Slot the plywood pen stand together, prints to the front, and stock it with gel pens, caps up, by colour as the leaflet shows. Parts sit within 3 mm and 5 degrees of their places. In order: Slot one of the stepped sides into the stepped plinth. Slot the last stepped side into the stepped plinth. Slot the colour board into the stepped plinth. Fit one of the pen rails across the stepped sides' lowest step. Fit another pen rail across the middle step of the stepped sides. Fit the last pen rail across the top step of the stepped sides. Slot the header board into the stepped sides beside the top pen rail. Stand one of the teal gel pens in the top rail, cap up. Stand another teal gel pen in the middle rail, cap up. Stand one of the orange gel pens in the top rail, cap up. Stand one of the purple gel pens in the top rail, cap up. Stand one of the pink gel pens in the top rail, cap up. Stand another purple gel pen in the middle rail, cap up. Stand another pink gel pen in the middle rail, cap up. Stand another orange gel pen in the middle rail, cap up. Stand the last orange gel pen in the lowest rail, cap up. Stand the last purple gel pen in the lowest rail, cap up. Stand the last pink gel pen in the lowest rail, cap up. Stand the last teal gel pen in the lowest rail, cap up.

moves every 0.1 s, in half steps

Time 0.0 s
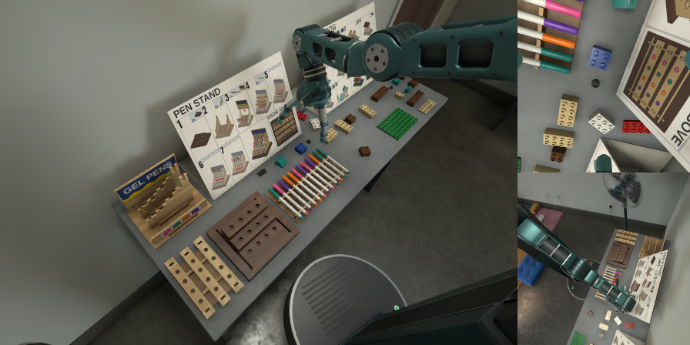C556 R545656411500600500449500586148t500416653i573542653m427542653e567573373

hold
R514502508502506501500t500506500i495497500m505497500
R534504522504514500500t500512500i490494500m510494500
R555508533507526499500t500511500i490494500m510494500
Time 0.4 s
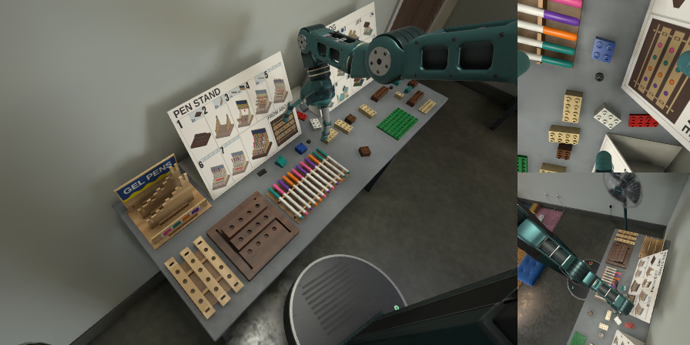C556 R550657414500600502455498589134t500425653i565538653m435538653e570575373

R567508541510536498500t500509500i491495500m509495500
R570510540512546497500t500506500i491495500m509495500
R561508534515554496500t500505500i491495500m509495500
R549508522516560494500t500505500i491495500m509495500
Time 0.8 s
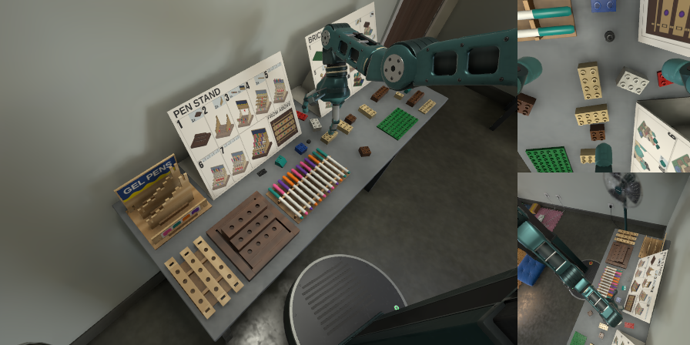C556 R562658421504600509483492598115t500432653i556532653m444532653e579579374

R536504512518564495500t500507500i491495500m509495500
R523500502520568496500t500508500i490495500m509495500
R511496494520570496500t500508500i490494500m510494500
R499492488518568495500t500508500i490494500m510494500
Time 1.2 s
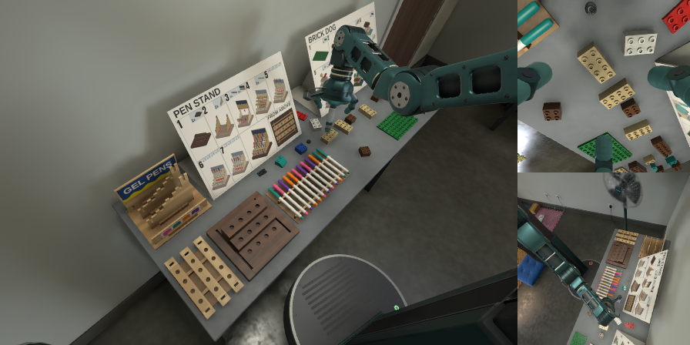C556 R568658422516597518535477591089t500442653i544525653m456525653e585589366

R490490483518568495500t500508500i490494500m510494500
R480486480520568496500t500508500i490494500m510494500
R472482479520570496500t500508500i489494500m511494500
R468476479520570496500t500511500i489494500m511494500
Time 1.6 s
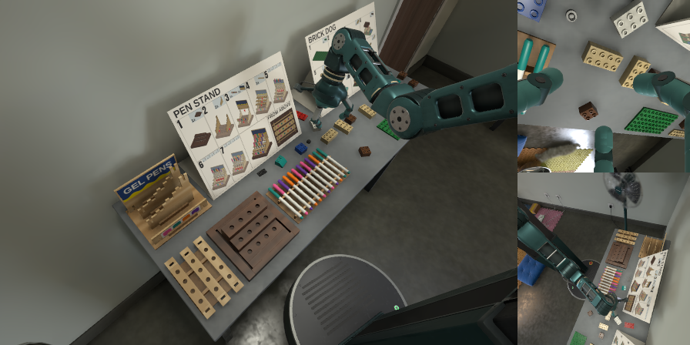C556 R563655418529594520572465560064t500452653i532518653m468518653e585596357

R465472480518568495500t500512500i489493500m511493500
R461466485520568496500t500513500i489493500m511493500
R458460490520570496500t500513499i490494499m510494499
R456452500520570496500t500513499i494497499m506497499
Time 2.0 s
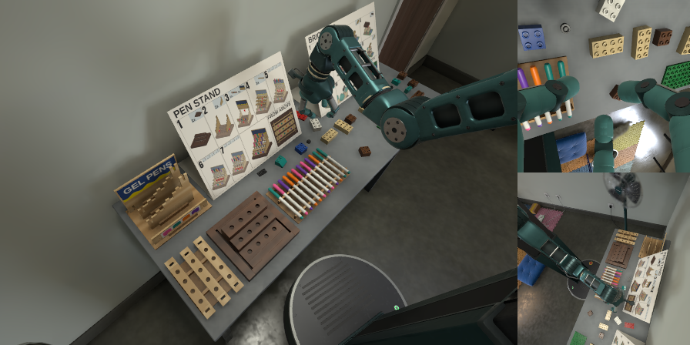C556 R556647415541590515589457513034t500468653i519511653m481511653e581598352

R455442508518568495500t500513500i496498500m504498500
R456436520518566495500t500501500i498499499m502499499
R460432530517560497500t500506497i488493495m512493495
R468434536514548498500t500503500i499500500m501500500
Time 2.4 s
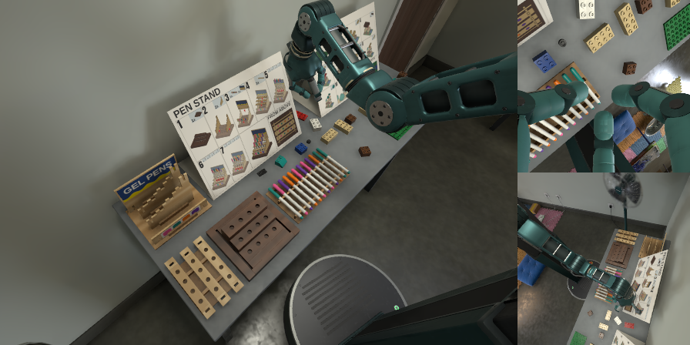C556 R547634420549587505584455468018t500477651i512507650m487507650e572591357

R476444533510536498500t500507499i495497498m505497498
R488462523505522498500t500513495i487493492m513493492
R495484511t500500501i504502502m496502502
Rt500498502
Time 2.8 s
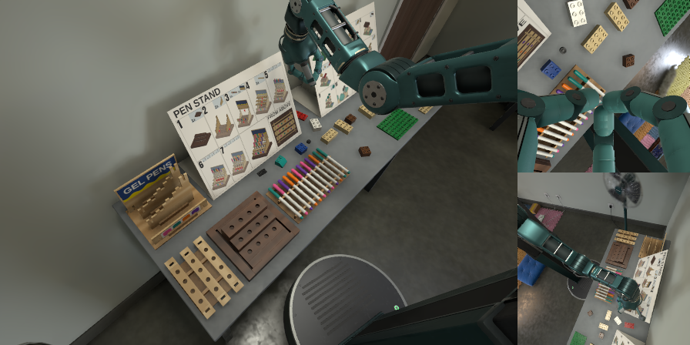C556 R545627424550587501578456456008t500484650i509505649m490506649e567584363

hold
Rt500498501
Ri502501500 B499500505
B496500516
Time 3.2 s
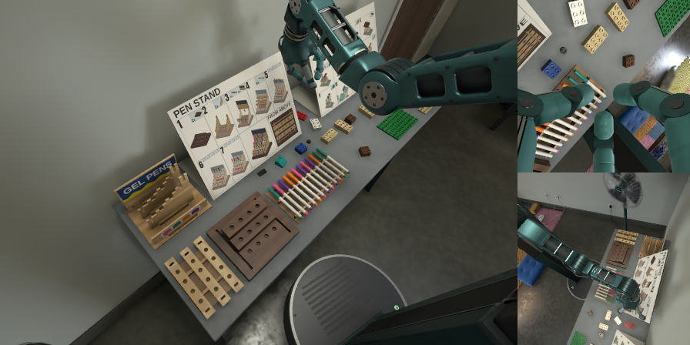C556 R544627423550587502578456456022t500481652i516509653m483510653e567584362

B492500533
R498498495 B488499549
B485499562
B484499569
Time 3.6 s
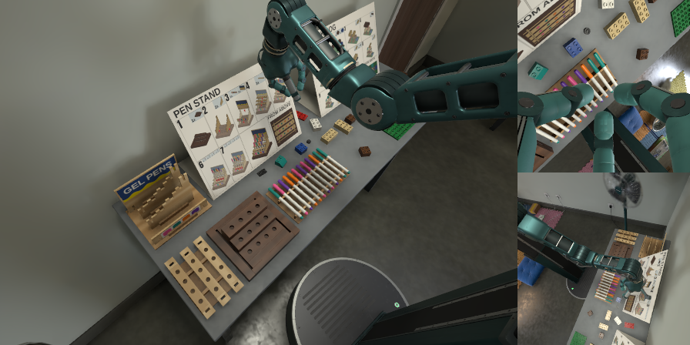C556 R529627407549587509584456468022t500481652i517510652m483510653e561584352

R499498497 B483499572
B483499573
B483499568
B486499559
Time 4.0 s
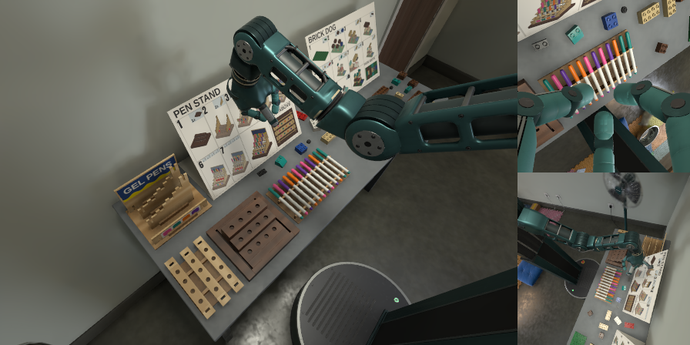C556 R513627384547587518588456484022t500481652i517510652m483510653e554584334

B489499546
B493500530
R500502504 B497500514
R501502507 B506500509
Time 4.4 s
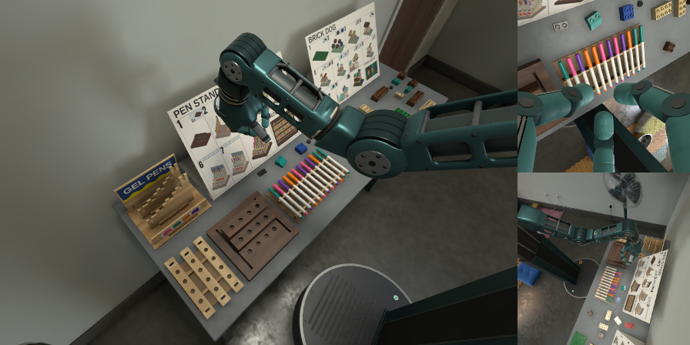C556 R507627371545586523589456493022t500481652i517510652m483510653e553584326

B520500517
R497502503 B536501531
B549502544
R487508501 B557503551
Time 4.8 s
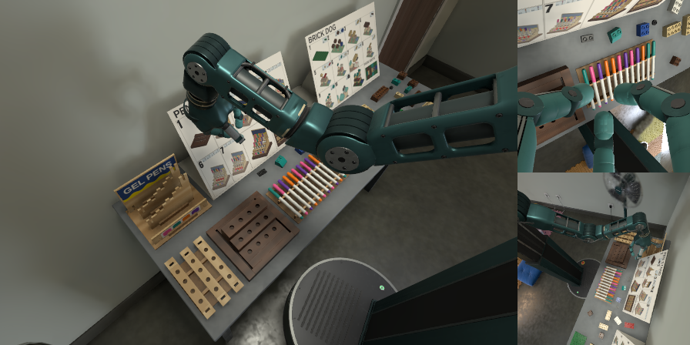C556 R491626369542587526590456500022t500481652i517510652m483510653e539585327

B560503554
B559503552
B553502547
B542502537
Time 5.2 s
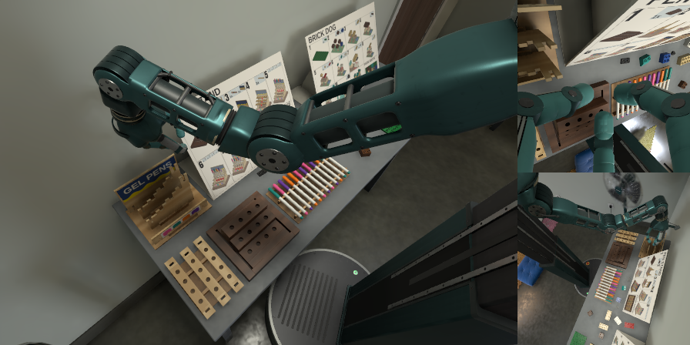C556 R454628359538586533588455515022t500481652i517510652m483510653e513584326

B527501525
B512500510
R508494501
hold
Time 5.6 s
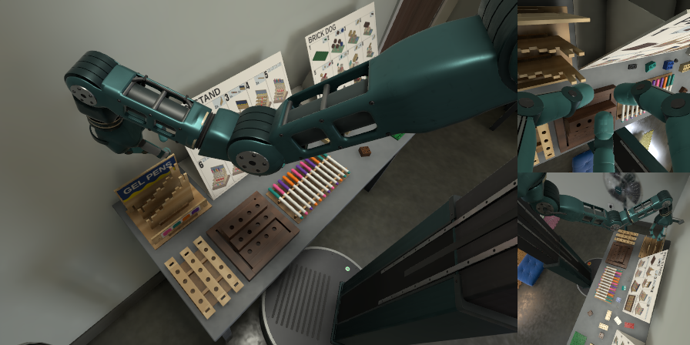C556 R447628357537586534588455517022t500481652i517510652m483510653e505584325

R506496501
hold
hold
hold
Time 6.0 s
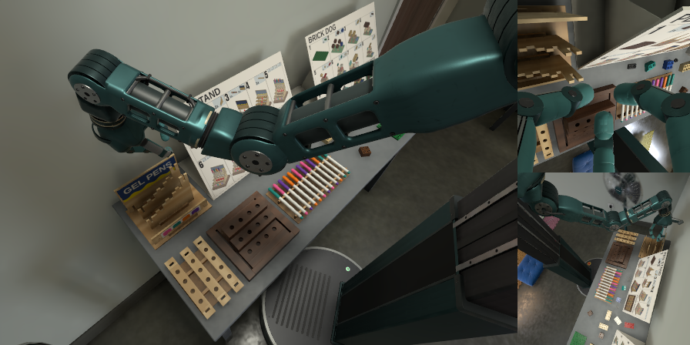C556 R448627357537587534588456517022t500481652i517510652m483510653e505584325

hold
hold
R493510501
R479522504
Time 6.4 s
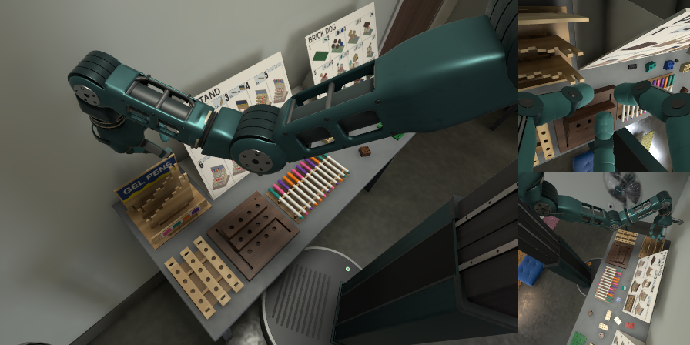C556 R447628357537587534588456517022t500481652i517510652m483510653e505584325

R470528504
R472524505
R484514502
R496504500
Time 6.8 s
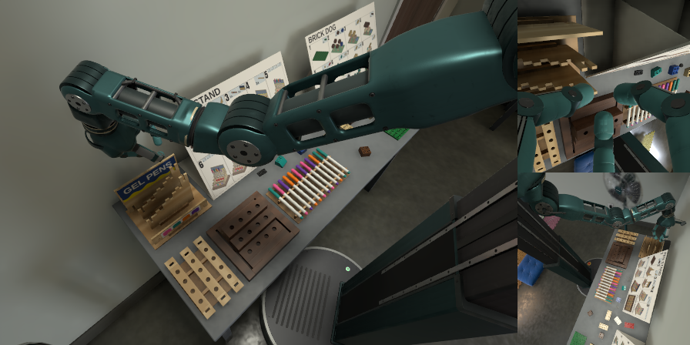C556 R443633358538586534588455517022t500481652i517510652m483510653e501580326

hold
hold
R502502501
R500512500e503514499
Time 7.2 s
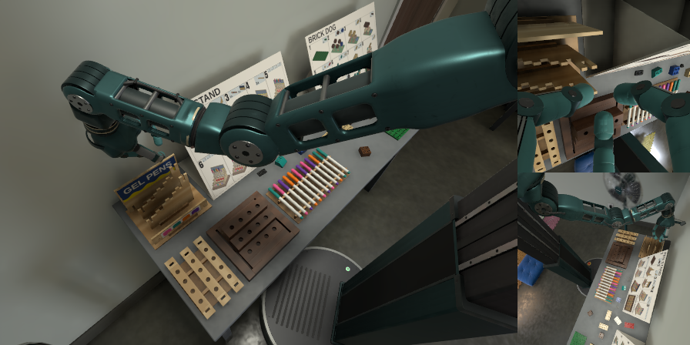C556 R443633358537587534588456517022t500481652i517510652m483510653e501580326

R500526500e503528499
R500542500e503542499
R500550500e503548499
R500556500e503550499
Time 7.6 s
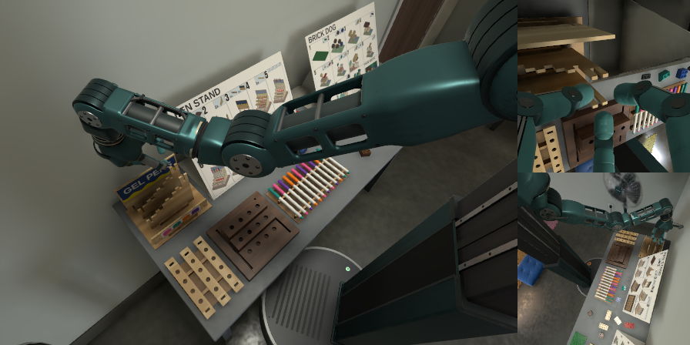C556 R443641358537587534588456517022t500481652i517510652m483510653e501587326

R500554500e503548499
R500546500e500546500
R499528502e500542500
Re500522500
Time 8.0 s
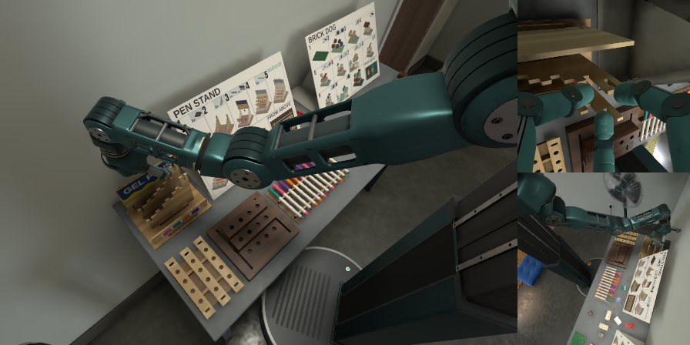C556 R443650358537587534588456517022t500481652i517510652m483510653e501597326

R500500500
hold
hold
hold
R499522502
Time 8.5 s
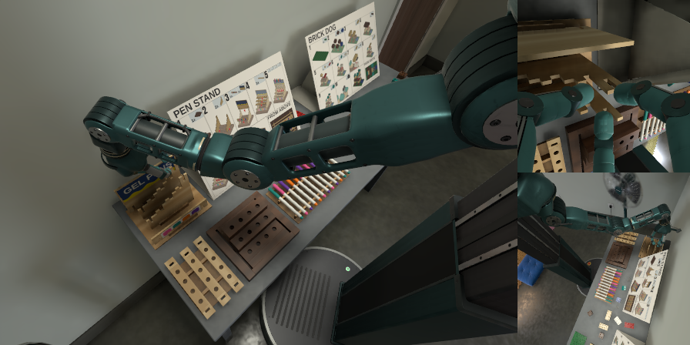C556 R443650358537587534588456517022t500481652i517510652m483510653e501598326

R498542504
R498552504
R497550501
R500552500
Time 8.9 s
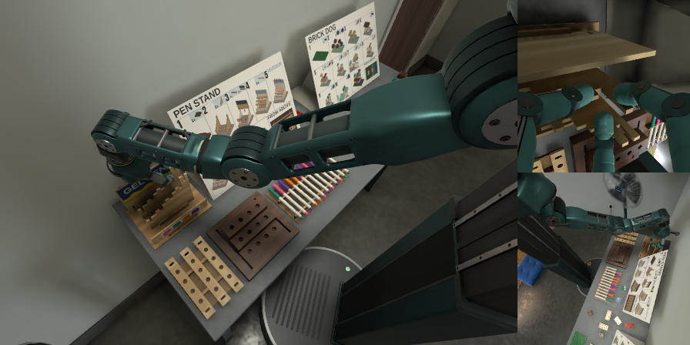C556 R443659358537586534588455517022t500481652i517510652m483510653e501597326

R500550500
R500542500
R497530501
R497518501
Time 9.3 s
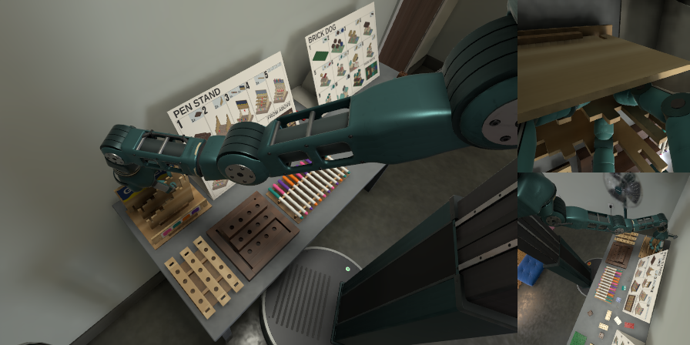C556 R443668358537586534588455517022t500481652i517510652m483510653e499594327

R500506500
hold
hold
Rt500503500i498499500m503498500
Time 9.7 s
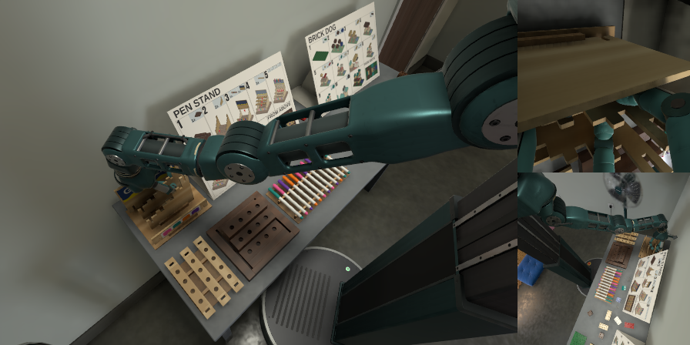C556 R443669358537587534588456517022t500481652i517510652m483510653e499594327

Rt500505500i496498500m505497500
hold
Rt500505500i496498500m505497499
Rt500505500i496498500m505497499
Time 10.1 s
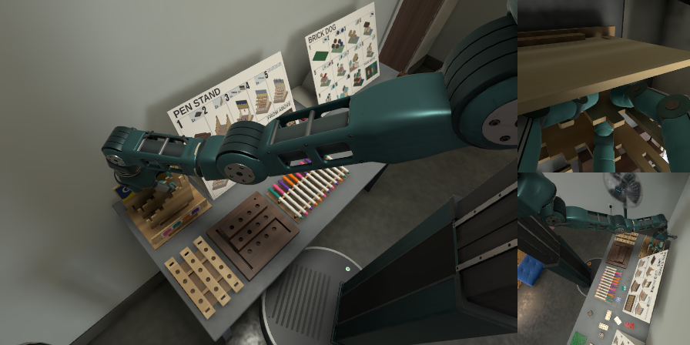C556 R443669358537587534588456517012t500486652i513508652m488507653e499594327

Rt500505500i496498500m505497500
Rt500501500i496497500m501500500
Ri495497500m500500499
Ri495497499
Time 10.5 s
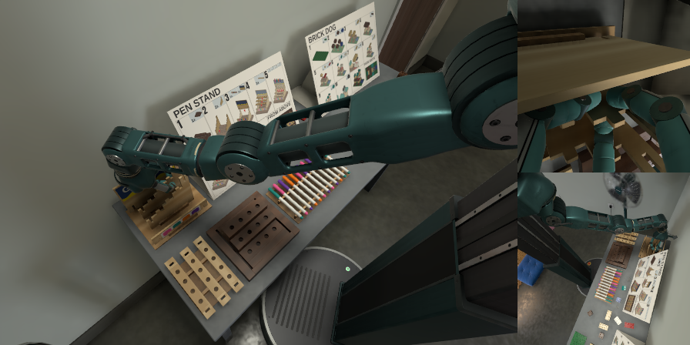C556 R443669358537587534588456517008t500488653i510506653m489507654e499594327

Rt500506497i494497496m509495495
Rt500514493i485491489m520489489
Rt500520489i478487482m528484481
Rt500519488i477487481m529483479
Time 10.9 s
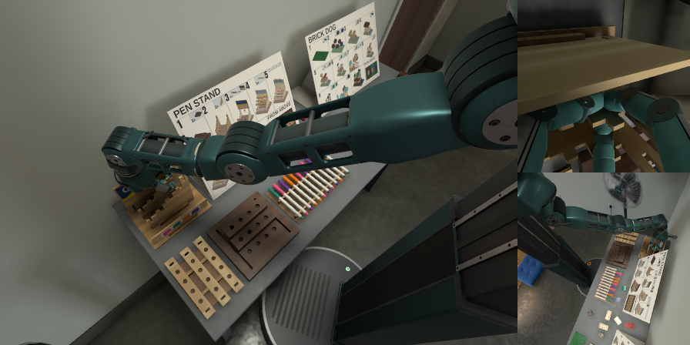C556 R443669358537587534588456517001t500493651i506503651m489506653e499594327

Ri478487482
Rt500517489
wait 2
R500496500
R500484500e503486499
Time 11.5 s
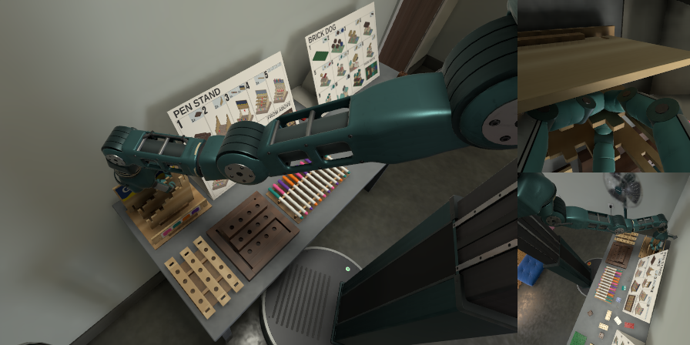C556 R443668358537587534588456517000t500493650i506503650m489506653e499595327

R500468500e503470499
R500452500e503462499
R500448500e505466498
R500456500e503466499
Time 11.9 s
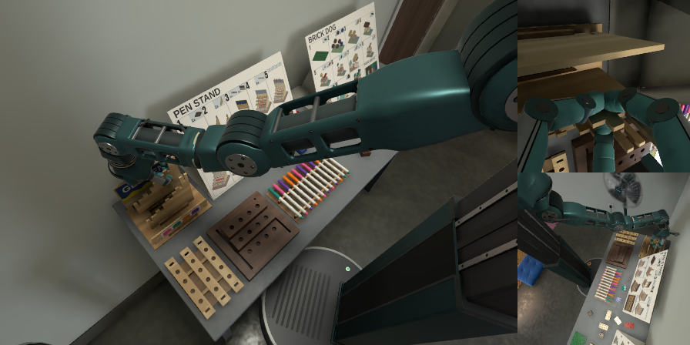C556 R442659358537587534588456517000t500493650i506503650m489506653e499588326

R500464500e503466499
R500468500e501464498
R500468500e501464498
R500466500e501464498
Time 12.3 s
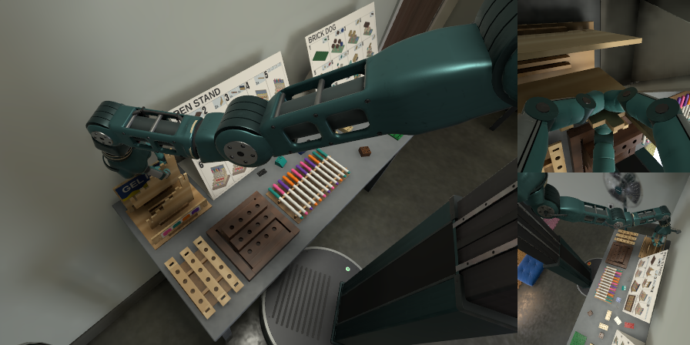C556 R442652358537587534588456517000t500493650i506503650m489506653e499581326

R500464500e503464499
R500470500e500462500
Re497466501
hold
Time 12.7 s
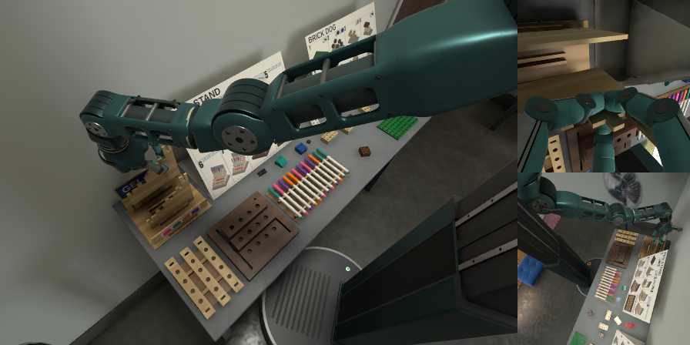C556 R443647358537587534588456517000t500493650i506503650m489506653e499574327

hold
hold
R500498500
R503494499500498500500
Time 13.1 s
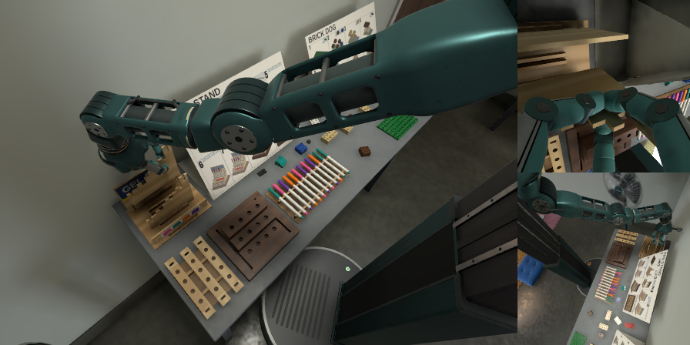C556 R442647358537587534588456517000t500493650i506503650m489506653e499573327

R508474492500494500500
R515450485500488500500
R526430481500480500500
R536424479500472500500
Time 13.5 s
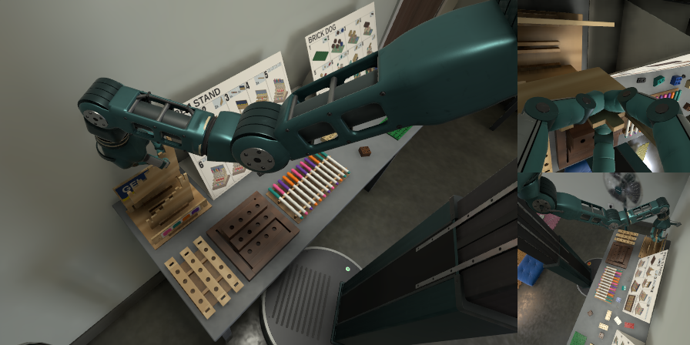C556 R445638356533587537586456525000t500493650i506503650m489506653e506582324

R545434483501466498500
R553452489501464498500
R561474496500464496500
R566492503500462496500
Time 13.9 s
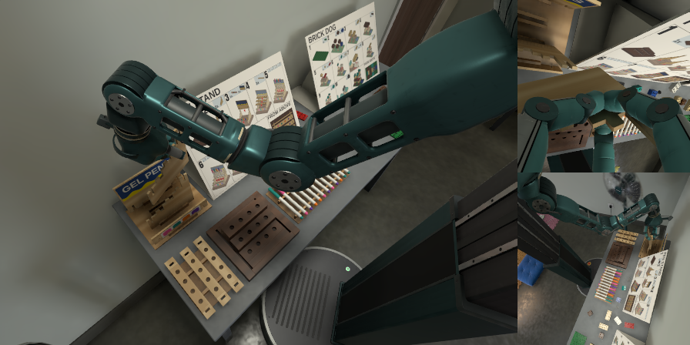C556 R455628353523587544578456545000t500493650i506503650m489506653e517591322

R571508508500462496500
R577518510499462497500
R579528514499462497500
R583534515501462498500
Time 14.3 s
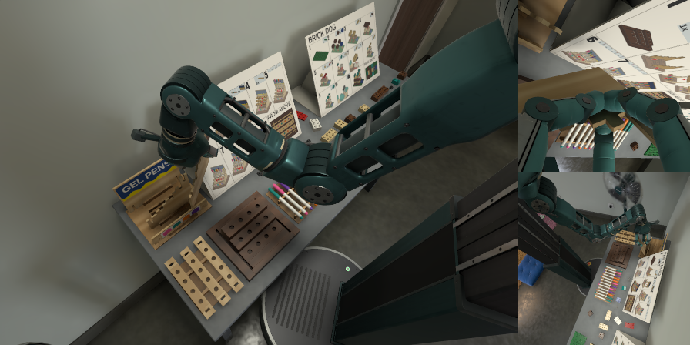C556 R472632356509587549559456567000t500493650i506503650m489506653e533600321

R586538514501462498500
R586542514501462498500
R586544512499462497500
R585542512499462497500
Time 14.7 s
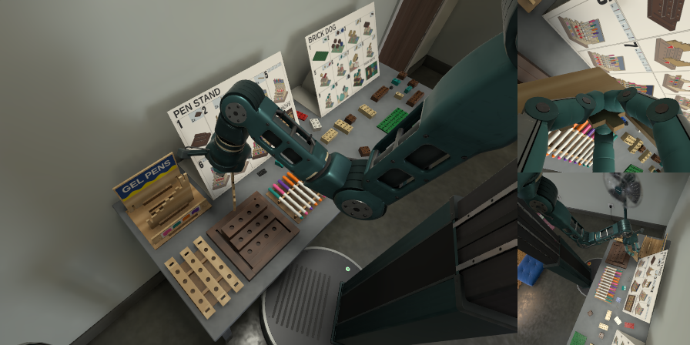C556 R490641359496587550538455581000t500494650i506503650m489506653e552606317

R584538509501462498500
R583538506501462498500
R577534499501462498500
R573530493501462498500
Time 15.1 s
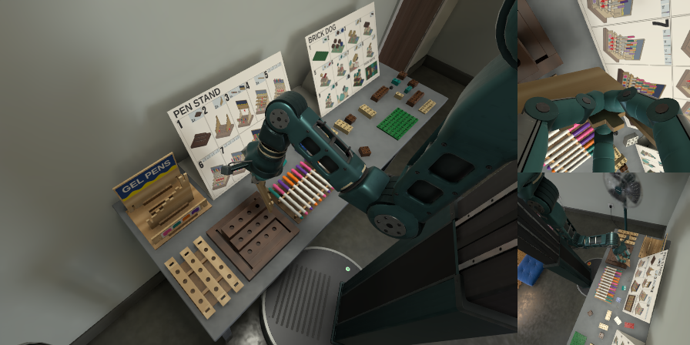C556 R506648359482587547514455588000t500494650i506503650m489506653e567607309

R561528486501462498500
R547528477501464498500
R526532470501468498500
R509540465501472498500
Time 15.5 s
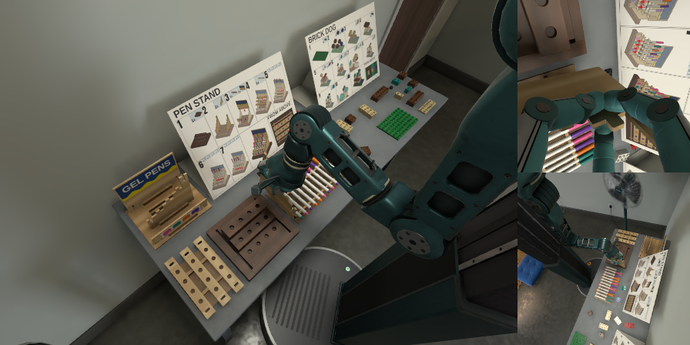C556 R514653355473586542494455589000t500494650i506503650m489506653e575606300

R493546466501478498500
R483548470500486500500
R485534480498494499500
hold
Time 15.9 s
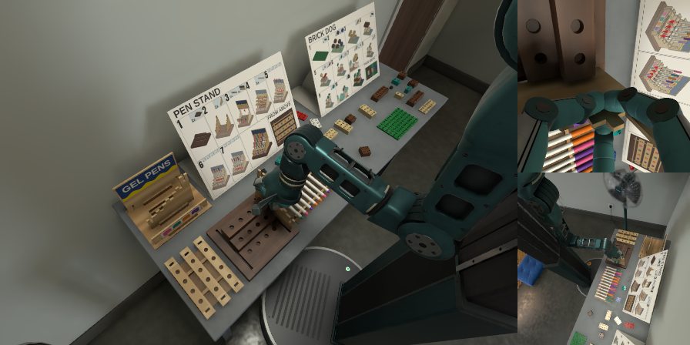C556 R512663348469587539483455588000t500494650i506503650m489506653e578606300

R500500500500500500500
hold
R500500500
R498502499
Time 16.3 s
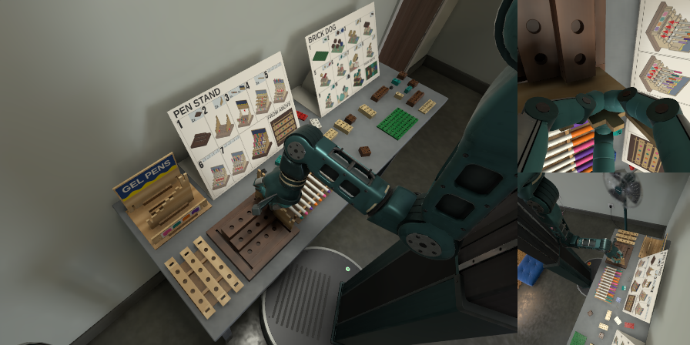C556 R512663349469587539483455588000t500494650i506503650m489506653e578606300

R495504498
R495506496
R497504497500498500500
hold
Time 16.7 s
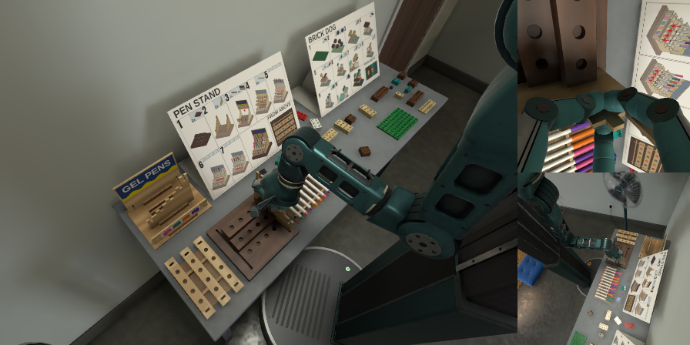C556 R511664348468587539483455587000t500494650i506503650m489506653e578606300

hold
hold
R500502500
R501504498
R501508498
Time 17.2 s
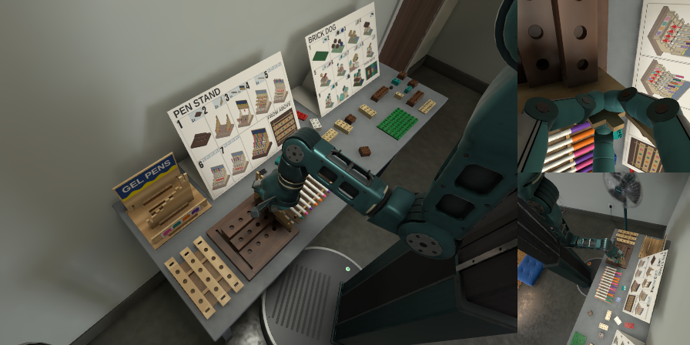C556 R511664348468587539483455587000t500493650i506503650m489506653e578606300

R501510498
R500510500
R500510500
R500512500
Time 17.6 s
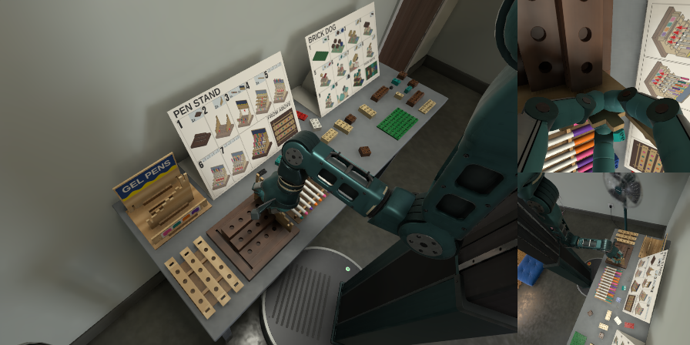C556 R511667348468587539483455587000t500493650i506503650m489506653e578606300

R500512500
R500510500
R500510500
hold
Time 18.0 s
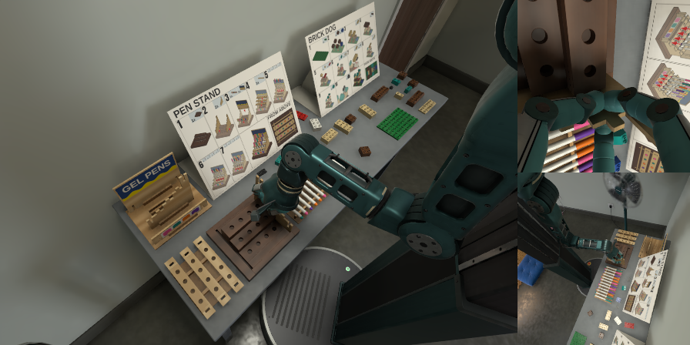C556 R511668348468587539483455587000t500494650i506503650m489506653e578606300

R500504500
hold
hold
R499500502
hold
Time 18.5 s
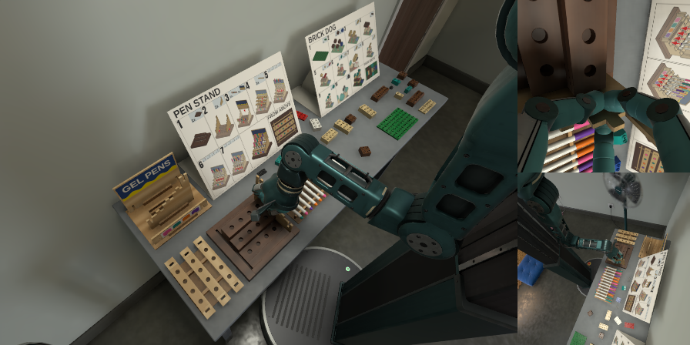C556 R511668348468587539483455587000t500494650i506503650m489506653e578606300

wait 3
Rt500514491i481489485m526485482
Rt500504497i492495494m514492491
Rt500491501i507504501m499500498
Rt500487502i512507502m494503500
Rt500486503i513508503m494504500
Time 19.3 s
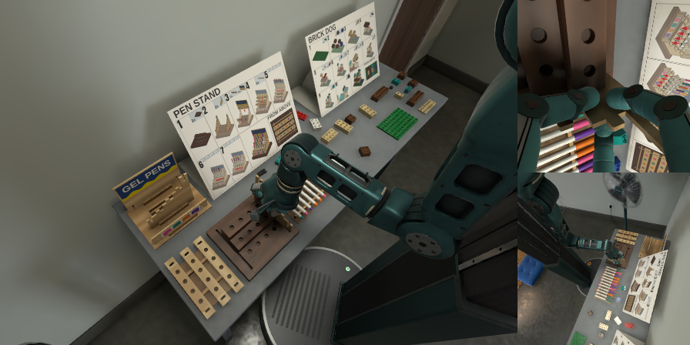C556 R511668348468587539483455588010t500486651i510506651m487507652e578606300

Ri510506502m494503500
Rt500498500i503502501m498501500
Ri499500500
Rt500502500i498499500
hold
Rt500501500
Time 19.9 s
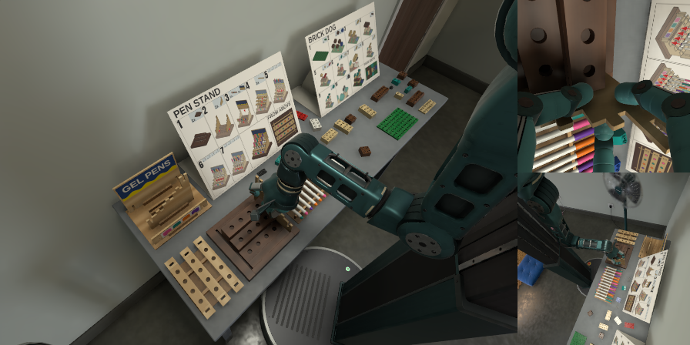C556 R511668348468587539483455588023t500480653i518510653m483510652e578606300

hold
hold
R501476498
R501454498
R501450498500504500500
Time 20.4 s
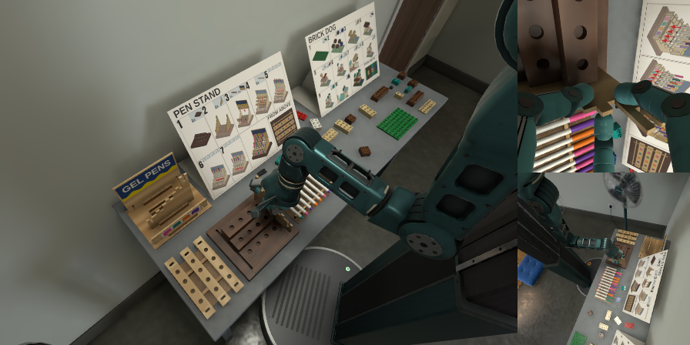C556 R511662348468587539483455588023t500481652i517510653m483510652e578606300

R499458497498508499500
R497464483496520500500
R488462468493534501500
R472456450491550500500
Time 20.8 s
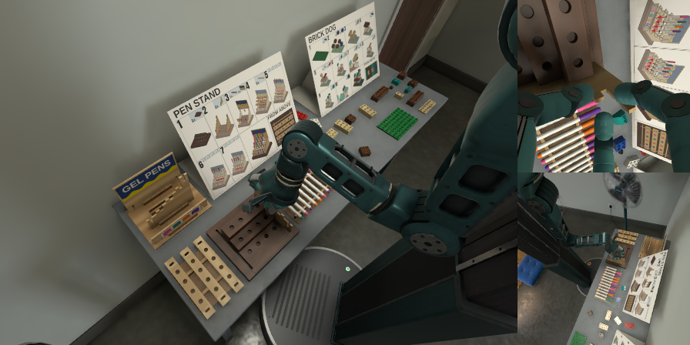C556 R510654343476588541499458591023t500481652i517510653m483510652e579606301

R454448440490562502500
R434450442488568501500
R417454454486572502500
R402462474484572502500
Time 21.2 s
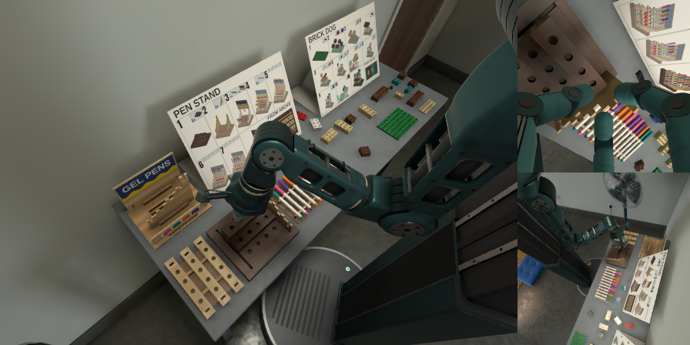C556 R498645333493591542538464585023t500481652i517510653m483510652e570607309

R393472489484572502500
R389484508486570502500
R391494524488566503500
R395508539488560503500
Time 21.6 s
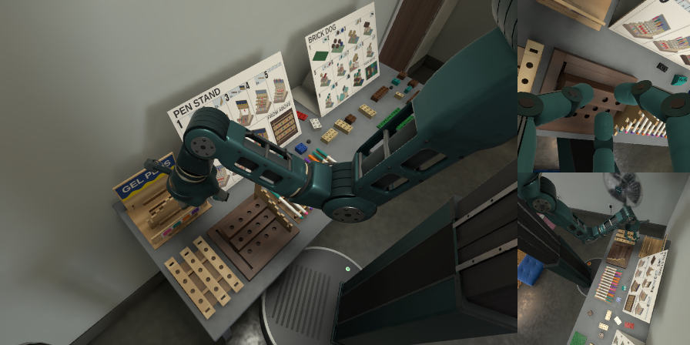C556 R476642334511594532575472560023t500481652i517510653m483510652e544605314

R400520552490556502500
R409532562492548503500
R417540564492540503500
R435538557495530502500
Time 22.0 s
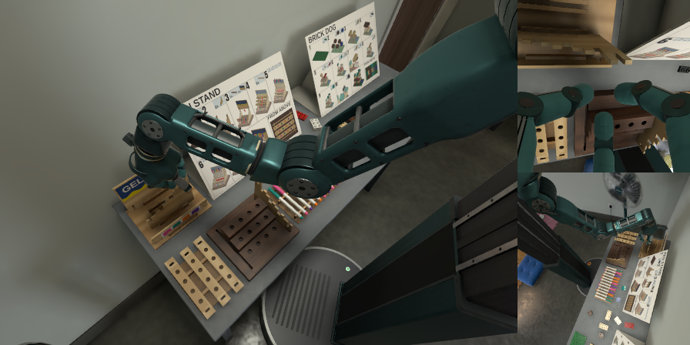C556 R455648346520596518593475529023t500481652i517510653m483510652e525596321

R454530545497520503500
R478518525499510502500
R494508508
R502502501501500503500
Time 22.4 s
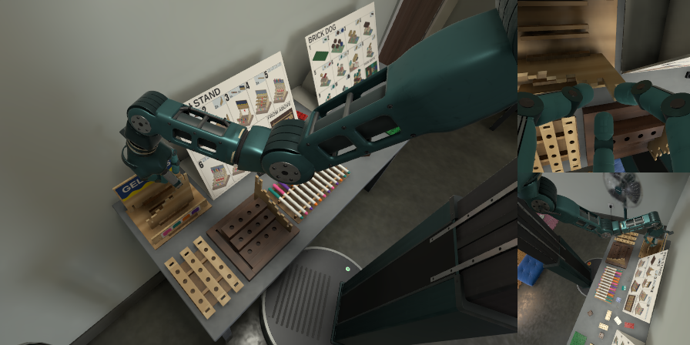C556 R450651351521596516594476523023t500481652i517510653m483510652e518591325

hold
hold
R499520502
R499538502
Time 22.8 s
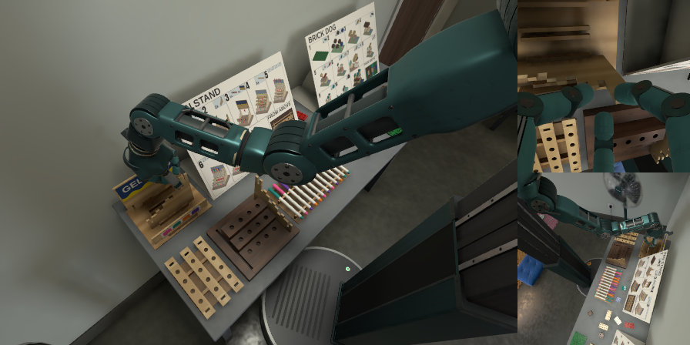C556 R451654351520597516595476523023t500481652i517510653m483510652e519592325

R500546500
R500546500
R500548500
R500546500
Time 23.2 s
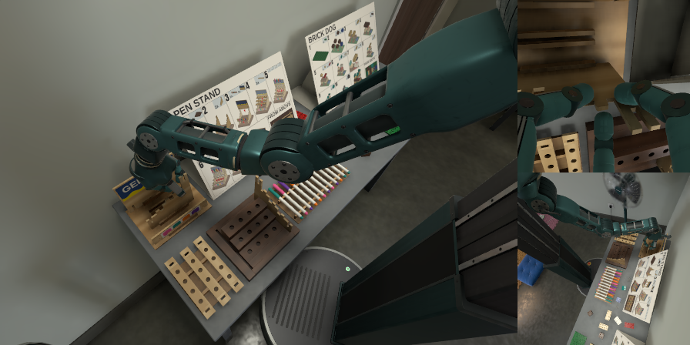C556 R451664351520597516594476523023t500481652i517510653m483510652e517591326

R500538500
R502528501
R500516500
hold
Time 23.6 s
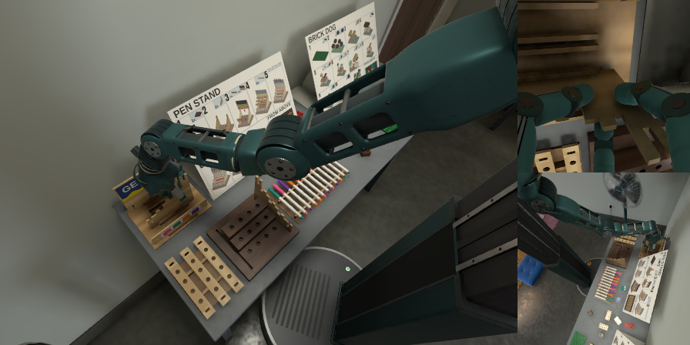C556 R451669351520597516594476523023t500481652i517510653m483510652e516590326

hold
hold
Rt500505500i495497500m504498500
hold
Rt500505500i495497500m504498500
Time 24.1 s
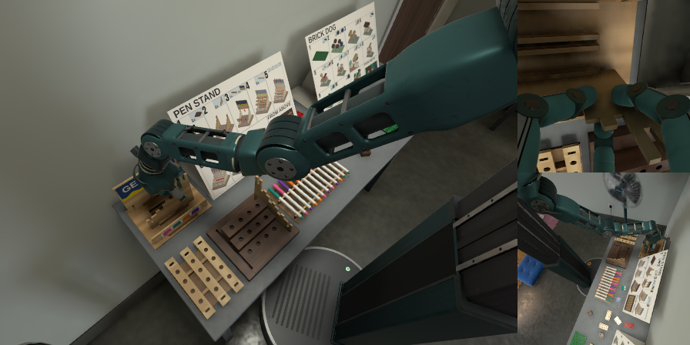C556 R451669351520597516595477523015t500485652i514508653m486508652e516590326

Rt500505500i495497499m504498500
Rt500505500i495497499m504498500
Rt500505500i495497500m504498500
Rt500505500m500500499
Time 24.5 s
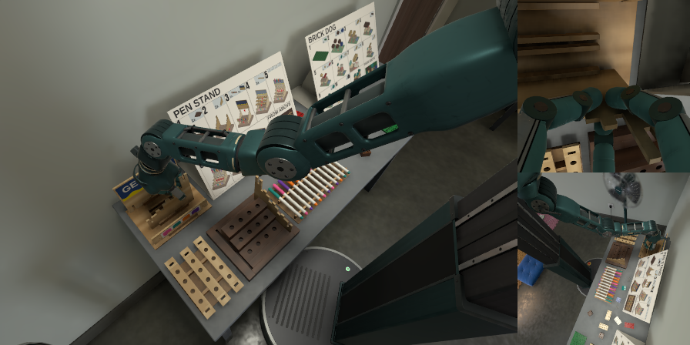C556 R451669351520597516595477523007t500489653i509505653m488507653e516590326

Rt500506500i501500500
Rt500504498i495497497m506496497
Rt500510493i485491490m517490491
Rt500517488i476486483m526485483
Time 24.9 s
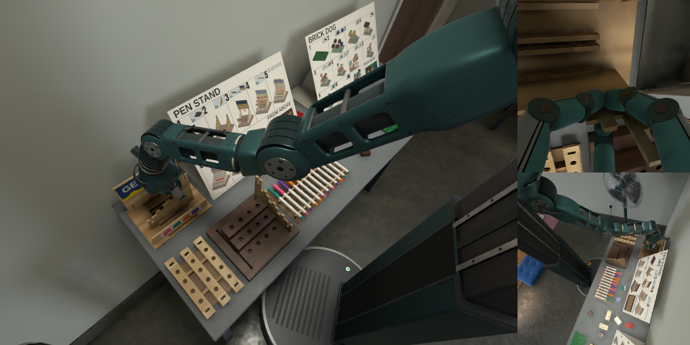C556 R451669351520597516595477523002t500493652i506504652m489507652e516590326

Rt500520487i475486480m528484480
Rt500519488
hold
Rt500518488
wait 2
R500478500
R501458498500496500500
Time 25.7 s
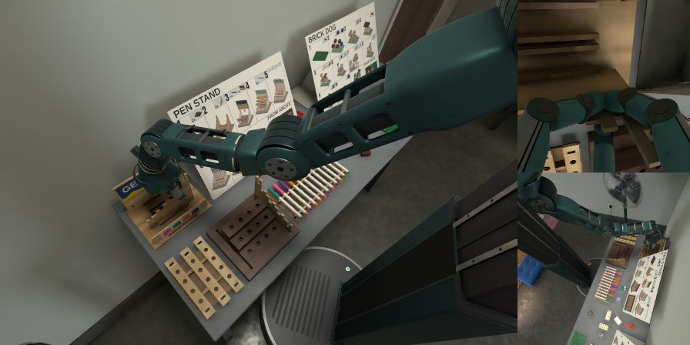C556 R451667351520597516595477523000t500494651i506503651m489506652e516590326

R503450493500488500500
R509454484500478500500
R513458475501468498500
R519464467501462498500
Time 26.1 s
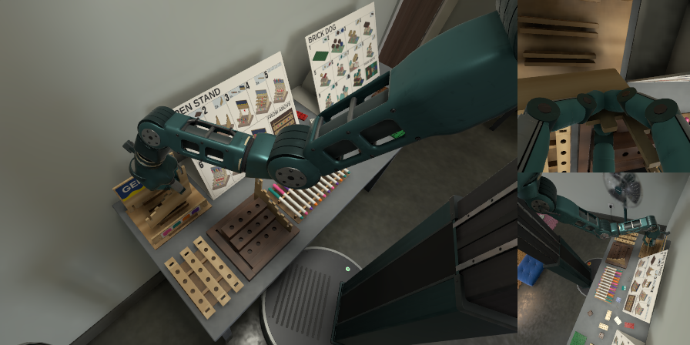C556 R452659349518597519592477533000t500494651i506503651m489506652e521594324

R521472463499460497500
R525478463499460497500
R525486463499460497500
R527492464498460499500
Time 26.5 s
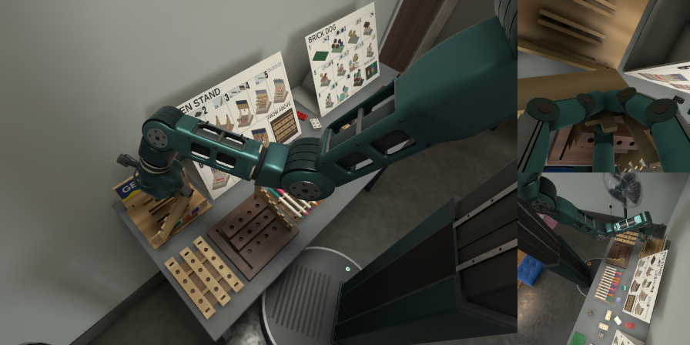C556 R457653340512596524576476561000t500494651i506503651m489506652e527598320

R528496467500460500500
R529498469501460498500
R531502470499460497500
R531504470499460497500
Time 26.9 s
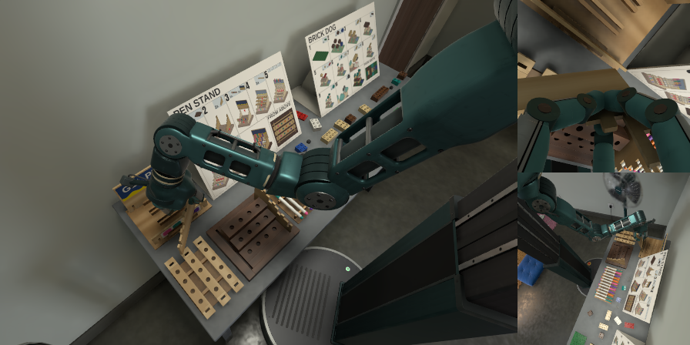C556 R462652335505596526558476578000t500494651i506503651m489506652e533601318

R533508471499460497500
R535510472498462499500
R534510473498462499500
R536512474501460498500
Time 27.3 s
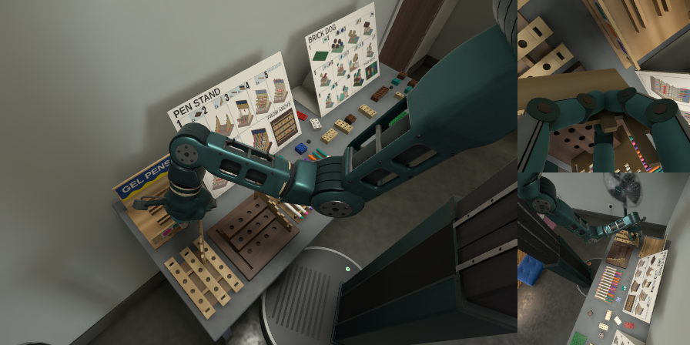C556 R468654329498597526534476591000t500494651i506503651m489506652e540603316

R537514475501460498500
R539516476499460497500
R538516478498460499500
R538518480498460499500
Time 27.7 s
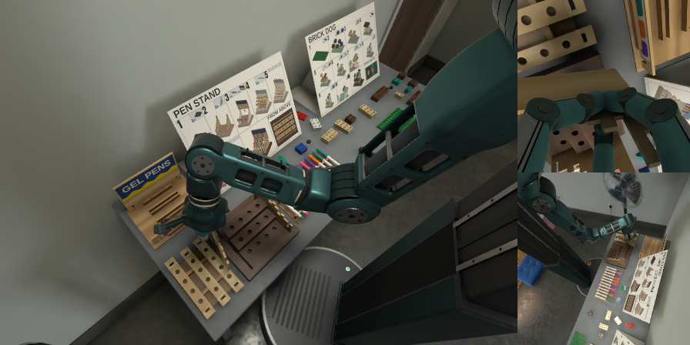C556 R477657323491597524502476597000t500494651i506503651m489506652e547605314

R533518484500464500500
R528516491501468498500
R521518498501478498500
R511516505499488497500
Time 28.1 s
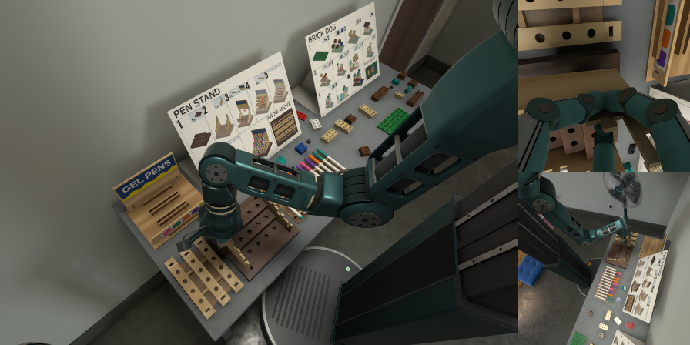C556 R482660320486597522481476595000t500494651i506503651m489506652e552606313

R506512505
hold
R500500500500500500500
hold
R500500500
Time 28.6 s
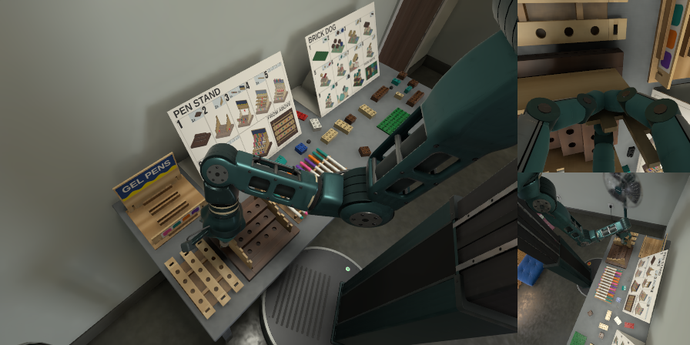C556 R483662321486597521478476595000t500494651i506503651m489506652e552606313

R502504501
R503508503503500499500
R503508503
R503504503
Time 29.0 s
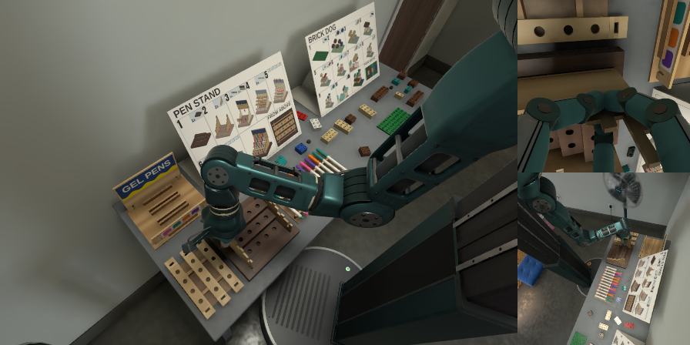C556 R484664321486597522478475594000t500494651i506503651m489506652e552606313

hold
hold
R500500500
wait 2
R500502500501500498500
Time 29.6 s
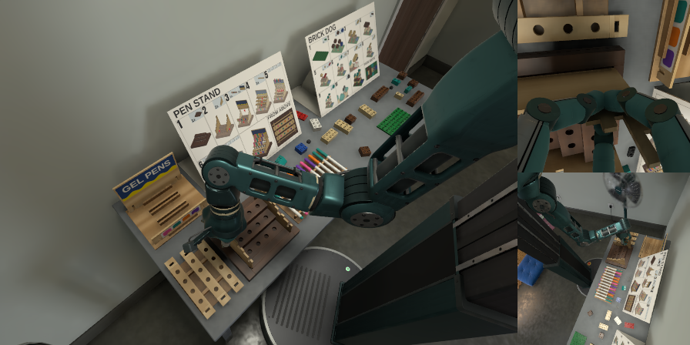C556 R484664322486597522478475594000t500494651i506503651m489506652e553606313

R498504499
R498508499
R500510500
R502512501
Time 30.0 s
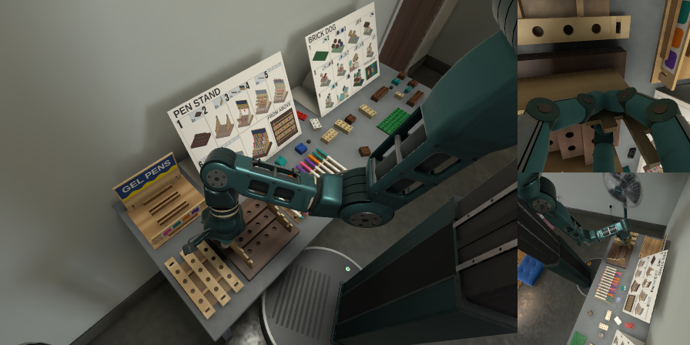C556 R484666322487597523477475594000t500494651i506503651m489506652e552606313

R502512501
R500512500
R500510500
R500510500
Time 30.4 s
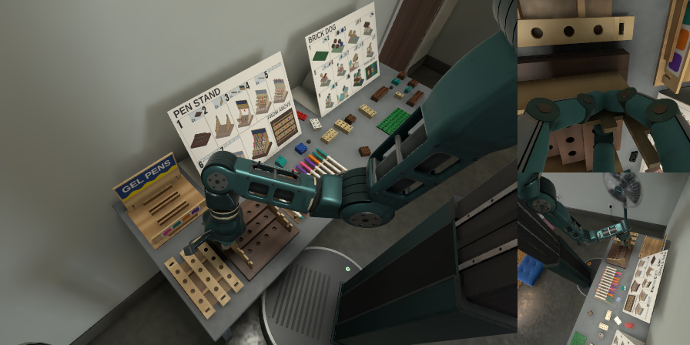C556 R484668322487597523477475594000t500494651i506503651m489506652e552606313

R500510500
hold
R500506500
hold
hold
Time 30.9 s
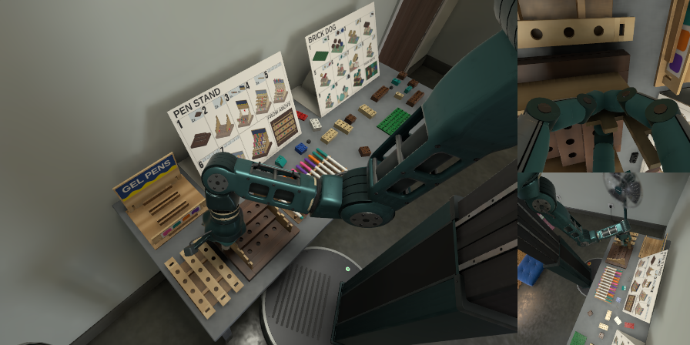C556 R484668322487596523477475594000t500494651i506503651m489506652e552606313

R500500500
hold
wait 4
Rt500515490i479488484m524486483
Rt500504496i491495493m513492492
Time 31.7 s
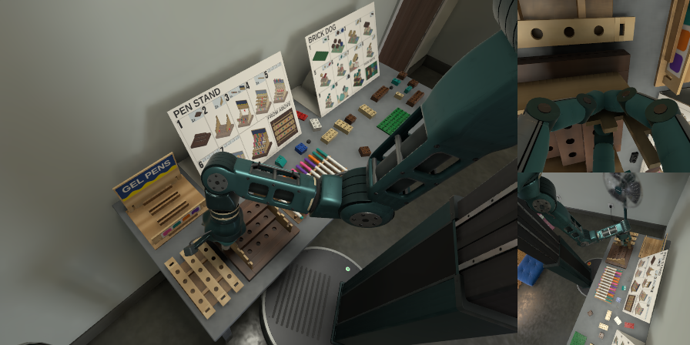C556 R484668322487597523477475594000t500494651i506503651m489506652e552606313

Rt500492501i506503500m499500499
Rt500488501i511506501m494503500
Rt500488502i512507502m494504500
Ri511506502m494503500
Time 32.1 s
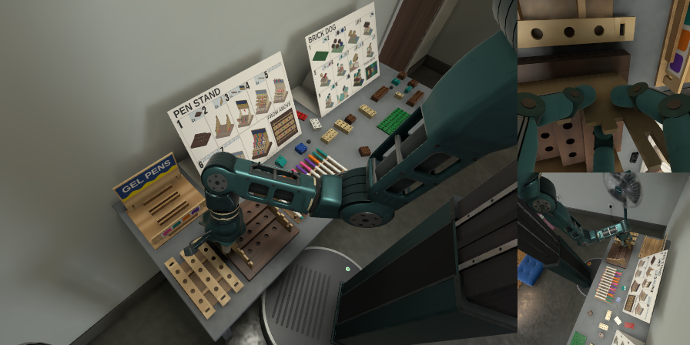C556 R484668322487597523477475594020t500481652i516509652m484509652e552606313

Ri504502501m498501501
Rt500500501
Rt500501500i498499500
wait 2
R500476500
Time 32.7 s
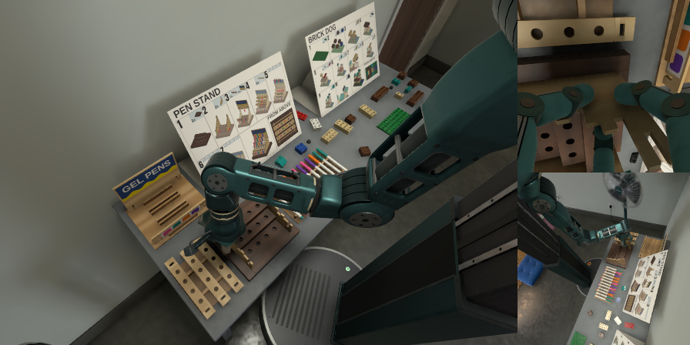C556 R484668322487597523477475594022t500481653i517510652m483510653e552606313

R500452500
R501446498
R501456494500504500500
R496468474497510501500
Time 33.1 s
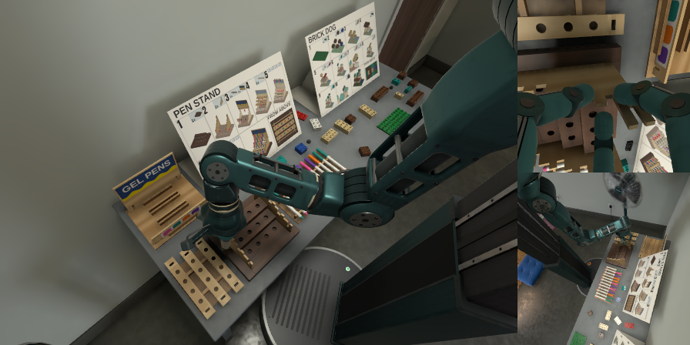C556 R484660321487597522478475594022t500481653i517510652m483510653e552606313

R493478453495516502500
R483488444493518501500
R474496449493520501500
R462506468490522502500
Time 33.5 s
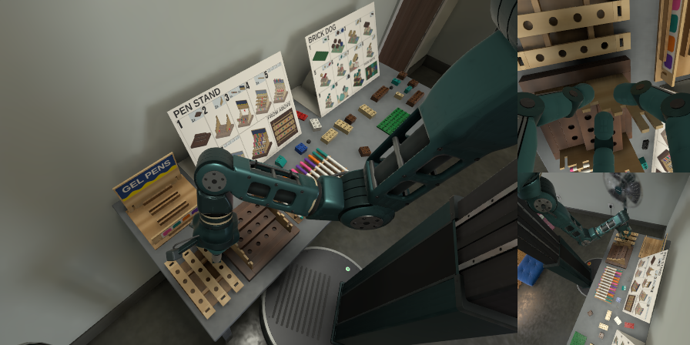C556 R481656312488597521489478597022t500481653i517510652m483510653e550606311

R454516486489524504500
R441526513489526504500
R433536533489526504500
R430542554491526505500
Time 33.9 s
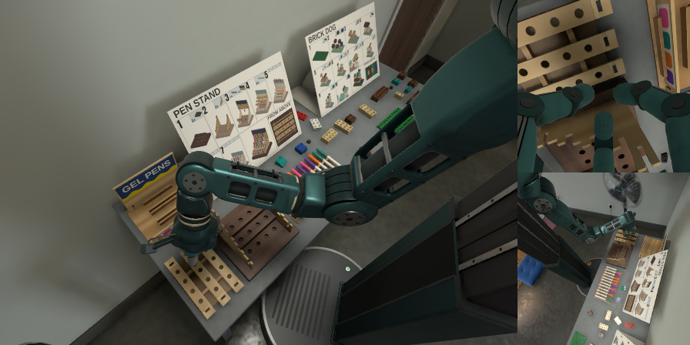C556 R469661312490598515509486599022t500481653i517510652m483510653e542604313

R434546569491524505500
R441546579492522503500
R450544583494518504500
R466536572497512503500
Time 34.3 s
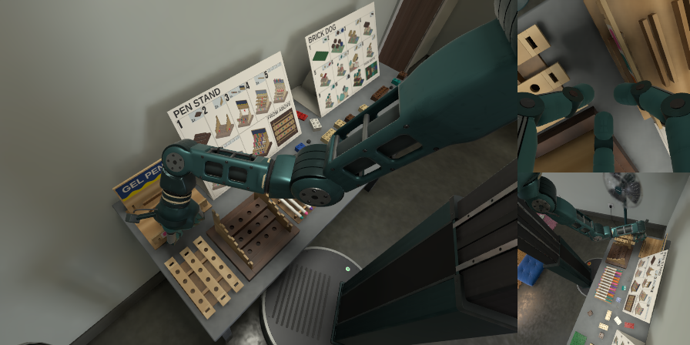C556 R457671327490599511525492596022t500481653i517510652m483510653e529599320

R479528556
R489514530
hold
R500500500
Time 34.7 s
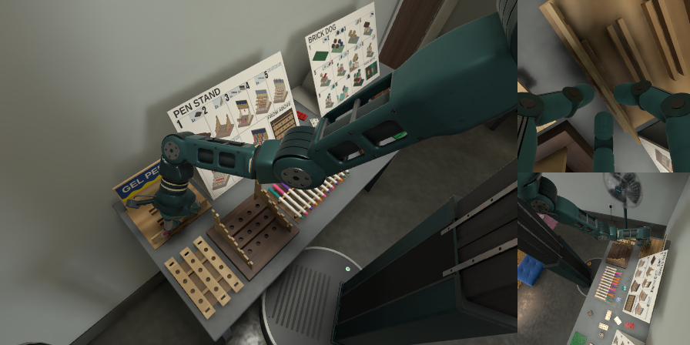C556 R454674335490599511527493596022t500481653i517510652m483510653e523595325

hold
R501504498
R503518499503500503500
R503534499505500504500
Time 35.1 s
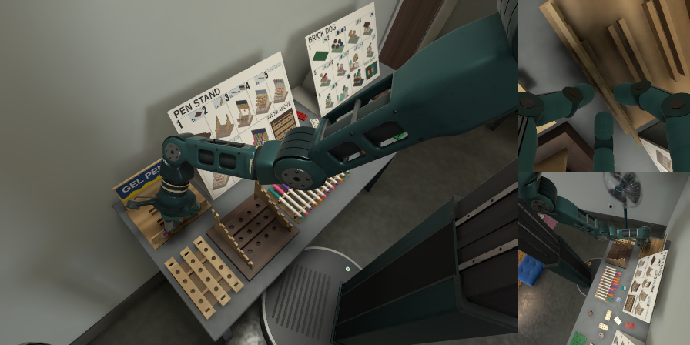C556 R454676335489599512527492596022t500481653i517510652m483510653e524595325

R503538499503500503500
R498528499
R500516500
hold
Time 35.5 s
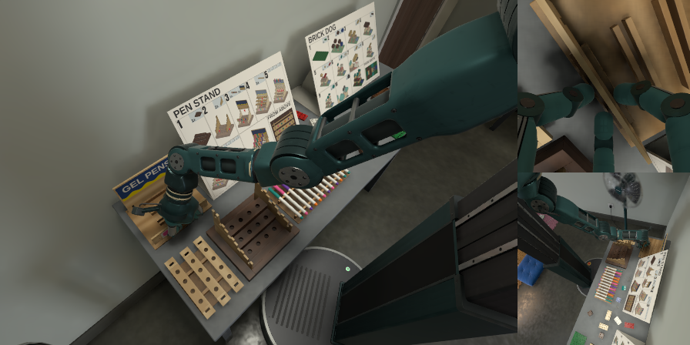C556 R454682335487598513528491596022t500481653i517510652m483510653e522594325

hold
R500500500
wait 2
Rt500503500i498499500m503498500
Rt500505500i496498500m505497500
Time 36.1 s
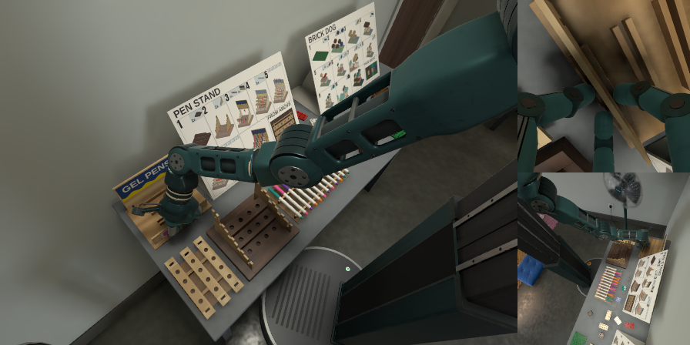C556 R454682335487598513528491596020t500482653i516509652m484509653e522594325

Rt500505500i496498500m505497500
Rt500505500i496497500m505497500
Rt500505500i495497500m505497500
Rt500505500m505497499
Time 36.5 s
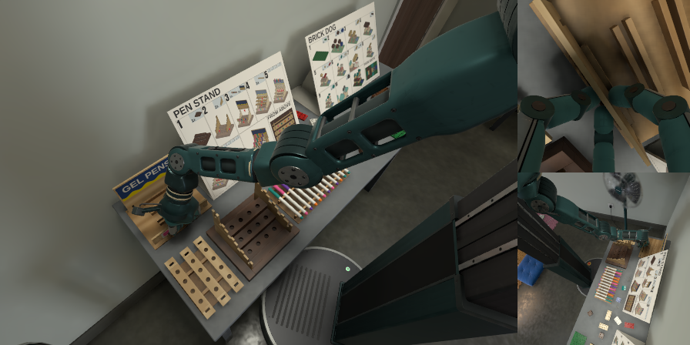C556 R454682335487598513528491596009t500488653i512507653m489506653e522594325

Rt500505500i499500500m506497500
Rt500506500i500500499m506497499
Rt500504498i493496497m506497497
Rt500511493i482489489m514492489
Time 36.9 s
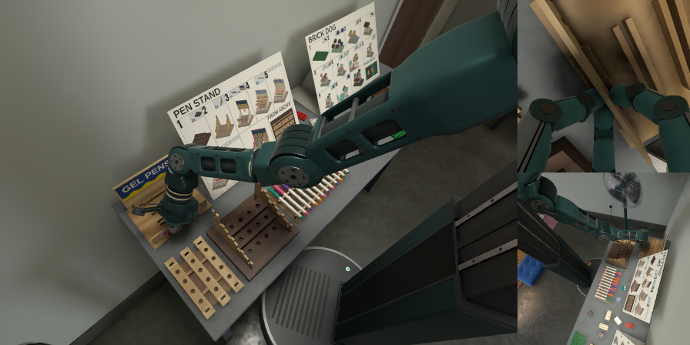C556 R454682335487598513528491596003t500492653i512507653m493504653e522594325

Rt500518487i473484481m523487481
Rt500520487i471483479m525486479
hold
hold
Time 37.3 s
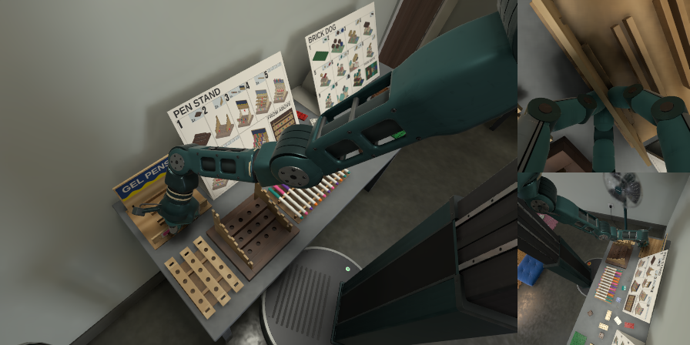C556 R454682335488598513528491596000t500494651i511506653m494503652e522594325

R497470501
R500440500
R506410496500500500500
R516396489499500497500
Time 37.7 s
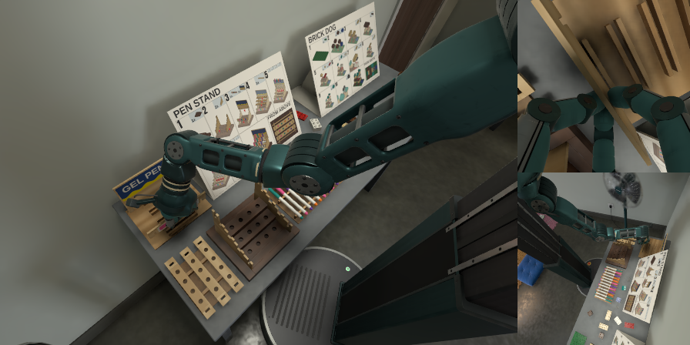C556 R454671335487598513528491596000t500494651i511506653m494503652e527597323

R525390478
R535396470497500497500
R551408464498500495500
R562422460496500494500
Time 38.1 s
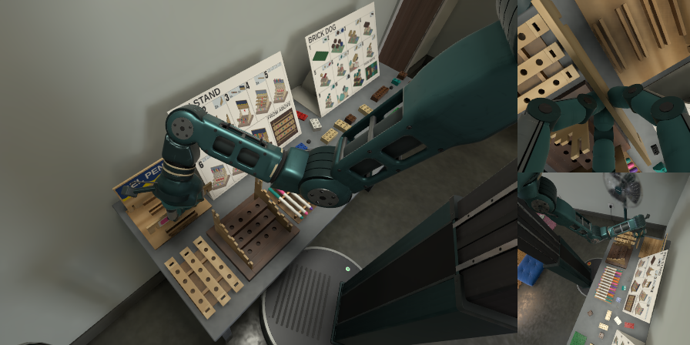C556 R463648328489599511527492596000t500494651i511506653m494503652e535601320

R573446458496500494500
R581468460496500494500
R590494466496500494500
R598514472494500493500
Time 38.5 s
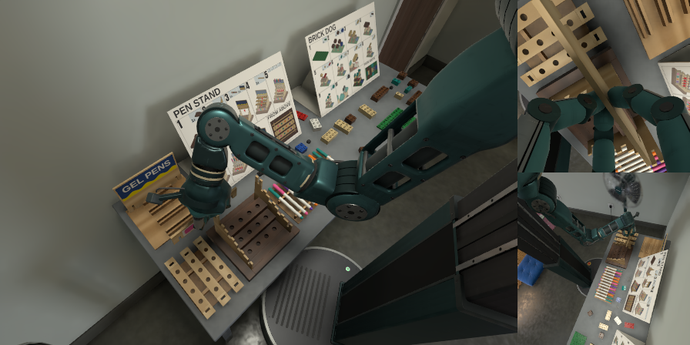C556 R477642321492599509527494596000t500494651i511506653m494503652e547605315

R603534480494500493500
R604548487496500494500
R603558491495500496500
R598560496495502496500
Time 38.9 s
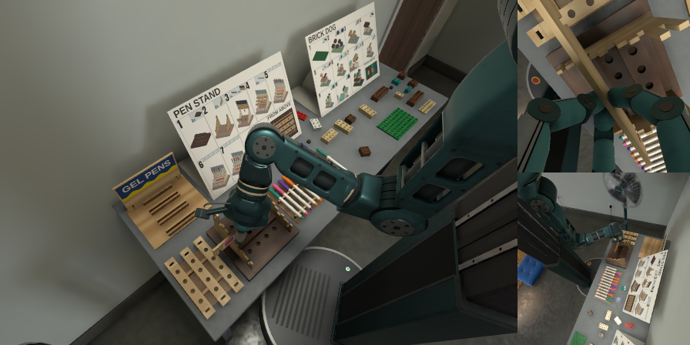C556 R501653317495600505527497596000t500494651i511506653m494503652e567607310

R590560499
R581556501499500497500
R555546500
R529534500
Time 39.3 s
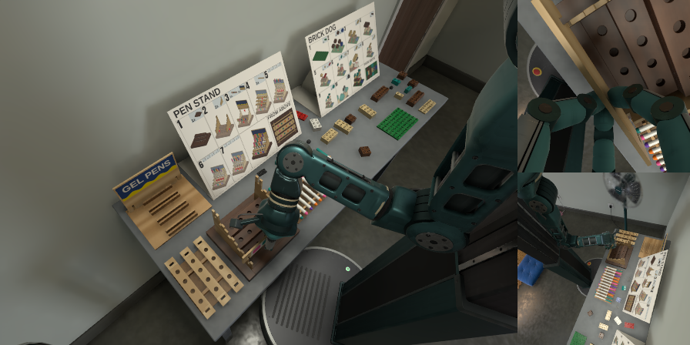C556 R516663317497600504527497596000t500494651i511506653m494503652e581606302

R509520500501500498500
hold
R499500502
hold
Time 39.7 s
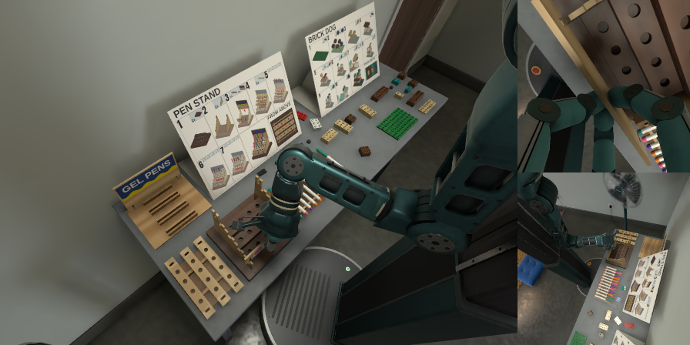C556 R516665317497600504527497596000t500494651i511506653m494503652e581605302

hold
R496500500 B498500500
R490500502 B496500500
R485500504 B493500500
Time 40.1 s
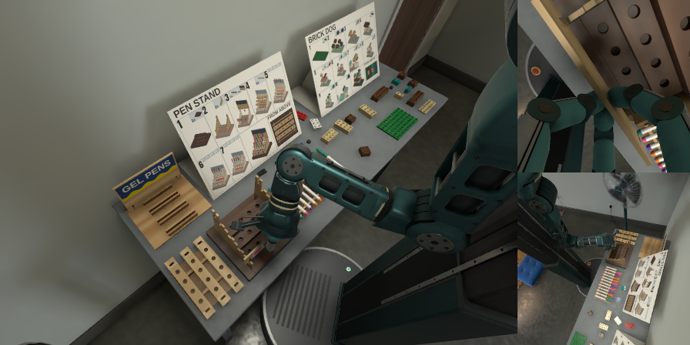C556 R516665317498600504527497596000t500494651i511506653m494503652e581606302

R482498507 B490500499
R479498508 B488500499
R476500509 B486500499
R472500509 B485500499
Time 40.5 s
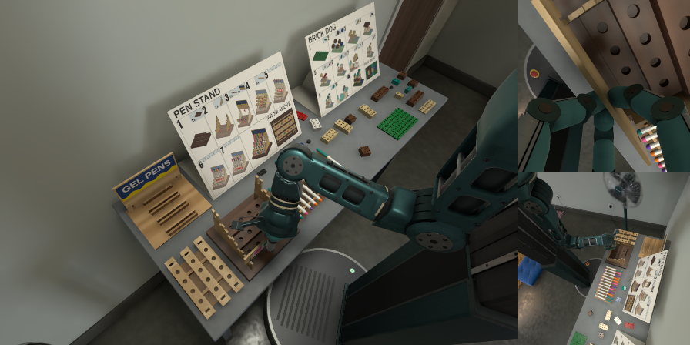C556 R516665317498600504527497596000t500494651i511506653m494503652e582607303

R469500510 B484500499
R472498509 B485500499
R474500508 B486500499
R479500508 B488500500
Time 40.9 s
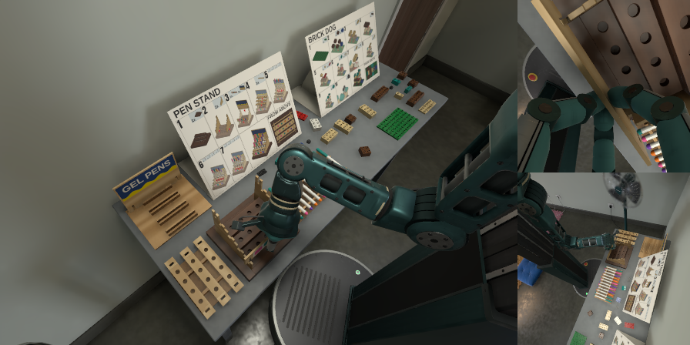C556 R516665317498600504527497596000t500494651i511506653m494503652e582607304

R480500506 B490500500
R487500505 B493500500
R492500503
hold
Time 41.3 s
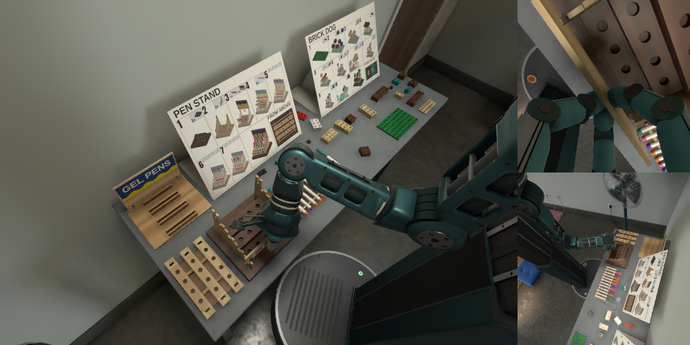C556 R517665318497600504527497596000t500494651i511506653m494503652e582607304

R496500498
hold
hold
hold
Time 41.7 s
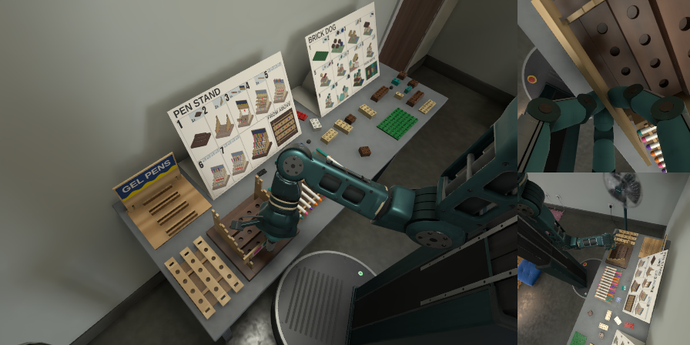C556 R516665317498600504527497596000t500494651i511506653m494503652e582607304

R503502499504500502500
R503506499505500504500
R503508499
R503504499503500503500
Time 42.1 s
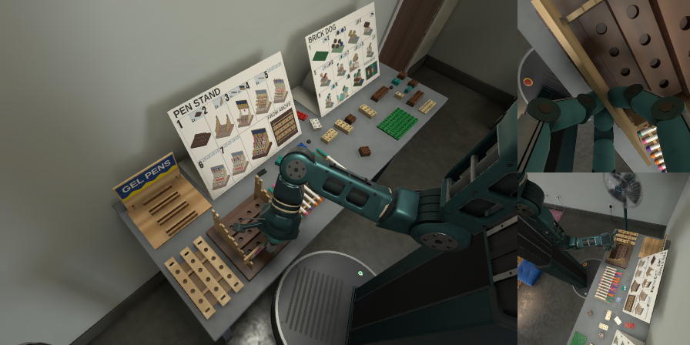C556 R516666317496600506527495596000t500494651i511506653m494503652e584607303

R502502501502500501500
R500500500
hold
R500500500
hold
R500502500
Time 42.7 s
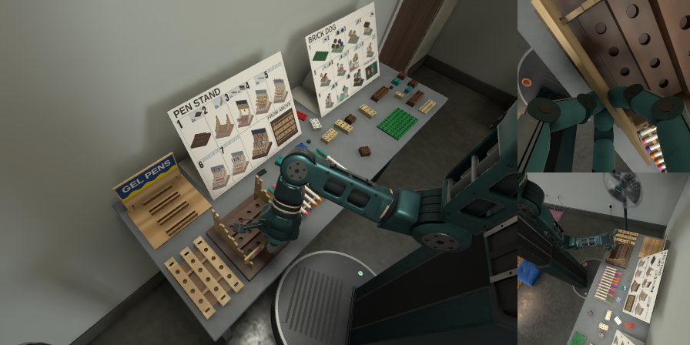C556 R516666317495600507527495596000t500494651i511506653m494503652e584607303

hold
R500502500
R500504500
R500508500
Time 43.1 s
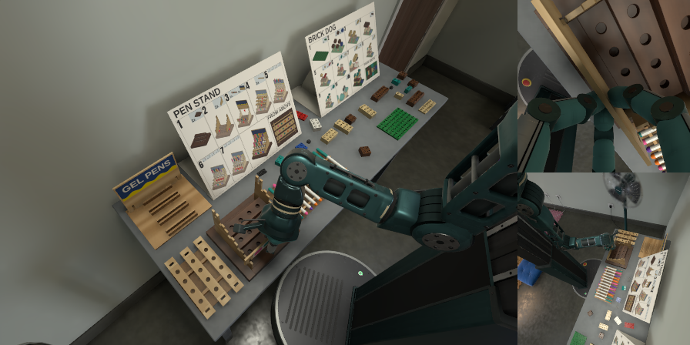C556 R516667317495600507527495596000t500494651i511506653m494503652e584607303

R500510500
R500510500
R500510500
R500510500
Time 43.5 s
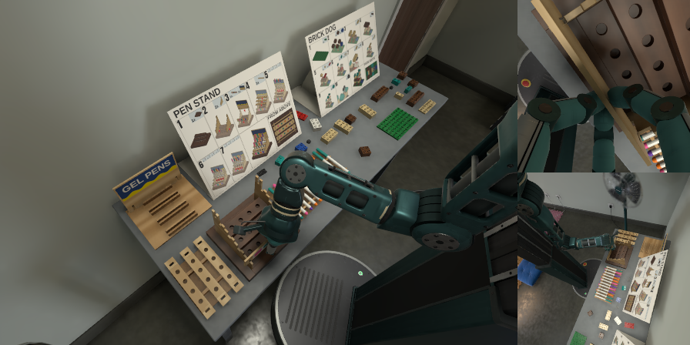C556 R516669317495600507527495596000t500494651i511506653m494503652e584607303

R500510500
R500512500
R500512500
R500510500
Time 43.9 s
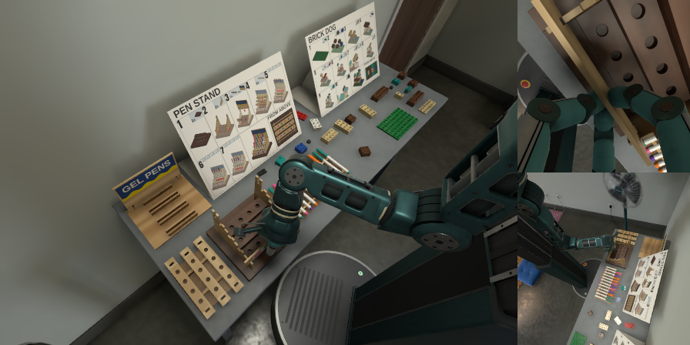C556 R516672317495600507527495596000t500494651i511506653m494503652e584607303

R500510500
R500510500
R500510500
R500510500
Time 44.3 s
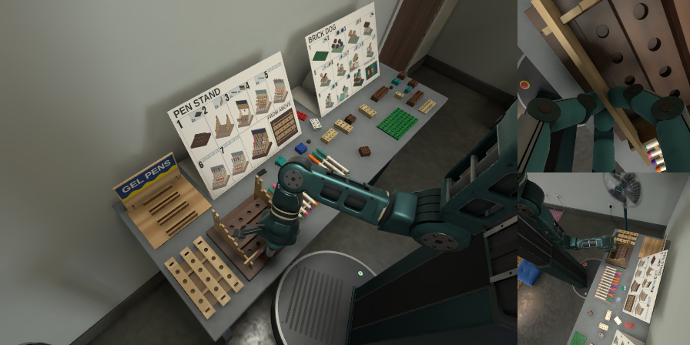C556 R516674317495600507527495596000t500494651i511506653m494503652e584607303

R500510500
R500510500
R500512500
R500512500
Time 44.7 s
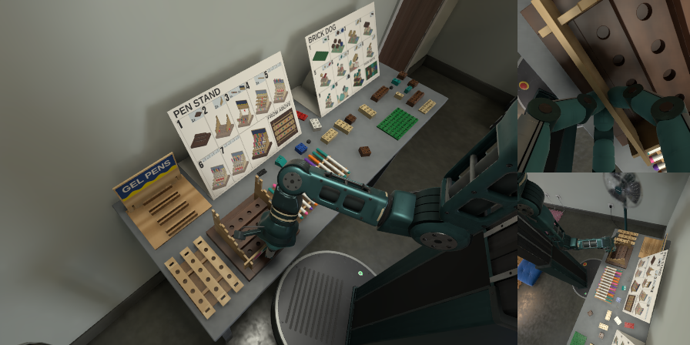C556 R516676317495600507527495596000t500494651i511506653m494503652e583607303

R500510500
R500510500
R500510500
hold
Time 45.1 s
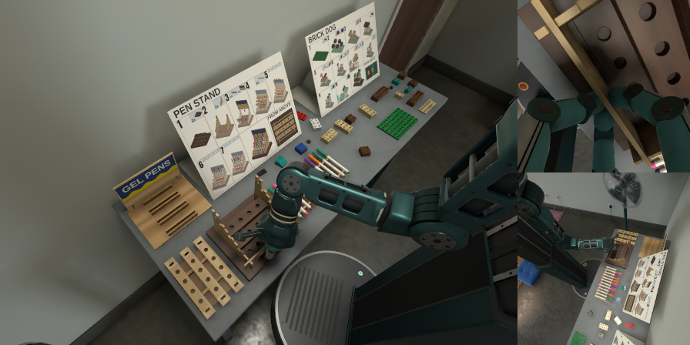C556 R516678317495600507527495596000t500494651i511506653m494503651e583607304

Rm524486481
hold
hold
R498500499
hold
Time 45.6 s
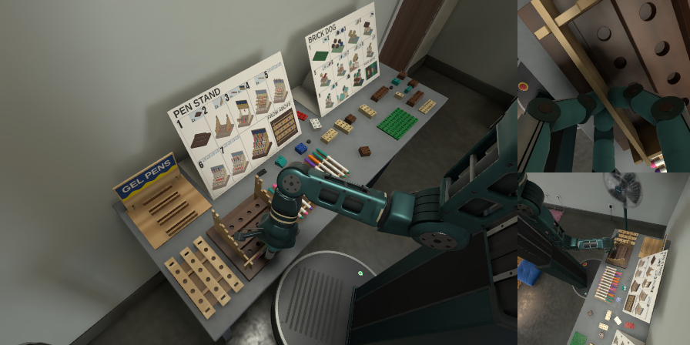C556 R516678317495600507527495596000t500494651i511506653m494503651e583607304

hold
hold
R500500500
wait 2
Rt500517488
Rm523487481
Rt500514490i475485482m520489484
Rt500502496i486492491m507496493
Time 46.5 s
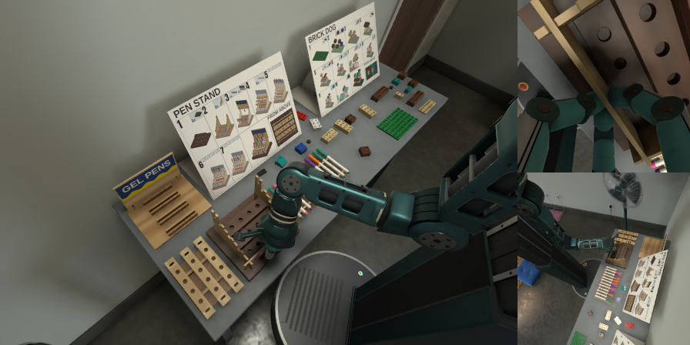C556 R516678317495600507527495596000t500494651i511506653m494503651e583607304

Rt500489500i500500498m492505500
Rt500484502i506503500m487508502
Rt500485503i506504500m486508503
Rt500492502i506504501
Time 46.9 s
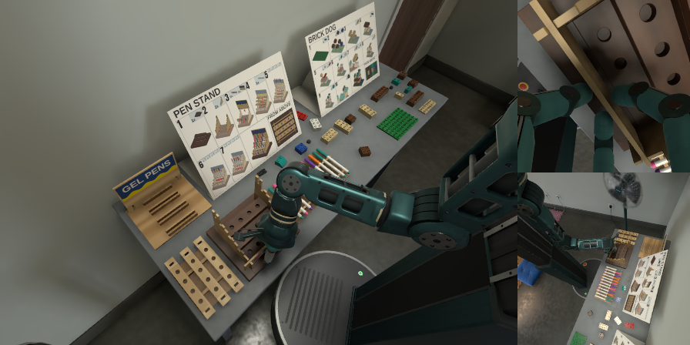C556 R516678317495600507527495596024t500478652i516509652m482510653e583607304

Rt500499500i503501500m497502500
Rt500502500m501499500
Ri499500500
Rm502499500
Rt500501500
R500490500t500494500i506503500m495503500
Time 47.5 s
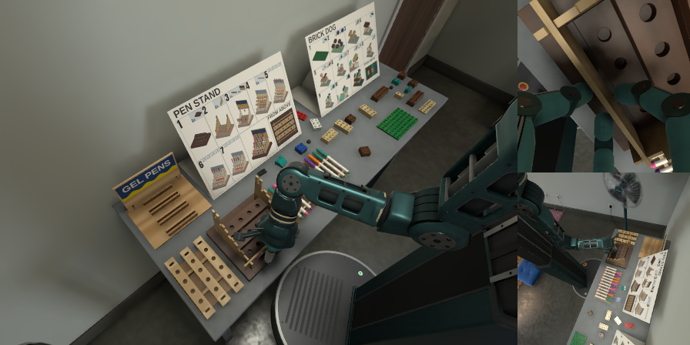C556 R516678317495600507527495596024t500479652i517510652m482510653e583607304

R500472500t500494500m495503500
R500464500504496502500
R499472497508488508500
R492478494515476515500
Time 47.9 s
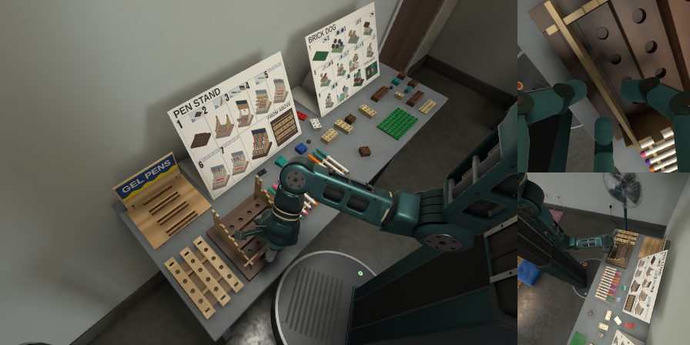C556 R516671317491599510522492597036t500474652i523513652m477513653e585607303

R481480489523462523500
R470480484528450530500
R461482480532442532500
R458486477534438533500
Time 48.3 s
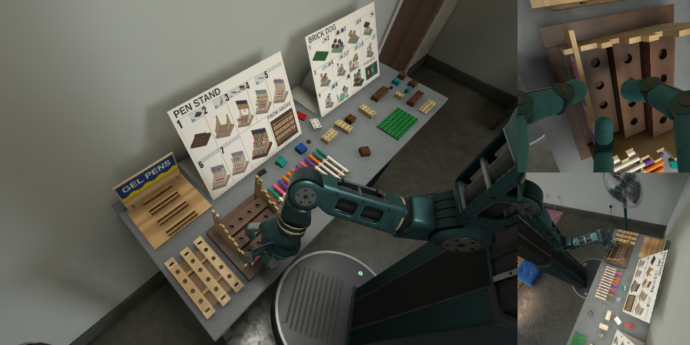C556 R508667314465591522490472596036t500474652i523513652m477513653e590607302

R457488474534438531500
R459492473533438530500
R459494473533436528500
R461496474532434525500
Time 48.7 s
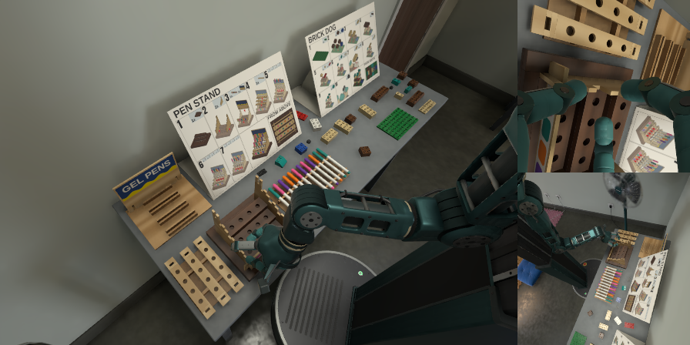C556 R500665309440577521462449577036t500474652i523513652m477513653e593606304

R464496473533434524500
R466498474534434522500
R468498475534434522500
R468500475533432519500
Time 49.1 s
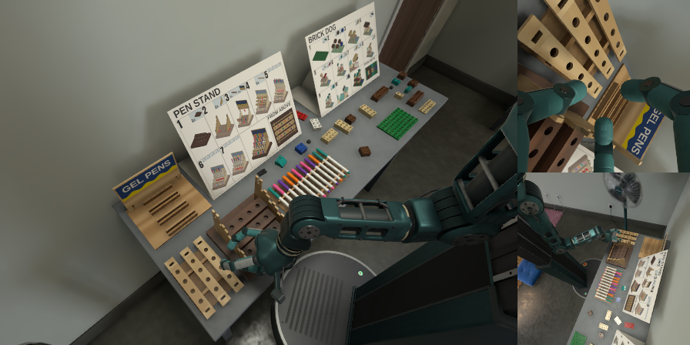C556 R492664303422562505444427538036t500474652i523513652m477513653e593606305

R471500476534432517500
R473502477535432515500
R473502477536434514500
R473502477534434513500
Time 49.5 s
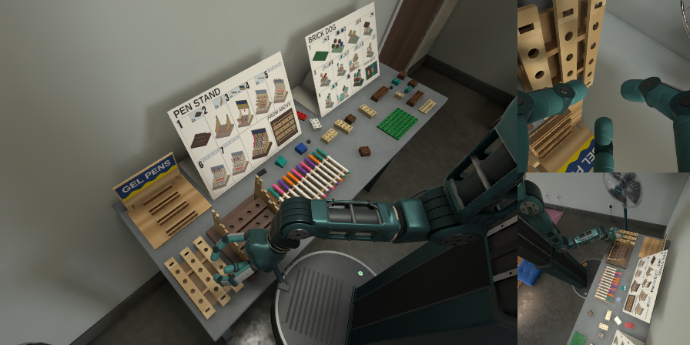C556 R485665297420555477447416485036t500474652i523513652m477513653e588607305

R475502478535432511500
R476502480535432509500
R476502480537432510500
R478504481538432508500
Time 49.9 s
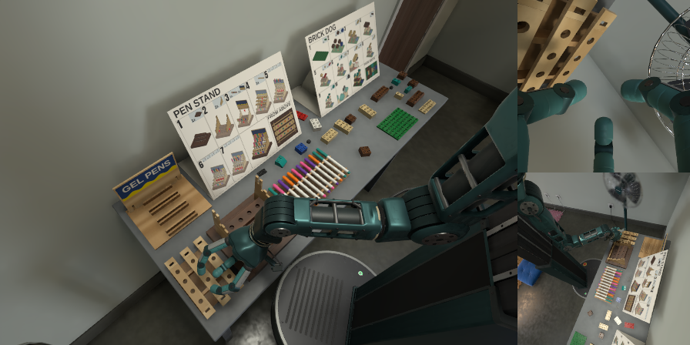C556 R481665292433558454472423443036t500474652i523513652m477513653e581607305

R478506481539432506500
R479506484537434506500
R479506484537434506500
R478506486540434505500
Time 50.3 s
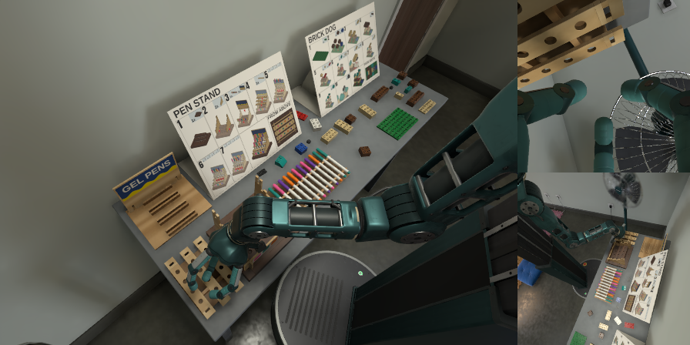C556 R477667288455570444509441419036t500474652i523513652m477513653e571607306

R478508486540434505500
R479510488540434503500
R478510490542434504500
R476510494543434502500
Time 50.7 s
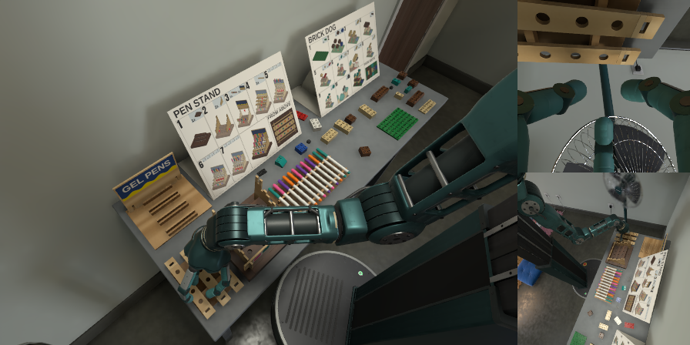C556 R473669286479585452549467420036t500474652i523513652m477513653e560605304

R478514495543436502500
R475514498543436502500
R474518499543438502500
R471518502543440502500
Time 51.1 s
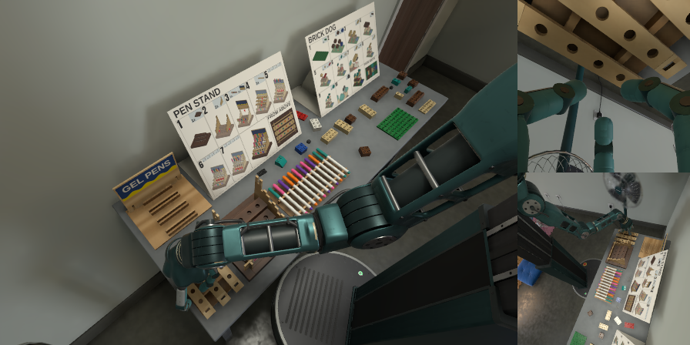C556 R468673287496597475582489443036t500474652i523513652m477513653e550602301

R471522507543442502500
R472520509537450501500
R479518508528464501500
R486512507517478501500
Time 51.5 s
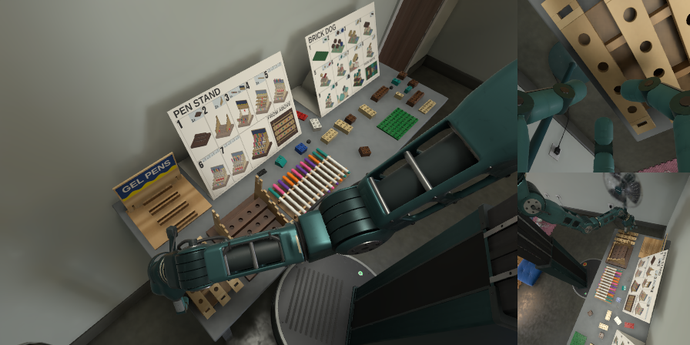C556 R463677289500600499596499471036t500474652i523513652m477513653e541598298

hold
R497500501502498501500
hold
hold
Rt500507500i507504500m506497500
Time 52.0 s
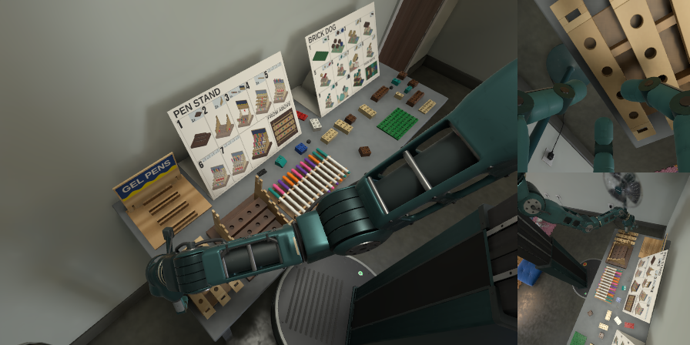C556 R462678289500600501596500473036t500474652i523513652m477513653e540597297

hold
hold
hold
hold
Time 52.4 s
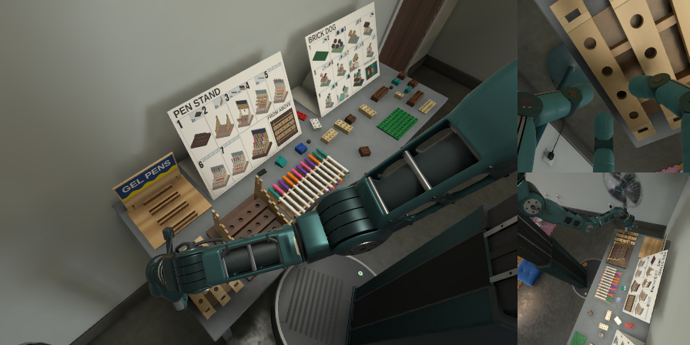C556 R462678289500600500596500473033t500480652i530517653m483510653e540597297

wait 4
R502510501
R502520501
R500524500
R498522499
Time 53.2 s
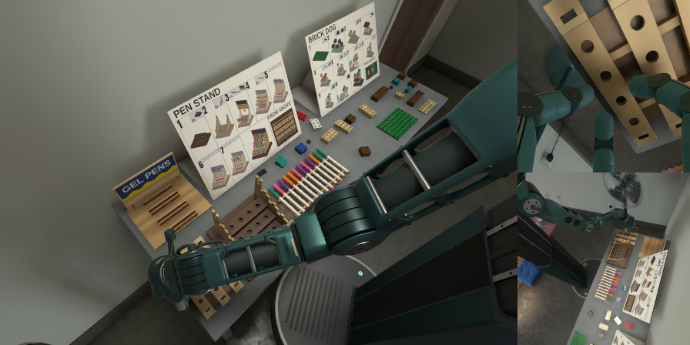C556 R462681289500600500596500473033t500480652i530517653m483510653e538597297

R498518499
R497512497
R494508495
R494510495
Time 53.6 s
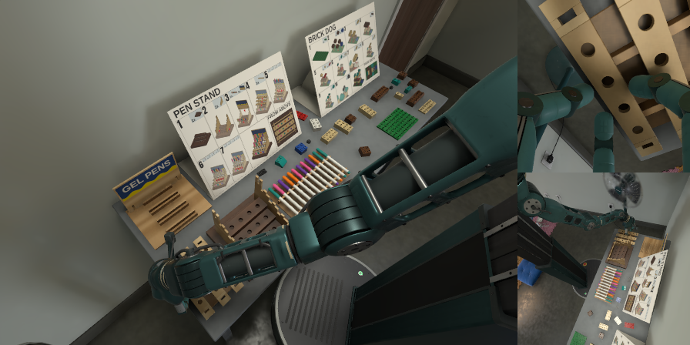C556 R462684289500600500596500473033t500480652i530517653m483510653e535595296

R495506496
hold
hold
R502500501
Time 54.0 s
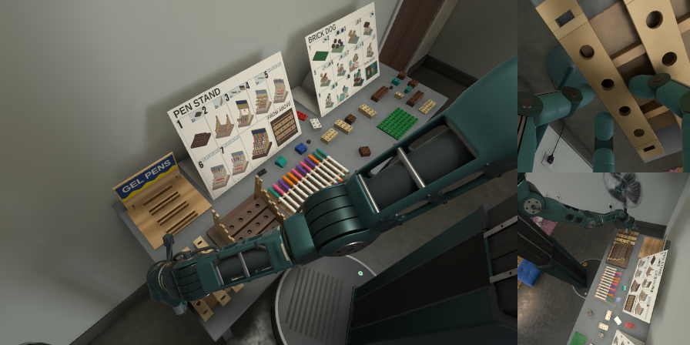C556 R461685288500600500596500473033t500480652i530517653m483510653e534594295

hold
hold
Rt500504500i496498500m503498500
hold
Rt500505500i496498500m504498500
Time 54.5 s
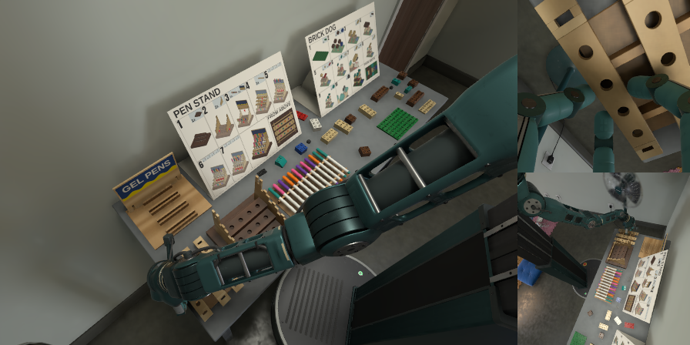C556 R461685288500600500596500473028t500483652i528516653m484509653e534594295

Rt500504500i496497500m503498499
Rt500504500m504497499
Rt500505500i495497500m504497499
Ri494497499
Rt500505499i493496498m504497499
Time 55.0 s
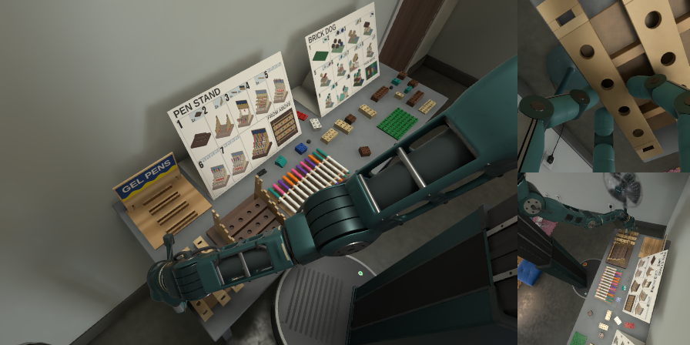C556 R461684288500600500596500473024t500486653i528516654m487507653e534594295

Rt500503498
hold
hold
R500482500
R502464501500502500500
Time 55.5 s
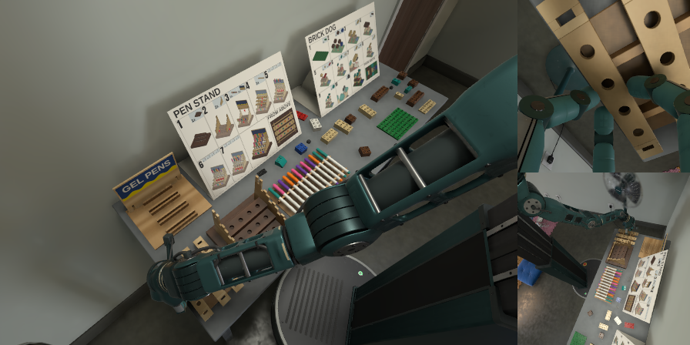C556 R461683288500600501596500473022t500487653i528516654m489507653e535594296

R510456498499510502500
R521460496500520500500
R538458497500530500500
R551454499500538500500
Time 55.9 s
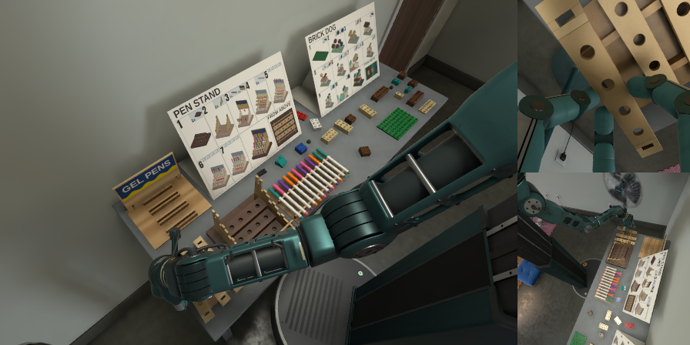C556 R464676288500600500593500464022t500487653i528516654m489507653e543599296

R559454505500540500500
R559456509501540498500
R558462517499540497500
R555466524501540498500
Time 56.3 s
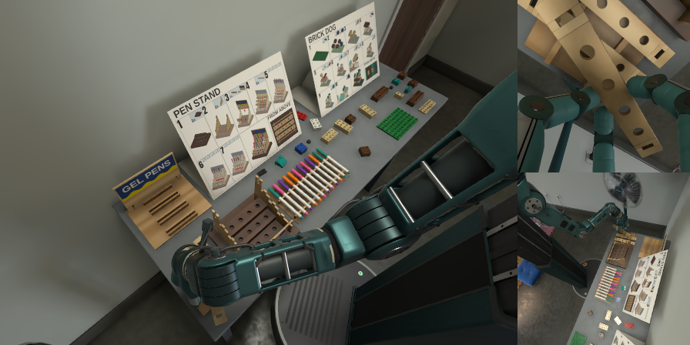C556 R478665290499600500577501436022t500487653i528516654m489507653e554603298

R554472531501540498500
R551476534501540498500
R548482539501540498500
R546486545501540498500
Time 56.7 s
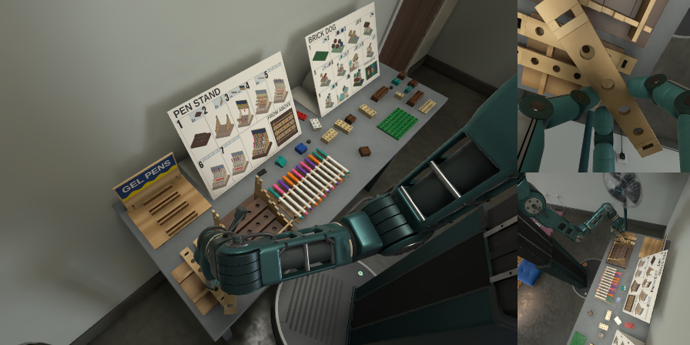C556 R488660296499600500556500417022t500487653i528516654m489507653e562605300

R545492546501540498500
R542496549501540498500
R539502550501540498500
R538506552501540498500
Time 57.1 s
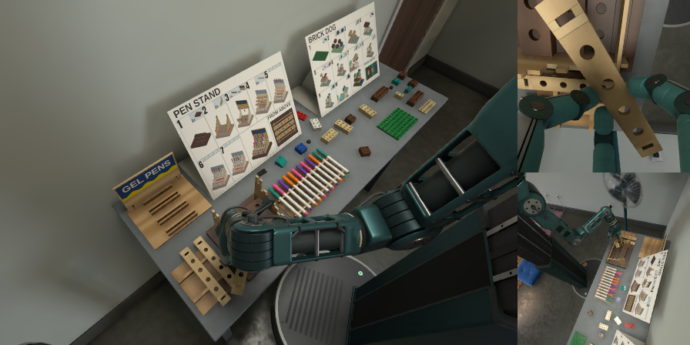C556 R497659306500600500529500404022t500487653i528516654m489507653e567606303

R535508553501540498500
R534512552501538498500
R532516551500538500500
R531520549502540501500
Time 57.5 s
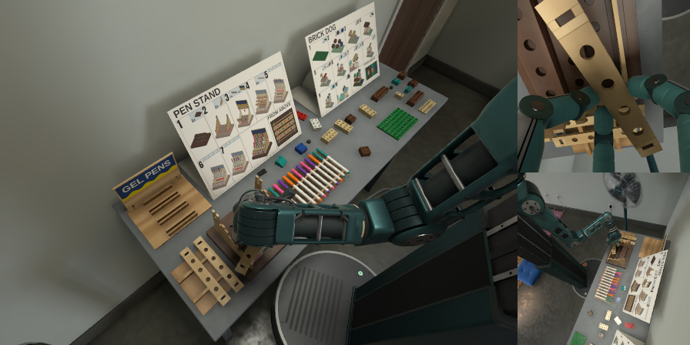C556 R504661316501600500505500400022t500487653i528516654m489507653e570607305

R527522543503540499500
R522524534501538498500
R513522521501528498500
R507518510500516500500
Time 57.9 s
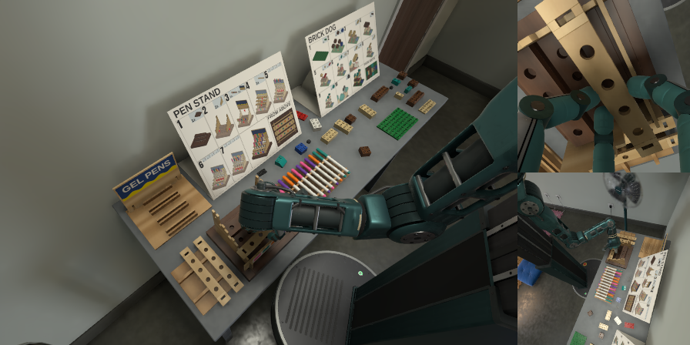C556 R509666324501600500476500403022t500487653i528516654m489507653e570607306

R501510503
R500504500500502500500
hold
hold
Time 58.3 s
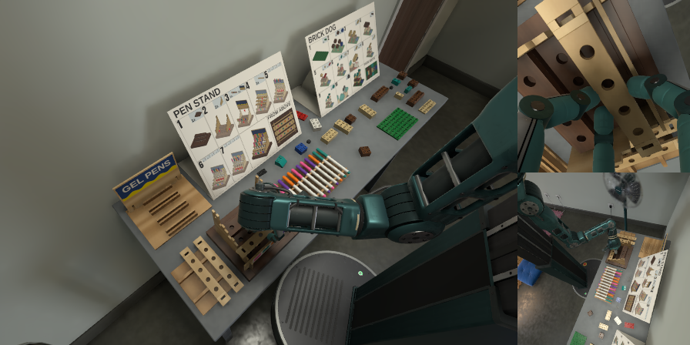C556 R509668325501600500473500404022t500487653i528516654m489507653e570607306

R497506501497498501500
R495512502495498502500
R497512503
R497506503497500501500
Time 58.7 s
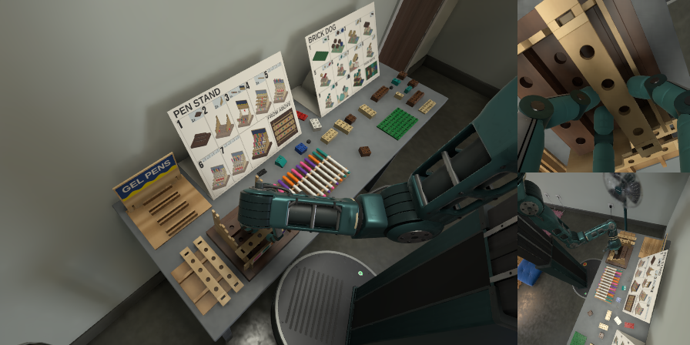C556 R509669325500600498473498404022t500487653i528516654m489507653e570607306

R497504501497500501500
hold
hold
hold
R502502501
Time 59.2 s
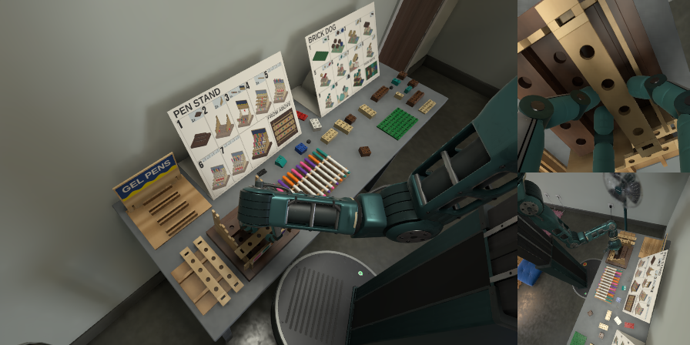C556 R508670325499600496474496404022t500487653i528516654m489507653e570607306

R502504501
hold
R502502501
hold
hold
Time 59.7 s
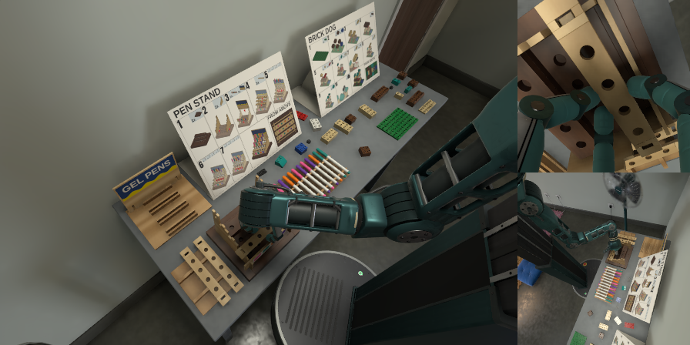C556 R509671325499600496473496404022t500487653i528516654m489507653e570607306

R501500498
hold
R500500500
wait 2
R498504499
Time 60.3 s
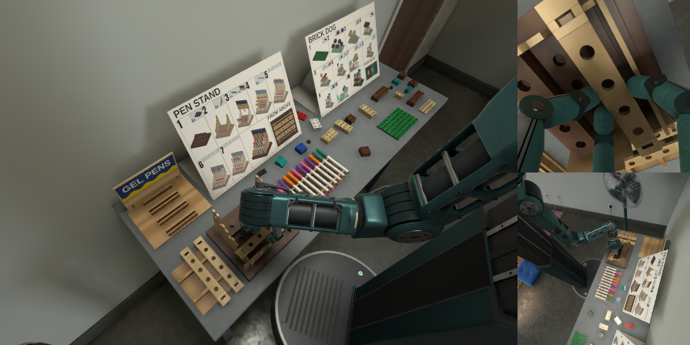C556 R509671325500600496473496404022t500487653i528516654m489507653e570607306

R497508501
R499510502
R500510500
hold
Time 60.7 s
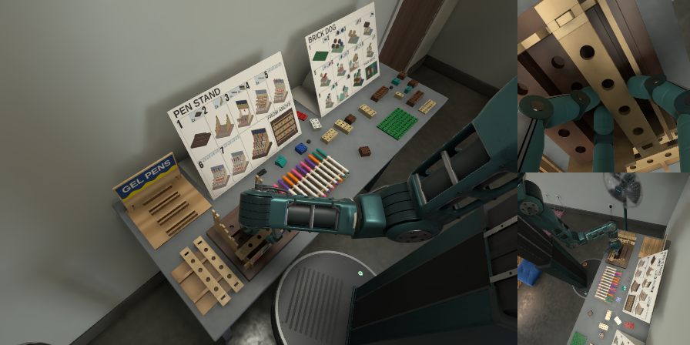C556 R509673325500600496474496404022t500487653i528516654m489507653e570607306

R500502500
hold
hold
Rt500496499i499500500m497502500
hold
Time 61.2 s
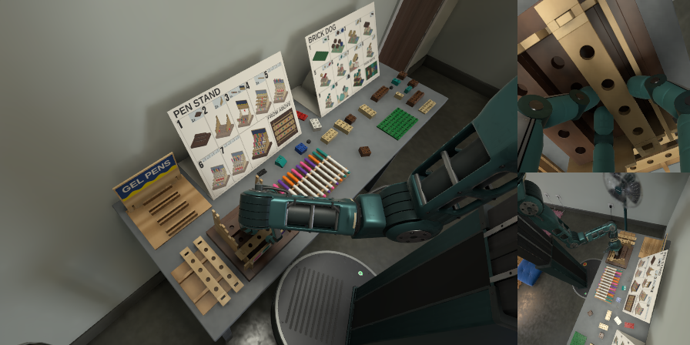C556 R509673325500600496474496404023t500487652i528516654m488507653e570607306

Rt500496499
Rt500496499m497502500
Rt500495501m497502500
Rt500497501
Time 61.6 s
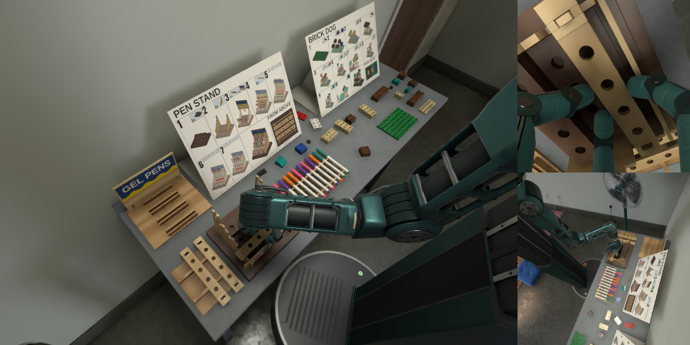C556 R509673325500600496473496404031t500480652i528516654m484509653e570607306

hold
hold
Rm501500500
Ri498499499
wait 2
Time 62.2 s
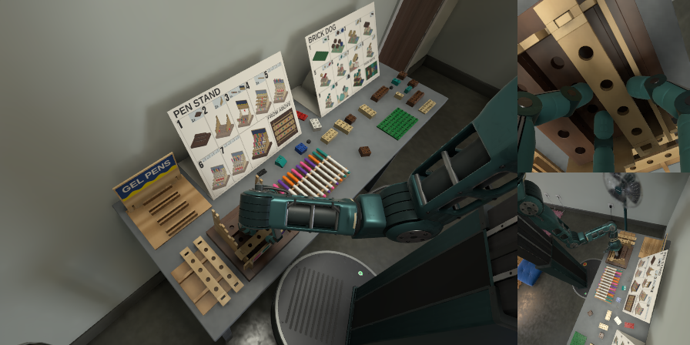C556 R509673325500600496473496404031t500480652i528516653m484509653e570607306

hold
R500484500t500494500i494496499m493504499
R498468499498498499500i493496498
R495468496498490499500i492496498
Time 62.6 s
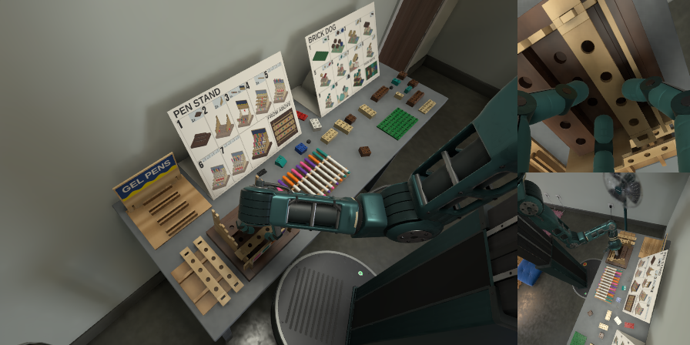C556 R508669325500600496475496403034t500475652i523513652m479512652e570607306

R490476489501482498500i497498499
R477476477501466498500i501500500
R462472461502454496500
R450472451502442496500
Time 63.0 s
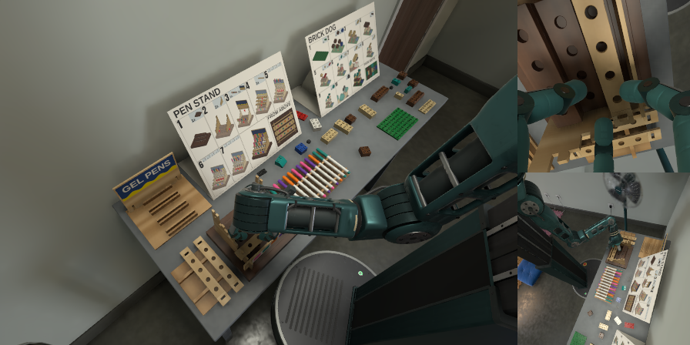C556 R503663319503600497501497400036t500474652i522513652m477513652e568607305

R442476443502434496500
R441484445500432496500
R445494451500432496500
R449502457500432496500
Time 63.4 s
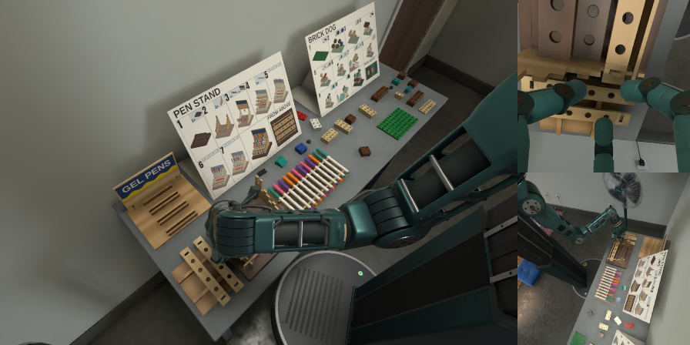C556 R492661310507600500542497409036t500474652i522513652m477513652e561605303

R453508464502430496500
R458516472502430496500
R462522481502432496500
R469528491499438497500
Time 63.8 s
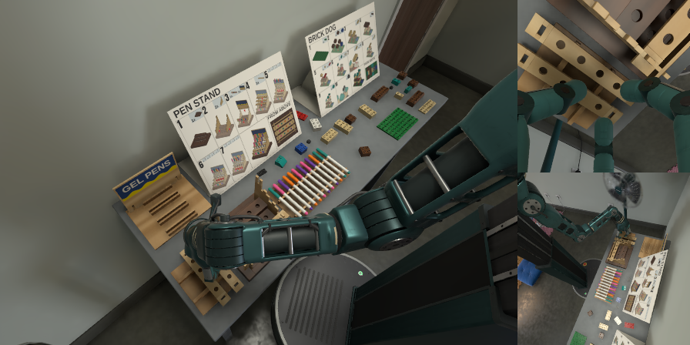C556 R482664303510599506584495446036t500474652i523513652m477513652e557604301

R475532498499444497500
R479530502499456497500
R485524504500468500500
hold
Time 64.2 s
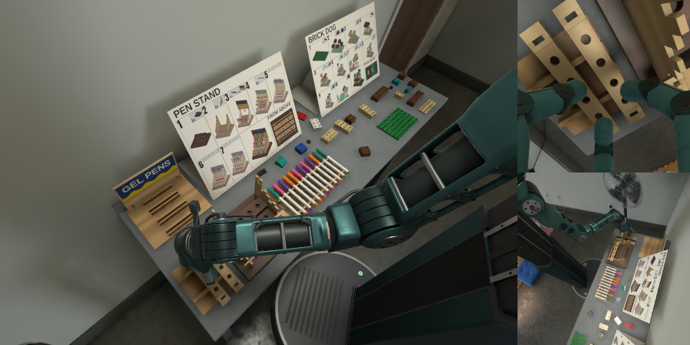C556 R478670304509599509596494472036t500474652i523513652m477513652e555604302

R499506502
R502500501500500500500
hold
R500500500
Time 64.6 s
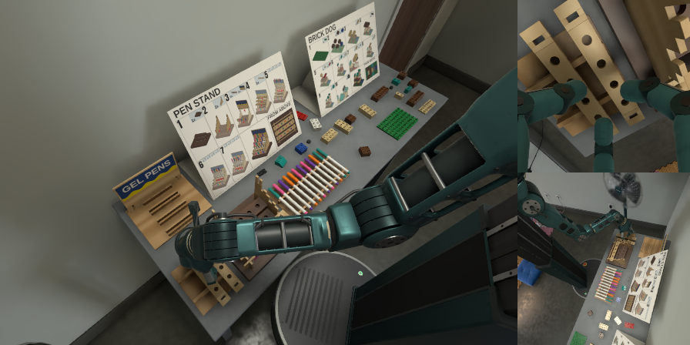C556 R479670304509599509596494473036t500474652i523513652m477513652e555604302

Rt500504501i504503500m503498501
hold
Rt500504501i505503500
Rt500506500i505503501m503498501
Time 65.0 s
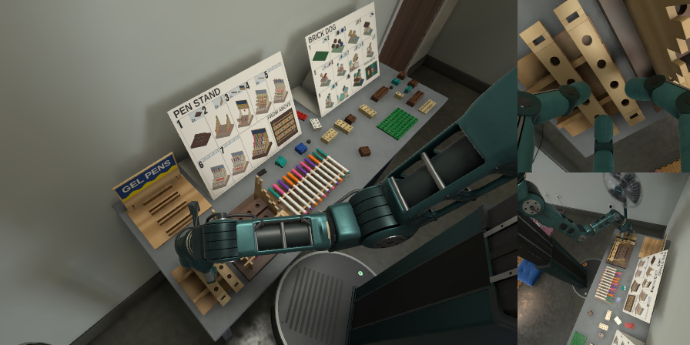C556 R478670304509599509596494472034t500478653i527516652m480512653e555604302

Rt500507499i505503500m503498500
Rm504498500
Rm505497499
hold
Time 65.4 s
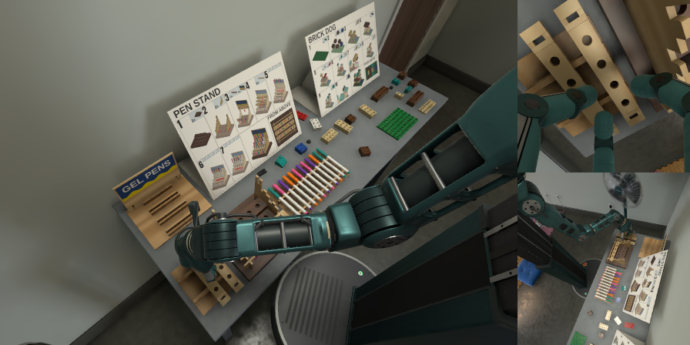C556 R478670304509599509596494472030t500484652i531518652m484509653e555604302

hold
hold
R500516500
R500532500
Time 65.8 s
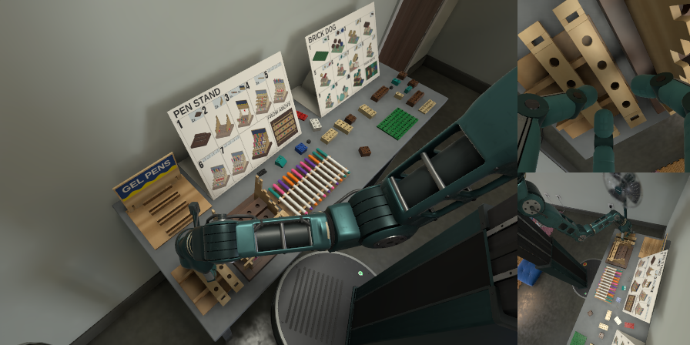C556 R479672304509599509596494472029t500484652i531518652m486508653e555604302

R500540500
R498540499
R498540499
R500538500
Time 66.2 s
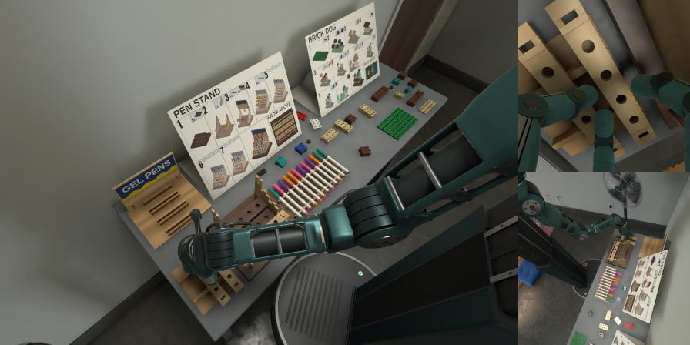C556 R478681304509599509596493472029t500484652i531518652m486508653e553603302

R500528500
R500516500
R498510499
R501508498
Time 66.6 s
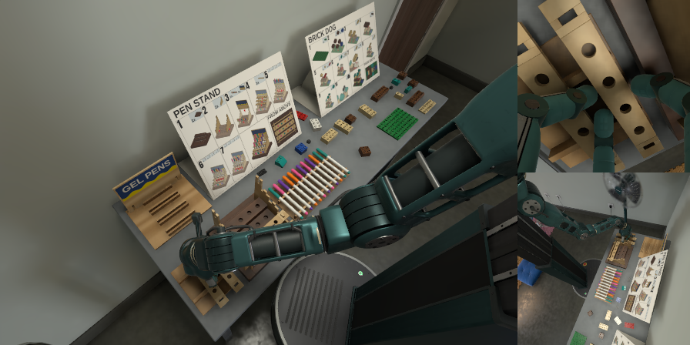C556 R478685304509599509596494472029t500484652i531518652m486508653e551603302

R499506497
R498502499
hold
hold
Rt500504500i497498501m503498500
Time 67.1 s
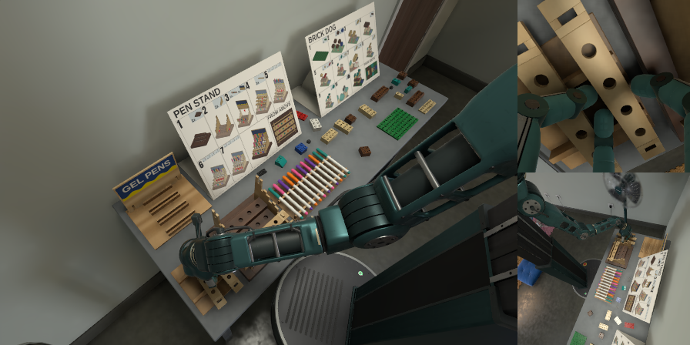C556 R478685304509599509596494472029t500484652i531518652m486508653e551602302

hold
Rt500503500i496498501m503498500
Ri495497500
Rt500502500
Ri495497499m502499499
Rt500503499m503498499
Rm504498498
Rt500503498m505497498
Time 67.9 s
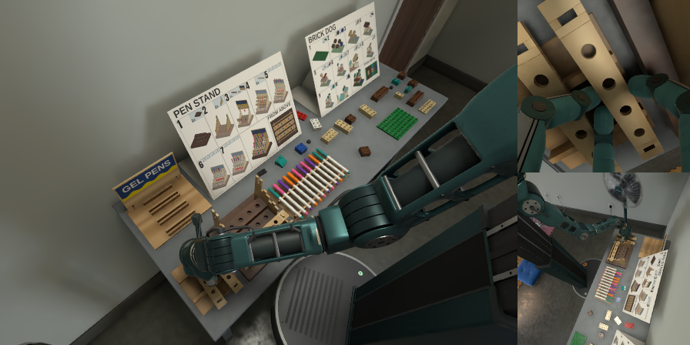C556 R478685304509599509596494472021t500489652i529517654m490506652e551602302

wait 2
Rt500498501i493496498m498501501
Rt500496501m497502501
Rt500495502m496503501
Ri493496498
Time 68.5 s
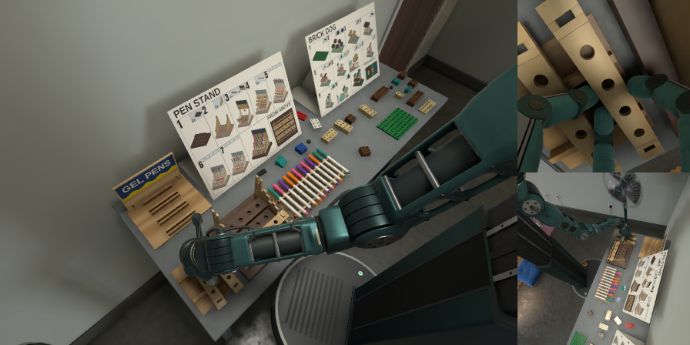C556 R478685304509599509596494472024t500486653i528516653m488507653e551602302

Rt500499501i493496498
Rt500503499i493496498m502499499
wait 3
R500472500
R500440500500504500500
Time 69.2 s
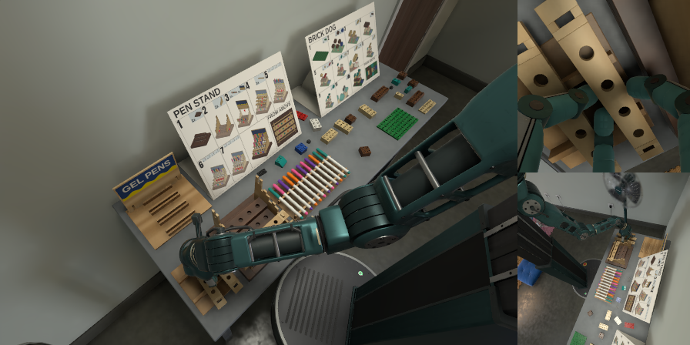C556 R478683304509599509596494472025t500485654i528516653m487508653e552603302

R501408498500510500500
R503392497500518500500
R506388496500528500500
R513396499501534498500
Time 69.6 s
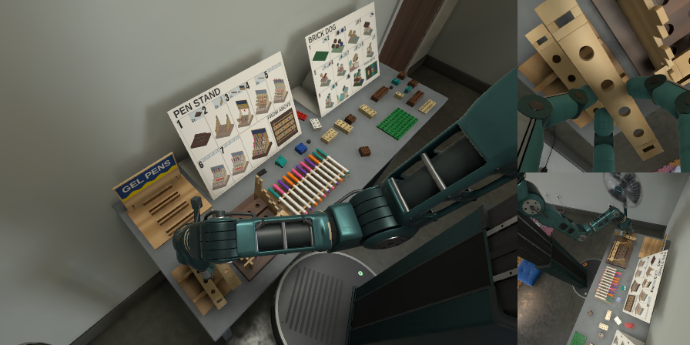C556 R479662303509599507592495461025t500485654i528516653m487508653e555604302

R519414506501538498500
R524432511499540497500
R530452520499542497500
R534464526501542498500
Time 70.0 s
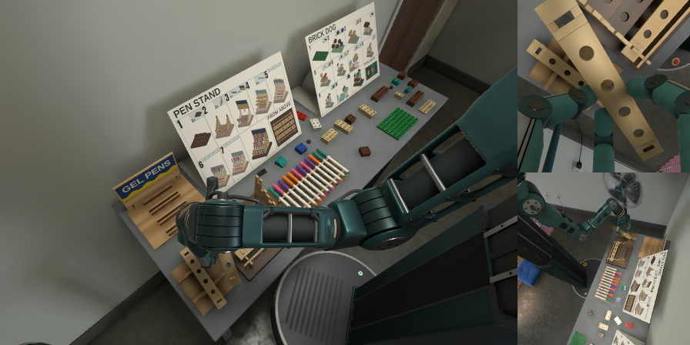C556 R484648305511599504577494437025t500485654i528516653m487508653e555604302

R538478532501542498500
R538486537501540498500
R539494539501540498500
R539500541501540498500
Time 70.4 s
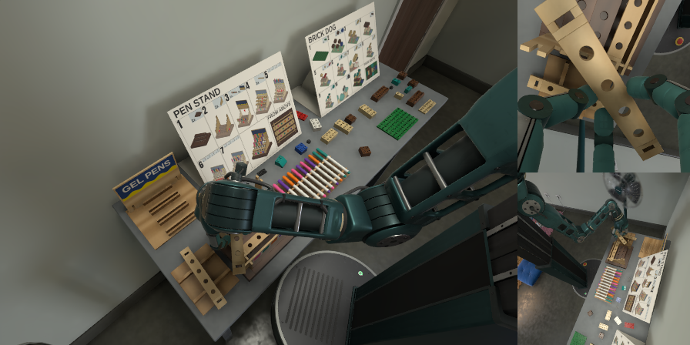C556 R491644311512599501559494419025t500485654i528516653m487508653e558605303

R538508543501540498500
R535512544502540501500
R533518543502540501500
R530522542501540498500
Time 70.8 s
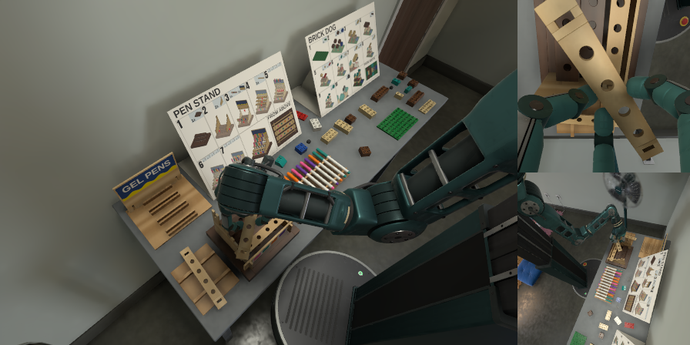C556 R499646321511599498530494405025t500485654i528516653m487508653e562606305

R524526539501540498500
R519528535500540500500
R515534531500540500500
R508538526500540500500
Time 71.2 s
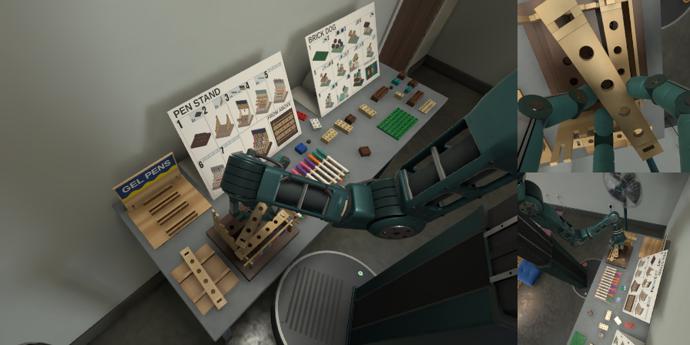C556 R504653328510599494501494400025t500485654i528516653m487508653e562606307

R500540520503538499500
R494540513503536499500
R493536506500528500500
R497530501500518500500
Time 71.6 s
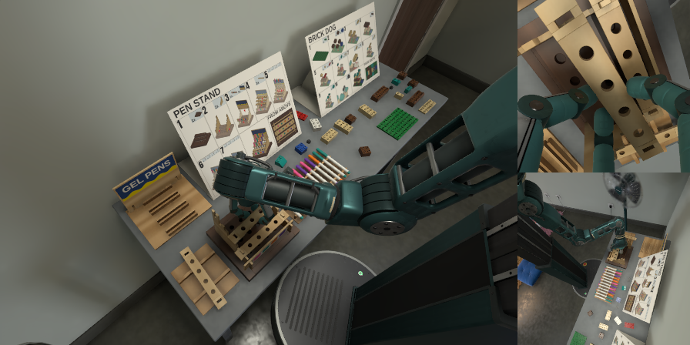C556 R503660331509599492478495403025t500485654i528516653m487508653e559605309

R498516499
hold
R500500500500500500500
hold
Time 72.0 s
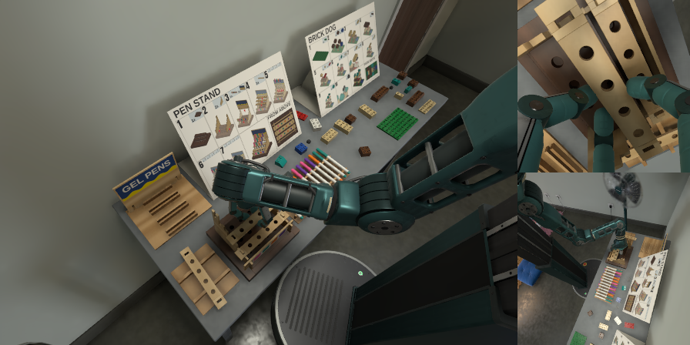C556 R503663331509599492472495404025t500485654i528516653m487508653e558605309

hold
R497506501501500503500
R497512501
R499512502501500503500
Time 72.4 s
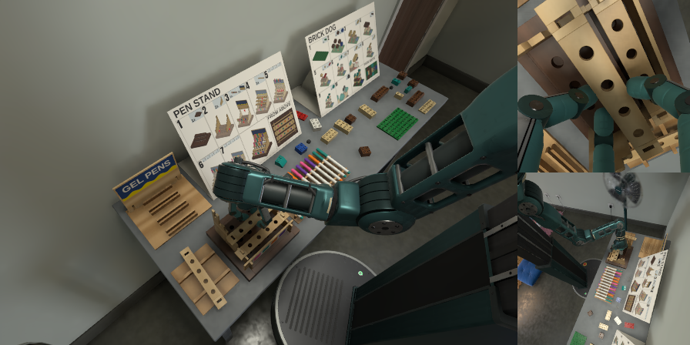C556 R503665331508599492472495404025t500485654i528516653m487508653e558605309

R499506502501500503500
R499504502
hold
hold
hold
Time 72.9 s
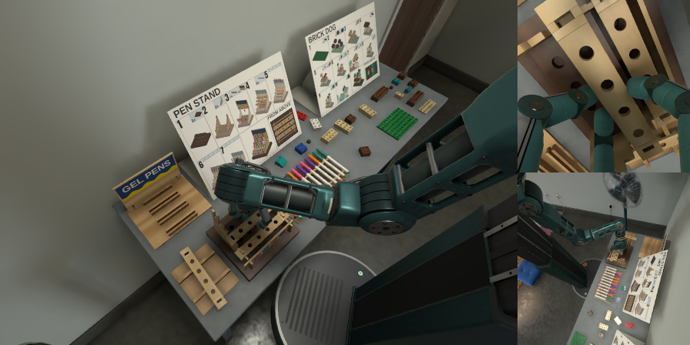C556 R502665332507600493472495404025t500485654i528516653m487508653e559605309

R500502500
R498504499
R498504499
hold
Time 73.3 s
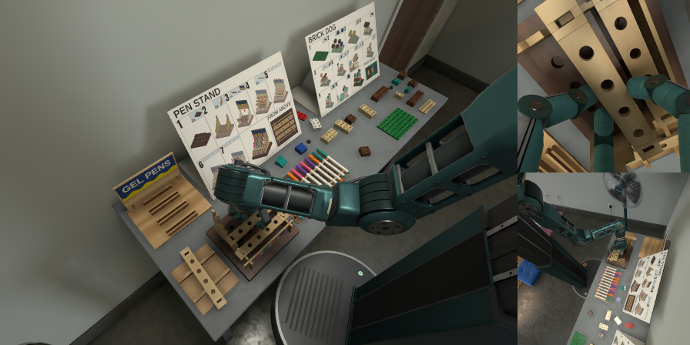C556 R502666332507600493472495404025t500485654i528516653m487508653e559605309

hold
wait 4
R502504501
R502508501
R500510500
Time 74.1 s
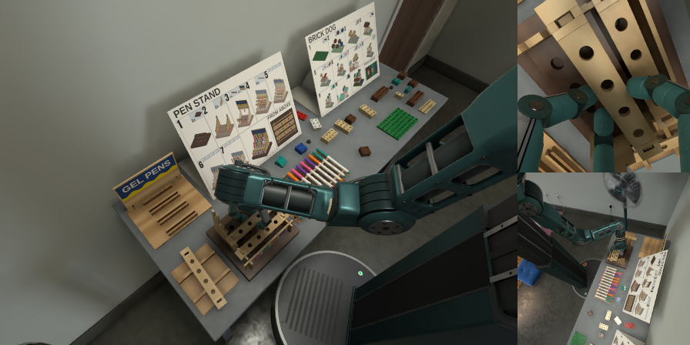C556 R502667332507600493472495404025t500485654i528516653m487508653e559605309

R500508500
R500508500
R500508500
hold
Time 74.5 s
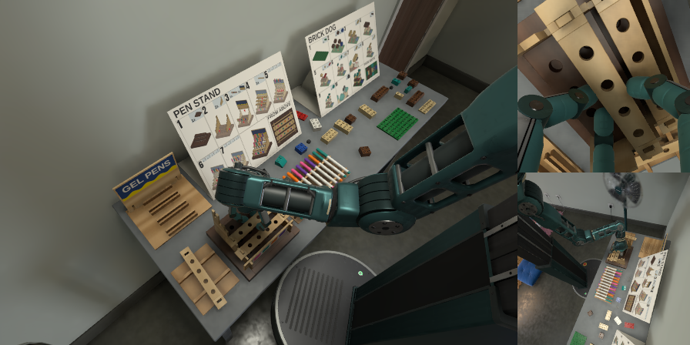C556 R502669332507600493472495404025t500485654i528516653m487508653e559605309

hold
hold
Rt500496499i504503500m498501499
Rm497502500
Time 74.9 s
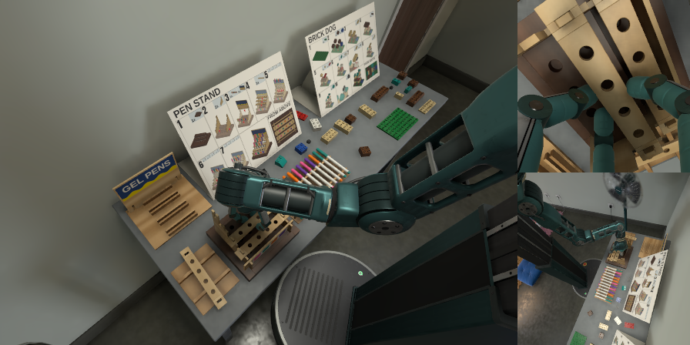C556 R502669332507600493472495404025t500485653i528516653m487508653e558605309

Rm497502500
Rt500498500i503502500m499501500
Rt500501500i501501499m501499499
Rt500502500m502499500
hold
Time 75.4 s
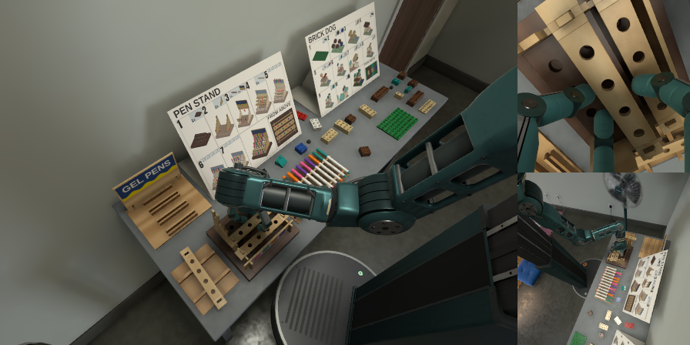C556 R502669332507600493472495404031t500482653i532519653m485508652e559605309

Rt500502500
hold
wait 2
R500484500t500490500i491495500m491505500
R501468498
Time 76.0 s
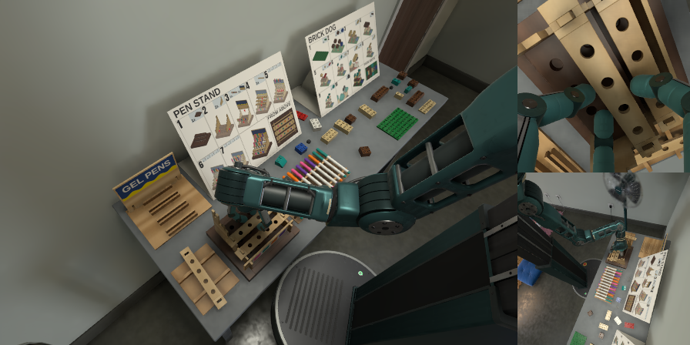C556 R502668332507600493472495404031t500482653i531518652m485509653e559605309

R500470496500492500500
R500480489500480500500i496498500
R496482474499462502500
R491478457498450504500
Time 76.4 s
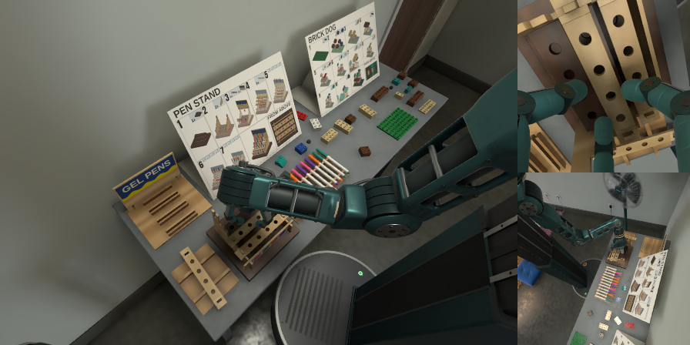C556 R502662328507600494491495401036t500474653i523513652m477513653e561605308

R480476443500440504500
R471478437500434504500
R462486437500430504500
R454496440499430506500
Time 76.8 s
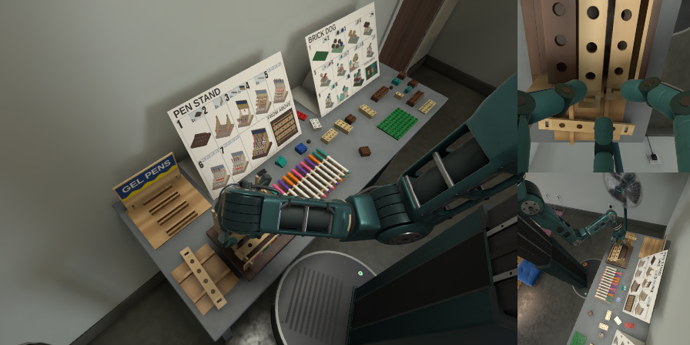C556 R495658315506600498538496408036t500474653i523513652m477513653e564606305

R446506443499430506500
R443516446498430505500
R439530451498430505500
R439544455499432506500
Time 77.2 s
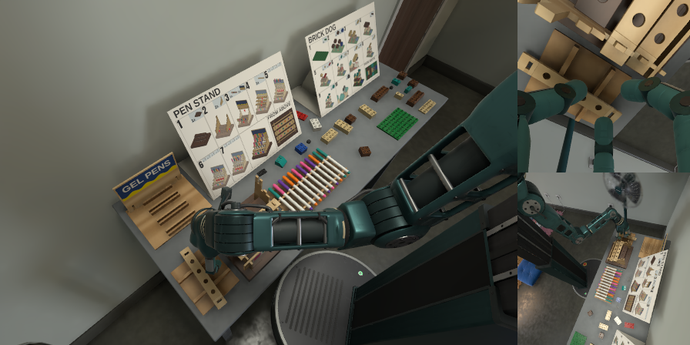C556 R483662305504600500578497438036t500474653i523513652m477513653e561605303

R440558458499436506500
R445564462498446505500
R457560470498460505500
R468548479498474504500
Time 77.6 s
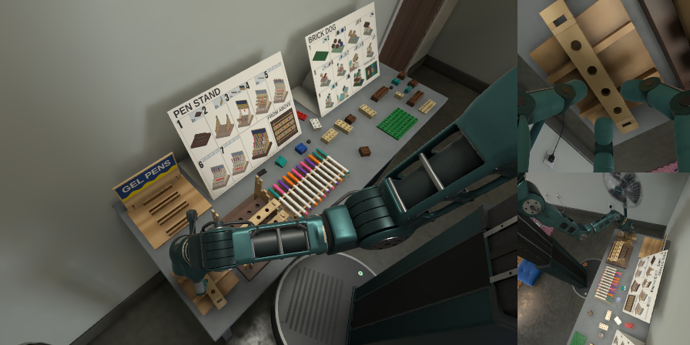C556 R473673298501600501594499467036t500474653i523513652m477513653e553603301

R483530490498486504500
hold
R502502501
hold
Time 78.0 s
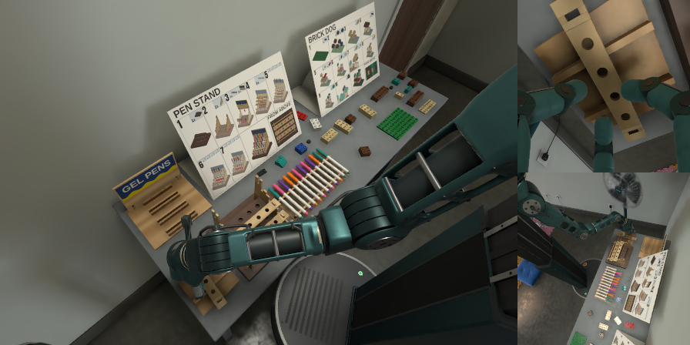C556 R471677296500600500596500473036t500474653i523513652m477513653e551603301

Rt500506500i504502500m504498500
hold
Ri504502500m504498500
Ri504503500m503498500
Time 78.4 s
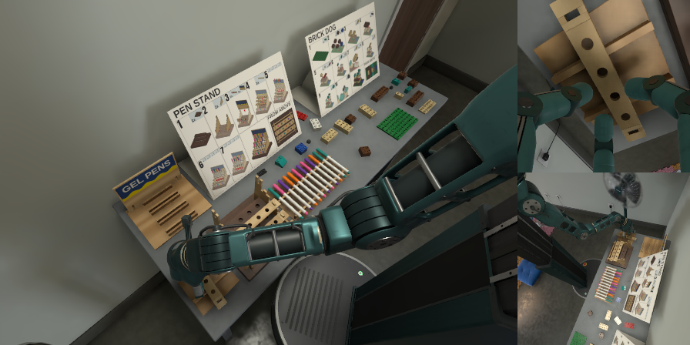C556 R471677297500600500596500473032t500479653i526515652m481511653e551603301

Ri504502500
hold
hold
hold
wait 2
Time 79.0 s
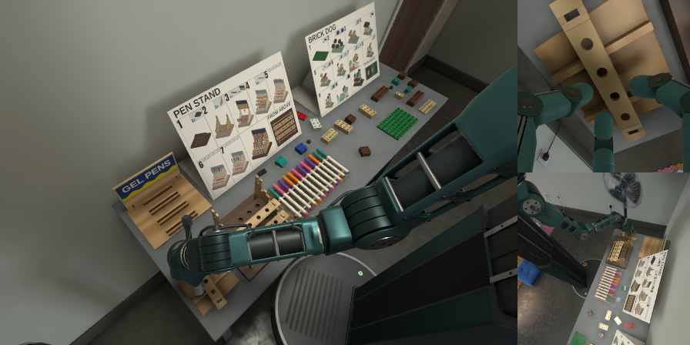C556 R471677297500600500596500473033t500480653i530517653m482510653e551603301

R496506498500506500500
R493514497500512500500
R493524497500512500500
R495530498500508500500
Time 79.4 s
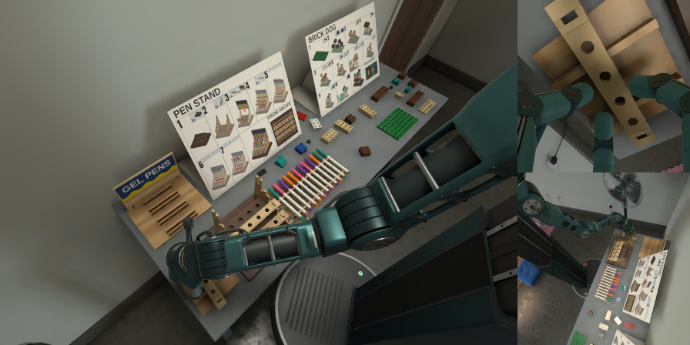C556 R470681296500600500594500466033t500480653i530517653m482510653e549602300

R498524499
R500514500
R500510500
R500508500
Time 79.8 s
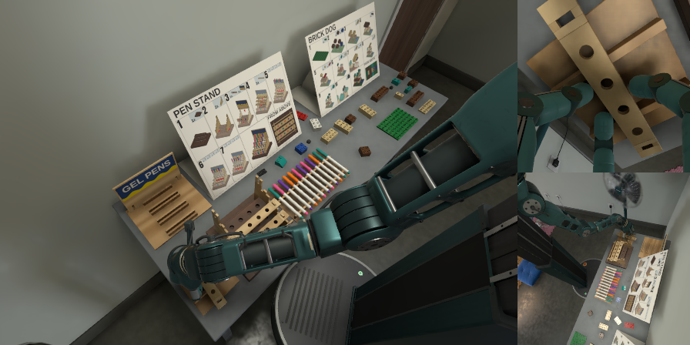C556 R470684296500600500594500465033t500480653i530517653m482510653e547601300

R500506500
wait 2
R500500500
Rt500501500i496498500m503498500
Rt500504500
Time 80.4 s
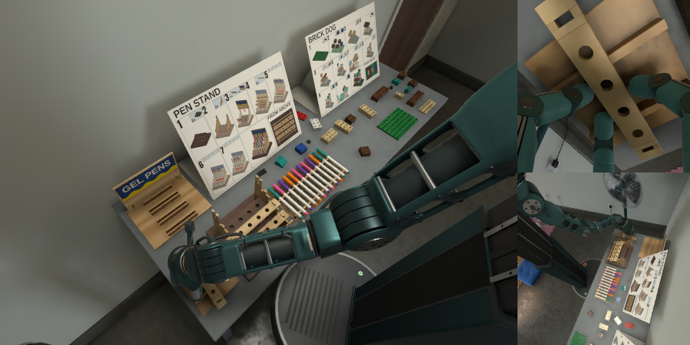C556 R470685296500600500594500465032t500481653i529517653m483510653e546601300

Rt500504501i496498500m504498500
Rt500505500i496498500m504498499
Rt500505500m504498499
Rt500507499i495497500m504497499
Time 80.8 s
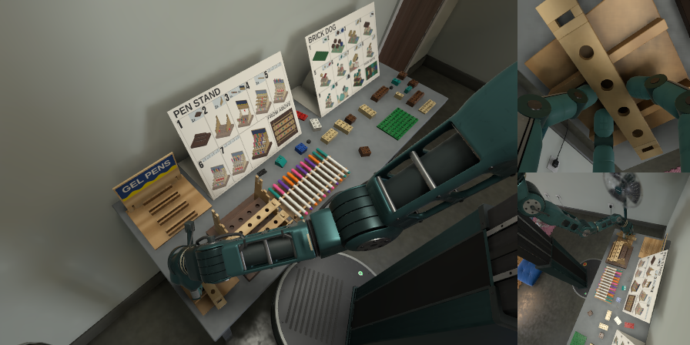C556 R470685296500600500594500465025t500485653i528516653m486508653e546601300

Rt500507498m504497499
Rt500505497i493496498m504497499
Rt500501498
Rt500498498i493496498
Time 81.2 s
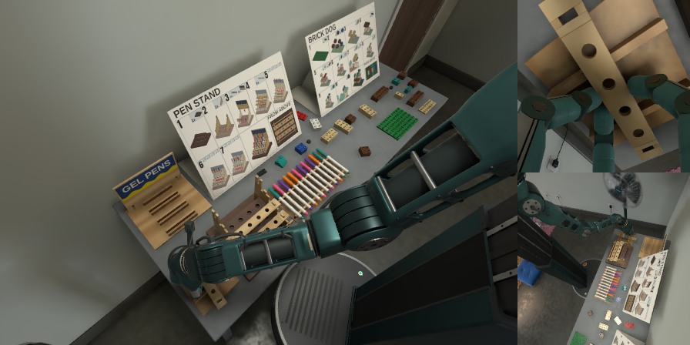C556 R470684296500600500594500465021t500489652i528516654m489506653e546601300

hold
hold
Rt500498502m498501499
R500496500t500501502m497502500
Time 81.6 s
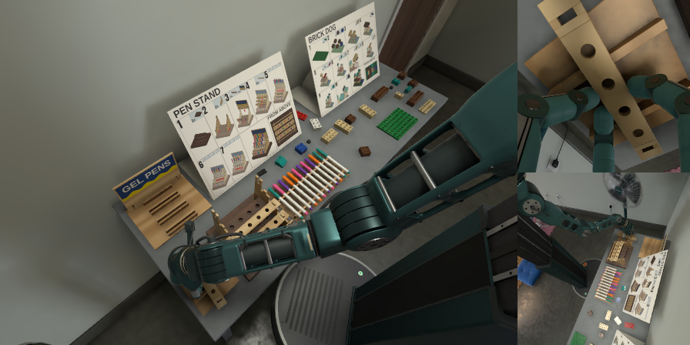C556 R470684296500600500594500465023t500486651i528516654m489507653e546601300

R500474500500502500500t500502501
R499446497500506500500t500502501m498501500
R497418492500516500500t500502500m500500499
R498404486501526498500t500502499m502499499
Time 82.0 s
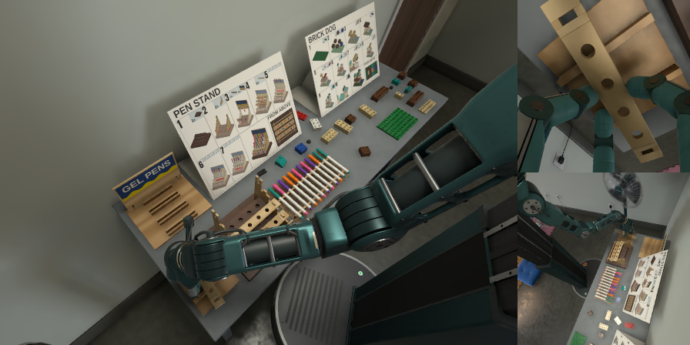C556 R470675295500600500592500460025t500486654i528516654m486508652e549602300

R499404487501534498500
R503416493499538497500
R511430505499538497500
R517440516501538498500
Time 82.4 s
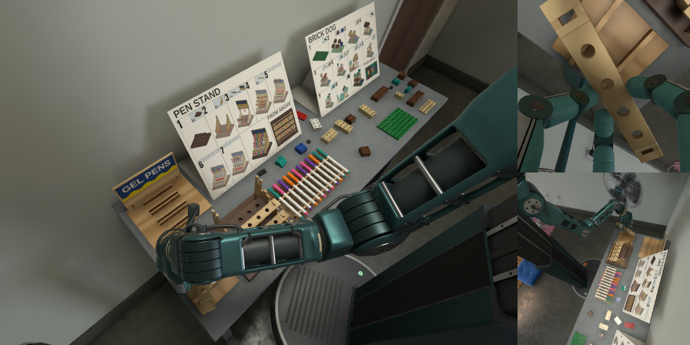C556 R471657294500600499579500439024t500486653i528516654m486508652e549602298

R525450528502540496500
R529456539502540496500
R533462548501538498500
R536466556501538498500
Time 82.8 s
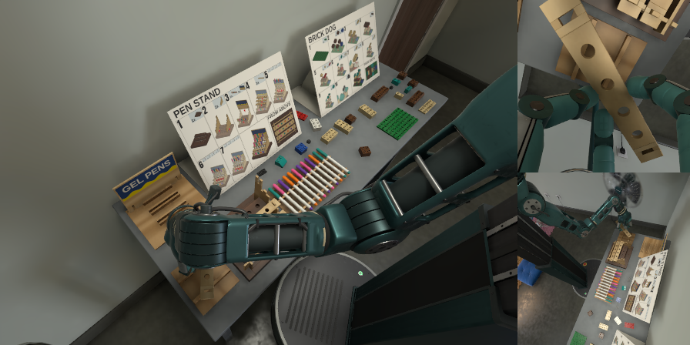C556 R475648300501600500562499421024t500486653i528516654m486508652e550602300

R540468562501538498500
R541470566499538497500
R542474569499540497500
R542478569502540496500
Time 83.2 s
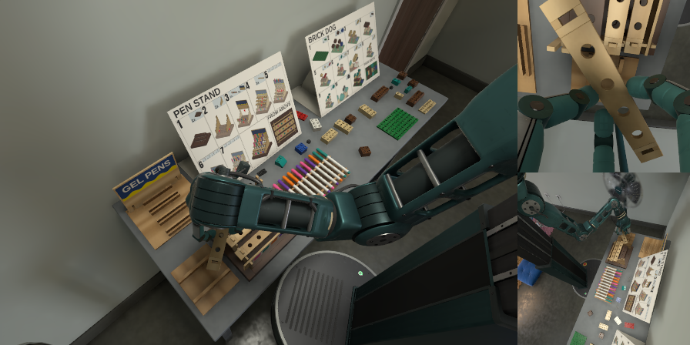C556 R485641315501600498534498406024t500486653i528516654m486508652e553603303

R540482568502538496500
R536486566501538498500
R534492561501538498500
R530500555501538498500
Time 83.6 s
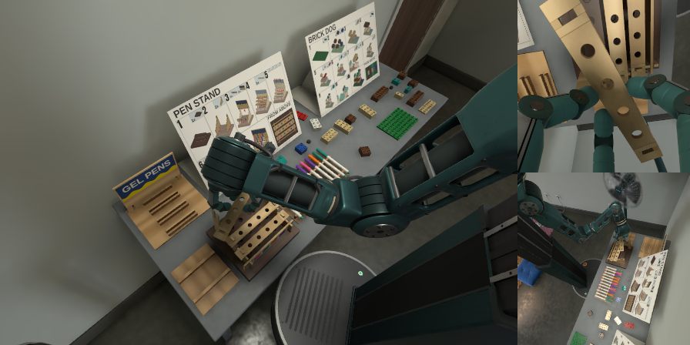C556 R493638328502600498507498400024t500486653i528516654m486508652e554604307

R523516546501534498500
R518532534501532498500
R512556523501528498500
R505576513501526498500
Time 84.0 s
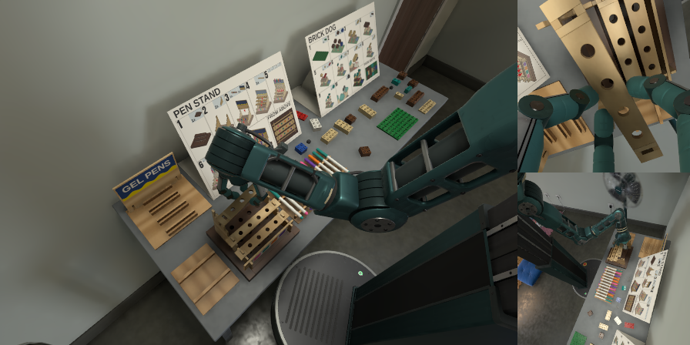C556 R497644336502600498483498401024t500486653i528516654m486508652e555604309

R502578505501518498500
R501564503502510501500
R500536500502504501500
R500512500
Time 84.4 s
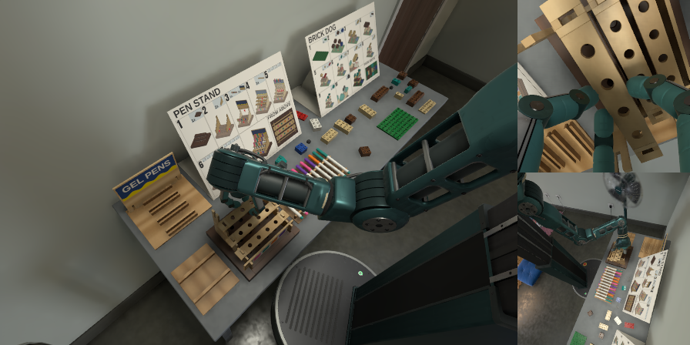C556 R497657337503600498474499403024t500486653i528516654m486508652e556604309

hold
hold
R497506503503500499500
R493510506507500499500
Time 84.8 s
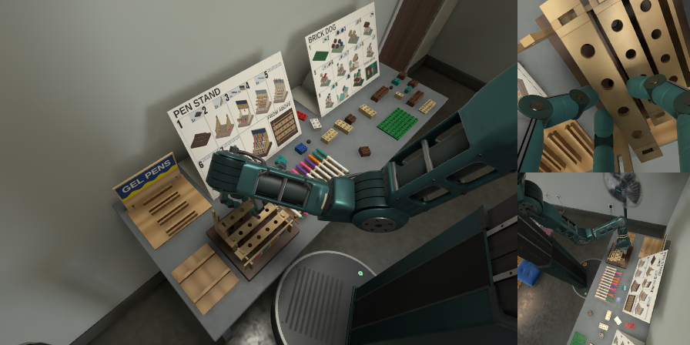C556 R497658337503600499474500403024t500486653i528516654m486508652e556604309

R493510506507500499500
R496508505504498500500
hold
hold
hold
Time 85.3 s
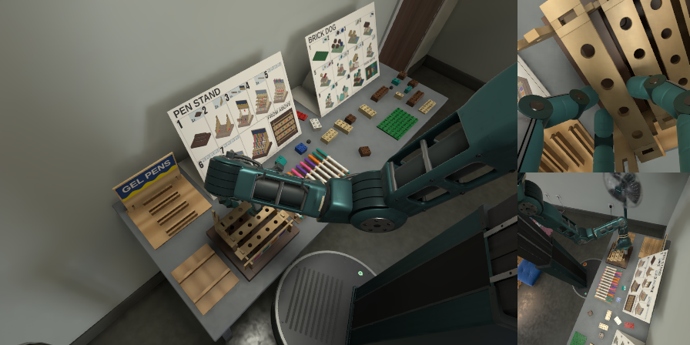C556 R496660338503600502475503403024t500486653i528516654m486508652e555604309

R500502500
R500506500
R499506502
hold
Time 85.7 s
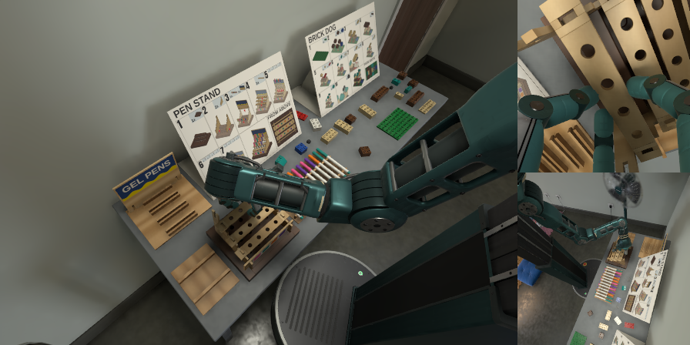C556 R496661338503600502475503403024t500486653i528516654m486508652e555604309

R500500500
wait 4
R500498500
R500496500
hold
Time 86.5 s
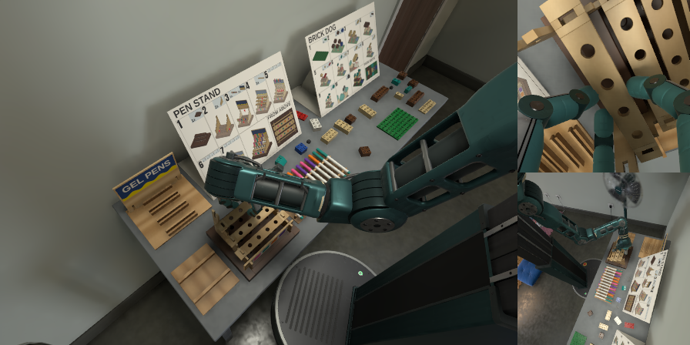C556 R496660338503600502475503403024t500486653i528516654m486508652e555604309

hold
R502502501
R502504501
R501504498
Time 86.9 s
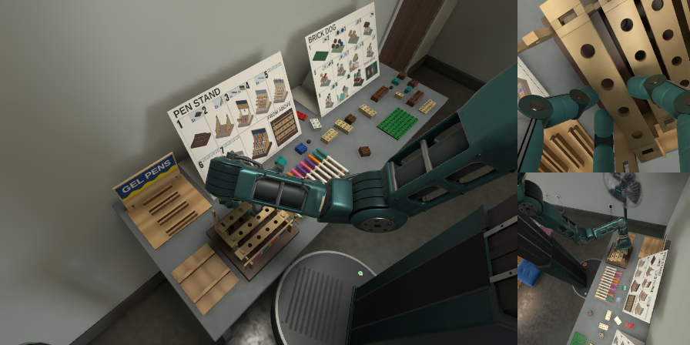C556 R496660338503600502475503403024t500486653i528516654m486508652e555604309

hold
R498502499
R497502501
hold
hold
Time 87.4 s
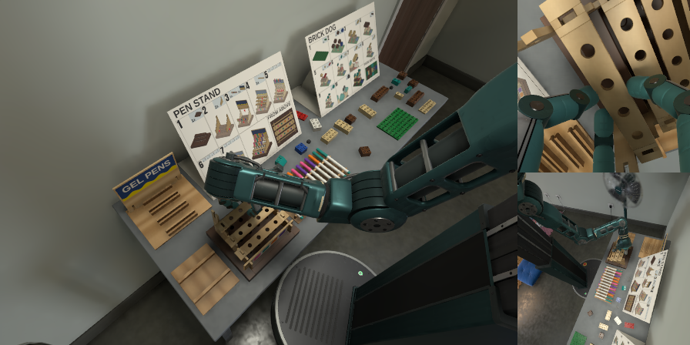C556 R496661338504600502475503403024t500486653i528516654m487508652e555604309

hold
R500498500
hold
R499498497
hold
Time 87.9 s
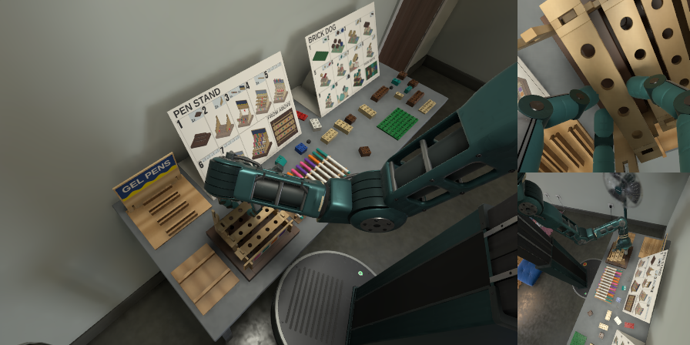C556 R496660338503600502475503403024t500486653i528516654m487508652e555604309

R496500498
R498504499
R500504500
R501502503
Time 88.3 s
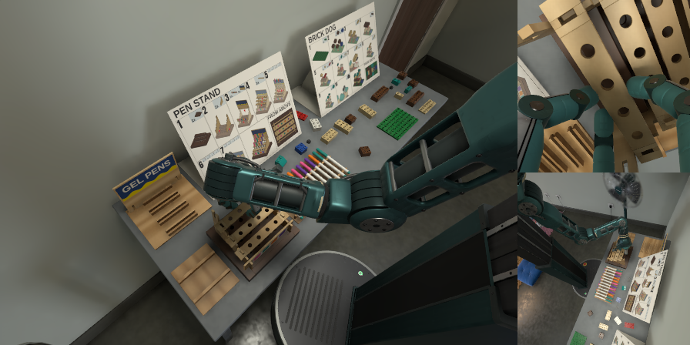C556 R496661338503600502475503403024t500486653i528516654m487508652e554604309

R502502501
R503502499
hold
R502502501
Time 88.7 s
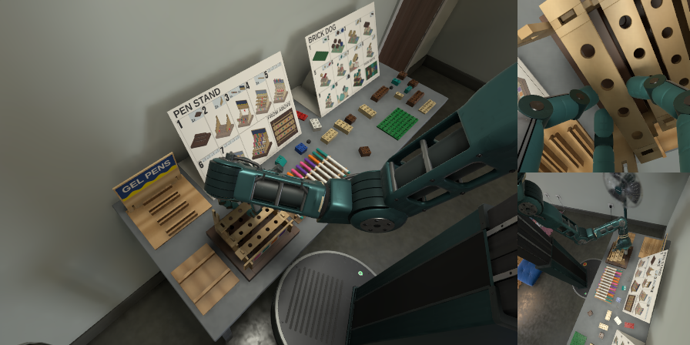C556 R496661338503600502475503403024t500486653i528516654m487508652e555604309

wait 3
R500500500
R500498500
hold
hold
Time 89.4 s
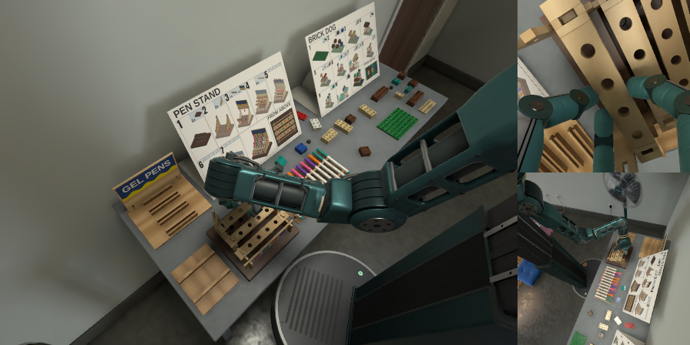C556 R496661338504600502475503403024t500486653i528516654m487508652e555604309

R499502502
R499504502
R502502501
hold
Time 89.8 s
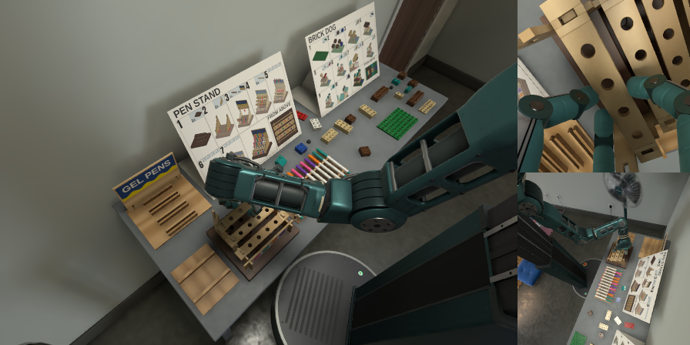C556 R496661338503600502475503403024t500486653i528516654m487508652e555604309

R502500501
R499500502
hold
R500500500
R502500501
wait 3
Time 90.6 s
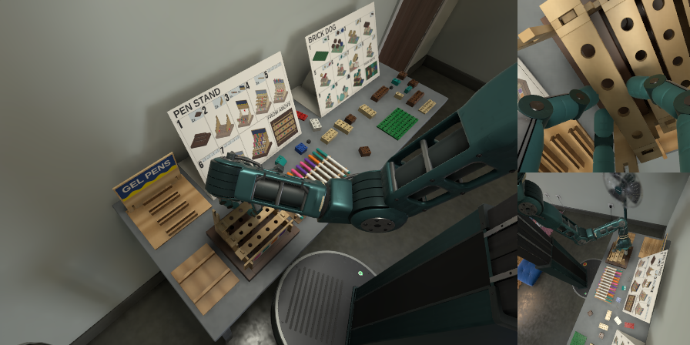C556 R496661338503600502475503403024t500486653i528516654m487508652e555604309

R500504500501500498500
R498506499499500497500
R498508499
R500508500
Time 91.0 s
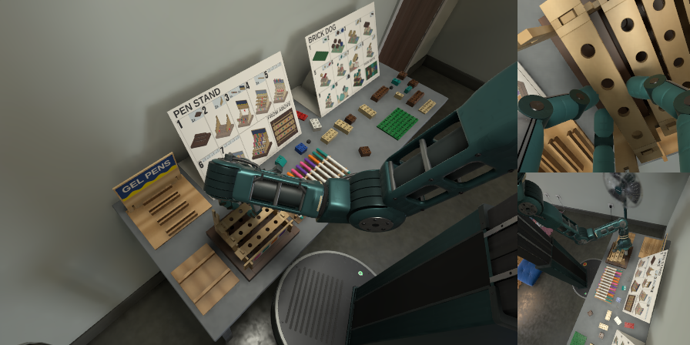C556 R496662338505600502475503403024t500486653i528516654m487508652e554604309

R500508500
R500506500
R500504500
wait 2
Rt500496499i503502500m497502500
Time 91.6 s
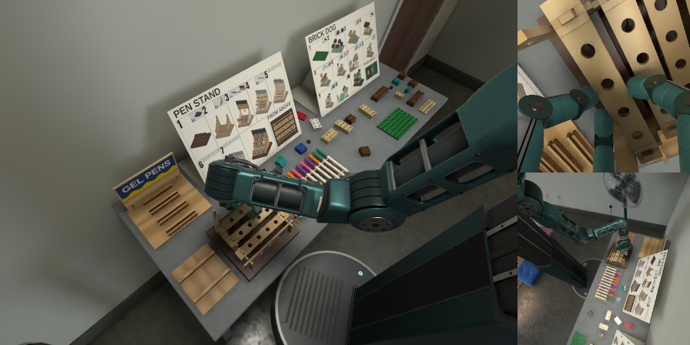C556 R496663338505600502475503403024t500486653i528516654m487508652e554604309

Ri505503500
Rt500496499
Rt500495500i502501500m497502500
Ri499500499m499501500
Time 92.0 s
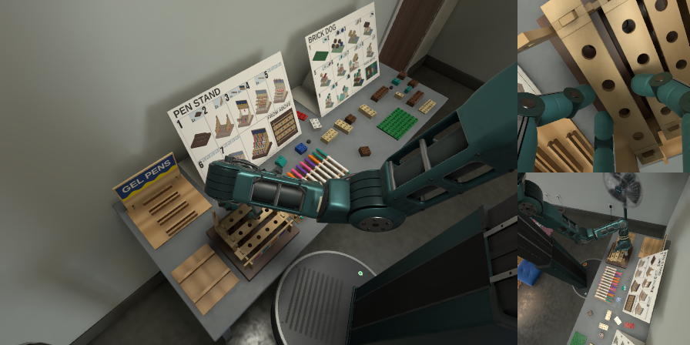C556 R496664338505600502475503403033t500482652i532518654m484510652e554604309

Rt500498501
hold
Rt500501500
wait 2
R500484500t500501500i494497499
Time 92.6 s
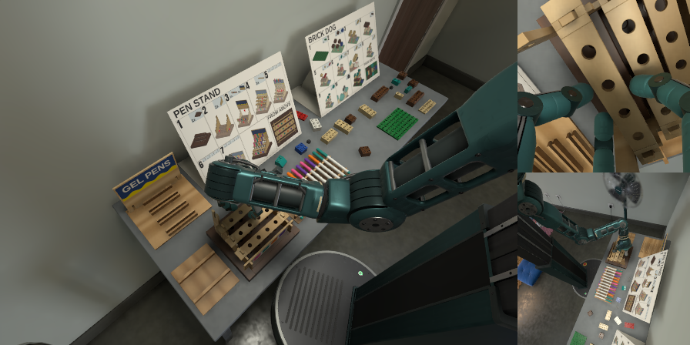C556 R496663338505600502475503403033t500480652i530518653m483510652e554604309

R497468501i489494499
R488466503500494500500i489494500
R472472509502488501500i493496500
R448470518504480502500t500504498i498499498m505497498
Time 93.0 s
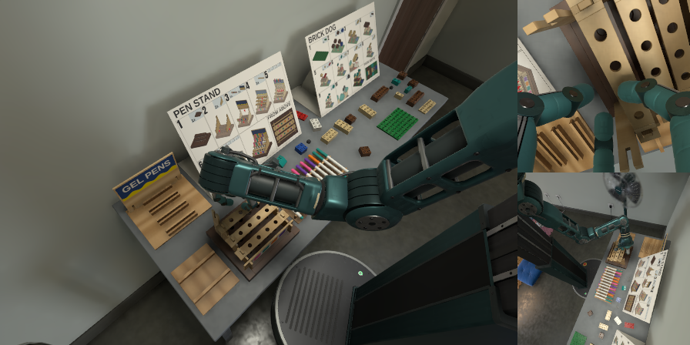C556 R492657339504600503481504402025t500481652i520512653m483510652e552603310

R428464525504472502500t500499500i498499500m501500500
R413458529504466502500t500501500i498499500m501499500
R408456529505464502500t500504499i493496498m504498498
R406456528505464504500t500509496i489493495m510494495
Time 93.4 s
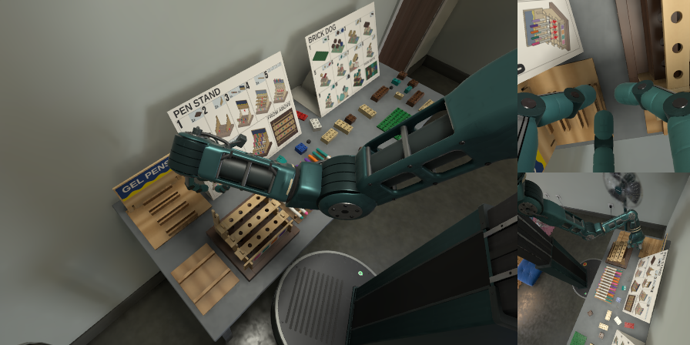C556 R474648346502600507505507400016t500484651i516509651m487508651e540598312

R409456527505462504500t500498501i499500501m498501501
R409454527506458505500
R407454526506456505500
R407456526506454505500
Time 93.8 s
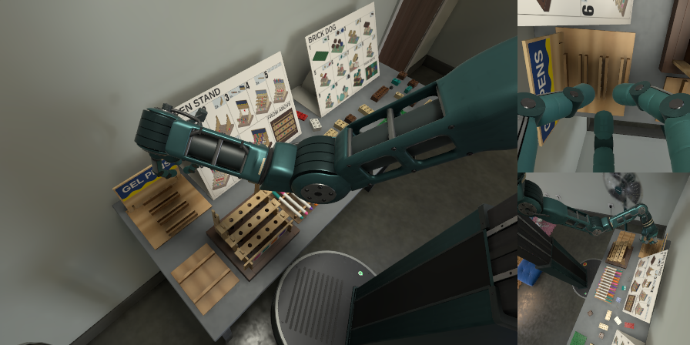C556 R455639351497599510534511407020t500481653i516509652m484509652e528590315

R409456527506452505500t500499500
R409456527506450505500
R412458526506452507500
R427464522504464506500
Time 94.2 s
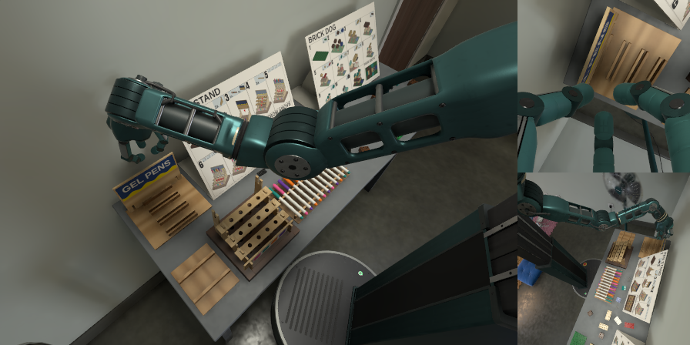C556 R438631356491599512560515422022t500481653i517510653m484509652e518580320

R444474517503476503500
R470486508501488503500
hold
hold
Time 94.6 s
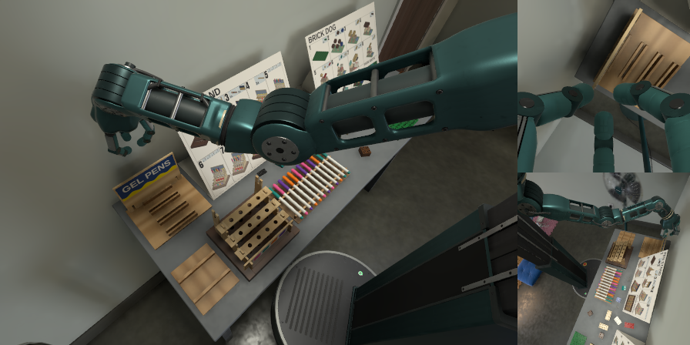C556 R431627359489599512568517429022t500481653i517510653m484509652e513574322

hold
R501504498
R500516500e501516498
R500532500e500534500
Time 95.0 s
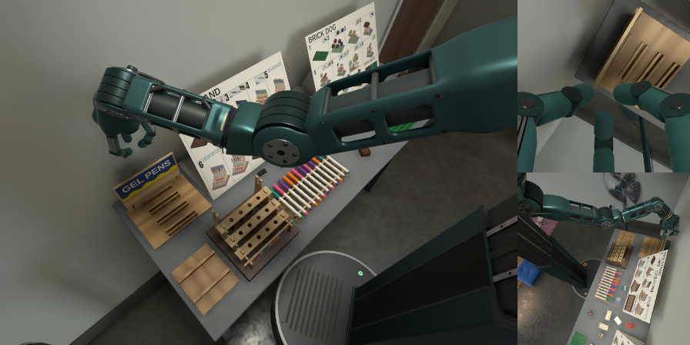C556 R431630359488599512568517429022t500481653i517510653m484509652e514575322

R500546500e500546500
R498554499e500546500
R500556500e500546500
R500548500e500546500
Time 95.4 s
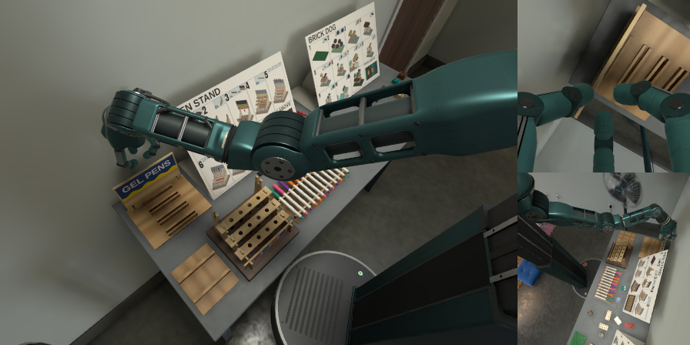C556 R431641359488599512568517429022t500481653i517510653m484509652e514584322

R502546501e500546500
R500544500e500544500
R500544500e500544500
R500542500e500544500
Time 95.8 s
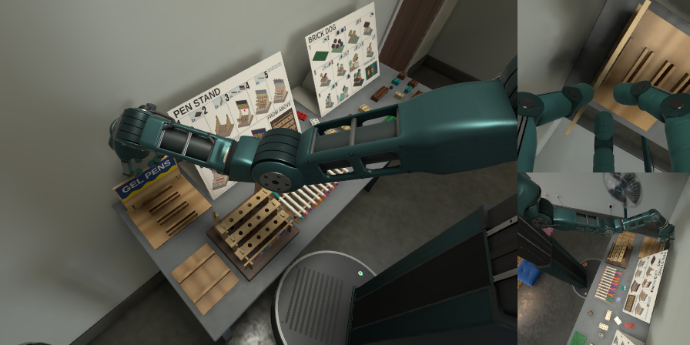C556 R431649359488599512568517429022t500481653i517510653m484509652e514594322

R500534500e500544500
R500520500e500536500
R500506500e500516500
hold
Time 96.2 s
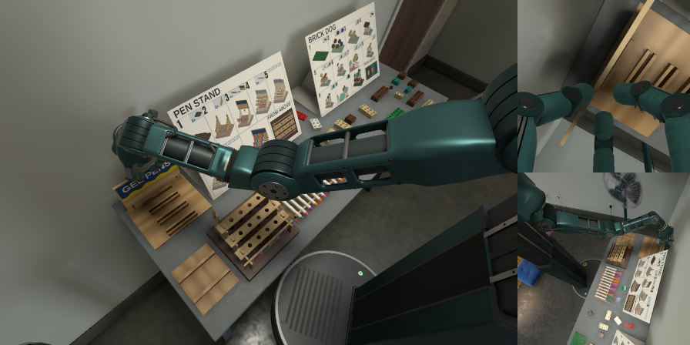C556 R431654359488599512568517429022t500481653i517510653m484509652e514601322

hold
hold
hold
R496512505495498496500
R491522509492498492500
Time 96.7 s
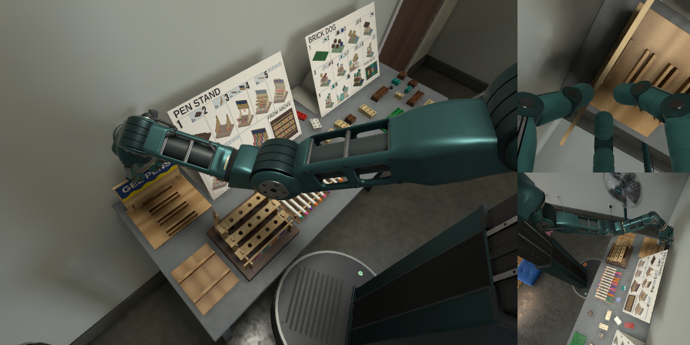C556 R431655359489599511569516429022t500481653i517510653m484509652e513599323

R491526509494500493500
R496528505497500497500
R500526500
R501520498
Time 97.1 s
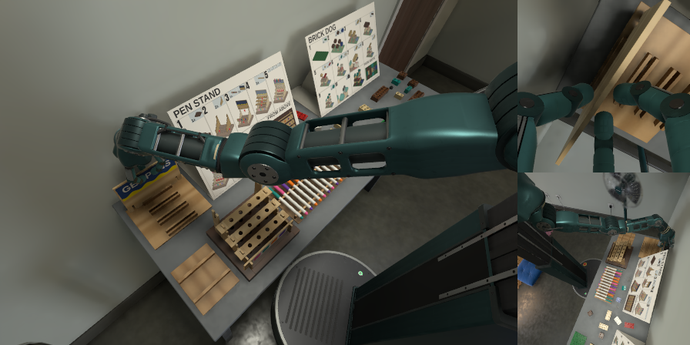C556 R430660360493599508569511429022t500481653i517510653m484509652e509592325

R501512498
R500504500
hold
hold
hold
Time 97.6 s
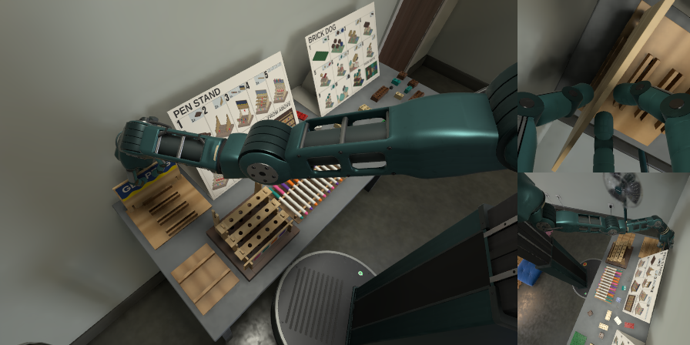C556 R430662360492599508569511429022t500481653i517510653m484509652e508592325

Rt500503500i497498500m502499500
Rt500505500i495497500m504498500
Rt500505500
Rt500505500i495497500m504498500
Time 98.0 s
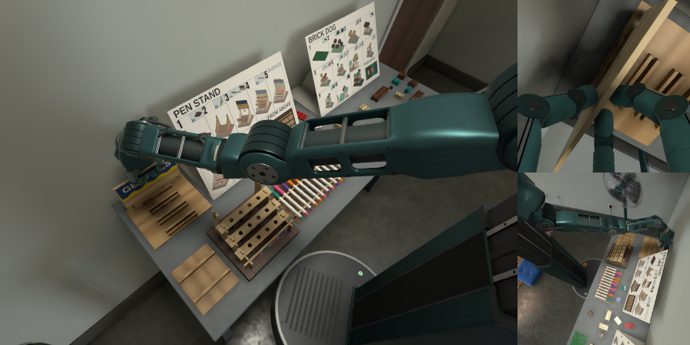C556 R430662360492599508569511429013t500485653i512507653m487508652e508592325

Rt500505500i495497500m504498500
Rt500505500i495497500m504498500
Rt500500499i494497499m505497500
Ri493496499m505497500
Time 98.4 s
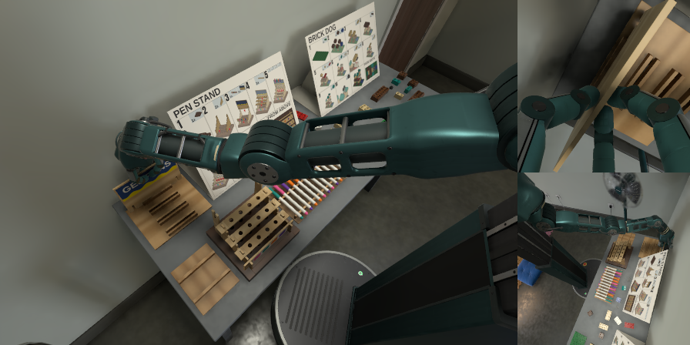C556 R430662360492599508569511429007t500487654i510506654m490506653e508592325

Rm505497500
Rt500503499i497498498m502499499
Rt500512495i488493491m511494492
Rt500519490i479488483m520488484
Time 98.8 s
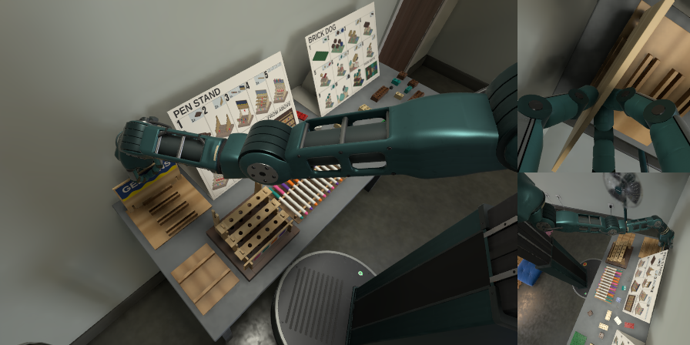C556 R430662360493599508569511429002t500486653i506504653m494504652e508592325

Rt500524486i474485478m525485479
hold
Rt500523487m524486481
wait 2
R497494501
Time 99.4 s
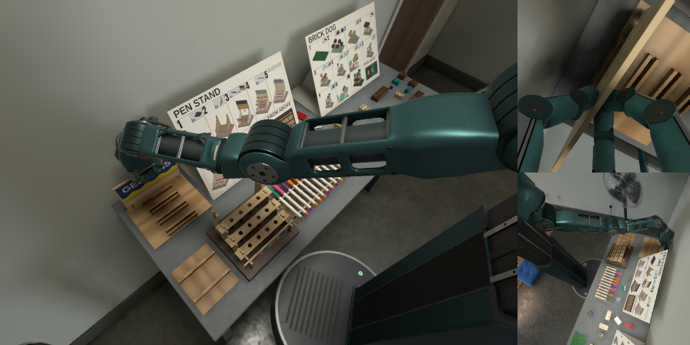C556 R430662360493599508569511429001t500487653i506503652m494503651e508592325

R497482501e500480500
R498464499e500464500
R500450500e503456499
R502446501e504462500
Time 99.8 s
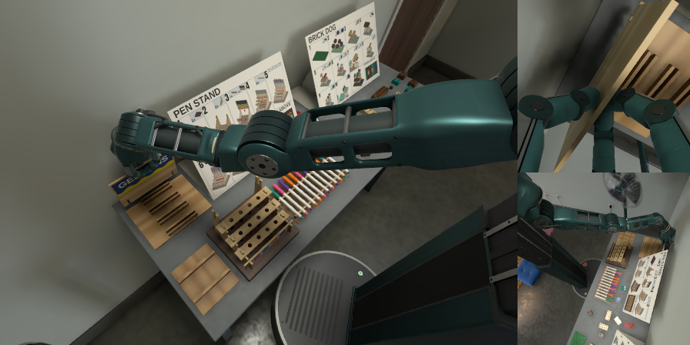C556 R429655360492599508569511429000t500487652i505503652m495503651e508586325

R503448499e504462500
R500450500e502458501
R500462500e497454501
R500478500e495456502
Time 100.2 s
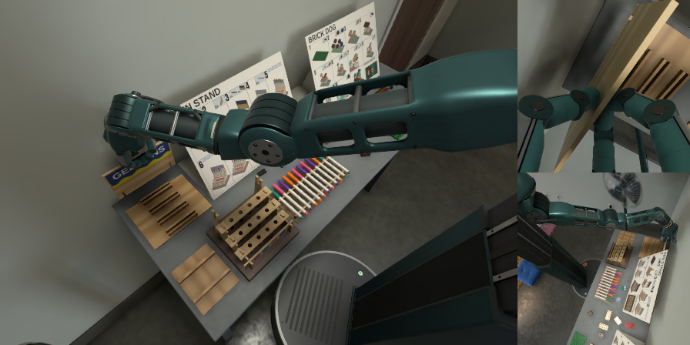C556 R430646360492599508569511429000t500487652i505503652m495503651e509577325

hold
hold
hold
hold
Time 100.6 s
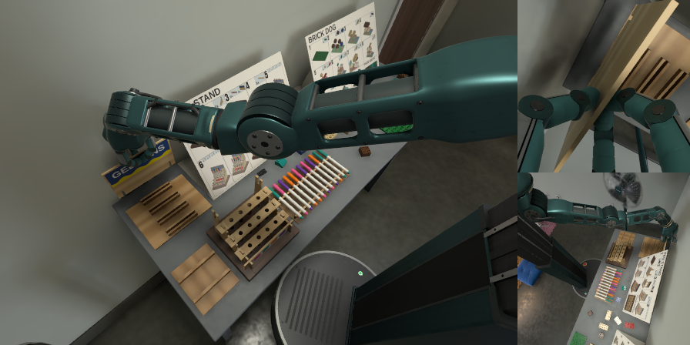C556 R430644360492599508569511429000t500487652i505503652m495503651e508574325

R502498496
R514492482
R527486464
R543478447
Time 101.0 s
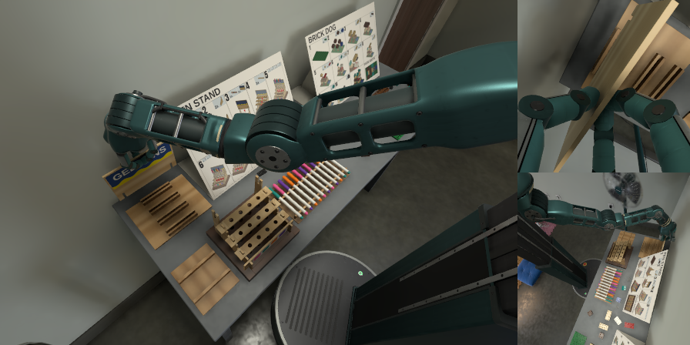C556 R432643356492599508569511429000t500487652i505503652m495503651e513582322

R556470439
R569462439498500499500
R582456449497500497500
R591454462
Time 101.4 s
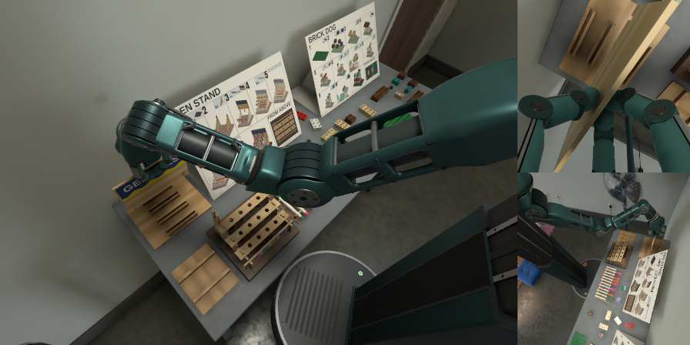C556 R446635344492599508569511429000t500487652i505503652m495503651e525596316

R599456474496500494500
R603460485
R607466491496500494500
R607472495
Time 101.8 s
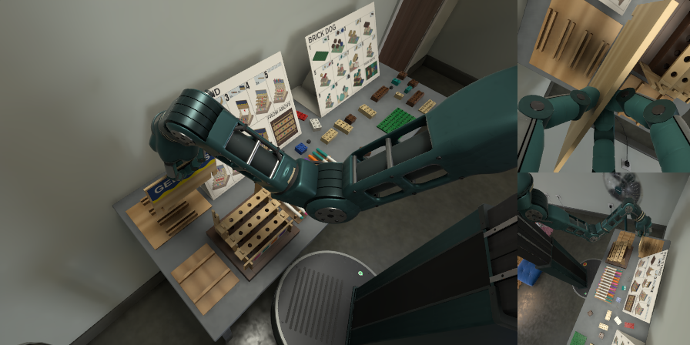C556 R467627340494600506570508429000t500487652i505503652m495503651e538605313

R608474498497500497500
R605478501497500497500
R598484502496500494500
R577494504
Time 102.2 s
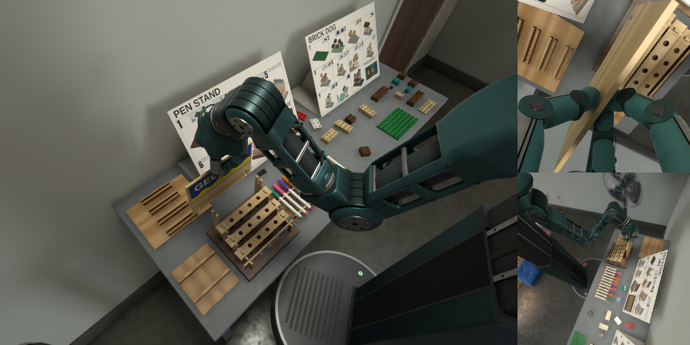C556 R486623339495600505570507429000t500487652i505503652m495503651e551611313

R548504501
R521510503
hold
R500502500
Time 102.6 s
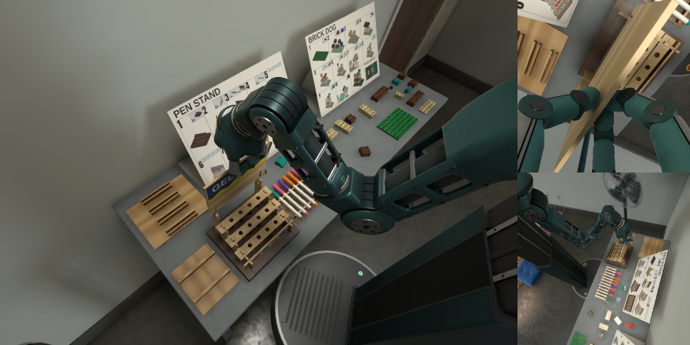C556 R495624340497600504570505429000t500487652i505503652m495503651e555612312

hold
hold
R500500500
R500504500
R498508499
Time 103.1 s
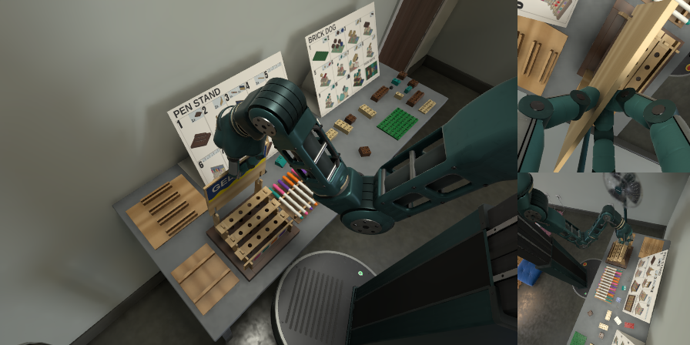C556 R495624340497600504570505429000t500487652i505503652m495503651e555612312

R498510499
R500510500
R500510500
R500510500
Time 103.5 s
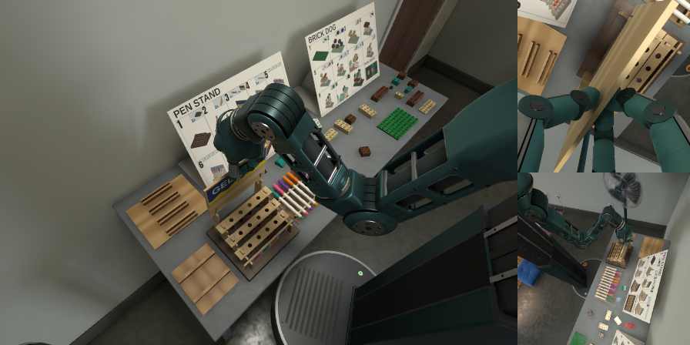C556 R495626340497600504570505429000t500487652i505503652m495503651e557613312

R500510500499500502500
R500512500
R500512500
R500512500
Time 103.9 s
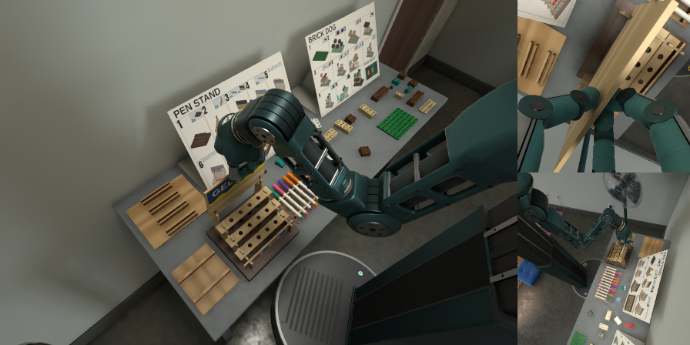C556 R495629340497600503570505429000t500487652i505503652m495503651e559613311

R500510500
R500510500
R500510500
R500512500
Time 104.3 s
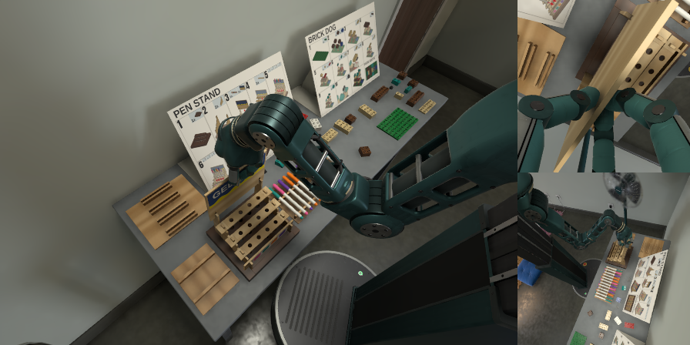C556 R495631340497600503570505429000t500487652i505503652m495503651e560614311

R500512500
R500512500
R500510500
R500510500
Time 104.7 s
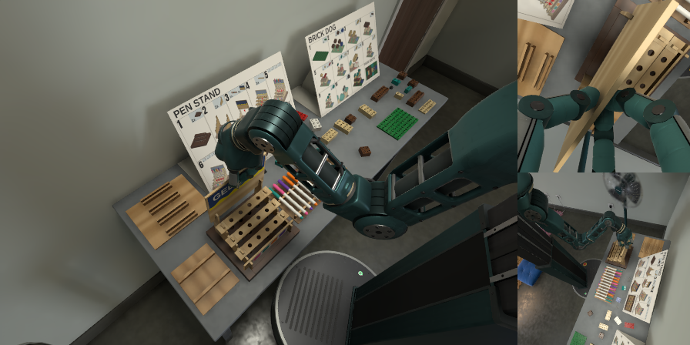C556 R495634340496600503570505429000t500487652i505503652m495503651e562614310

R500512500
R500512500
R500510500
R502510501
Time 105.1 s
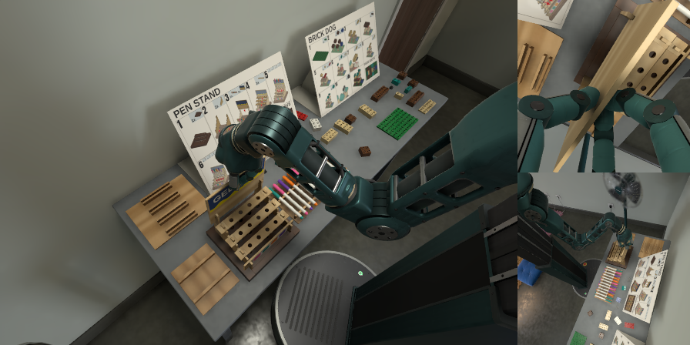C556 R495636340496600503570505429000t500487652i505503652m495503651e563614310

R502512501
R500512500
R500512500
R500510500
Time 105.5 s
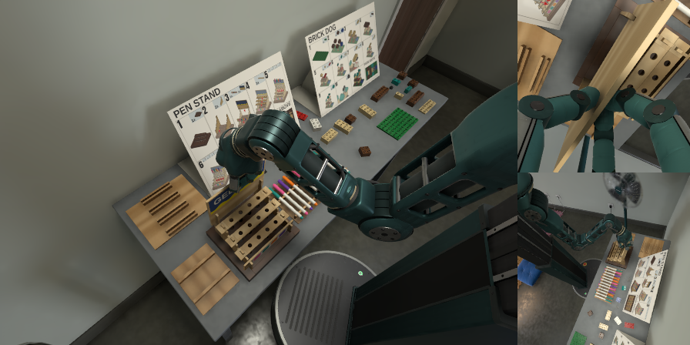C556 R495638340496600503570505429000t500487652i505503652m495503651e564615310

hold
hold
R497500501500500500500
hold
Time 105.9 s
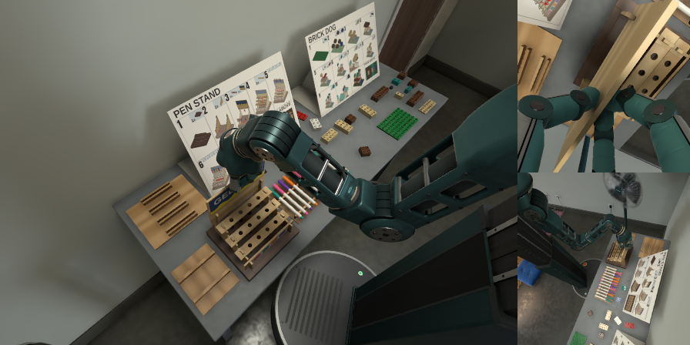C556 R495638340496600503570505429000t500487652i505503652m495503651e564615310

hold
hold
hold
R500500500
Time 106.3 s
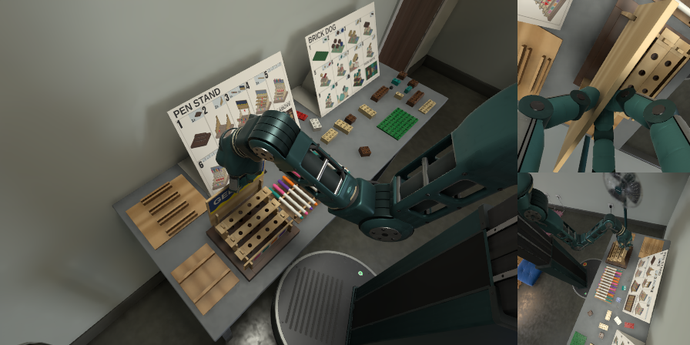C556 R495638340496600503570505429000t500487652i505503652m495503651e564615310

Rm523487481
Ri476486480
Rm522487481
Rt500514493i486492489m513492490
Rt500502499i499499499m501500499
Rt500499500i503502500m497502500
Rt500499500i504502500m496502500
Rt500499500i504502500m496502500
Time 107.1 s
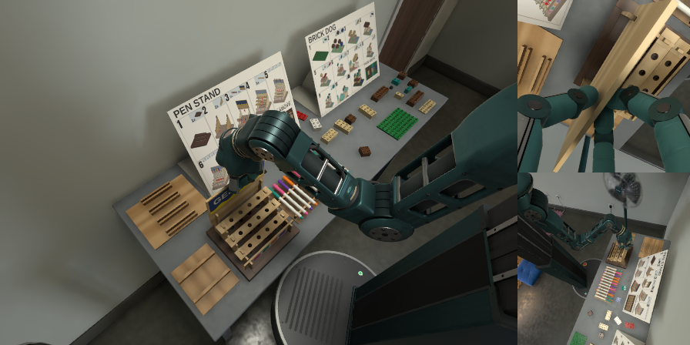C556 R495638340496600503570505429007t500485653i509505652m491505651e564615310

Rt500498499
Rt500493499i509505500m492504500
Rm493504501
Rt500497500
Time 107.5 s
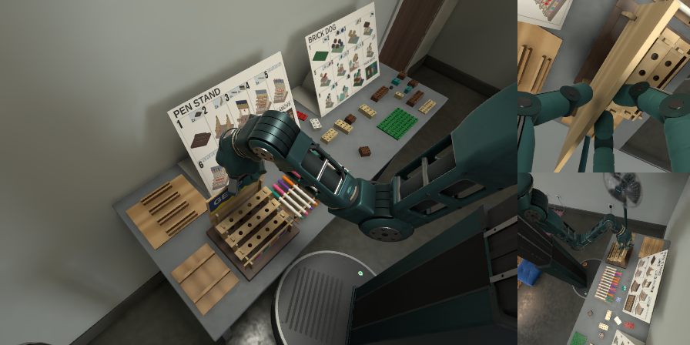C556 R495638340496600503570505429022t500479652i516509652m484509651e564615310

Rt500501500i503501501
hold
hold
hold
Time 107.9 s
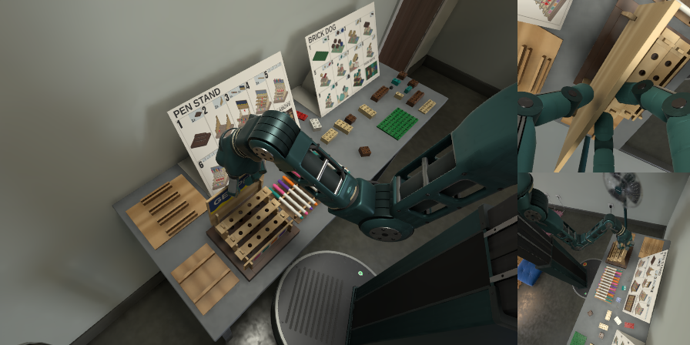C556 R495638340496600503570505429023t500481652i518510653m483510652e564615310

R500480500t500497501i501501500m498501501
R501460498t500496501i503502500m496502501
R501448498t500496500m497502500
R501450498i502501500
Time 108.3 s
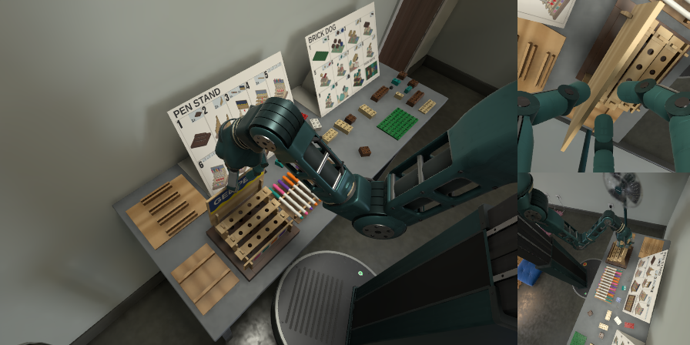C556 R495630340496600504570506429030t500477653i520512653m480511653e561614310

R500468500
R500488500
R502500501499500497500
R500500500
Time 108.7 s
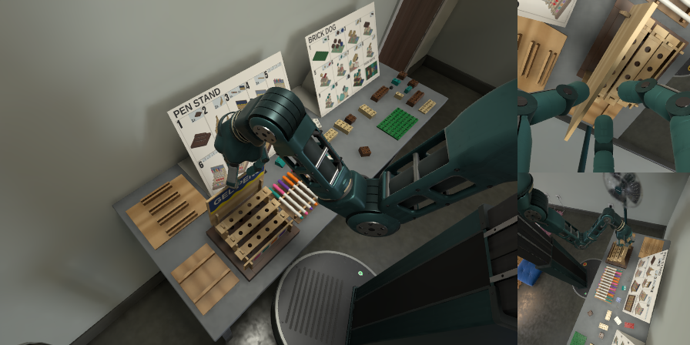C556 R495628340497600503570505429031t500476652i521512653m480512652e558613311

hold
R500500500 B499500501
B494500508
B483500522
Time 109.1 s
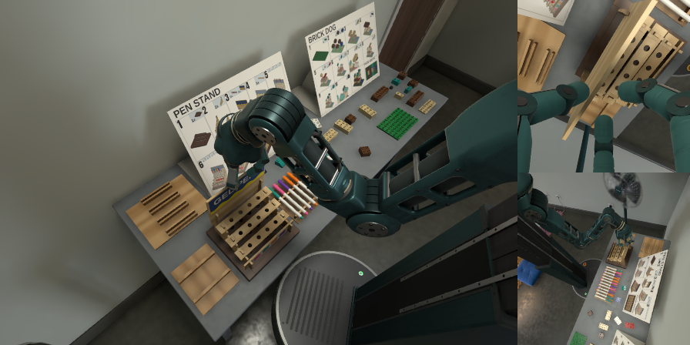C556 R495628338497600503571504430031t500476652i521512653m480512652e558613311

B471499539
R507496494 B459498553
B451497564
B445497571
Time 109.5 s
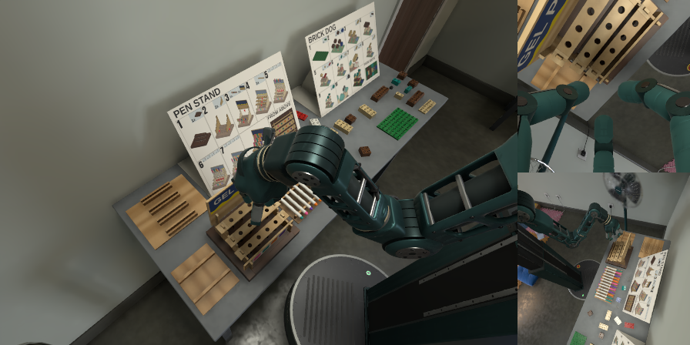C556 R505628319497600503580504440031t500476652i521512653m480512652e572613301

B443496574
R499500502 B443496574
B447496569
B454497559
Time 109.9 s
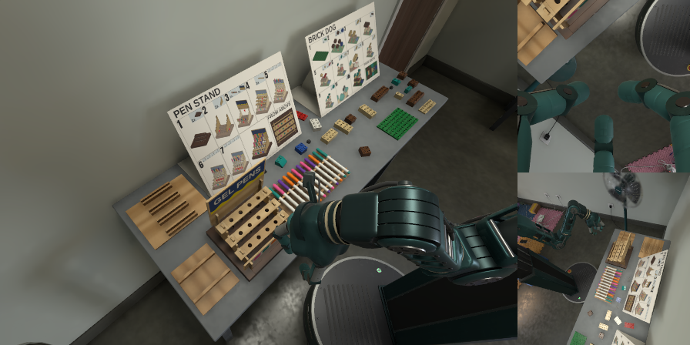C556 R529627291496600502592505460031t500476652i521512653m480512652e595613290

B462498547
R495502502 B473499533
R494504504 B486499518
B496500502
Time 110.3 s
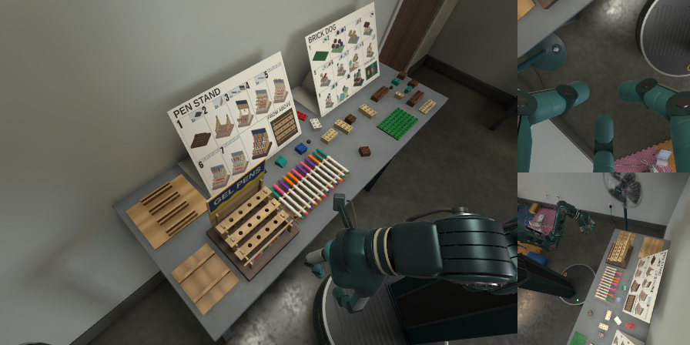C556 R539627284495600501595505468031t500476652i521512653m480512652e607613287

R492504503 B500500488
R493502501 B501500475
B501500463
R504498502 B500500452
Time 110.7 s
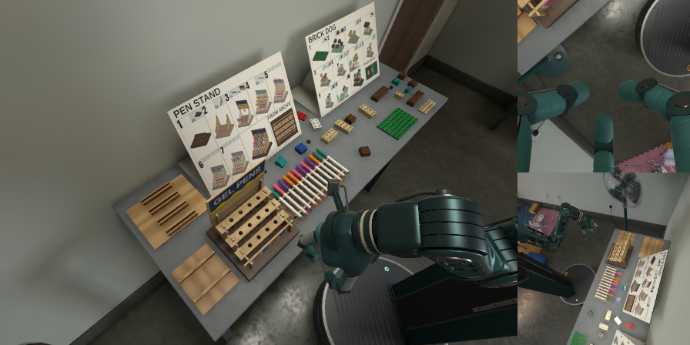C556 R537628292496600502592504460031t500476652i521512653m480512652e607613289

R503498503 B500500442
R501500503500502500500 B500500433
B500500427
B500500422
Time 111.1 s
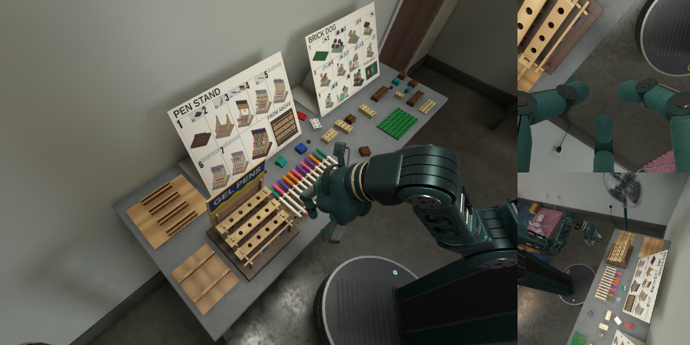C556 R539628315496600503582504442031t500476652i521512653m480512652e607613297

B500500419
R502498501 B500500418
B500499420
B500499423
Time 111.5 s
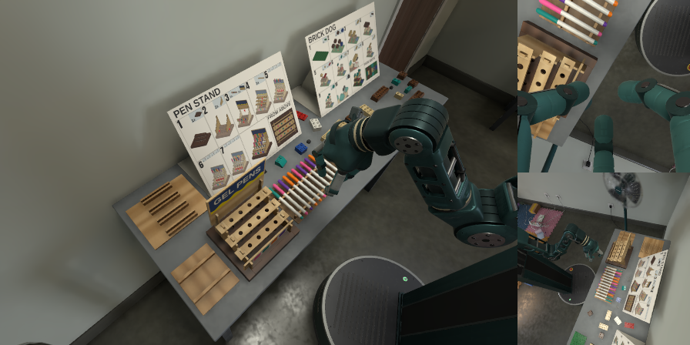C556 R547628339497600503566504425031t500476652i521512653m480512652e608613307

B500499428
B499499436
B500499444
B500499455
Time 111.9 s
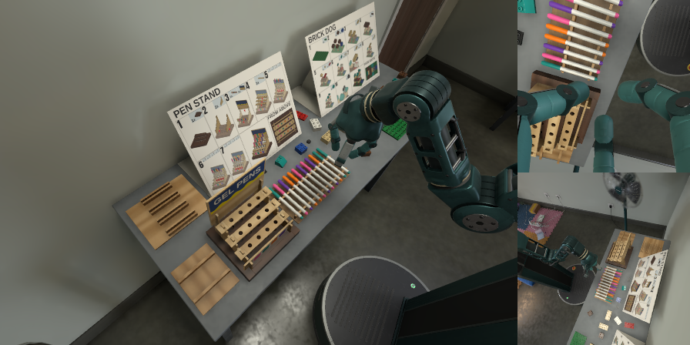C556 R557628357498600504552504414031t500476652i521512653m480512652e612613314

B500499466
B499499479
R499500497
R497500497
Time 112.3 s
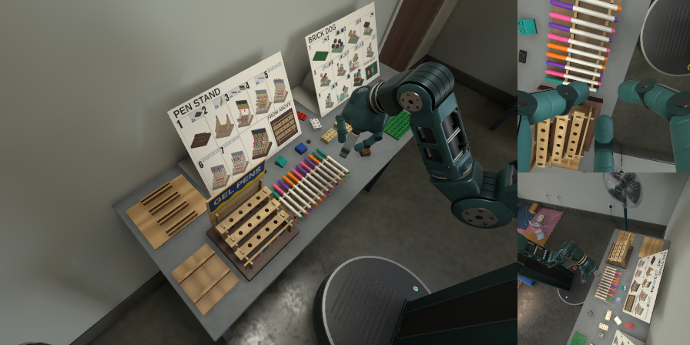C556 R561628362498600504547504412031t500476652i521512653m480512652e613613317

R499500497
hold
hold
hold
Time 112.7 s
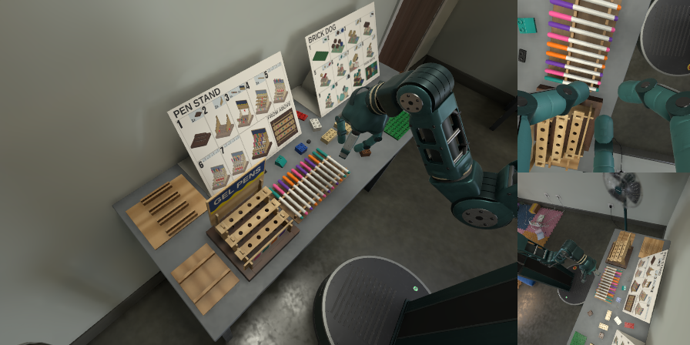C556 R560628361498600504547504412031t500476652i521512653m480512652e613613317

R500508515493510501500 B500500500
R500516530486522502500
R500526550479538504500
R501534566472548503500
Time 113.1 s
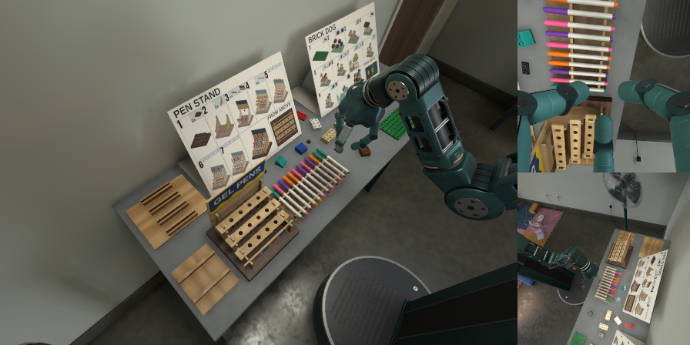C556 R560632368496600493529494405031t500476652i521512653m480512652e611612321

R504540580467556505500
R507544587465560504500
R510546590465562504500
R511548588466562507500
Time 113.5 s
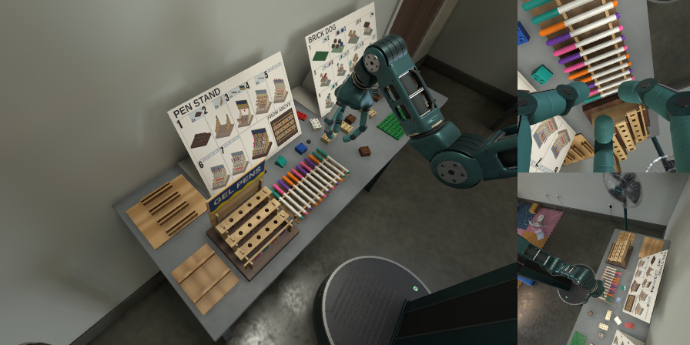C556 R562641385485595471488469406031t500476652i521512653m480512652e607606335

R512546586466562507500
R512544582465562504500
R511540573468558503500
R512536562472554505500
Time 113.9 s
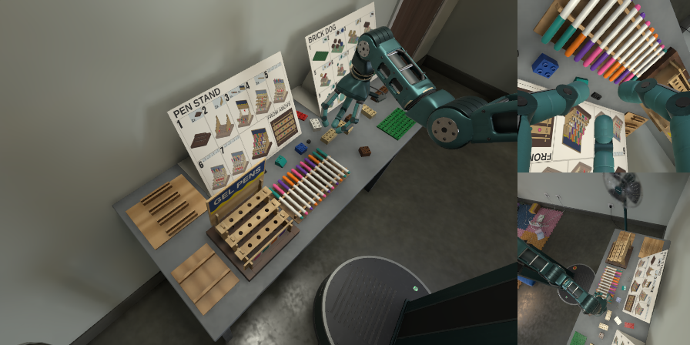C556 R563650401466585459454447429031t500476652i521512653m480512652e606597352

R509526543477542503500
R507516529484528502500
R505508513493514501500
R503502503
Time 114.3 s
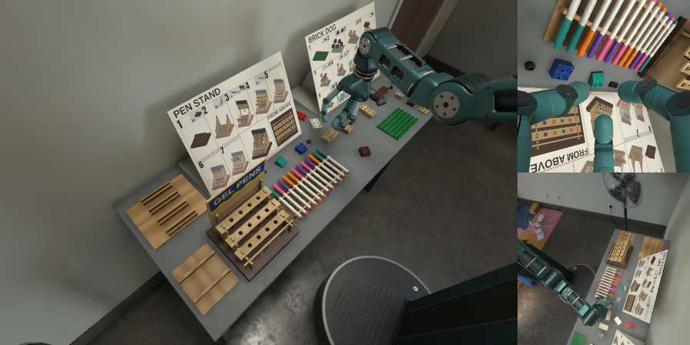C556 R565652407457579458443439444031t500476652i521512653m480512652e607590361

hold
R498500499
hold
hold
hold
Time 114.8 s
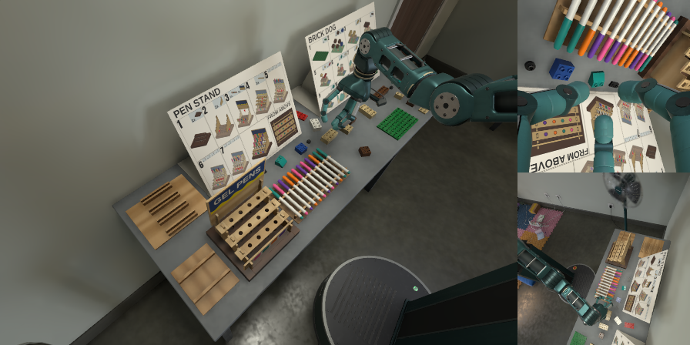C556 R564652407457580458443440444031t500476652i521512653m480512652e607590361

R500508500e500508500
R500522500e500522500
R500538500e500538500
R500550500e500544500
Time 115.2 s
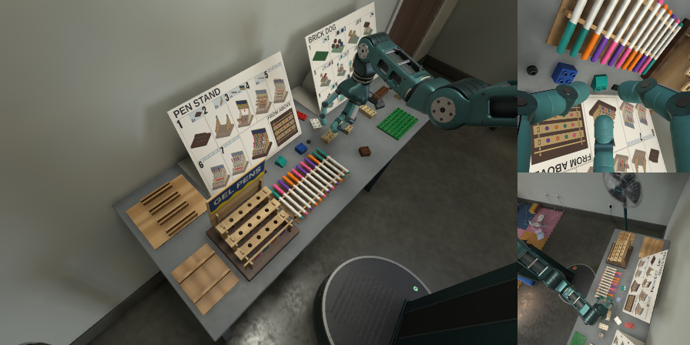C556 R564657407457580458443440444031t500476652i521512653m480512652e607594361

R500556500e500544500
R500548500e500542500
R500542500e500542500
R500540500e500542500
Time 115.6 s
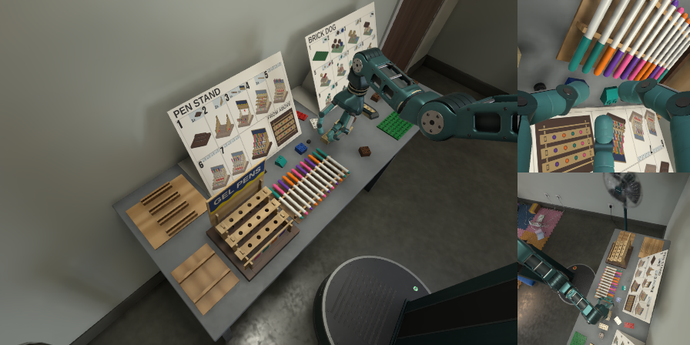C556 R564667407457580458443440444031t500476652i521512653m480512652e607603361

R500542500e500544500
R500544500e500544500
R500542500e500544500
R500534500e501544498
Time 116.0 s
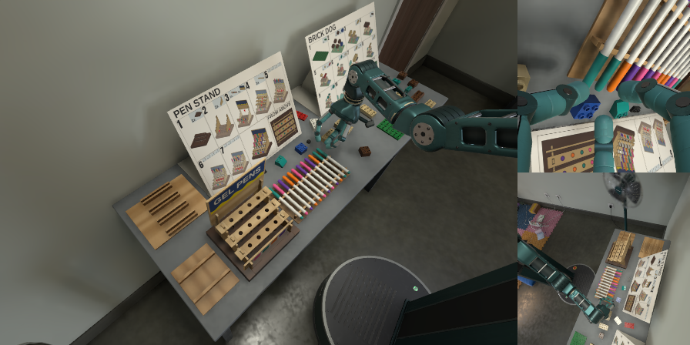C556 R564676407457580458443440444031t500476652i521512653m480512652e607612361

R500518500e501534498
hold
hold
hold
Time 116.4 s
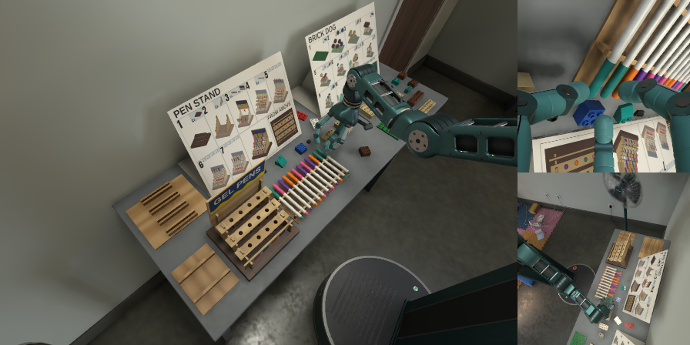C556 R564678407457580458443440444031t500476652i521512653m480512652e607616361

hold
Ri498499500m502499500
Ri494497501m506497501
hold
Ri494497501m506497501
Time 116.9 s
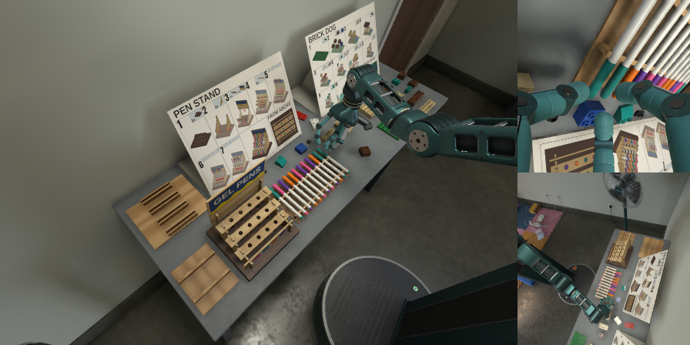C556 R564679407457580458443440444025t500476652i517510654m483510653e607616361

Ri493496499m507496500
Ri493496499m506496499
hold
hold
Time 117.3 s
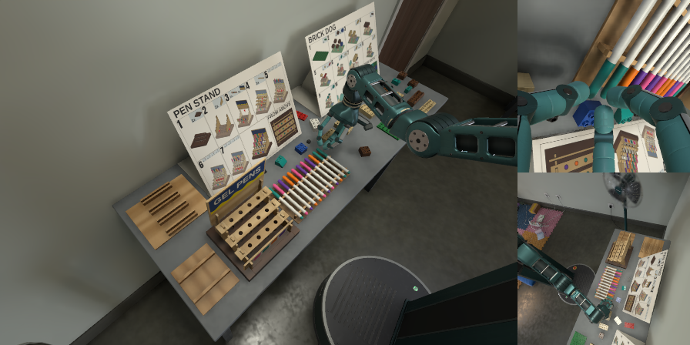C556 R564679407457580458443440444014t500476652i510506653m490506653e607616361

hold
hold
R492512492
R487524485
R488526484
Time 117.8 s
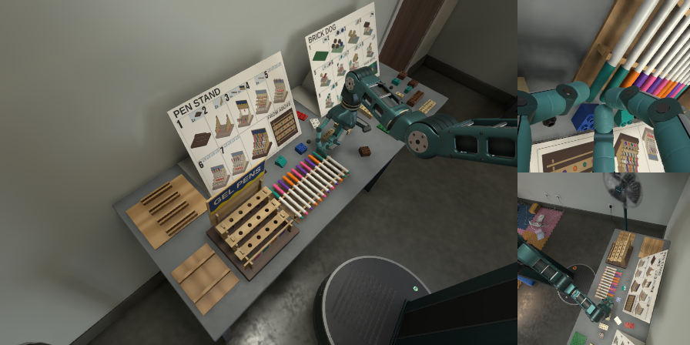C556 R563681405457580458443440444013t500476652i509505653m491505653e606616360

R491520490
R494510495
hold
R500500500501500498500
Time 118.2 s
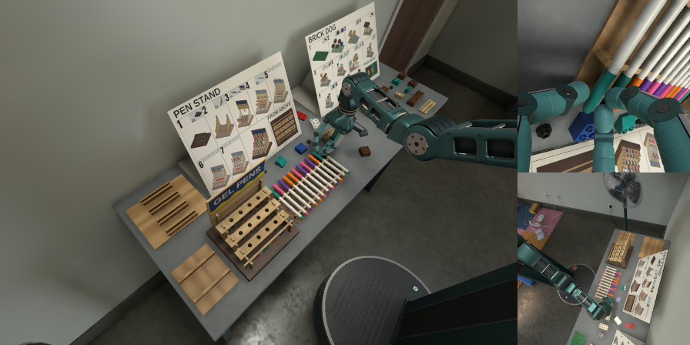C556 R562683404457580458443440444013t500476652i509505653m491505653e605617360

hold
hold
Rt500502501
hold
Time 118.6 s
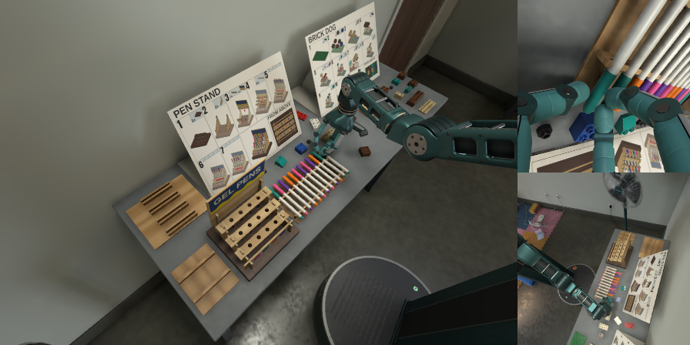C556 R562684404458580458443440444013t500477652i509505653m491505653e605617360

hold
Rt500502501
hold
Rt500502501
Rt500503500
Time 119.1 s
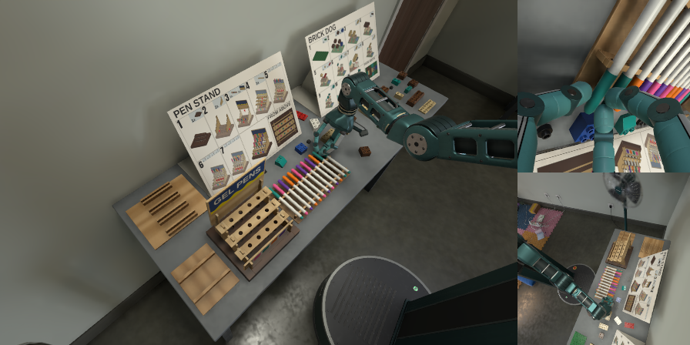C556 R562684404458580458443440444011t500479654i509505653m491505653e605617360

Rt500504500
Rt500505499
Rt500507498
Rt500507497i501501500
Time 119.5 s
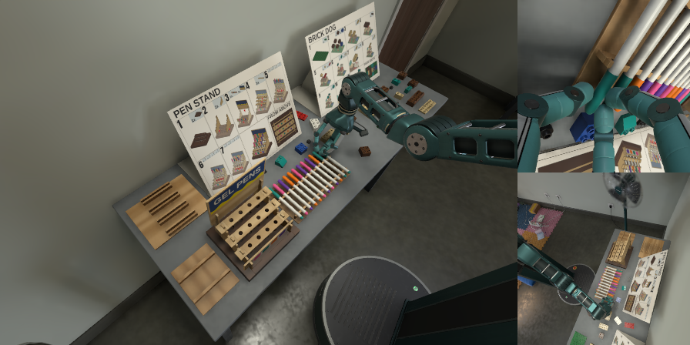C556 R562684404458580458443440444010t500480655i509505653m491505653e605617360

Rt500507497i502501500
R499496497t500507497m501499500
R495482496501502503500t500507497
R490464493505502504500i499499499m502499499
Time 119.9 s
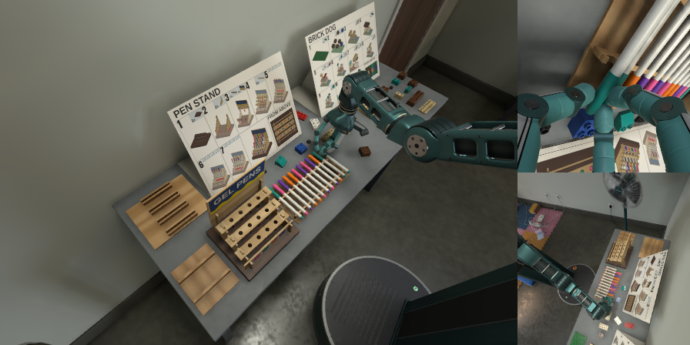C556 R561681404456580459443440444011t500482654i511506653m490506653e606618359

R475444482513504506500i498499499
R459432469520506509500
R445424456525508513500
R437422450528508517500
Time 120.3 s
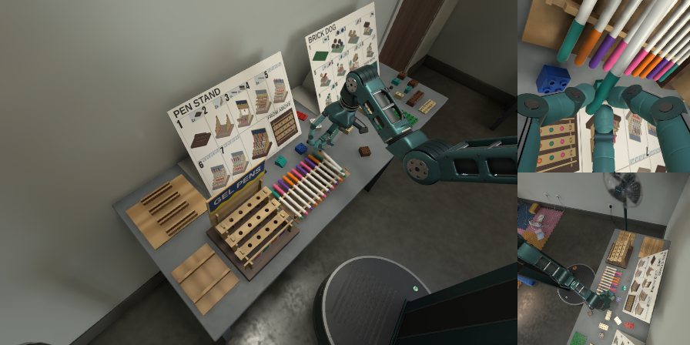C556 R554669399451582471444445439011t500482654i510506653m490505653e606625349

R435424445529510518500
R435428440529510518500
R437430435533510519500
R439432431535510520500
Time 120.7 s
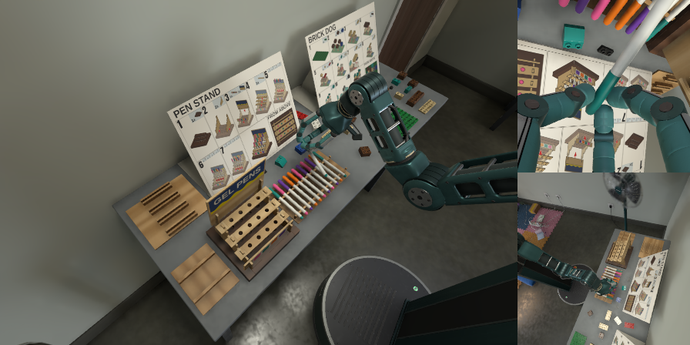C556 R539652385438578497445454430011t500482654i510506653m490505653e604632336

R439438425539512522500
R442442419540514522500
R444448414541514525500
R445454412543514526500
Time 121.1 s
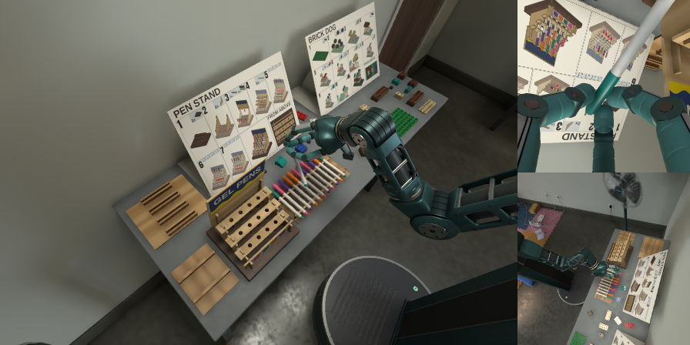C556 R528641372429567522445466424011t500482654i510506653m490505653e605636320

R444462409546514525500
R442468409548514526500
R439474407548514526500
R436478408546514525500
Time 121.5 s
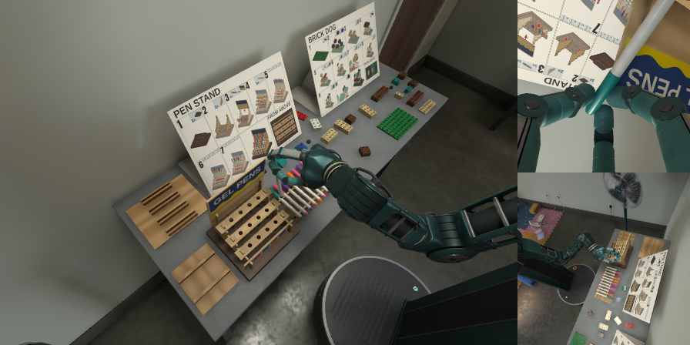C556 R516633354423542548441482421011t500482654i510506653m490505653e607638307

R431482410542512523500
R426486415540512522500
R429492424539510522500
R436494437533510519500
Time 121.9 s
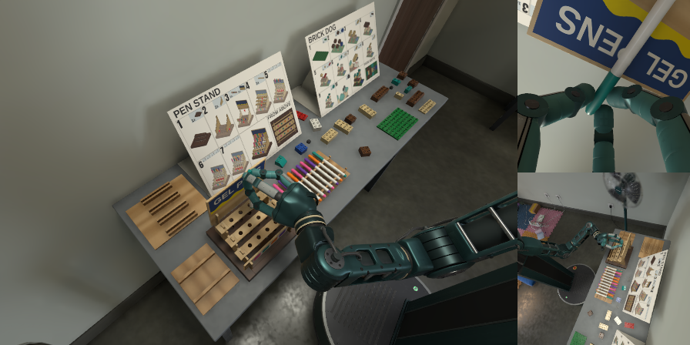C556 R499629335424509564435497424011t500482654i510506653m490505653e597635298

R457502459523506512500
R479508479512502508500
hold
hold
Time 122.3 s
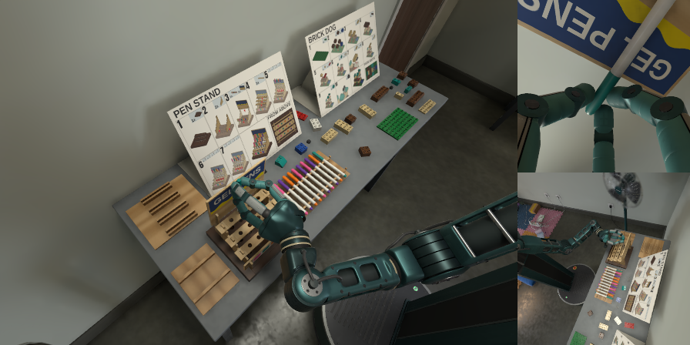C556 R495630330425500567433500425011t500482654i510506653m490505653e591631295

hold
R500502500
hold
R502508501503500499500
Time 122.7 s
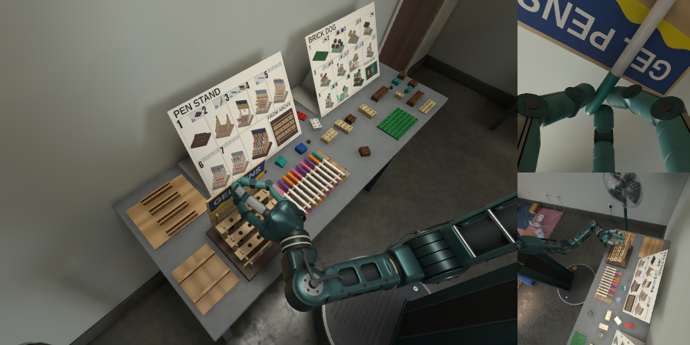C556 R495630330425500566434500425011t500482654i510506653m490505653e591631295

R504514502
R504520502503500499500
R502520501
R502524501500494500500
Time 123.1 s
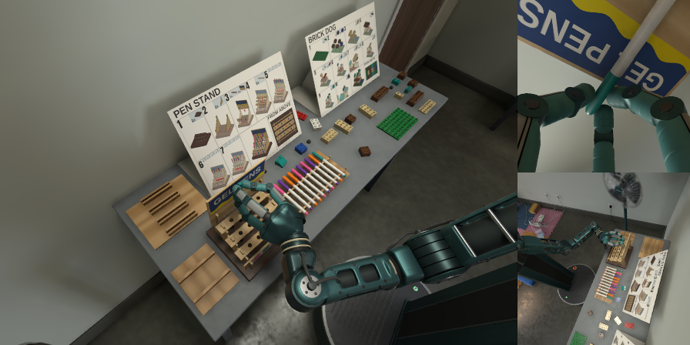C556 R496634331425499566434502425011t500482654i510506653m490505653e591631295

R502526501500486500500
R504532502500482500500
R505532502500482500500
R504534502500488500500
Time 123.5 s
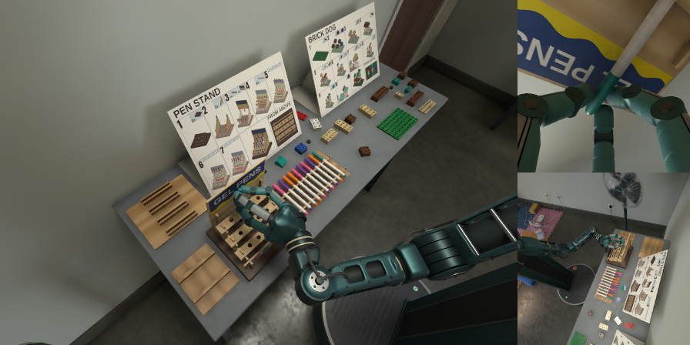C556 R496641331418500557443502418011t500482654i510506653m490505653e597634297

R502536501
R498534499500498500500
R500526500
R500514500
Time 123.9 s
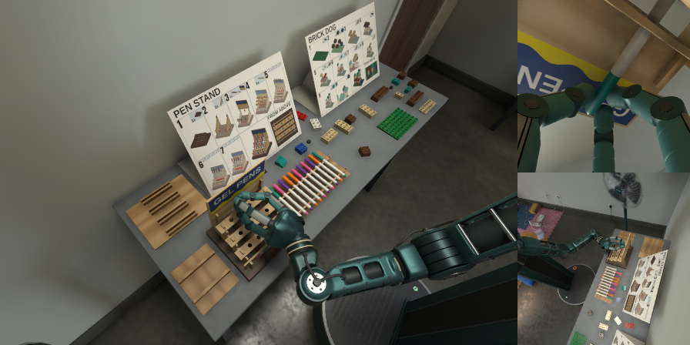C556 R496646331417499555445502417011t500482654i510506653m490505653e598635298

hold
hold
Rt500498500
Ri498499500
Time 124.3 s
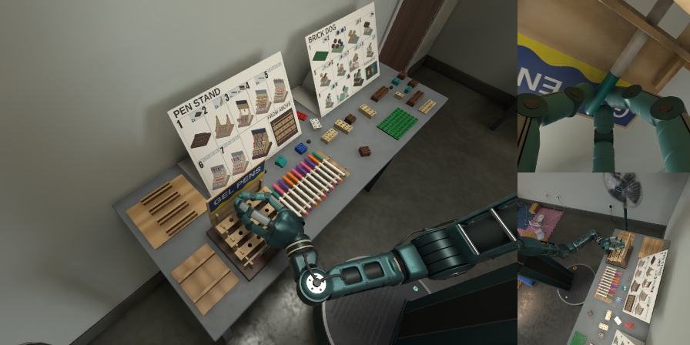C556 R496647331417499556444502417011t500481654i510506653m490505653e598635298

Rt500498499
Rt500498499i498499500
Rt500498499
Rt500498499i498499499
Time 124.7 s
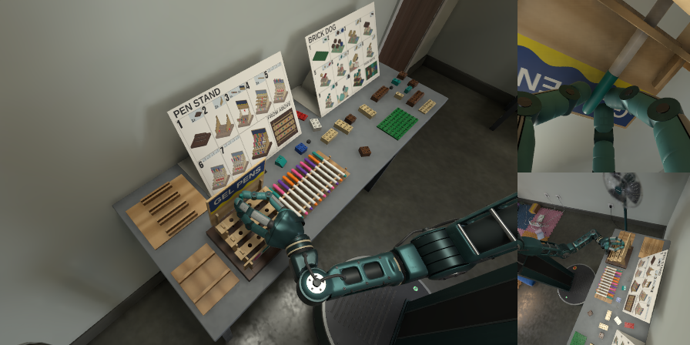C556 R496647331417500556444502417011t500477653i508505653m492505652e598635298

Rt500497500i500500499
hold
Ri501500500
Rt500501500
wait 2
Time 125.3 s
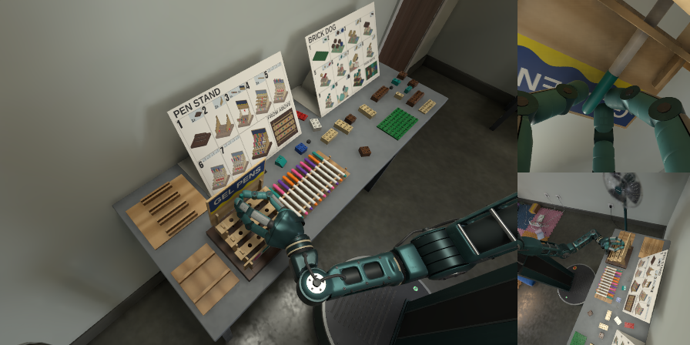C556 R496647331417500556444502417012t500476653i509505652m492505652e598635298

R513492495496500498500
R527486494492498494500
R542492510484496491500
R552500532475492487500
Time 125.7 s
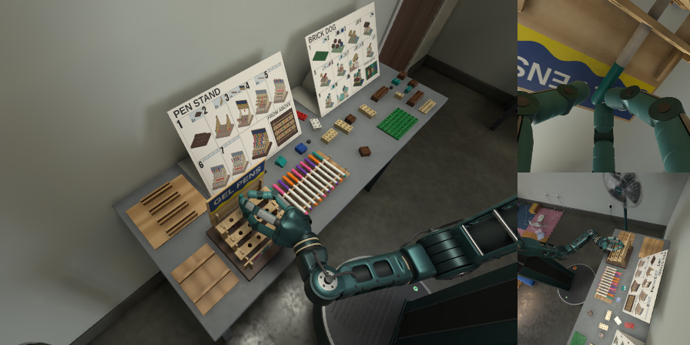C556 R501646330416506554446499416012t500476653i509505652m492505652e604637299

R563514561466490483500t500500499
R566522582461488478500
R566526593460488478500
R562526596458488477500
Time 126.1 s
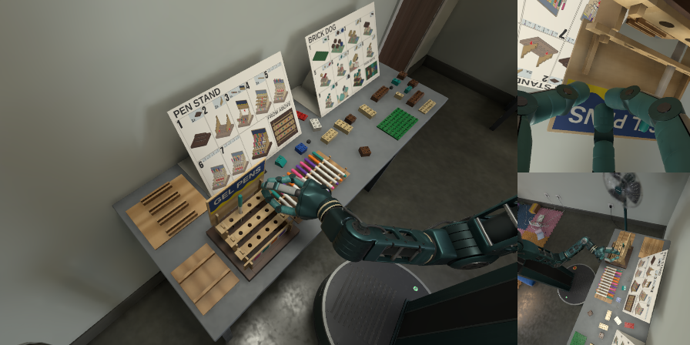C556 R514650346415531542451483414012t500476652i509505652m492504652e619641305

R560528597454488475500
R557530598453488473500
R557530598453486473500
R558530596451486472500
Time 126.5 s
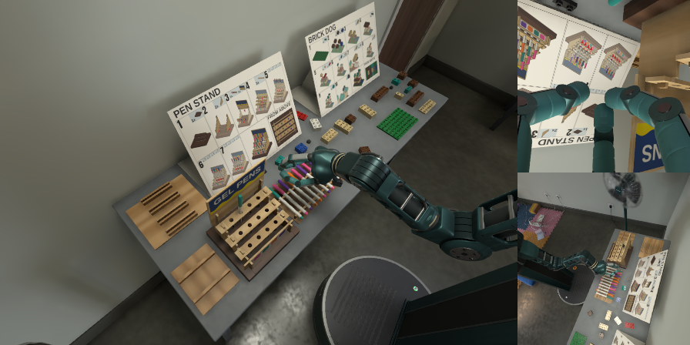C556 R527657365420557520454464419012t500476652i509505652m492504652e620641311

R561532595451486472500
R564534592453486473500
R567538589455486473500
R571538586455486473500
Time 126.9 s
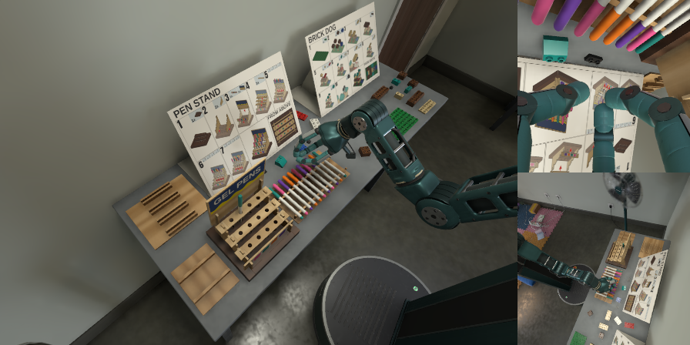C556 R540665383432573490453446430012t500476652i509505652m492504652e611636330

R574540584457488474500
R574542579460490478500
R566542567465490480500
R557538554471492482500
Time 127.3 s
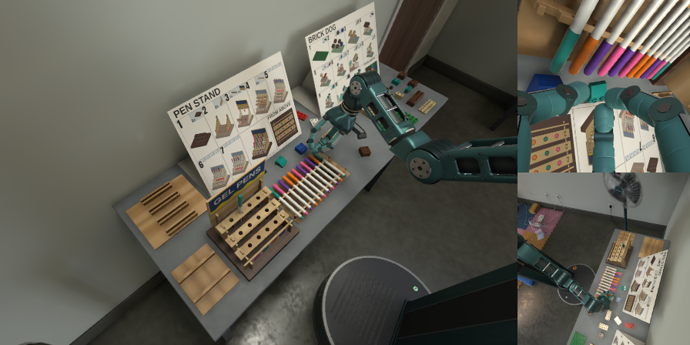C556 R555673399445575462450434443012t500476652i509505652m492504652e608624352

R538532532481494485500
R518526513489496491500
R504518500
hold
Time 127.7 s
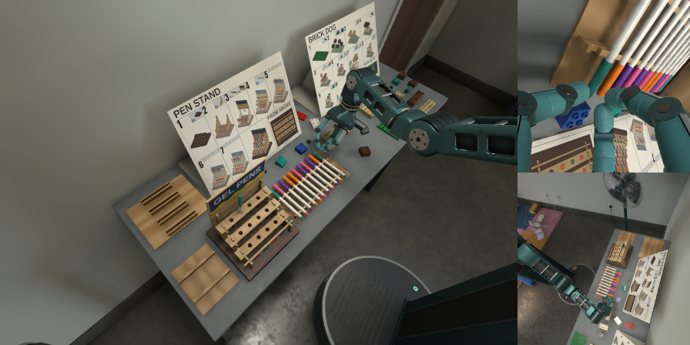C556 R561679403452573452448432449012t500476652i509505652m492504652e607615362

hold
R500500500
hold
R494508495
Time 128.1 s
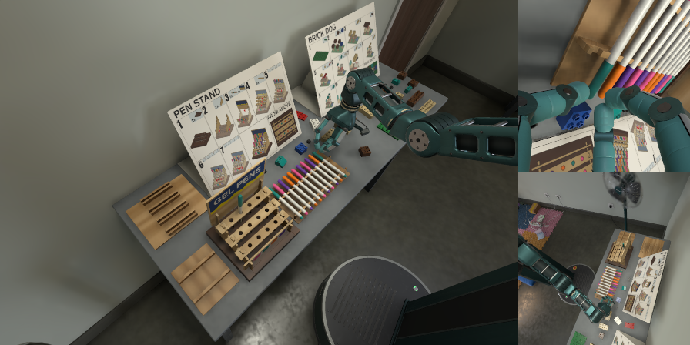C556 R561679403452574453447432448012t500476652i509505652m492504652e607616361

R486518487500498500500
R485522485500496500500
R488518488
R492512492
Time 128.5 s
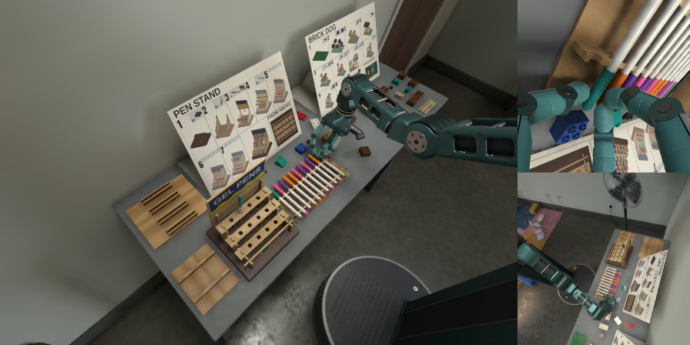C556 R558683400453574452448432448012t500476652i509505652m492504652e605616361

hold
hold
hold
hold
Rt500502501
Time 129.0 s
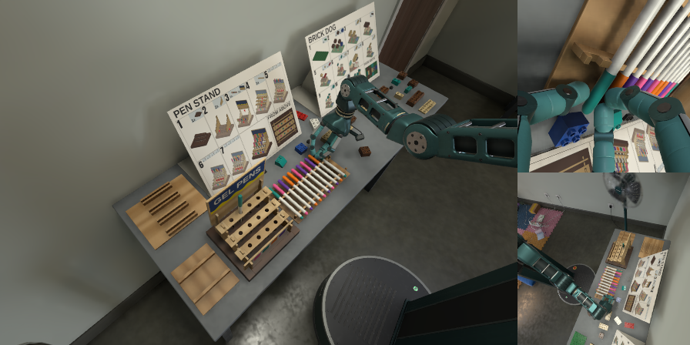C556 R558683400453574452448432448012t500476652i509505652m492504652e605616360

hold
hold
Rt500502501
hold
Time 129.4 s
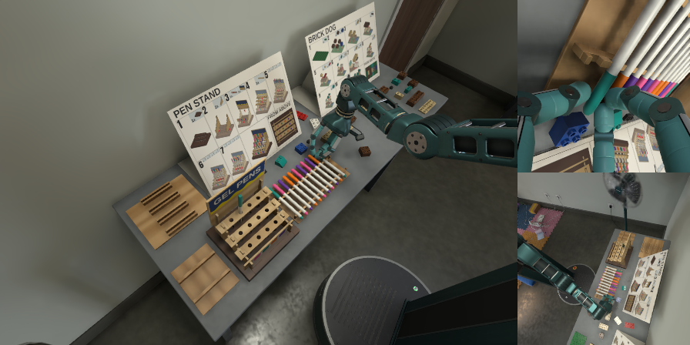C556 R558683400453574452448432448011t500478653i509505652m492504652e605616360

hold
Rt500502501
hold
Rt500503500
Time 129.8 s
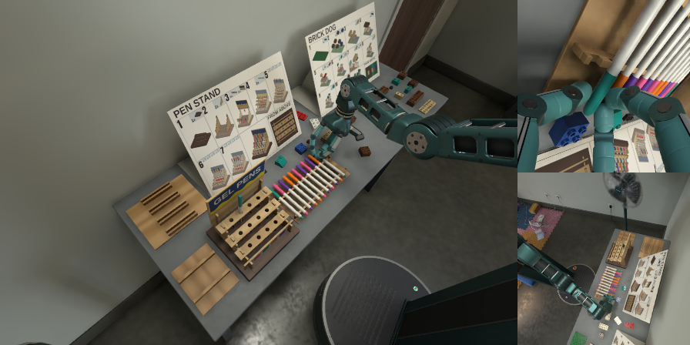C556 R558683400453574452448432448010t500479655i509505652m492504652e605616360

Rt500506498
Rt500507497
Rt500507497
R500496500t500507497
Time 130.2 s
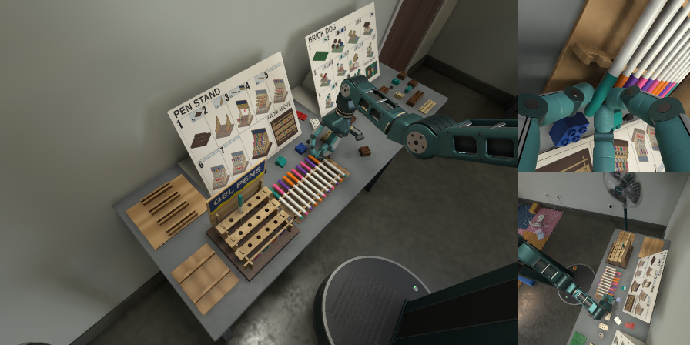C556 R558683400453574452448432448009t500481654i509505652m492505652e605616360

R498482499502502501500t500507497
R495468496505502502500t500507497
R488458484511504505500
R478452471518506508500
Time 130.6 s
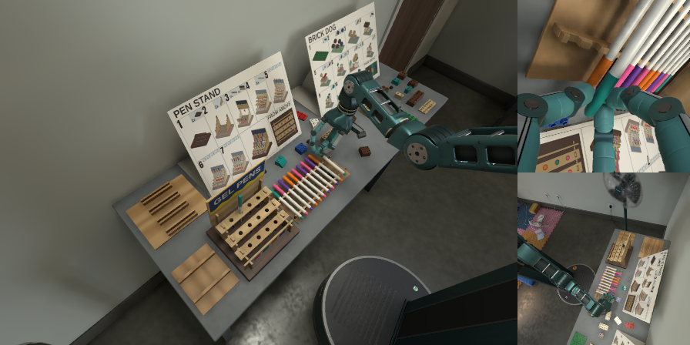C556 R556676398450575458448435445009t500482654i509505652m492505652e606621356

R464448449526510511500
R450444431530510516500
R442444419532512517500
R437446415534512517500
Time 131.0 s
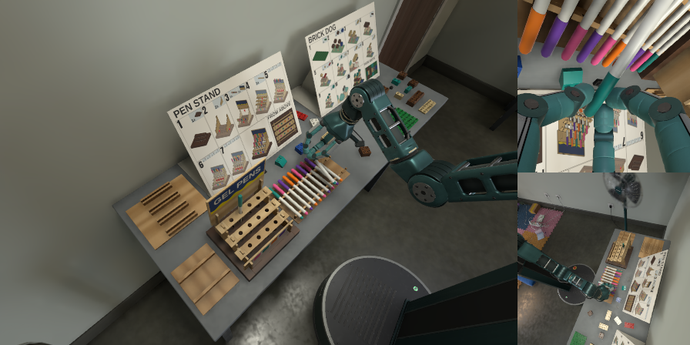C556 R546665385440577480449443435009t500482654i509505652m492505652e609632338

R435448414536512518500
R437448415535512520500
R438448413537514521500
R441448412539516522500
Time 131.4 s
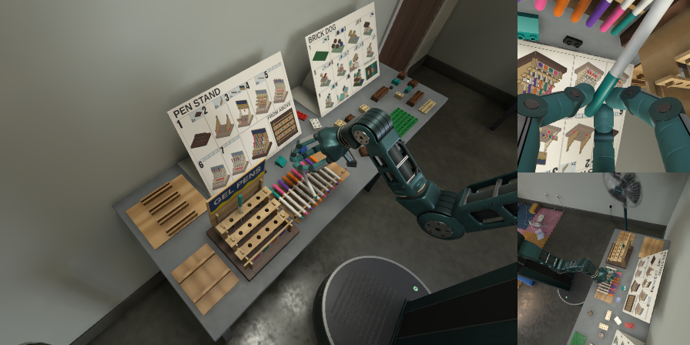C556 R532654368429570506449456426009t500482654i509505652m492505652e611638321

R441450412541516521500
R441452412543514521500
R441454412545514522500
R441456412547516523500
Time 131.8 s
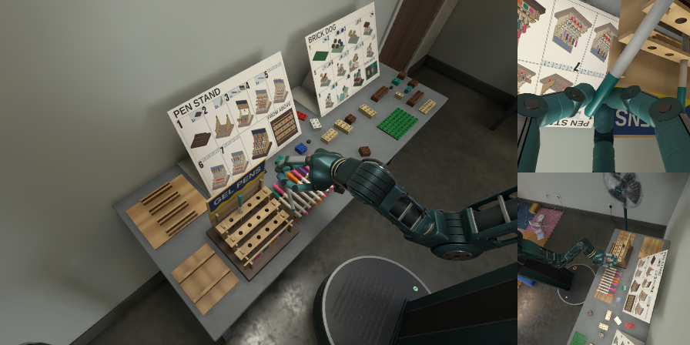C556 R520644351422553535446472421009t500482654i509505652m492505652e613640309

R440458410548518526500
R438462409548518526500
R439470411548518524500
R443478417547516523500
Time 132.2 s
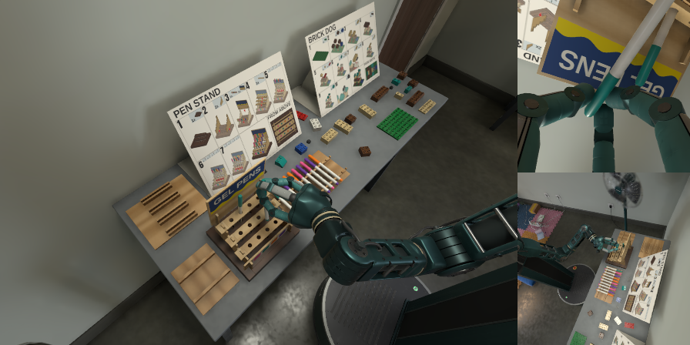C556 R507636333422523559438490422009t500482654i509505652m492505652e605638300

R455486434541514521500
R468494453532510517500
R483504475521506512500
R493510490513502506500
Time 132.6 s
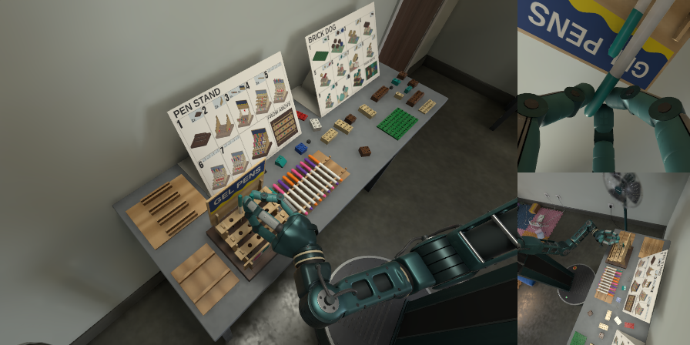C556 R501634324425501566434500425009t500482654i509505652m492505652e596633293

R498508499
hold
hold
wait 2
R499502502500502500500
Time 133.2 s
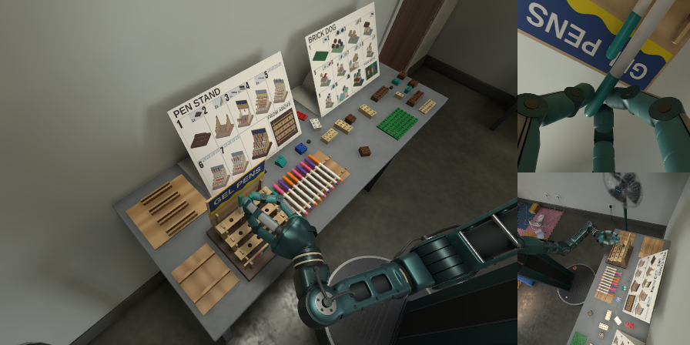C556 R501635324425501566434501425009t500482654i509505652m492505652e596633293

hold
hold
hold
R502508501
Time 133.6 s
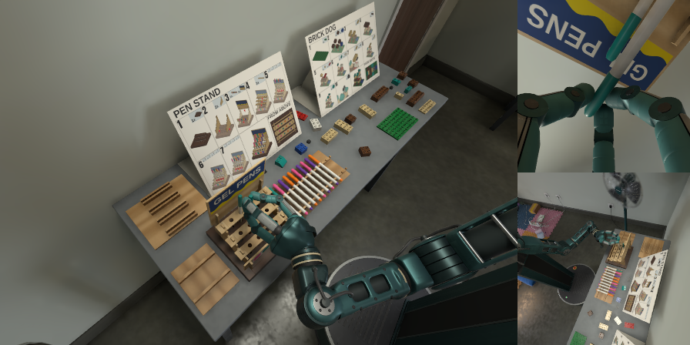C556 R501635324426500567433501426009t500482654i509505652m492505652e595633293

R502516501
R501520503501500498500
R499520502501498498500
R502524501500490500500
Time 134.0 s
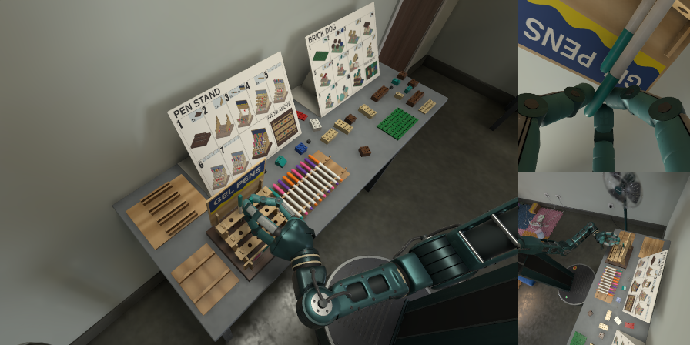C556 R501639325425501566434501425009t500482654i509505652m492505652e595633293

R504528502500482500500
R504530502500480500500
R504530502500484500500
R502534501500490500500
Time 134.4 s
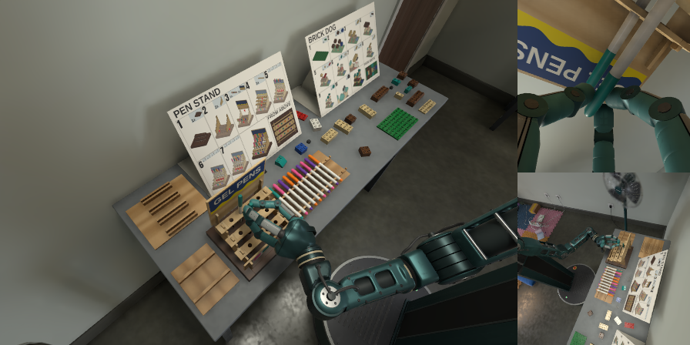C556 R502646325417501556444501417009t500482654i509505652m492505652e602636296

R500534500
R498530499
R500524500
R502514501
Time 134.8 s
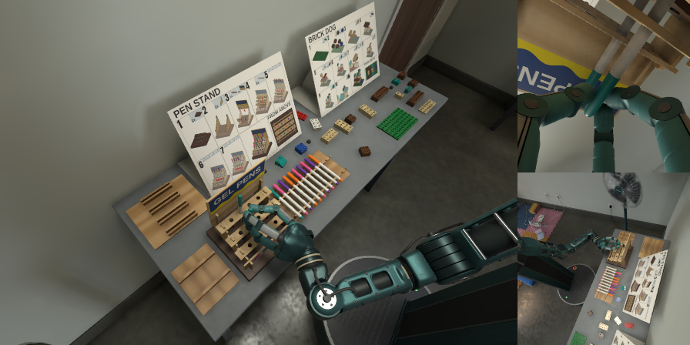C556 R502651324417500555445501417009t500482654i509505652m492505652e602636296

hold
R500500500
hold
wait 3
R499500497
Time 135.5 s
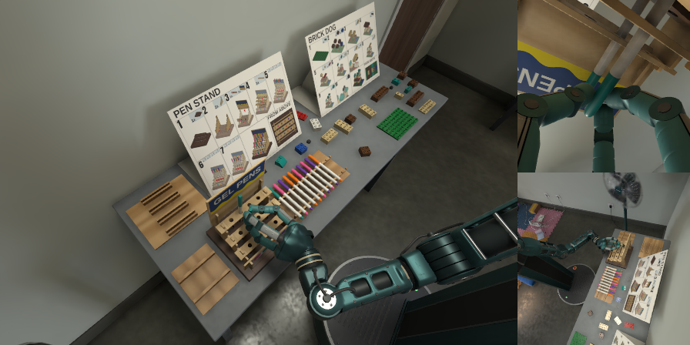C556 R502652325417501555445501417009t500482654i509505652m492505652e601636296

hold
hold
hold
Rt500498500
hold
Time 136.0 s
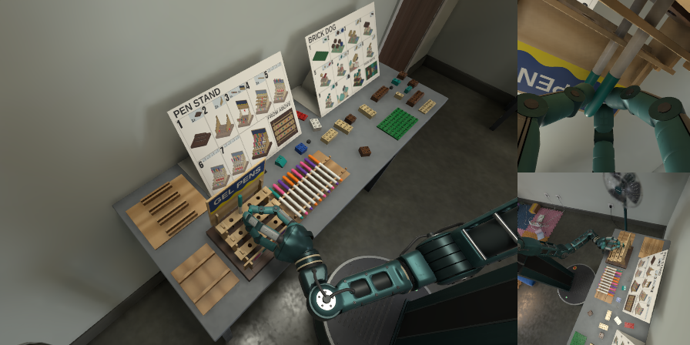C556 R502652324417501556445501417009t500481654i509505652m492505652e601636296

Rt500498499
Rt500498499i499499500
Rt500498500
Rt500497500i499500500
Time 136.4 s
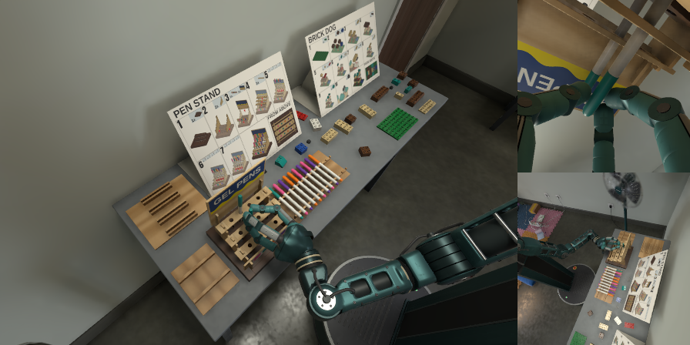C556 R502652324417501555445501417011t500478653i509505653m492505652e601636296

Rt500497500
Ri501500500
Rt500500499
hold
Rt500501499
Rt500501500
R503498499
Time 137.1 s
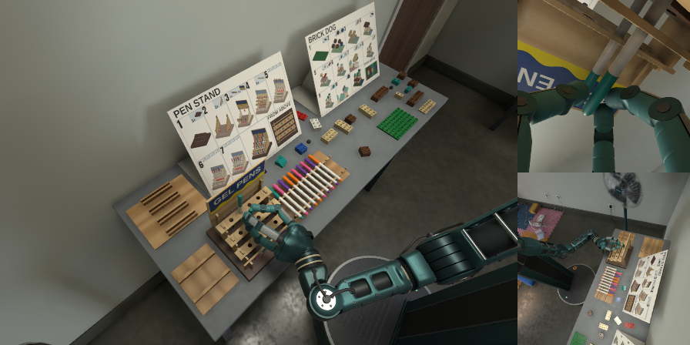C556 R502652324417501555445501417012t500476652i509505653m492505652e601636296

R515490496496500498500
R529484493493498497500
R541484507484496491500
R550490531477494488500
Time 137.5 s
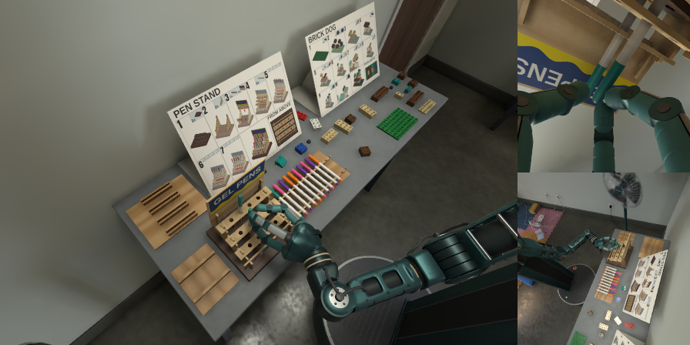C556 R507650324416507554446498416012t500476653i509505653m492504652e608638297

R557498563470492484500
R563508585465490480500
R560512597463488479500
R555516601462488481500
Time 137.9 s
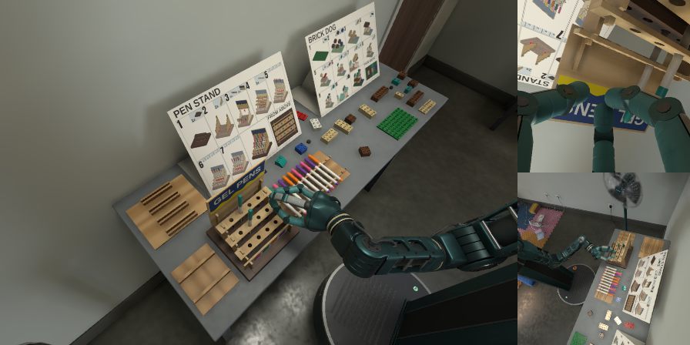C556 R517651337415527546450487415012t500477653i509505653m492504652e624642304

R553520602461490480500
R550522603460490478500
R546526604460488476500
R546528604459488475500
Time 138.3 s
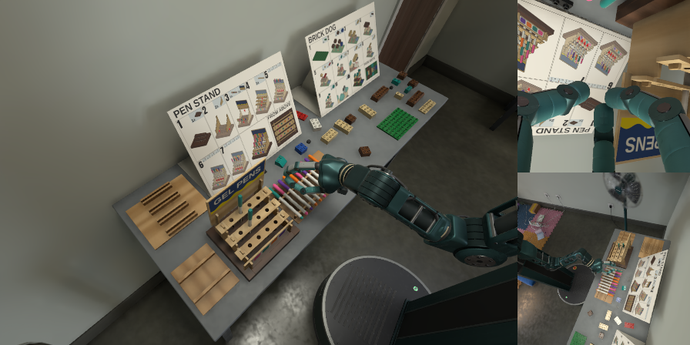C556 R529657360418552525454467417012t500477653i509505653m492504652e626642308

R548534603455488473500
R549536601453486473500
R553540598453486473500
R557540593451486472500
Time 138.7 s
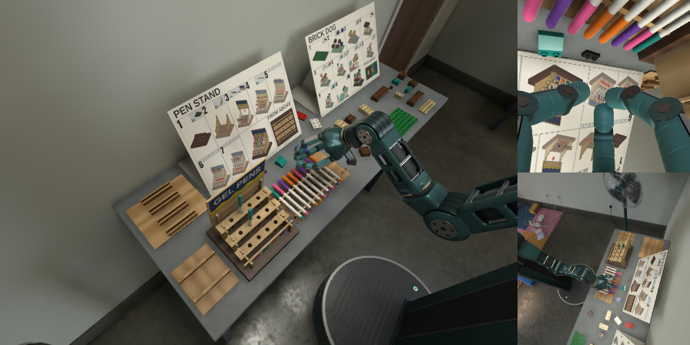C556 R540665380429570496454450427012t500476653i509505653m492504652e615638324

R558542585453486473500
R559544579455486473500
R554542566459488475500
R549538552462490477500
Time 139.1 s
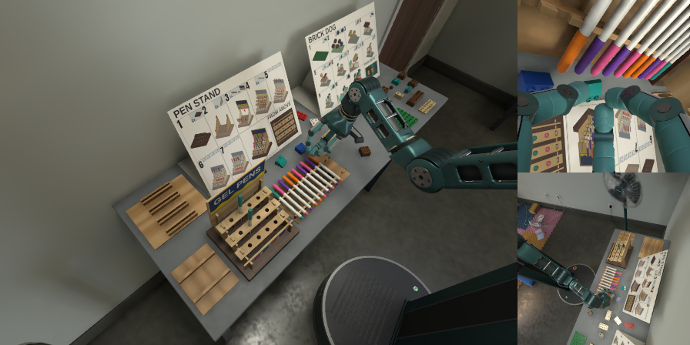C556 R552674396444575465451436441012t500476653i509505653m492504652e608627348

R533532530472494483500
R516524509485496489500
R503516497494498493500
hold
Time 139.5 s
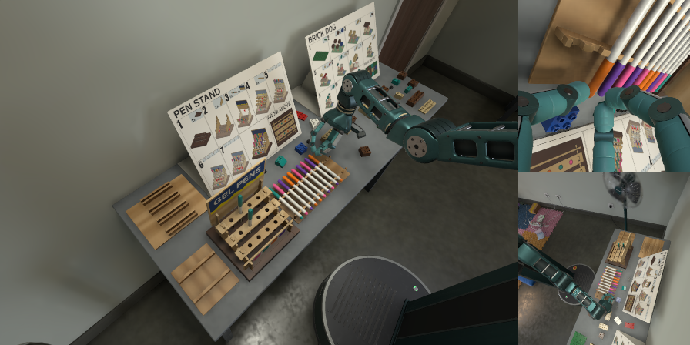C556 R557679399452573452448432449012t500476653i509505653m492504652e605618359

hold
hold
R492510492
R486520487
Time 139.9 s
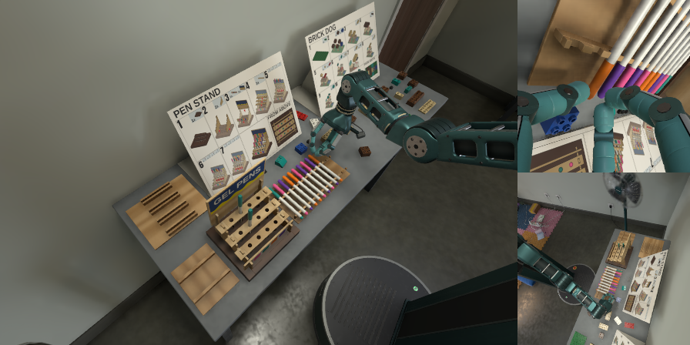C556 R556680399452574453447433448012t500476653i509505653m492504652e605618358

R485522485
R488516488
R494510493
hold
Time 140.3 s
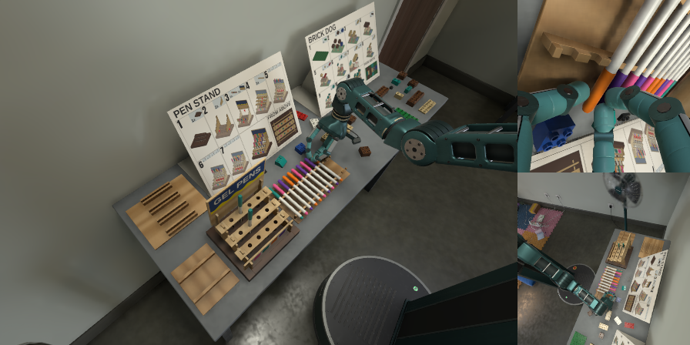C556 R554683396452574453447433448012t500476653i509505653m492504652e604618357

R500500500
hold
hold
Rt500502501
hold
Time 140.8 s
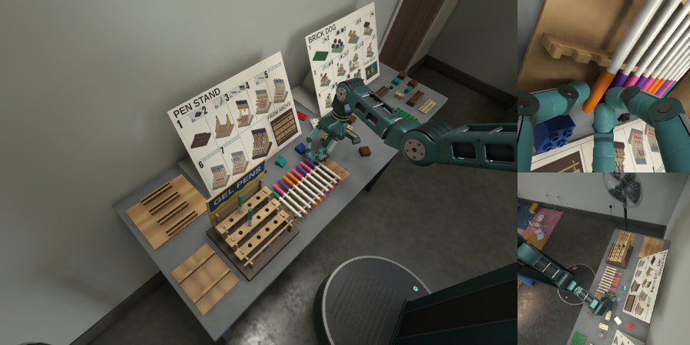C556 R554683396452574453447433448012t500477653i509505653m492504652e604618357

hold
Rt500502501
hold
hold
Rt500504499
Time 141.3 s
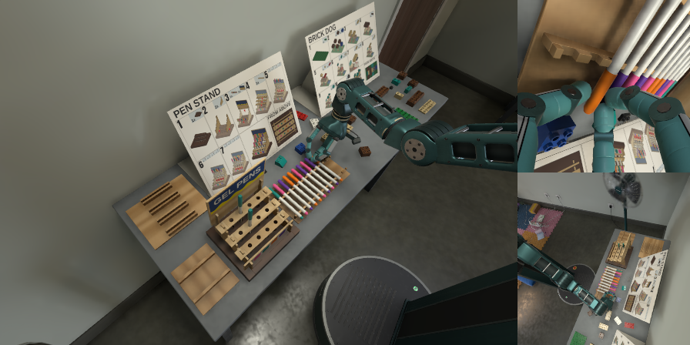C556 R554683396452574453447433448011t500478655i509505653m492504652e604618357

Rt500506498
Rt500507497
Rt500507497
Rt500507497
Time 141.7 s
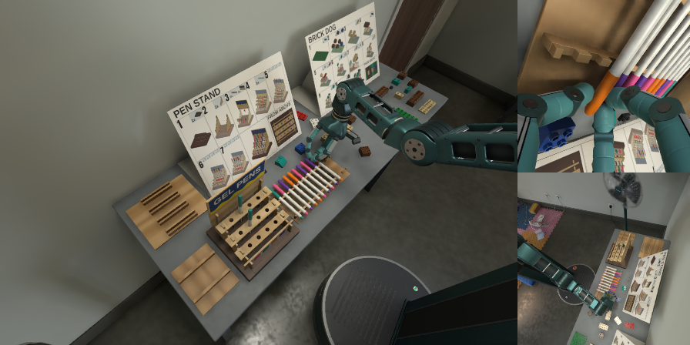C556 R554683396452574453447433448009t500481654i509505653m492505652e604618357

Rt500507497
R500496500i499500500
R498480499504502502500
R496460494509504504500
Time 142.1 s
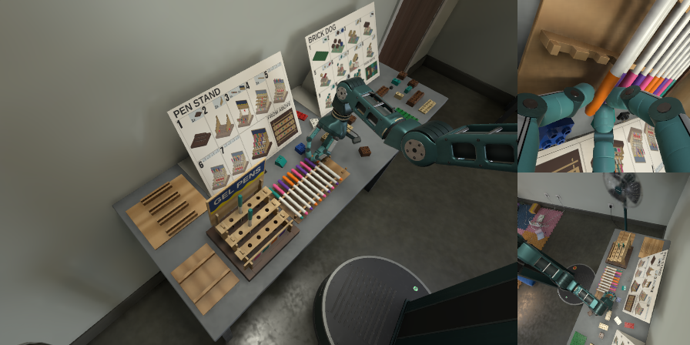C556 R554682396451574454447433448009t500481654i509505653m492505652e604619356

R483448479518506508500
R471442463527510512500
R455442445535514515500
R446440430538516517500
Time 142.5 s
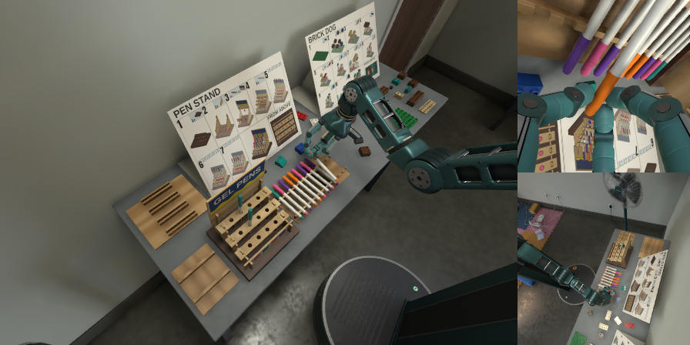C556 R548670390443577472448440440009t500481653i509505653m492505652e607630342

R440440423540516518500
R441440421542516519500
R441440421541516521500
R442438419541516521500
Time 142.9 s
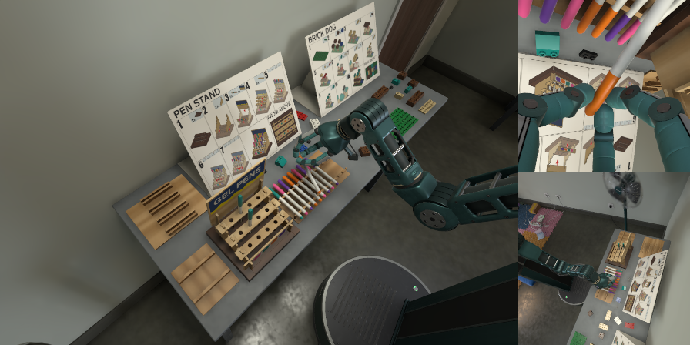C556 R537659377434575498447451431009t500481653i509505653m492505652e610637324

R443438422543516521500
R445438423544516520500
R445438423544516520500
R442438424544516520500
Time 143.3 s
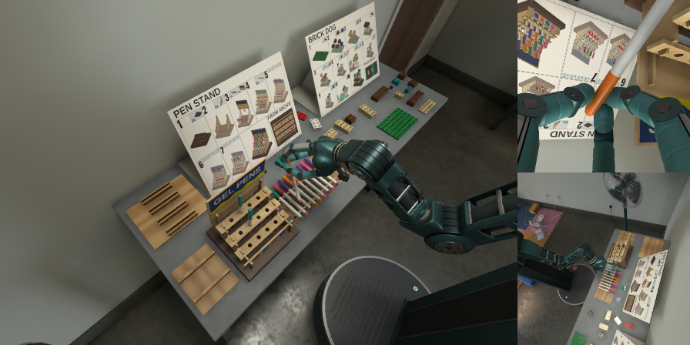C556 R526646362426561528444467424009t500481653i509505653m492505652e611639312

R439444425546518520500
R437446426547518521500
R435454429549518522500
R437464435549518522500
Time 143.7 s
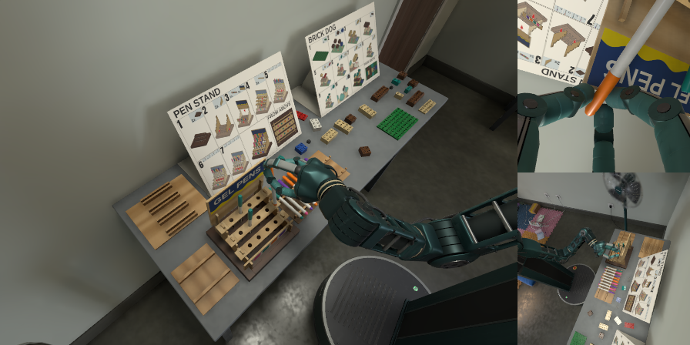C556 R511632346425532557436486424009t500482653i509505653m491505652e604637303

R441478445547518521500
R452490456542516519500
R468502473529510513500
R487510490516504507500
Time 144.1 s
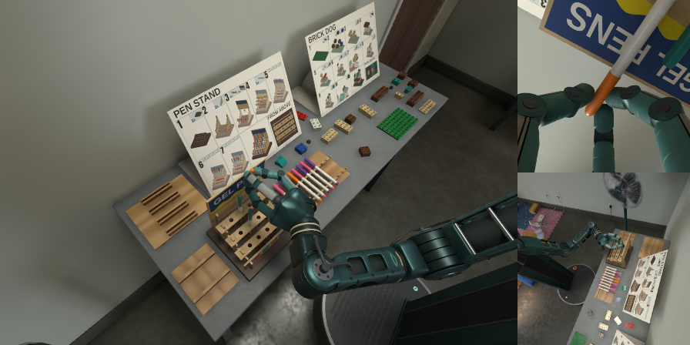C556 R501629336430504571429499430009t500482653i509505653m491505652e594633297

R498510499507502503500
hold
hold
hold
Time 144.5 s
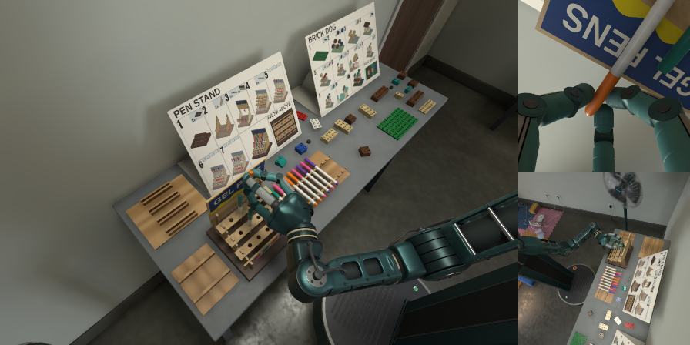C556 R501630336430500572428500430009t500482653i509505653m491505652e593632296

hold
hold
hold
R501500503
hold
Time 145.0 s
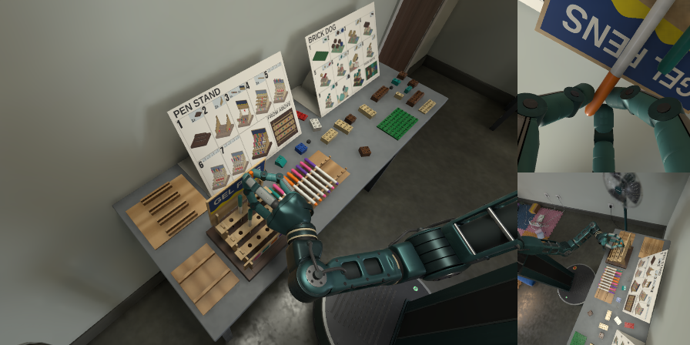C556 R501630336430500572428500430009t500482653i509505653m491505652e593632297

hold
hold
R500508500
R500518500501500498500
R500522500
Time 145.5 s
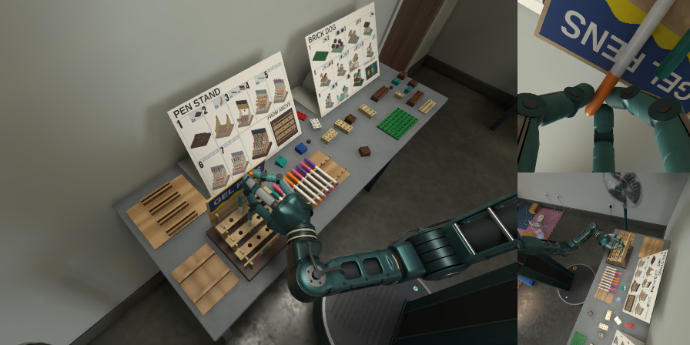C556 R501631337430500572428501430009t500482653i509505653m491505652e593632297

R500520500501496498500
R502518501500484500500
R503518503500474500500
R506518505500466500500
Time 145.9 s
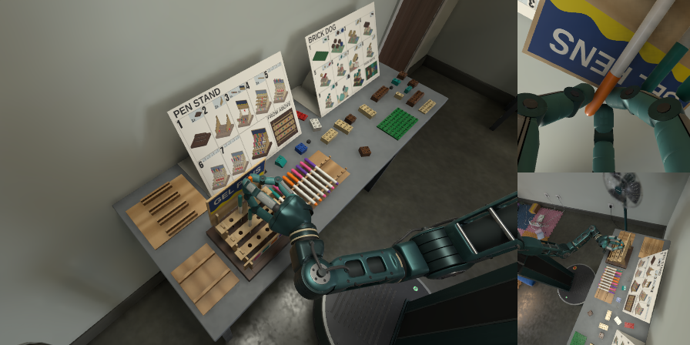C556 R501636336424501564436502424009t500482653i509505653m491505652e598635298

R507518503500462500500
R507518503500466500500
R504518502500474500500
R502526501
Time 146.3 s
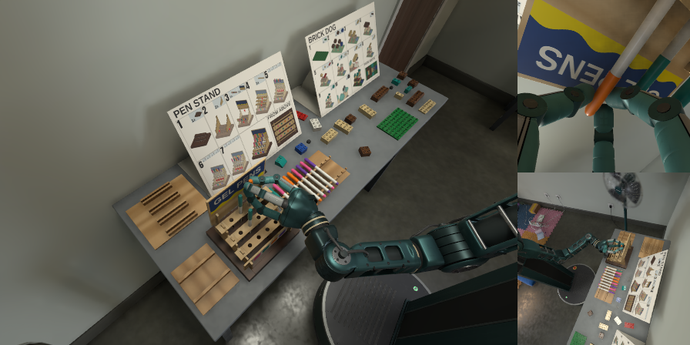C556 R502640337411501545455501411009t500482653i509505653m491505652e611639302

R500534500
R499534497
R501526498
R500514500
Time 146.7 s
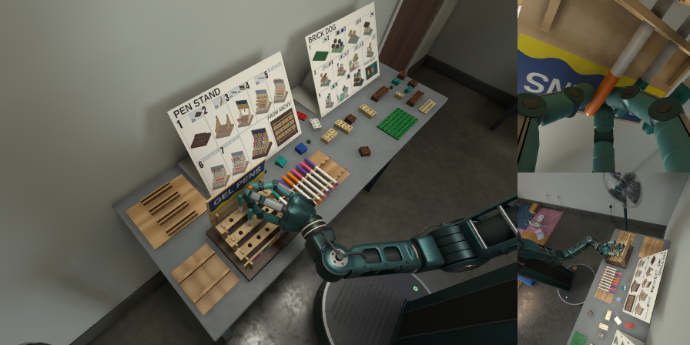C556 R502646336410501544456501410009t500482653i509505653m491505652e611640303

hold
R500500500
hold
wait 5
Rt500498499
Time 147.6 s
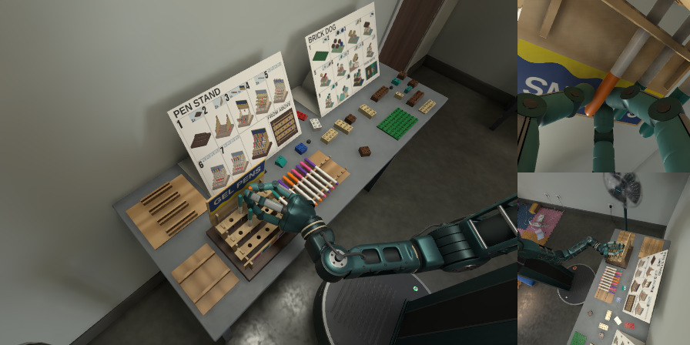C556 R502647336410501544456501410009t500481653i509505653m491505652e611640303

hold
Rt500498499
Rt500497500
Rt500497500
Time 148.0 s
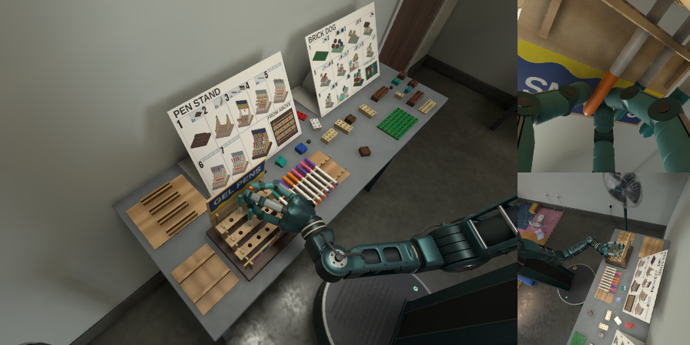C556 R502647336410501544456501410011t500478653i509505653m492505652e611640303

hold
Rt500497500
Rt500499500
Rt500501500
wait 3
R513492495498498499500
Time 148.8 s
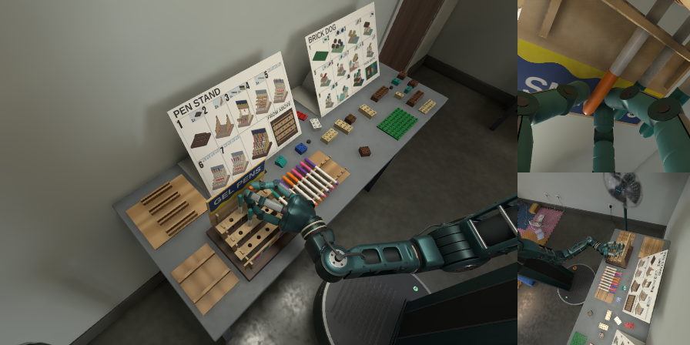C556 R502647336410501544456501410012t500476653i509505653m492505652e611640303

R527486494493498497500
R543490511484496491500
R555498533474494484500
R566510558464492477500
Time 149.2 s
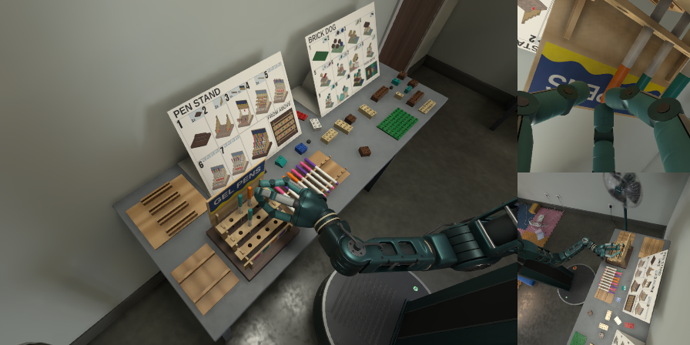C556 R508645337409509541458496409012t500476653i509505653m492505652e621641304

R571518576459492473500
R569526586456490471500
R564530588456490471500
R558536587455490469500
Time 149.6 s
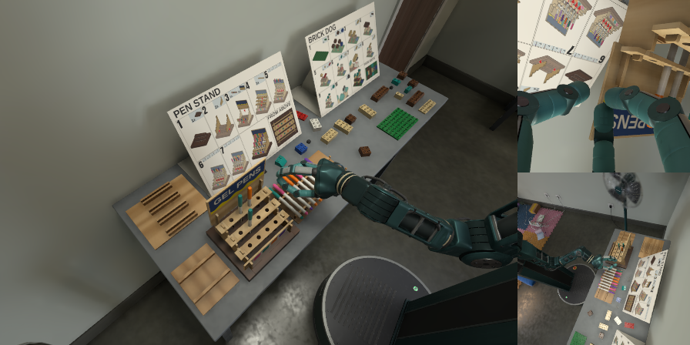C556 R524651355412539527462474411012t500476653i509505653m492504652e629642306

R553540587451490467500
R550544590449488466500
R550546590449488466500
R550550588449488466500
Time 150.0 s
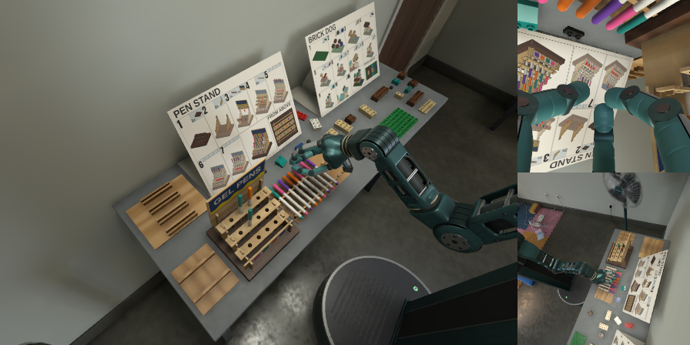C556 R534659371421561505461455420012t500476653i509505653m492504652e619640317

R553550587450488465500
R553550583452488465500
R553550576455490469500
R549546566458492470500
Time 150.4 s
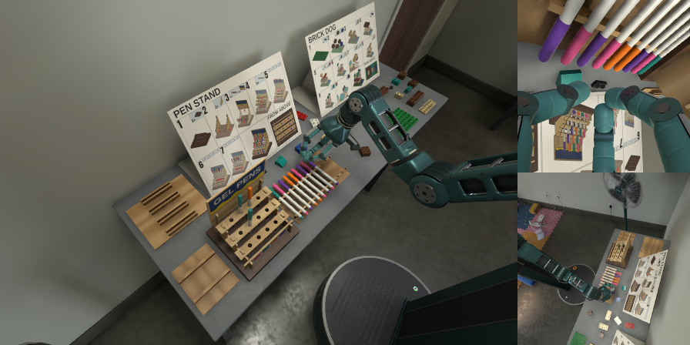C556 R547672389440574470454437437012t500476653i509505653m492504652e609631341

R543540552463492475500
R526530529475494482500
R510524507488498488500
R500514496496500494500
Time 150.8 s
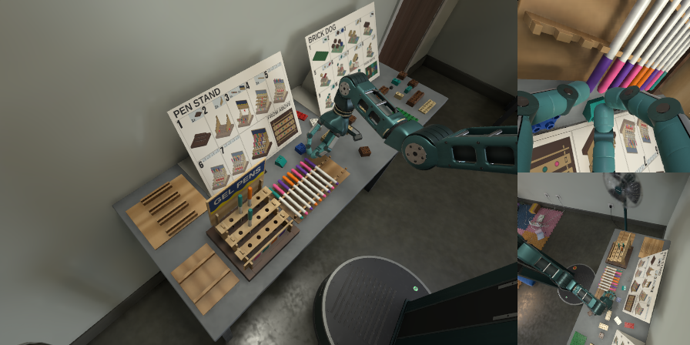C556 R553678396450573454449432448012t500476653i509505653m492504652e604620356

R498506495499500497500
hold
hold
hold
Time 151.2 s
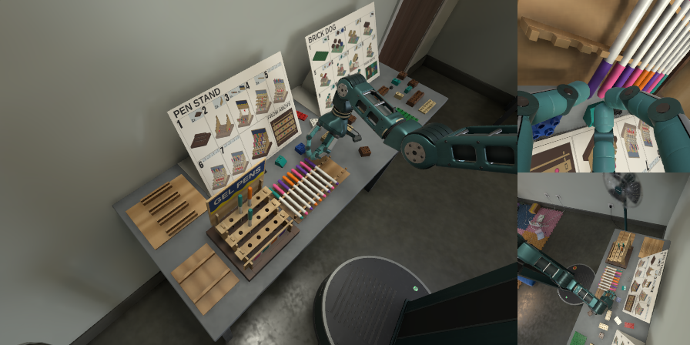C556 R553679395452574453447432449012t500476653i509505653m492504652e604619356

R500500500
R496504498
R491514491
R486520487
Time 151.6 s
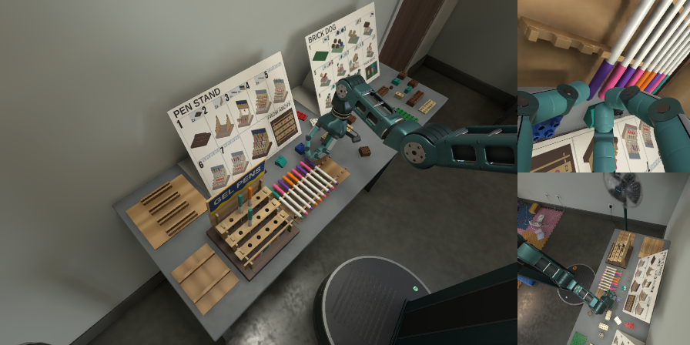C556 R552680395452574453447432449012t500476653i509505653m492504652e603619356

R487520485
R491514491
R495508496
hold
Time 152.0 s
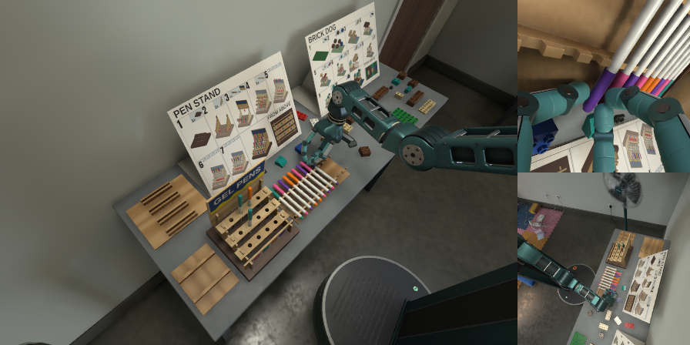C556 R550683392452574453447432449012t500476653i509505653m492504652e602620355

hold
Rt500502501
hold
hold
Rt500502501
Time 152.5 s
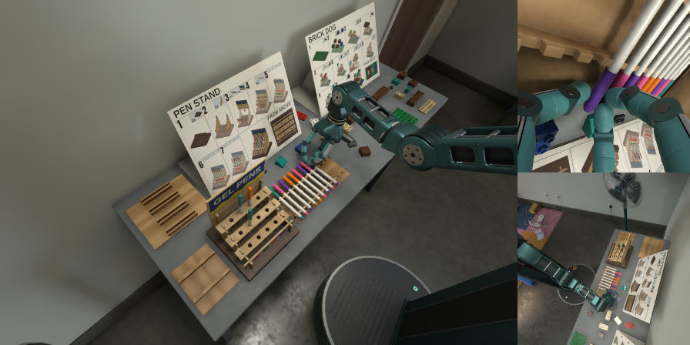C556 R550683393452574453447432449011t500477654i509505653m492504652e602620355

hold
Rt500503500
Rt500505499
Rt500507498
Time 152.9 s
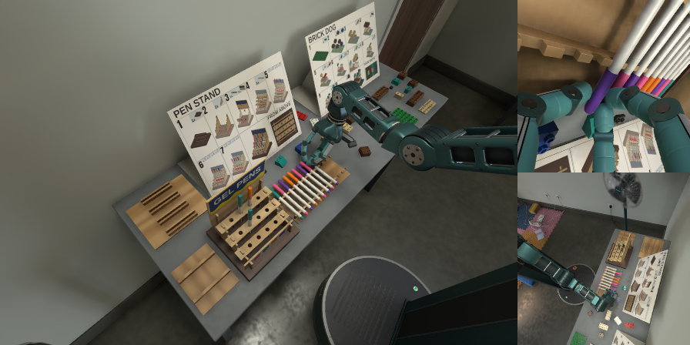C556 R550683393452574453447432449010t500479655i509505653m492505652e602620355

Rt500507497
Rt500507497
Rt500507497
Rt500507497i501500500
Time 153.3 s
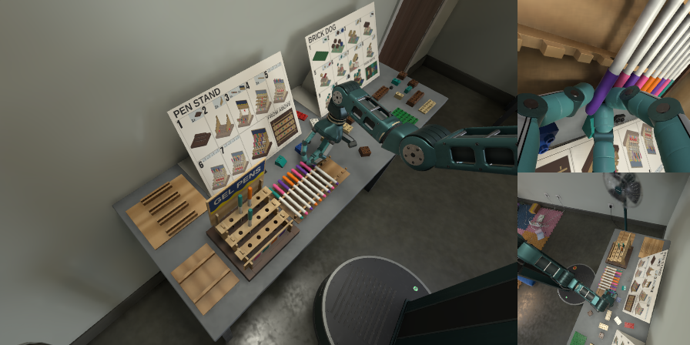C556 R550683393452574453447432448009t500481654i509505653m492505652e602620355

R501496498i501501500
R499478497504502502500
R494458493508504501500
R484442482517508506500
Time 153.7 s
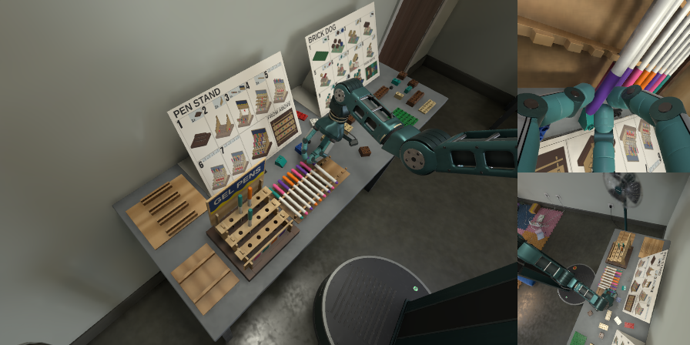C556 R550680393451574455447433448010t500482654i510506653m491505652e603622352

R472434465526510510500
R458432446536514514500
R448432435538516517500
R445436427542518519500
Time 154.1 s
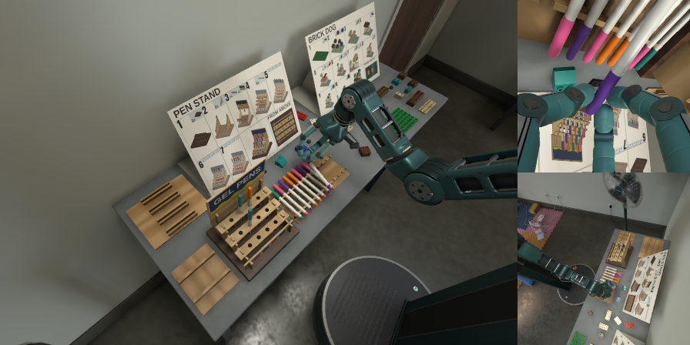C556 R541665384441578479447443438010t500482654i510506653m491505652e606632337

R446438425544518520500
R446438425546518519500
R448438426546520519500
R450440430546520520500
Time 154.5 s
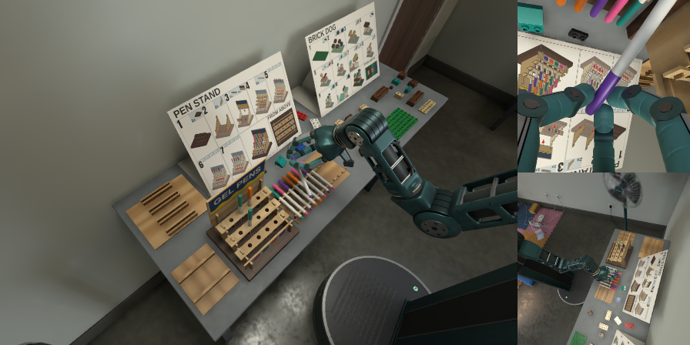C556 R531654371432573509444456429010t500482654i510506653m491505652e608638320

R454444431547520521500
R455446434548520519500
R454448436548518519500
R454452440548518519500
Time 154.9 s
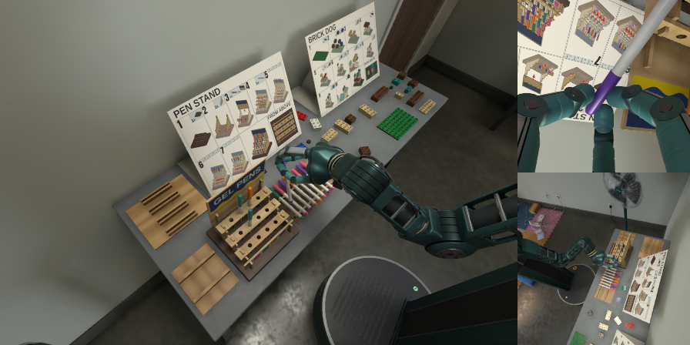C556 R522641358427554542438473426010t500482654i510506653m491505652e608639309

R455456445548520519500
R454462447548520519500
R454468451546520519500
R461478461543518517500
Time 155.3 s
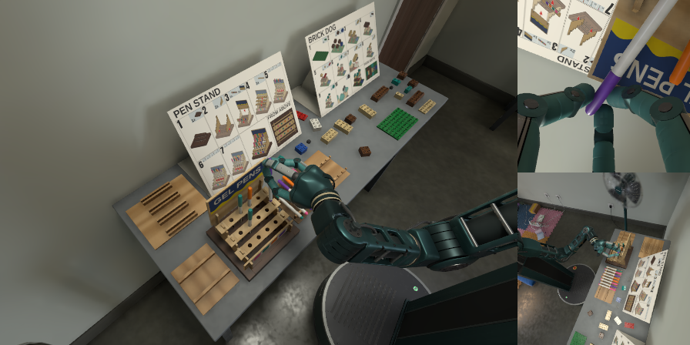C556 R511631346430522568429492430010t500482654i510506653m491505652e602637301

R467488470539516515500
R480500482527510512500
R491508491515504507500
R498508499505502502500
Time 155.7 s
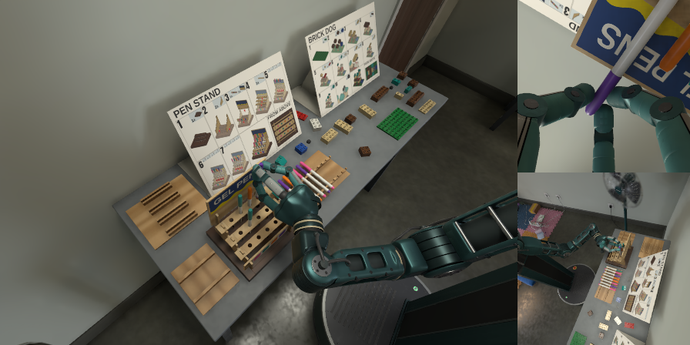C556 R506630342435501576424500435010t500482654i510506653m491505652e595634298

hold
hold
hold
hold
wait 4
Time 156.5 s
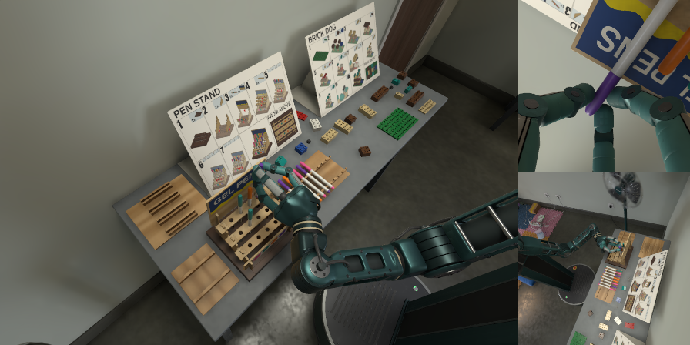C556 R506630342435500576424500435010t500482654i510506653m491505652e595634298

R502508501502500496500
R502514501504500495500
R501518503
R501518503501498498500
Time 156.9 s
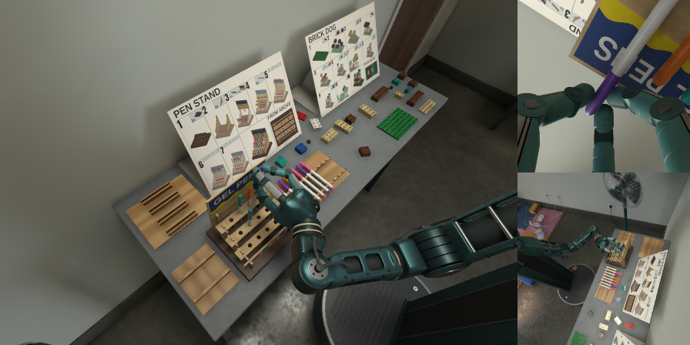C556 R507633342435500576424503435010t500482654i510506653m491505652e595634298

R502518501500492500500
R504518502500482500500
R505520502500472500500
R507522503500468500500
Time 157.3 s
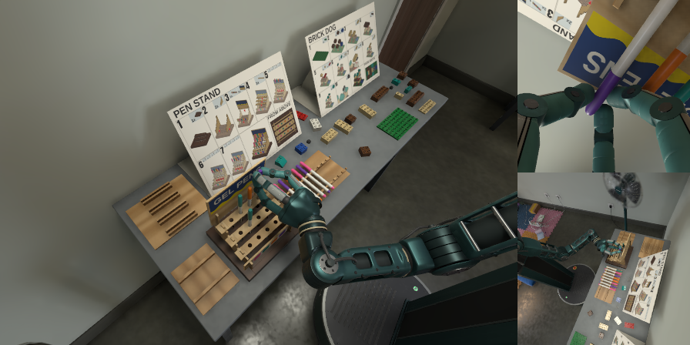C556 R507636342427501568432503427010t500482654i510506653m491505652e602637300

R505522502500470500500
R504520502500478500500
R502526501500488500500
R500534500
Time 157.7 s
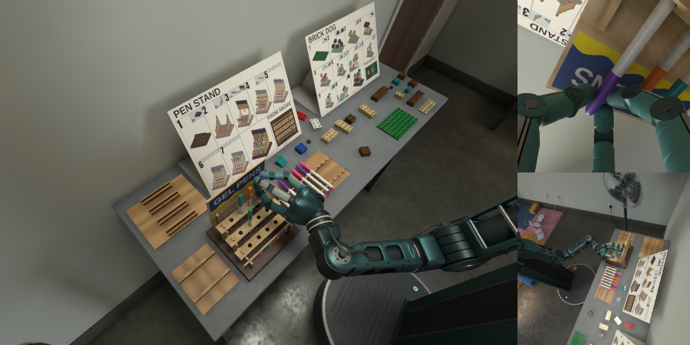C556 R507642342417500555445503417010t500482654i510506653m491505652e611640303

R501534498
R499526497
R500514500
hold
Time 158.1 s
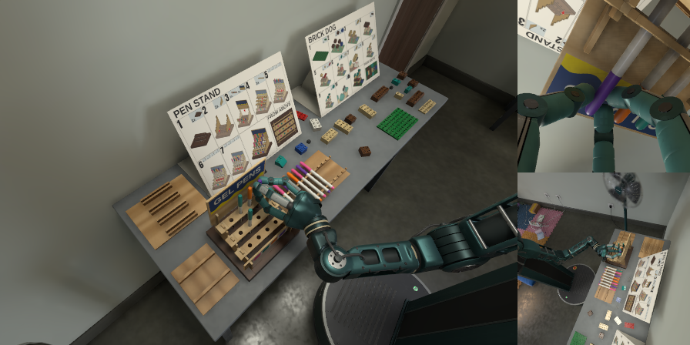C556 R507647342417500555445503417010t500482654i510506653m491505652e611640303

hold
hold
Rt500498499i498499499
Ri497498499
Rt500498499
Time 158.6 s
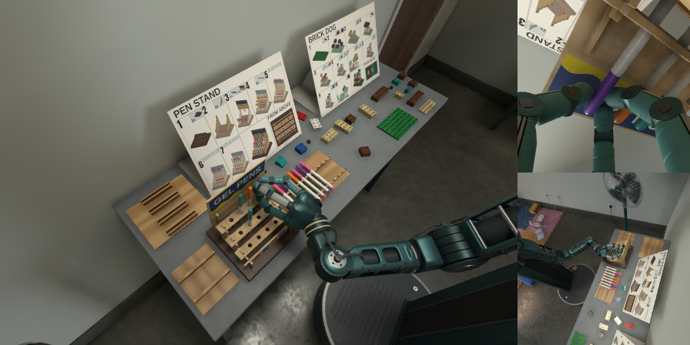C556 R507647342417501555445503417011t500479653i510506653m492505652e611640303

Rt500497499
hold
Rt500497500
Rt500496501i500500499
Rt500498501i501500500
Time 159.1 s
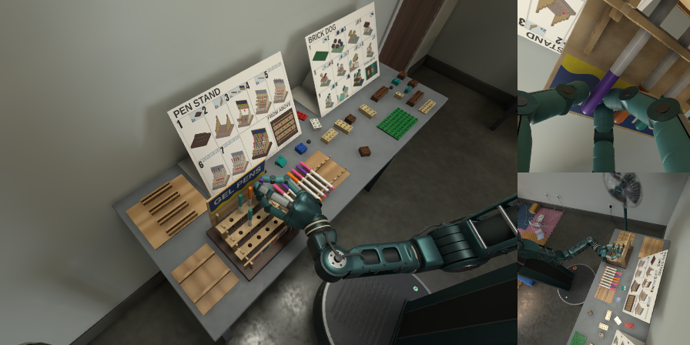C556 R507647342417501555445503417012t500476653i508505652m492505652e611640303

Rt500501500
hold
hold
R509496495
R521492492498500499500
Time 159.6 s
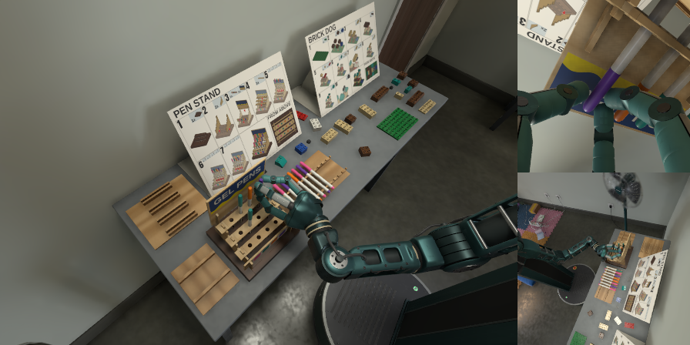C556 R509646341417501555445503417012t500476653i508505652m492505652e611640303

R530500496491498496500
R536510507480496491500
R551526527466492483500
R563536546456488476500
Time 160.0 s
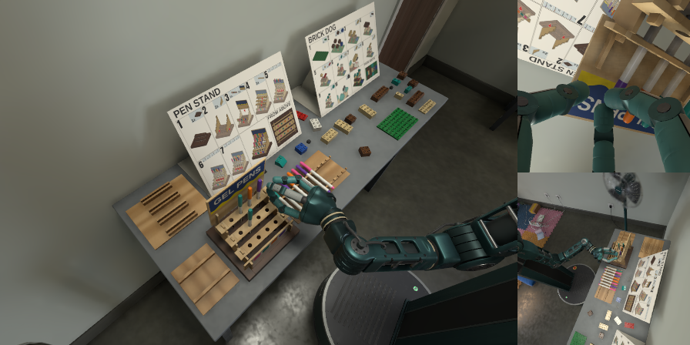C556 R517650344415518550448493415012t500476653i508505652m492505652e621642304

R566542562451486472500
R563542574449484471500
R556542582447484472500
R549540586447486472500
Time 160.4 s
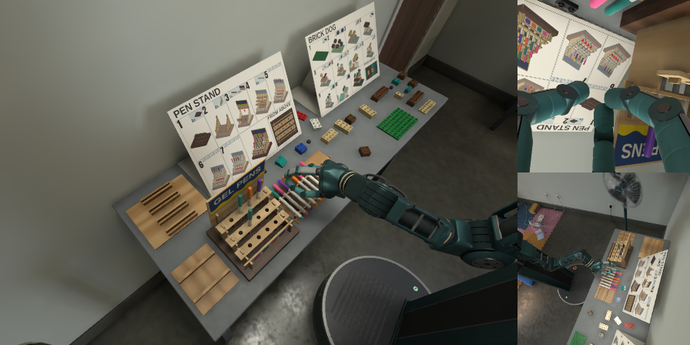C556 R530660359418549528454471416012t500476653i508505652m492505652e630642306

R542538591448486470500
R541538595446484469500
R541538595446484469500
R544540594444484468500
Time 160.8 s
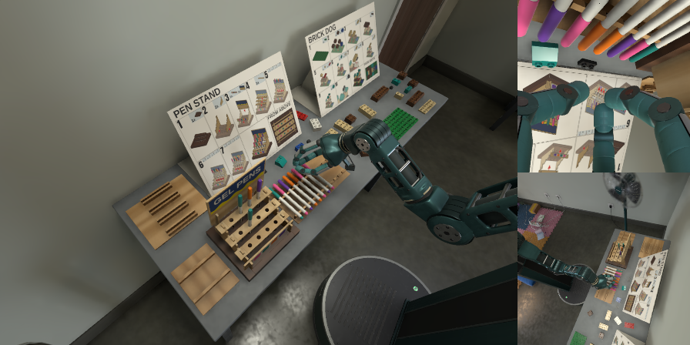C556 R539668378429570496454450427012t500476653i508505652m492505652e618640319

R542540582446484469500
R542536573448486470500
R536532556453486473500
R529528537460488476500
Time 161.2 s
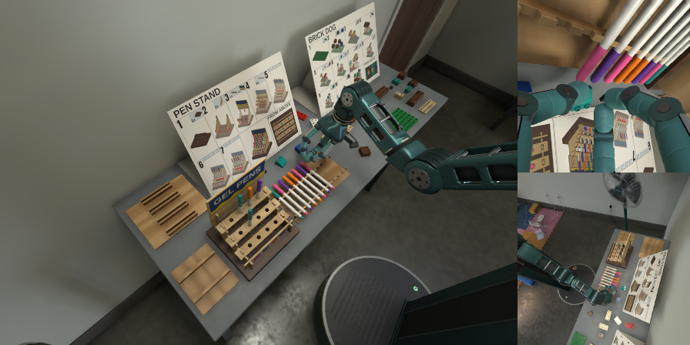C556 R548676391445575462450435443012t500476653i508505652m492505652e607628345

R515524515472492483500
R504518500485496489500
R498510495494498493500
hold
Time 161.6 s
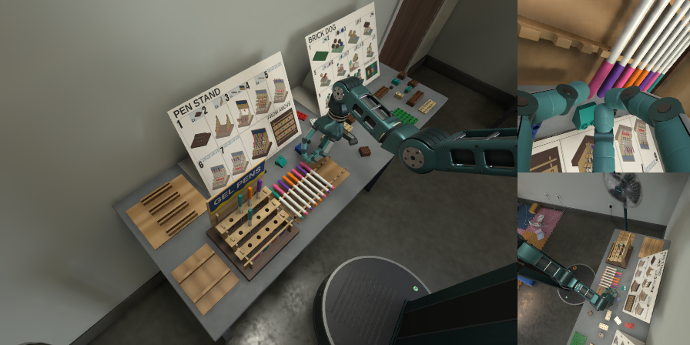C556 R549679391452574453448432448012t500476653i508505652m492505652e602621354

hold
hold
R494512493
R487522485
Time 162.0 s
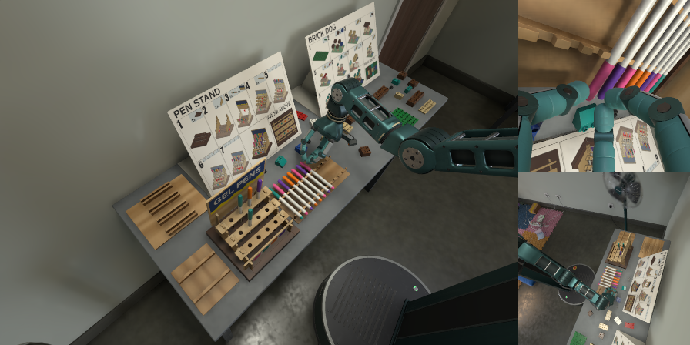C556 R548680390452574453447433448012t500476653i508505652m492505652e602621353

R485524485
R490516489
R494508495
hold
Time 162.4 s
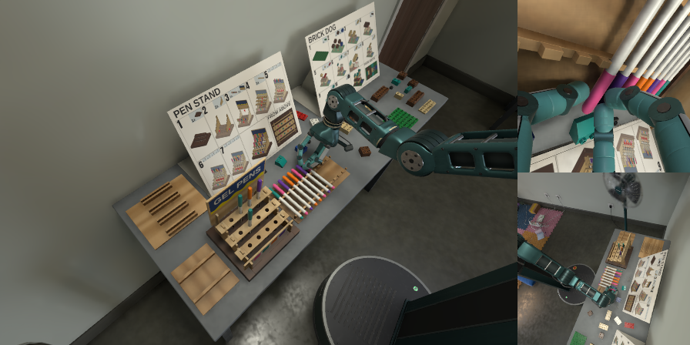C556 R546683388452574453447433448012t500476653i508505652m492505652e601621352

hold
hold
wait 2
R501500498
hold
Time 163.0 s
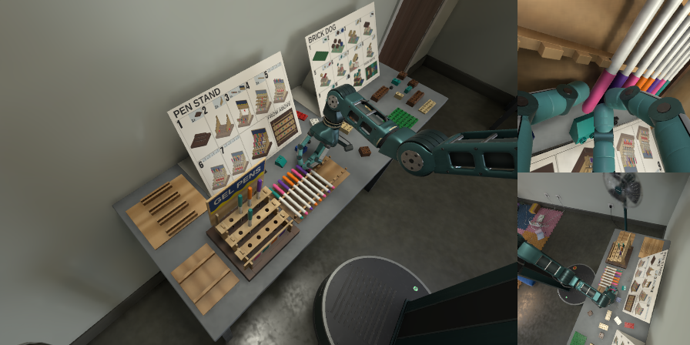C556 R546683388452574453447433448012t500476653i508505652m492505652e601621352

hold
hold
Rt500502501
hold
hold
Rt500502501
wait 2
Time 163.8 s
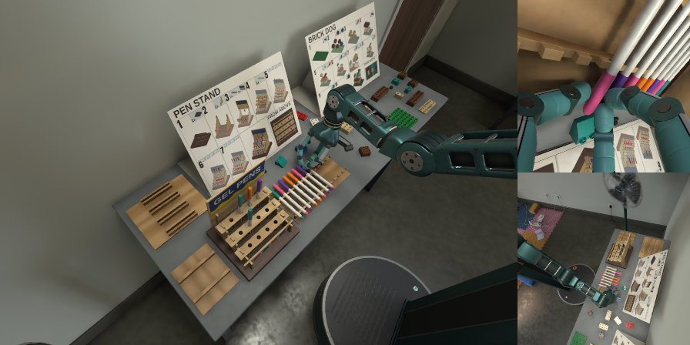C556 R546683388452574453447433448011t500478655i508505652m492505652e601621352

Rt500504499
Rt500506498
Rt500507497
Rt500507497
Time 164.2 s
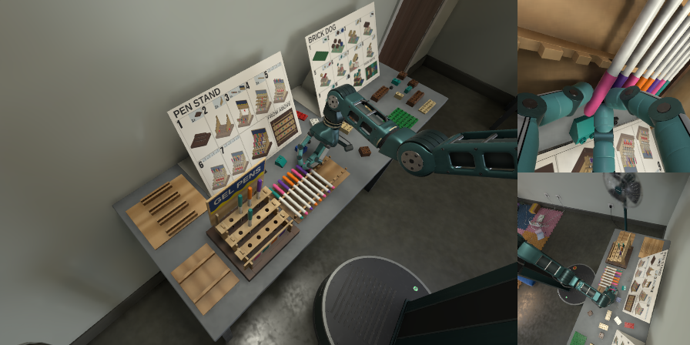C556 R546683388452574453447433448009t500480654i509505652m492505652e601621352

Rt500507497
Ri501500501
R500496500
R499484502
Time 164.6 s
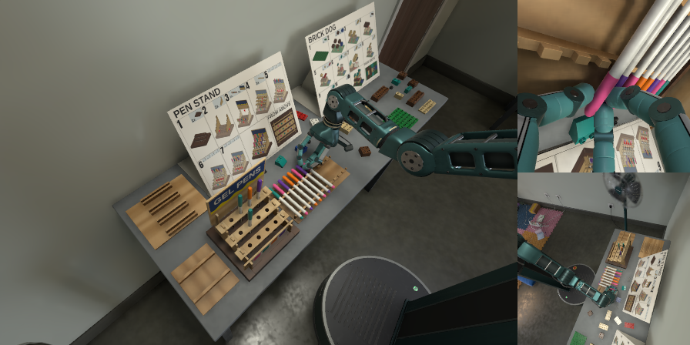C556 R546683388452574453447433448010t500481653i510506653m492505652e601621352

R496468500502502501500
R486452498510504507500
R474438489521508512500
R464422473531512514500
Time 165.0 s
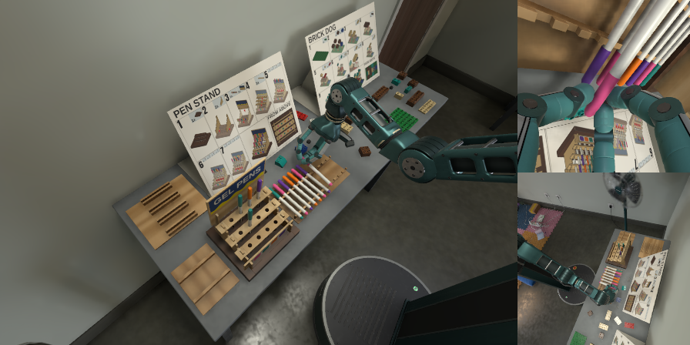C556 R543674388448575460448435445010t500481653i510506653m491505652e602625348

R455410458538514517500
R450406445538514519500
R447410437536512518500
R446414434536512518500
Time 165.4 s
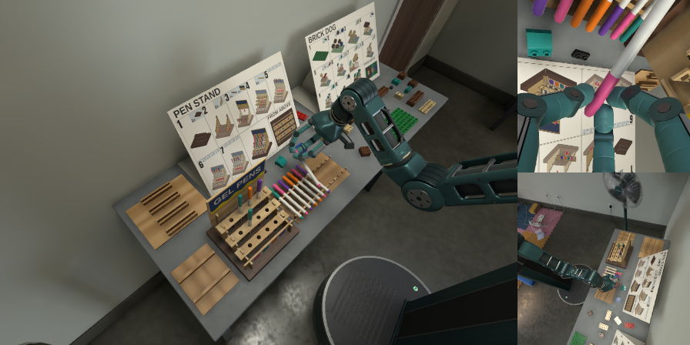C556 R535657380437576483449444435010t500481653i510506653m491505652e603632334

R445418432534512517500
R447420428534512517500
R446422425534512517500
R445426423534512517500
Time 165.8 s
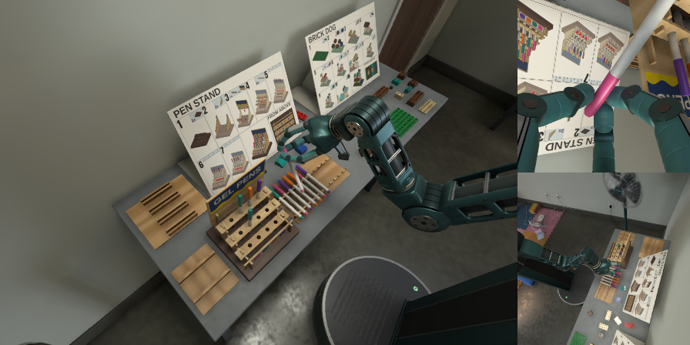C556 R522638365427568511448457426010t500481653i510506653m491505652e600634322

R443430422534512517500
R441432421534512517500
R442436419536512518500
R440442418538514519500
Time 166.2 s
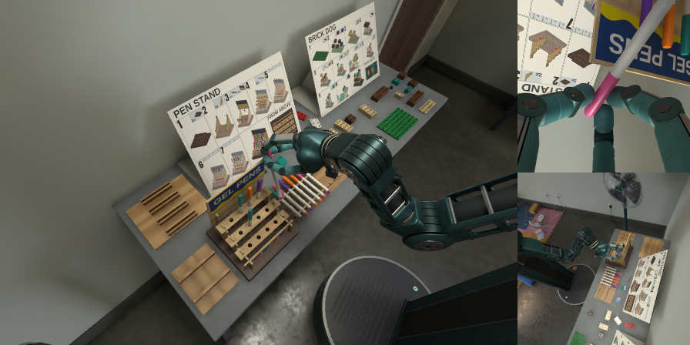C556 R510623349422553534446470421010t500481653i510506653m491505652e593633310

R439448416539514520500
R438458418543514521500
R442474424544516520500
R449496438540514518500
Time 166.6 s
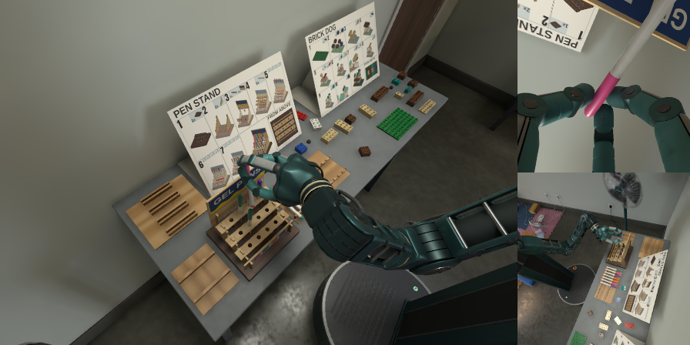C556 R497614333421529555440486421010t500482653i510506653m491505652e588629297

R459518453534512517500
R470546469530510516500
R479564479527508514500
R488572488520506509500
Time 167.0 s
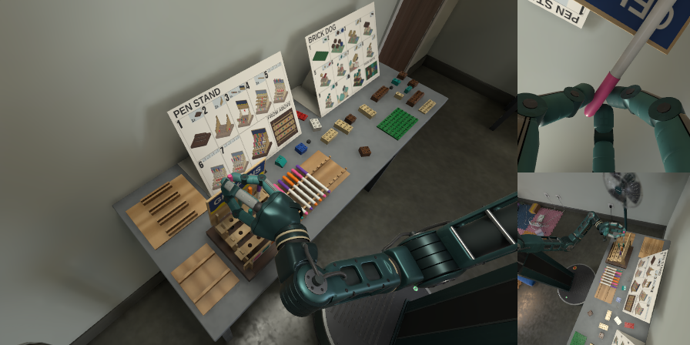C556 R491619326424509564435496424010t500482653i510506653m491505652e585627292

R495566496513504506500
R500540500505502502500
hold
hold
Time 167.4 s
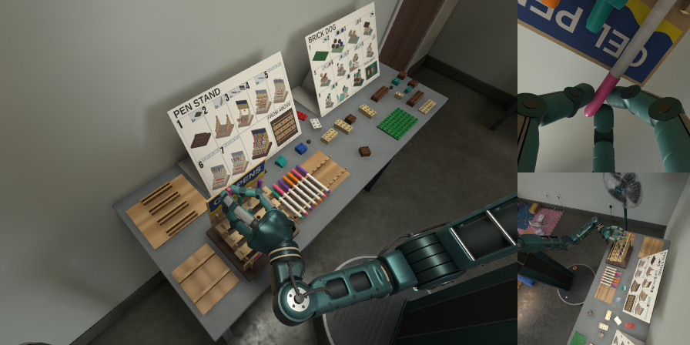C556 R490630325426500567433500426010t500482653i510506653m491505652e584626291

R500500500
hold
hold
R499506502501500498500
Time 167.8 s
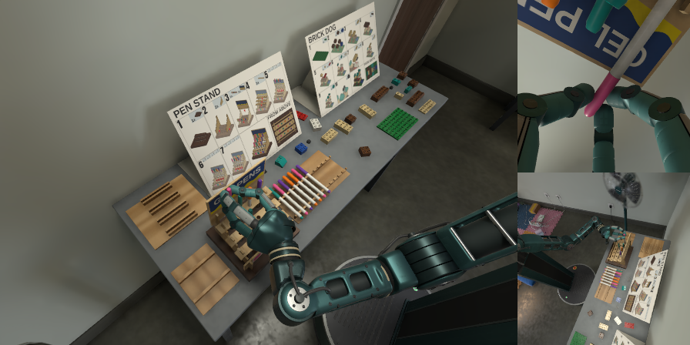C556 R490630325425500567433500425010t500482653i510506653m491505652e584626291

R499512502502500495500
R499516502
R500518500
R500524500
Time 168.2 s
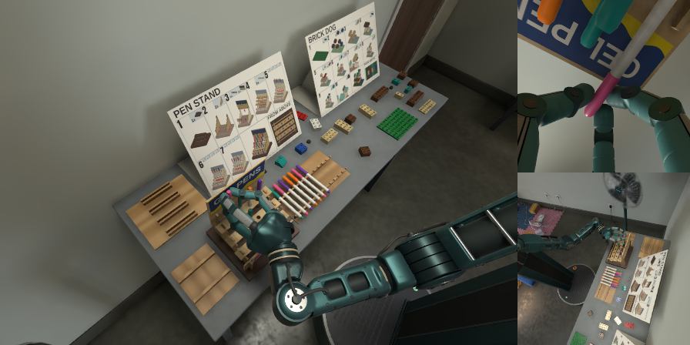C556 R489634325426501567433503426010t500482653i510506653m491505652e584626291

R500532500
R500542500
R502548501498500499500
R500542500
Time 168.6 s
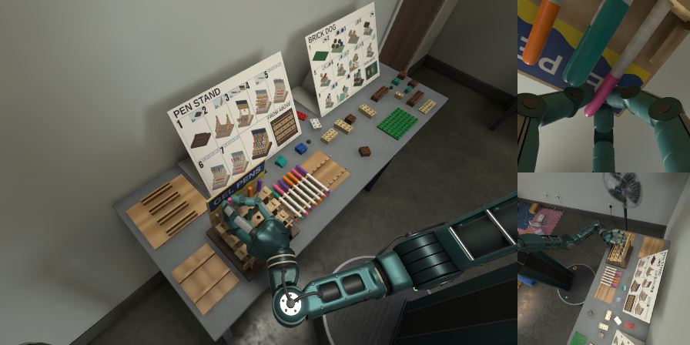C556 R490642325426502567433502426010t500482653i510506653m491505652e582625291

R500530500
R500516500
R500508500
hold
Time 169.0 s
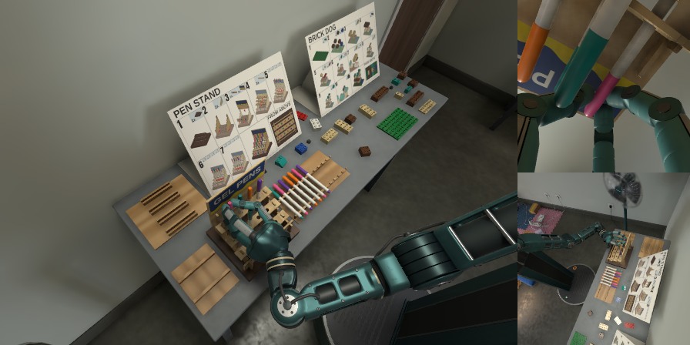C556 R489646325426502567433502426010t500482653i510506653m491505652e581624290

hold
Rt500498499i499499499
hold
Rt500498500
Rt500497500i499499499
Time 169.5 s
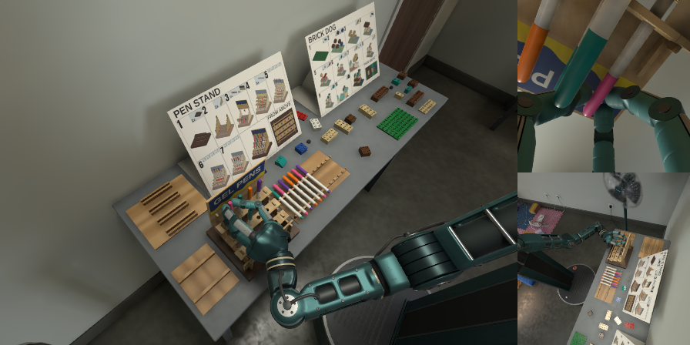C556 R489646325426502567433502425011t500479653i509505653m492505652e581624290

hold
Rt500497500
Rt500497500
Rt500499500
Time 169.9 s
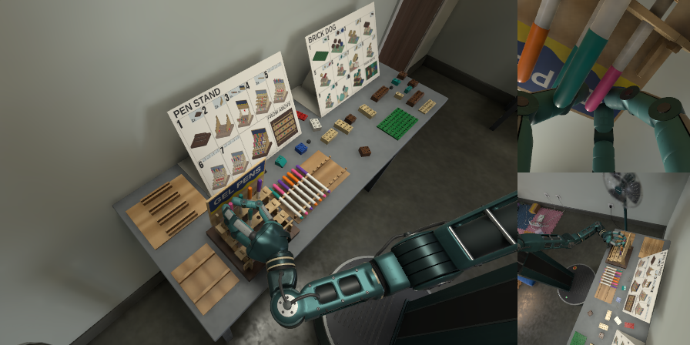C556 R489646325426502567433502425012t500476653i508505652m492505652e581624290

hold
Rt500501500
hold
hold
R516488488496500498500t500501500
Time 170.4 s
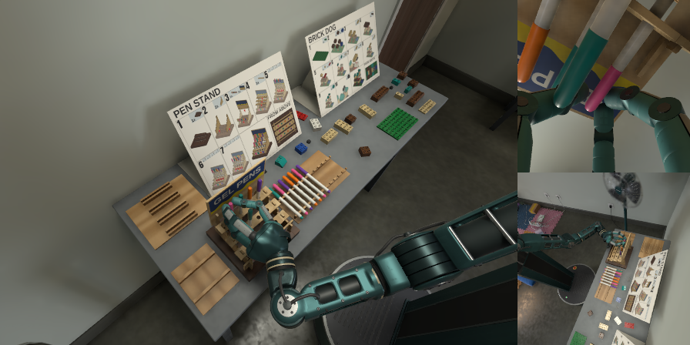C556 R489646325426502567433502425012t500476653i508505652m492505652e581624290

R536476479493498497500
R554472482484494493500
R563476495478492490500
R571488517469490486500
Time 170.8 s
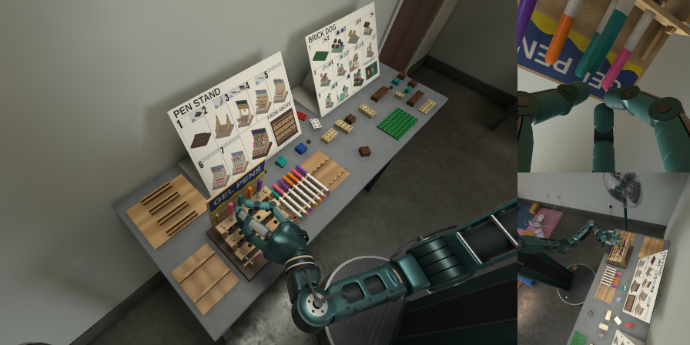C556 R499641322424513563436498423012t500476653i508505652m492505652e595633293

R573498537461488485500
R572512560452484481500
R569524577447482476500
R564534588445480476500
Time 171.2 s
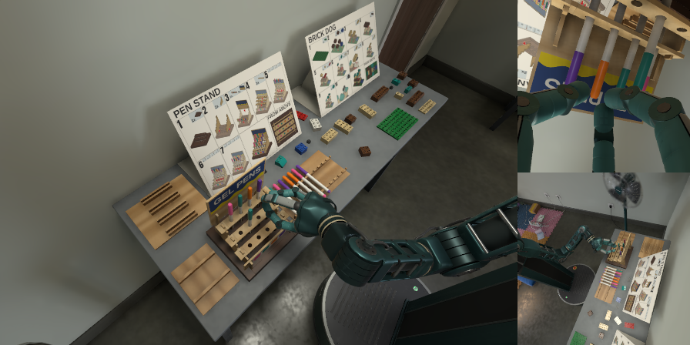C556 R514645332422543545443480420012t500476653i508505652m492505652e610639302

R555540592445480476500
R548546594447482476500
R544550594449482477500
R543552596451484478500
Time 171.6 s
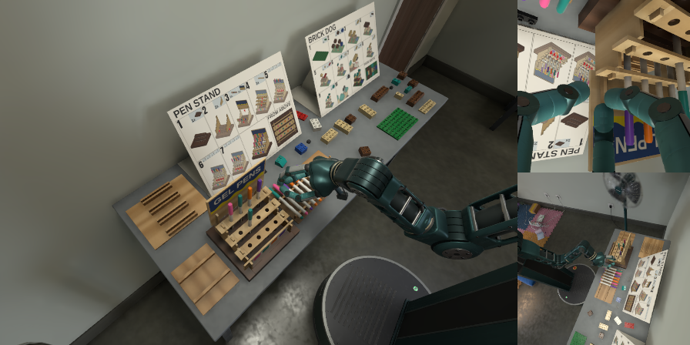C556 R524653349426565517448461424012t500476653i508505652m492505652e613640311

R542552598455484478500
R545552597459486479500
R547554596461486480500
R550554595462488481500
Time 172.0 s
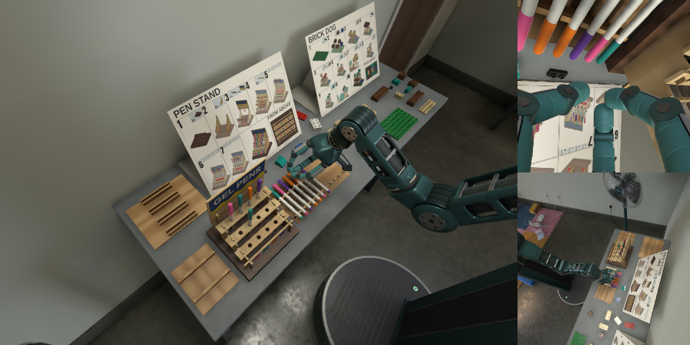C556 R534666370437576483450444434012t500476653i508505652m492505652e608636327

R551554593463488484500
R545548581465488485500
R538540567470490484500
R524530539479494488500
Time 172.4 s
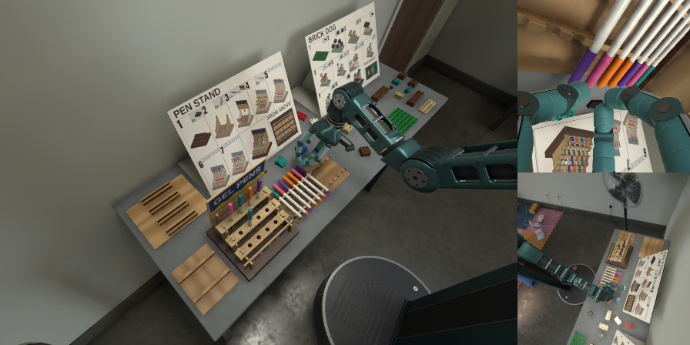C556 R543675385447575460449434445012t500476653i508505652m492505652e603625347

R510522513488496492500
R501512498
R497504497
hold
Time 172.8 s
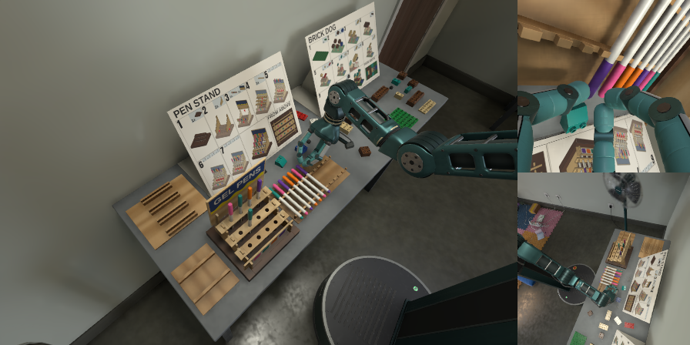C556 R545679388451573453448432449012t500476653i508505652m492505652e601622351

hold
R494512495
R486522487
R486522483
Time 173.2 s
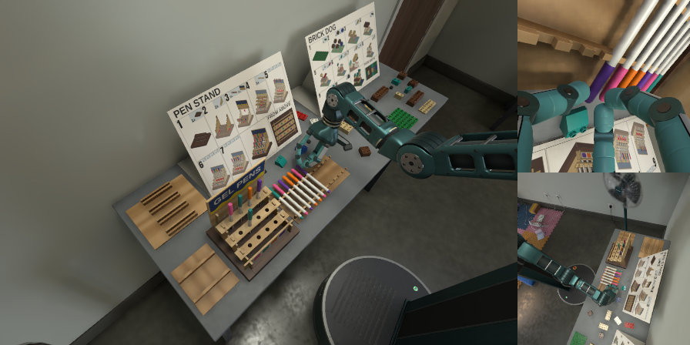C556 R544681387451574453447432449012t500476653i508505652m492505652e600622351

R489516486
R494510493
hold
hold
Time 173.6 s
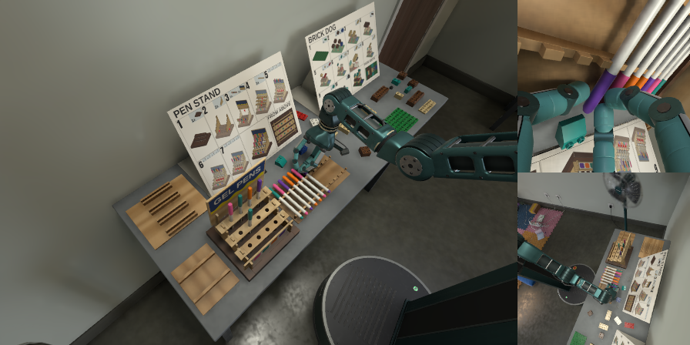C556 R542683385451574453447432448011t500477653i508505652m492505652e600622350

hold
Rt500502501
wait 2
Rt500503500
hold
Rt500503500
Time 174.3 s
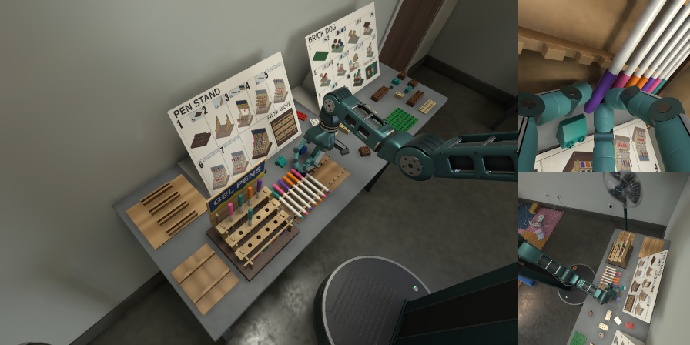C556 R542683385451574453447432448010t500479655i508505652m492505652e600622350

Rt500504500
Rt500505499
Rt500507497
Rt500507497
Rt500507497i501500501
Rt500507497
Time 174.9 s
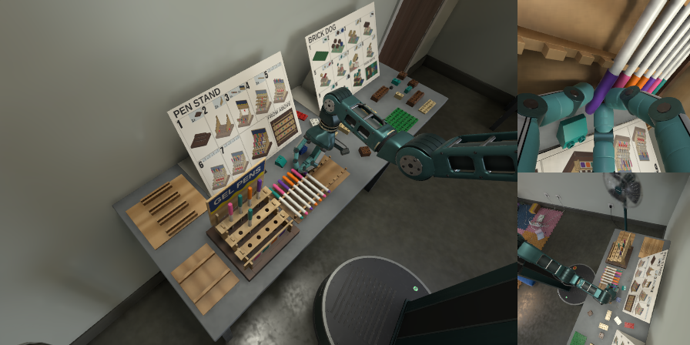C556 R542683385451574453447432448009t500481654i509505652m492505652e600622350

R498496499
R497476497504502500500
R492452492512506503500
R486440478523510508500i499499499
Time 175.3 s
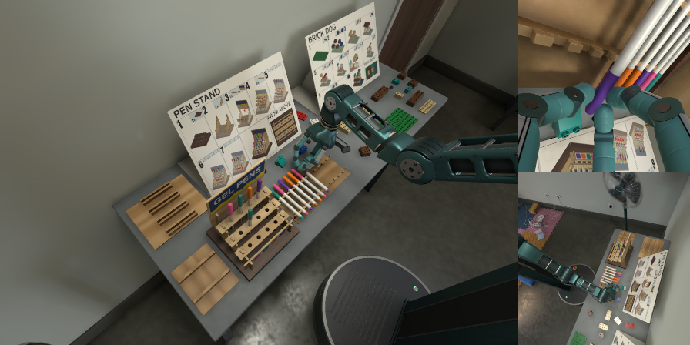C556 R542680385451575455447434447010t500481654i510506653m492505652e601624347

R476434465532512512500
R468432449539516515500
R461430436545520518500
R456430426548520519500
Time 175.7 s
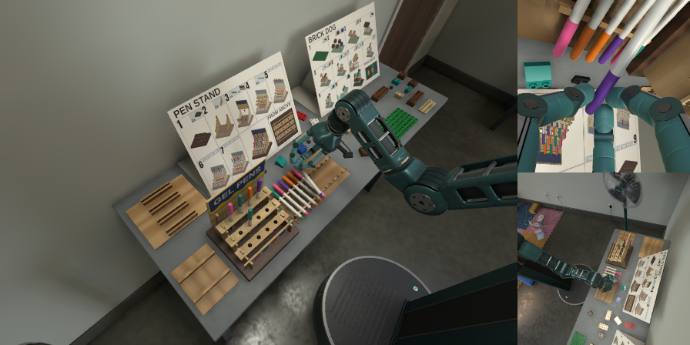C556 R536667378441578480446443438010t500481654i509505653m491505652e605634331

R454432421550520520500i498499499
R457434420551520523500
R459436420551522523500
R460440423552522521500
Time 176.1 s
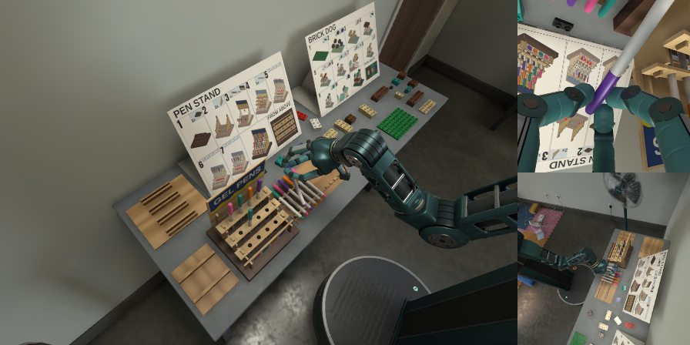C556 R527652363430569517443460428009t500481654i509505653m491505652e610639314

R460444423552520521500
R463450426552520521500
R466456430550520520500
R468462435550522520500
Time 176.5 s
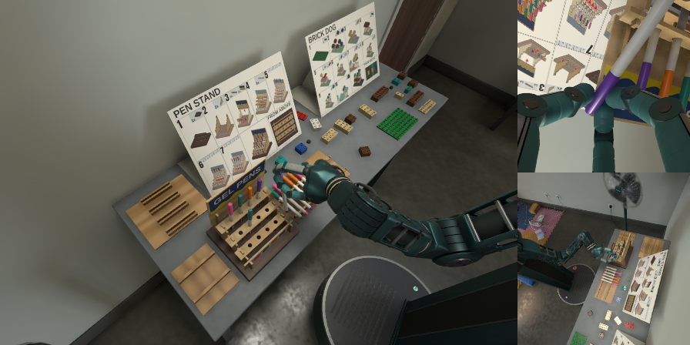C556 R519640348427546550436479426009t500481654i509505653m491505652e609639304

R470468440552522521500
R476480452550520520500
R480490462545518518500
R486502476533512515500
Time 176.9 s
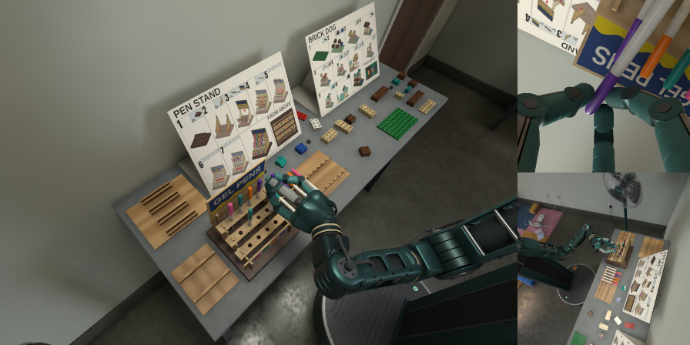C556 R513634337433510574426497433009t500481654i509505653m491505652e602637298

R493510490520506509500
R500510500509502504500
hold
hold
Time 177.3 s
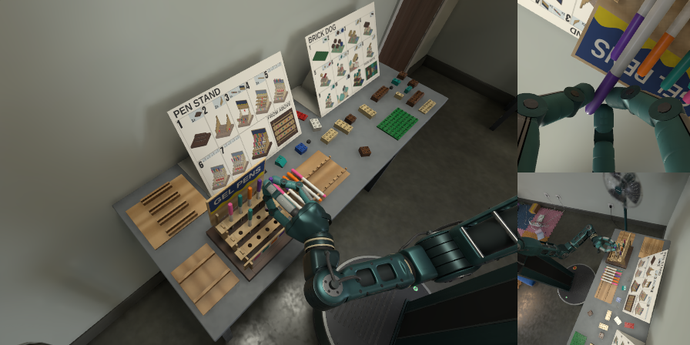C556 R513635335435500576424500435009t500481654i509505653m491505652e601636297

R500500500
hold
R501506498503500499500
R503512499504500500500
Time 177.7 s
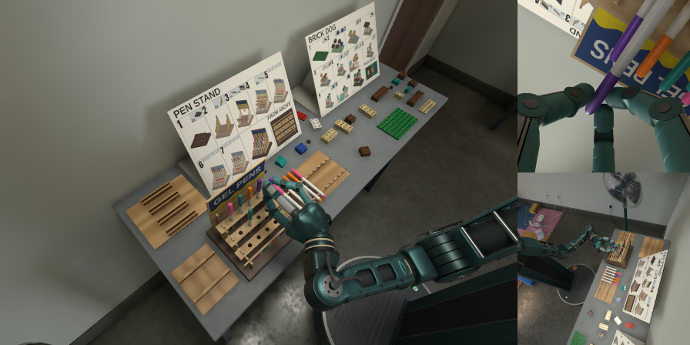C556 R513636335435500576424501435009t500481654i509505653m491505652e601636297

R503518499
R502520501
R502518501500494500500
R502518501500488500500
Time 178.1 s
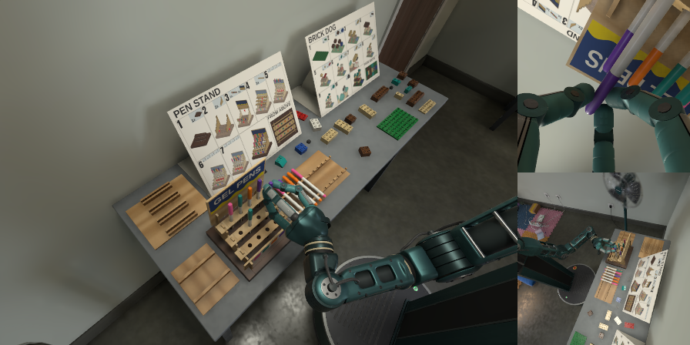C556 R513639335434499575425501434009t500481654i509505653m491505652e602636297

R504520502500478500500
R505522504500468500500
R507522503500468500500
R505520502499474502500
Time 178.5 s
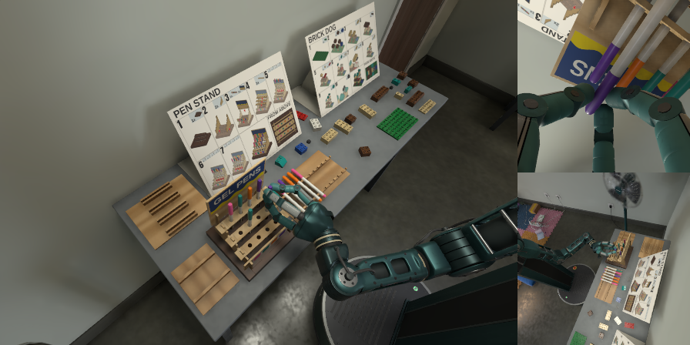C556 R514644335420499559441501420009t500481654i509505653m491505652e612640301

R504524502499486502500
R500534500500494500500
R499534497
R501528498
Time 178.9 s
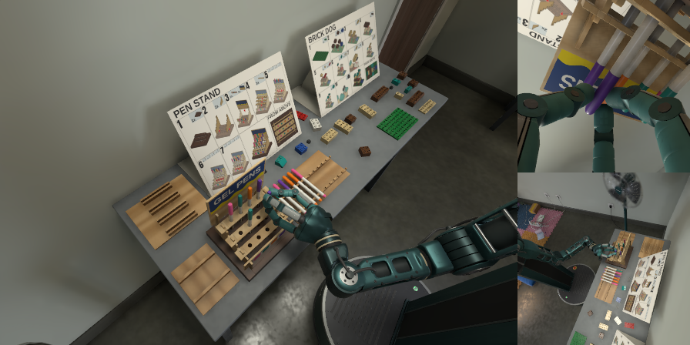C556 R514650335417498556444501417009t500481654i509505653m491505652e616641302

R502518501
hold
hold
hold
Rt500498500i499500500
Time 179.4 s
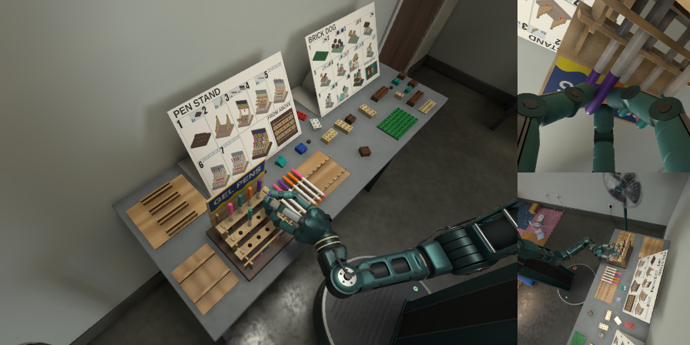C556 R514652335417498556444501417009t500481654i509505653m491505652e615641302

Ri499499499
Rt500498499i498499499
Rt500498500
Rt500498500
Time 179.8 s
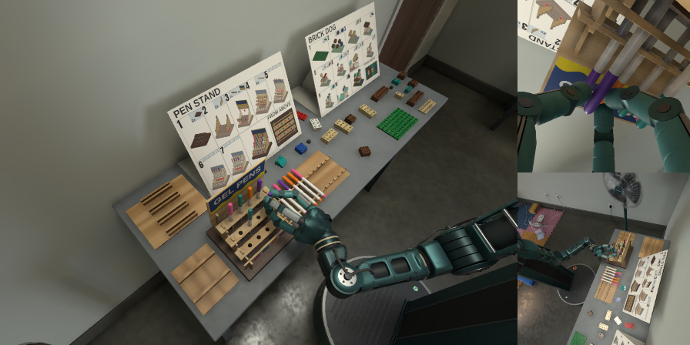C556 R514652335417499556444501417011t500478654i508505652m492505652e615641302

Rt500497500
hold
Rt500498500i501500501
Rt500500499i501500500
hold
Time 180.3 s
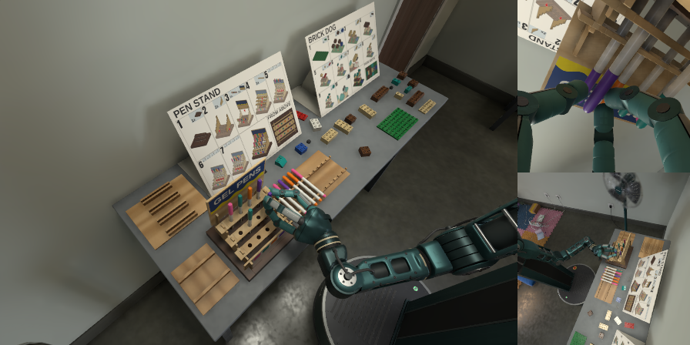C556 R514652335417499556444501417012t500476653i509505652m492505652e615641302

Rt500501499
hold
R501500498
R510494493498500499500
R522490490493498497500
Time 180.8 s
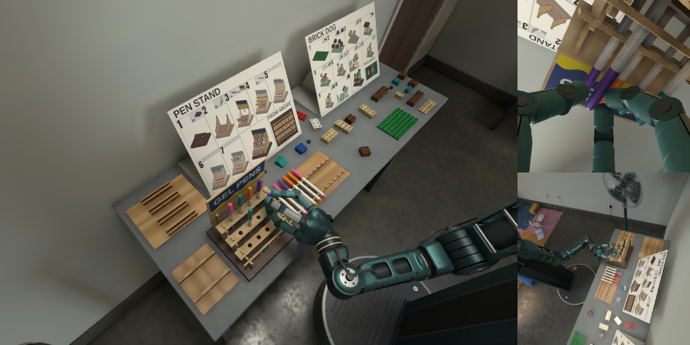C556 R514651335417499556444501417012t500476653i509505652m492505652e616641302

R533494499483494490500
R542506514471492482500
R551520538459488475500
R553534559448484470500
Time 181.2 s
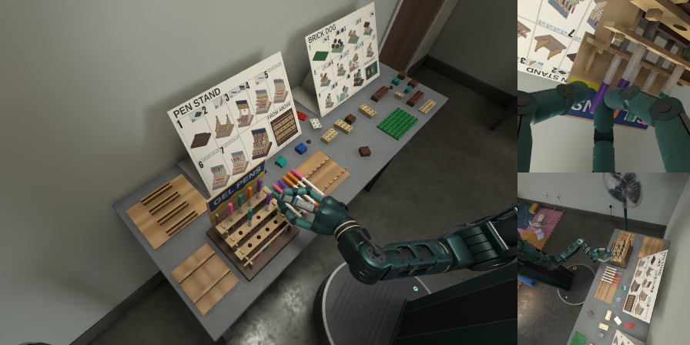C556 R524654339415524547449487415012t500476653i509505652m492505652e628642304

R549540577440484467500
R540540586439484466500
R531538593439482466500
R525538596439480466500
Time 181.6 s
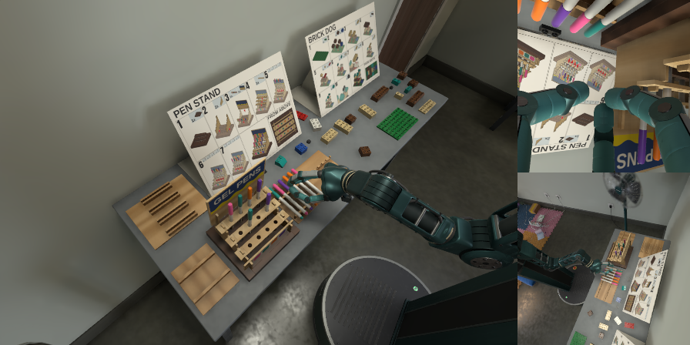C556 R532663356421558518454462420012t500476653i509505652m492504652e630642306

R523540600439480466500
R523540600439482464500
R524538594443482466500
R523536585448484470500
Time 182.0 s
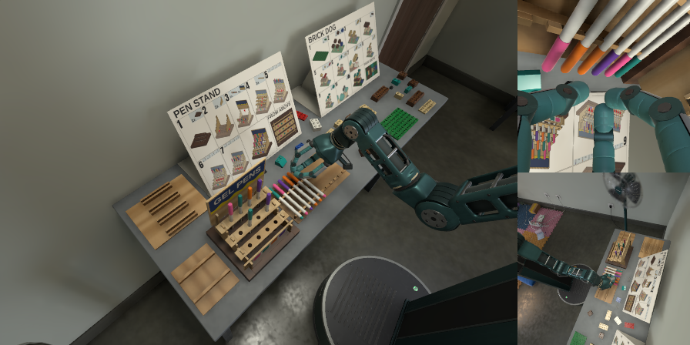C556 R538672375437574479452441435012t500476653i509505652m492504652e611637326

R524534570453486473500
R520528553459488475500
R513524530470492480500
R503518508483496488500
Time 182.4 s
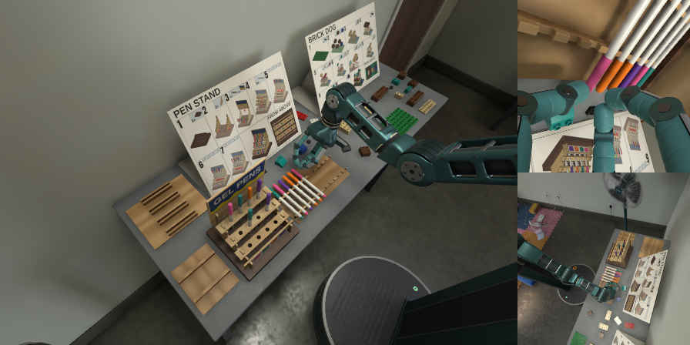C556 R541678384450574454448432448012t500476653i509505652m492504652e601624347

R499512497494498495500
hold
R499502497501500498500
hold
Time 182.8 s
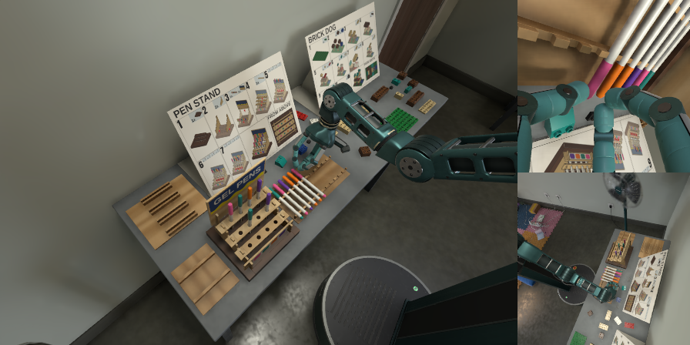C556 R541679383451574453447432449012t500476653i509505652m492504652e599622349

hold
R495508498
R489518491
R486522487
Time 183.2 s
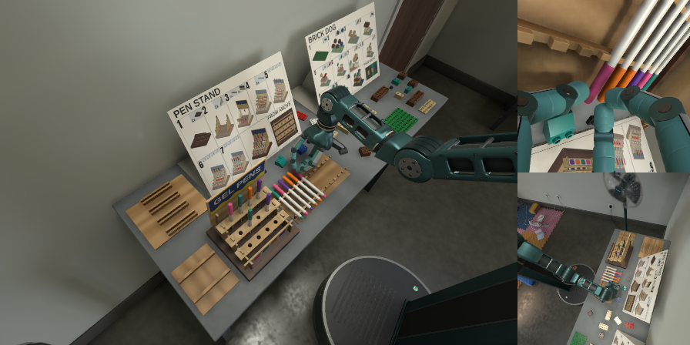C556 R540681383452574453447433449012t500476653i509505652m492504652e599622349

R489520486
R491512491
hold
hold
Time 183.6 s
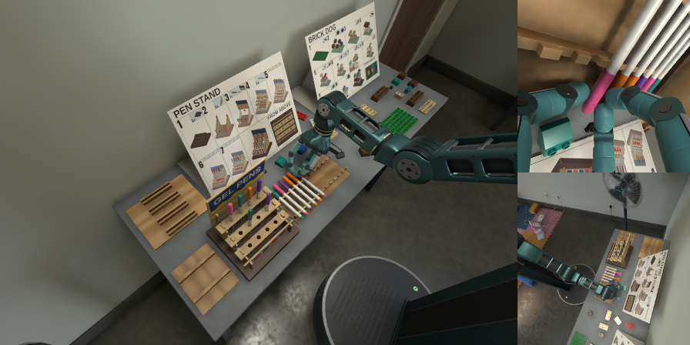C556 R538683381452574453447433449012t500476653i509505652m492504652e598622348

hold
hold
hold
hold
Rt500502501
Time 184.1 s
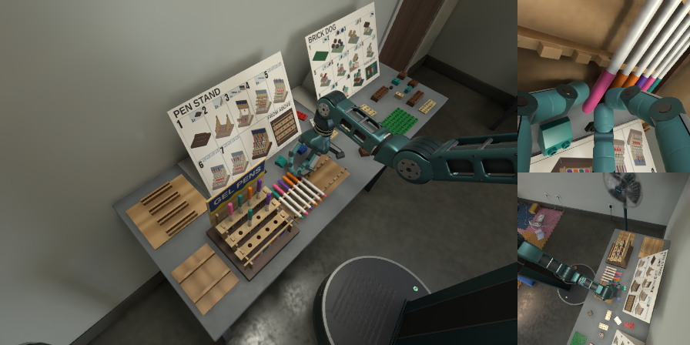C556 R538683381452574453447433449012t500476653i509505652m492504652e598622348

hold
hold
Rt500502501
hold
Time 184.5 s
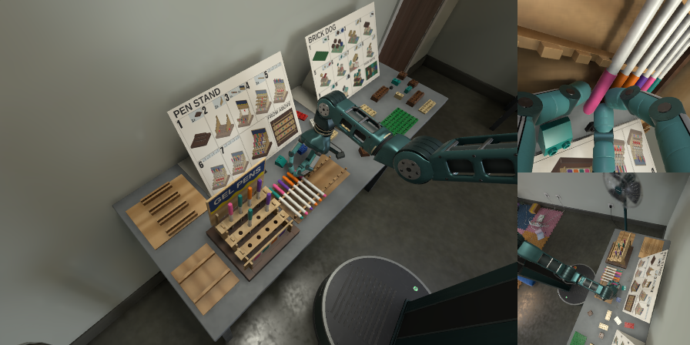C556 R538683381452574453447433449011t500477654i509505652m492504652e598622348

hold
Rt500503500
Rt500504499
Rt500506498
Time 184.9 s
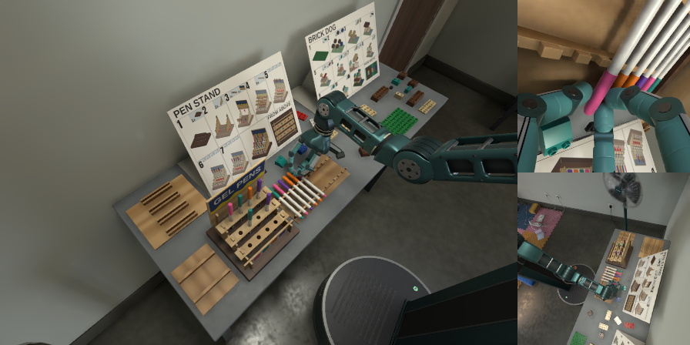C556 R538683381452574453447433449010t500479655i509505652m492505652e598622348

Rt500507497
Rt500507497
Rt500507497
R500496500t500507497i500500501
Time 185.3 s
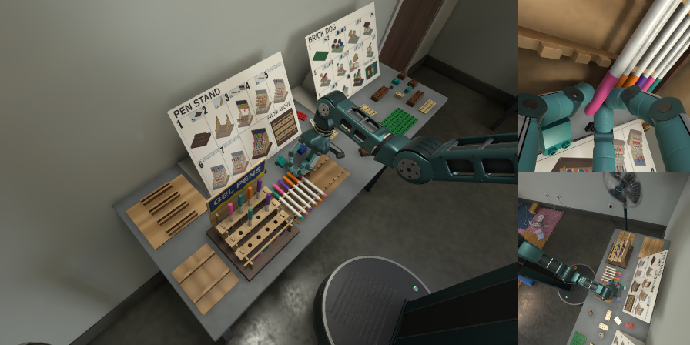C556 R538683381452574453447433449009t500481654i509505652m492505652e598622348

R501476498504500502500i499500500
R499452493509502504500
R495434478518506508500
R489428460525510513500
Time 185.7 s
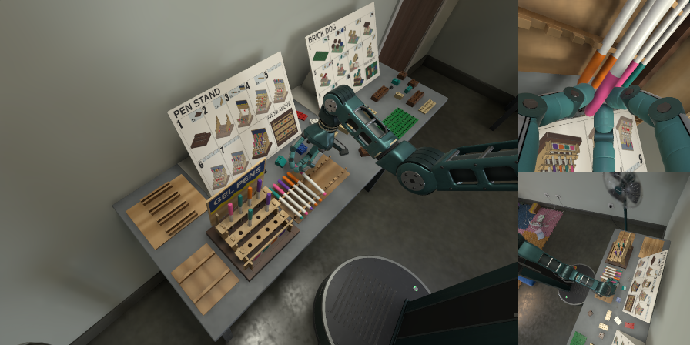C556 R537673378448576462448436444009t500481653i509505653m491505652e600626343

R485428436532512517500
R479430419538514519500
R476438406539514520500
R475446404539514520500
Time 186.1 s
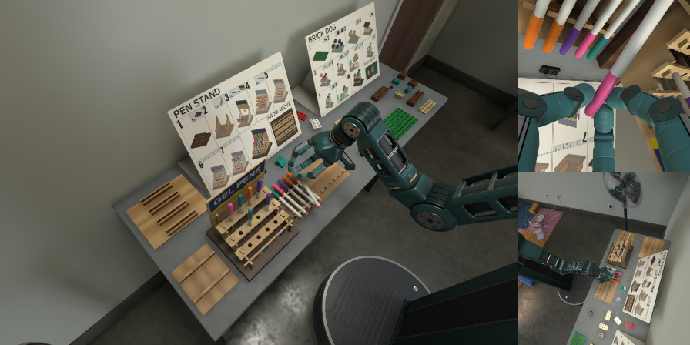C556 R533661365437576485449445434009t500481653i509505653m491505652e607636325

R472454400541514521500
R471458399543516521500
R466460399545516522500
R461462401547516523500
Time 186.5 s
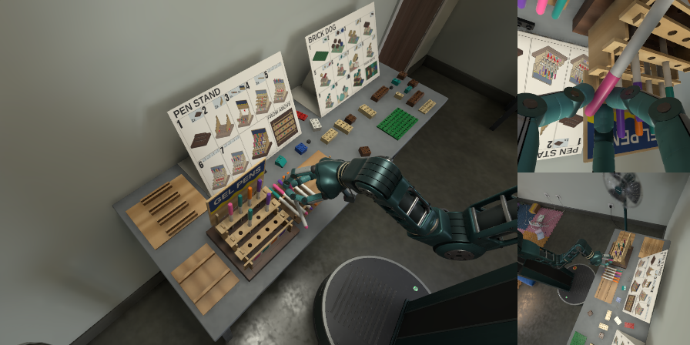C556 R527651345427566515448460425009t500481653i509505653m491505652e615640309

R454464407547516523500
R449466414547516523500
R441466421547516523500
R434464431548516524500
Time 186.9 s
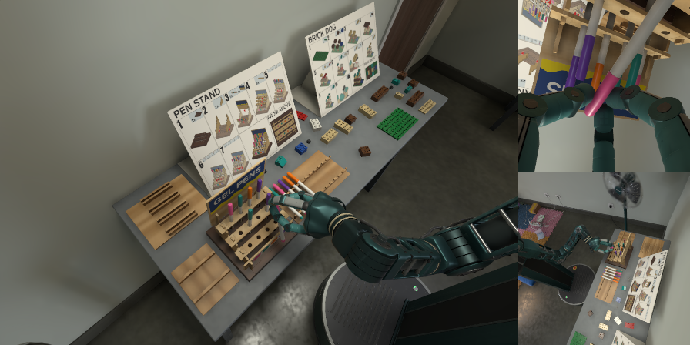C556 R515642326421540547442480421009t500482653i509505653m491505652e611640301

R428464446548516524500
R423468457547516523500
R427474472543514521500
R438482486536512518500
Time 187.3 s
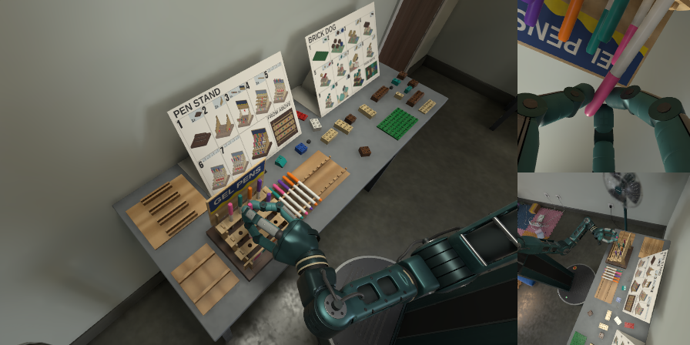C556 R500635319424509564435496424009t500482653i509505653m491505652e596633292

R460494495524508511500
R483504499513504506500
R497508501
hold
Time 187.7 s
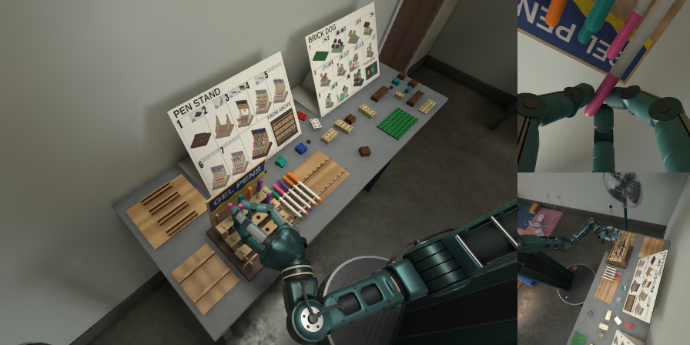C556 R496635318426500567433500426009t500482653i509505653m491505652e589629289

hold
hold
hold
R499502502
R499502502
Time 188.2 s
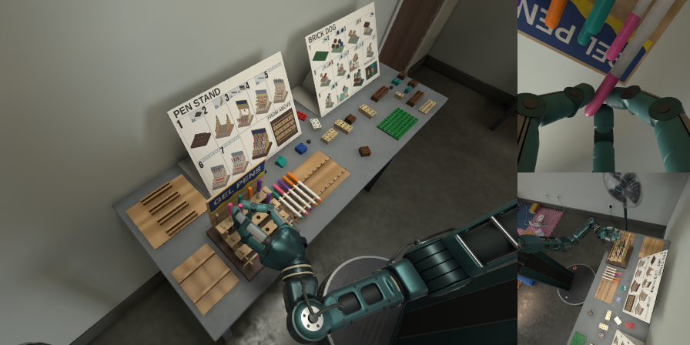C556 R496635319425501567433500425009t500482653i509505653m491505652e589629289

hold
hold
R499508502501500498500
R499516502
R499520502
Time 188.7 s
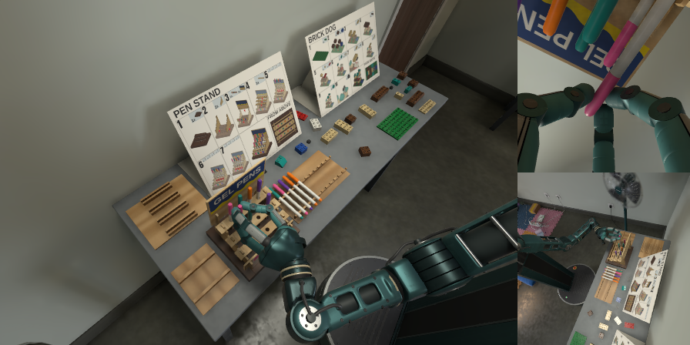C556 R496638319425501567433501425009t500482653i509505653m491505652e589629289

R500524500
R500534500
R500544500
R500544500
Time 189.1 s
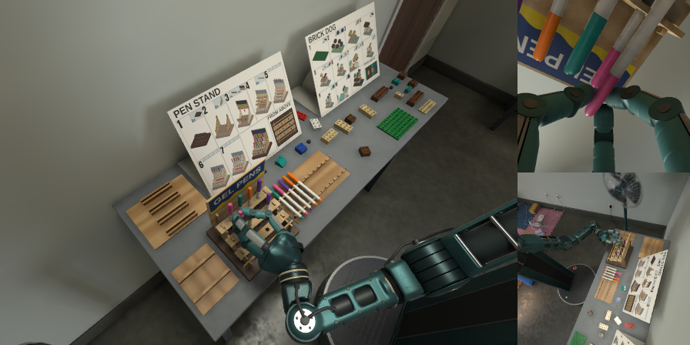C556 R496645319425501567433501425009t500482653i509505653m491505652e587628289

R500540500
R500534500
R500528500
hold
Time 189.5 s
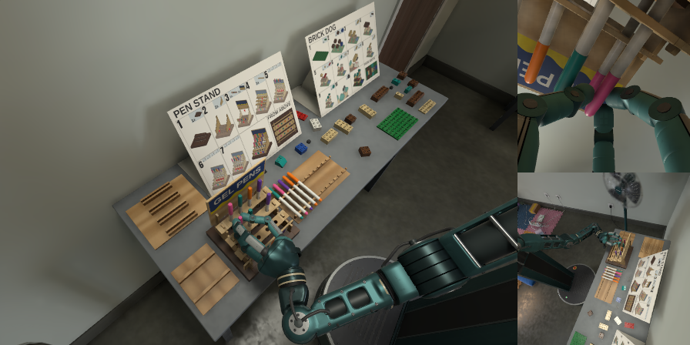C556 R496652319425501567433501425009t500482653i509505653m491505652e584625288

R500506500
hold
hold
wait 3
R503498499
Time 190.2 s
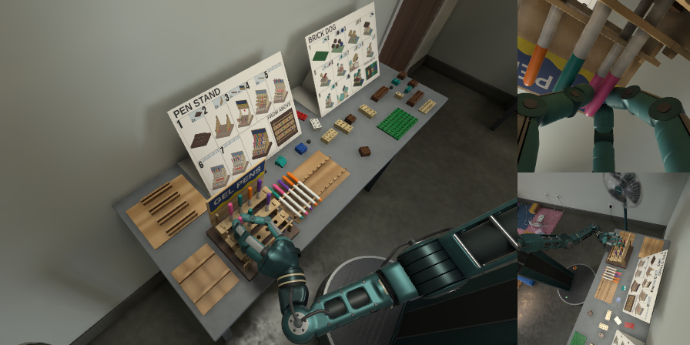C556 R496652319425501567433501425009t500482653i509505653m491505652e584625288

hold
R500498500
hold
hold
Rt500498500
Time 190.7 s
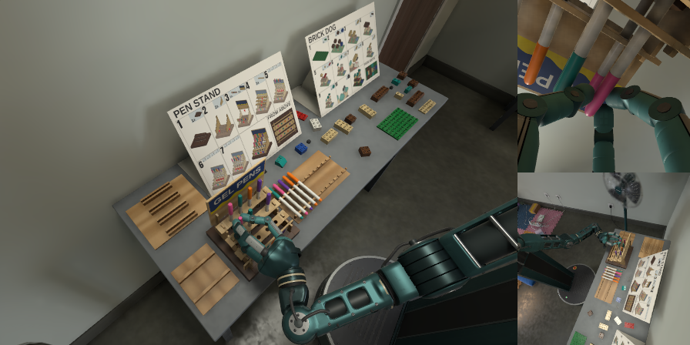C556 R496652319425501567433501425009t500482653i509505653m491505652e584625288

hold
Rt500498499
Rt500498499
Rt500497500
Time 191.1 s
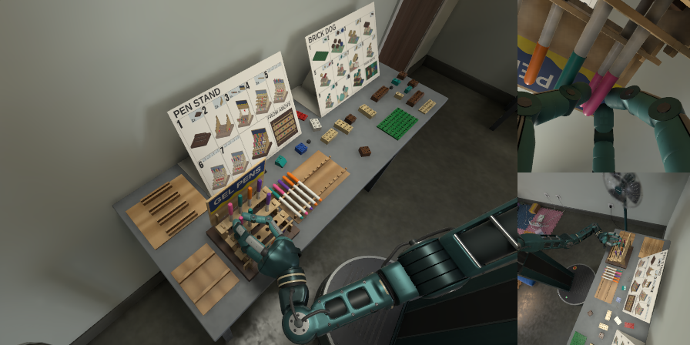C556 R496652319425501567433501425011t500478653i509505652m492505652e584625288

Rt500497500
Rt500497500
Rt500499500
hold
Rt500501499
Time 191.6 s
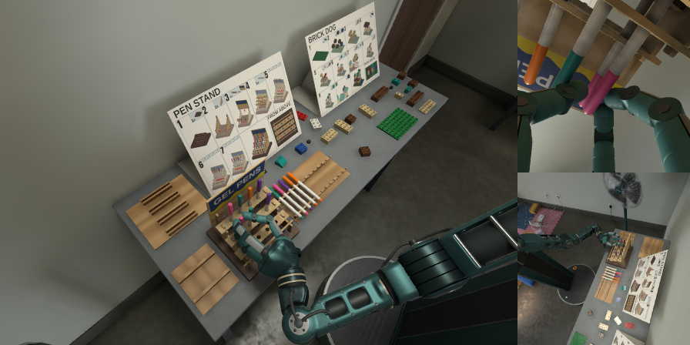C556 R496652319425501567433501425013t500475653i509505652m492505652e584625288

hold
hold
hold
R512494492
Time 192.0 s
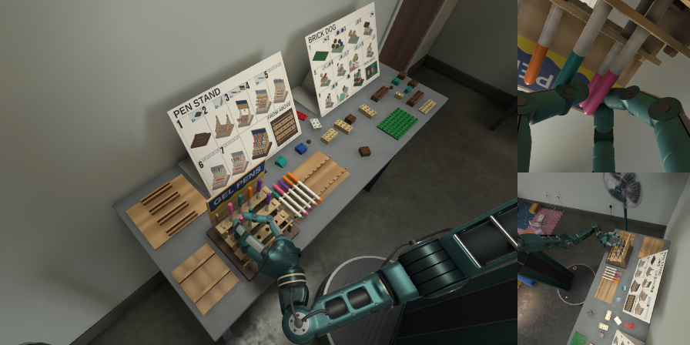C556 R496652319425501567433501425012t500476652i509505652m492505652e584625288

R525490487496498498500
R544496494487496494500
R558504508478492490500
R568516528469490486500
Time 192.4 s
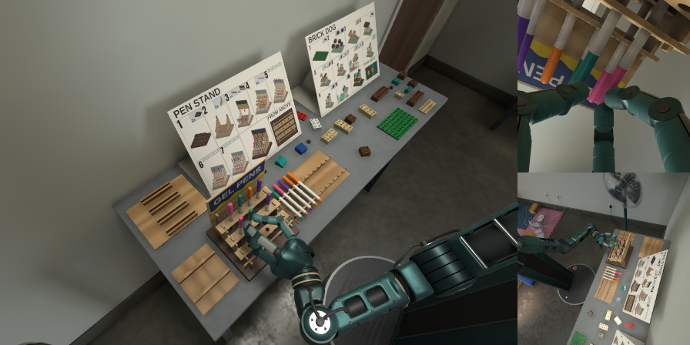C556 R502651317424507565435498424012t500476652i509505652m492505652e597633291

R574522546463488484500
R575526562460486482500
R571528577454484480500
R563528589451482478500
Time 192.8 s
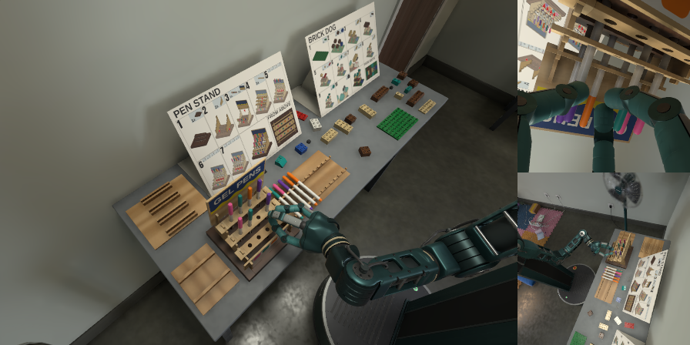C556 R517657327421533552441485421012t500476652i509505652m492505652e618641302

R554526599449482477500
R546524604449482477500
R537524608448482475500
R530526610448482475500
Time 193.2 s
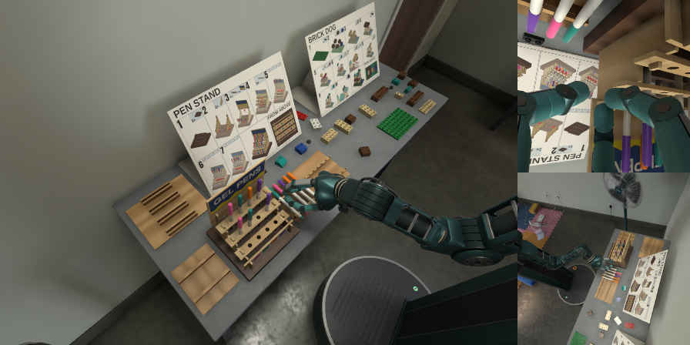C556 R529664350425563519448462424012t500476652i509505652m492505652e623642308

R525528612446480474500
R522532608446480474500
R523534600448482475500
R524538589450482475500
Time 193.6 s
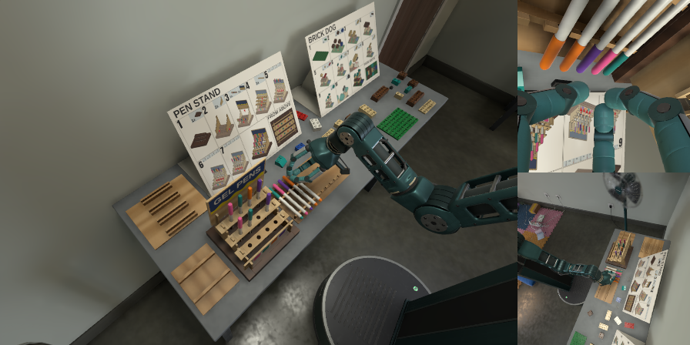C556 R534671371438576482450443435012t500476652i508505652m492505652e608636327

R521536571453484477500
R515532546461486480500
R505526518475492487500
R499518502488496492500
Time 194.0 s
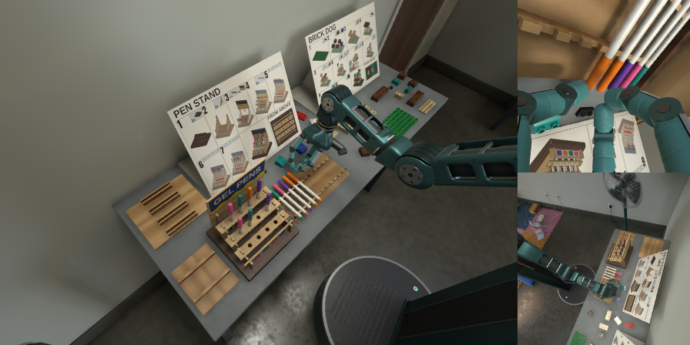C556 R537678381450574454448433448012t500476652i508505652m492505652e599624346

R498510495
hold
hold
hold
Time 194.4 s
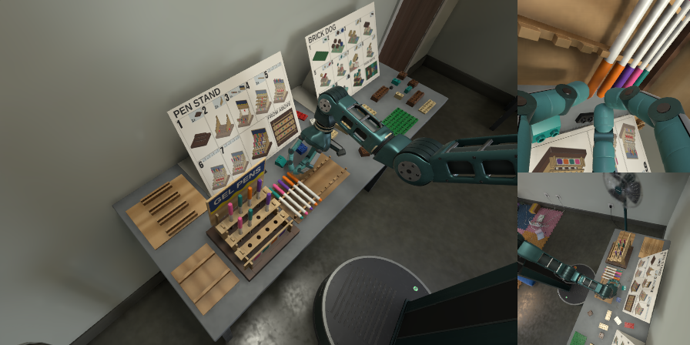C556 R537679380452574453447433448012t500476652i508505652m492505652e598623347

R494512495
R486522487
R485524485
R488516488
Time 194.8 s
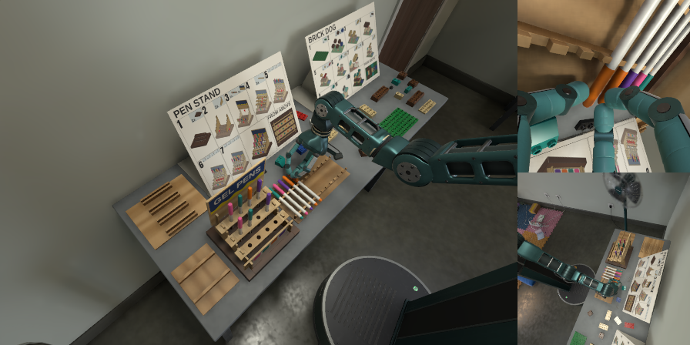C556 R535682378452574453447433448012t500476652i508505652m492505652e597623346

R494508493
hold
R500500500
hold
Rt500502501
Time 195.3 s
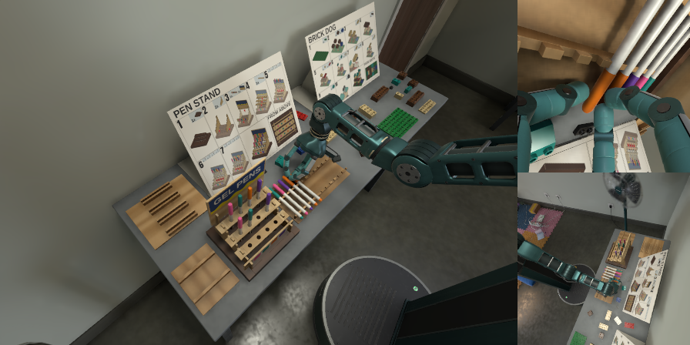C556 R534683377452574453447433448012t500476652i508505652m492505652e596623346

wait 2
Rt500502501
R500500500
hold
Rt500502501
hold
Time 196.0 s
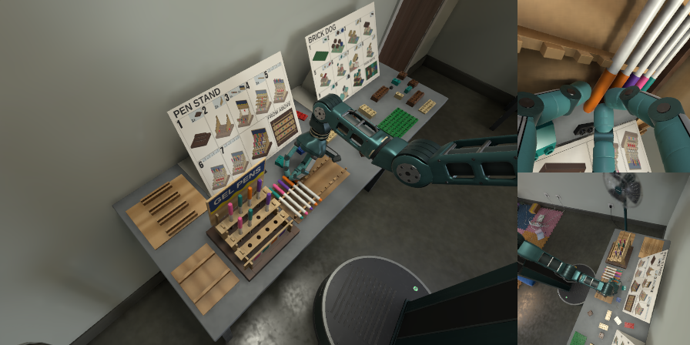C556 R534683377452574453447433448011t500478655i508505652m492505652e596623346

Rt500503500
Rt500506498
Rt500507497
Rt500507497
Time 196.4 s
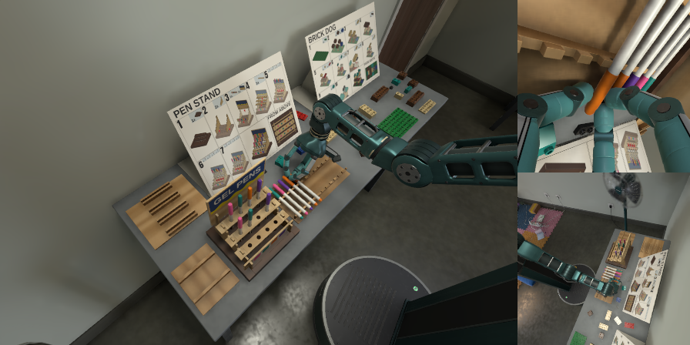C556 R534683377452574453447433448009t500480654i509505652m492505652e596623346

Rt500507497i501500500
R500496500t500507497
R499474497504502502500
R496450494511504505500t500507497i500500501
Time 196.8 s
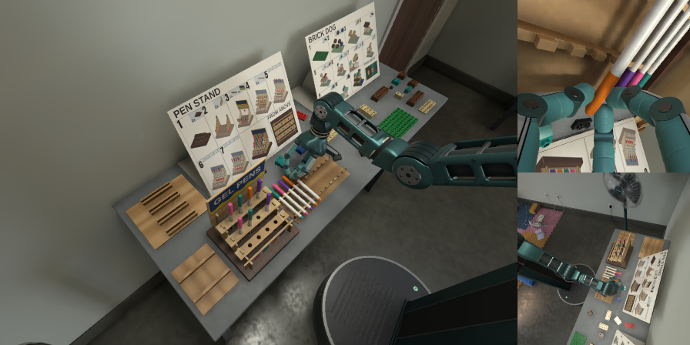C556 R534681377451574454447433448009t500481654i509505653m492505652e597624345

R491434481524510511500
R487428466534514513500
R483428444543516517500
R481430430547518521500
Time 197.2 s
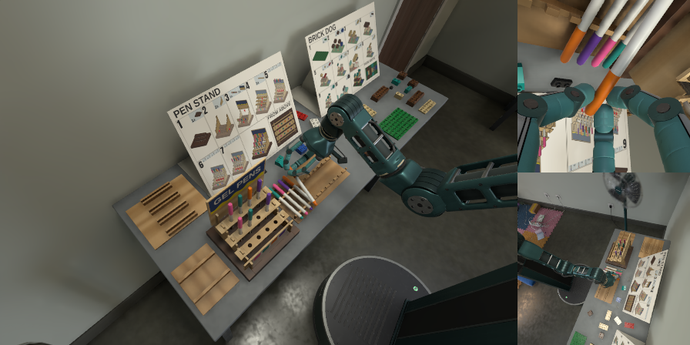C556 R531665370440577481448443436010t500482654i510506654m491505652e602632332

R481436419549518522500
R483440416549518522500
R482446413549518522500
R481448415548520524500
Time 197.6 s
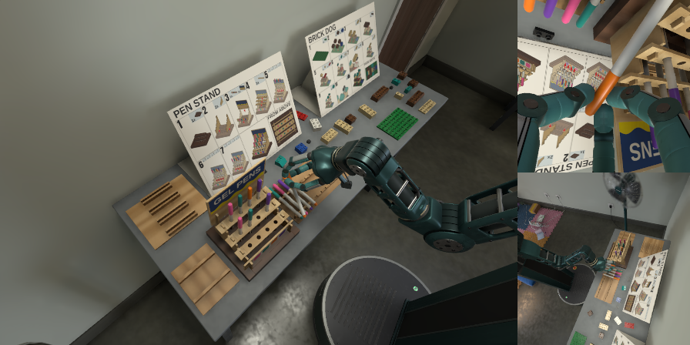C556 R528654356430570512446458427010t500482654i510506654m491505652e611639314

R476450417550520525500
R472452420551520523500
R466456424551518523500
R460458432549518522500
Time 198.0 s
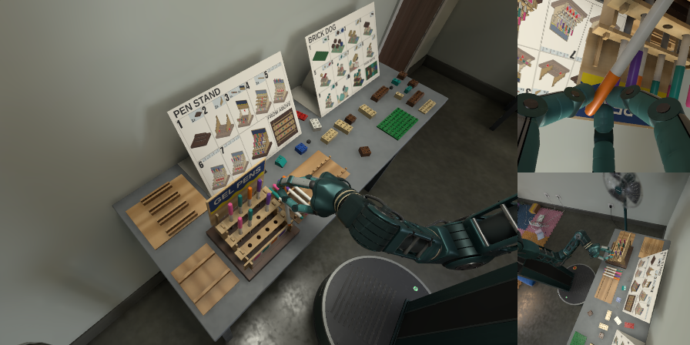C556 R521642338424544548439479423010t500482654i510506654m491505652e615640304

R451460443549518522500
R446464454549518522500
R447474467547518521500
R450482480542516519500
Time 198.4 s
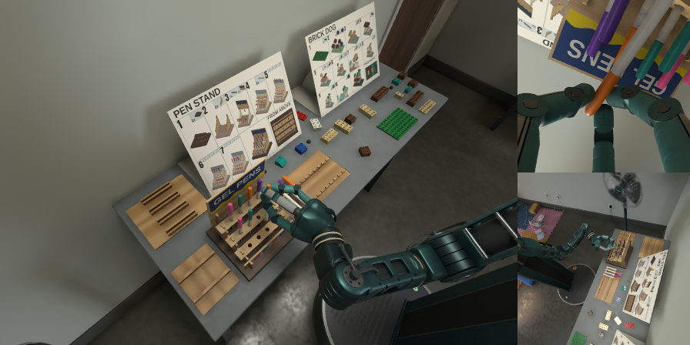C556 R510635330428512568431495428010t500482654i510506654m491505652e604637297

R465494489531510514500
R484506497518504508500
R497508501507502503500
hold
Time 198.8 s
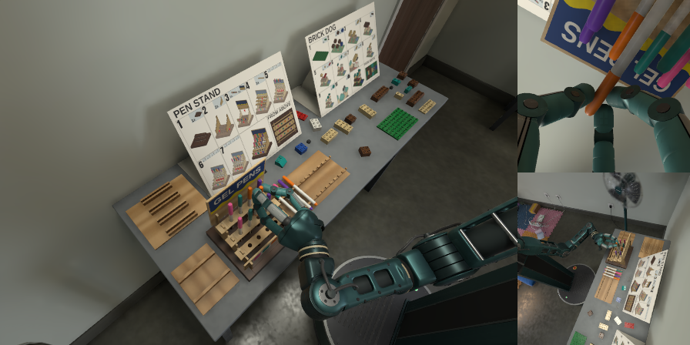C556 R507635330430500571429500430010t500482654i510506654m491505652e598635295

hold
R500502500
R500502500
R502504501498500495500
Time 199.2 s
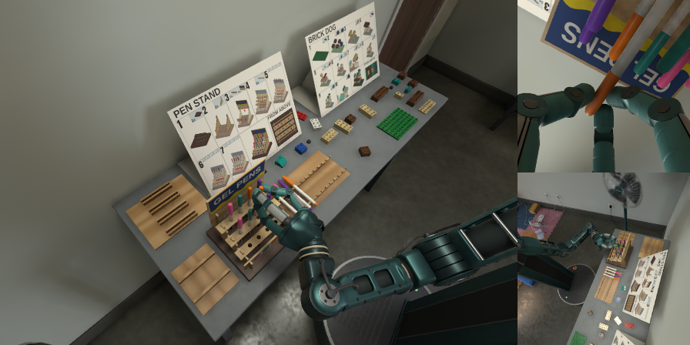C556 R507635330430500571429500430010t500482654i510506654m491505652e598634295

R504506500498500490500
R503510499
R500514500499500497500
R500520500
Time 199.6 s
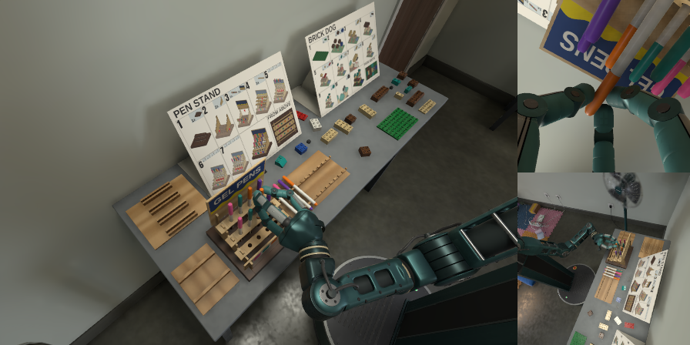C556 R507638330430504571429502430010t500482654i510506654m491505652e598635295

R500524500
R500534500
R500542500
R500544500
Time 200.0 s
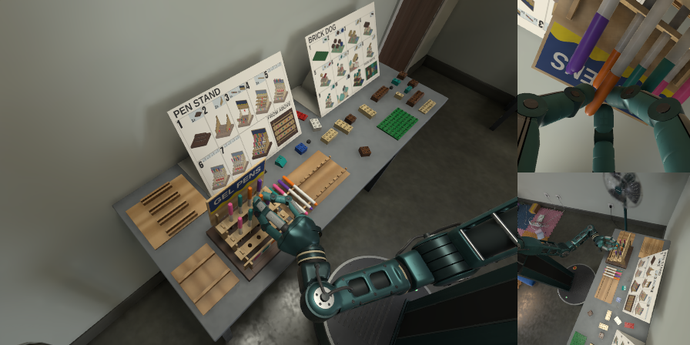C556 R507645330430504571429502430010t500482654i510506654m491505652e598634295

R500540500
R500534500
R502526501
R502516501
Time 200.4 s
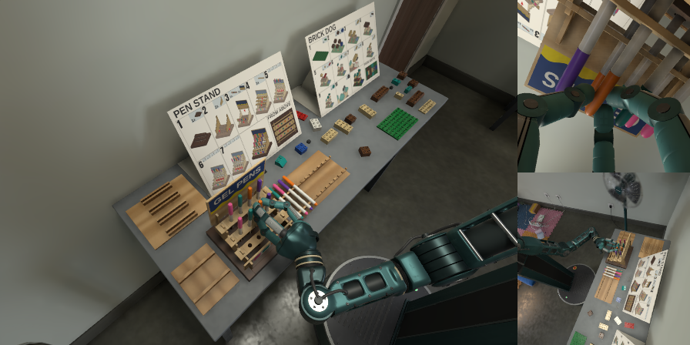C556 R508651330430504571429502430010t500482654i510506654m491505652e597634294

hold
hold
hold
Rt500498499i500500499
hold
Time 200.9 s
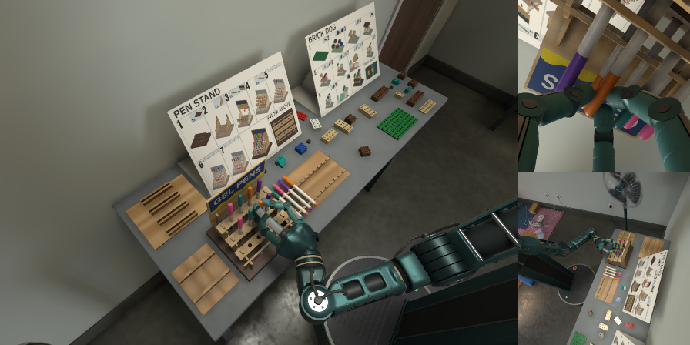C556 R508652330430504571429502430010t500481653i510506654m491505652e597634294

Rt500498499
Rt500497499
Ri499500500
Rt500497500
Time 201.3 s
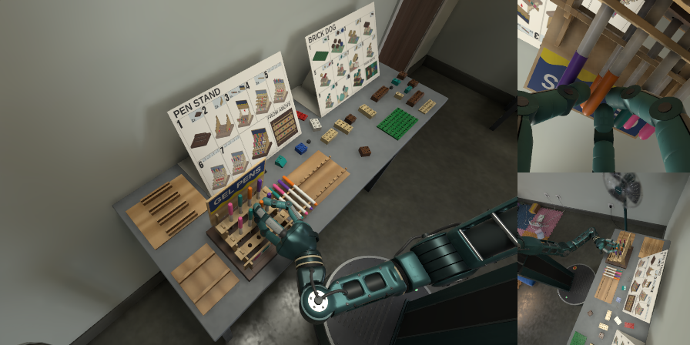C556 R508652330430504571429502430012t500477652i510506653m492505652e597634294

Rt500497501
Rt500499501
hold
Rt500501500
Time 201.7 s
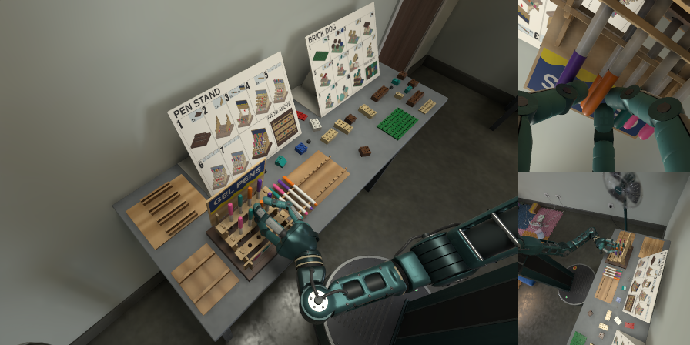C556 R508652330430504571429502430013t500475653i509505653m492505652e597634294

Rt500501499
hold
R501498498
R510492493498500499500
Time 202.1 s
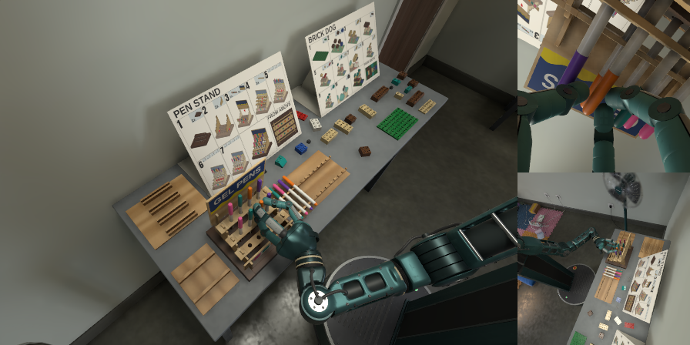C556 R508652329430505571429502430012t500476652i509505653m492505652e597634294

R521488487496500498500
R534492493485496493500
R544502504474490489500
R556514527459484484500
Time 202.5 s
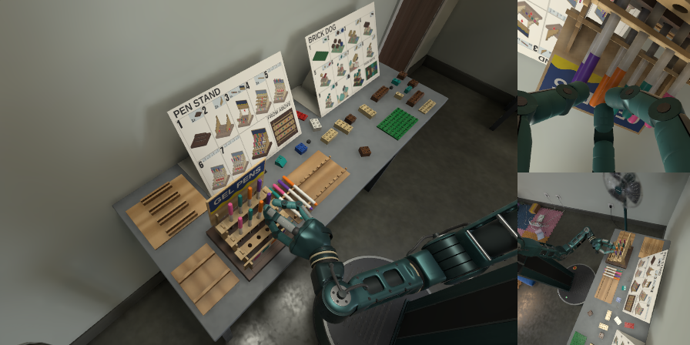C556 R515652329428518566432497427012t500476652i509505653m492504652e606638296

R560524547448482479500
R550532564440478478500
R536536575436476476500
R522540584435476473500
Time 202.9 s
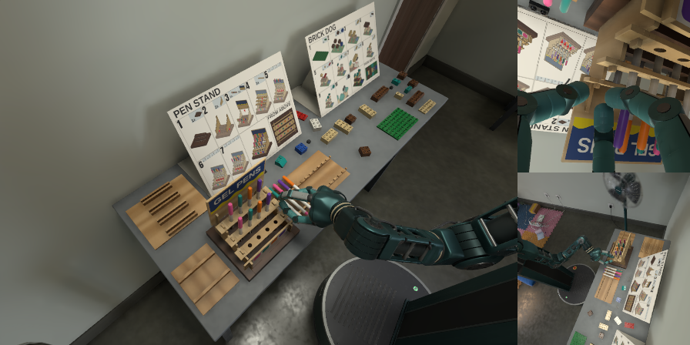C556 R525659342425554538442474423012t500476652i509505653m492504652e621642304

R512542591433476472500
R509542598433476472500
R511544603435476473500
R517544604437476474500
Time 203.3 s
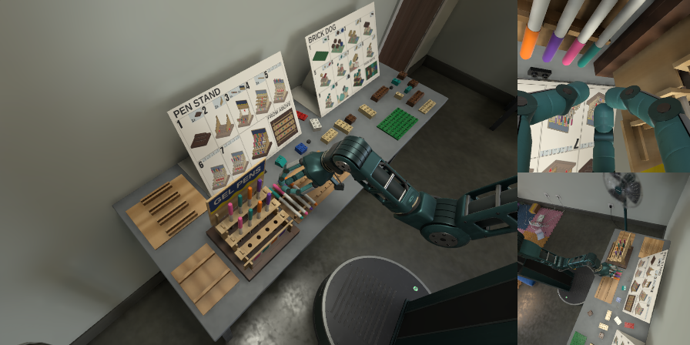C556 R527670361435576494447450432012t500476652i509505653m492504652e611639317

R524542598439478475500
R529536583446480478500
R528532565454482481500
R519526537469488486500
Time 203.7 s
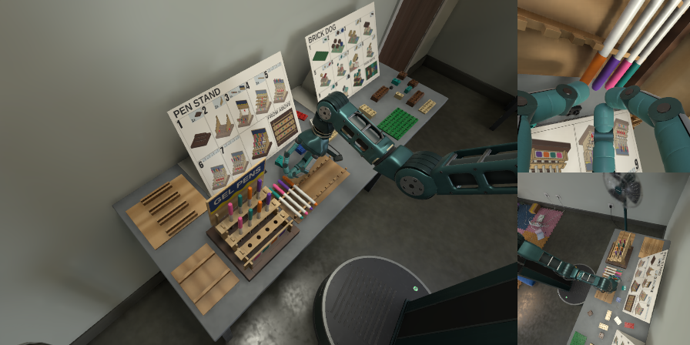C556 R533677376449575457448434446012t500476652i509505653m492504652e599627340

R506518511482494492500
R499512497
hold
hold
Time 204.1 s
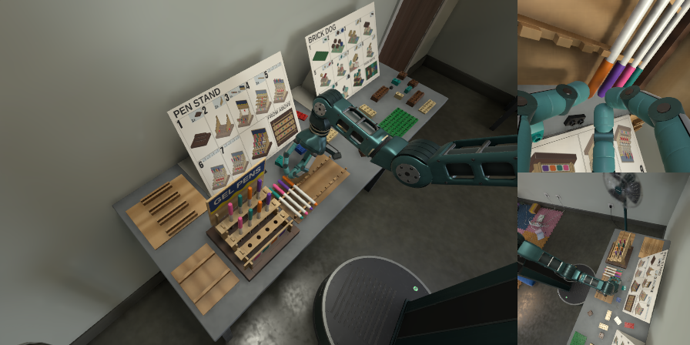C556 R533679376452573452447432449012t500476652i509505653m492504652e596623346

hold
R492512492
R485522485501500498500
R486524483
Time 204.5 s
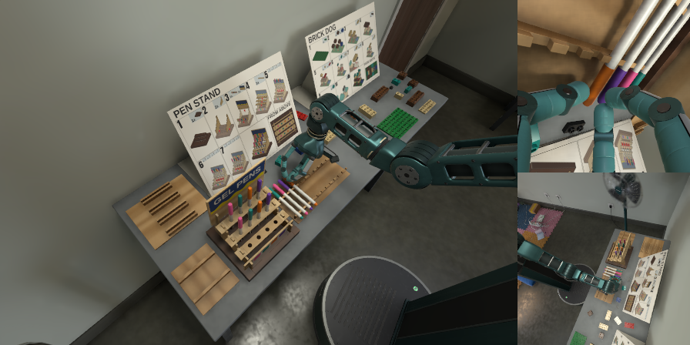C556 R532681375452574453447433449012t500476652i509505653m492504652e595623345

R490516489
R494508493
hold
R500500500
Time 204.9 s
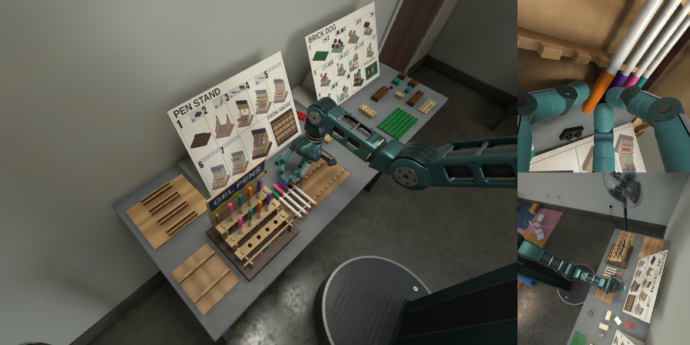C556 R530683373452574453447433448012t500476652i509505653m492504652e594623344

hold
Rt500502501
hold
hold
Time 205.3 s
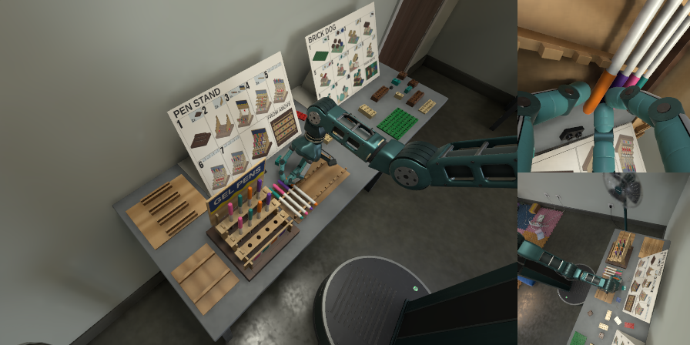C556 R530683373452574453447433448011t500477653i509505653m492504652e594623344

Rt500502501
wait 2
Rt500502501
Rt500503500
Rt500504500
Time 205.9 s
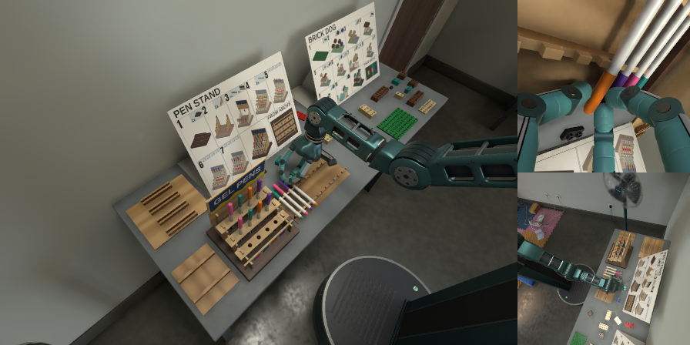C556 R530683373452574453447433448011t500478655i509505653m492504652e594623344

Rt500507498
Rt500507497
Rt500507497
Rt500507497
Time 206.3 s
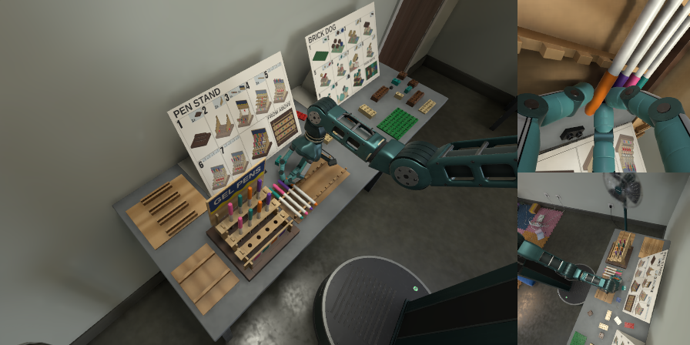C556 R531683373452574453447433448009t500481654i509505653m492505652e594623344

R498496499t500507497i499500499
R497476497505502502500
R497452492513506506500
R498436479524510511500
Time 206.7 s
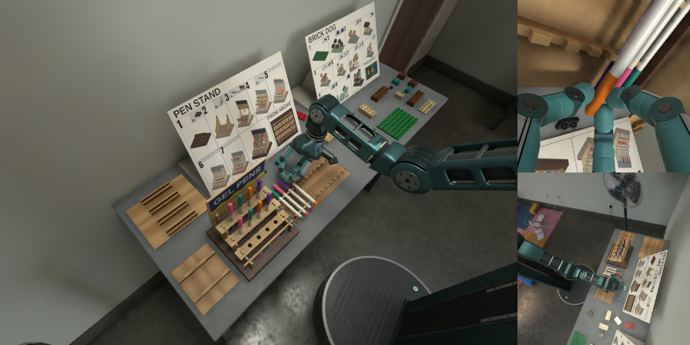C556 R530680373451575456447434447009t500481654i509505652m492505652e596625341

R496428465533512515500i499499500
R493426451538514517500
R492426439544518520500i498499500
R489430432547520521500
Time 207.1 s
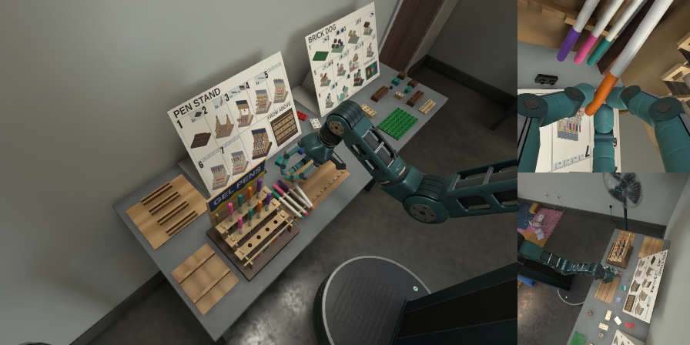C556 R529665366440577480448443437009t500482654i509505653m491505652e604635326

R487436426549518522500
R485442425549518522500
R485448425549520522500
R482454426549520522500
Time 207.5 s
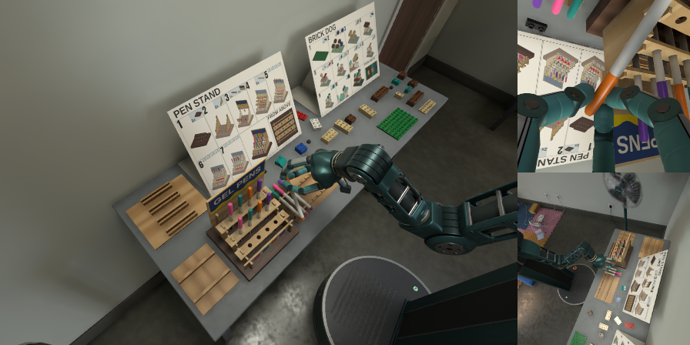C556 R525651350428566519445462426009t500482654i509505653m491505652e612640311

R479460425549518522500
R475466428549518522500
R475472429549518522500
R471476432549518522500
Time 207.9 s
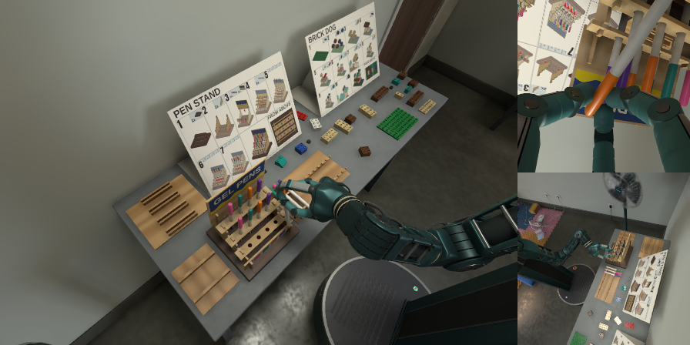C556 R521643338424546546440478423009t500482654i509505653m491505652e614640302

R469482438549518522500
R470488445547518521500
R473494457544516520500
R480500471535512515500
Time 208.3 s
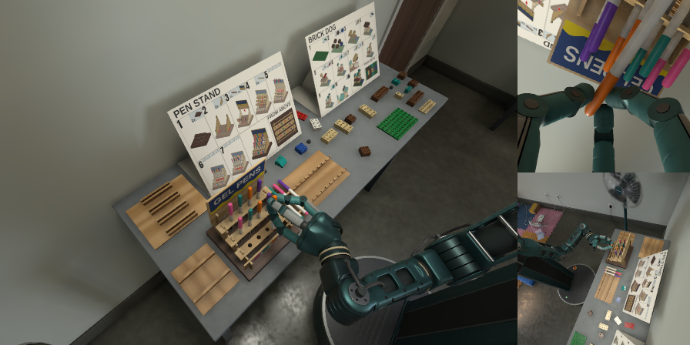C556 R515639325428511569431496428009t500482654i509505653m491505652e606638295

R489508486522508510500
R498510495
R500506500502500501500
hold
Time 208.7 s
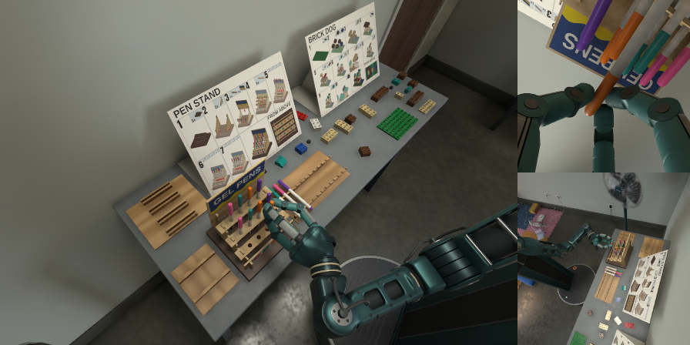C556 R513640323430500572428500430009t500482654i509505653m491505652e602636293

hold
hold
hold
R502506501499500497500
R502512501
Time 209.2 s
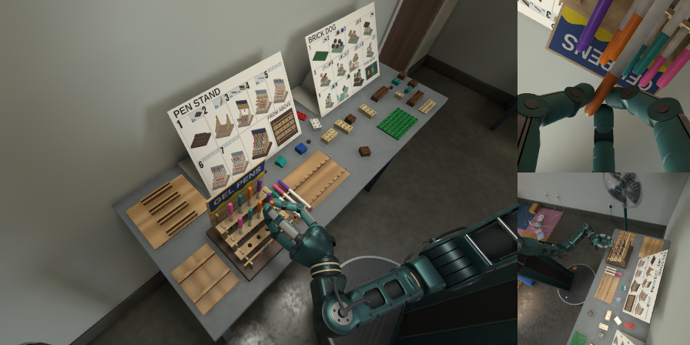C556 R513640323430501571429500430009t500482654i509505653m491505652e603636293

R502518501499500497500
R500518500
R500518500500496500500
R502518501500490500500
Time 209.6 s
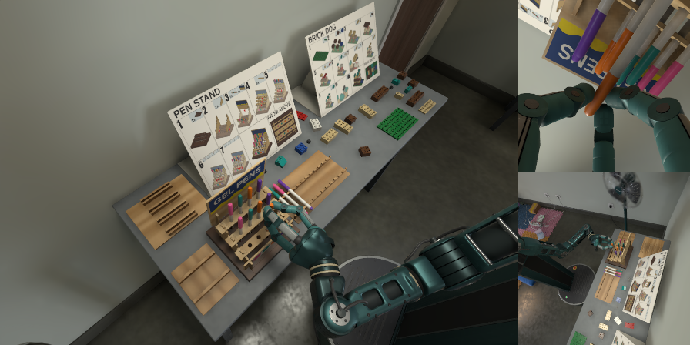C556 R513644323429502571429501429009t500482654i509505653m491505652e603636294

R503524503500480500500
R505526504500472500500
R505526502500476500500
R504524500500484500500
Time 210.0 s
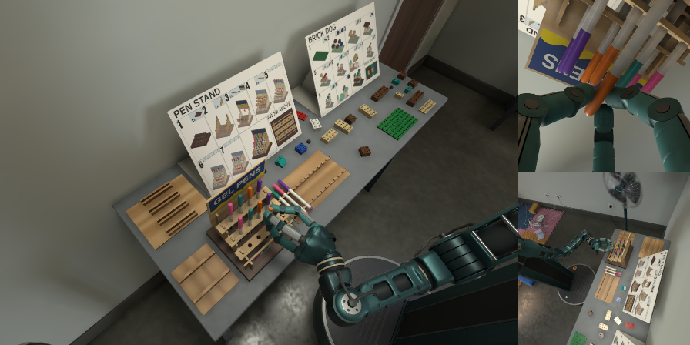C556 R514649323420502560440501420009t500482654i509505653m491505652e612639297

R500528500500492500500
R500532500
R500530500
R500524500
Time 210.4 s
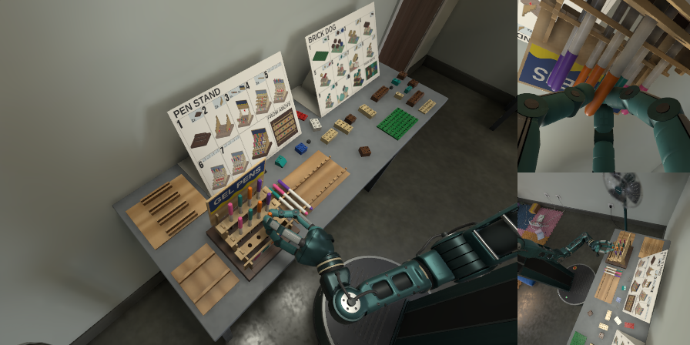C556 R514655323417502556444501417009t500482654i509505653m491505652e613640298

R500514500
hold
hold
hold
Rt500498499
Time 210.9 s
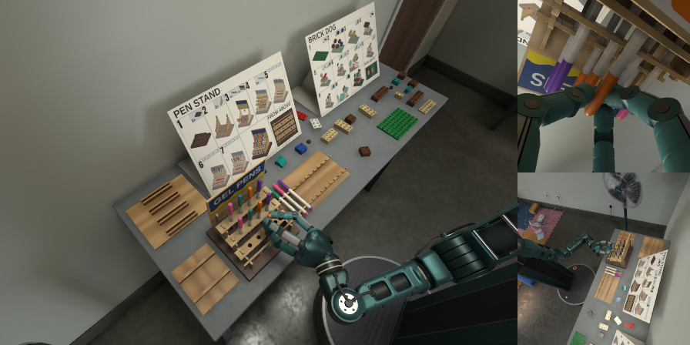C556 R514657323417502556444501417009t500482654i509505653m491505652e612640298

hold
Rt500498499
Rt500498500
Rt500497500
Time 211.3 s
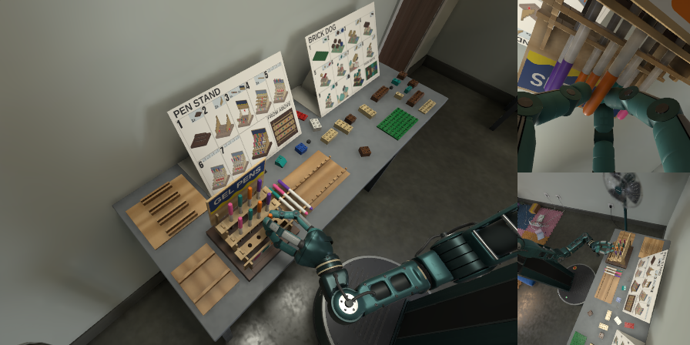C556 R514657323417502556444501417010t500478653i508505653m492505652e612640298

hold
Rt500497500
Rt500499500
hold
Rt500501500
Rt500501499
Rt500501499
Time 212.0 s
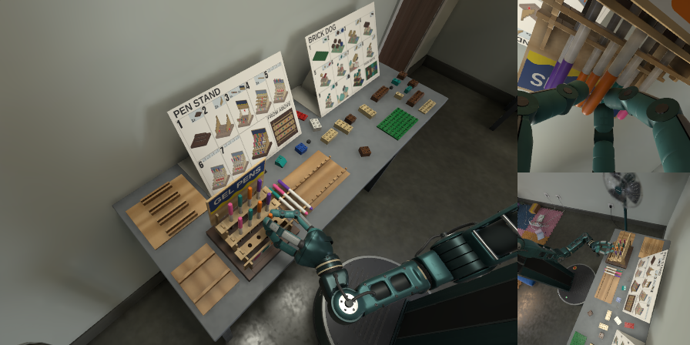C556 R514657323417502556444501417012t500476653i508505653m492505652e612640298

R503498499
R511490494496498498500
R524484491491498496500
R535484500481496489500
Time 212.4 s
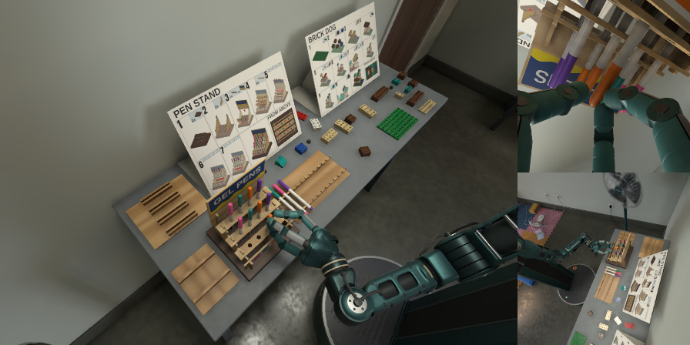C556 R517655322417507555445499417011t500476652i508505653m492505652e615640299

R542488519472492483500
R542496543461488478500
R539508565454486475500
R528520585445486471500
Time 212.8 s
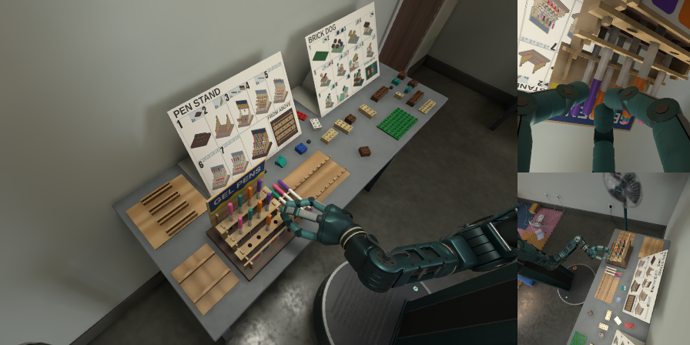C556 R525656332416535541451482415011t500476652i508505653m492505652e628642304

R519530596440484469500
R505536601440482469500
R497542604440482467500
R494548602439482466500
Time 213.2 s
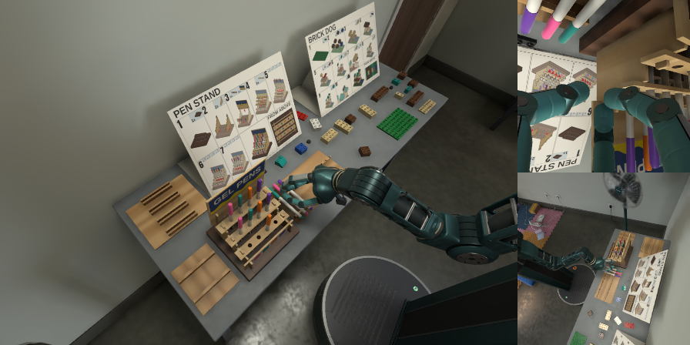C556 R527665352424565509454457422011t500476652i508505653m492505652e623642308

R495550601439482466500
R503546591442482468500
R509540578446484469500
R514532561451486472500
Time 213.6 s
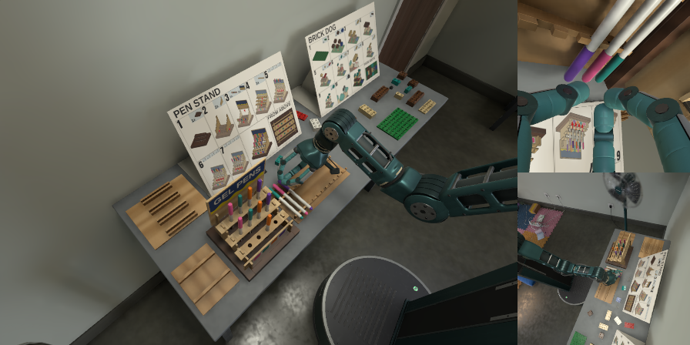C556 R528675369441575471451438439011t500476652i508505653m492505652e604634329

R515526544459488475500
R510520522471492482500
R502516505483496488500
R497510497492498494500
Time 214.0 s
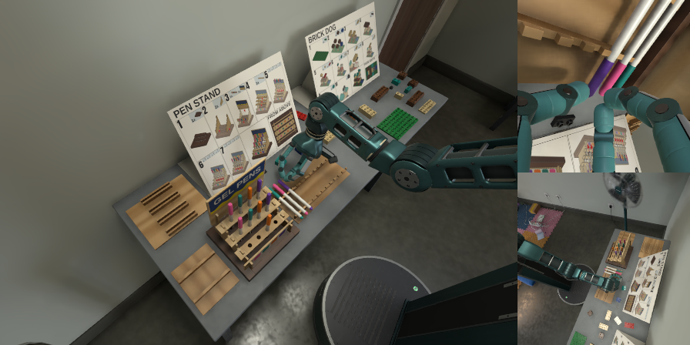C556 R529679373451574453447432449011t500476652i508505653m492505652e595624343

hold
hold
hold
R494512493503500499500
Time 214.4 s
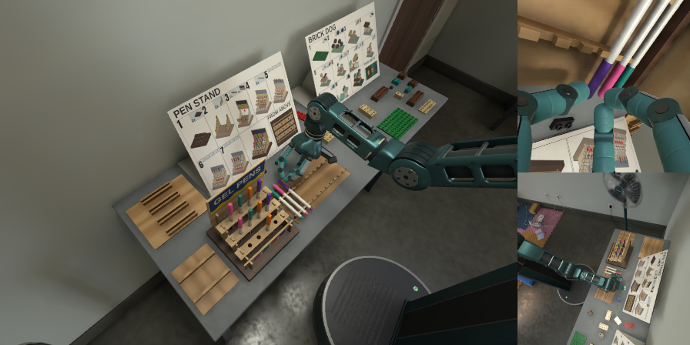C556 R529679372452574453447432449011t500476652i508505653m492505652e594623344

R486522487
R485524485
R488516488
R494508493
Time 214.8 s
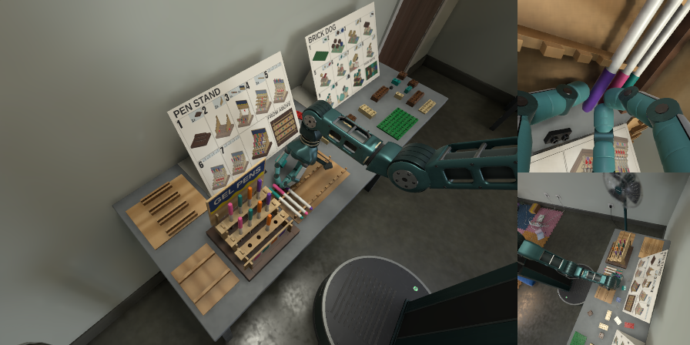C556 R526683369452574453447433448011t500476652i508505653m492505652e593623342

hold
hold
R500500500t500502501
hold
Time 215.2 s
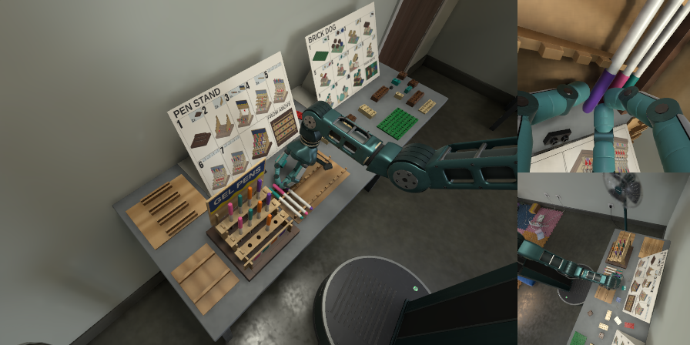C556 R526683369452574453447433448011t500477653i508505653m492505652e593623342

hold
Rt500502501
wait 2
Rt500503500
Rt500504500
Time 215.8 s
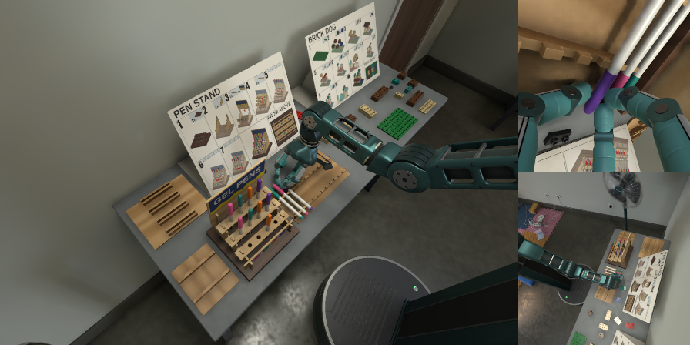C556 R527683369452574453447433448010t500478655i508505653m492505652e593623342

Rt500505499
Rt500507498
Rt500507497
Rt500507497
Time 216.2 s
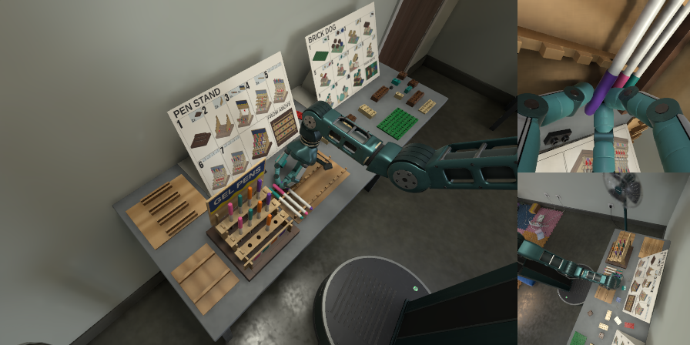C556 R527683369452574453447433448009t500481655i508505653m492505652e593623342

R498496499t500507497
R499476497505502502500t500507497
R499454493513504506500
R500440480522508510500
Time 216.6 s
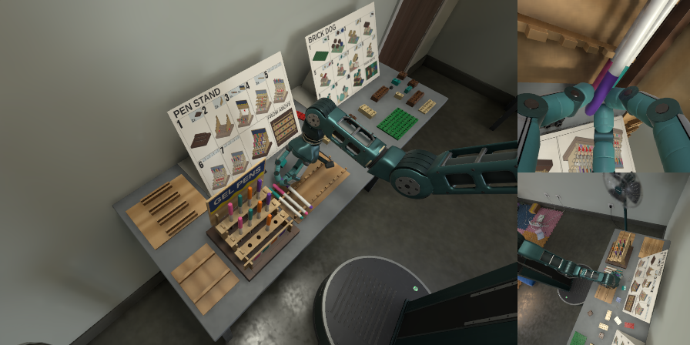C556 R526677369449576459447435445009t500481654i508505653m492505652e595625340

R499434469531512514500
R497430457538514519500
R495430447545516522500
R494432440547516523500
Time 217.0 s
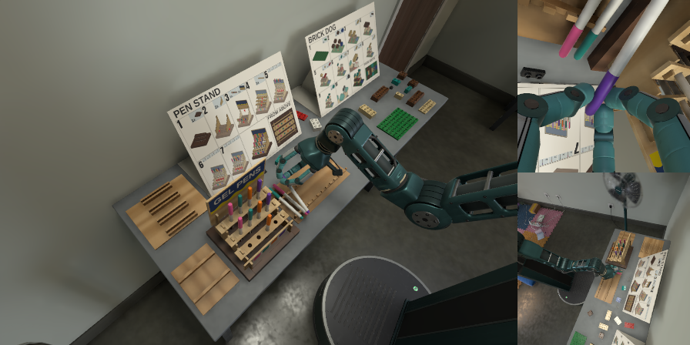C556 R525664362438576483449444435009t500481654i508505653m492505652e603634325

R493436438548516524500
R492440439548518524500
R492444439548518524500
R491448441548518524500
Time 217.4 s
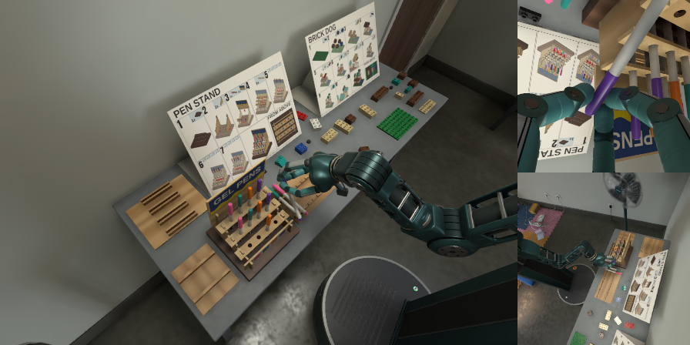C556 R523650349425563521447463424009t500481654i508505653m492505652e612640311

R491454441548516524500
R490460443548516524500
R490468445548516524500
R489474447550518525500
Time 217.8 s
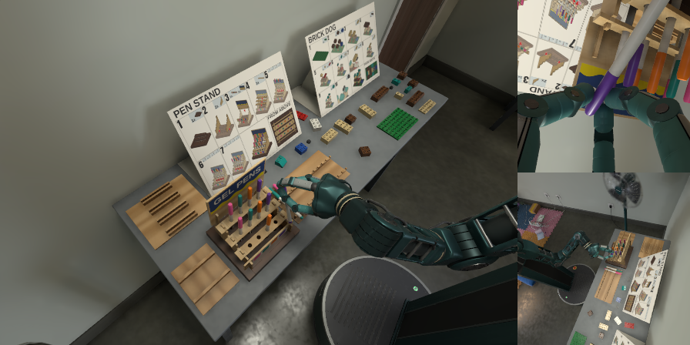C556 R521641338421538548442481421009t500481654i508505653m492505652e617641304

R488480449550518525500
R490488454547516523500
R491498461544514520500
R494506475533510515500
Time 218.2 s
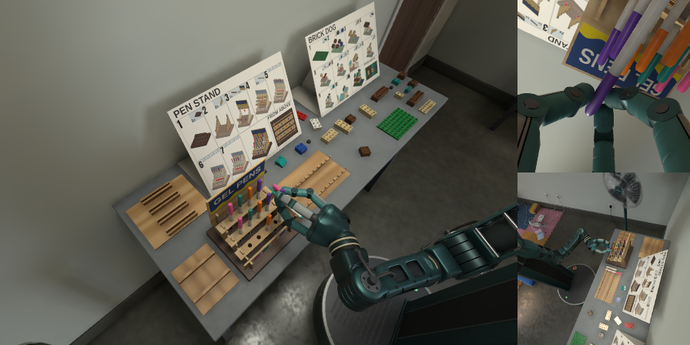C556 R519639329424507565435498424009t500481654i508505653m492505652e615640299

R497510488519506511500
R501510498508502506500
R500506500
hold
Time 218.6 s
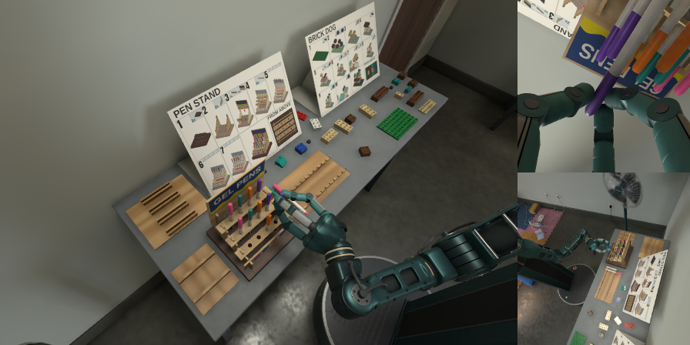C556 R519640329425500566434500425009t500481654i508505653m492505652e613640298

hold
R500502500
R501508503
R501514503499500502500
R501518503
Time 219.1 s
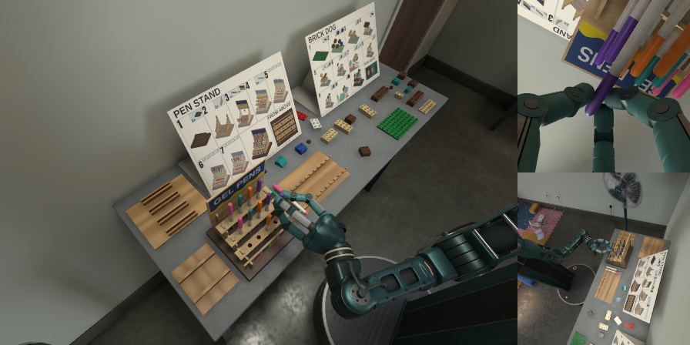C556 R519642329425500566434500425009t500481654i508505653m492505652e613640299

R500520500
R502524501498492499500
R502528501498482499500
R504532502500480500500
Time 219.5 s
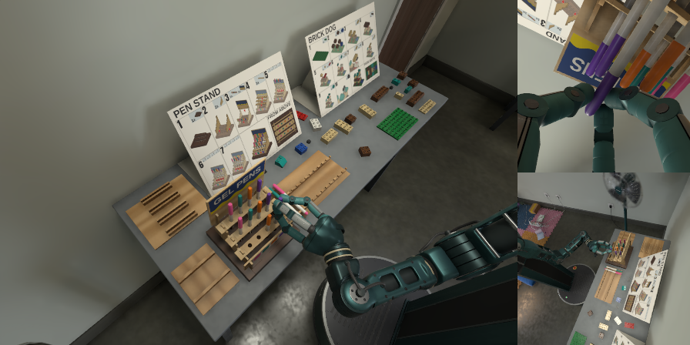C556 R519646329423500563437499423009t500481654i508505653m492505652e616641300

R504534502500484500500
R502534501
R500534500500496500500
R498530499
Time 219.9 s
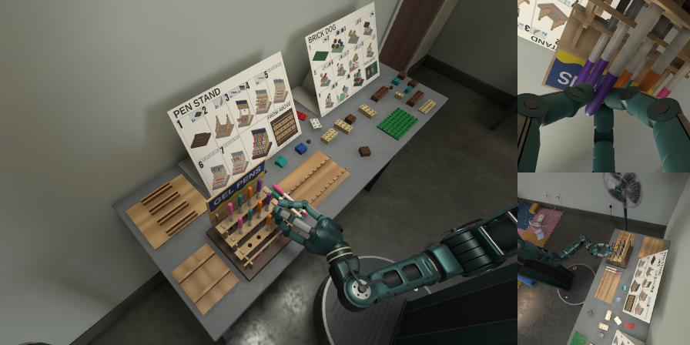C556 R520654329417500556444499417009t500481654i508505653m492505652e620641301

R500524500
R500512500
hold
hold
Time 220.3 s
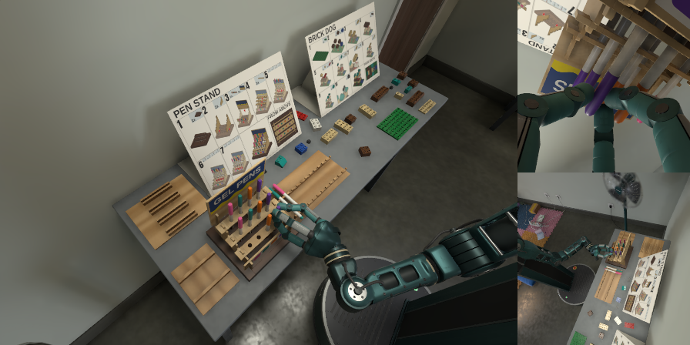C556 R519657329417500556444499417009t500481654i508505653m492505652e619641301

Rt500498500
hold
Rt500498500
Rt500498500
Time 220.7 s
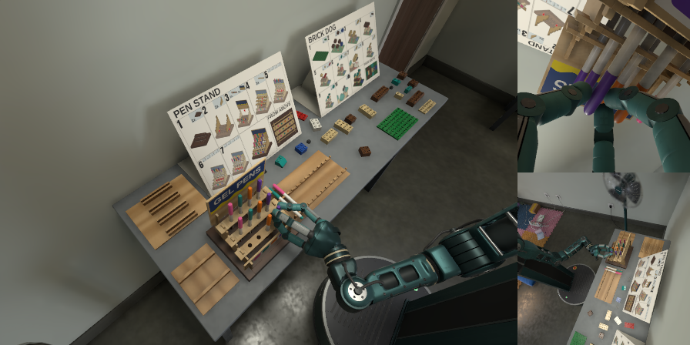C556 R519657329417500556444499417010t500479654i508505653m492505652e619641301

Rt500498500
Rt500498500
Rt500498500
Rt500498500
Rt500498499
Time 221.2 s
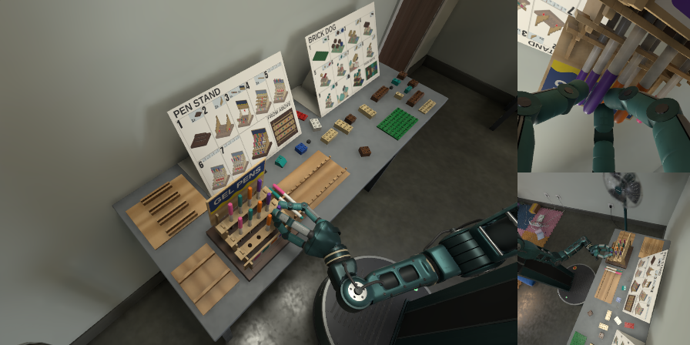C556 R519657329417500556444499417012t500475654i508505653m492505652e619641301

Rt500499499
Rt500500499
Rt500502499
R503500499
R509494495498500499500
R519490491493498497500
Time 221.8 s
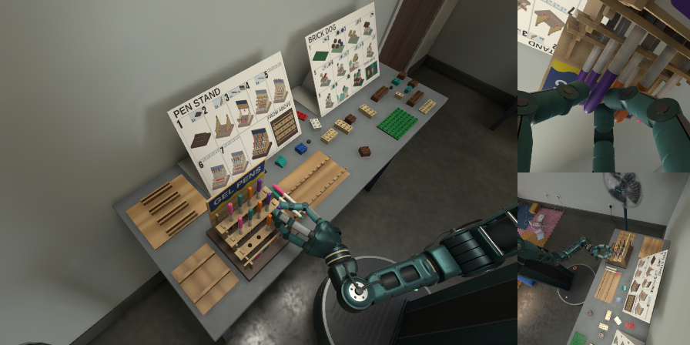C556 R520656329417501556444499417012t500476653i508505653m492505652e620641301

R530492496483496490500
R539498506471492482500
R542506523458488477500
R541516540449484473500
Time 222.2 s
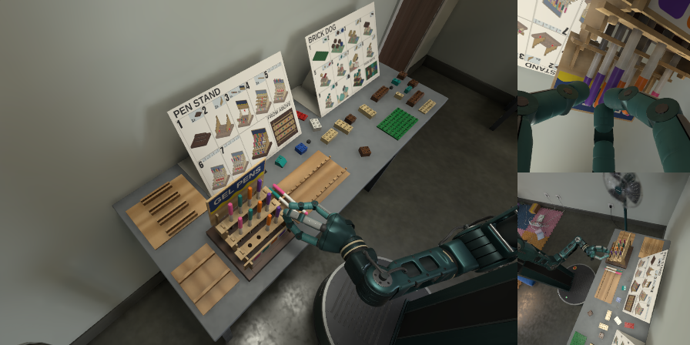C556 R527657329415521549448488415011t500476653i508505653m492505652e631642304

R529524557444482468500
R514526567442482468500
R497528575440482467500
R485530583439482466500
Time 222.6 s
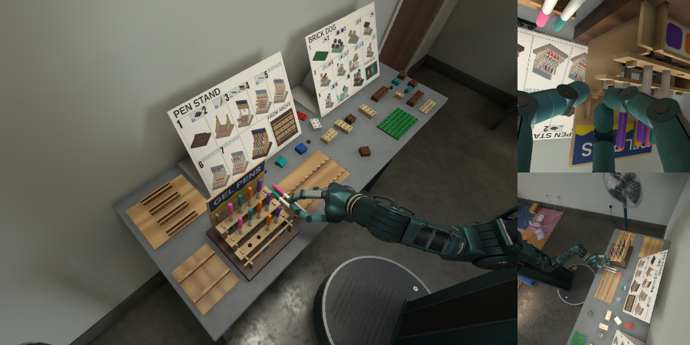C556 R531663342419555522453464419011t500476653i508505653m492505652e632642305

R480534590439480464500
R477538591441480465500
R480538583444482468500
R484536576448484470500
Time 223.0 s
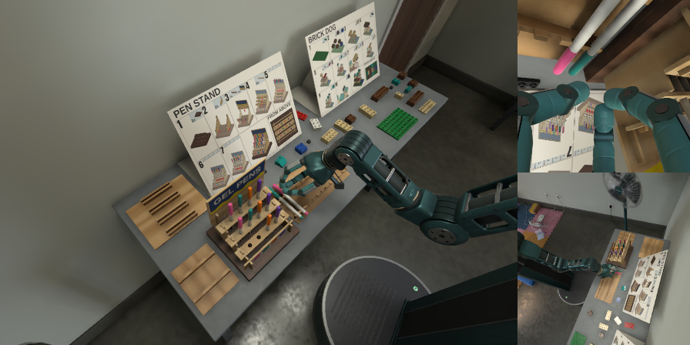C556 R527671359434573484453443433011t500476653i508505653m492505652e609638321

R490534561453484473500
R492530547459486475500
R495526526470492480500
R494520508483496488500
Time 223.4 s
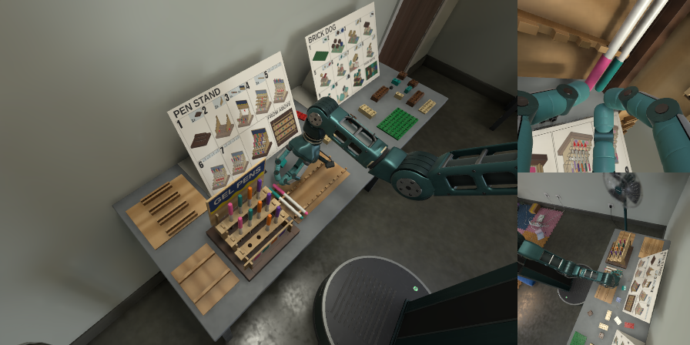C556 R526677369449574456448433447011t500476653i508505653m492505652e594625340

R497514497494498495500
hold
R501500498501500498500
hold
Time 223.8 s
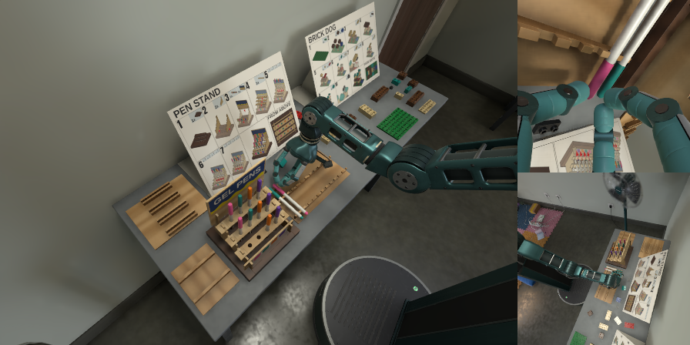C556 R525679368452574453447432449011t500476653i508505653m492505652e592623342

hold
R495508496
R488518488
R485522485
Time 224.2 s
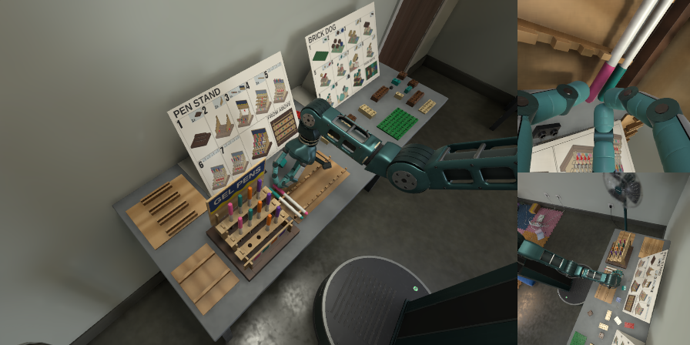C556 R524681367452574453447433449011t500476653i508505653m492505652e592623342

R489518486
R492512492
hold
hold
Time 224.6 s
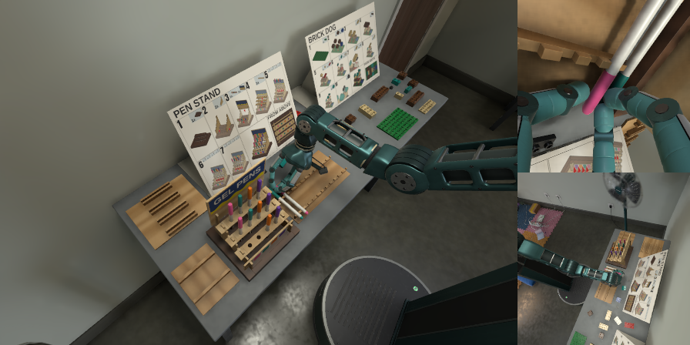C556 R522683365452574453447433449011t500476653i508505653m492505652e591622341

Rt500502500
Rt500502501
hold
Rt500502501
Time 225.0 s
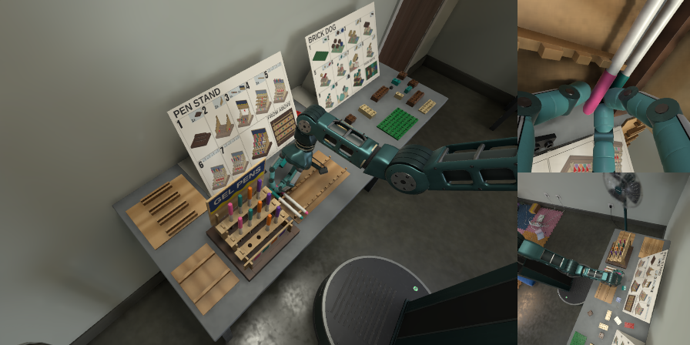C556 R522683365452574453447433449011t500477653i508505653m492505652e591622341

hold
Rt500502501
hold
Rt500503500
Rt500506498
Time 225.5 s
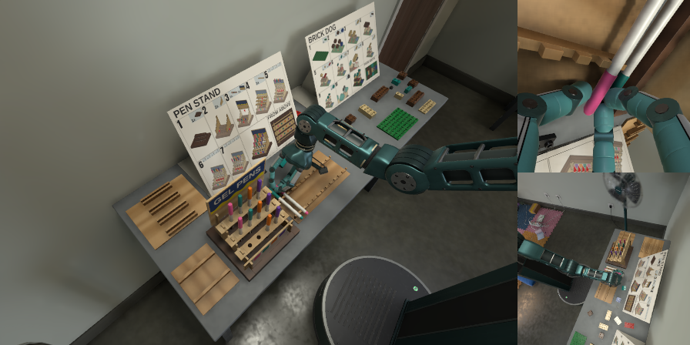C556 R522683365452574453447433449010t500479655i508505653m492505652e591622341

Rt500507498
Rt500507497
Rt500507497
Rt500507497
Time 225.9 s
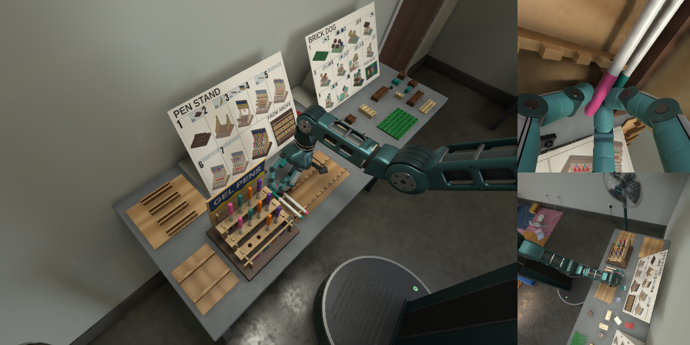C556 R523683366452574453447433449009t500481654i508505653m492505652e591622341

R498496499502500501500t500507497
R501480498505502502500
R503460493509504504500
R512446479516504509500
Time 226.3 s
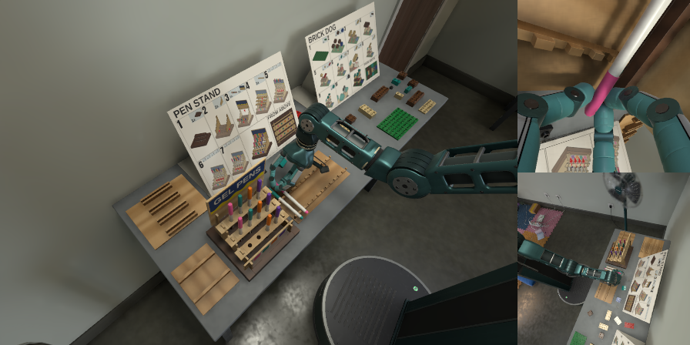C556 R523679365450575456447434447009t500481654i508505653m492505652e593625338

R518440464524506515500
R524438452529508518500
R523432438535510520500
R522430427540512522500
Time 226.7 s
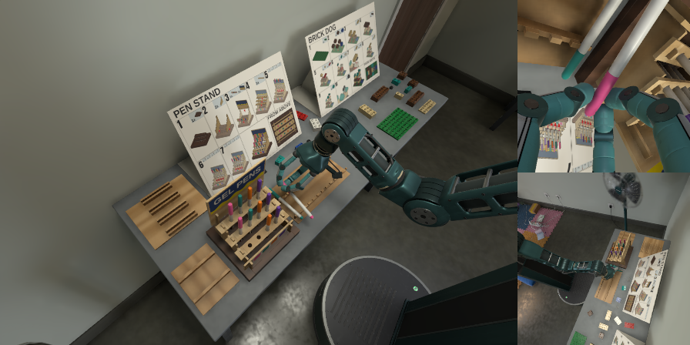C556 R526666356439576475451440436009t500481654i508505653m492505652e604635325

R517432418543514526500
R509436416547514527500
R499442419549514528500
R487448422549514528500
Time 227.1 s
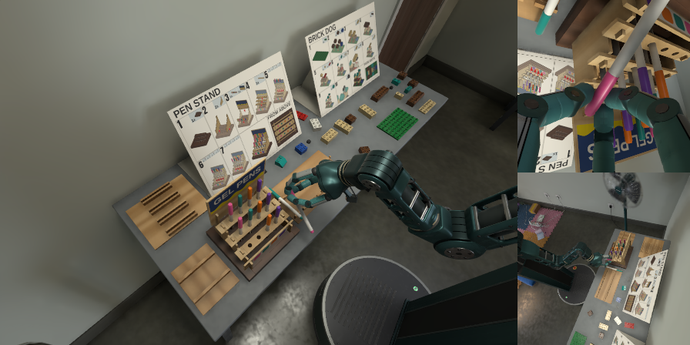C556 R528654342427568503453453425009t500481654i508505653m492505652e617641309

R474456425547514527500
R462462428547514527500
R450468430549512528500
R441472432549512528500
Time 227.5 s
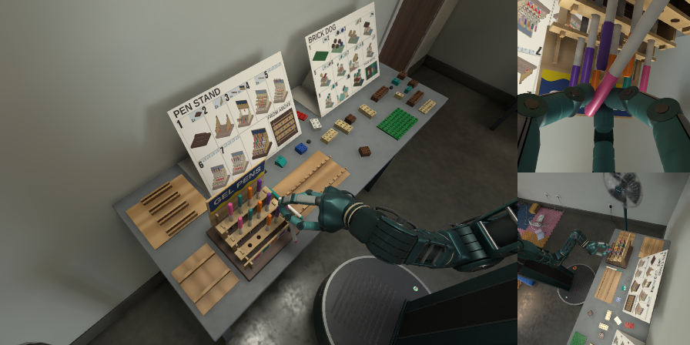C556 R521644326417544534452474416009t500481654i508505653m492505652e619641303

R432478437547514527500
R428484441547514527500
R431490449544512524500
R445498462537510521500
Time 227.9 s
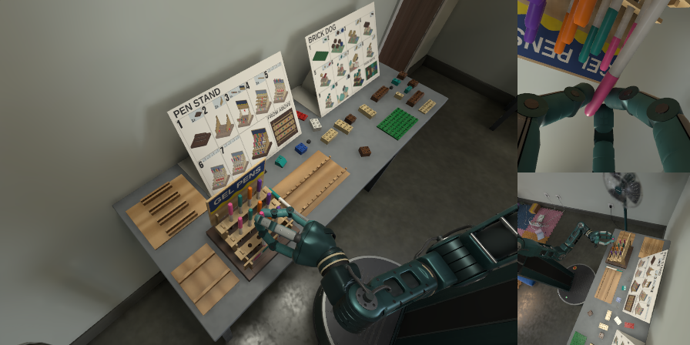C556 R508639316416516551447491415009t500481654i508505653m492505652e606638294

R467506481525506513500
R488512492514502508500
R500508500505500502500
hold
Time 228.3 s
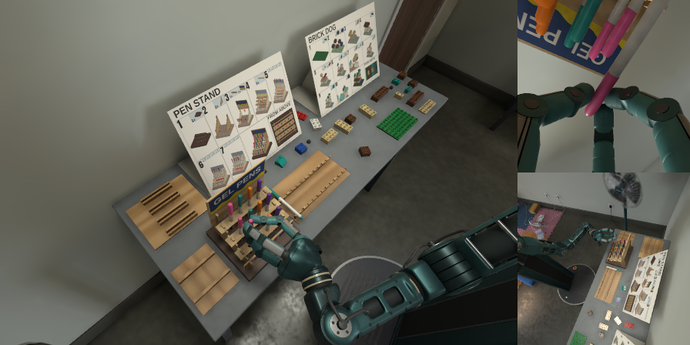C556 R502640312417500556444500417009t500481654i508505653m492505652e601635291

hold
hold
hold
hold
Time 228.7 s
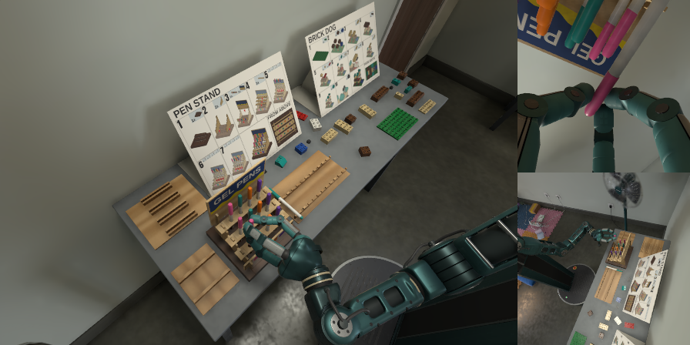C556 R502640312417500556444501417009t500481654i508505653m492505652e601635291

R499500502
hold
R499500502
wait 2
R502508501499500502500
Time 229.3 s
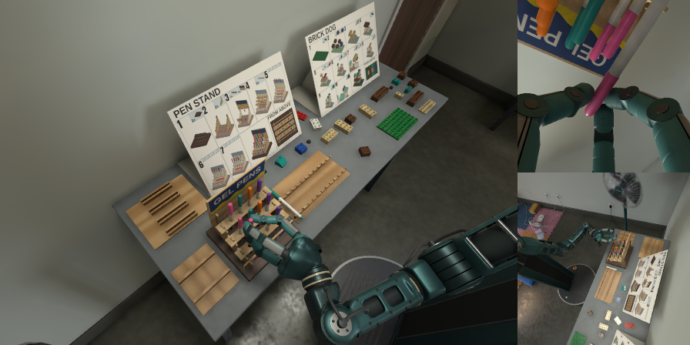C556 R502640312417500556444500417009t500481654i508505653m492505652e601635291

R502516501497500503500
R500520500
R500522500
R500532500
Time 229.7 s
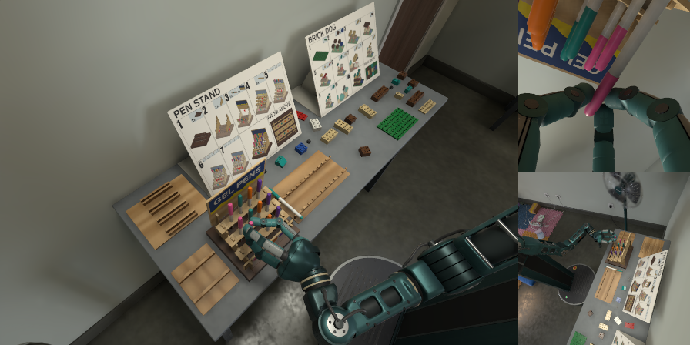C556 R502645312417500556444498417009t500481654i508505653m492505652e601635291

R500544500
R500546500
R500544500
R500536500
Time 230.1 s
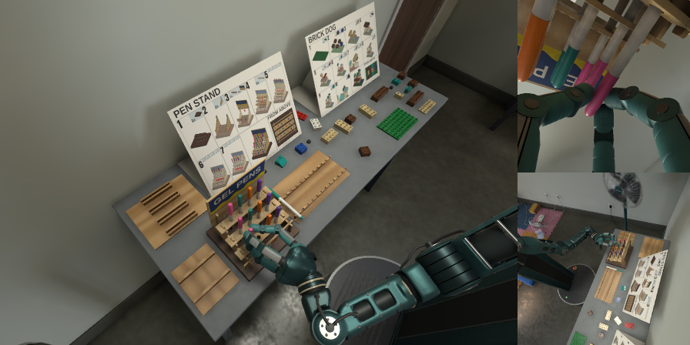C556 R502653312417500556444499417009t500481654i508505653m492505652e599634291

R500528500
R500516500
hold
hold
hold
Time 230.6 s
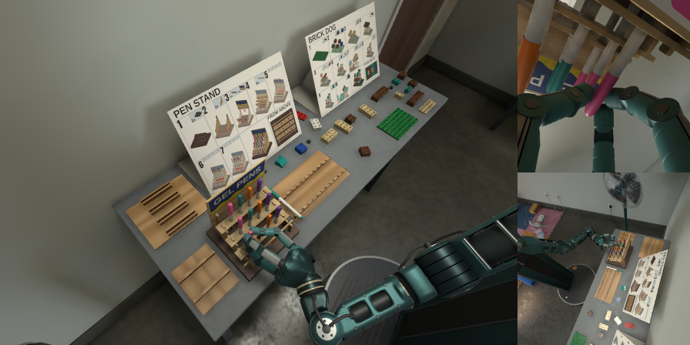C556 R502657312417500556444499417009t500481654i508505653m492505652e597633290

hold
hold
hold
R501498498
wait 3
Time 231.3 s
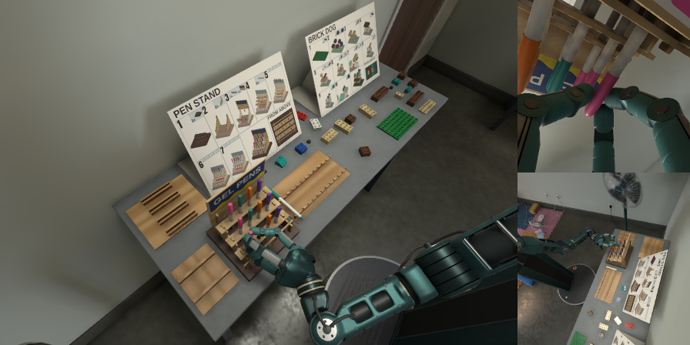C556 R502657312417500556444498417009t500481654i508505653m492505652e597633290

Rt500498500
hold
Rt500498500
Rt500498500
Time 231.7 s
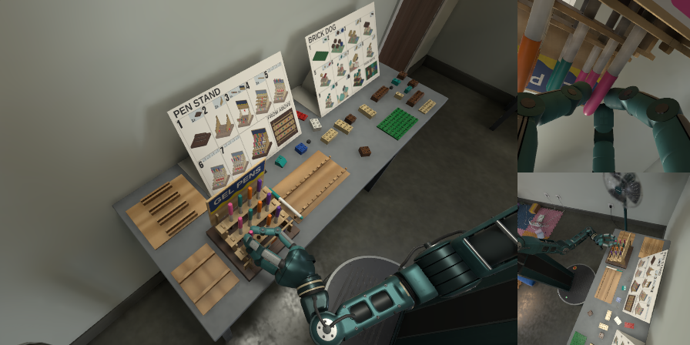C556 R502657312417500556444499417010t500478654i508505653m492505652e597633290

Rt500498500
Rt500498500
Rt500498500
Rt500498500
hold
Rt500499499
Rt500500499
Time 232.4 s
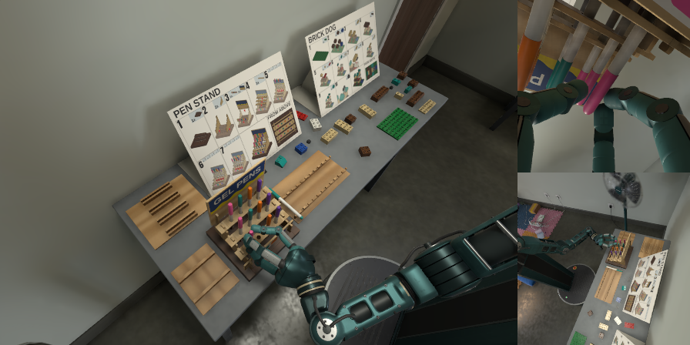C556 R502657312417500556444499417012t500475654i508505653m492505652e597633290

Rt500501499
Rt500502499
R509496495498500499500
R521492492495498498500
R542496499483496490500
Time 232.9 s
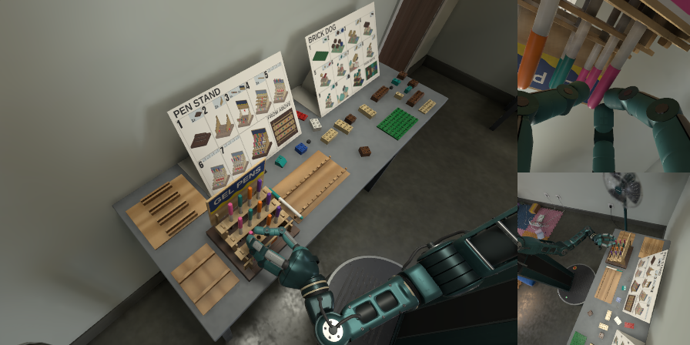C556 R504656311417502555445498417011t500476653i508505653m492505652e600635290

R562506512471492482500
R578514531462488477500
R584518548457488474500
R577518567450486469500
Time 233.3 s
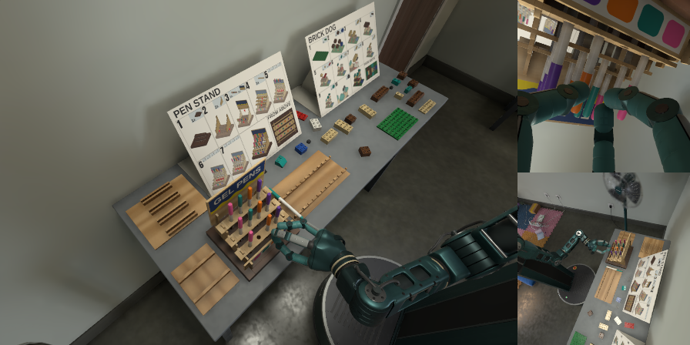C556 R521660318416533543450482415011t500477653i508505653m492505652e620641300

R567516580447486467500
R547514591445486467500
R528514600443484466500
R508518609441484465500
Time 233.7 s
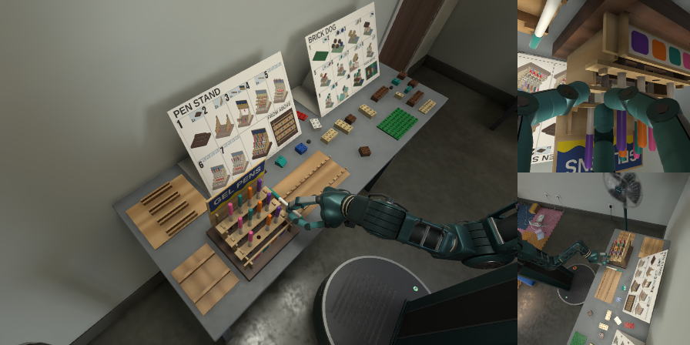C556 R530664337425564513452460422011t500477653i508505653m492505652e628642305

R491524612443484466500
R479528607445484467500
R472532597450484469500
R470534583456486471500
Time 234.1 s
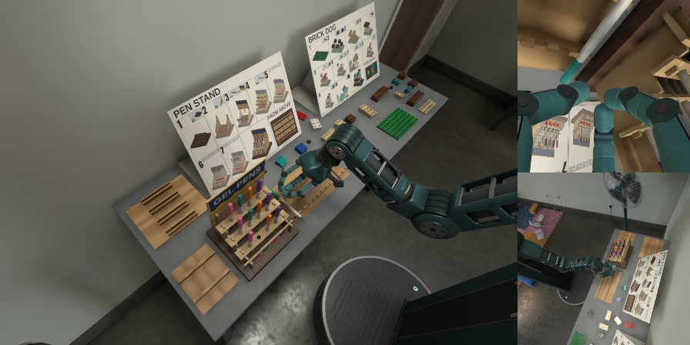C556 R526671357441578477450443435011t500477653i508505653m492505652e607637321

R471536564461490474500
R475536546466492478500
R480532524477494483500
R488524508487496490500
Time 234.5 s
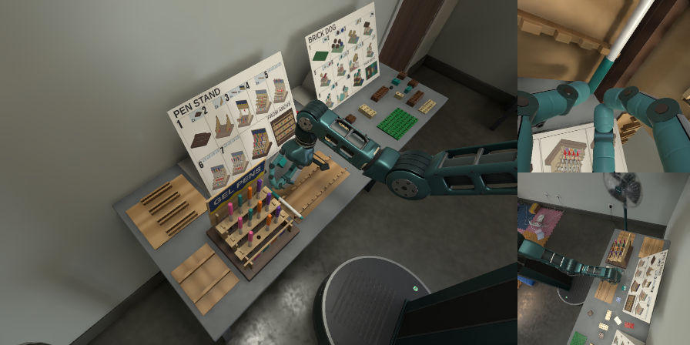C556 R522678365454578457445437445011t500477653i508505653m492505652e591624338

R495514498
R499504497
hold
hold
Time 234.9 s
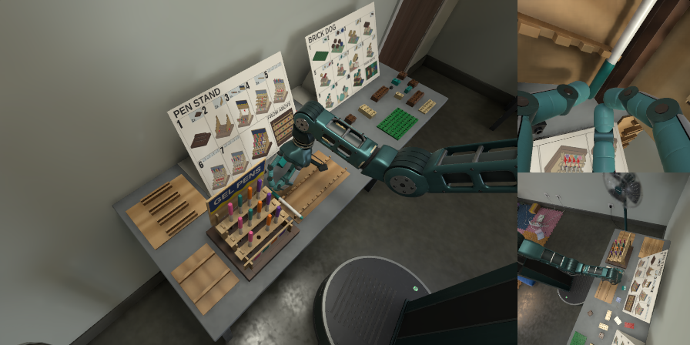C556 R521679364455578456445437445011t500477653i508505653m492505652e589622339

R498498499505500494500
R497492497512500488500
R497488497515500485500
R498490495513500486500
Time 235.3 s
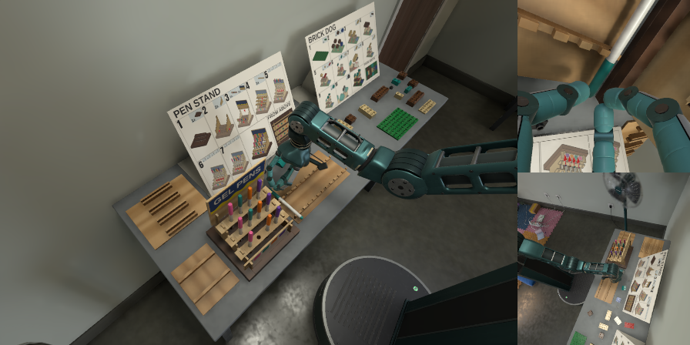C556 R521678364461584463440446441011t500477653i508505653m492505652e587622337

R495500496509500491500
R494510495504500495500
hold
hold
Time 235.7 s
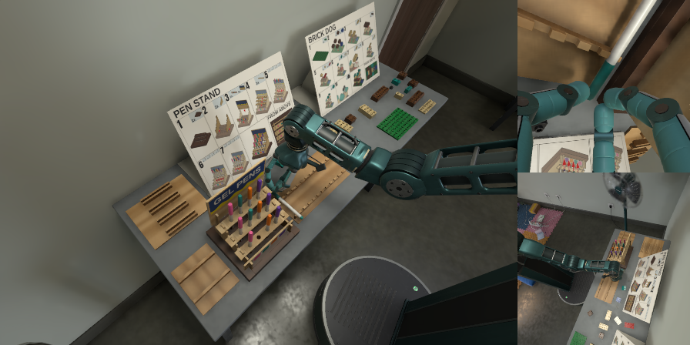C556 R520679363464587465438450439011t500477653i508505653m492505652e585621336

R500500500
hold
R501502498
R494514493
R489526491
R487526490
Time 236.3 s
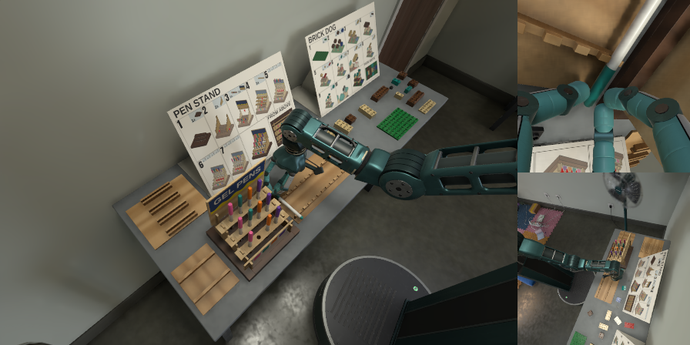C556 R519682362464587465438450439011t500477653i508505653m492505652e584621336

R491520491
R496512494
hold
hold
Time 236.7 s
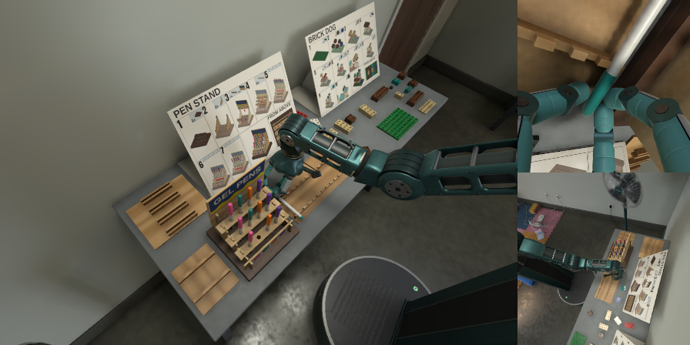C556 R518684361464587465438450439011t500477653i508505653m492505652e584620336

hold
hold
Rt500502501
hold
hold
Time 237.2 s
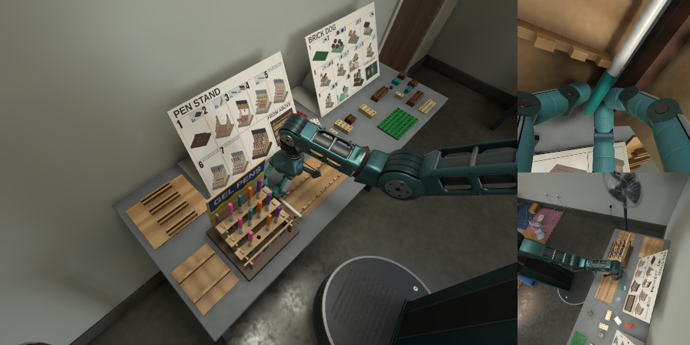C556 R518684361464587465438450439010t500478653i508505653m492505652e584620336

Rt500502501
R500500500
hold
Rt500503500
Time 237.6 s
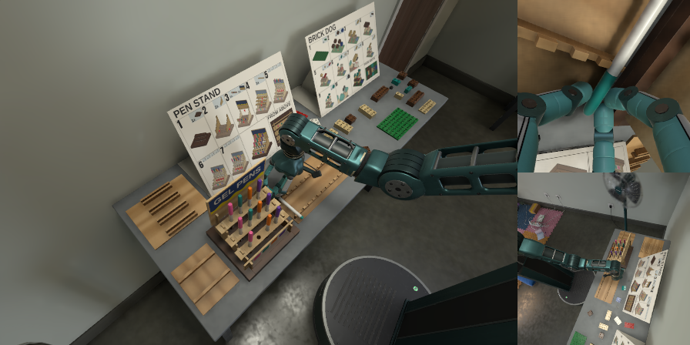C556 R518684361464587465438450439010t500479655i508505653m492505652e584620336

Rt500505499
Rt500506498
Rt500507498
Rt500507497
Rt500507497
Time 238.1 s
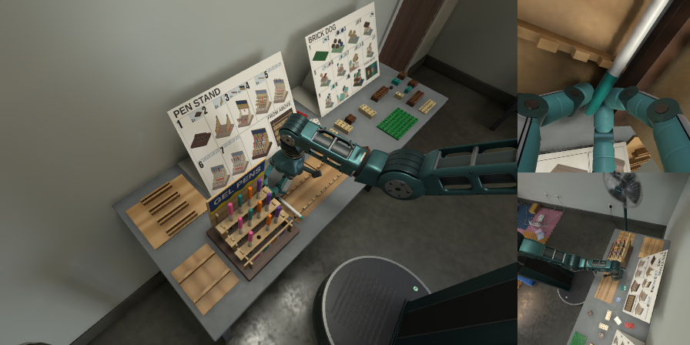C556 R518684361464587465438450439008t500481654i508505653m492505652e584620336

R498496499t500507497
R499482497504502502500
R502466495509502504500
R515456487519504511500
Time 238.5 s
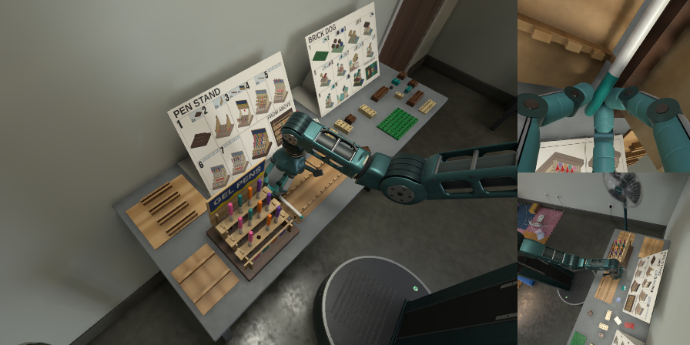C556 R518681361463587468438451438009t500481654i508505653m492505652e585622334

R525452478529508518500
R534448463536510523500
R539444447541512525500
R538442434545514527500
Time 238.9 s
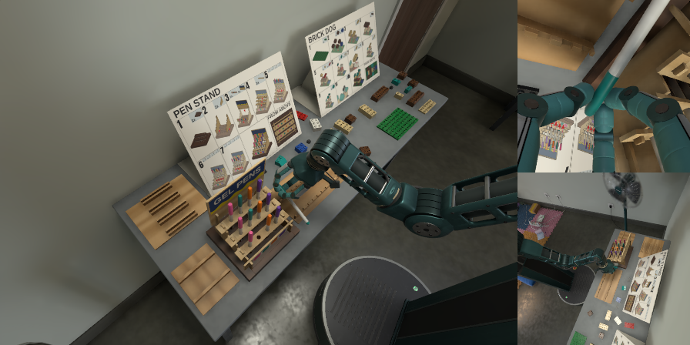C556 R524670355449586493440459431009t500481654i508505653m492505652e600634320

R533442425547514527500
R524442421547512527500
R514442421547512527500
R500444421547512527500
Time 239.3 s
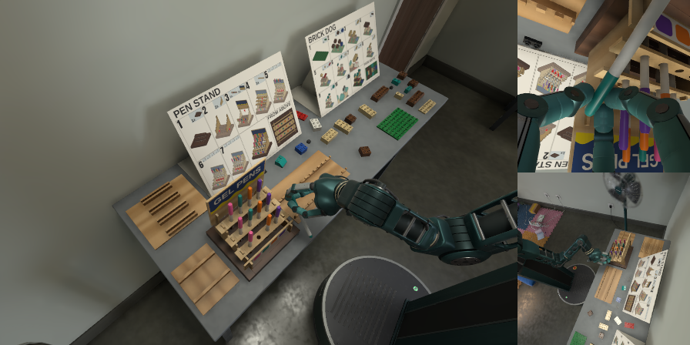C556 R529657340435571525440472425009t500481654i508505653m492505652e615641307

R486446424546512529500
R474450427548514530500
R460452432549514528500
R445458441547512527500
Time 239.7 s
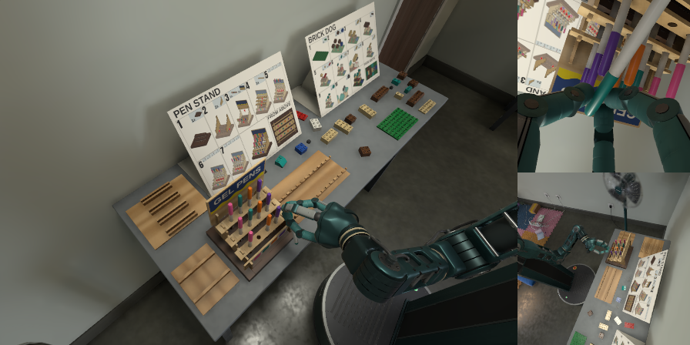C556 R523644324426539555436488424009t500481654i508505653m492505652e615640300

R434464451547512527500
R432474465543510526500
R435484478540510524500
R453498488531508518500
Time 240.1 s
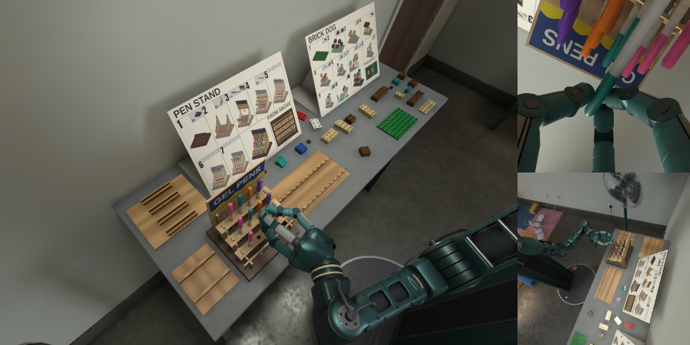C556 R509639318427507568431499427009t500481654i508505653m492505652e602636292

R476508496519504511500
R494510499508500506500
hold
hold
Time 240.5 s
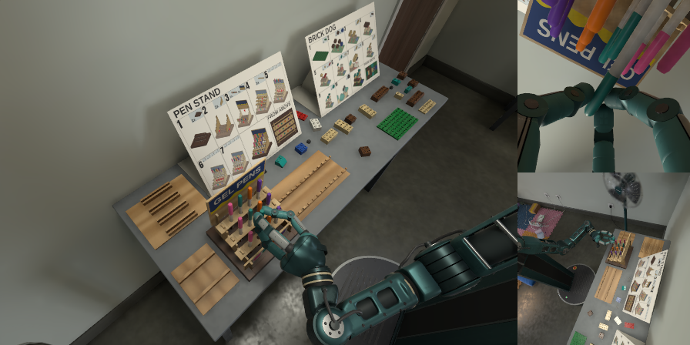C556 R508640318428500569431500428009t500481654i508505653m492505652e598634290

hold
R497502501
R497510501
R499516502499500502500
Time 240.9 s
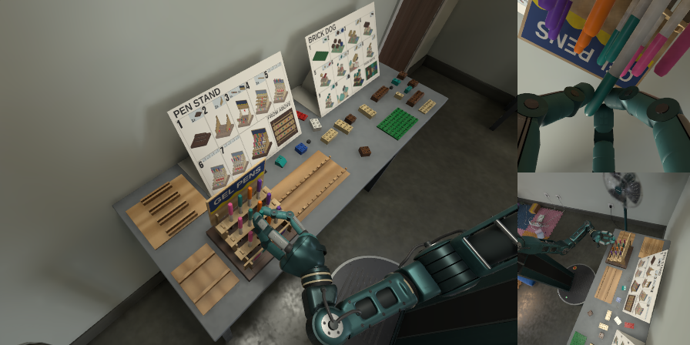C556 R507641318428500569431500428009t500481654i508505653m492505652e597633290

R502522501
R502524501
R500532500
R500542500
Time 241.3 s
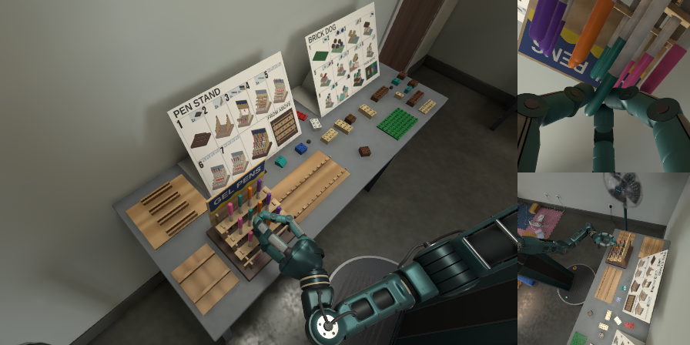C556 R507647318428500569431500428009t500481654i508505653m492505652e597633290

R500546500
R500544500498500499500
R500536500
R500528500
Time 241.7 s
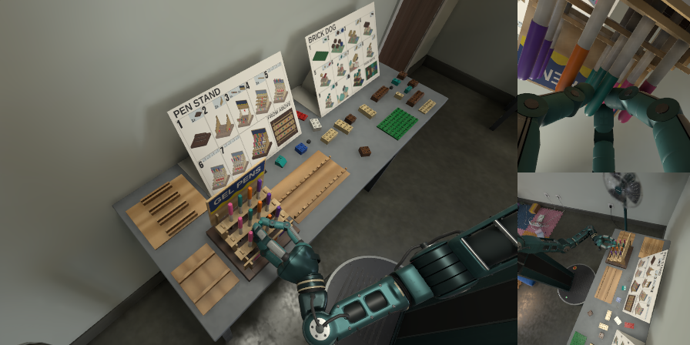C556 R507655318428500569431499428009t500481654i508505653m492505652e594632289

R500516500
hold
hold
hold
Rt500498500
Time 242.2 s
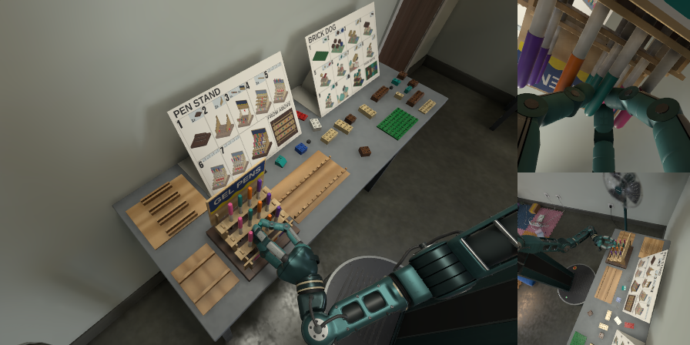C556 R507657318428500569431499428009t500481654i508505653m492505652e593631289

hold
hold
Rt500498500
hold
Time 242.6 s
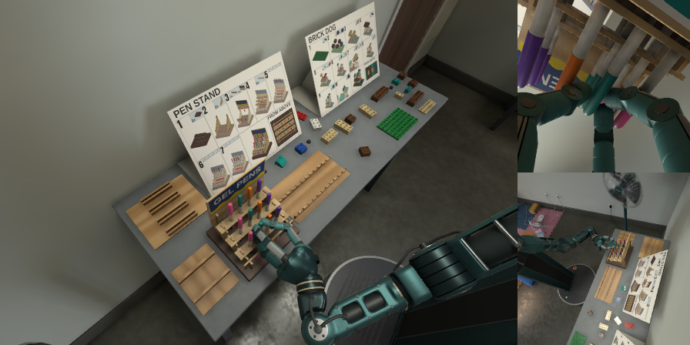C556 R507657318428500569431499428010t500478654i508505653m492505652e593631289

Rt500498500
Rt500498500
hold
Rt500498500
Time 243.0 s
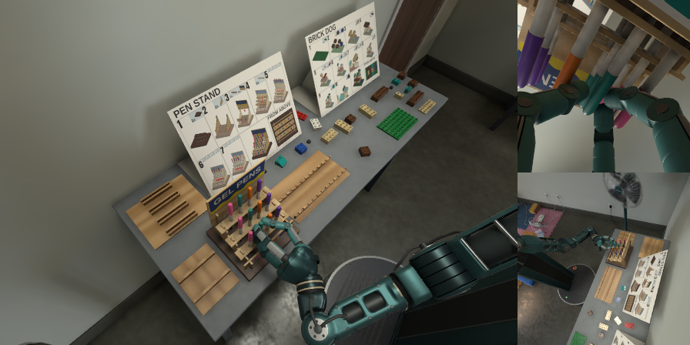C556 R507657318428500569431499428012t500476655i508505653m492505652e593631289

Rt500499499
hold
hold
Rt500502499
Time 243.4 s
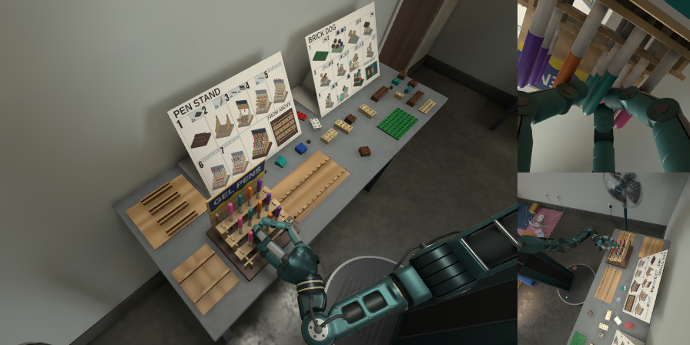C556 R507657318428500569431499428012t500475654i508505653m492505652e593631289

R503498499
R512490492
R524478486
R543460491
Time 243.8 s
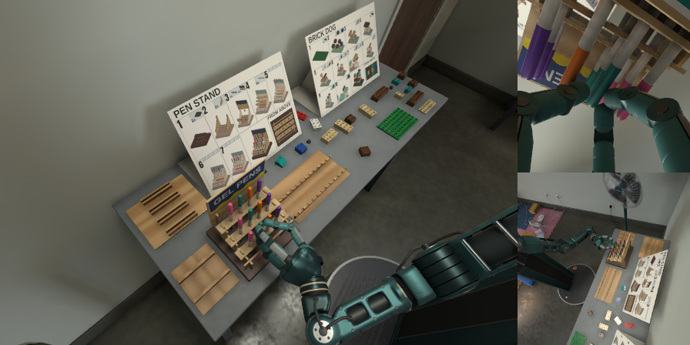C556 R510655316428500569431499428011t500476653i508505653m492505652e596633289

R558442502
R570430516
R572424526
R570422529
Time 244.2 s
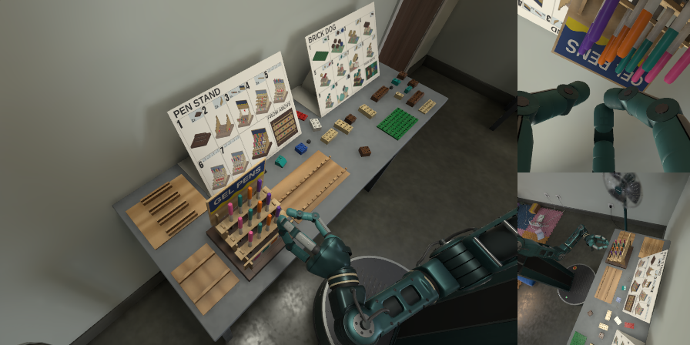C556 R523641319428501569431499428011t500477653i508505653m492505652e612639295

R568422530
R556436527
R543452521
R523474512
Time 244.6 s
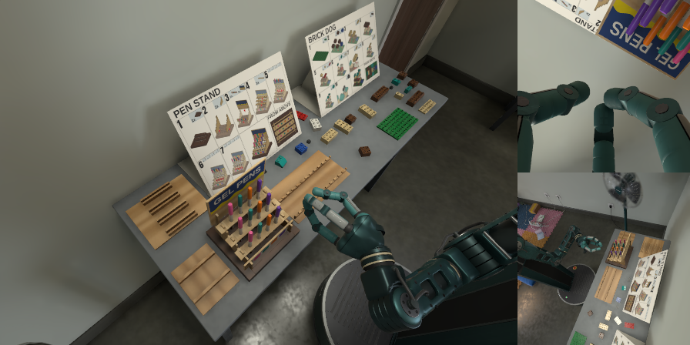C556 R535628324427501569431499427011t500477653i508505653m492505652e622642300

hold
hold
hold
hold
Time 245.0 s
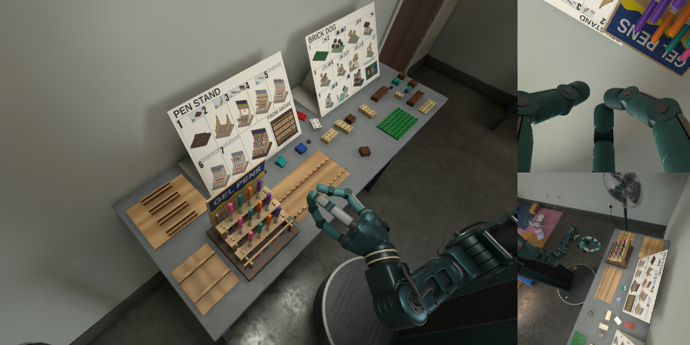C556 R536627324428500569431499428011t500477653i508505653m492505652e623642300

Rt500505500i508505500m492505501
Rt500499500i513508500m487508501
Rt500493500i517510500m483510501
Rt500490500i513508500m487508500
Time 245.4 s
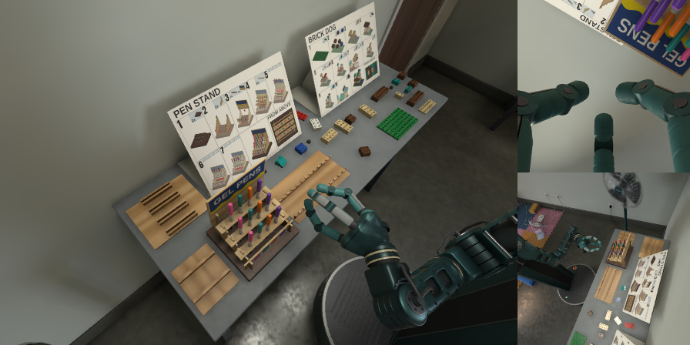C556 R536627324428500569431499428028t500476653i519511653m481511653e623642300

hold
hold
hold
hold
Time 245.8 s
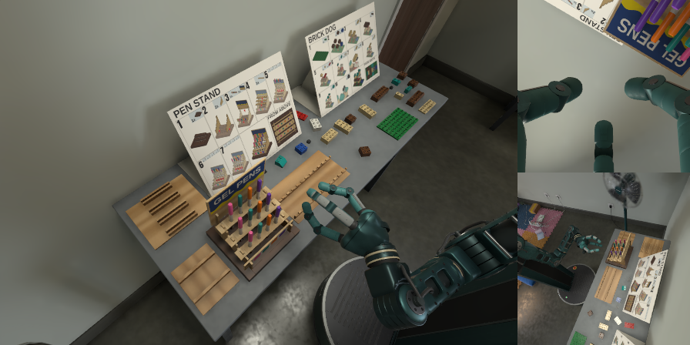C556 R536627324428500569431499428045t500469653i526515653m473515653e623642300

hold
hold
hold
hold
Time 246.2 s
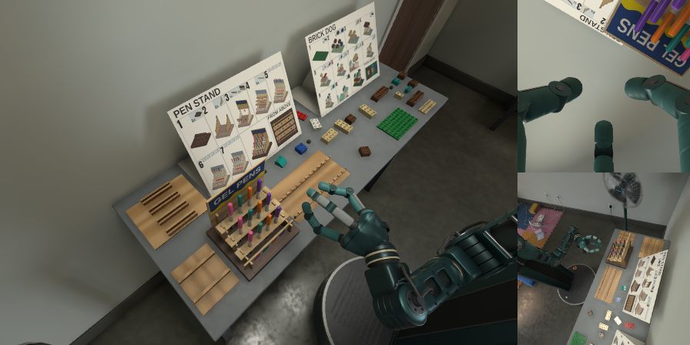C556 R536627324428500569431499428045t500469653i526515653m473515653e623642300

hold
hold
hold
hold
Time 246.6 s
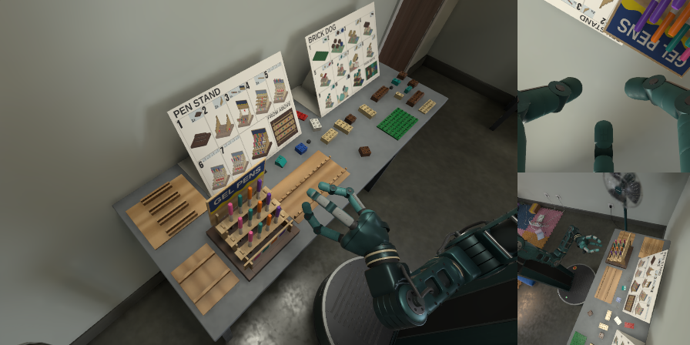C556 R536627324428500569431499428045t500469653i526515653m473515653e623642300

done
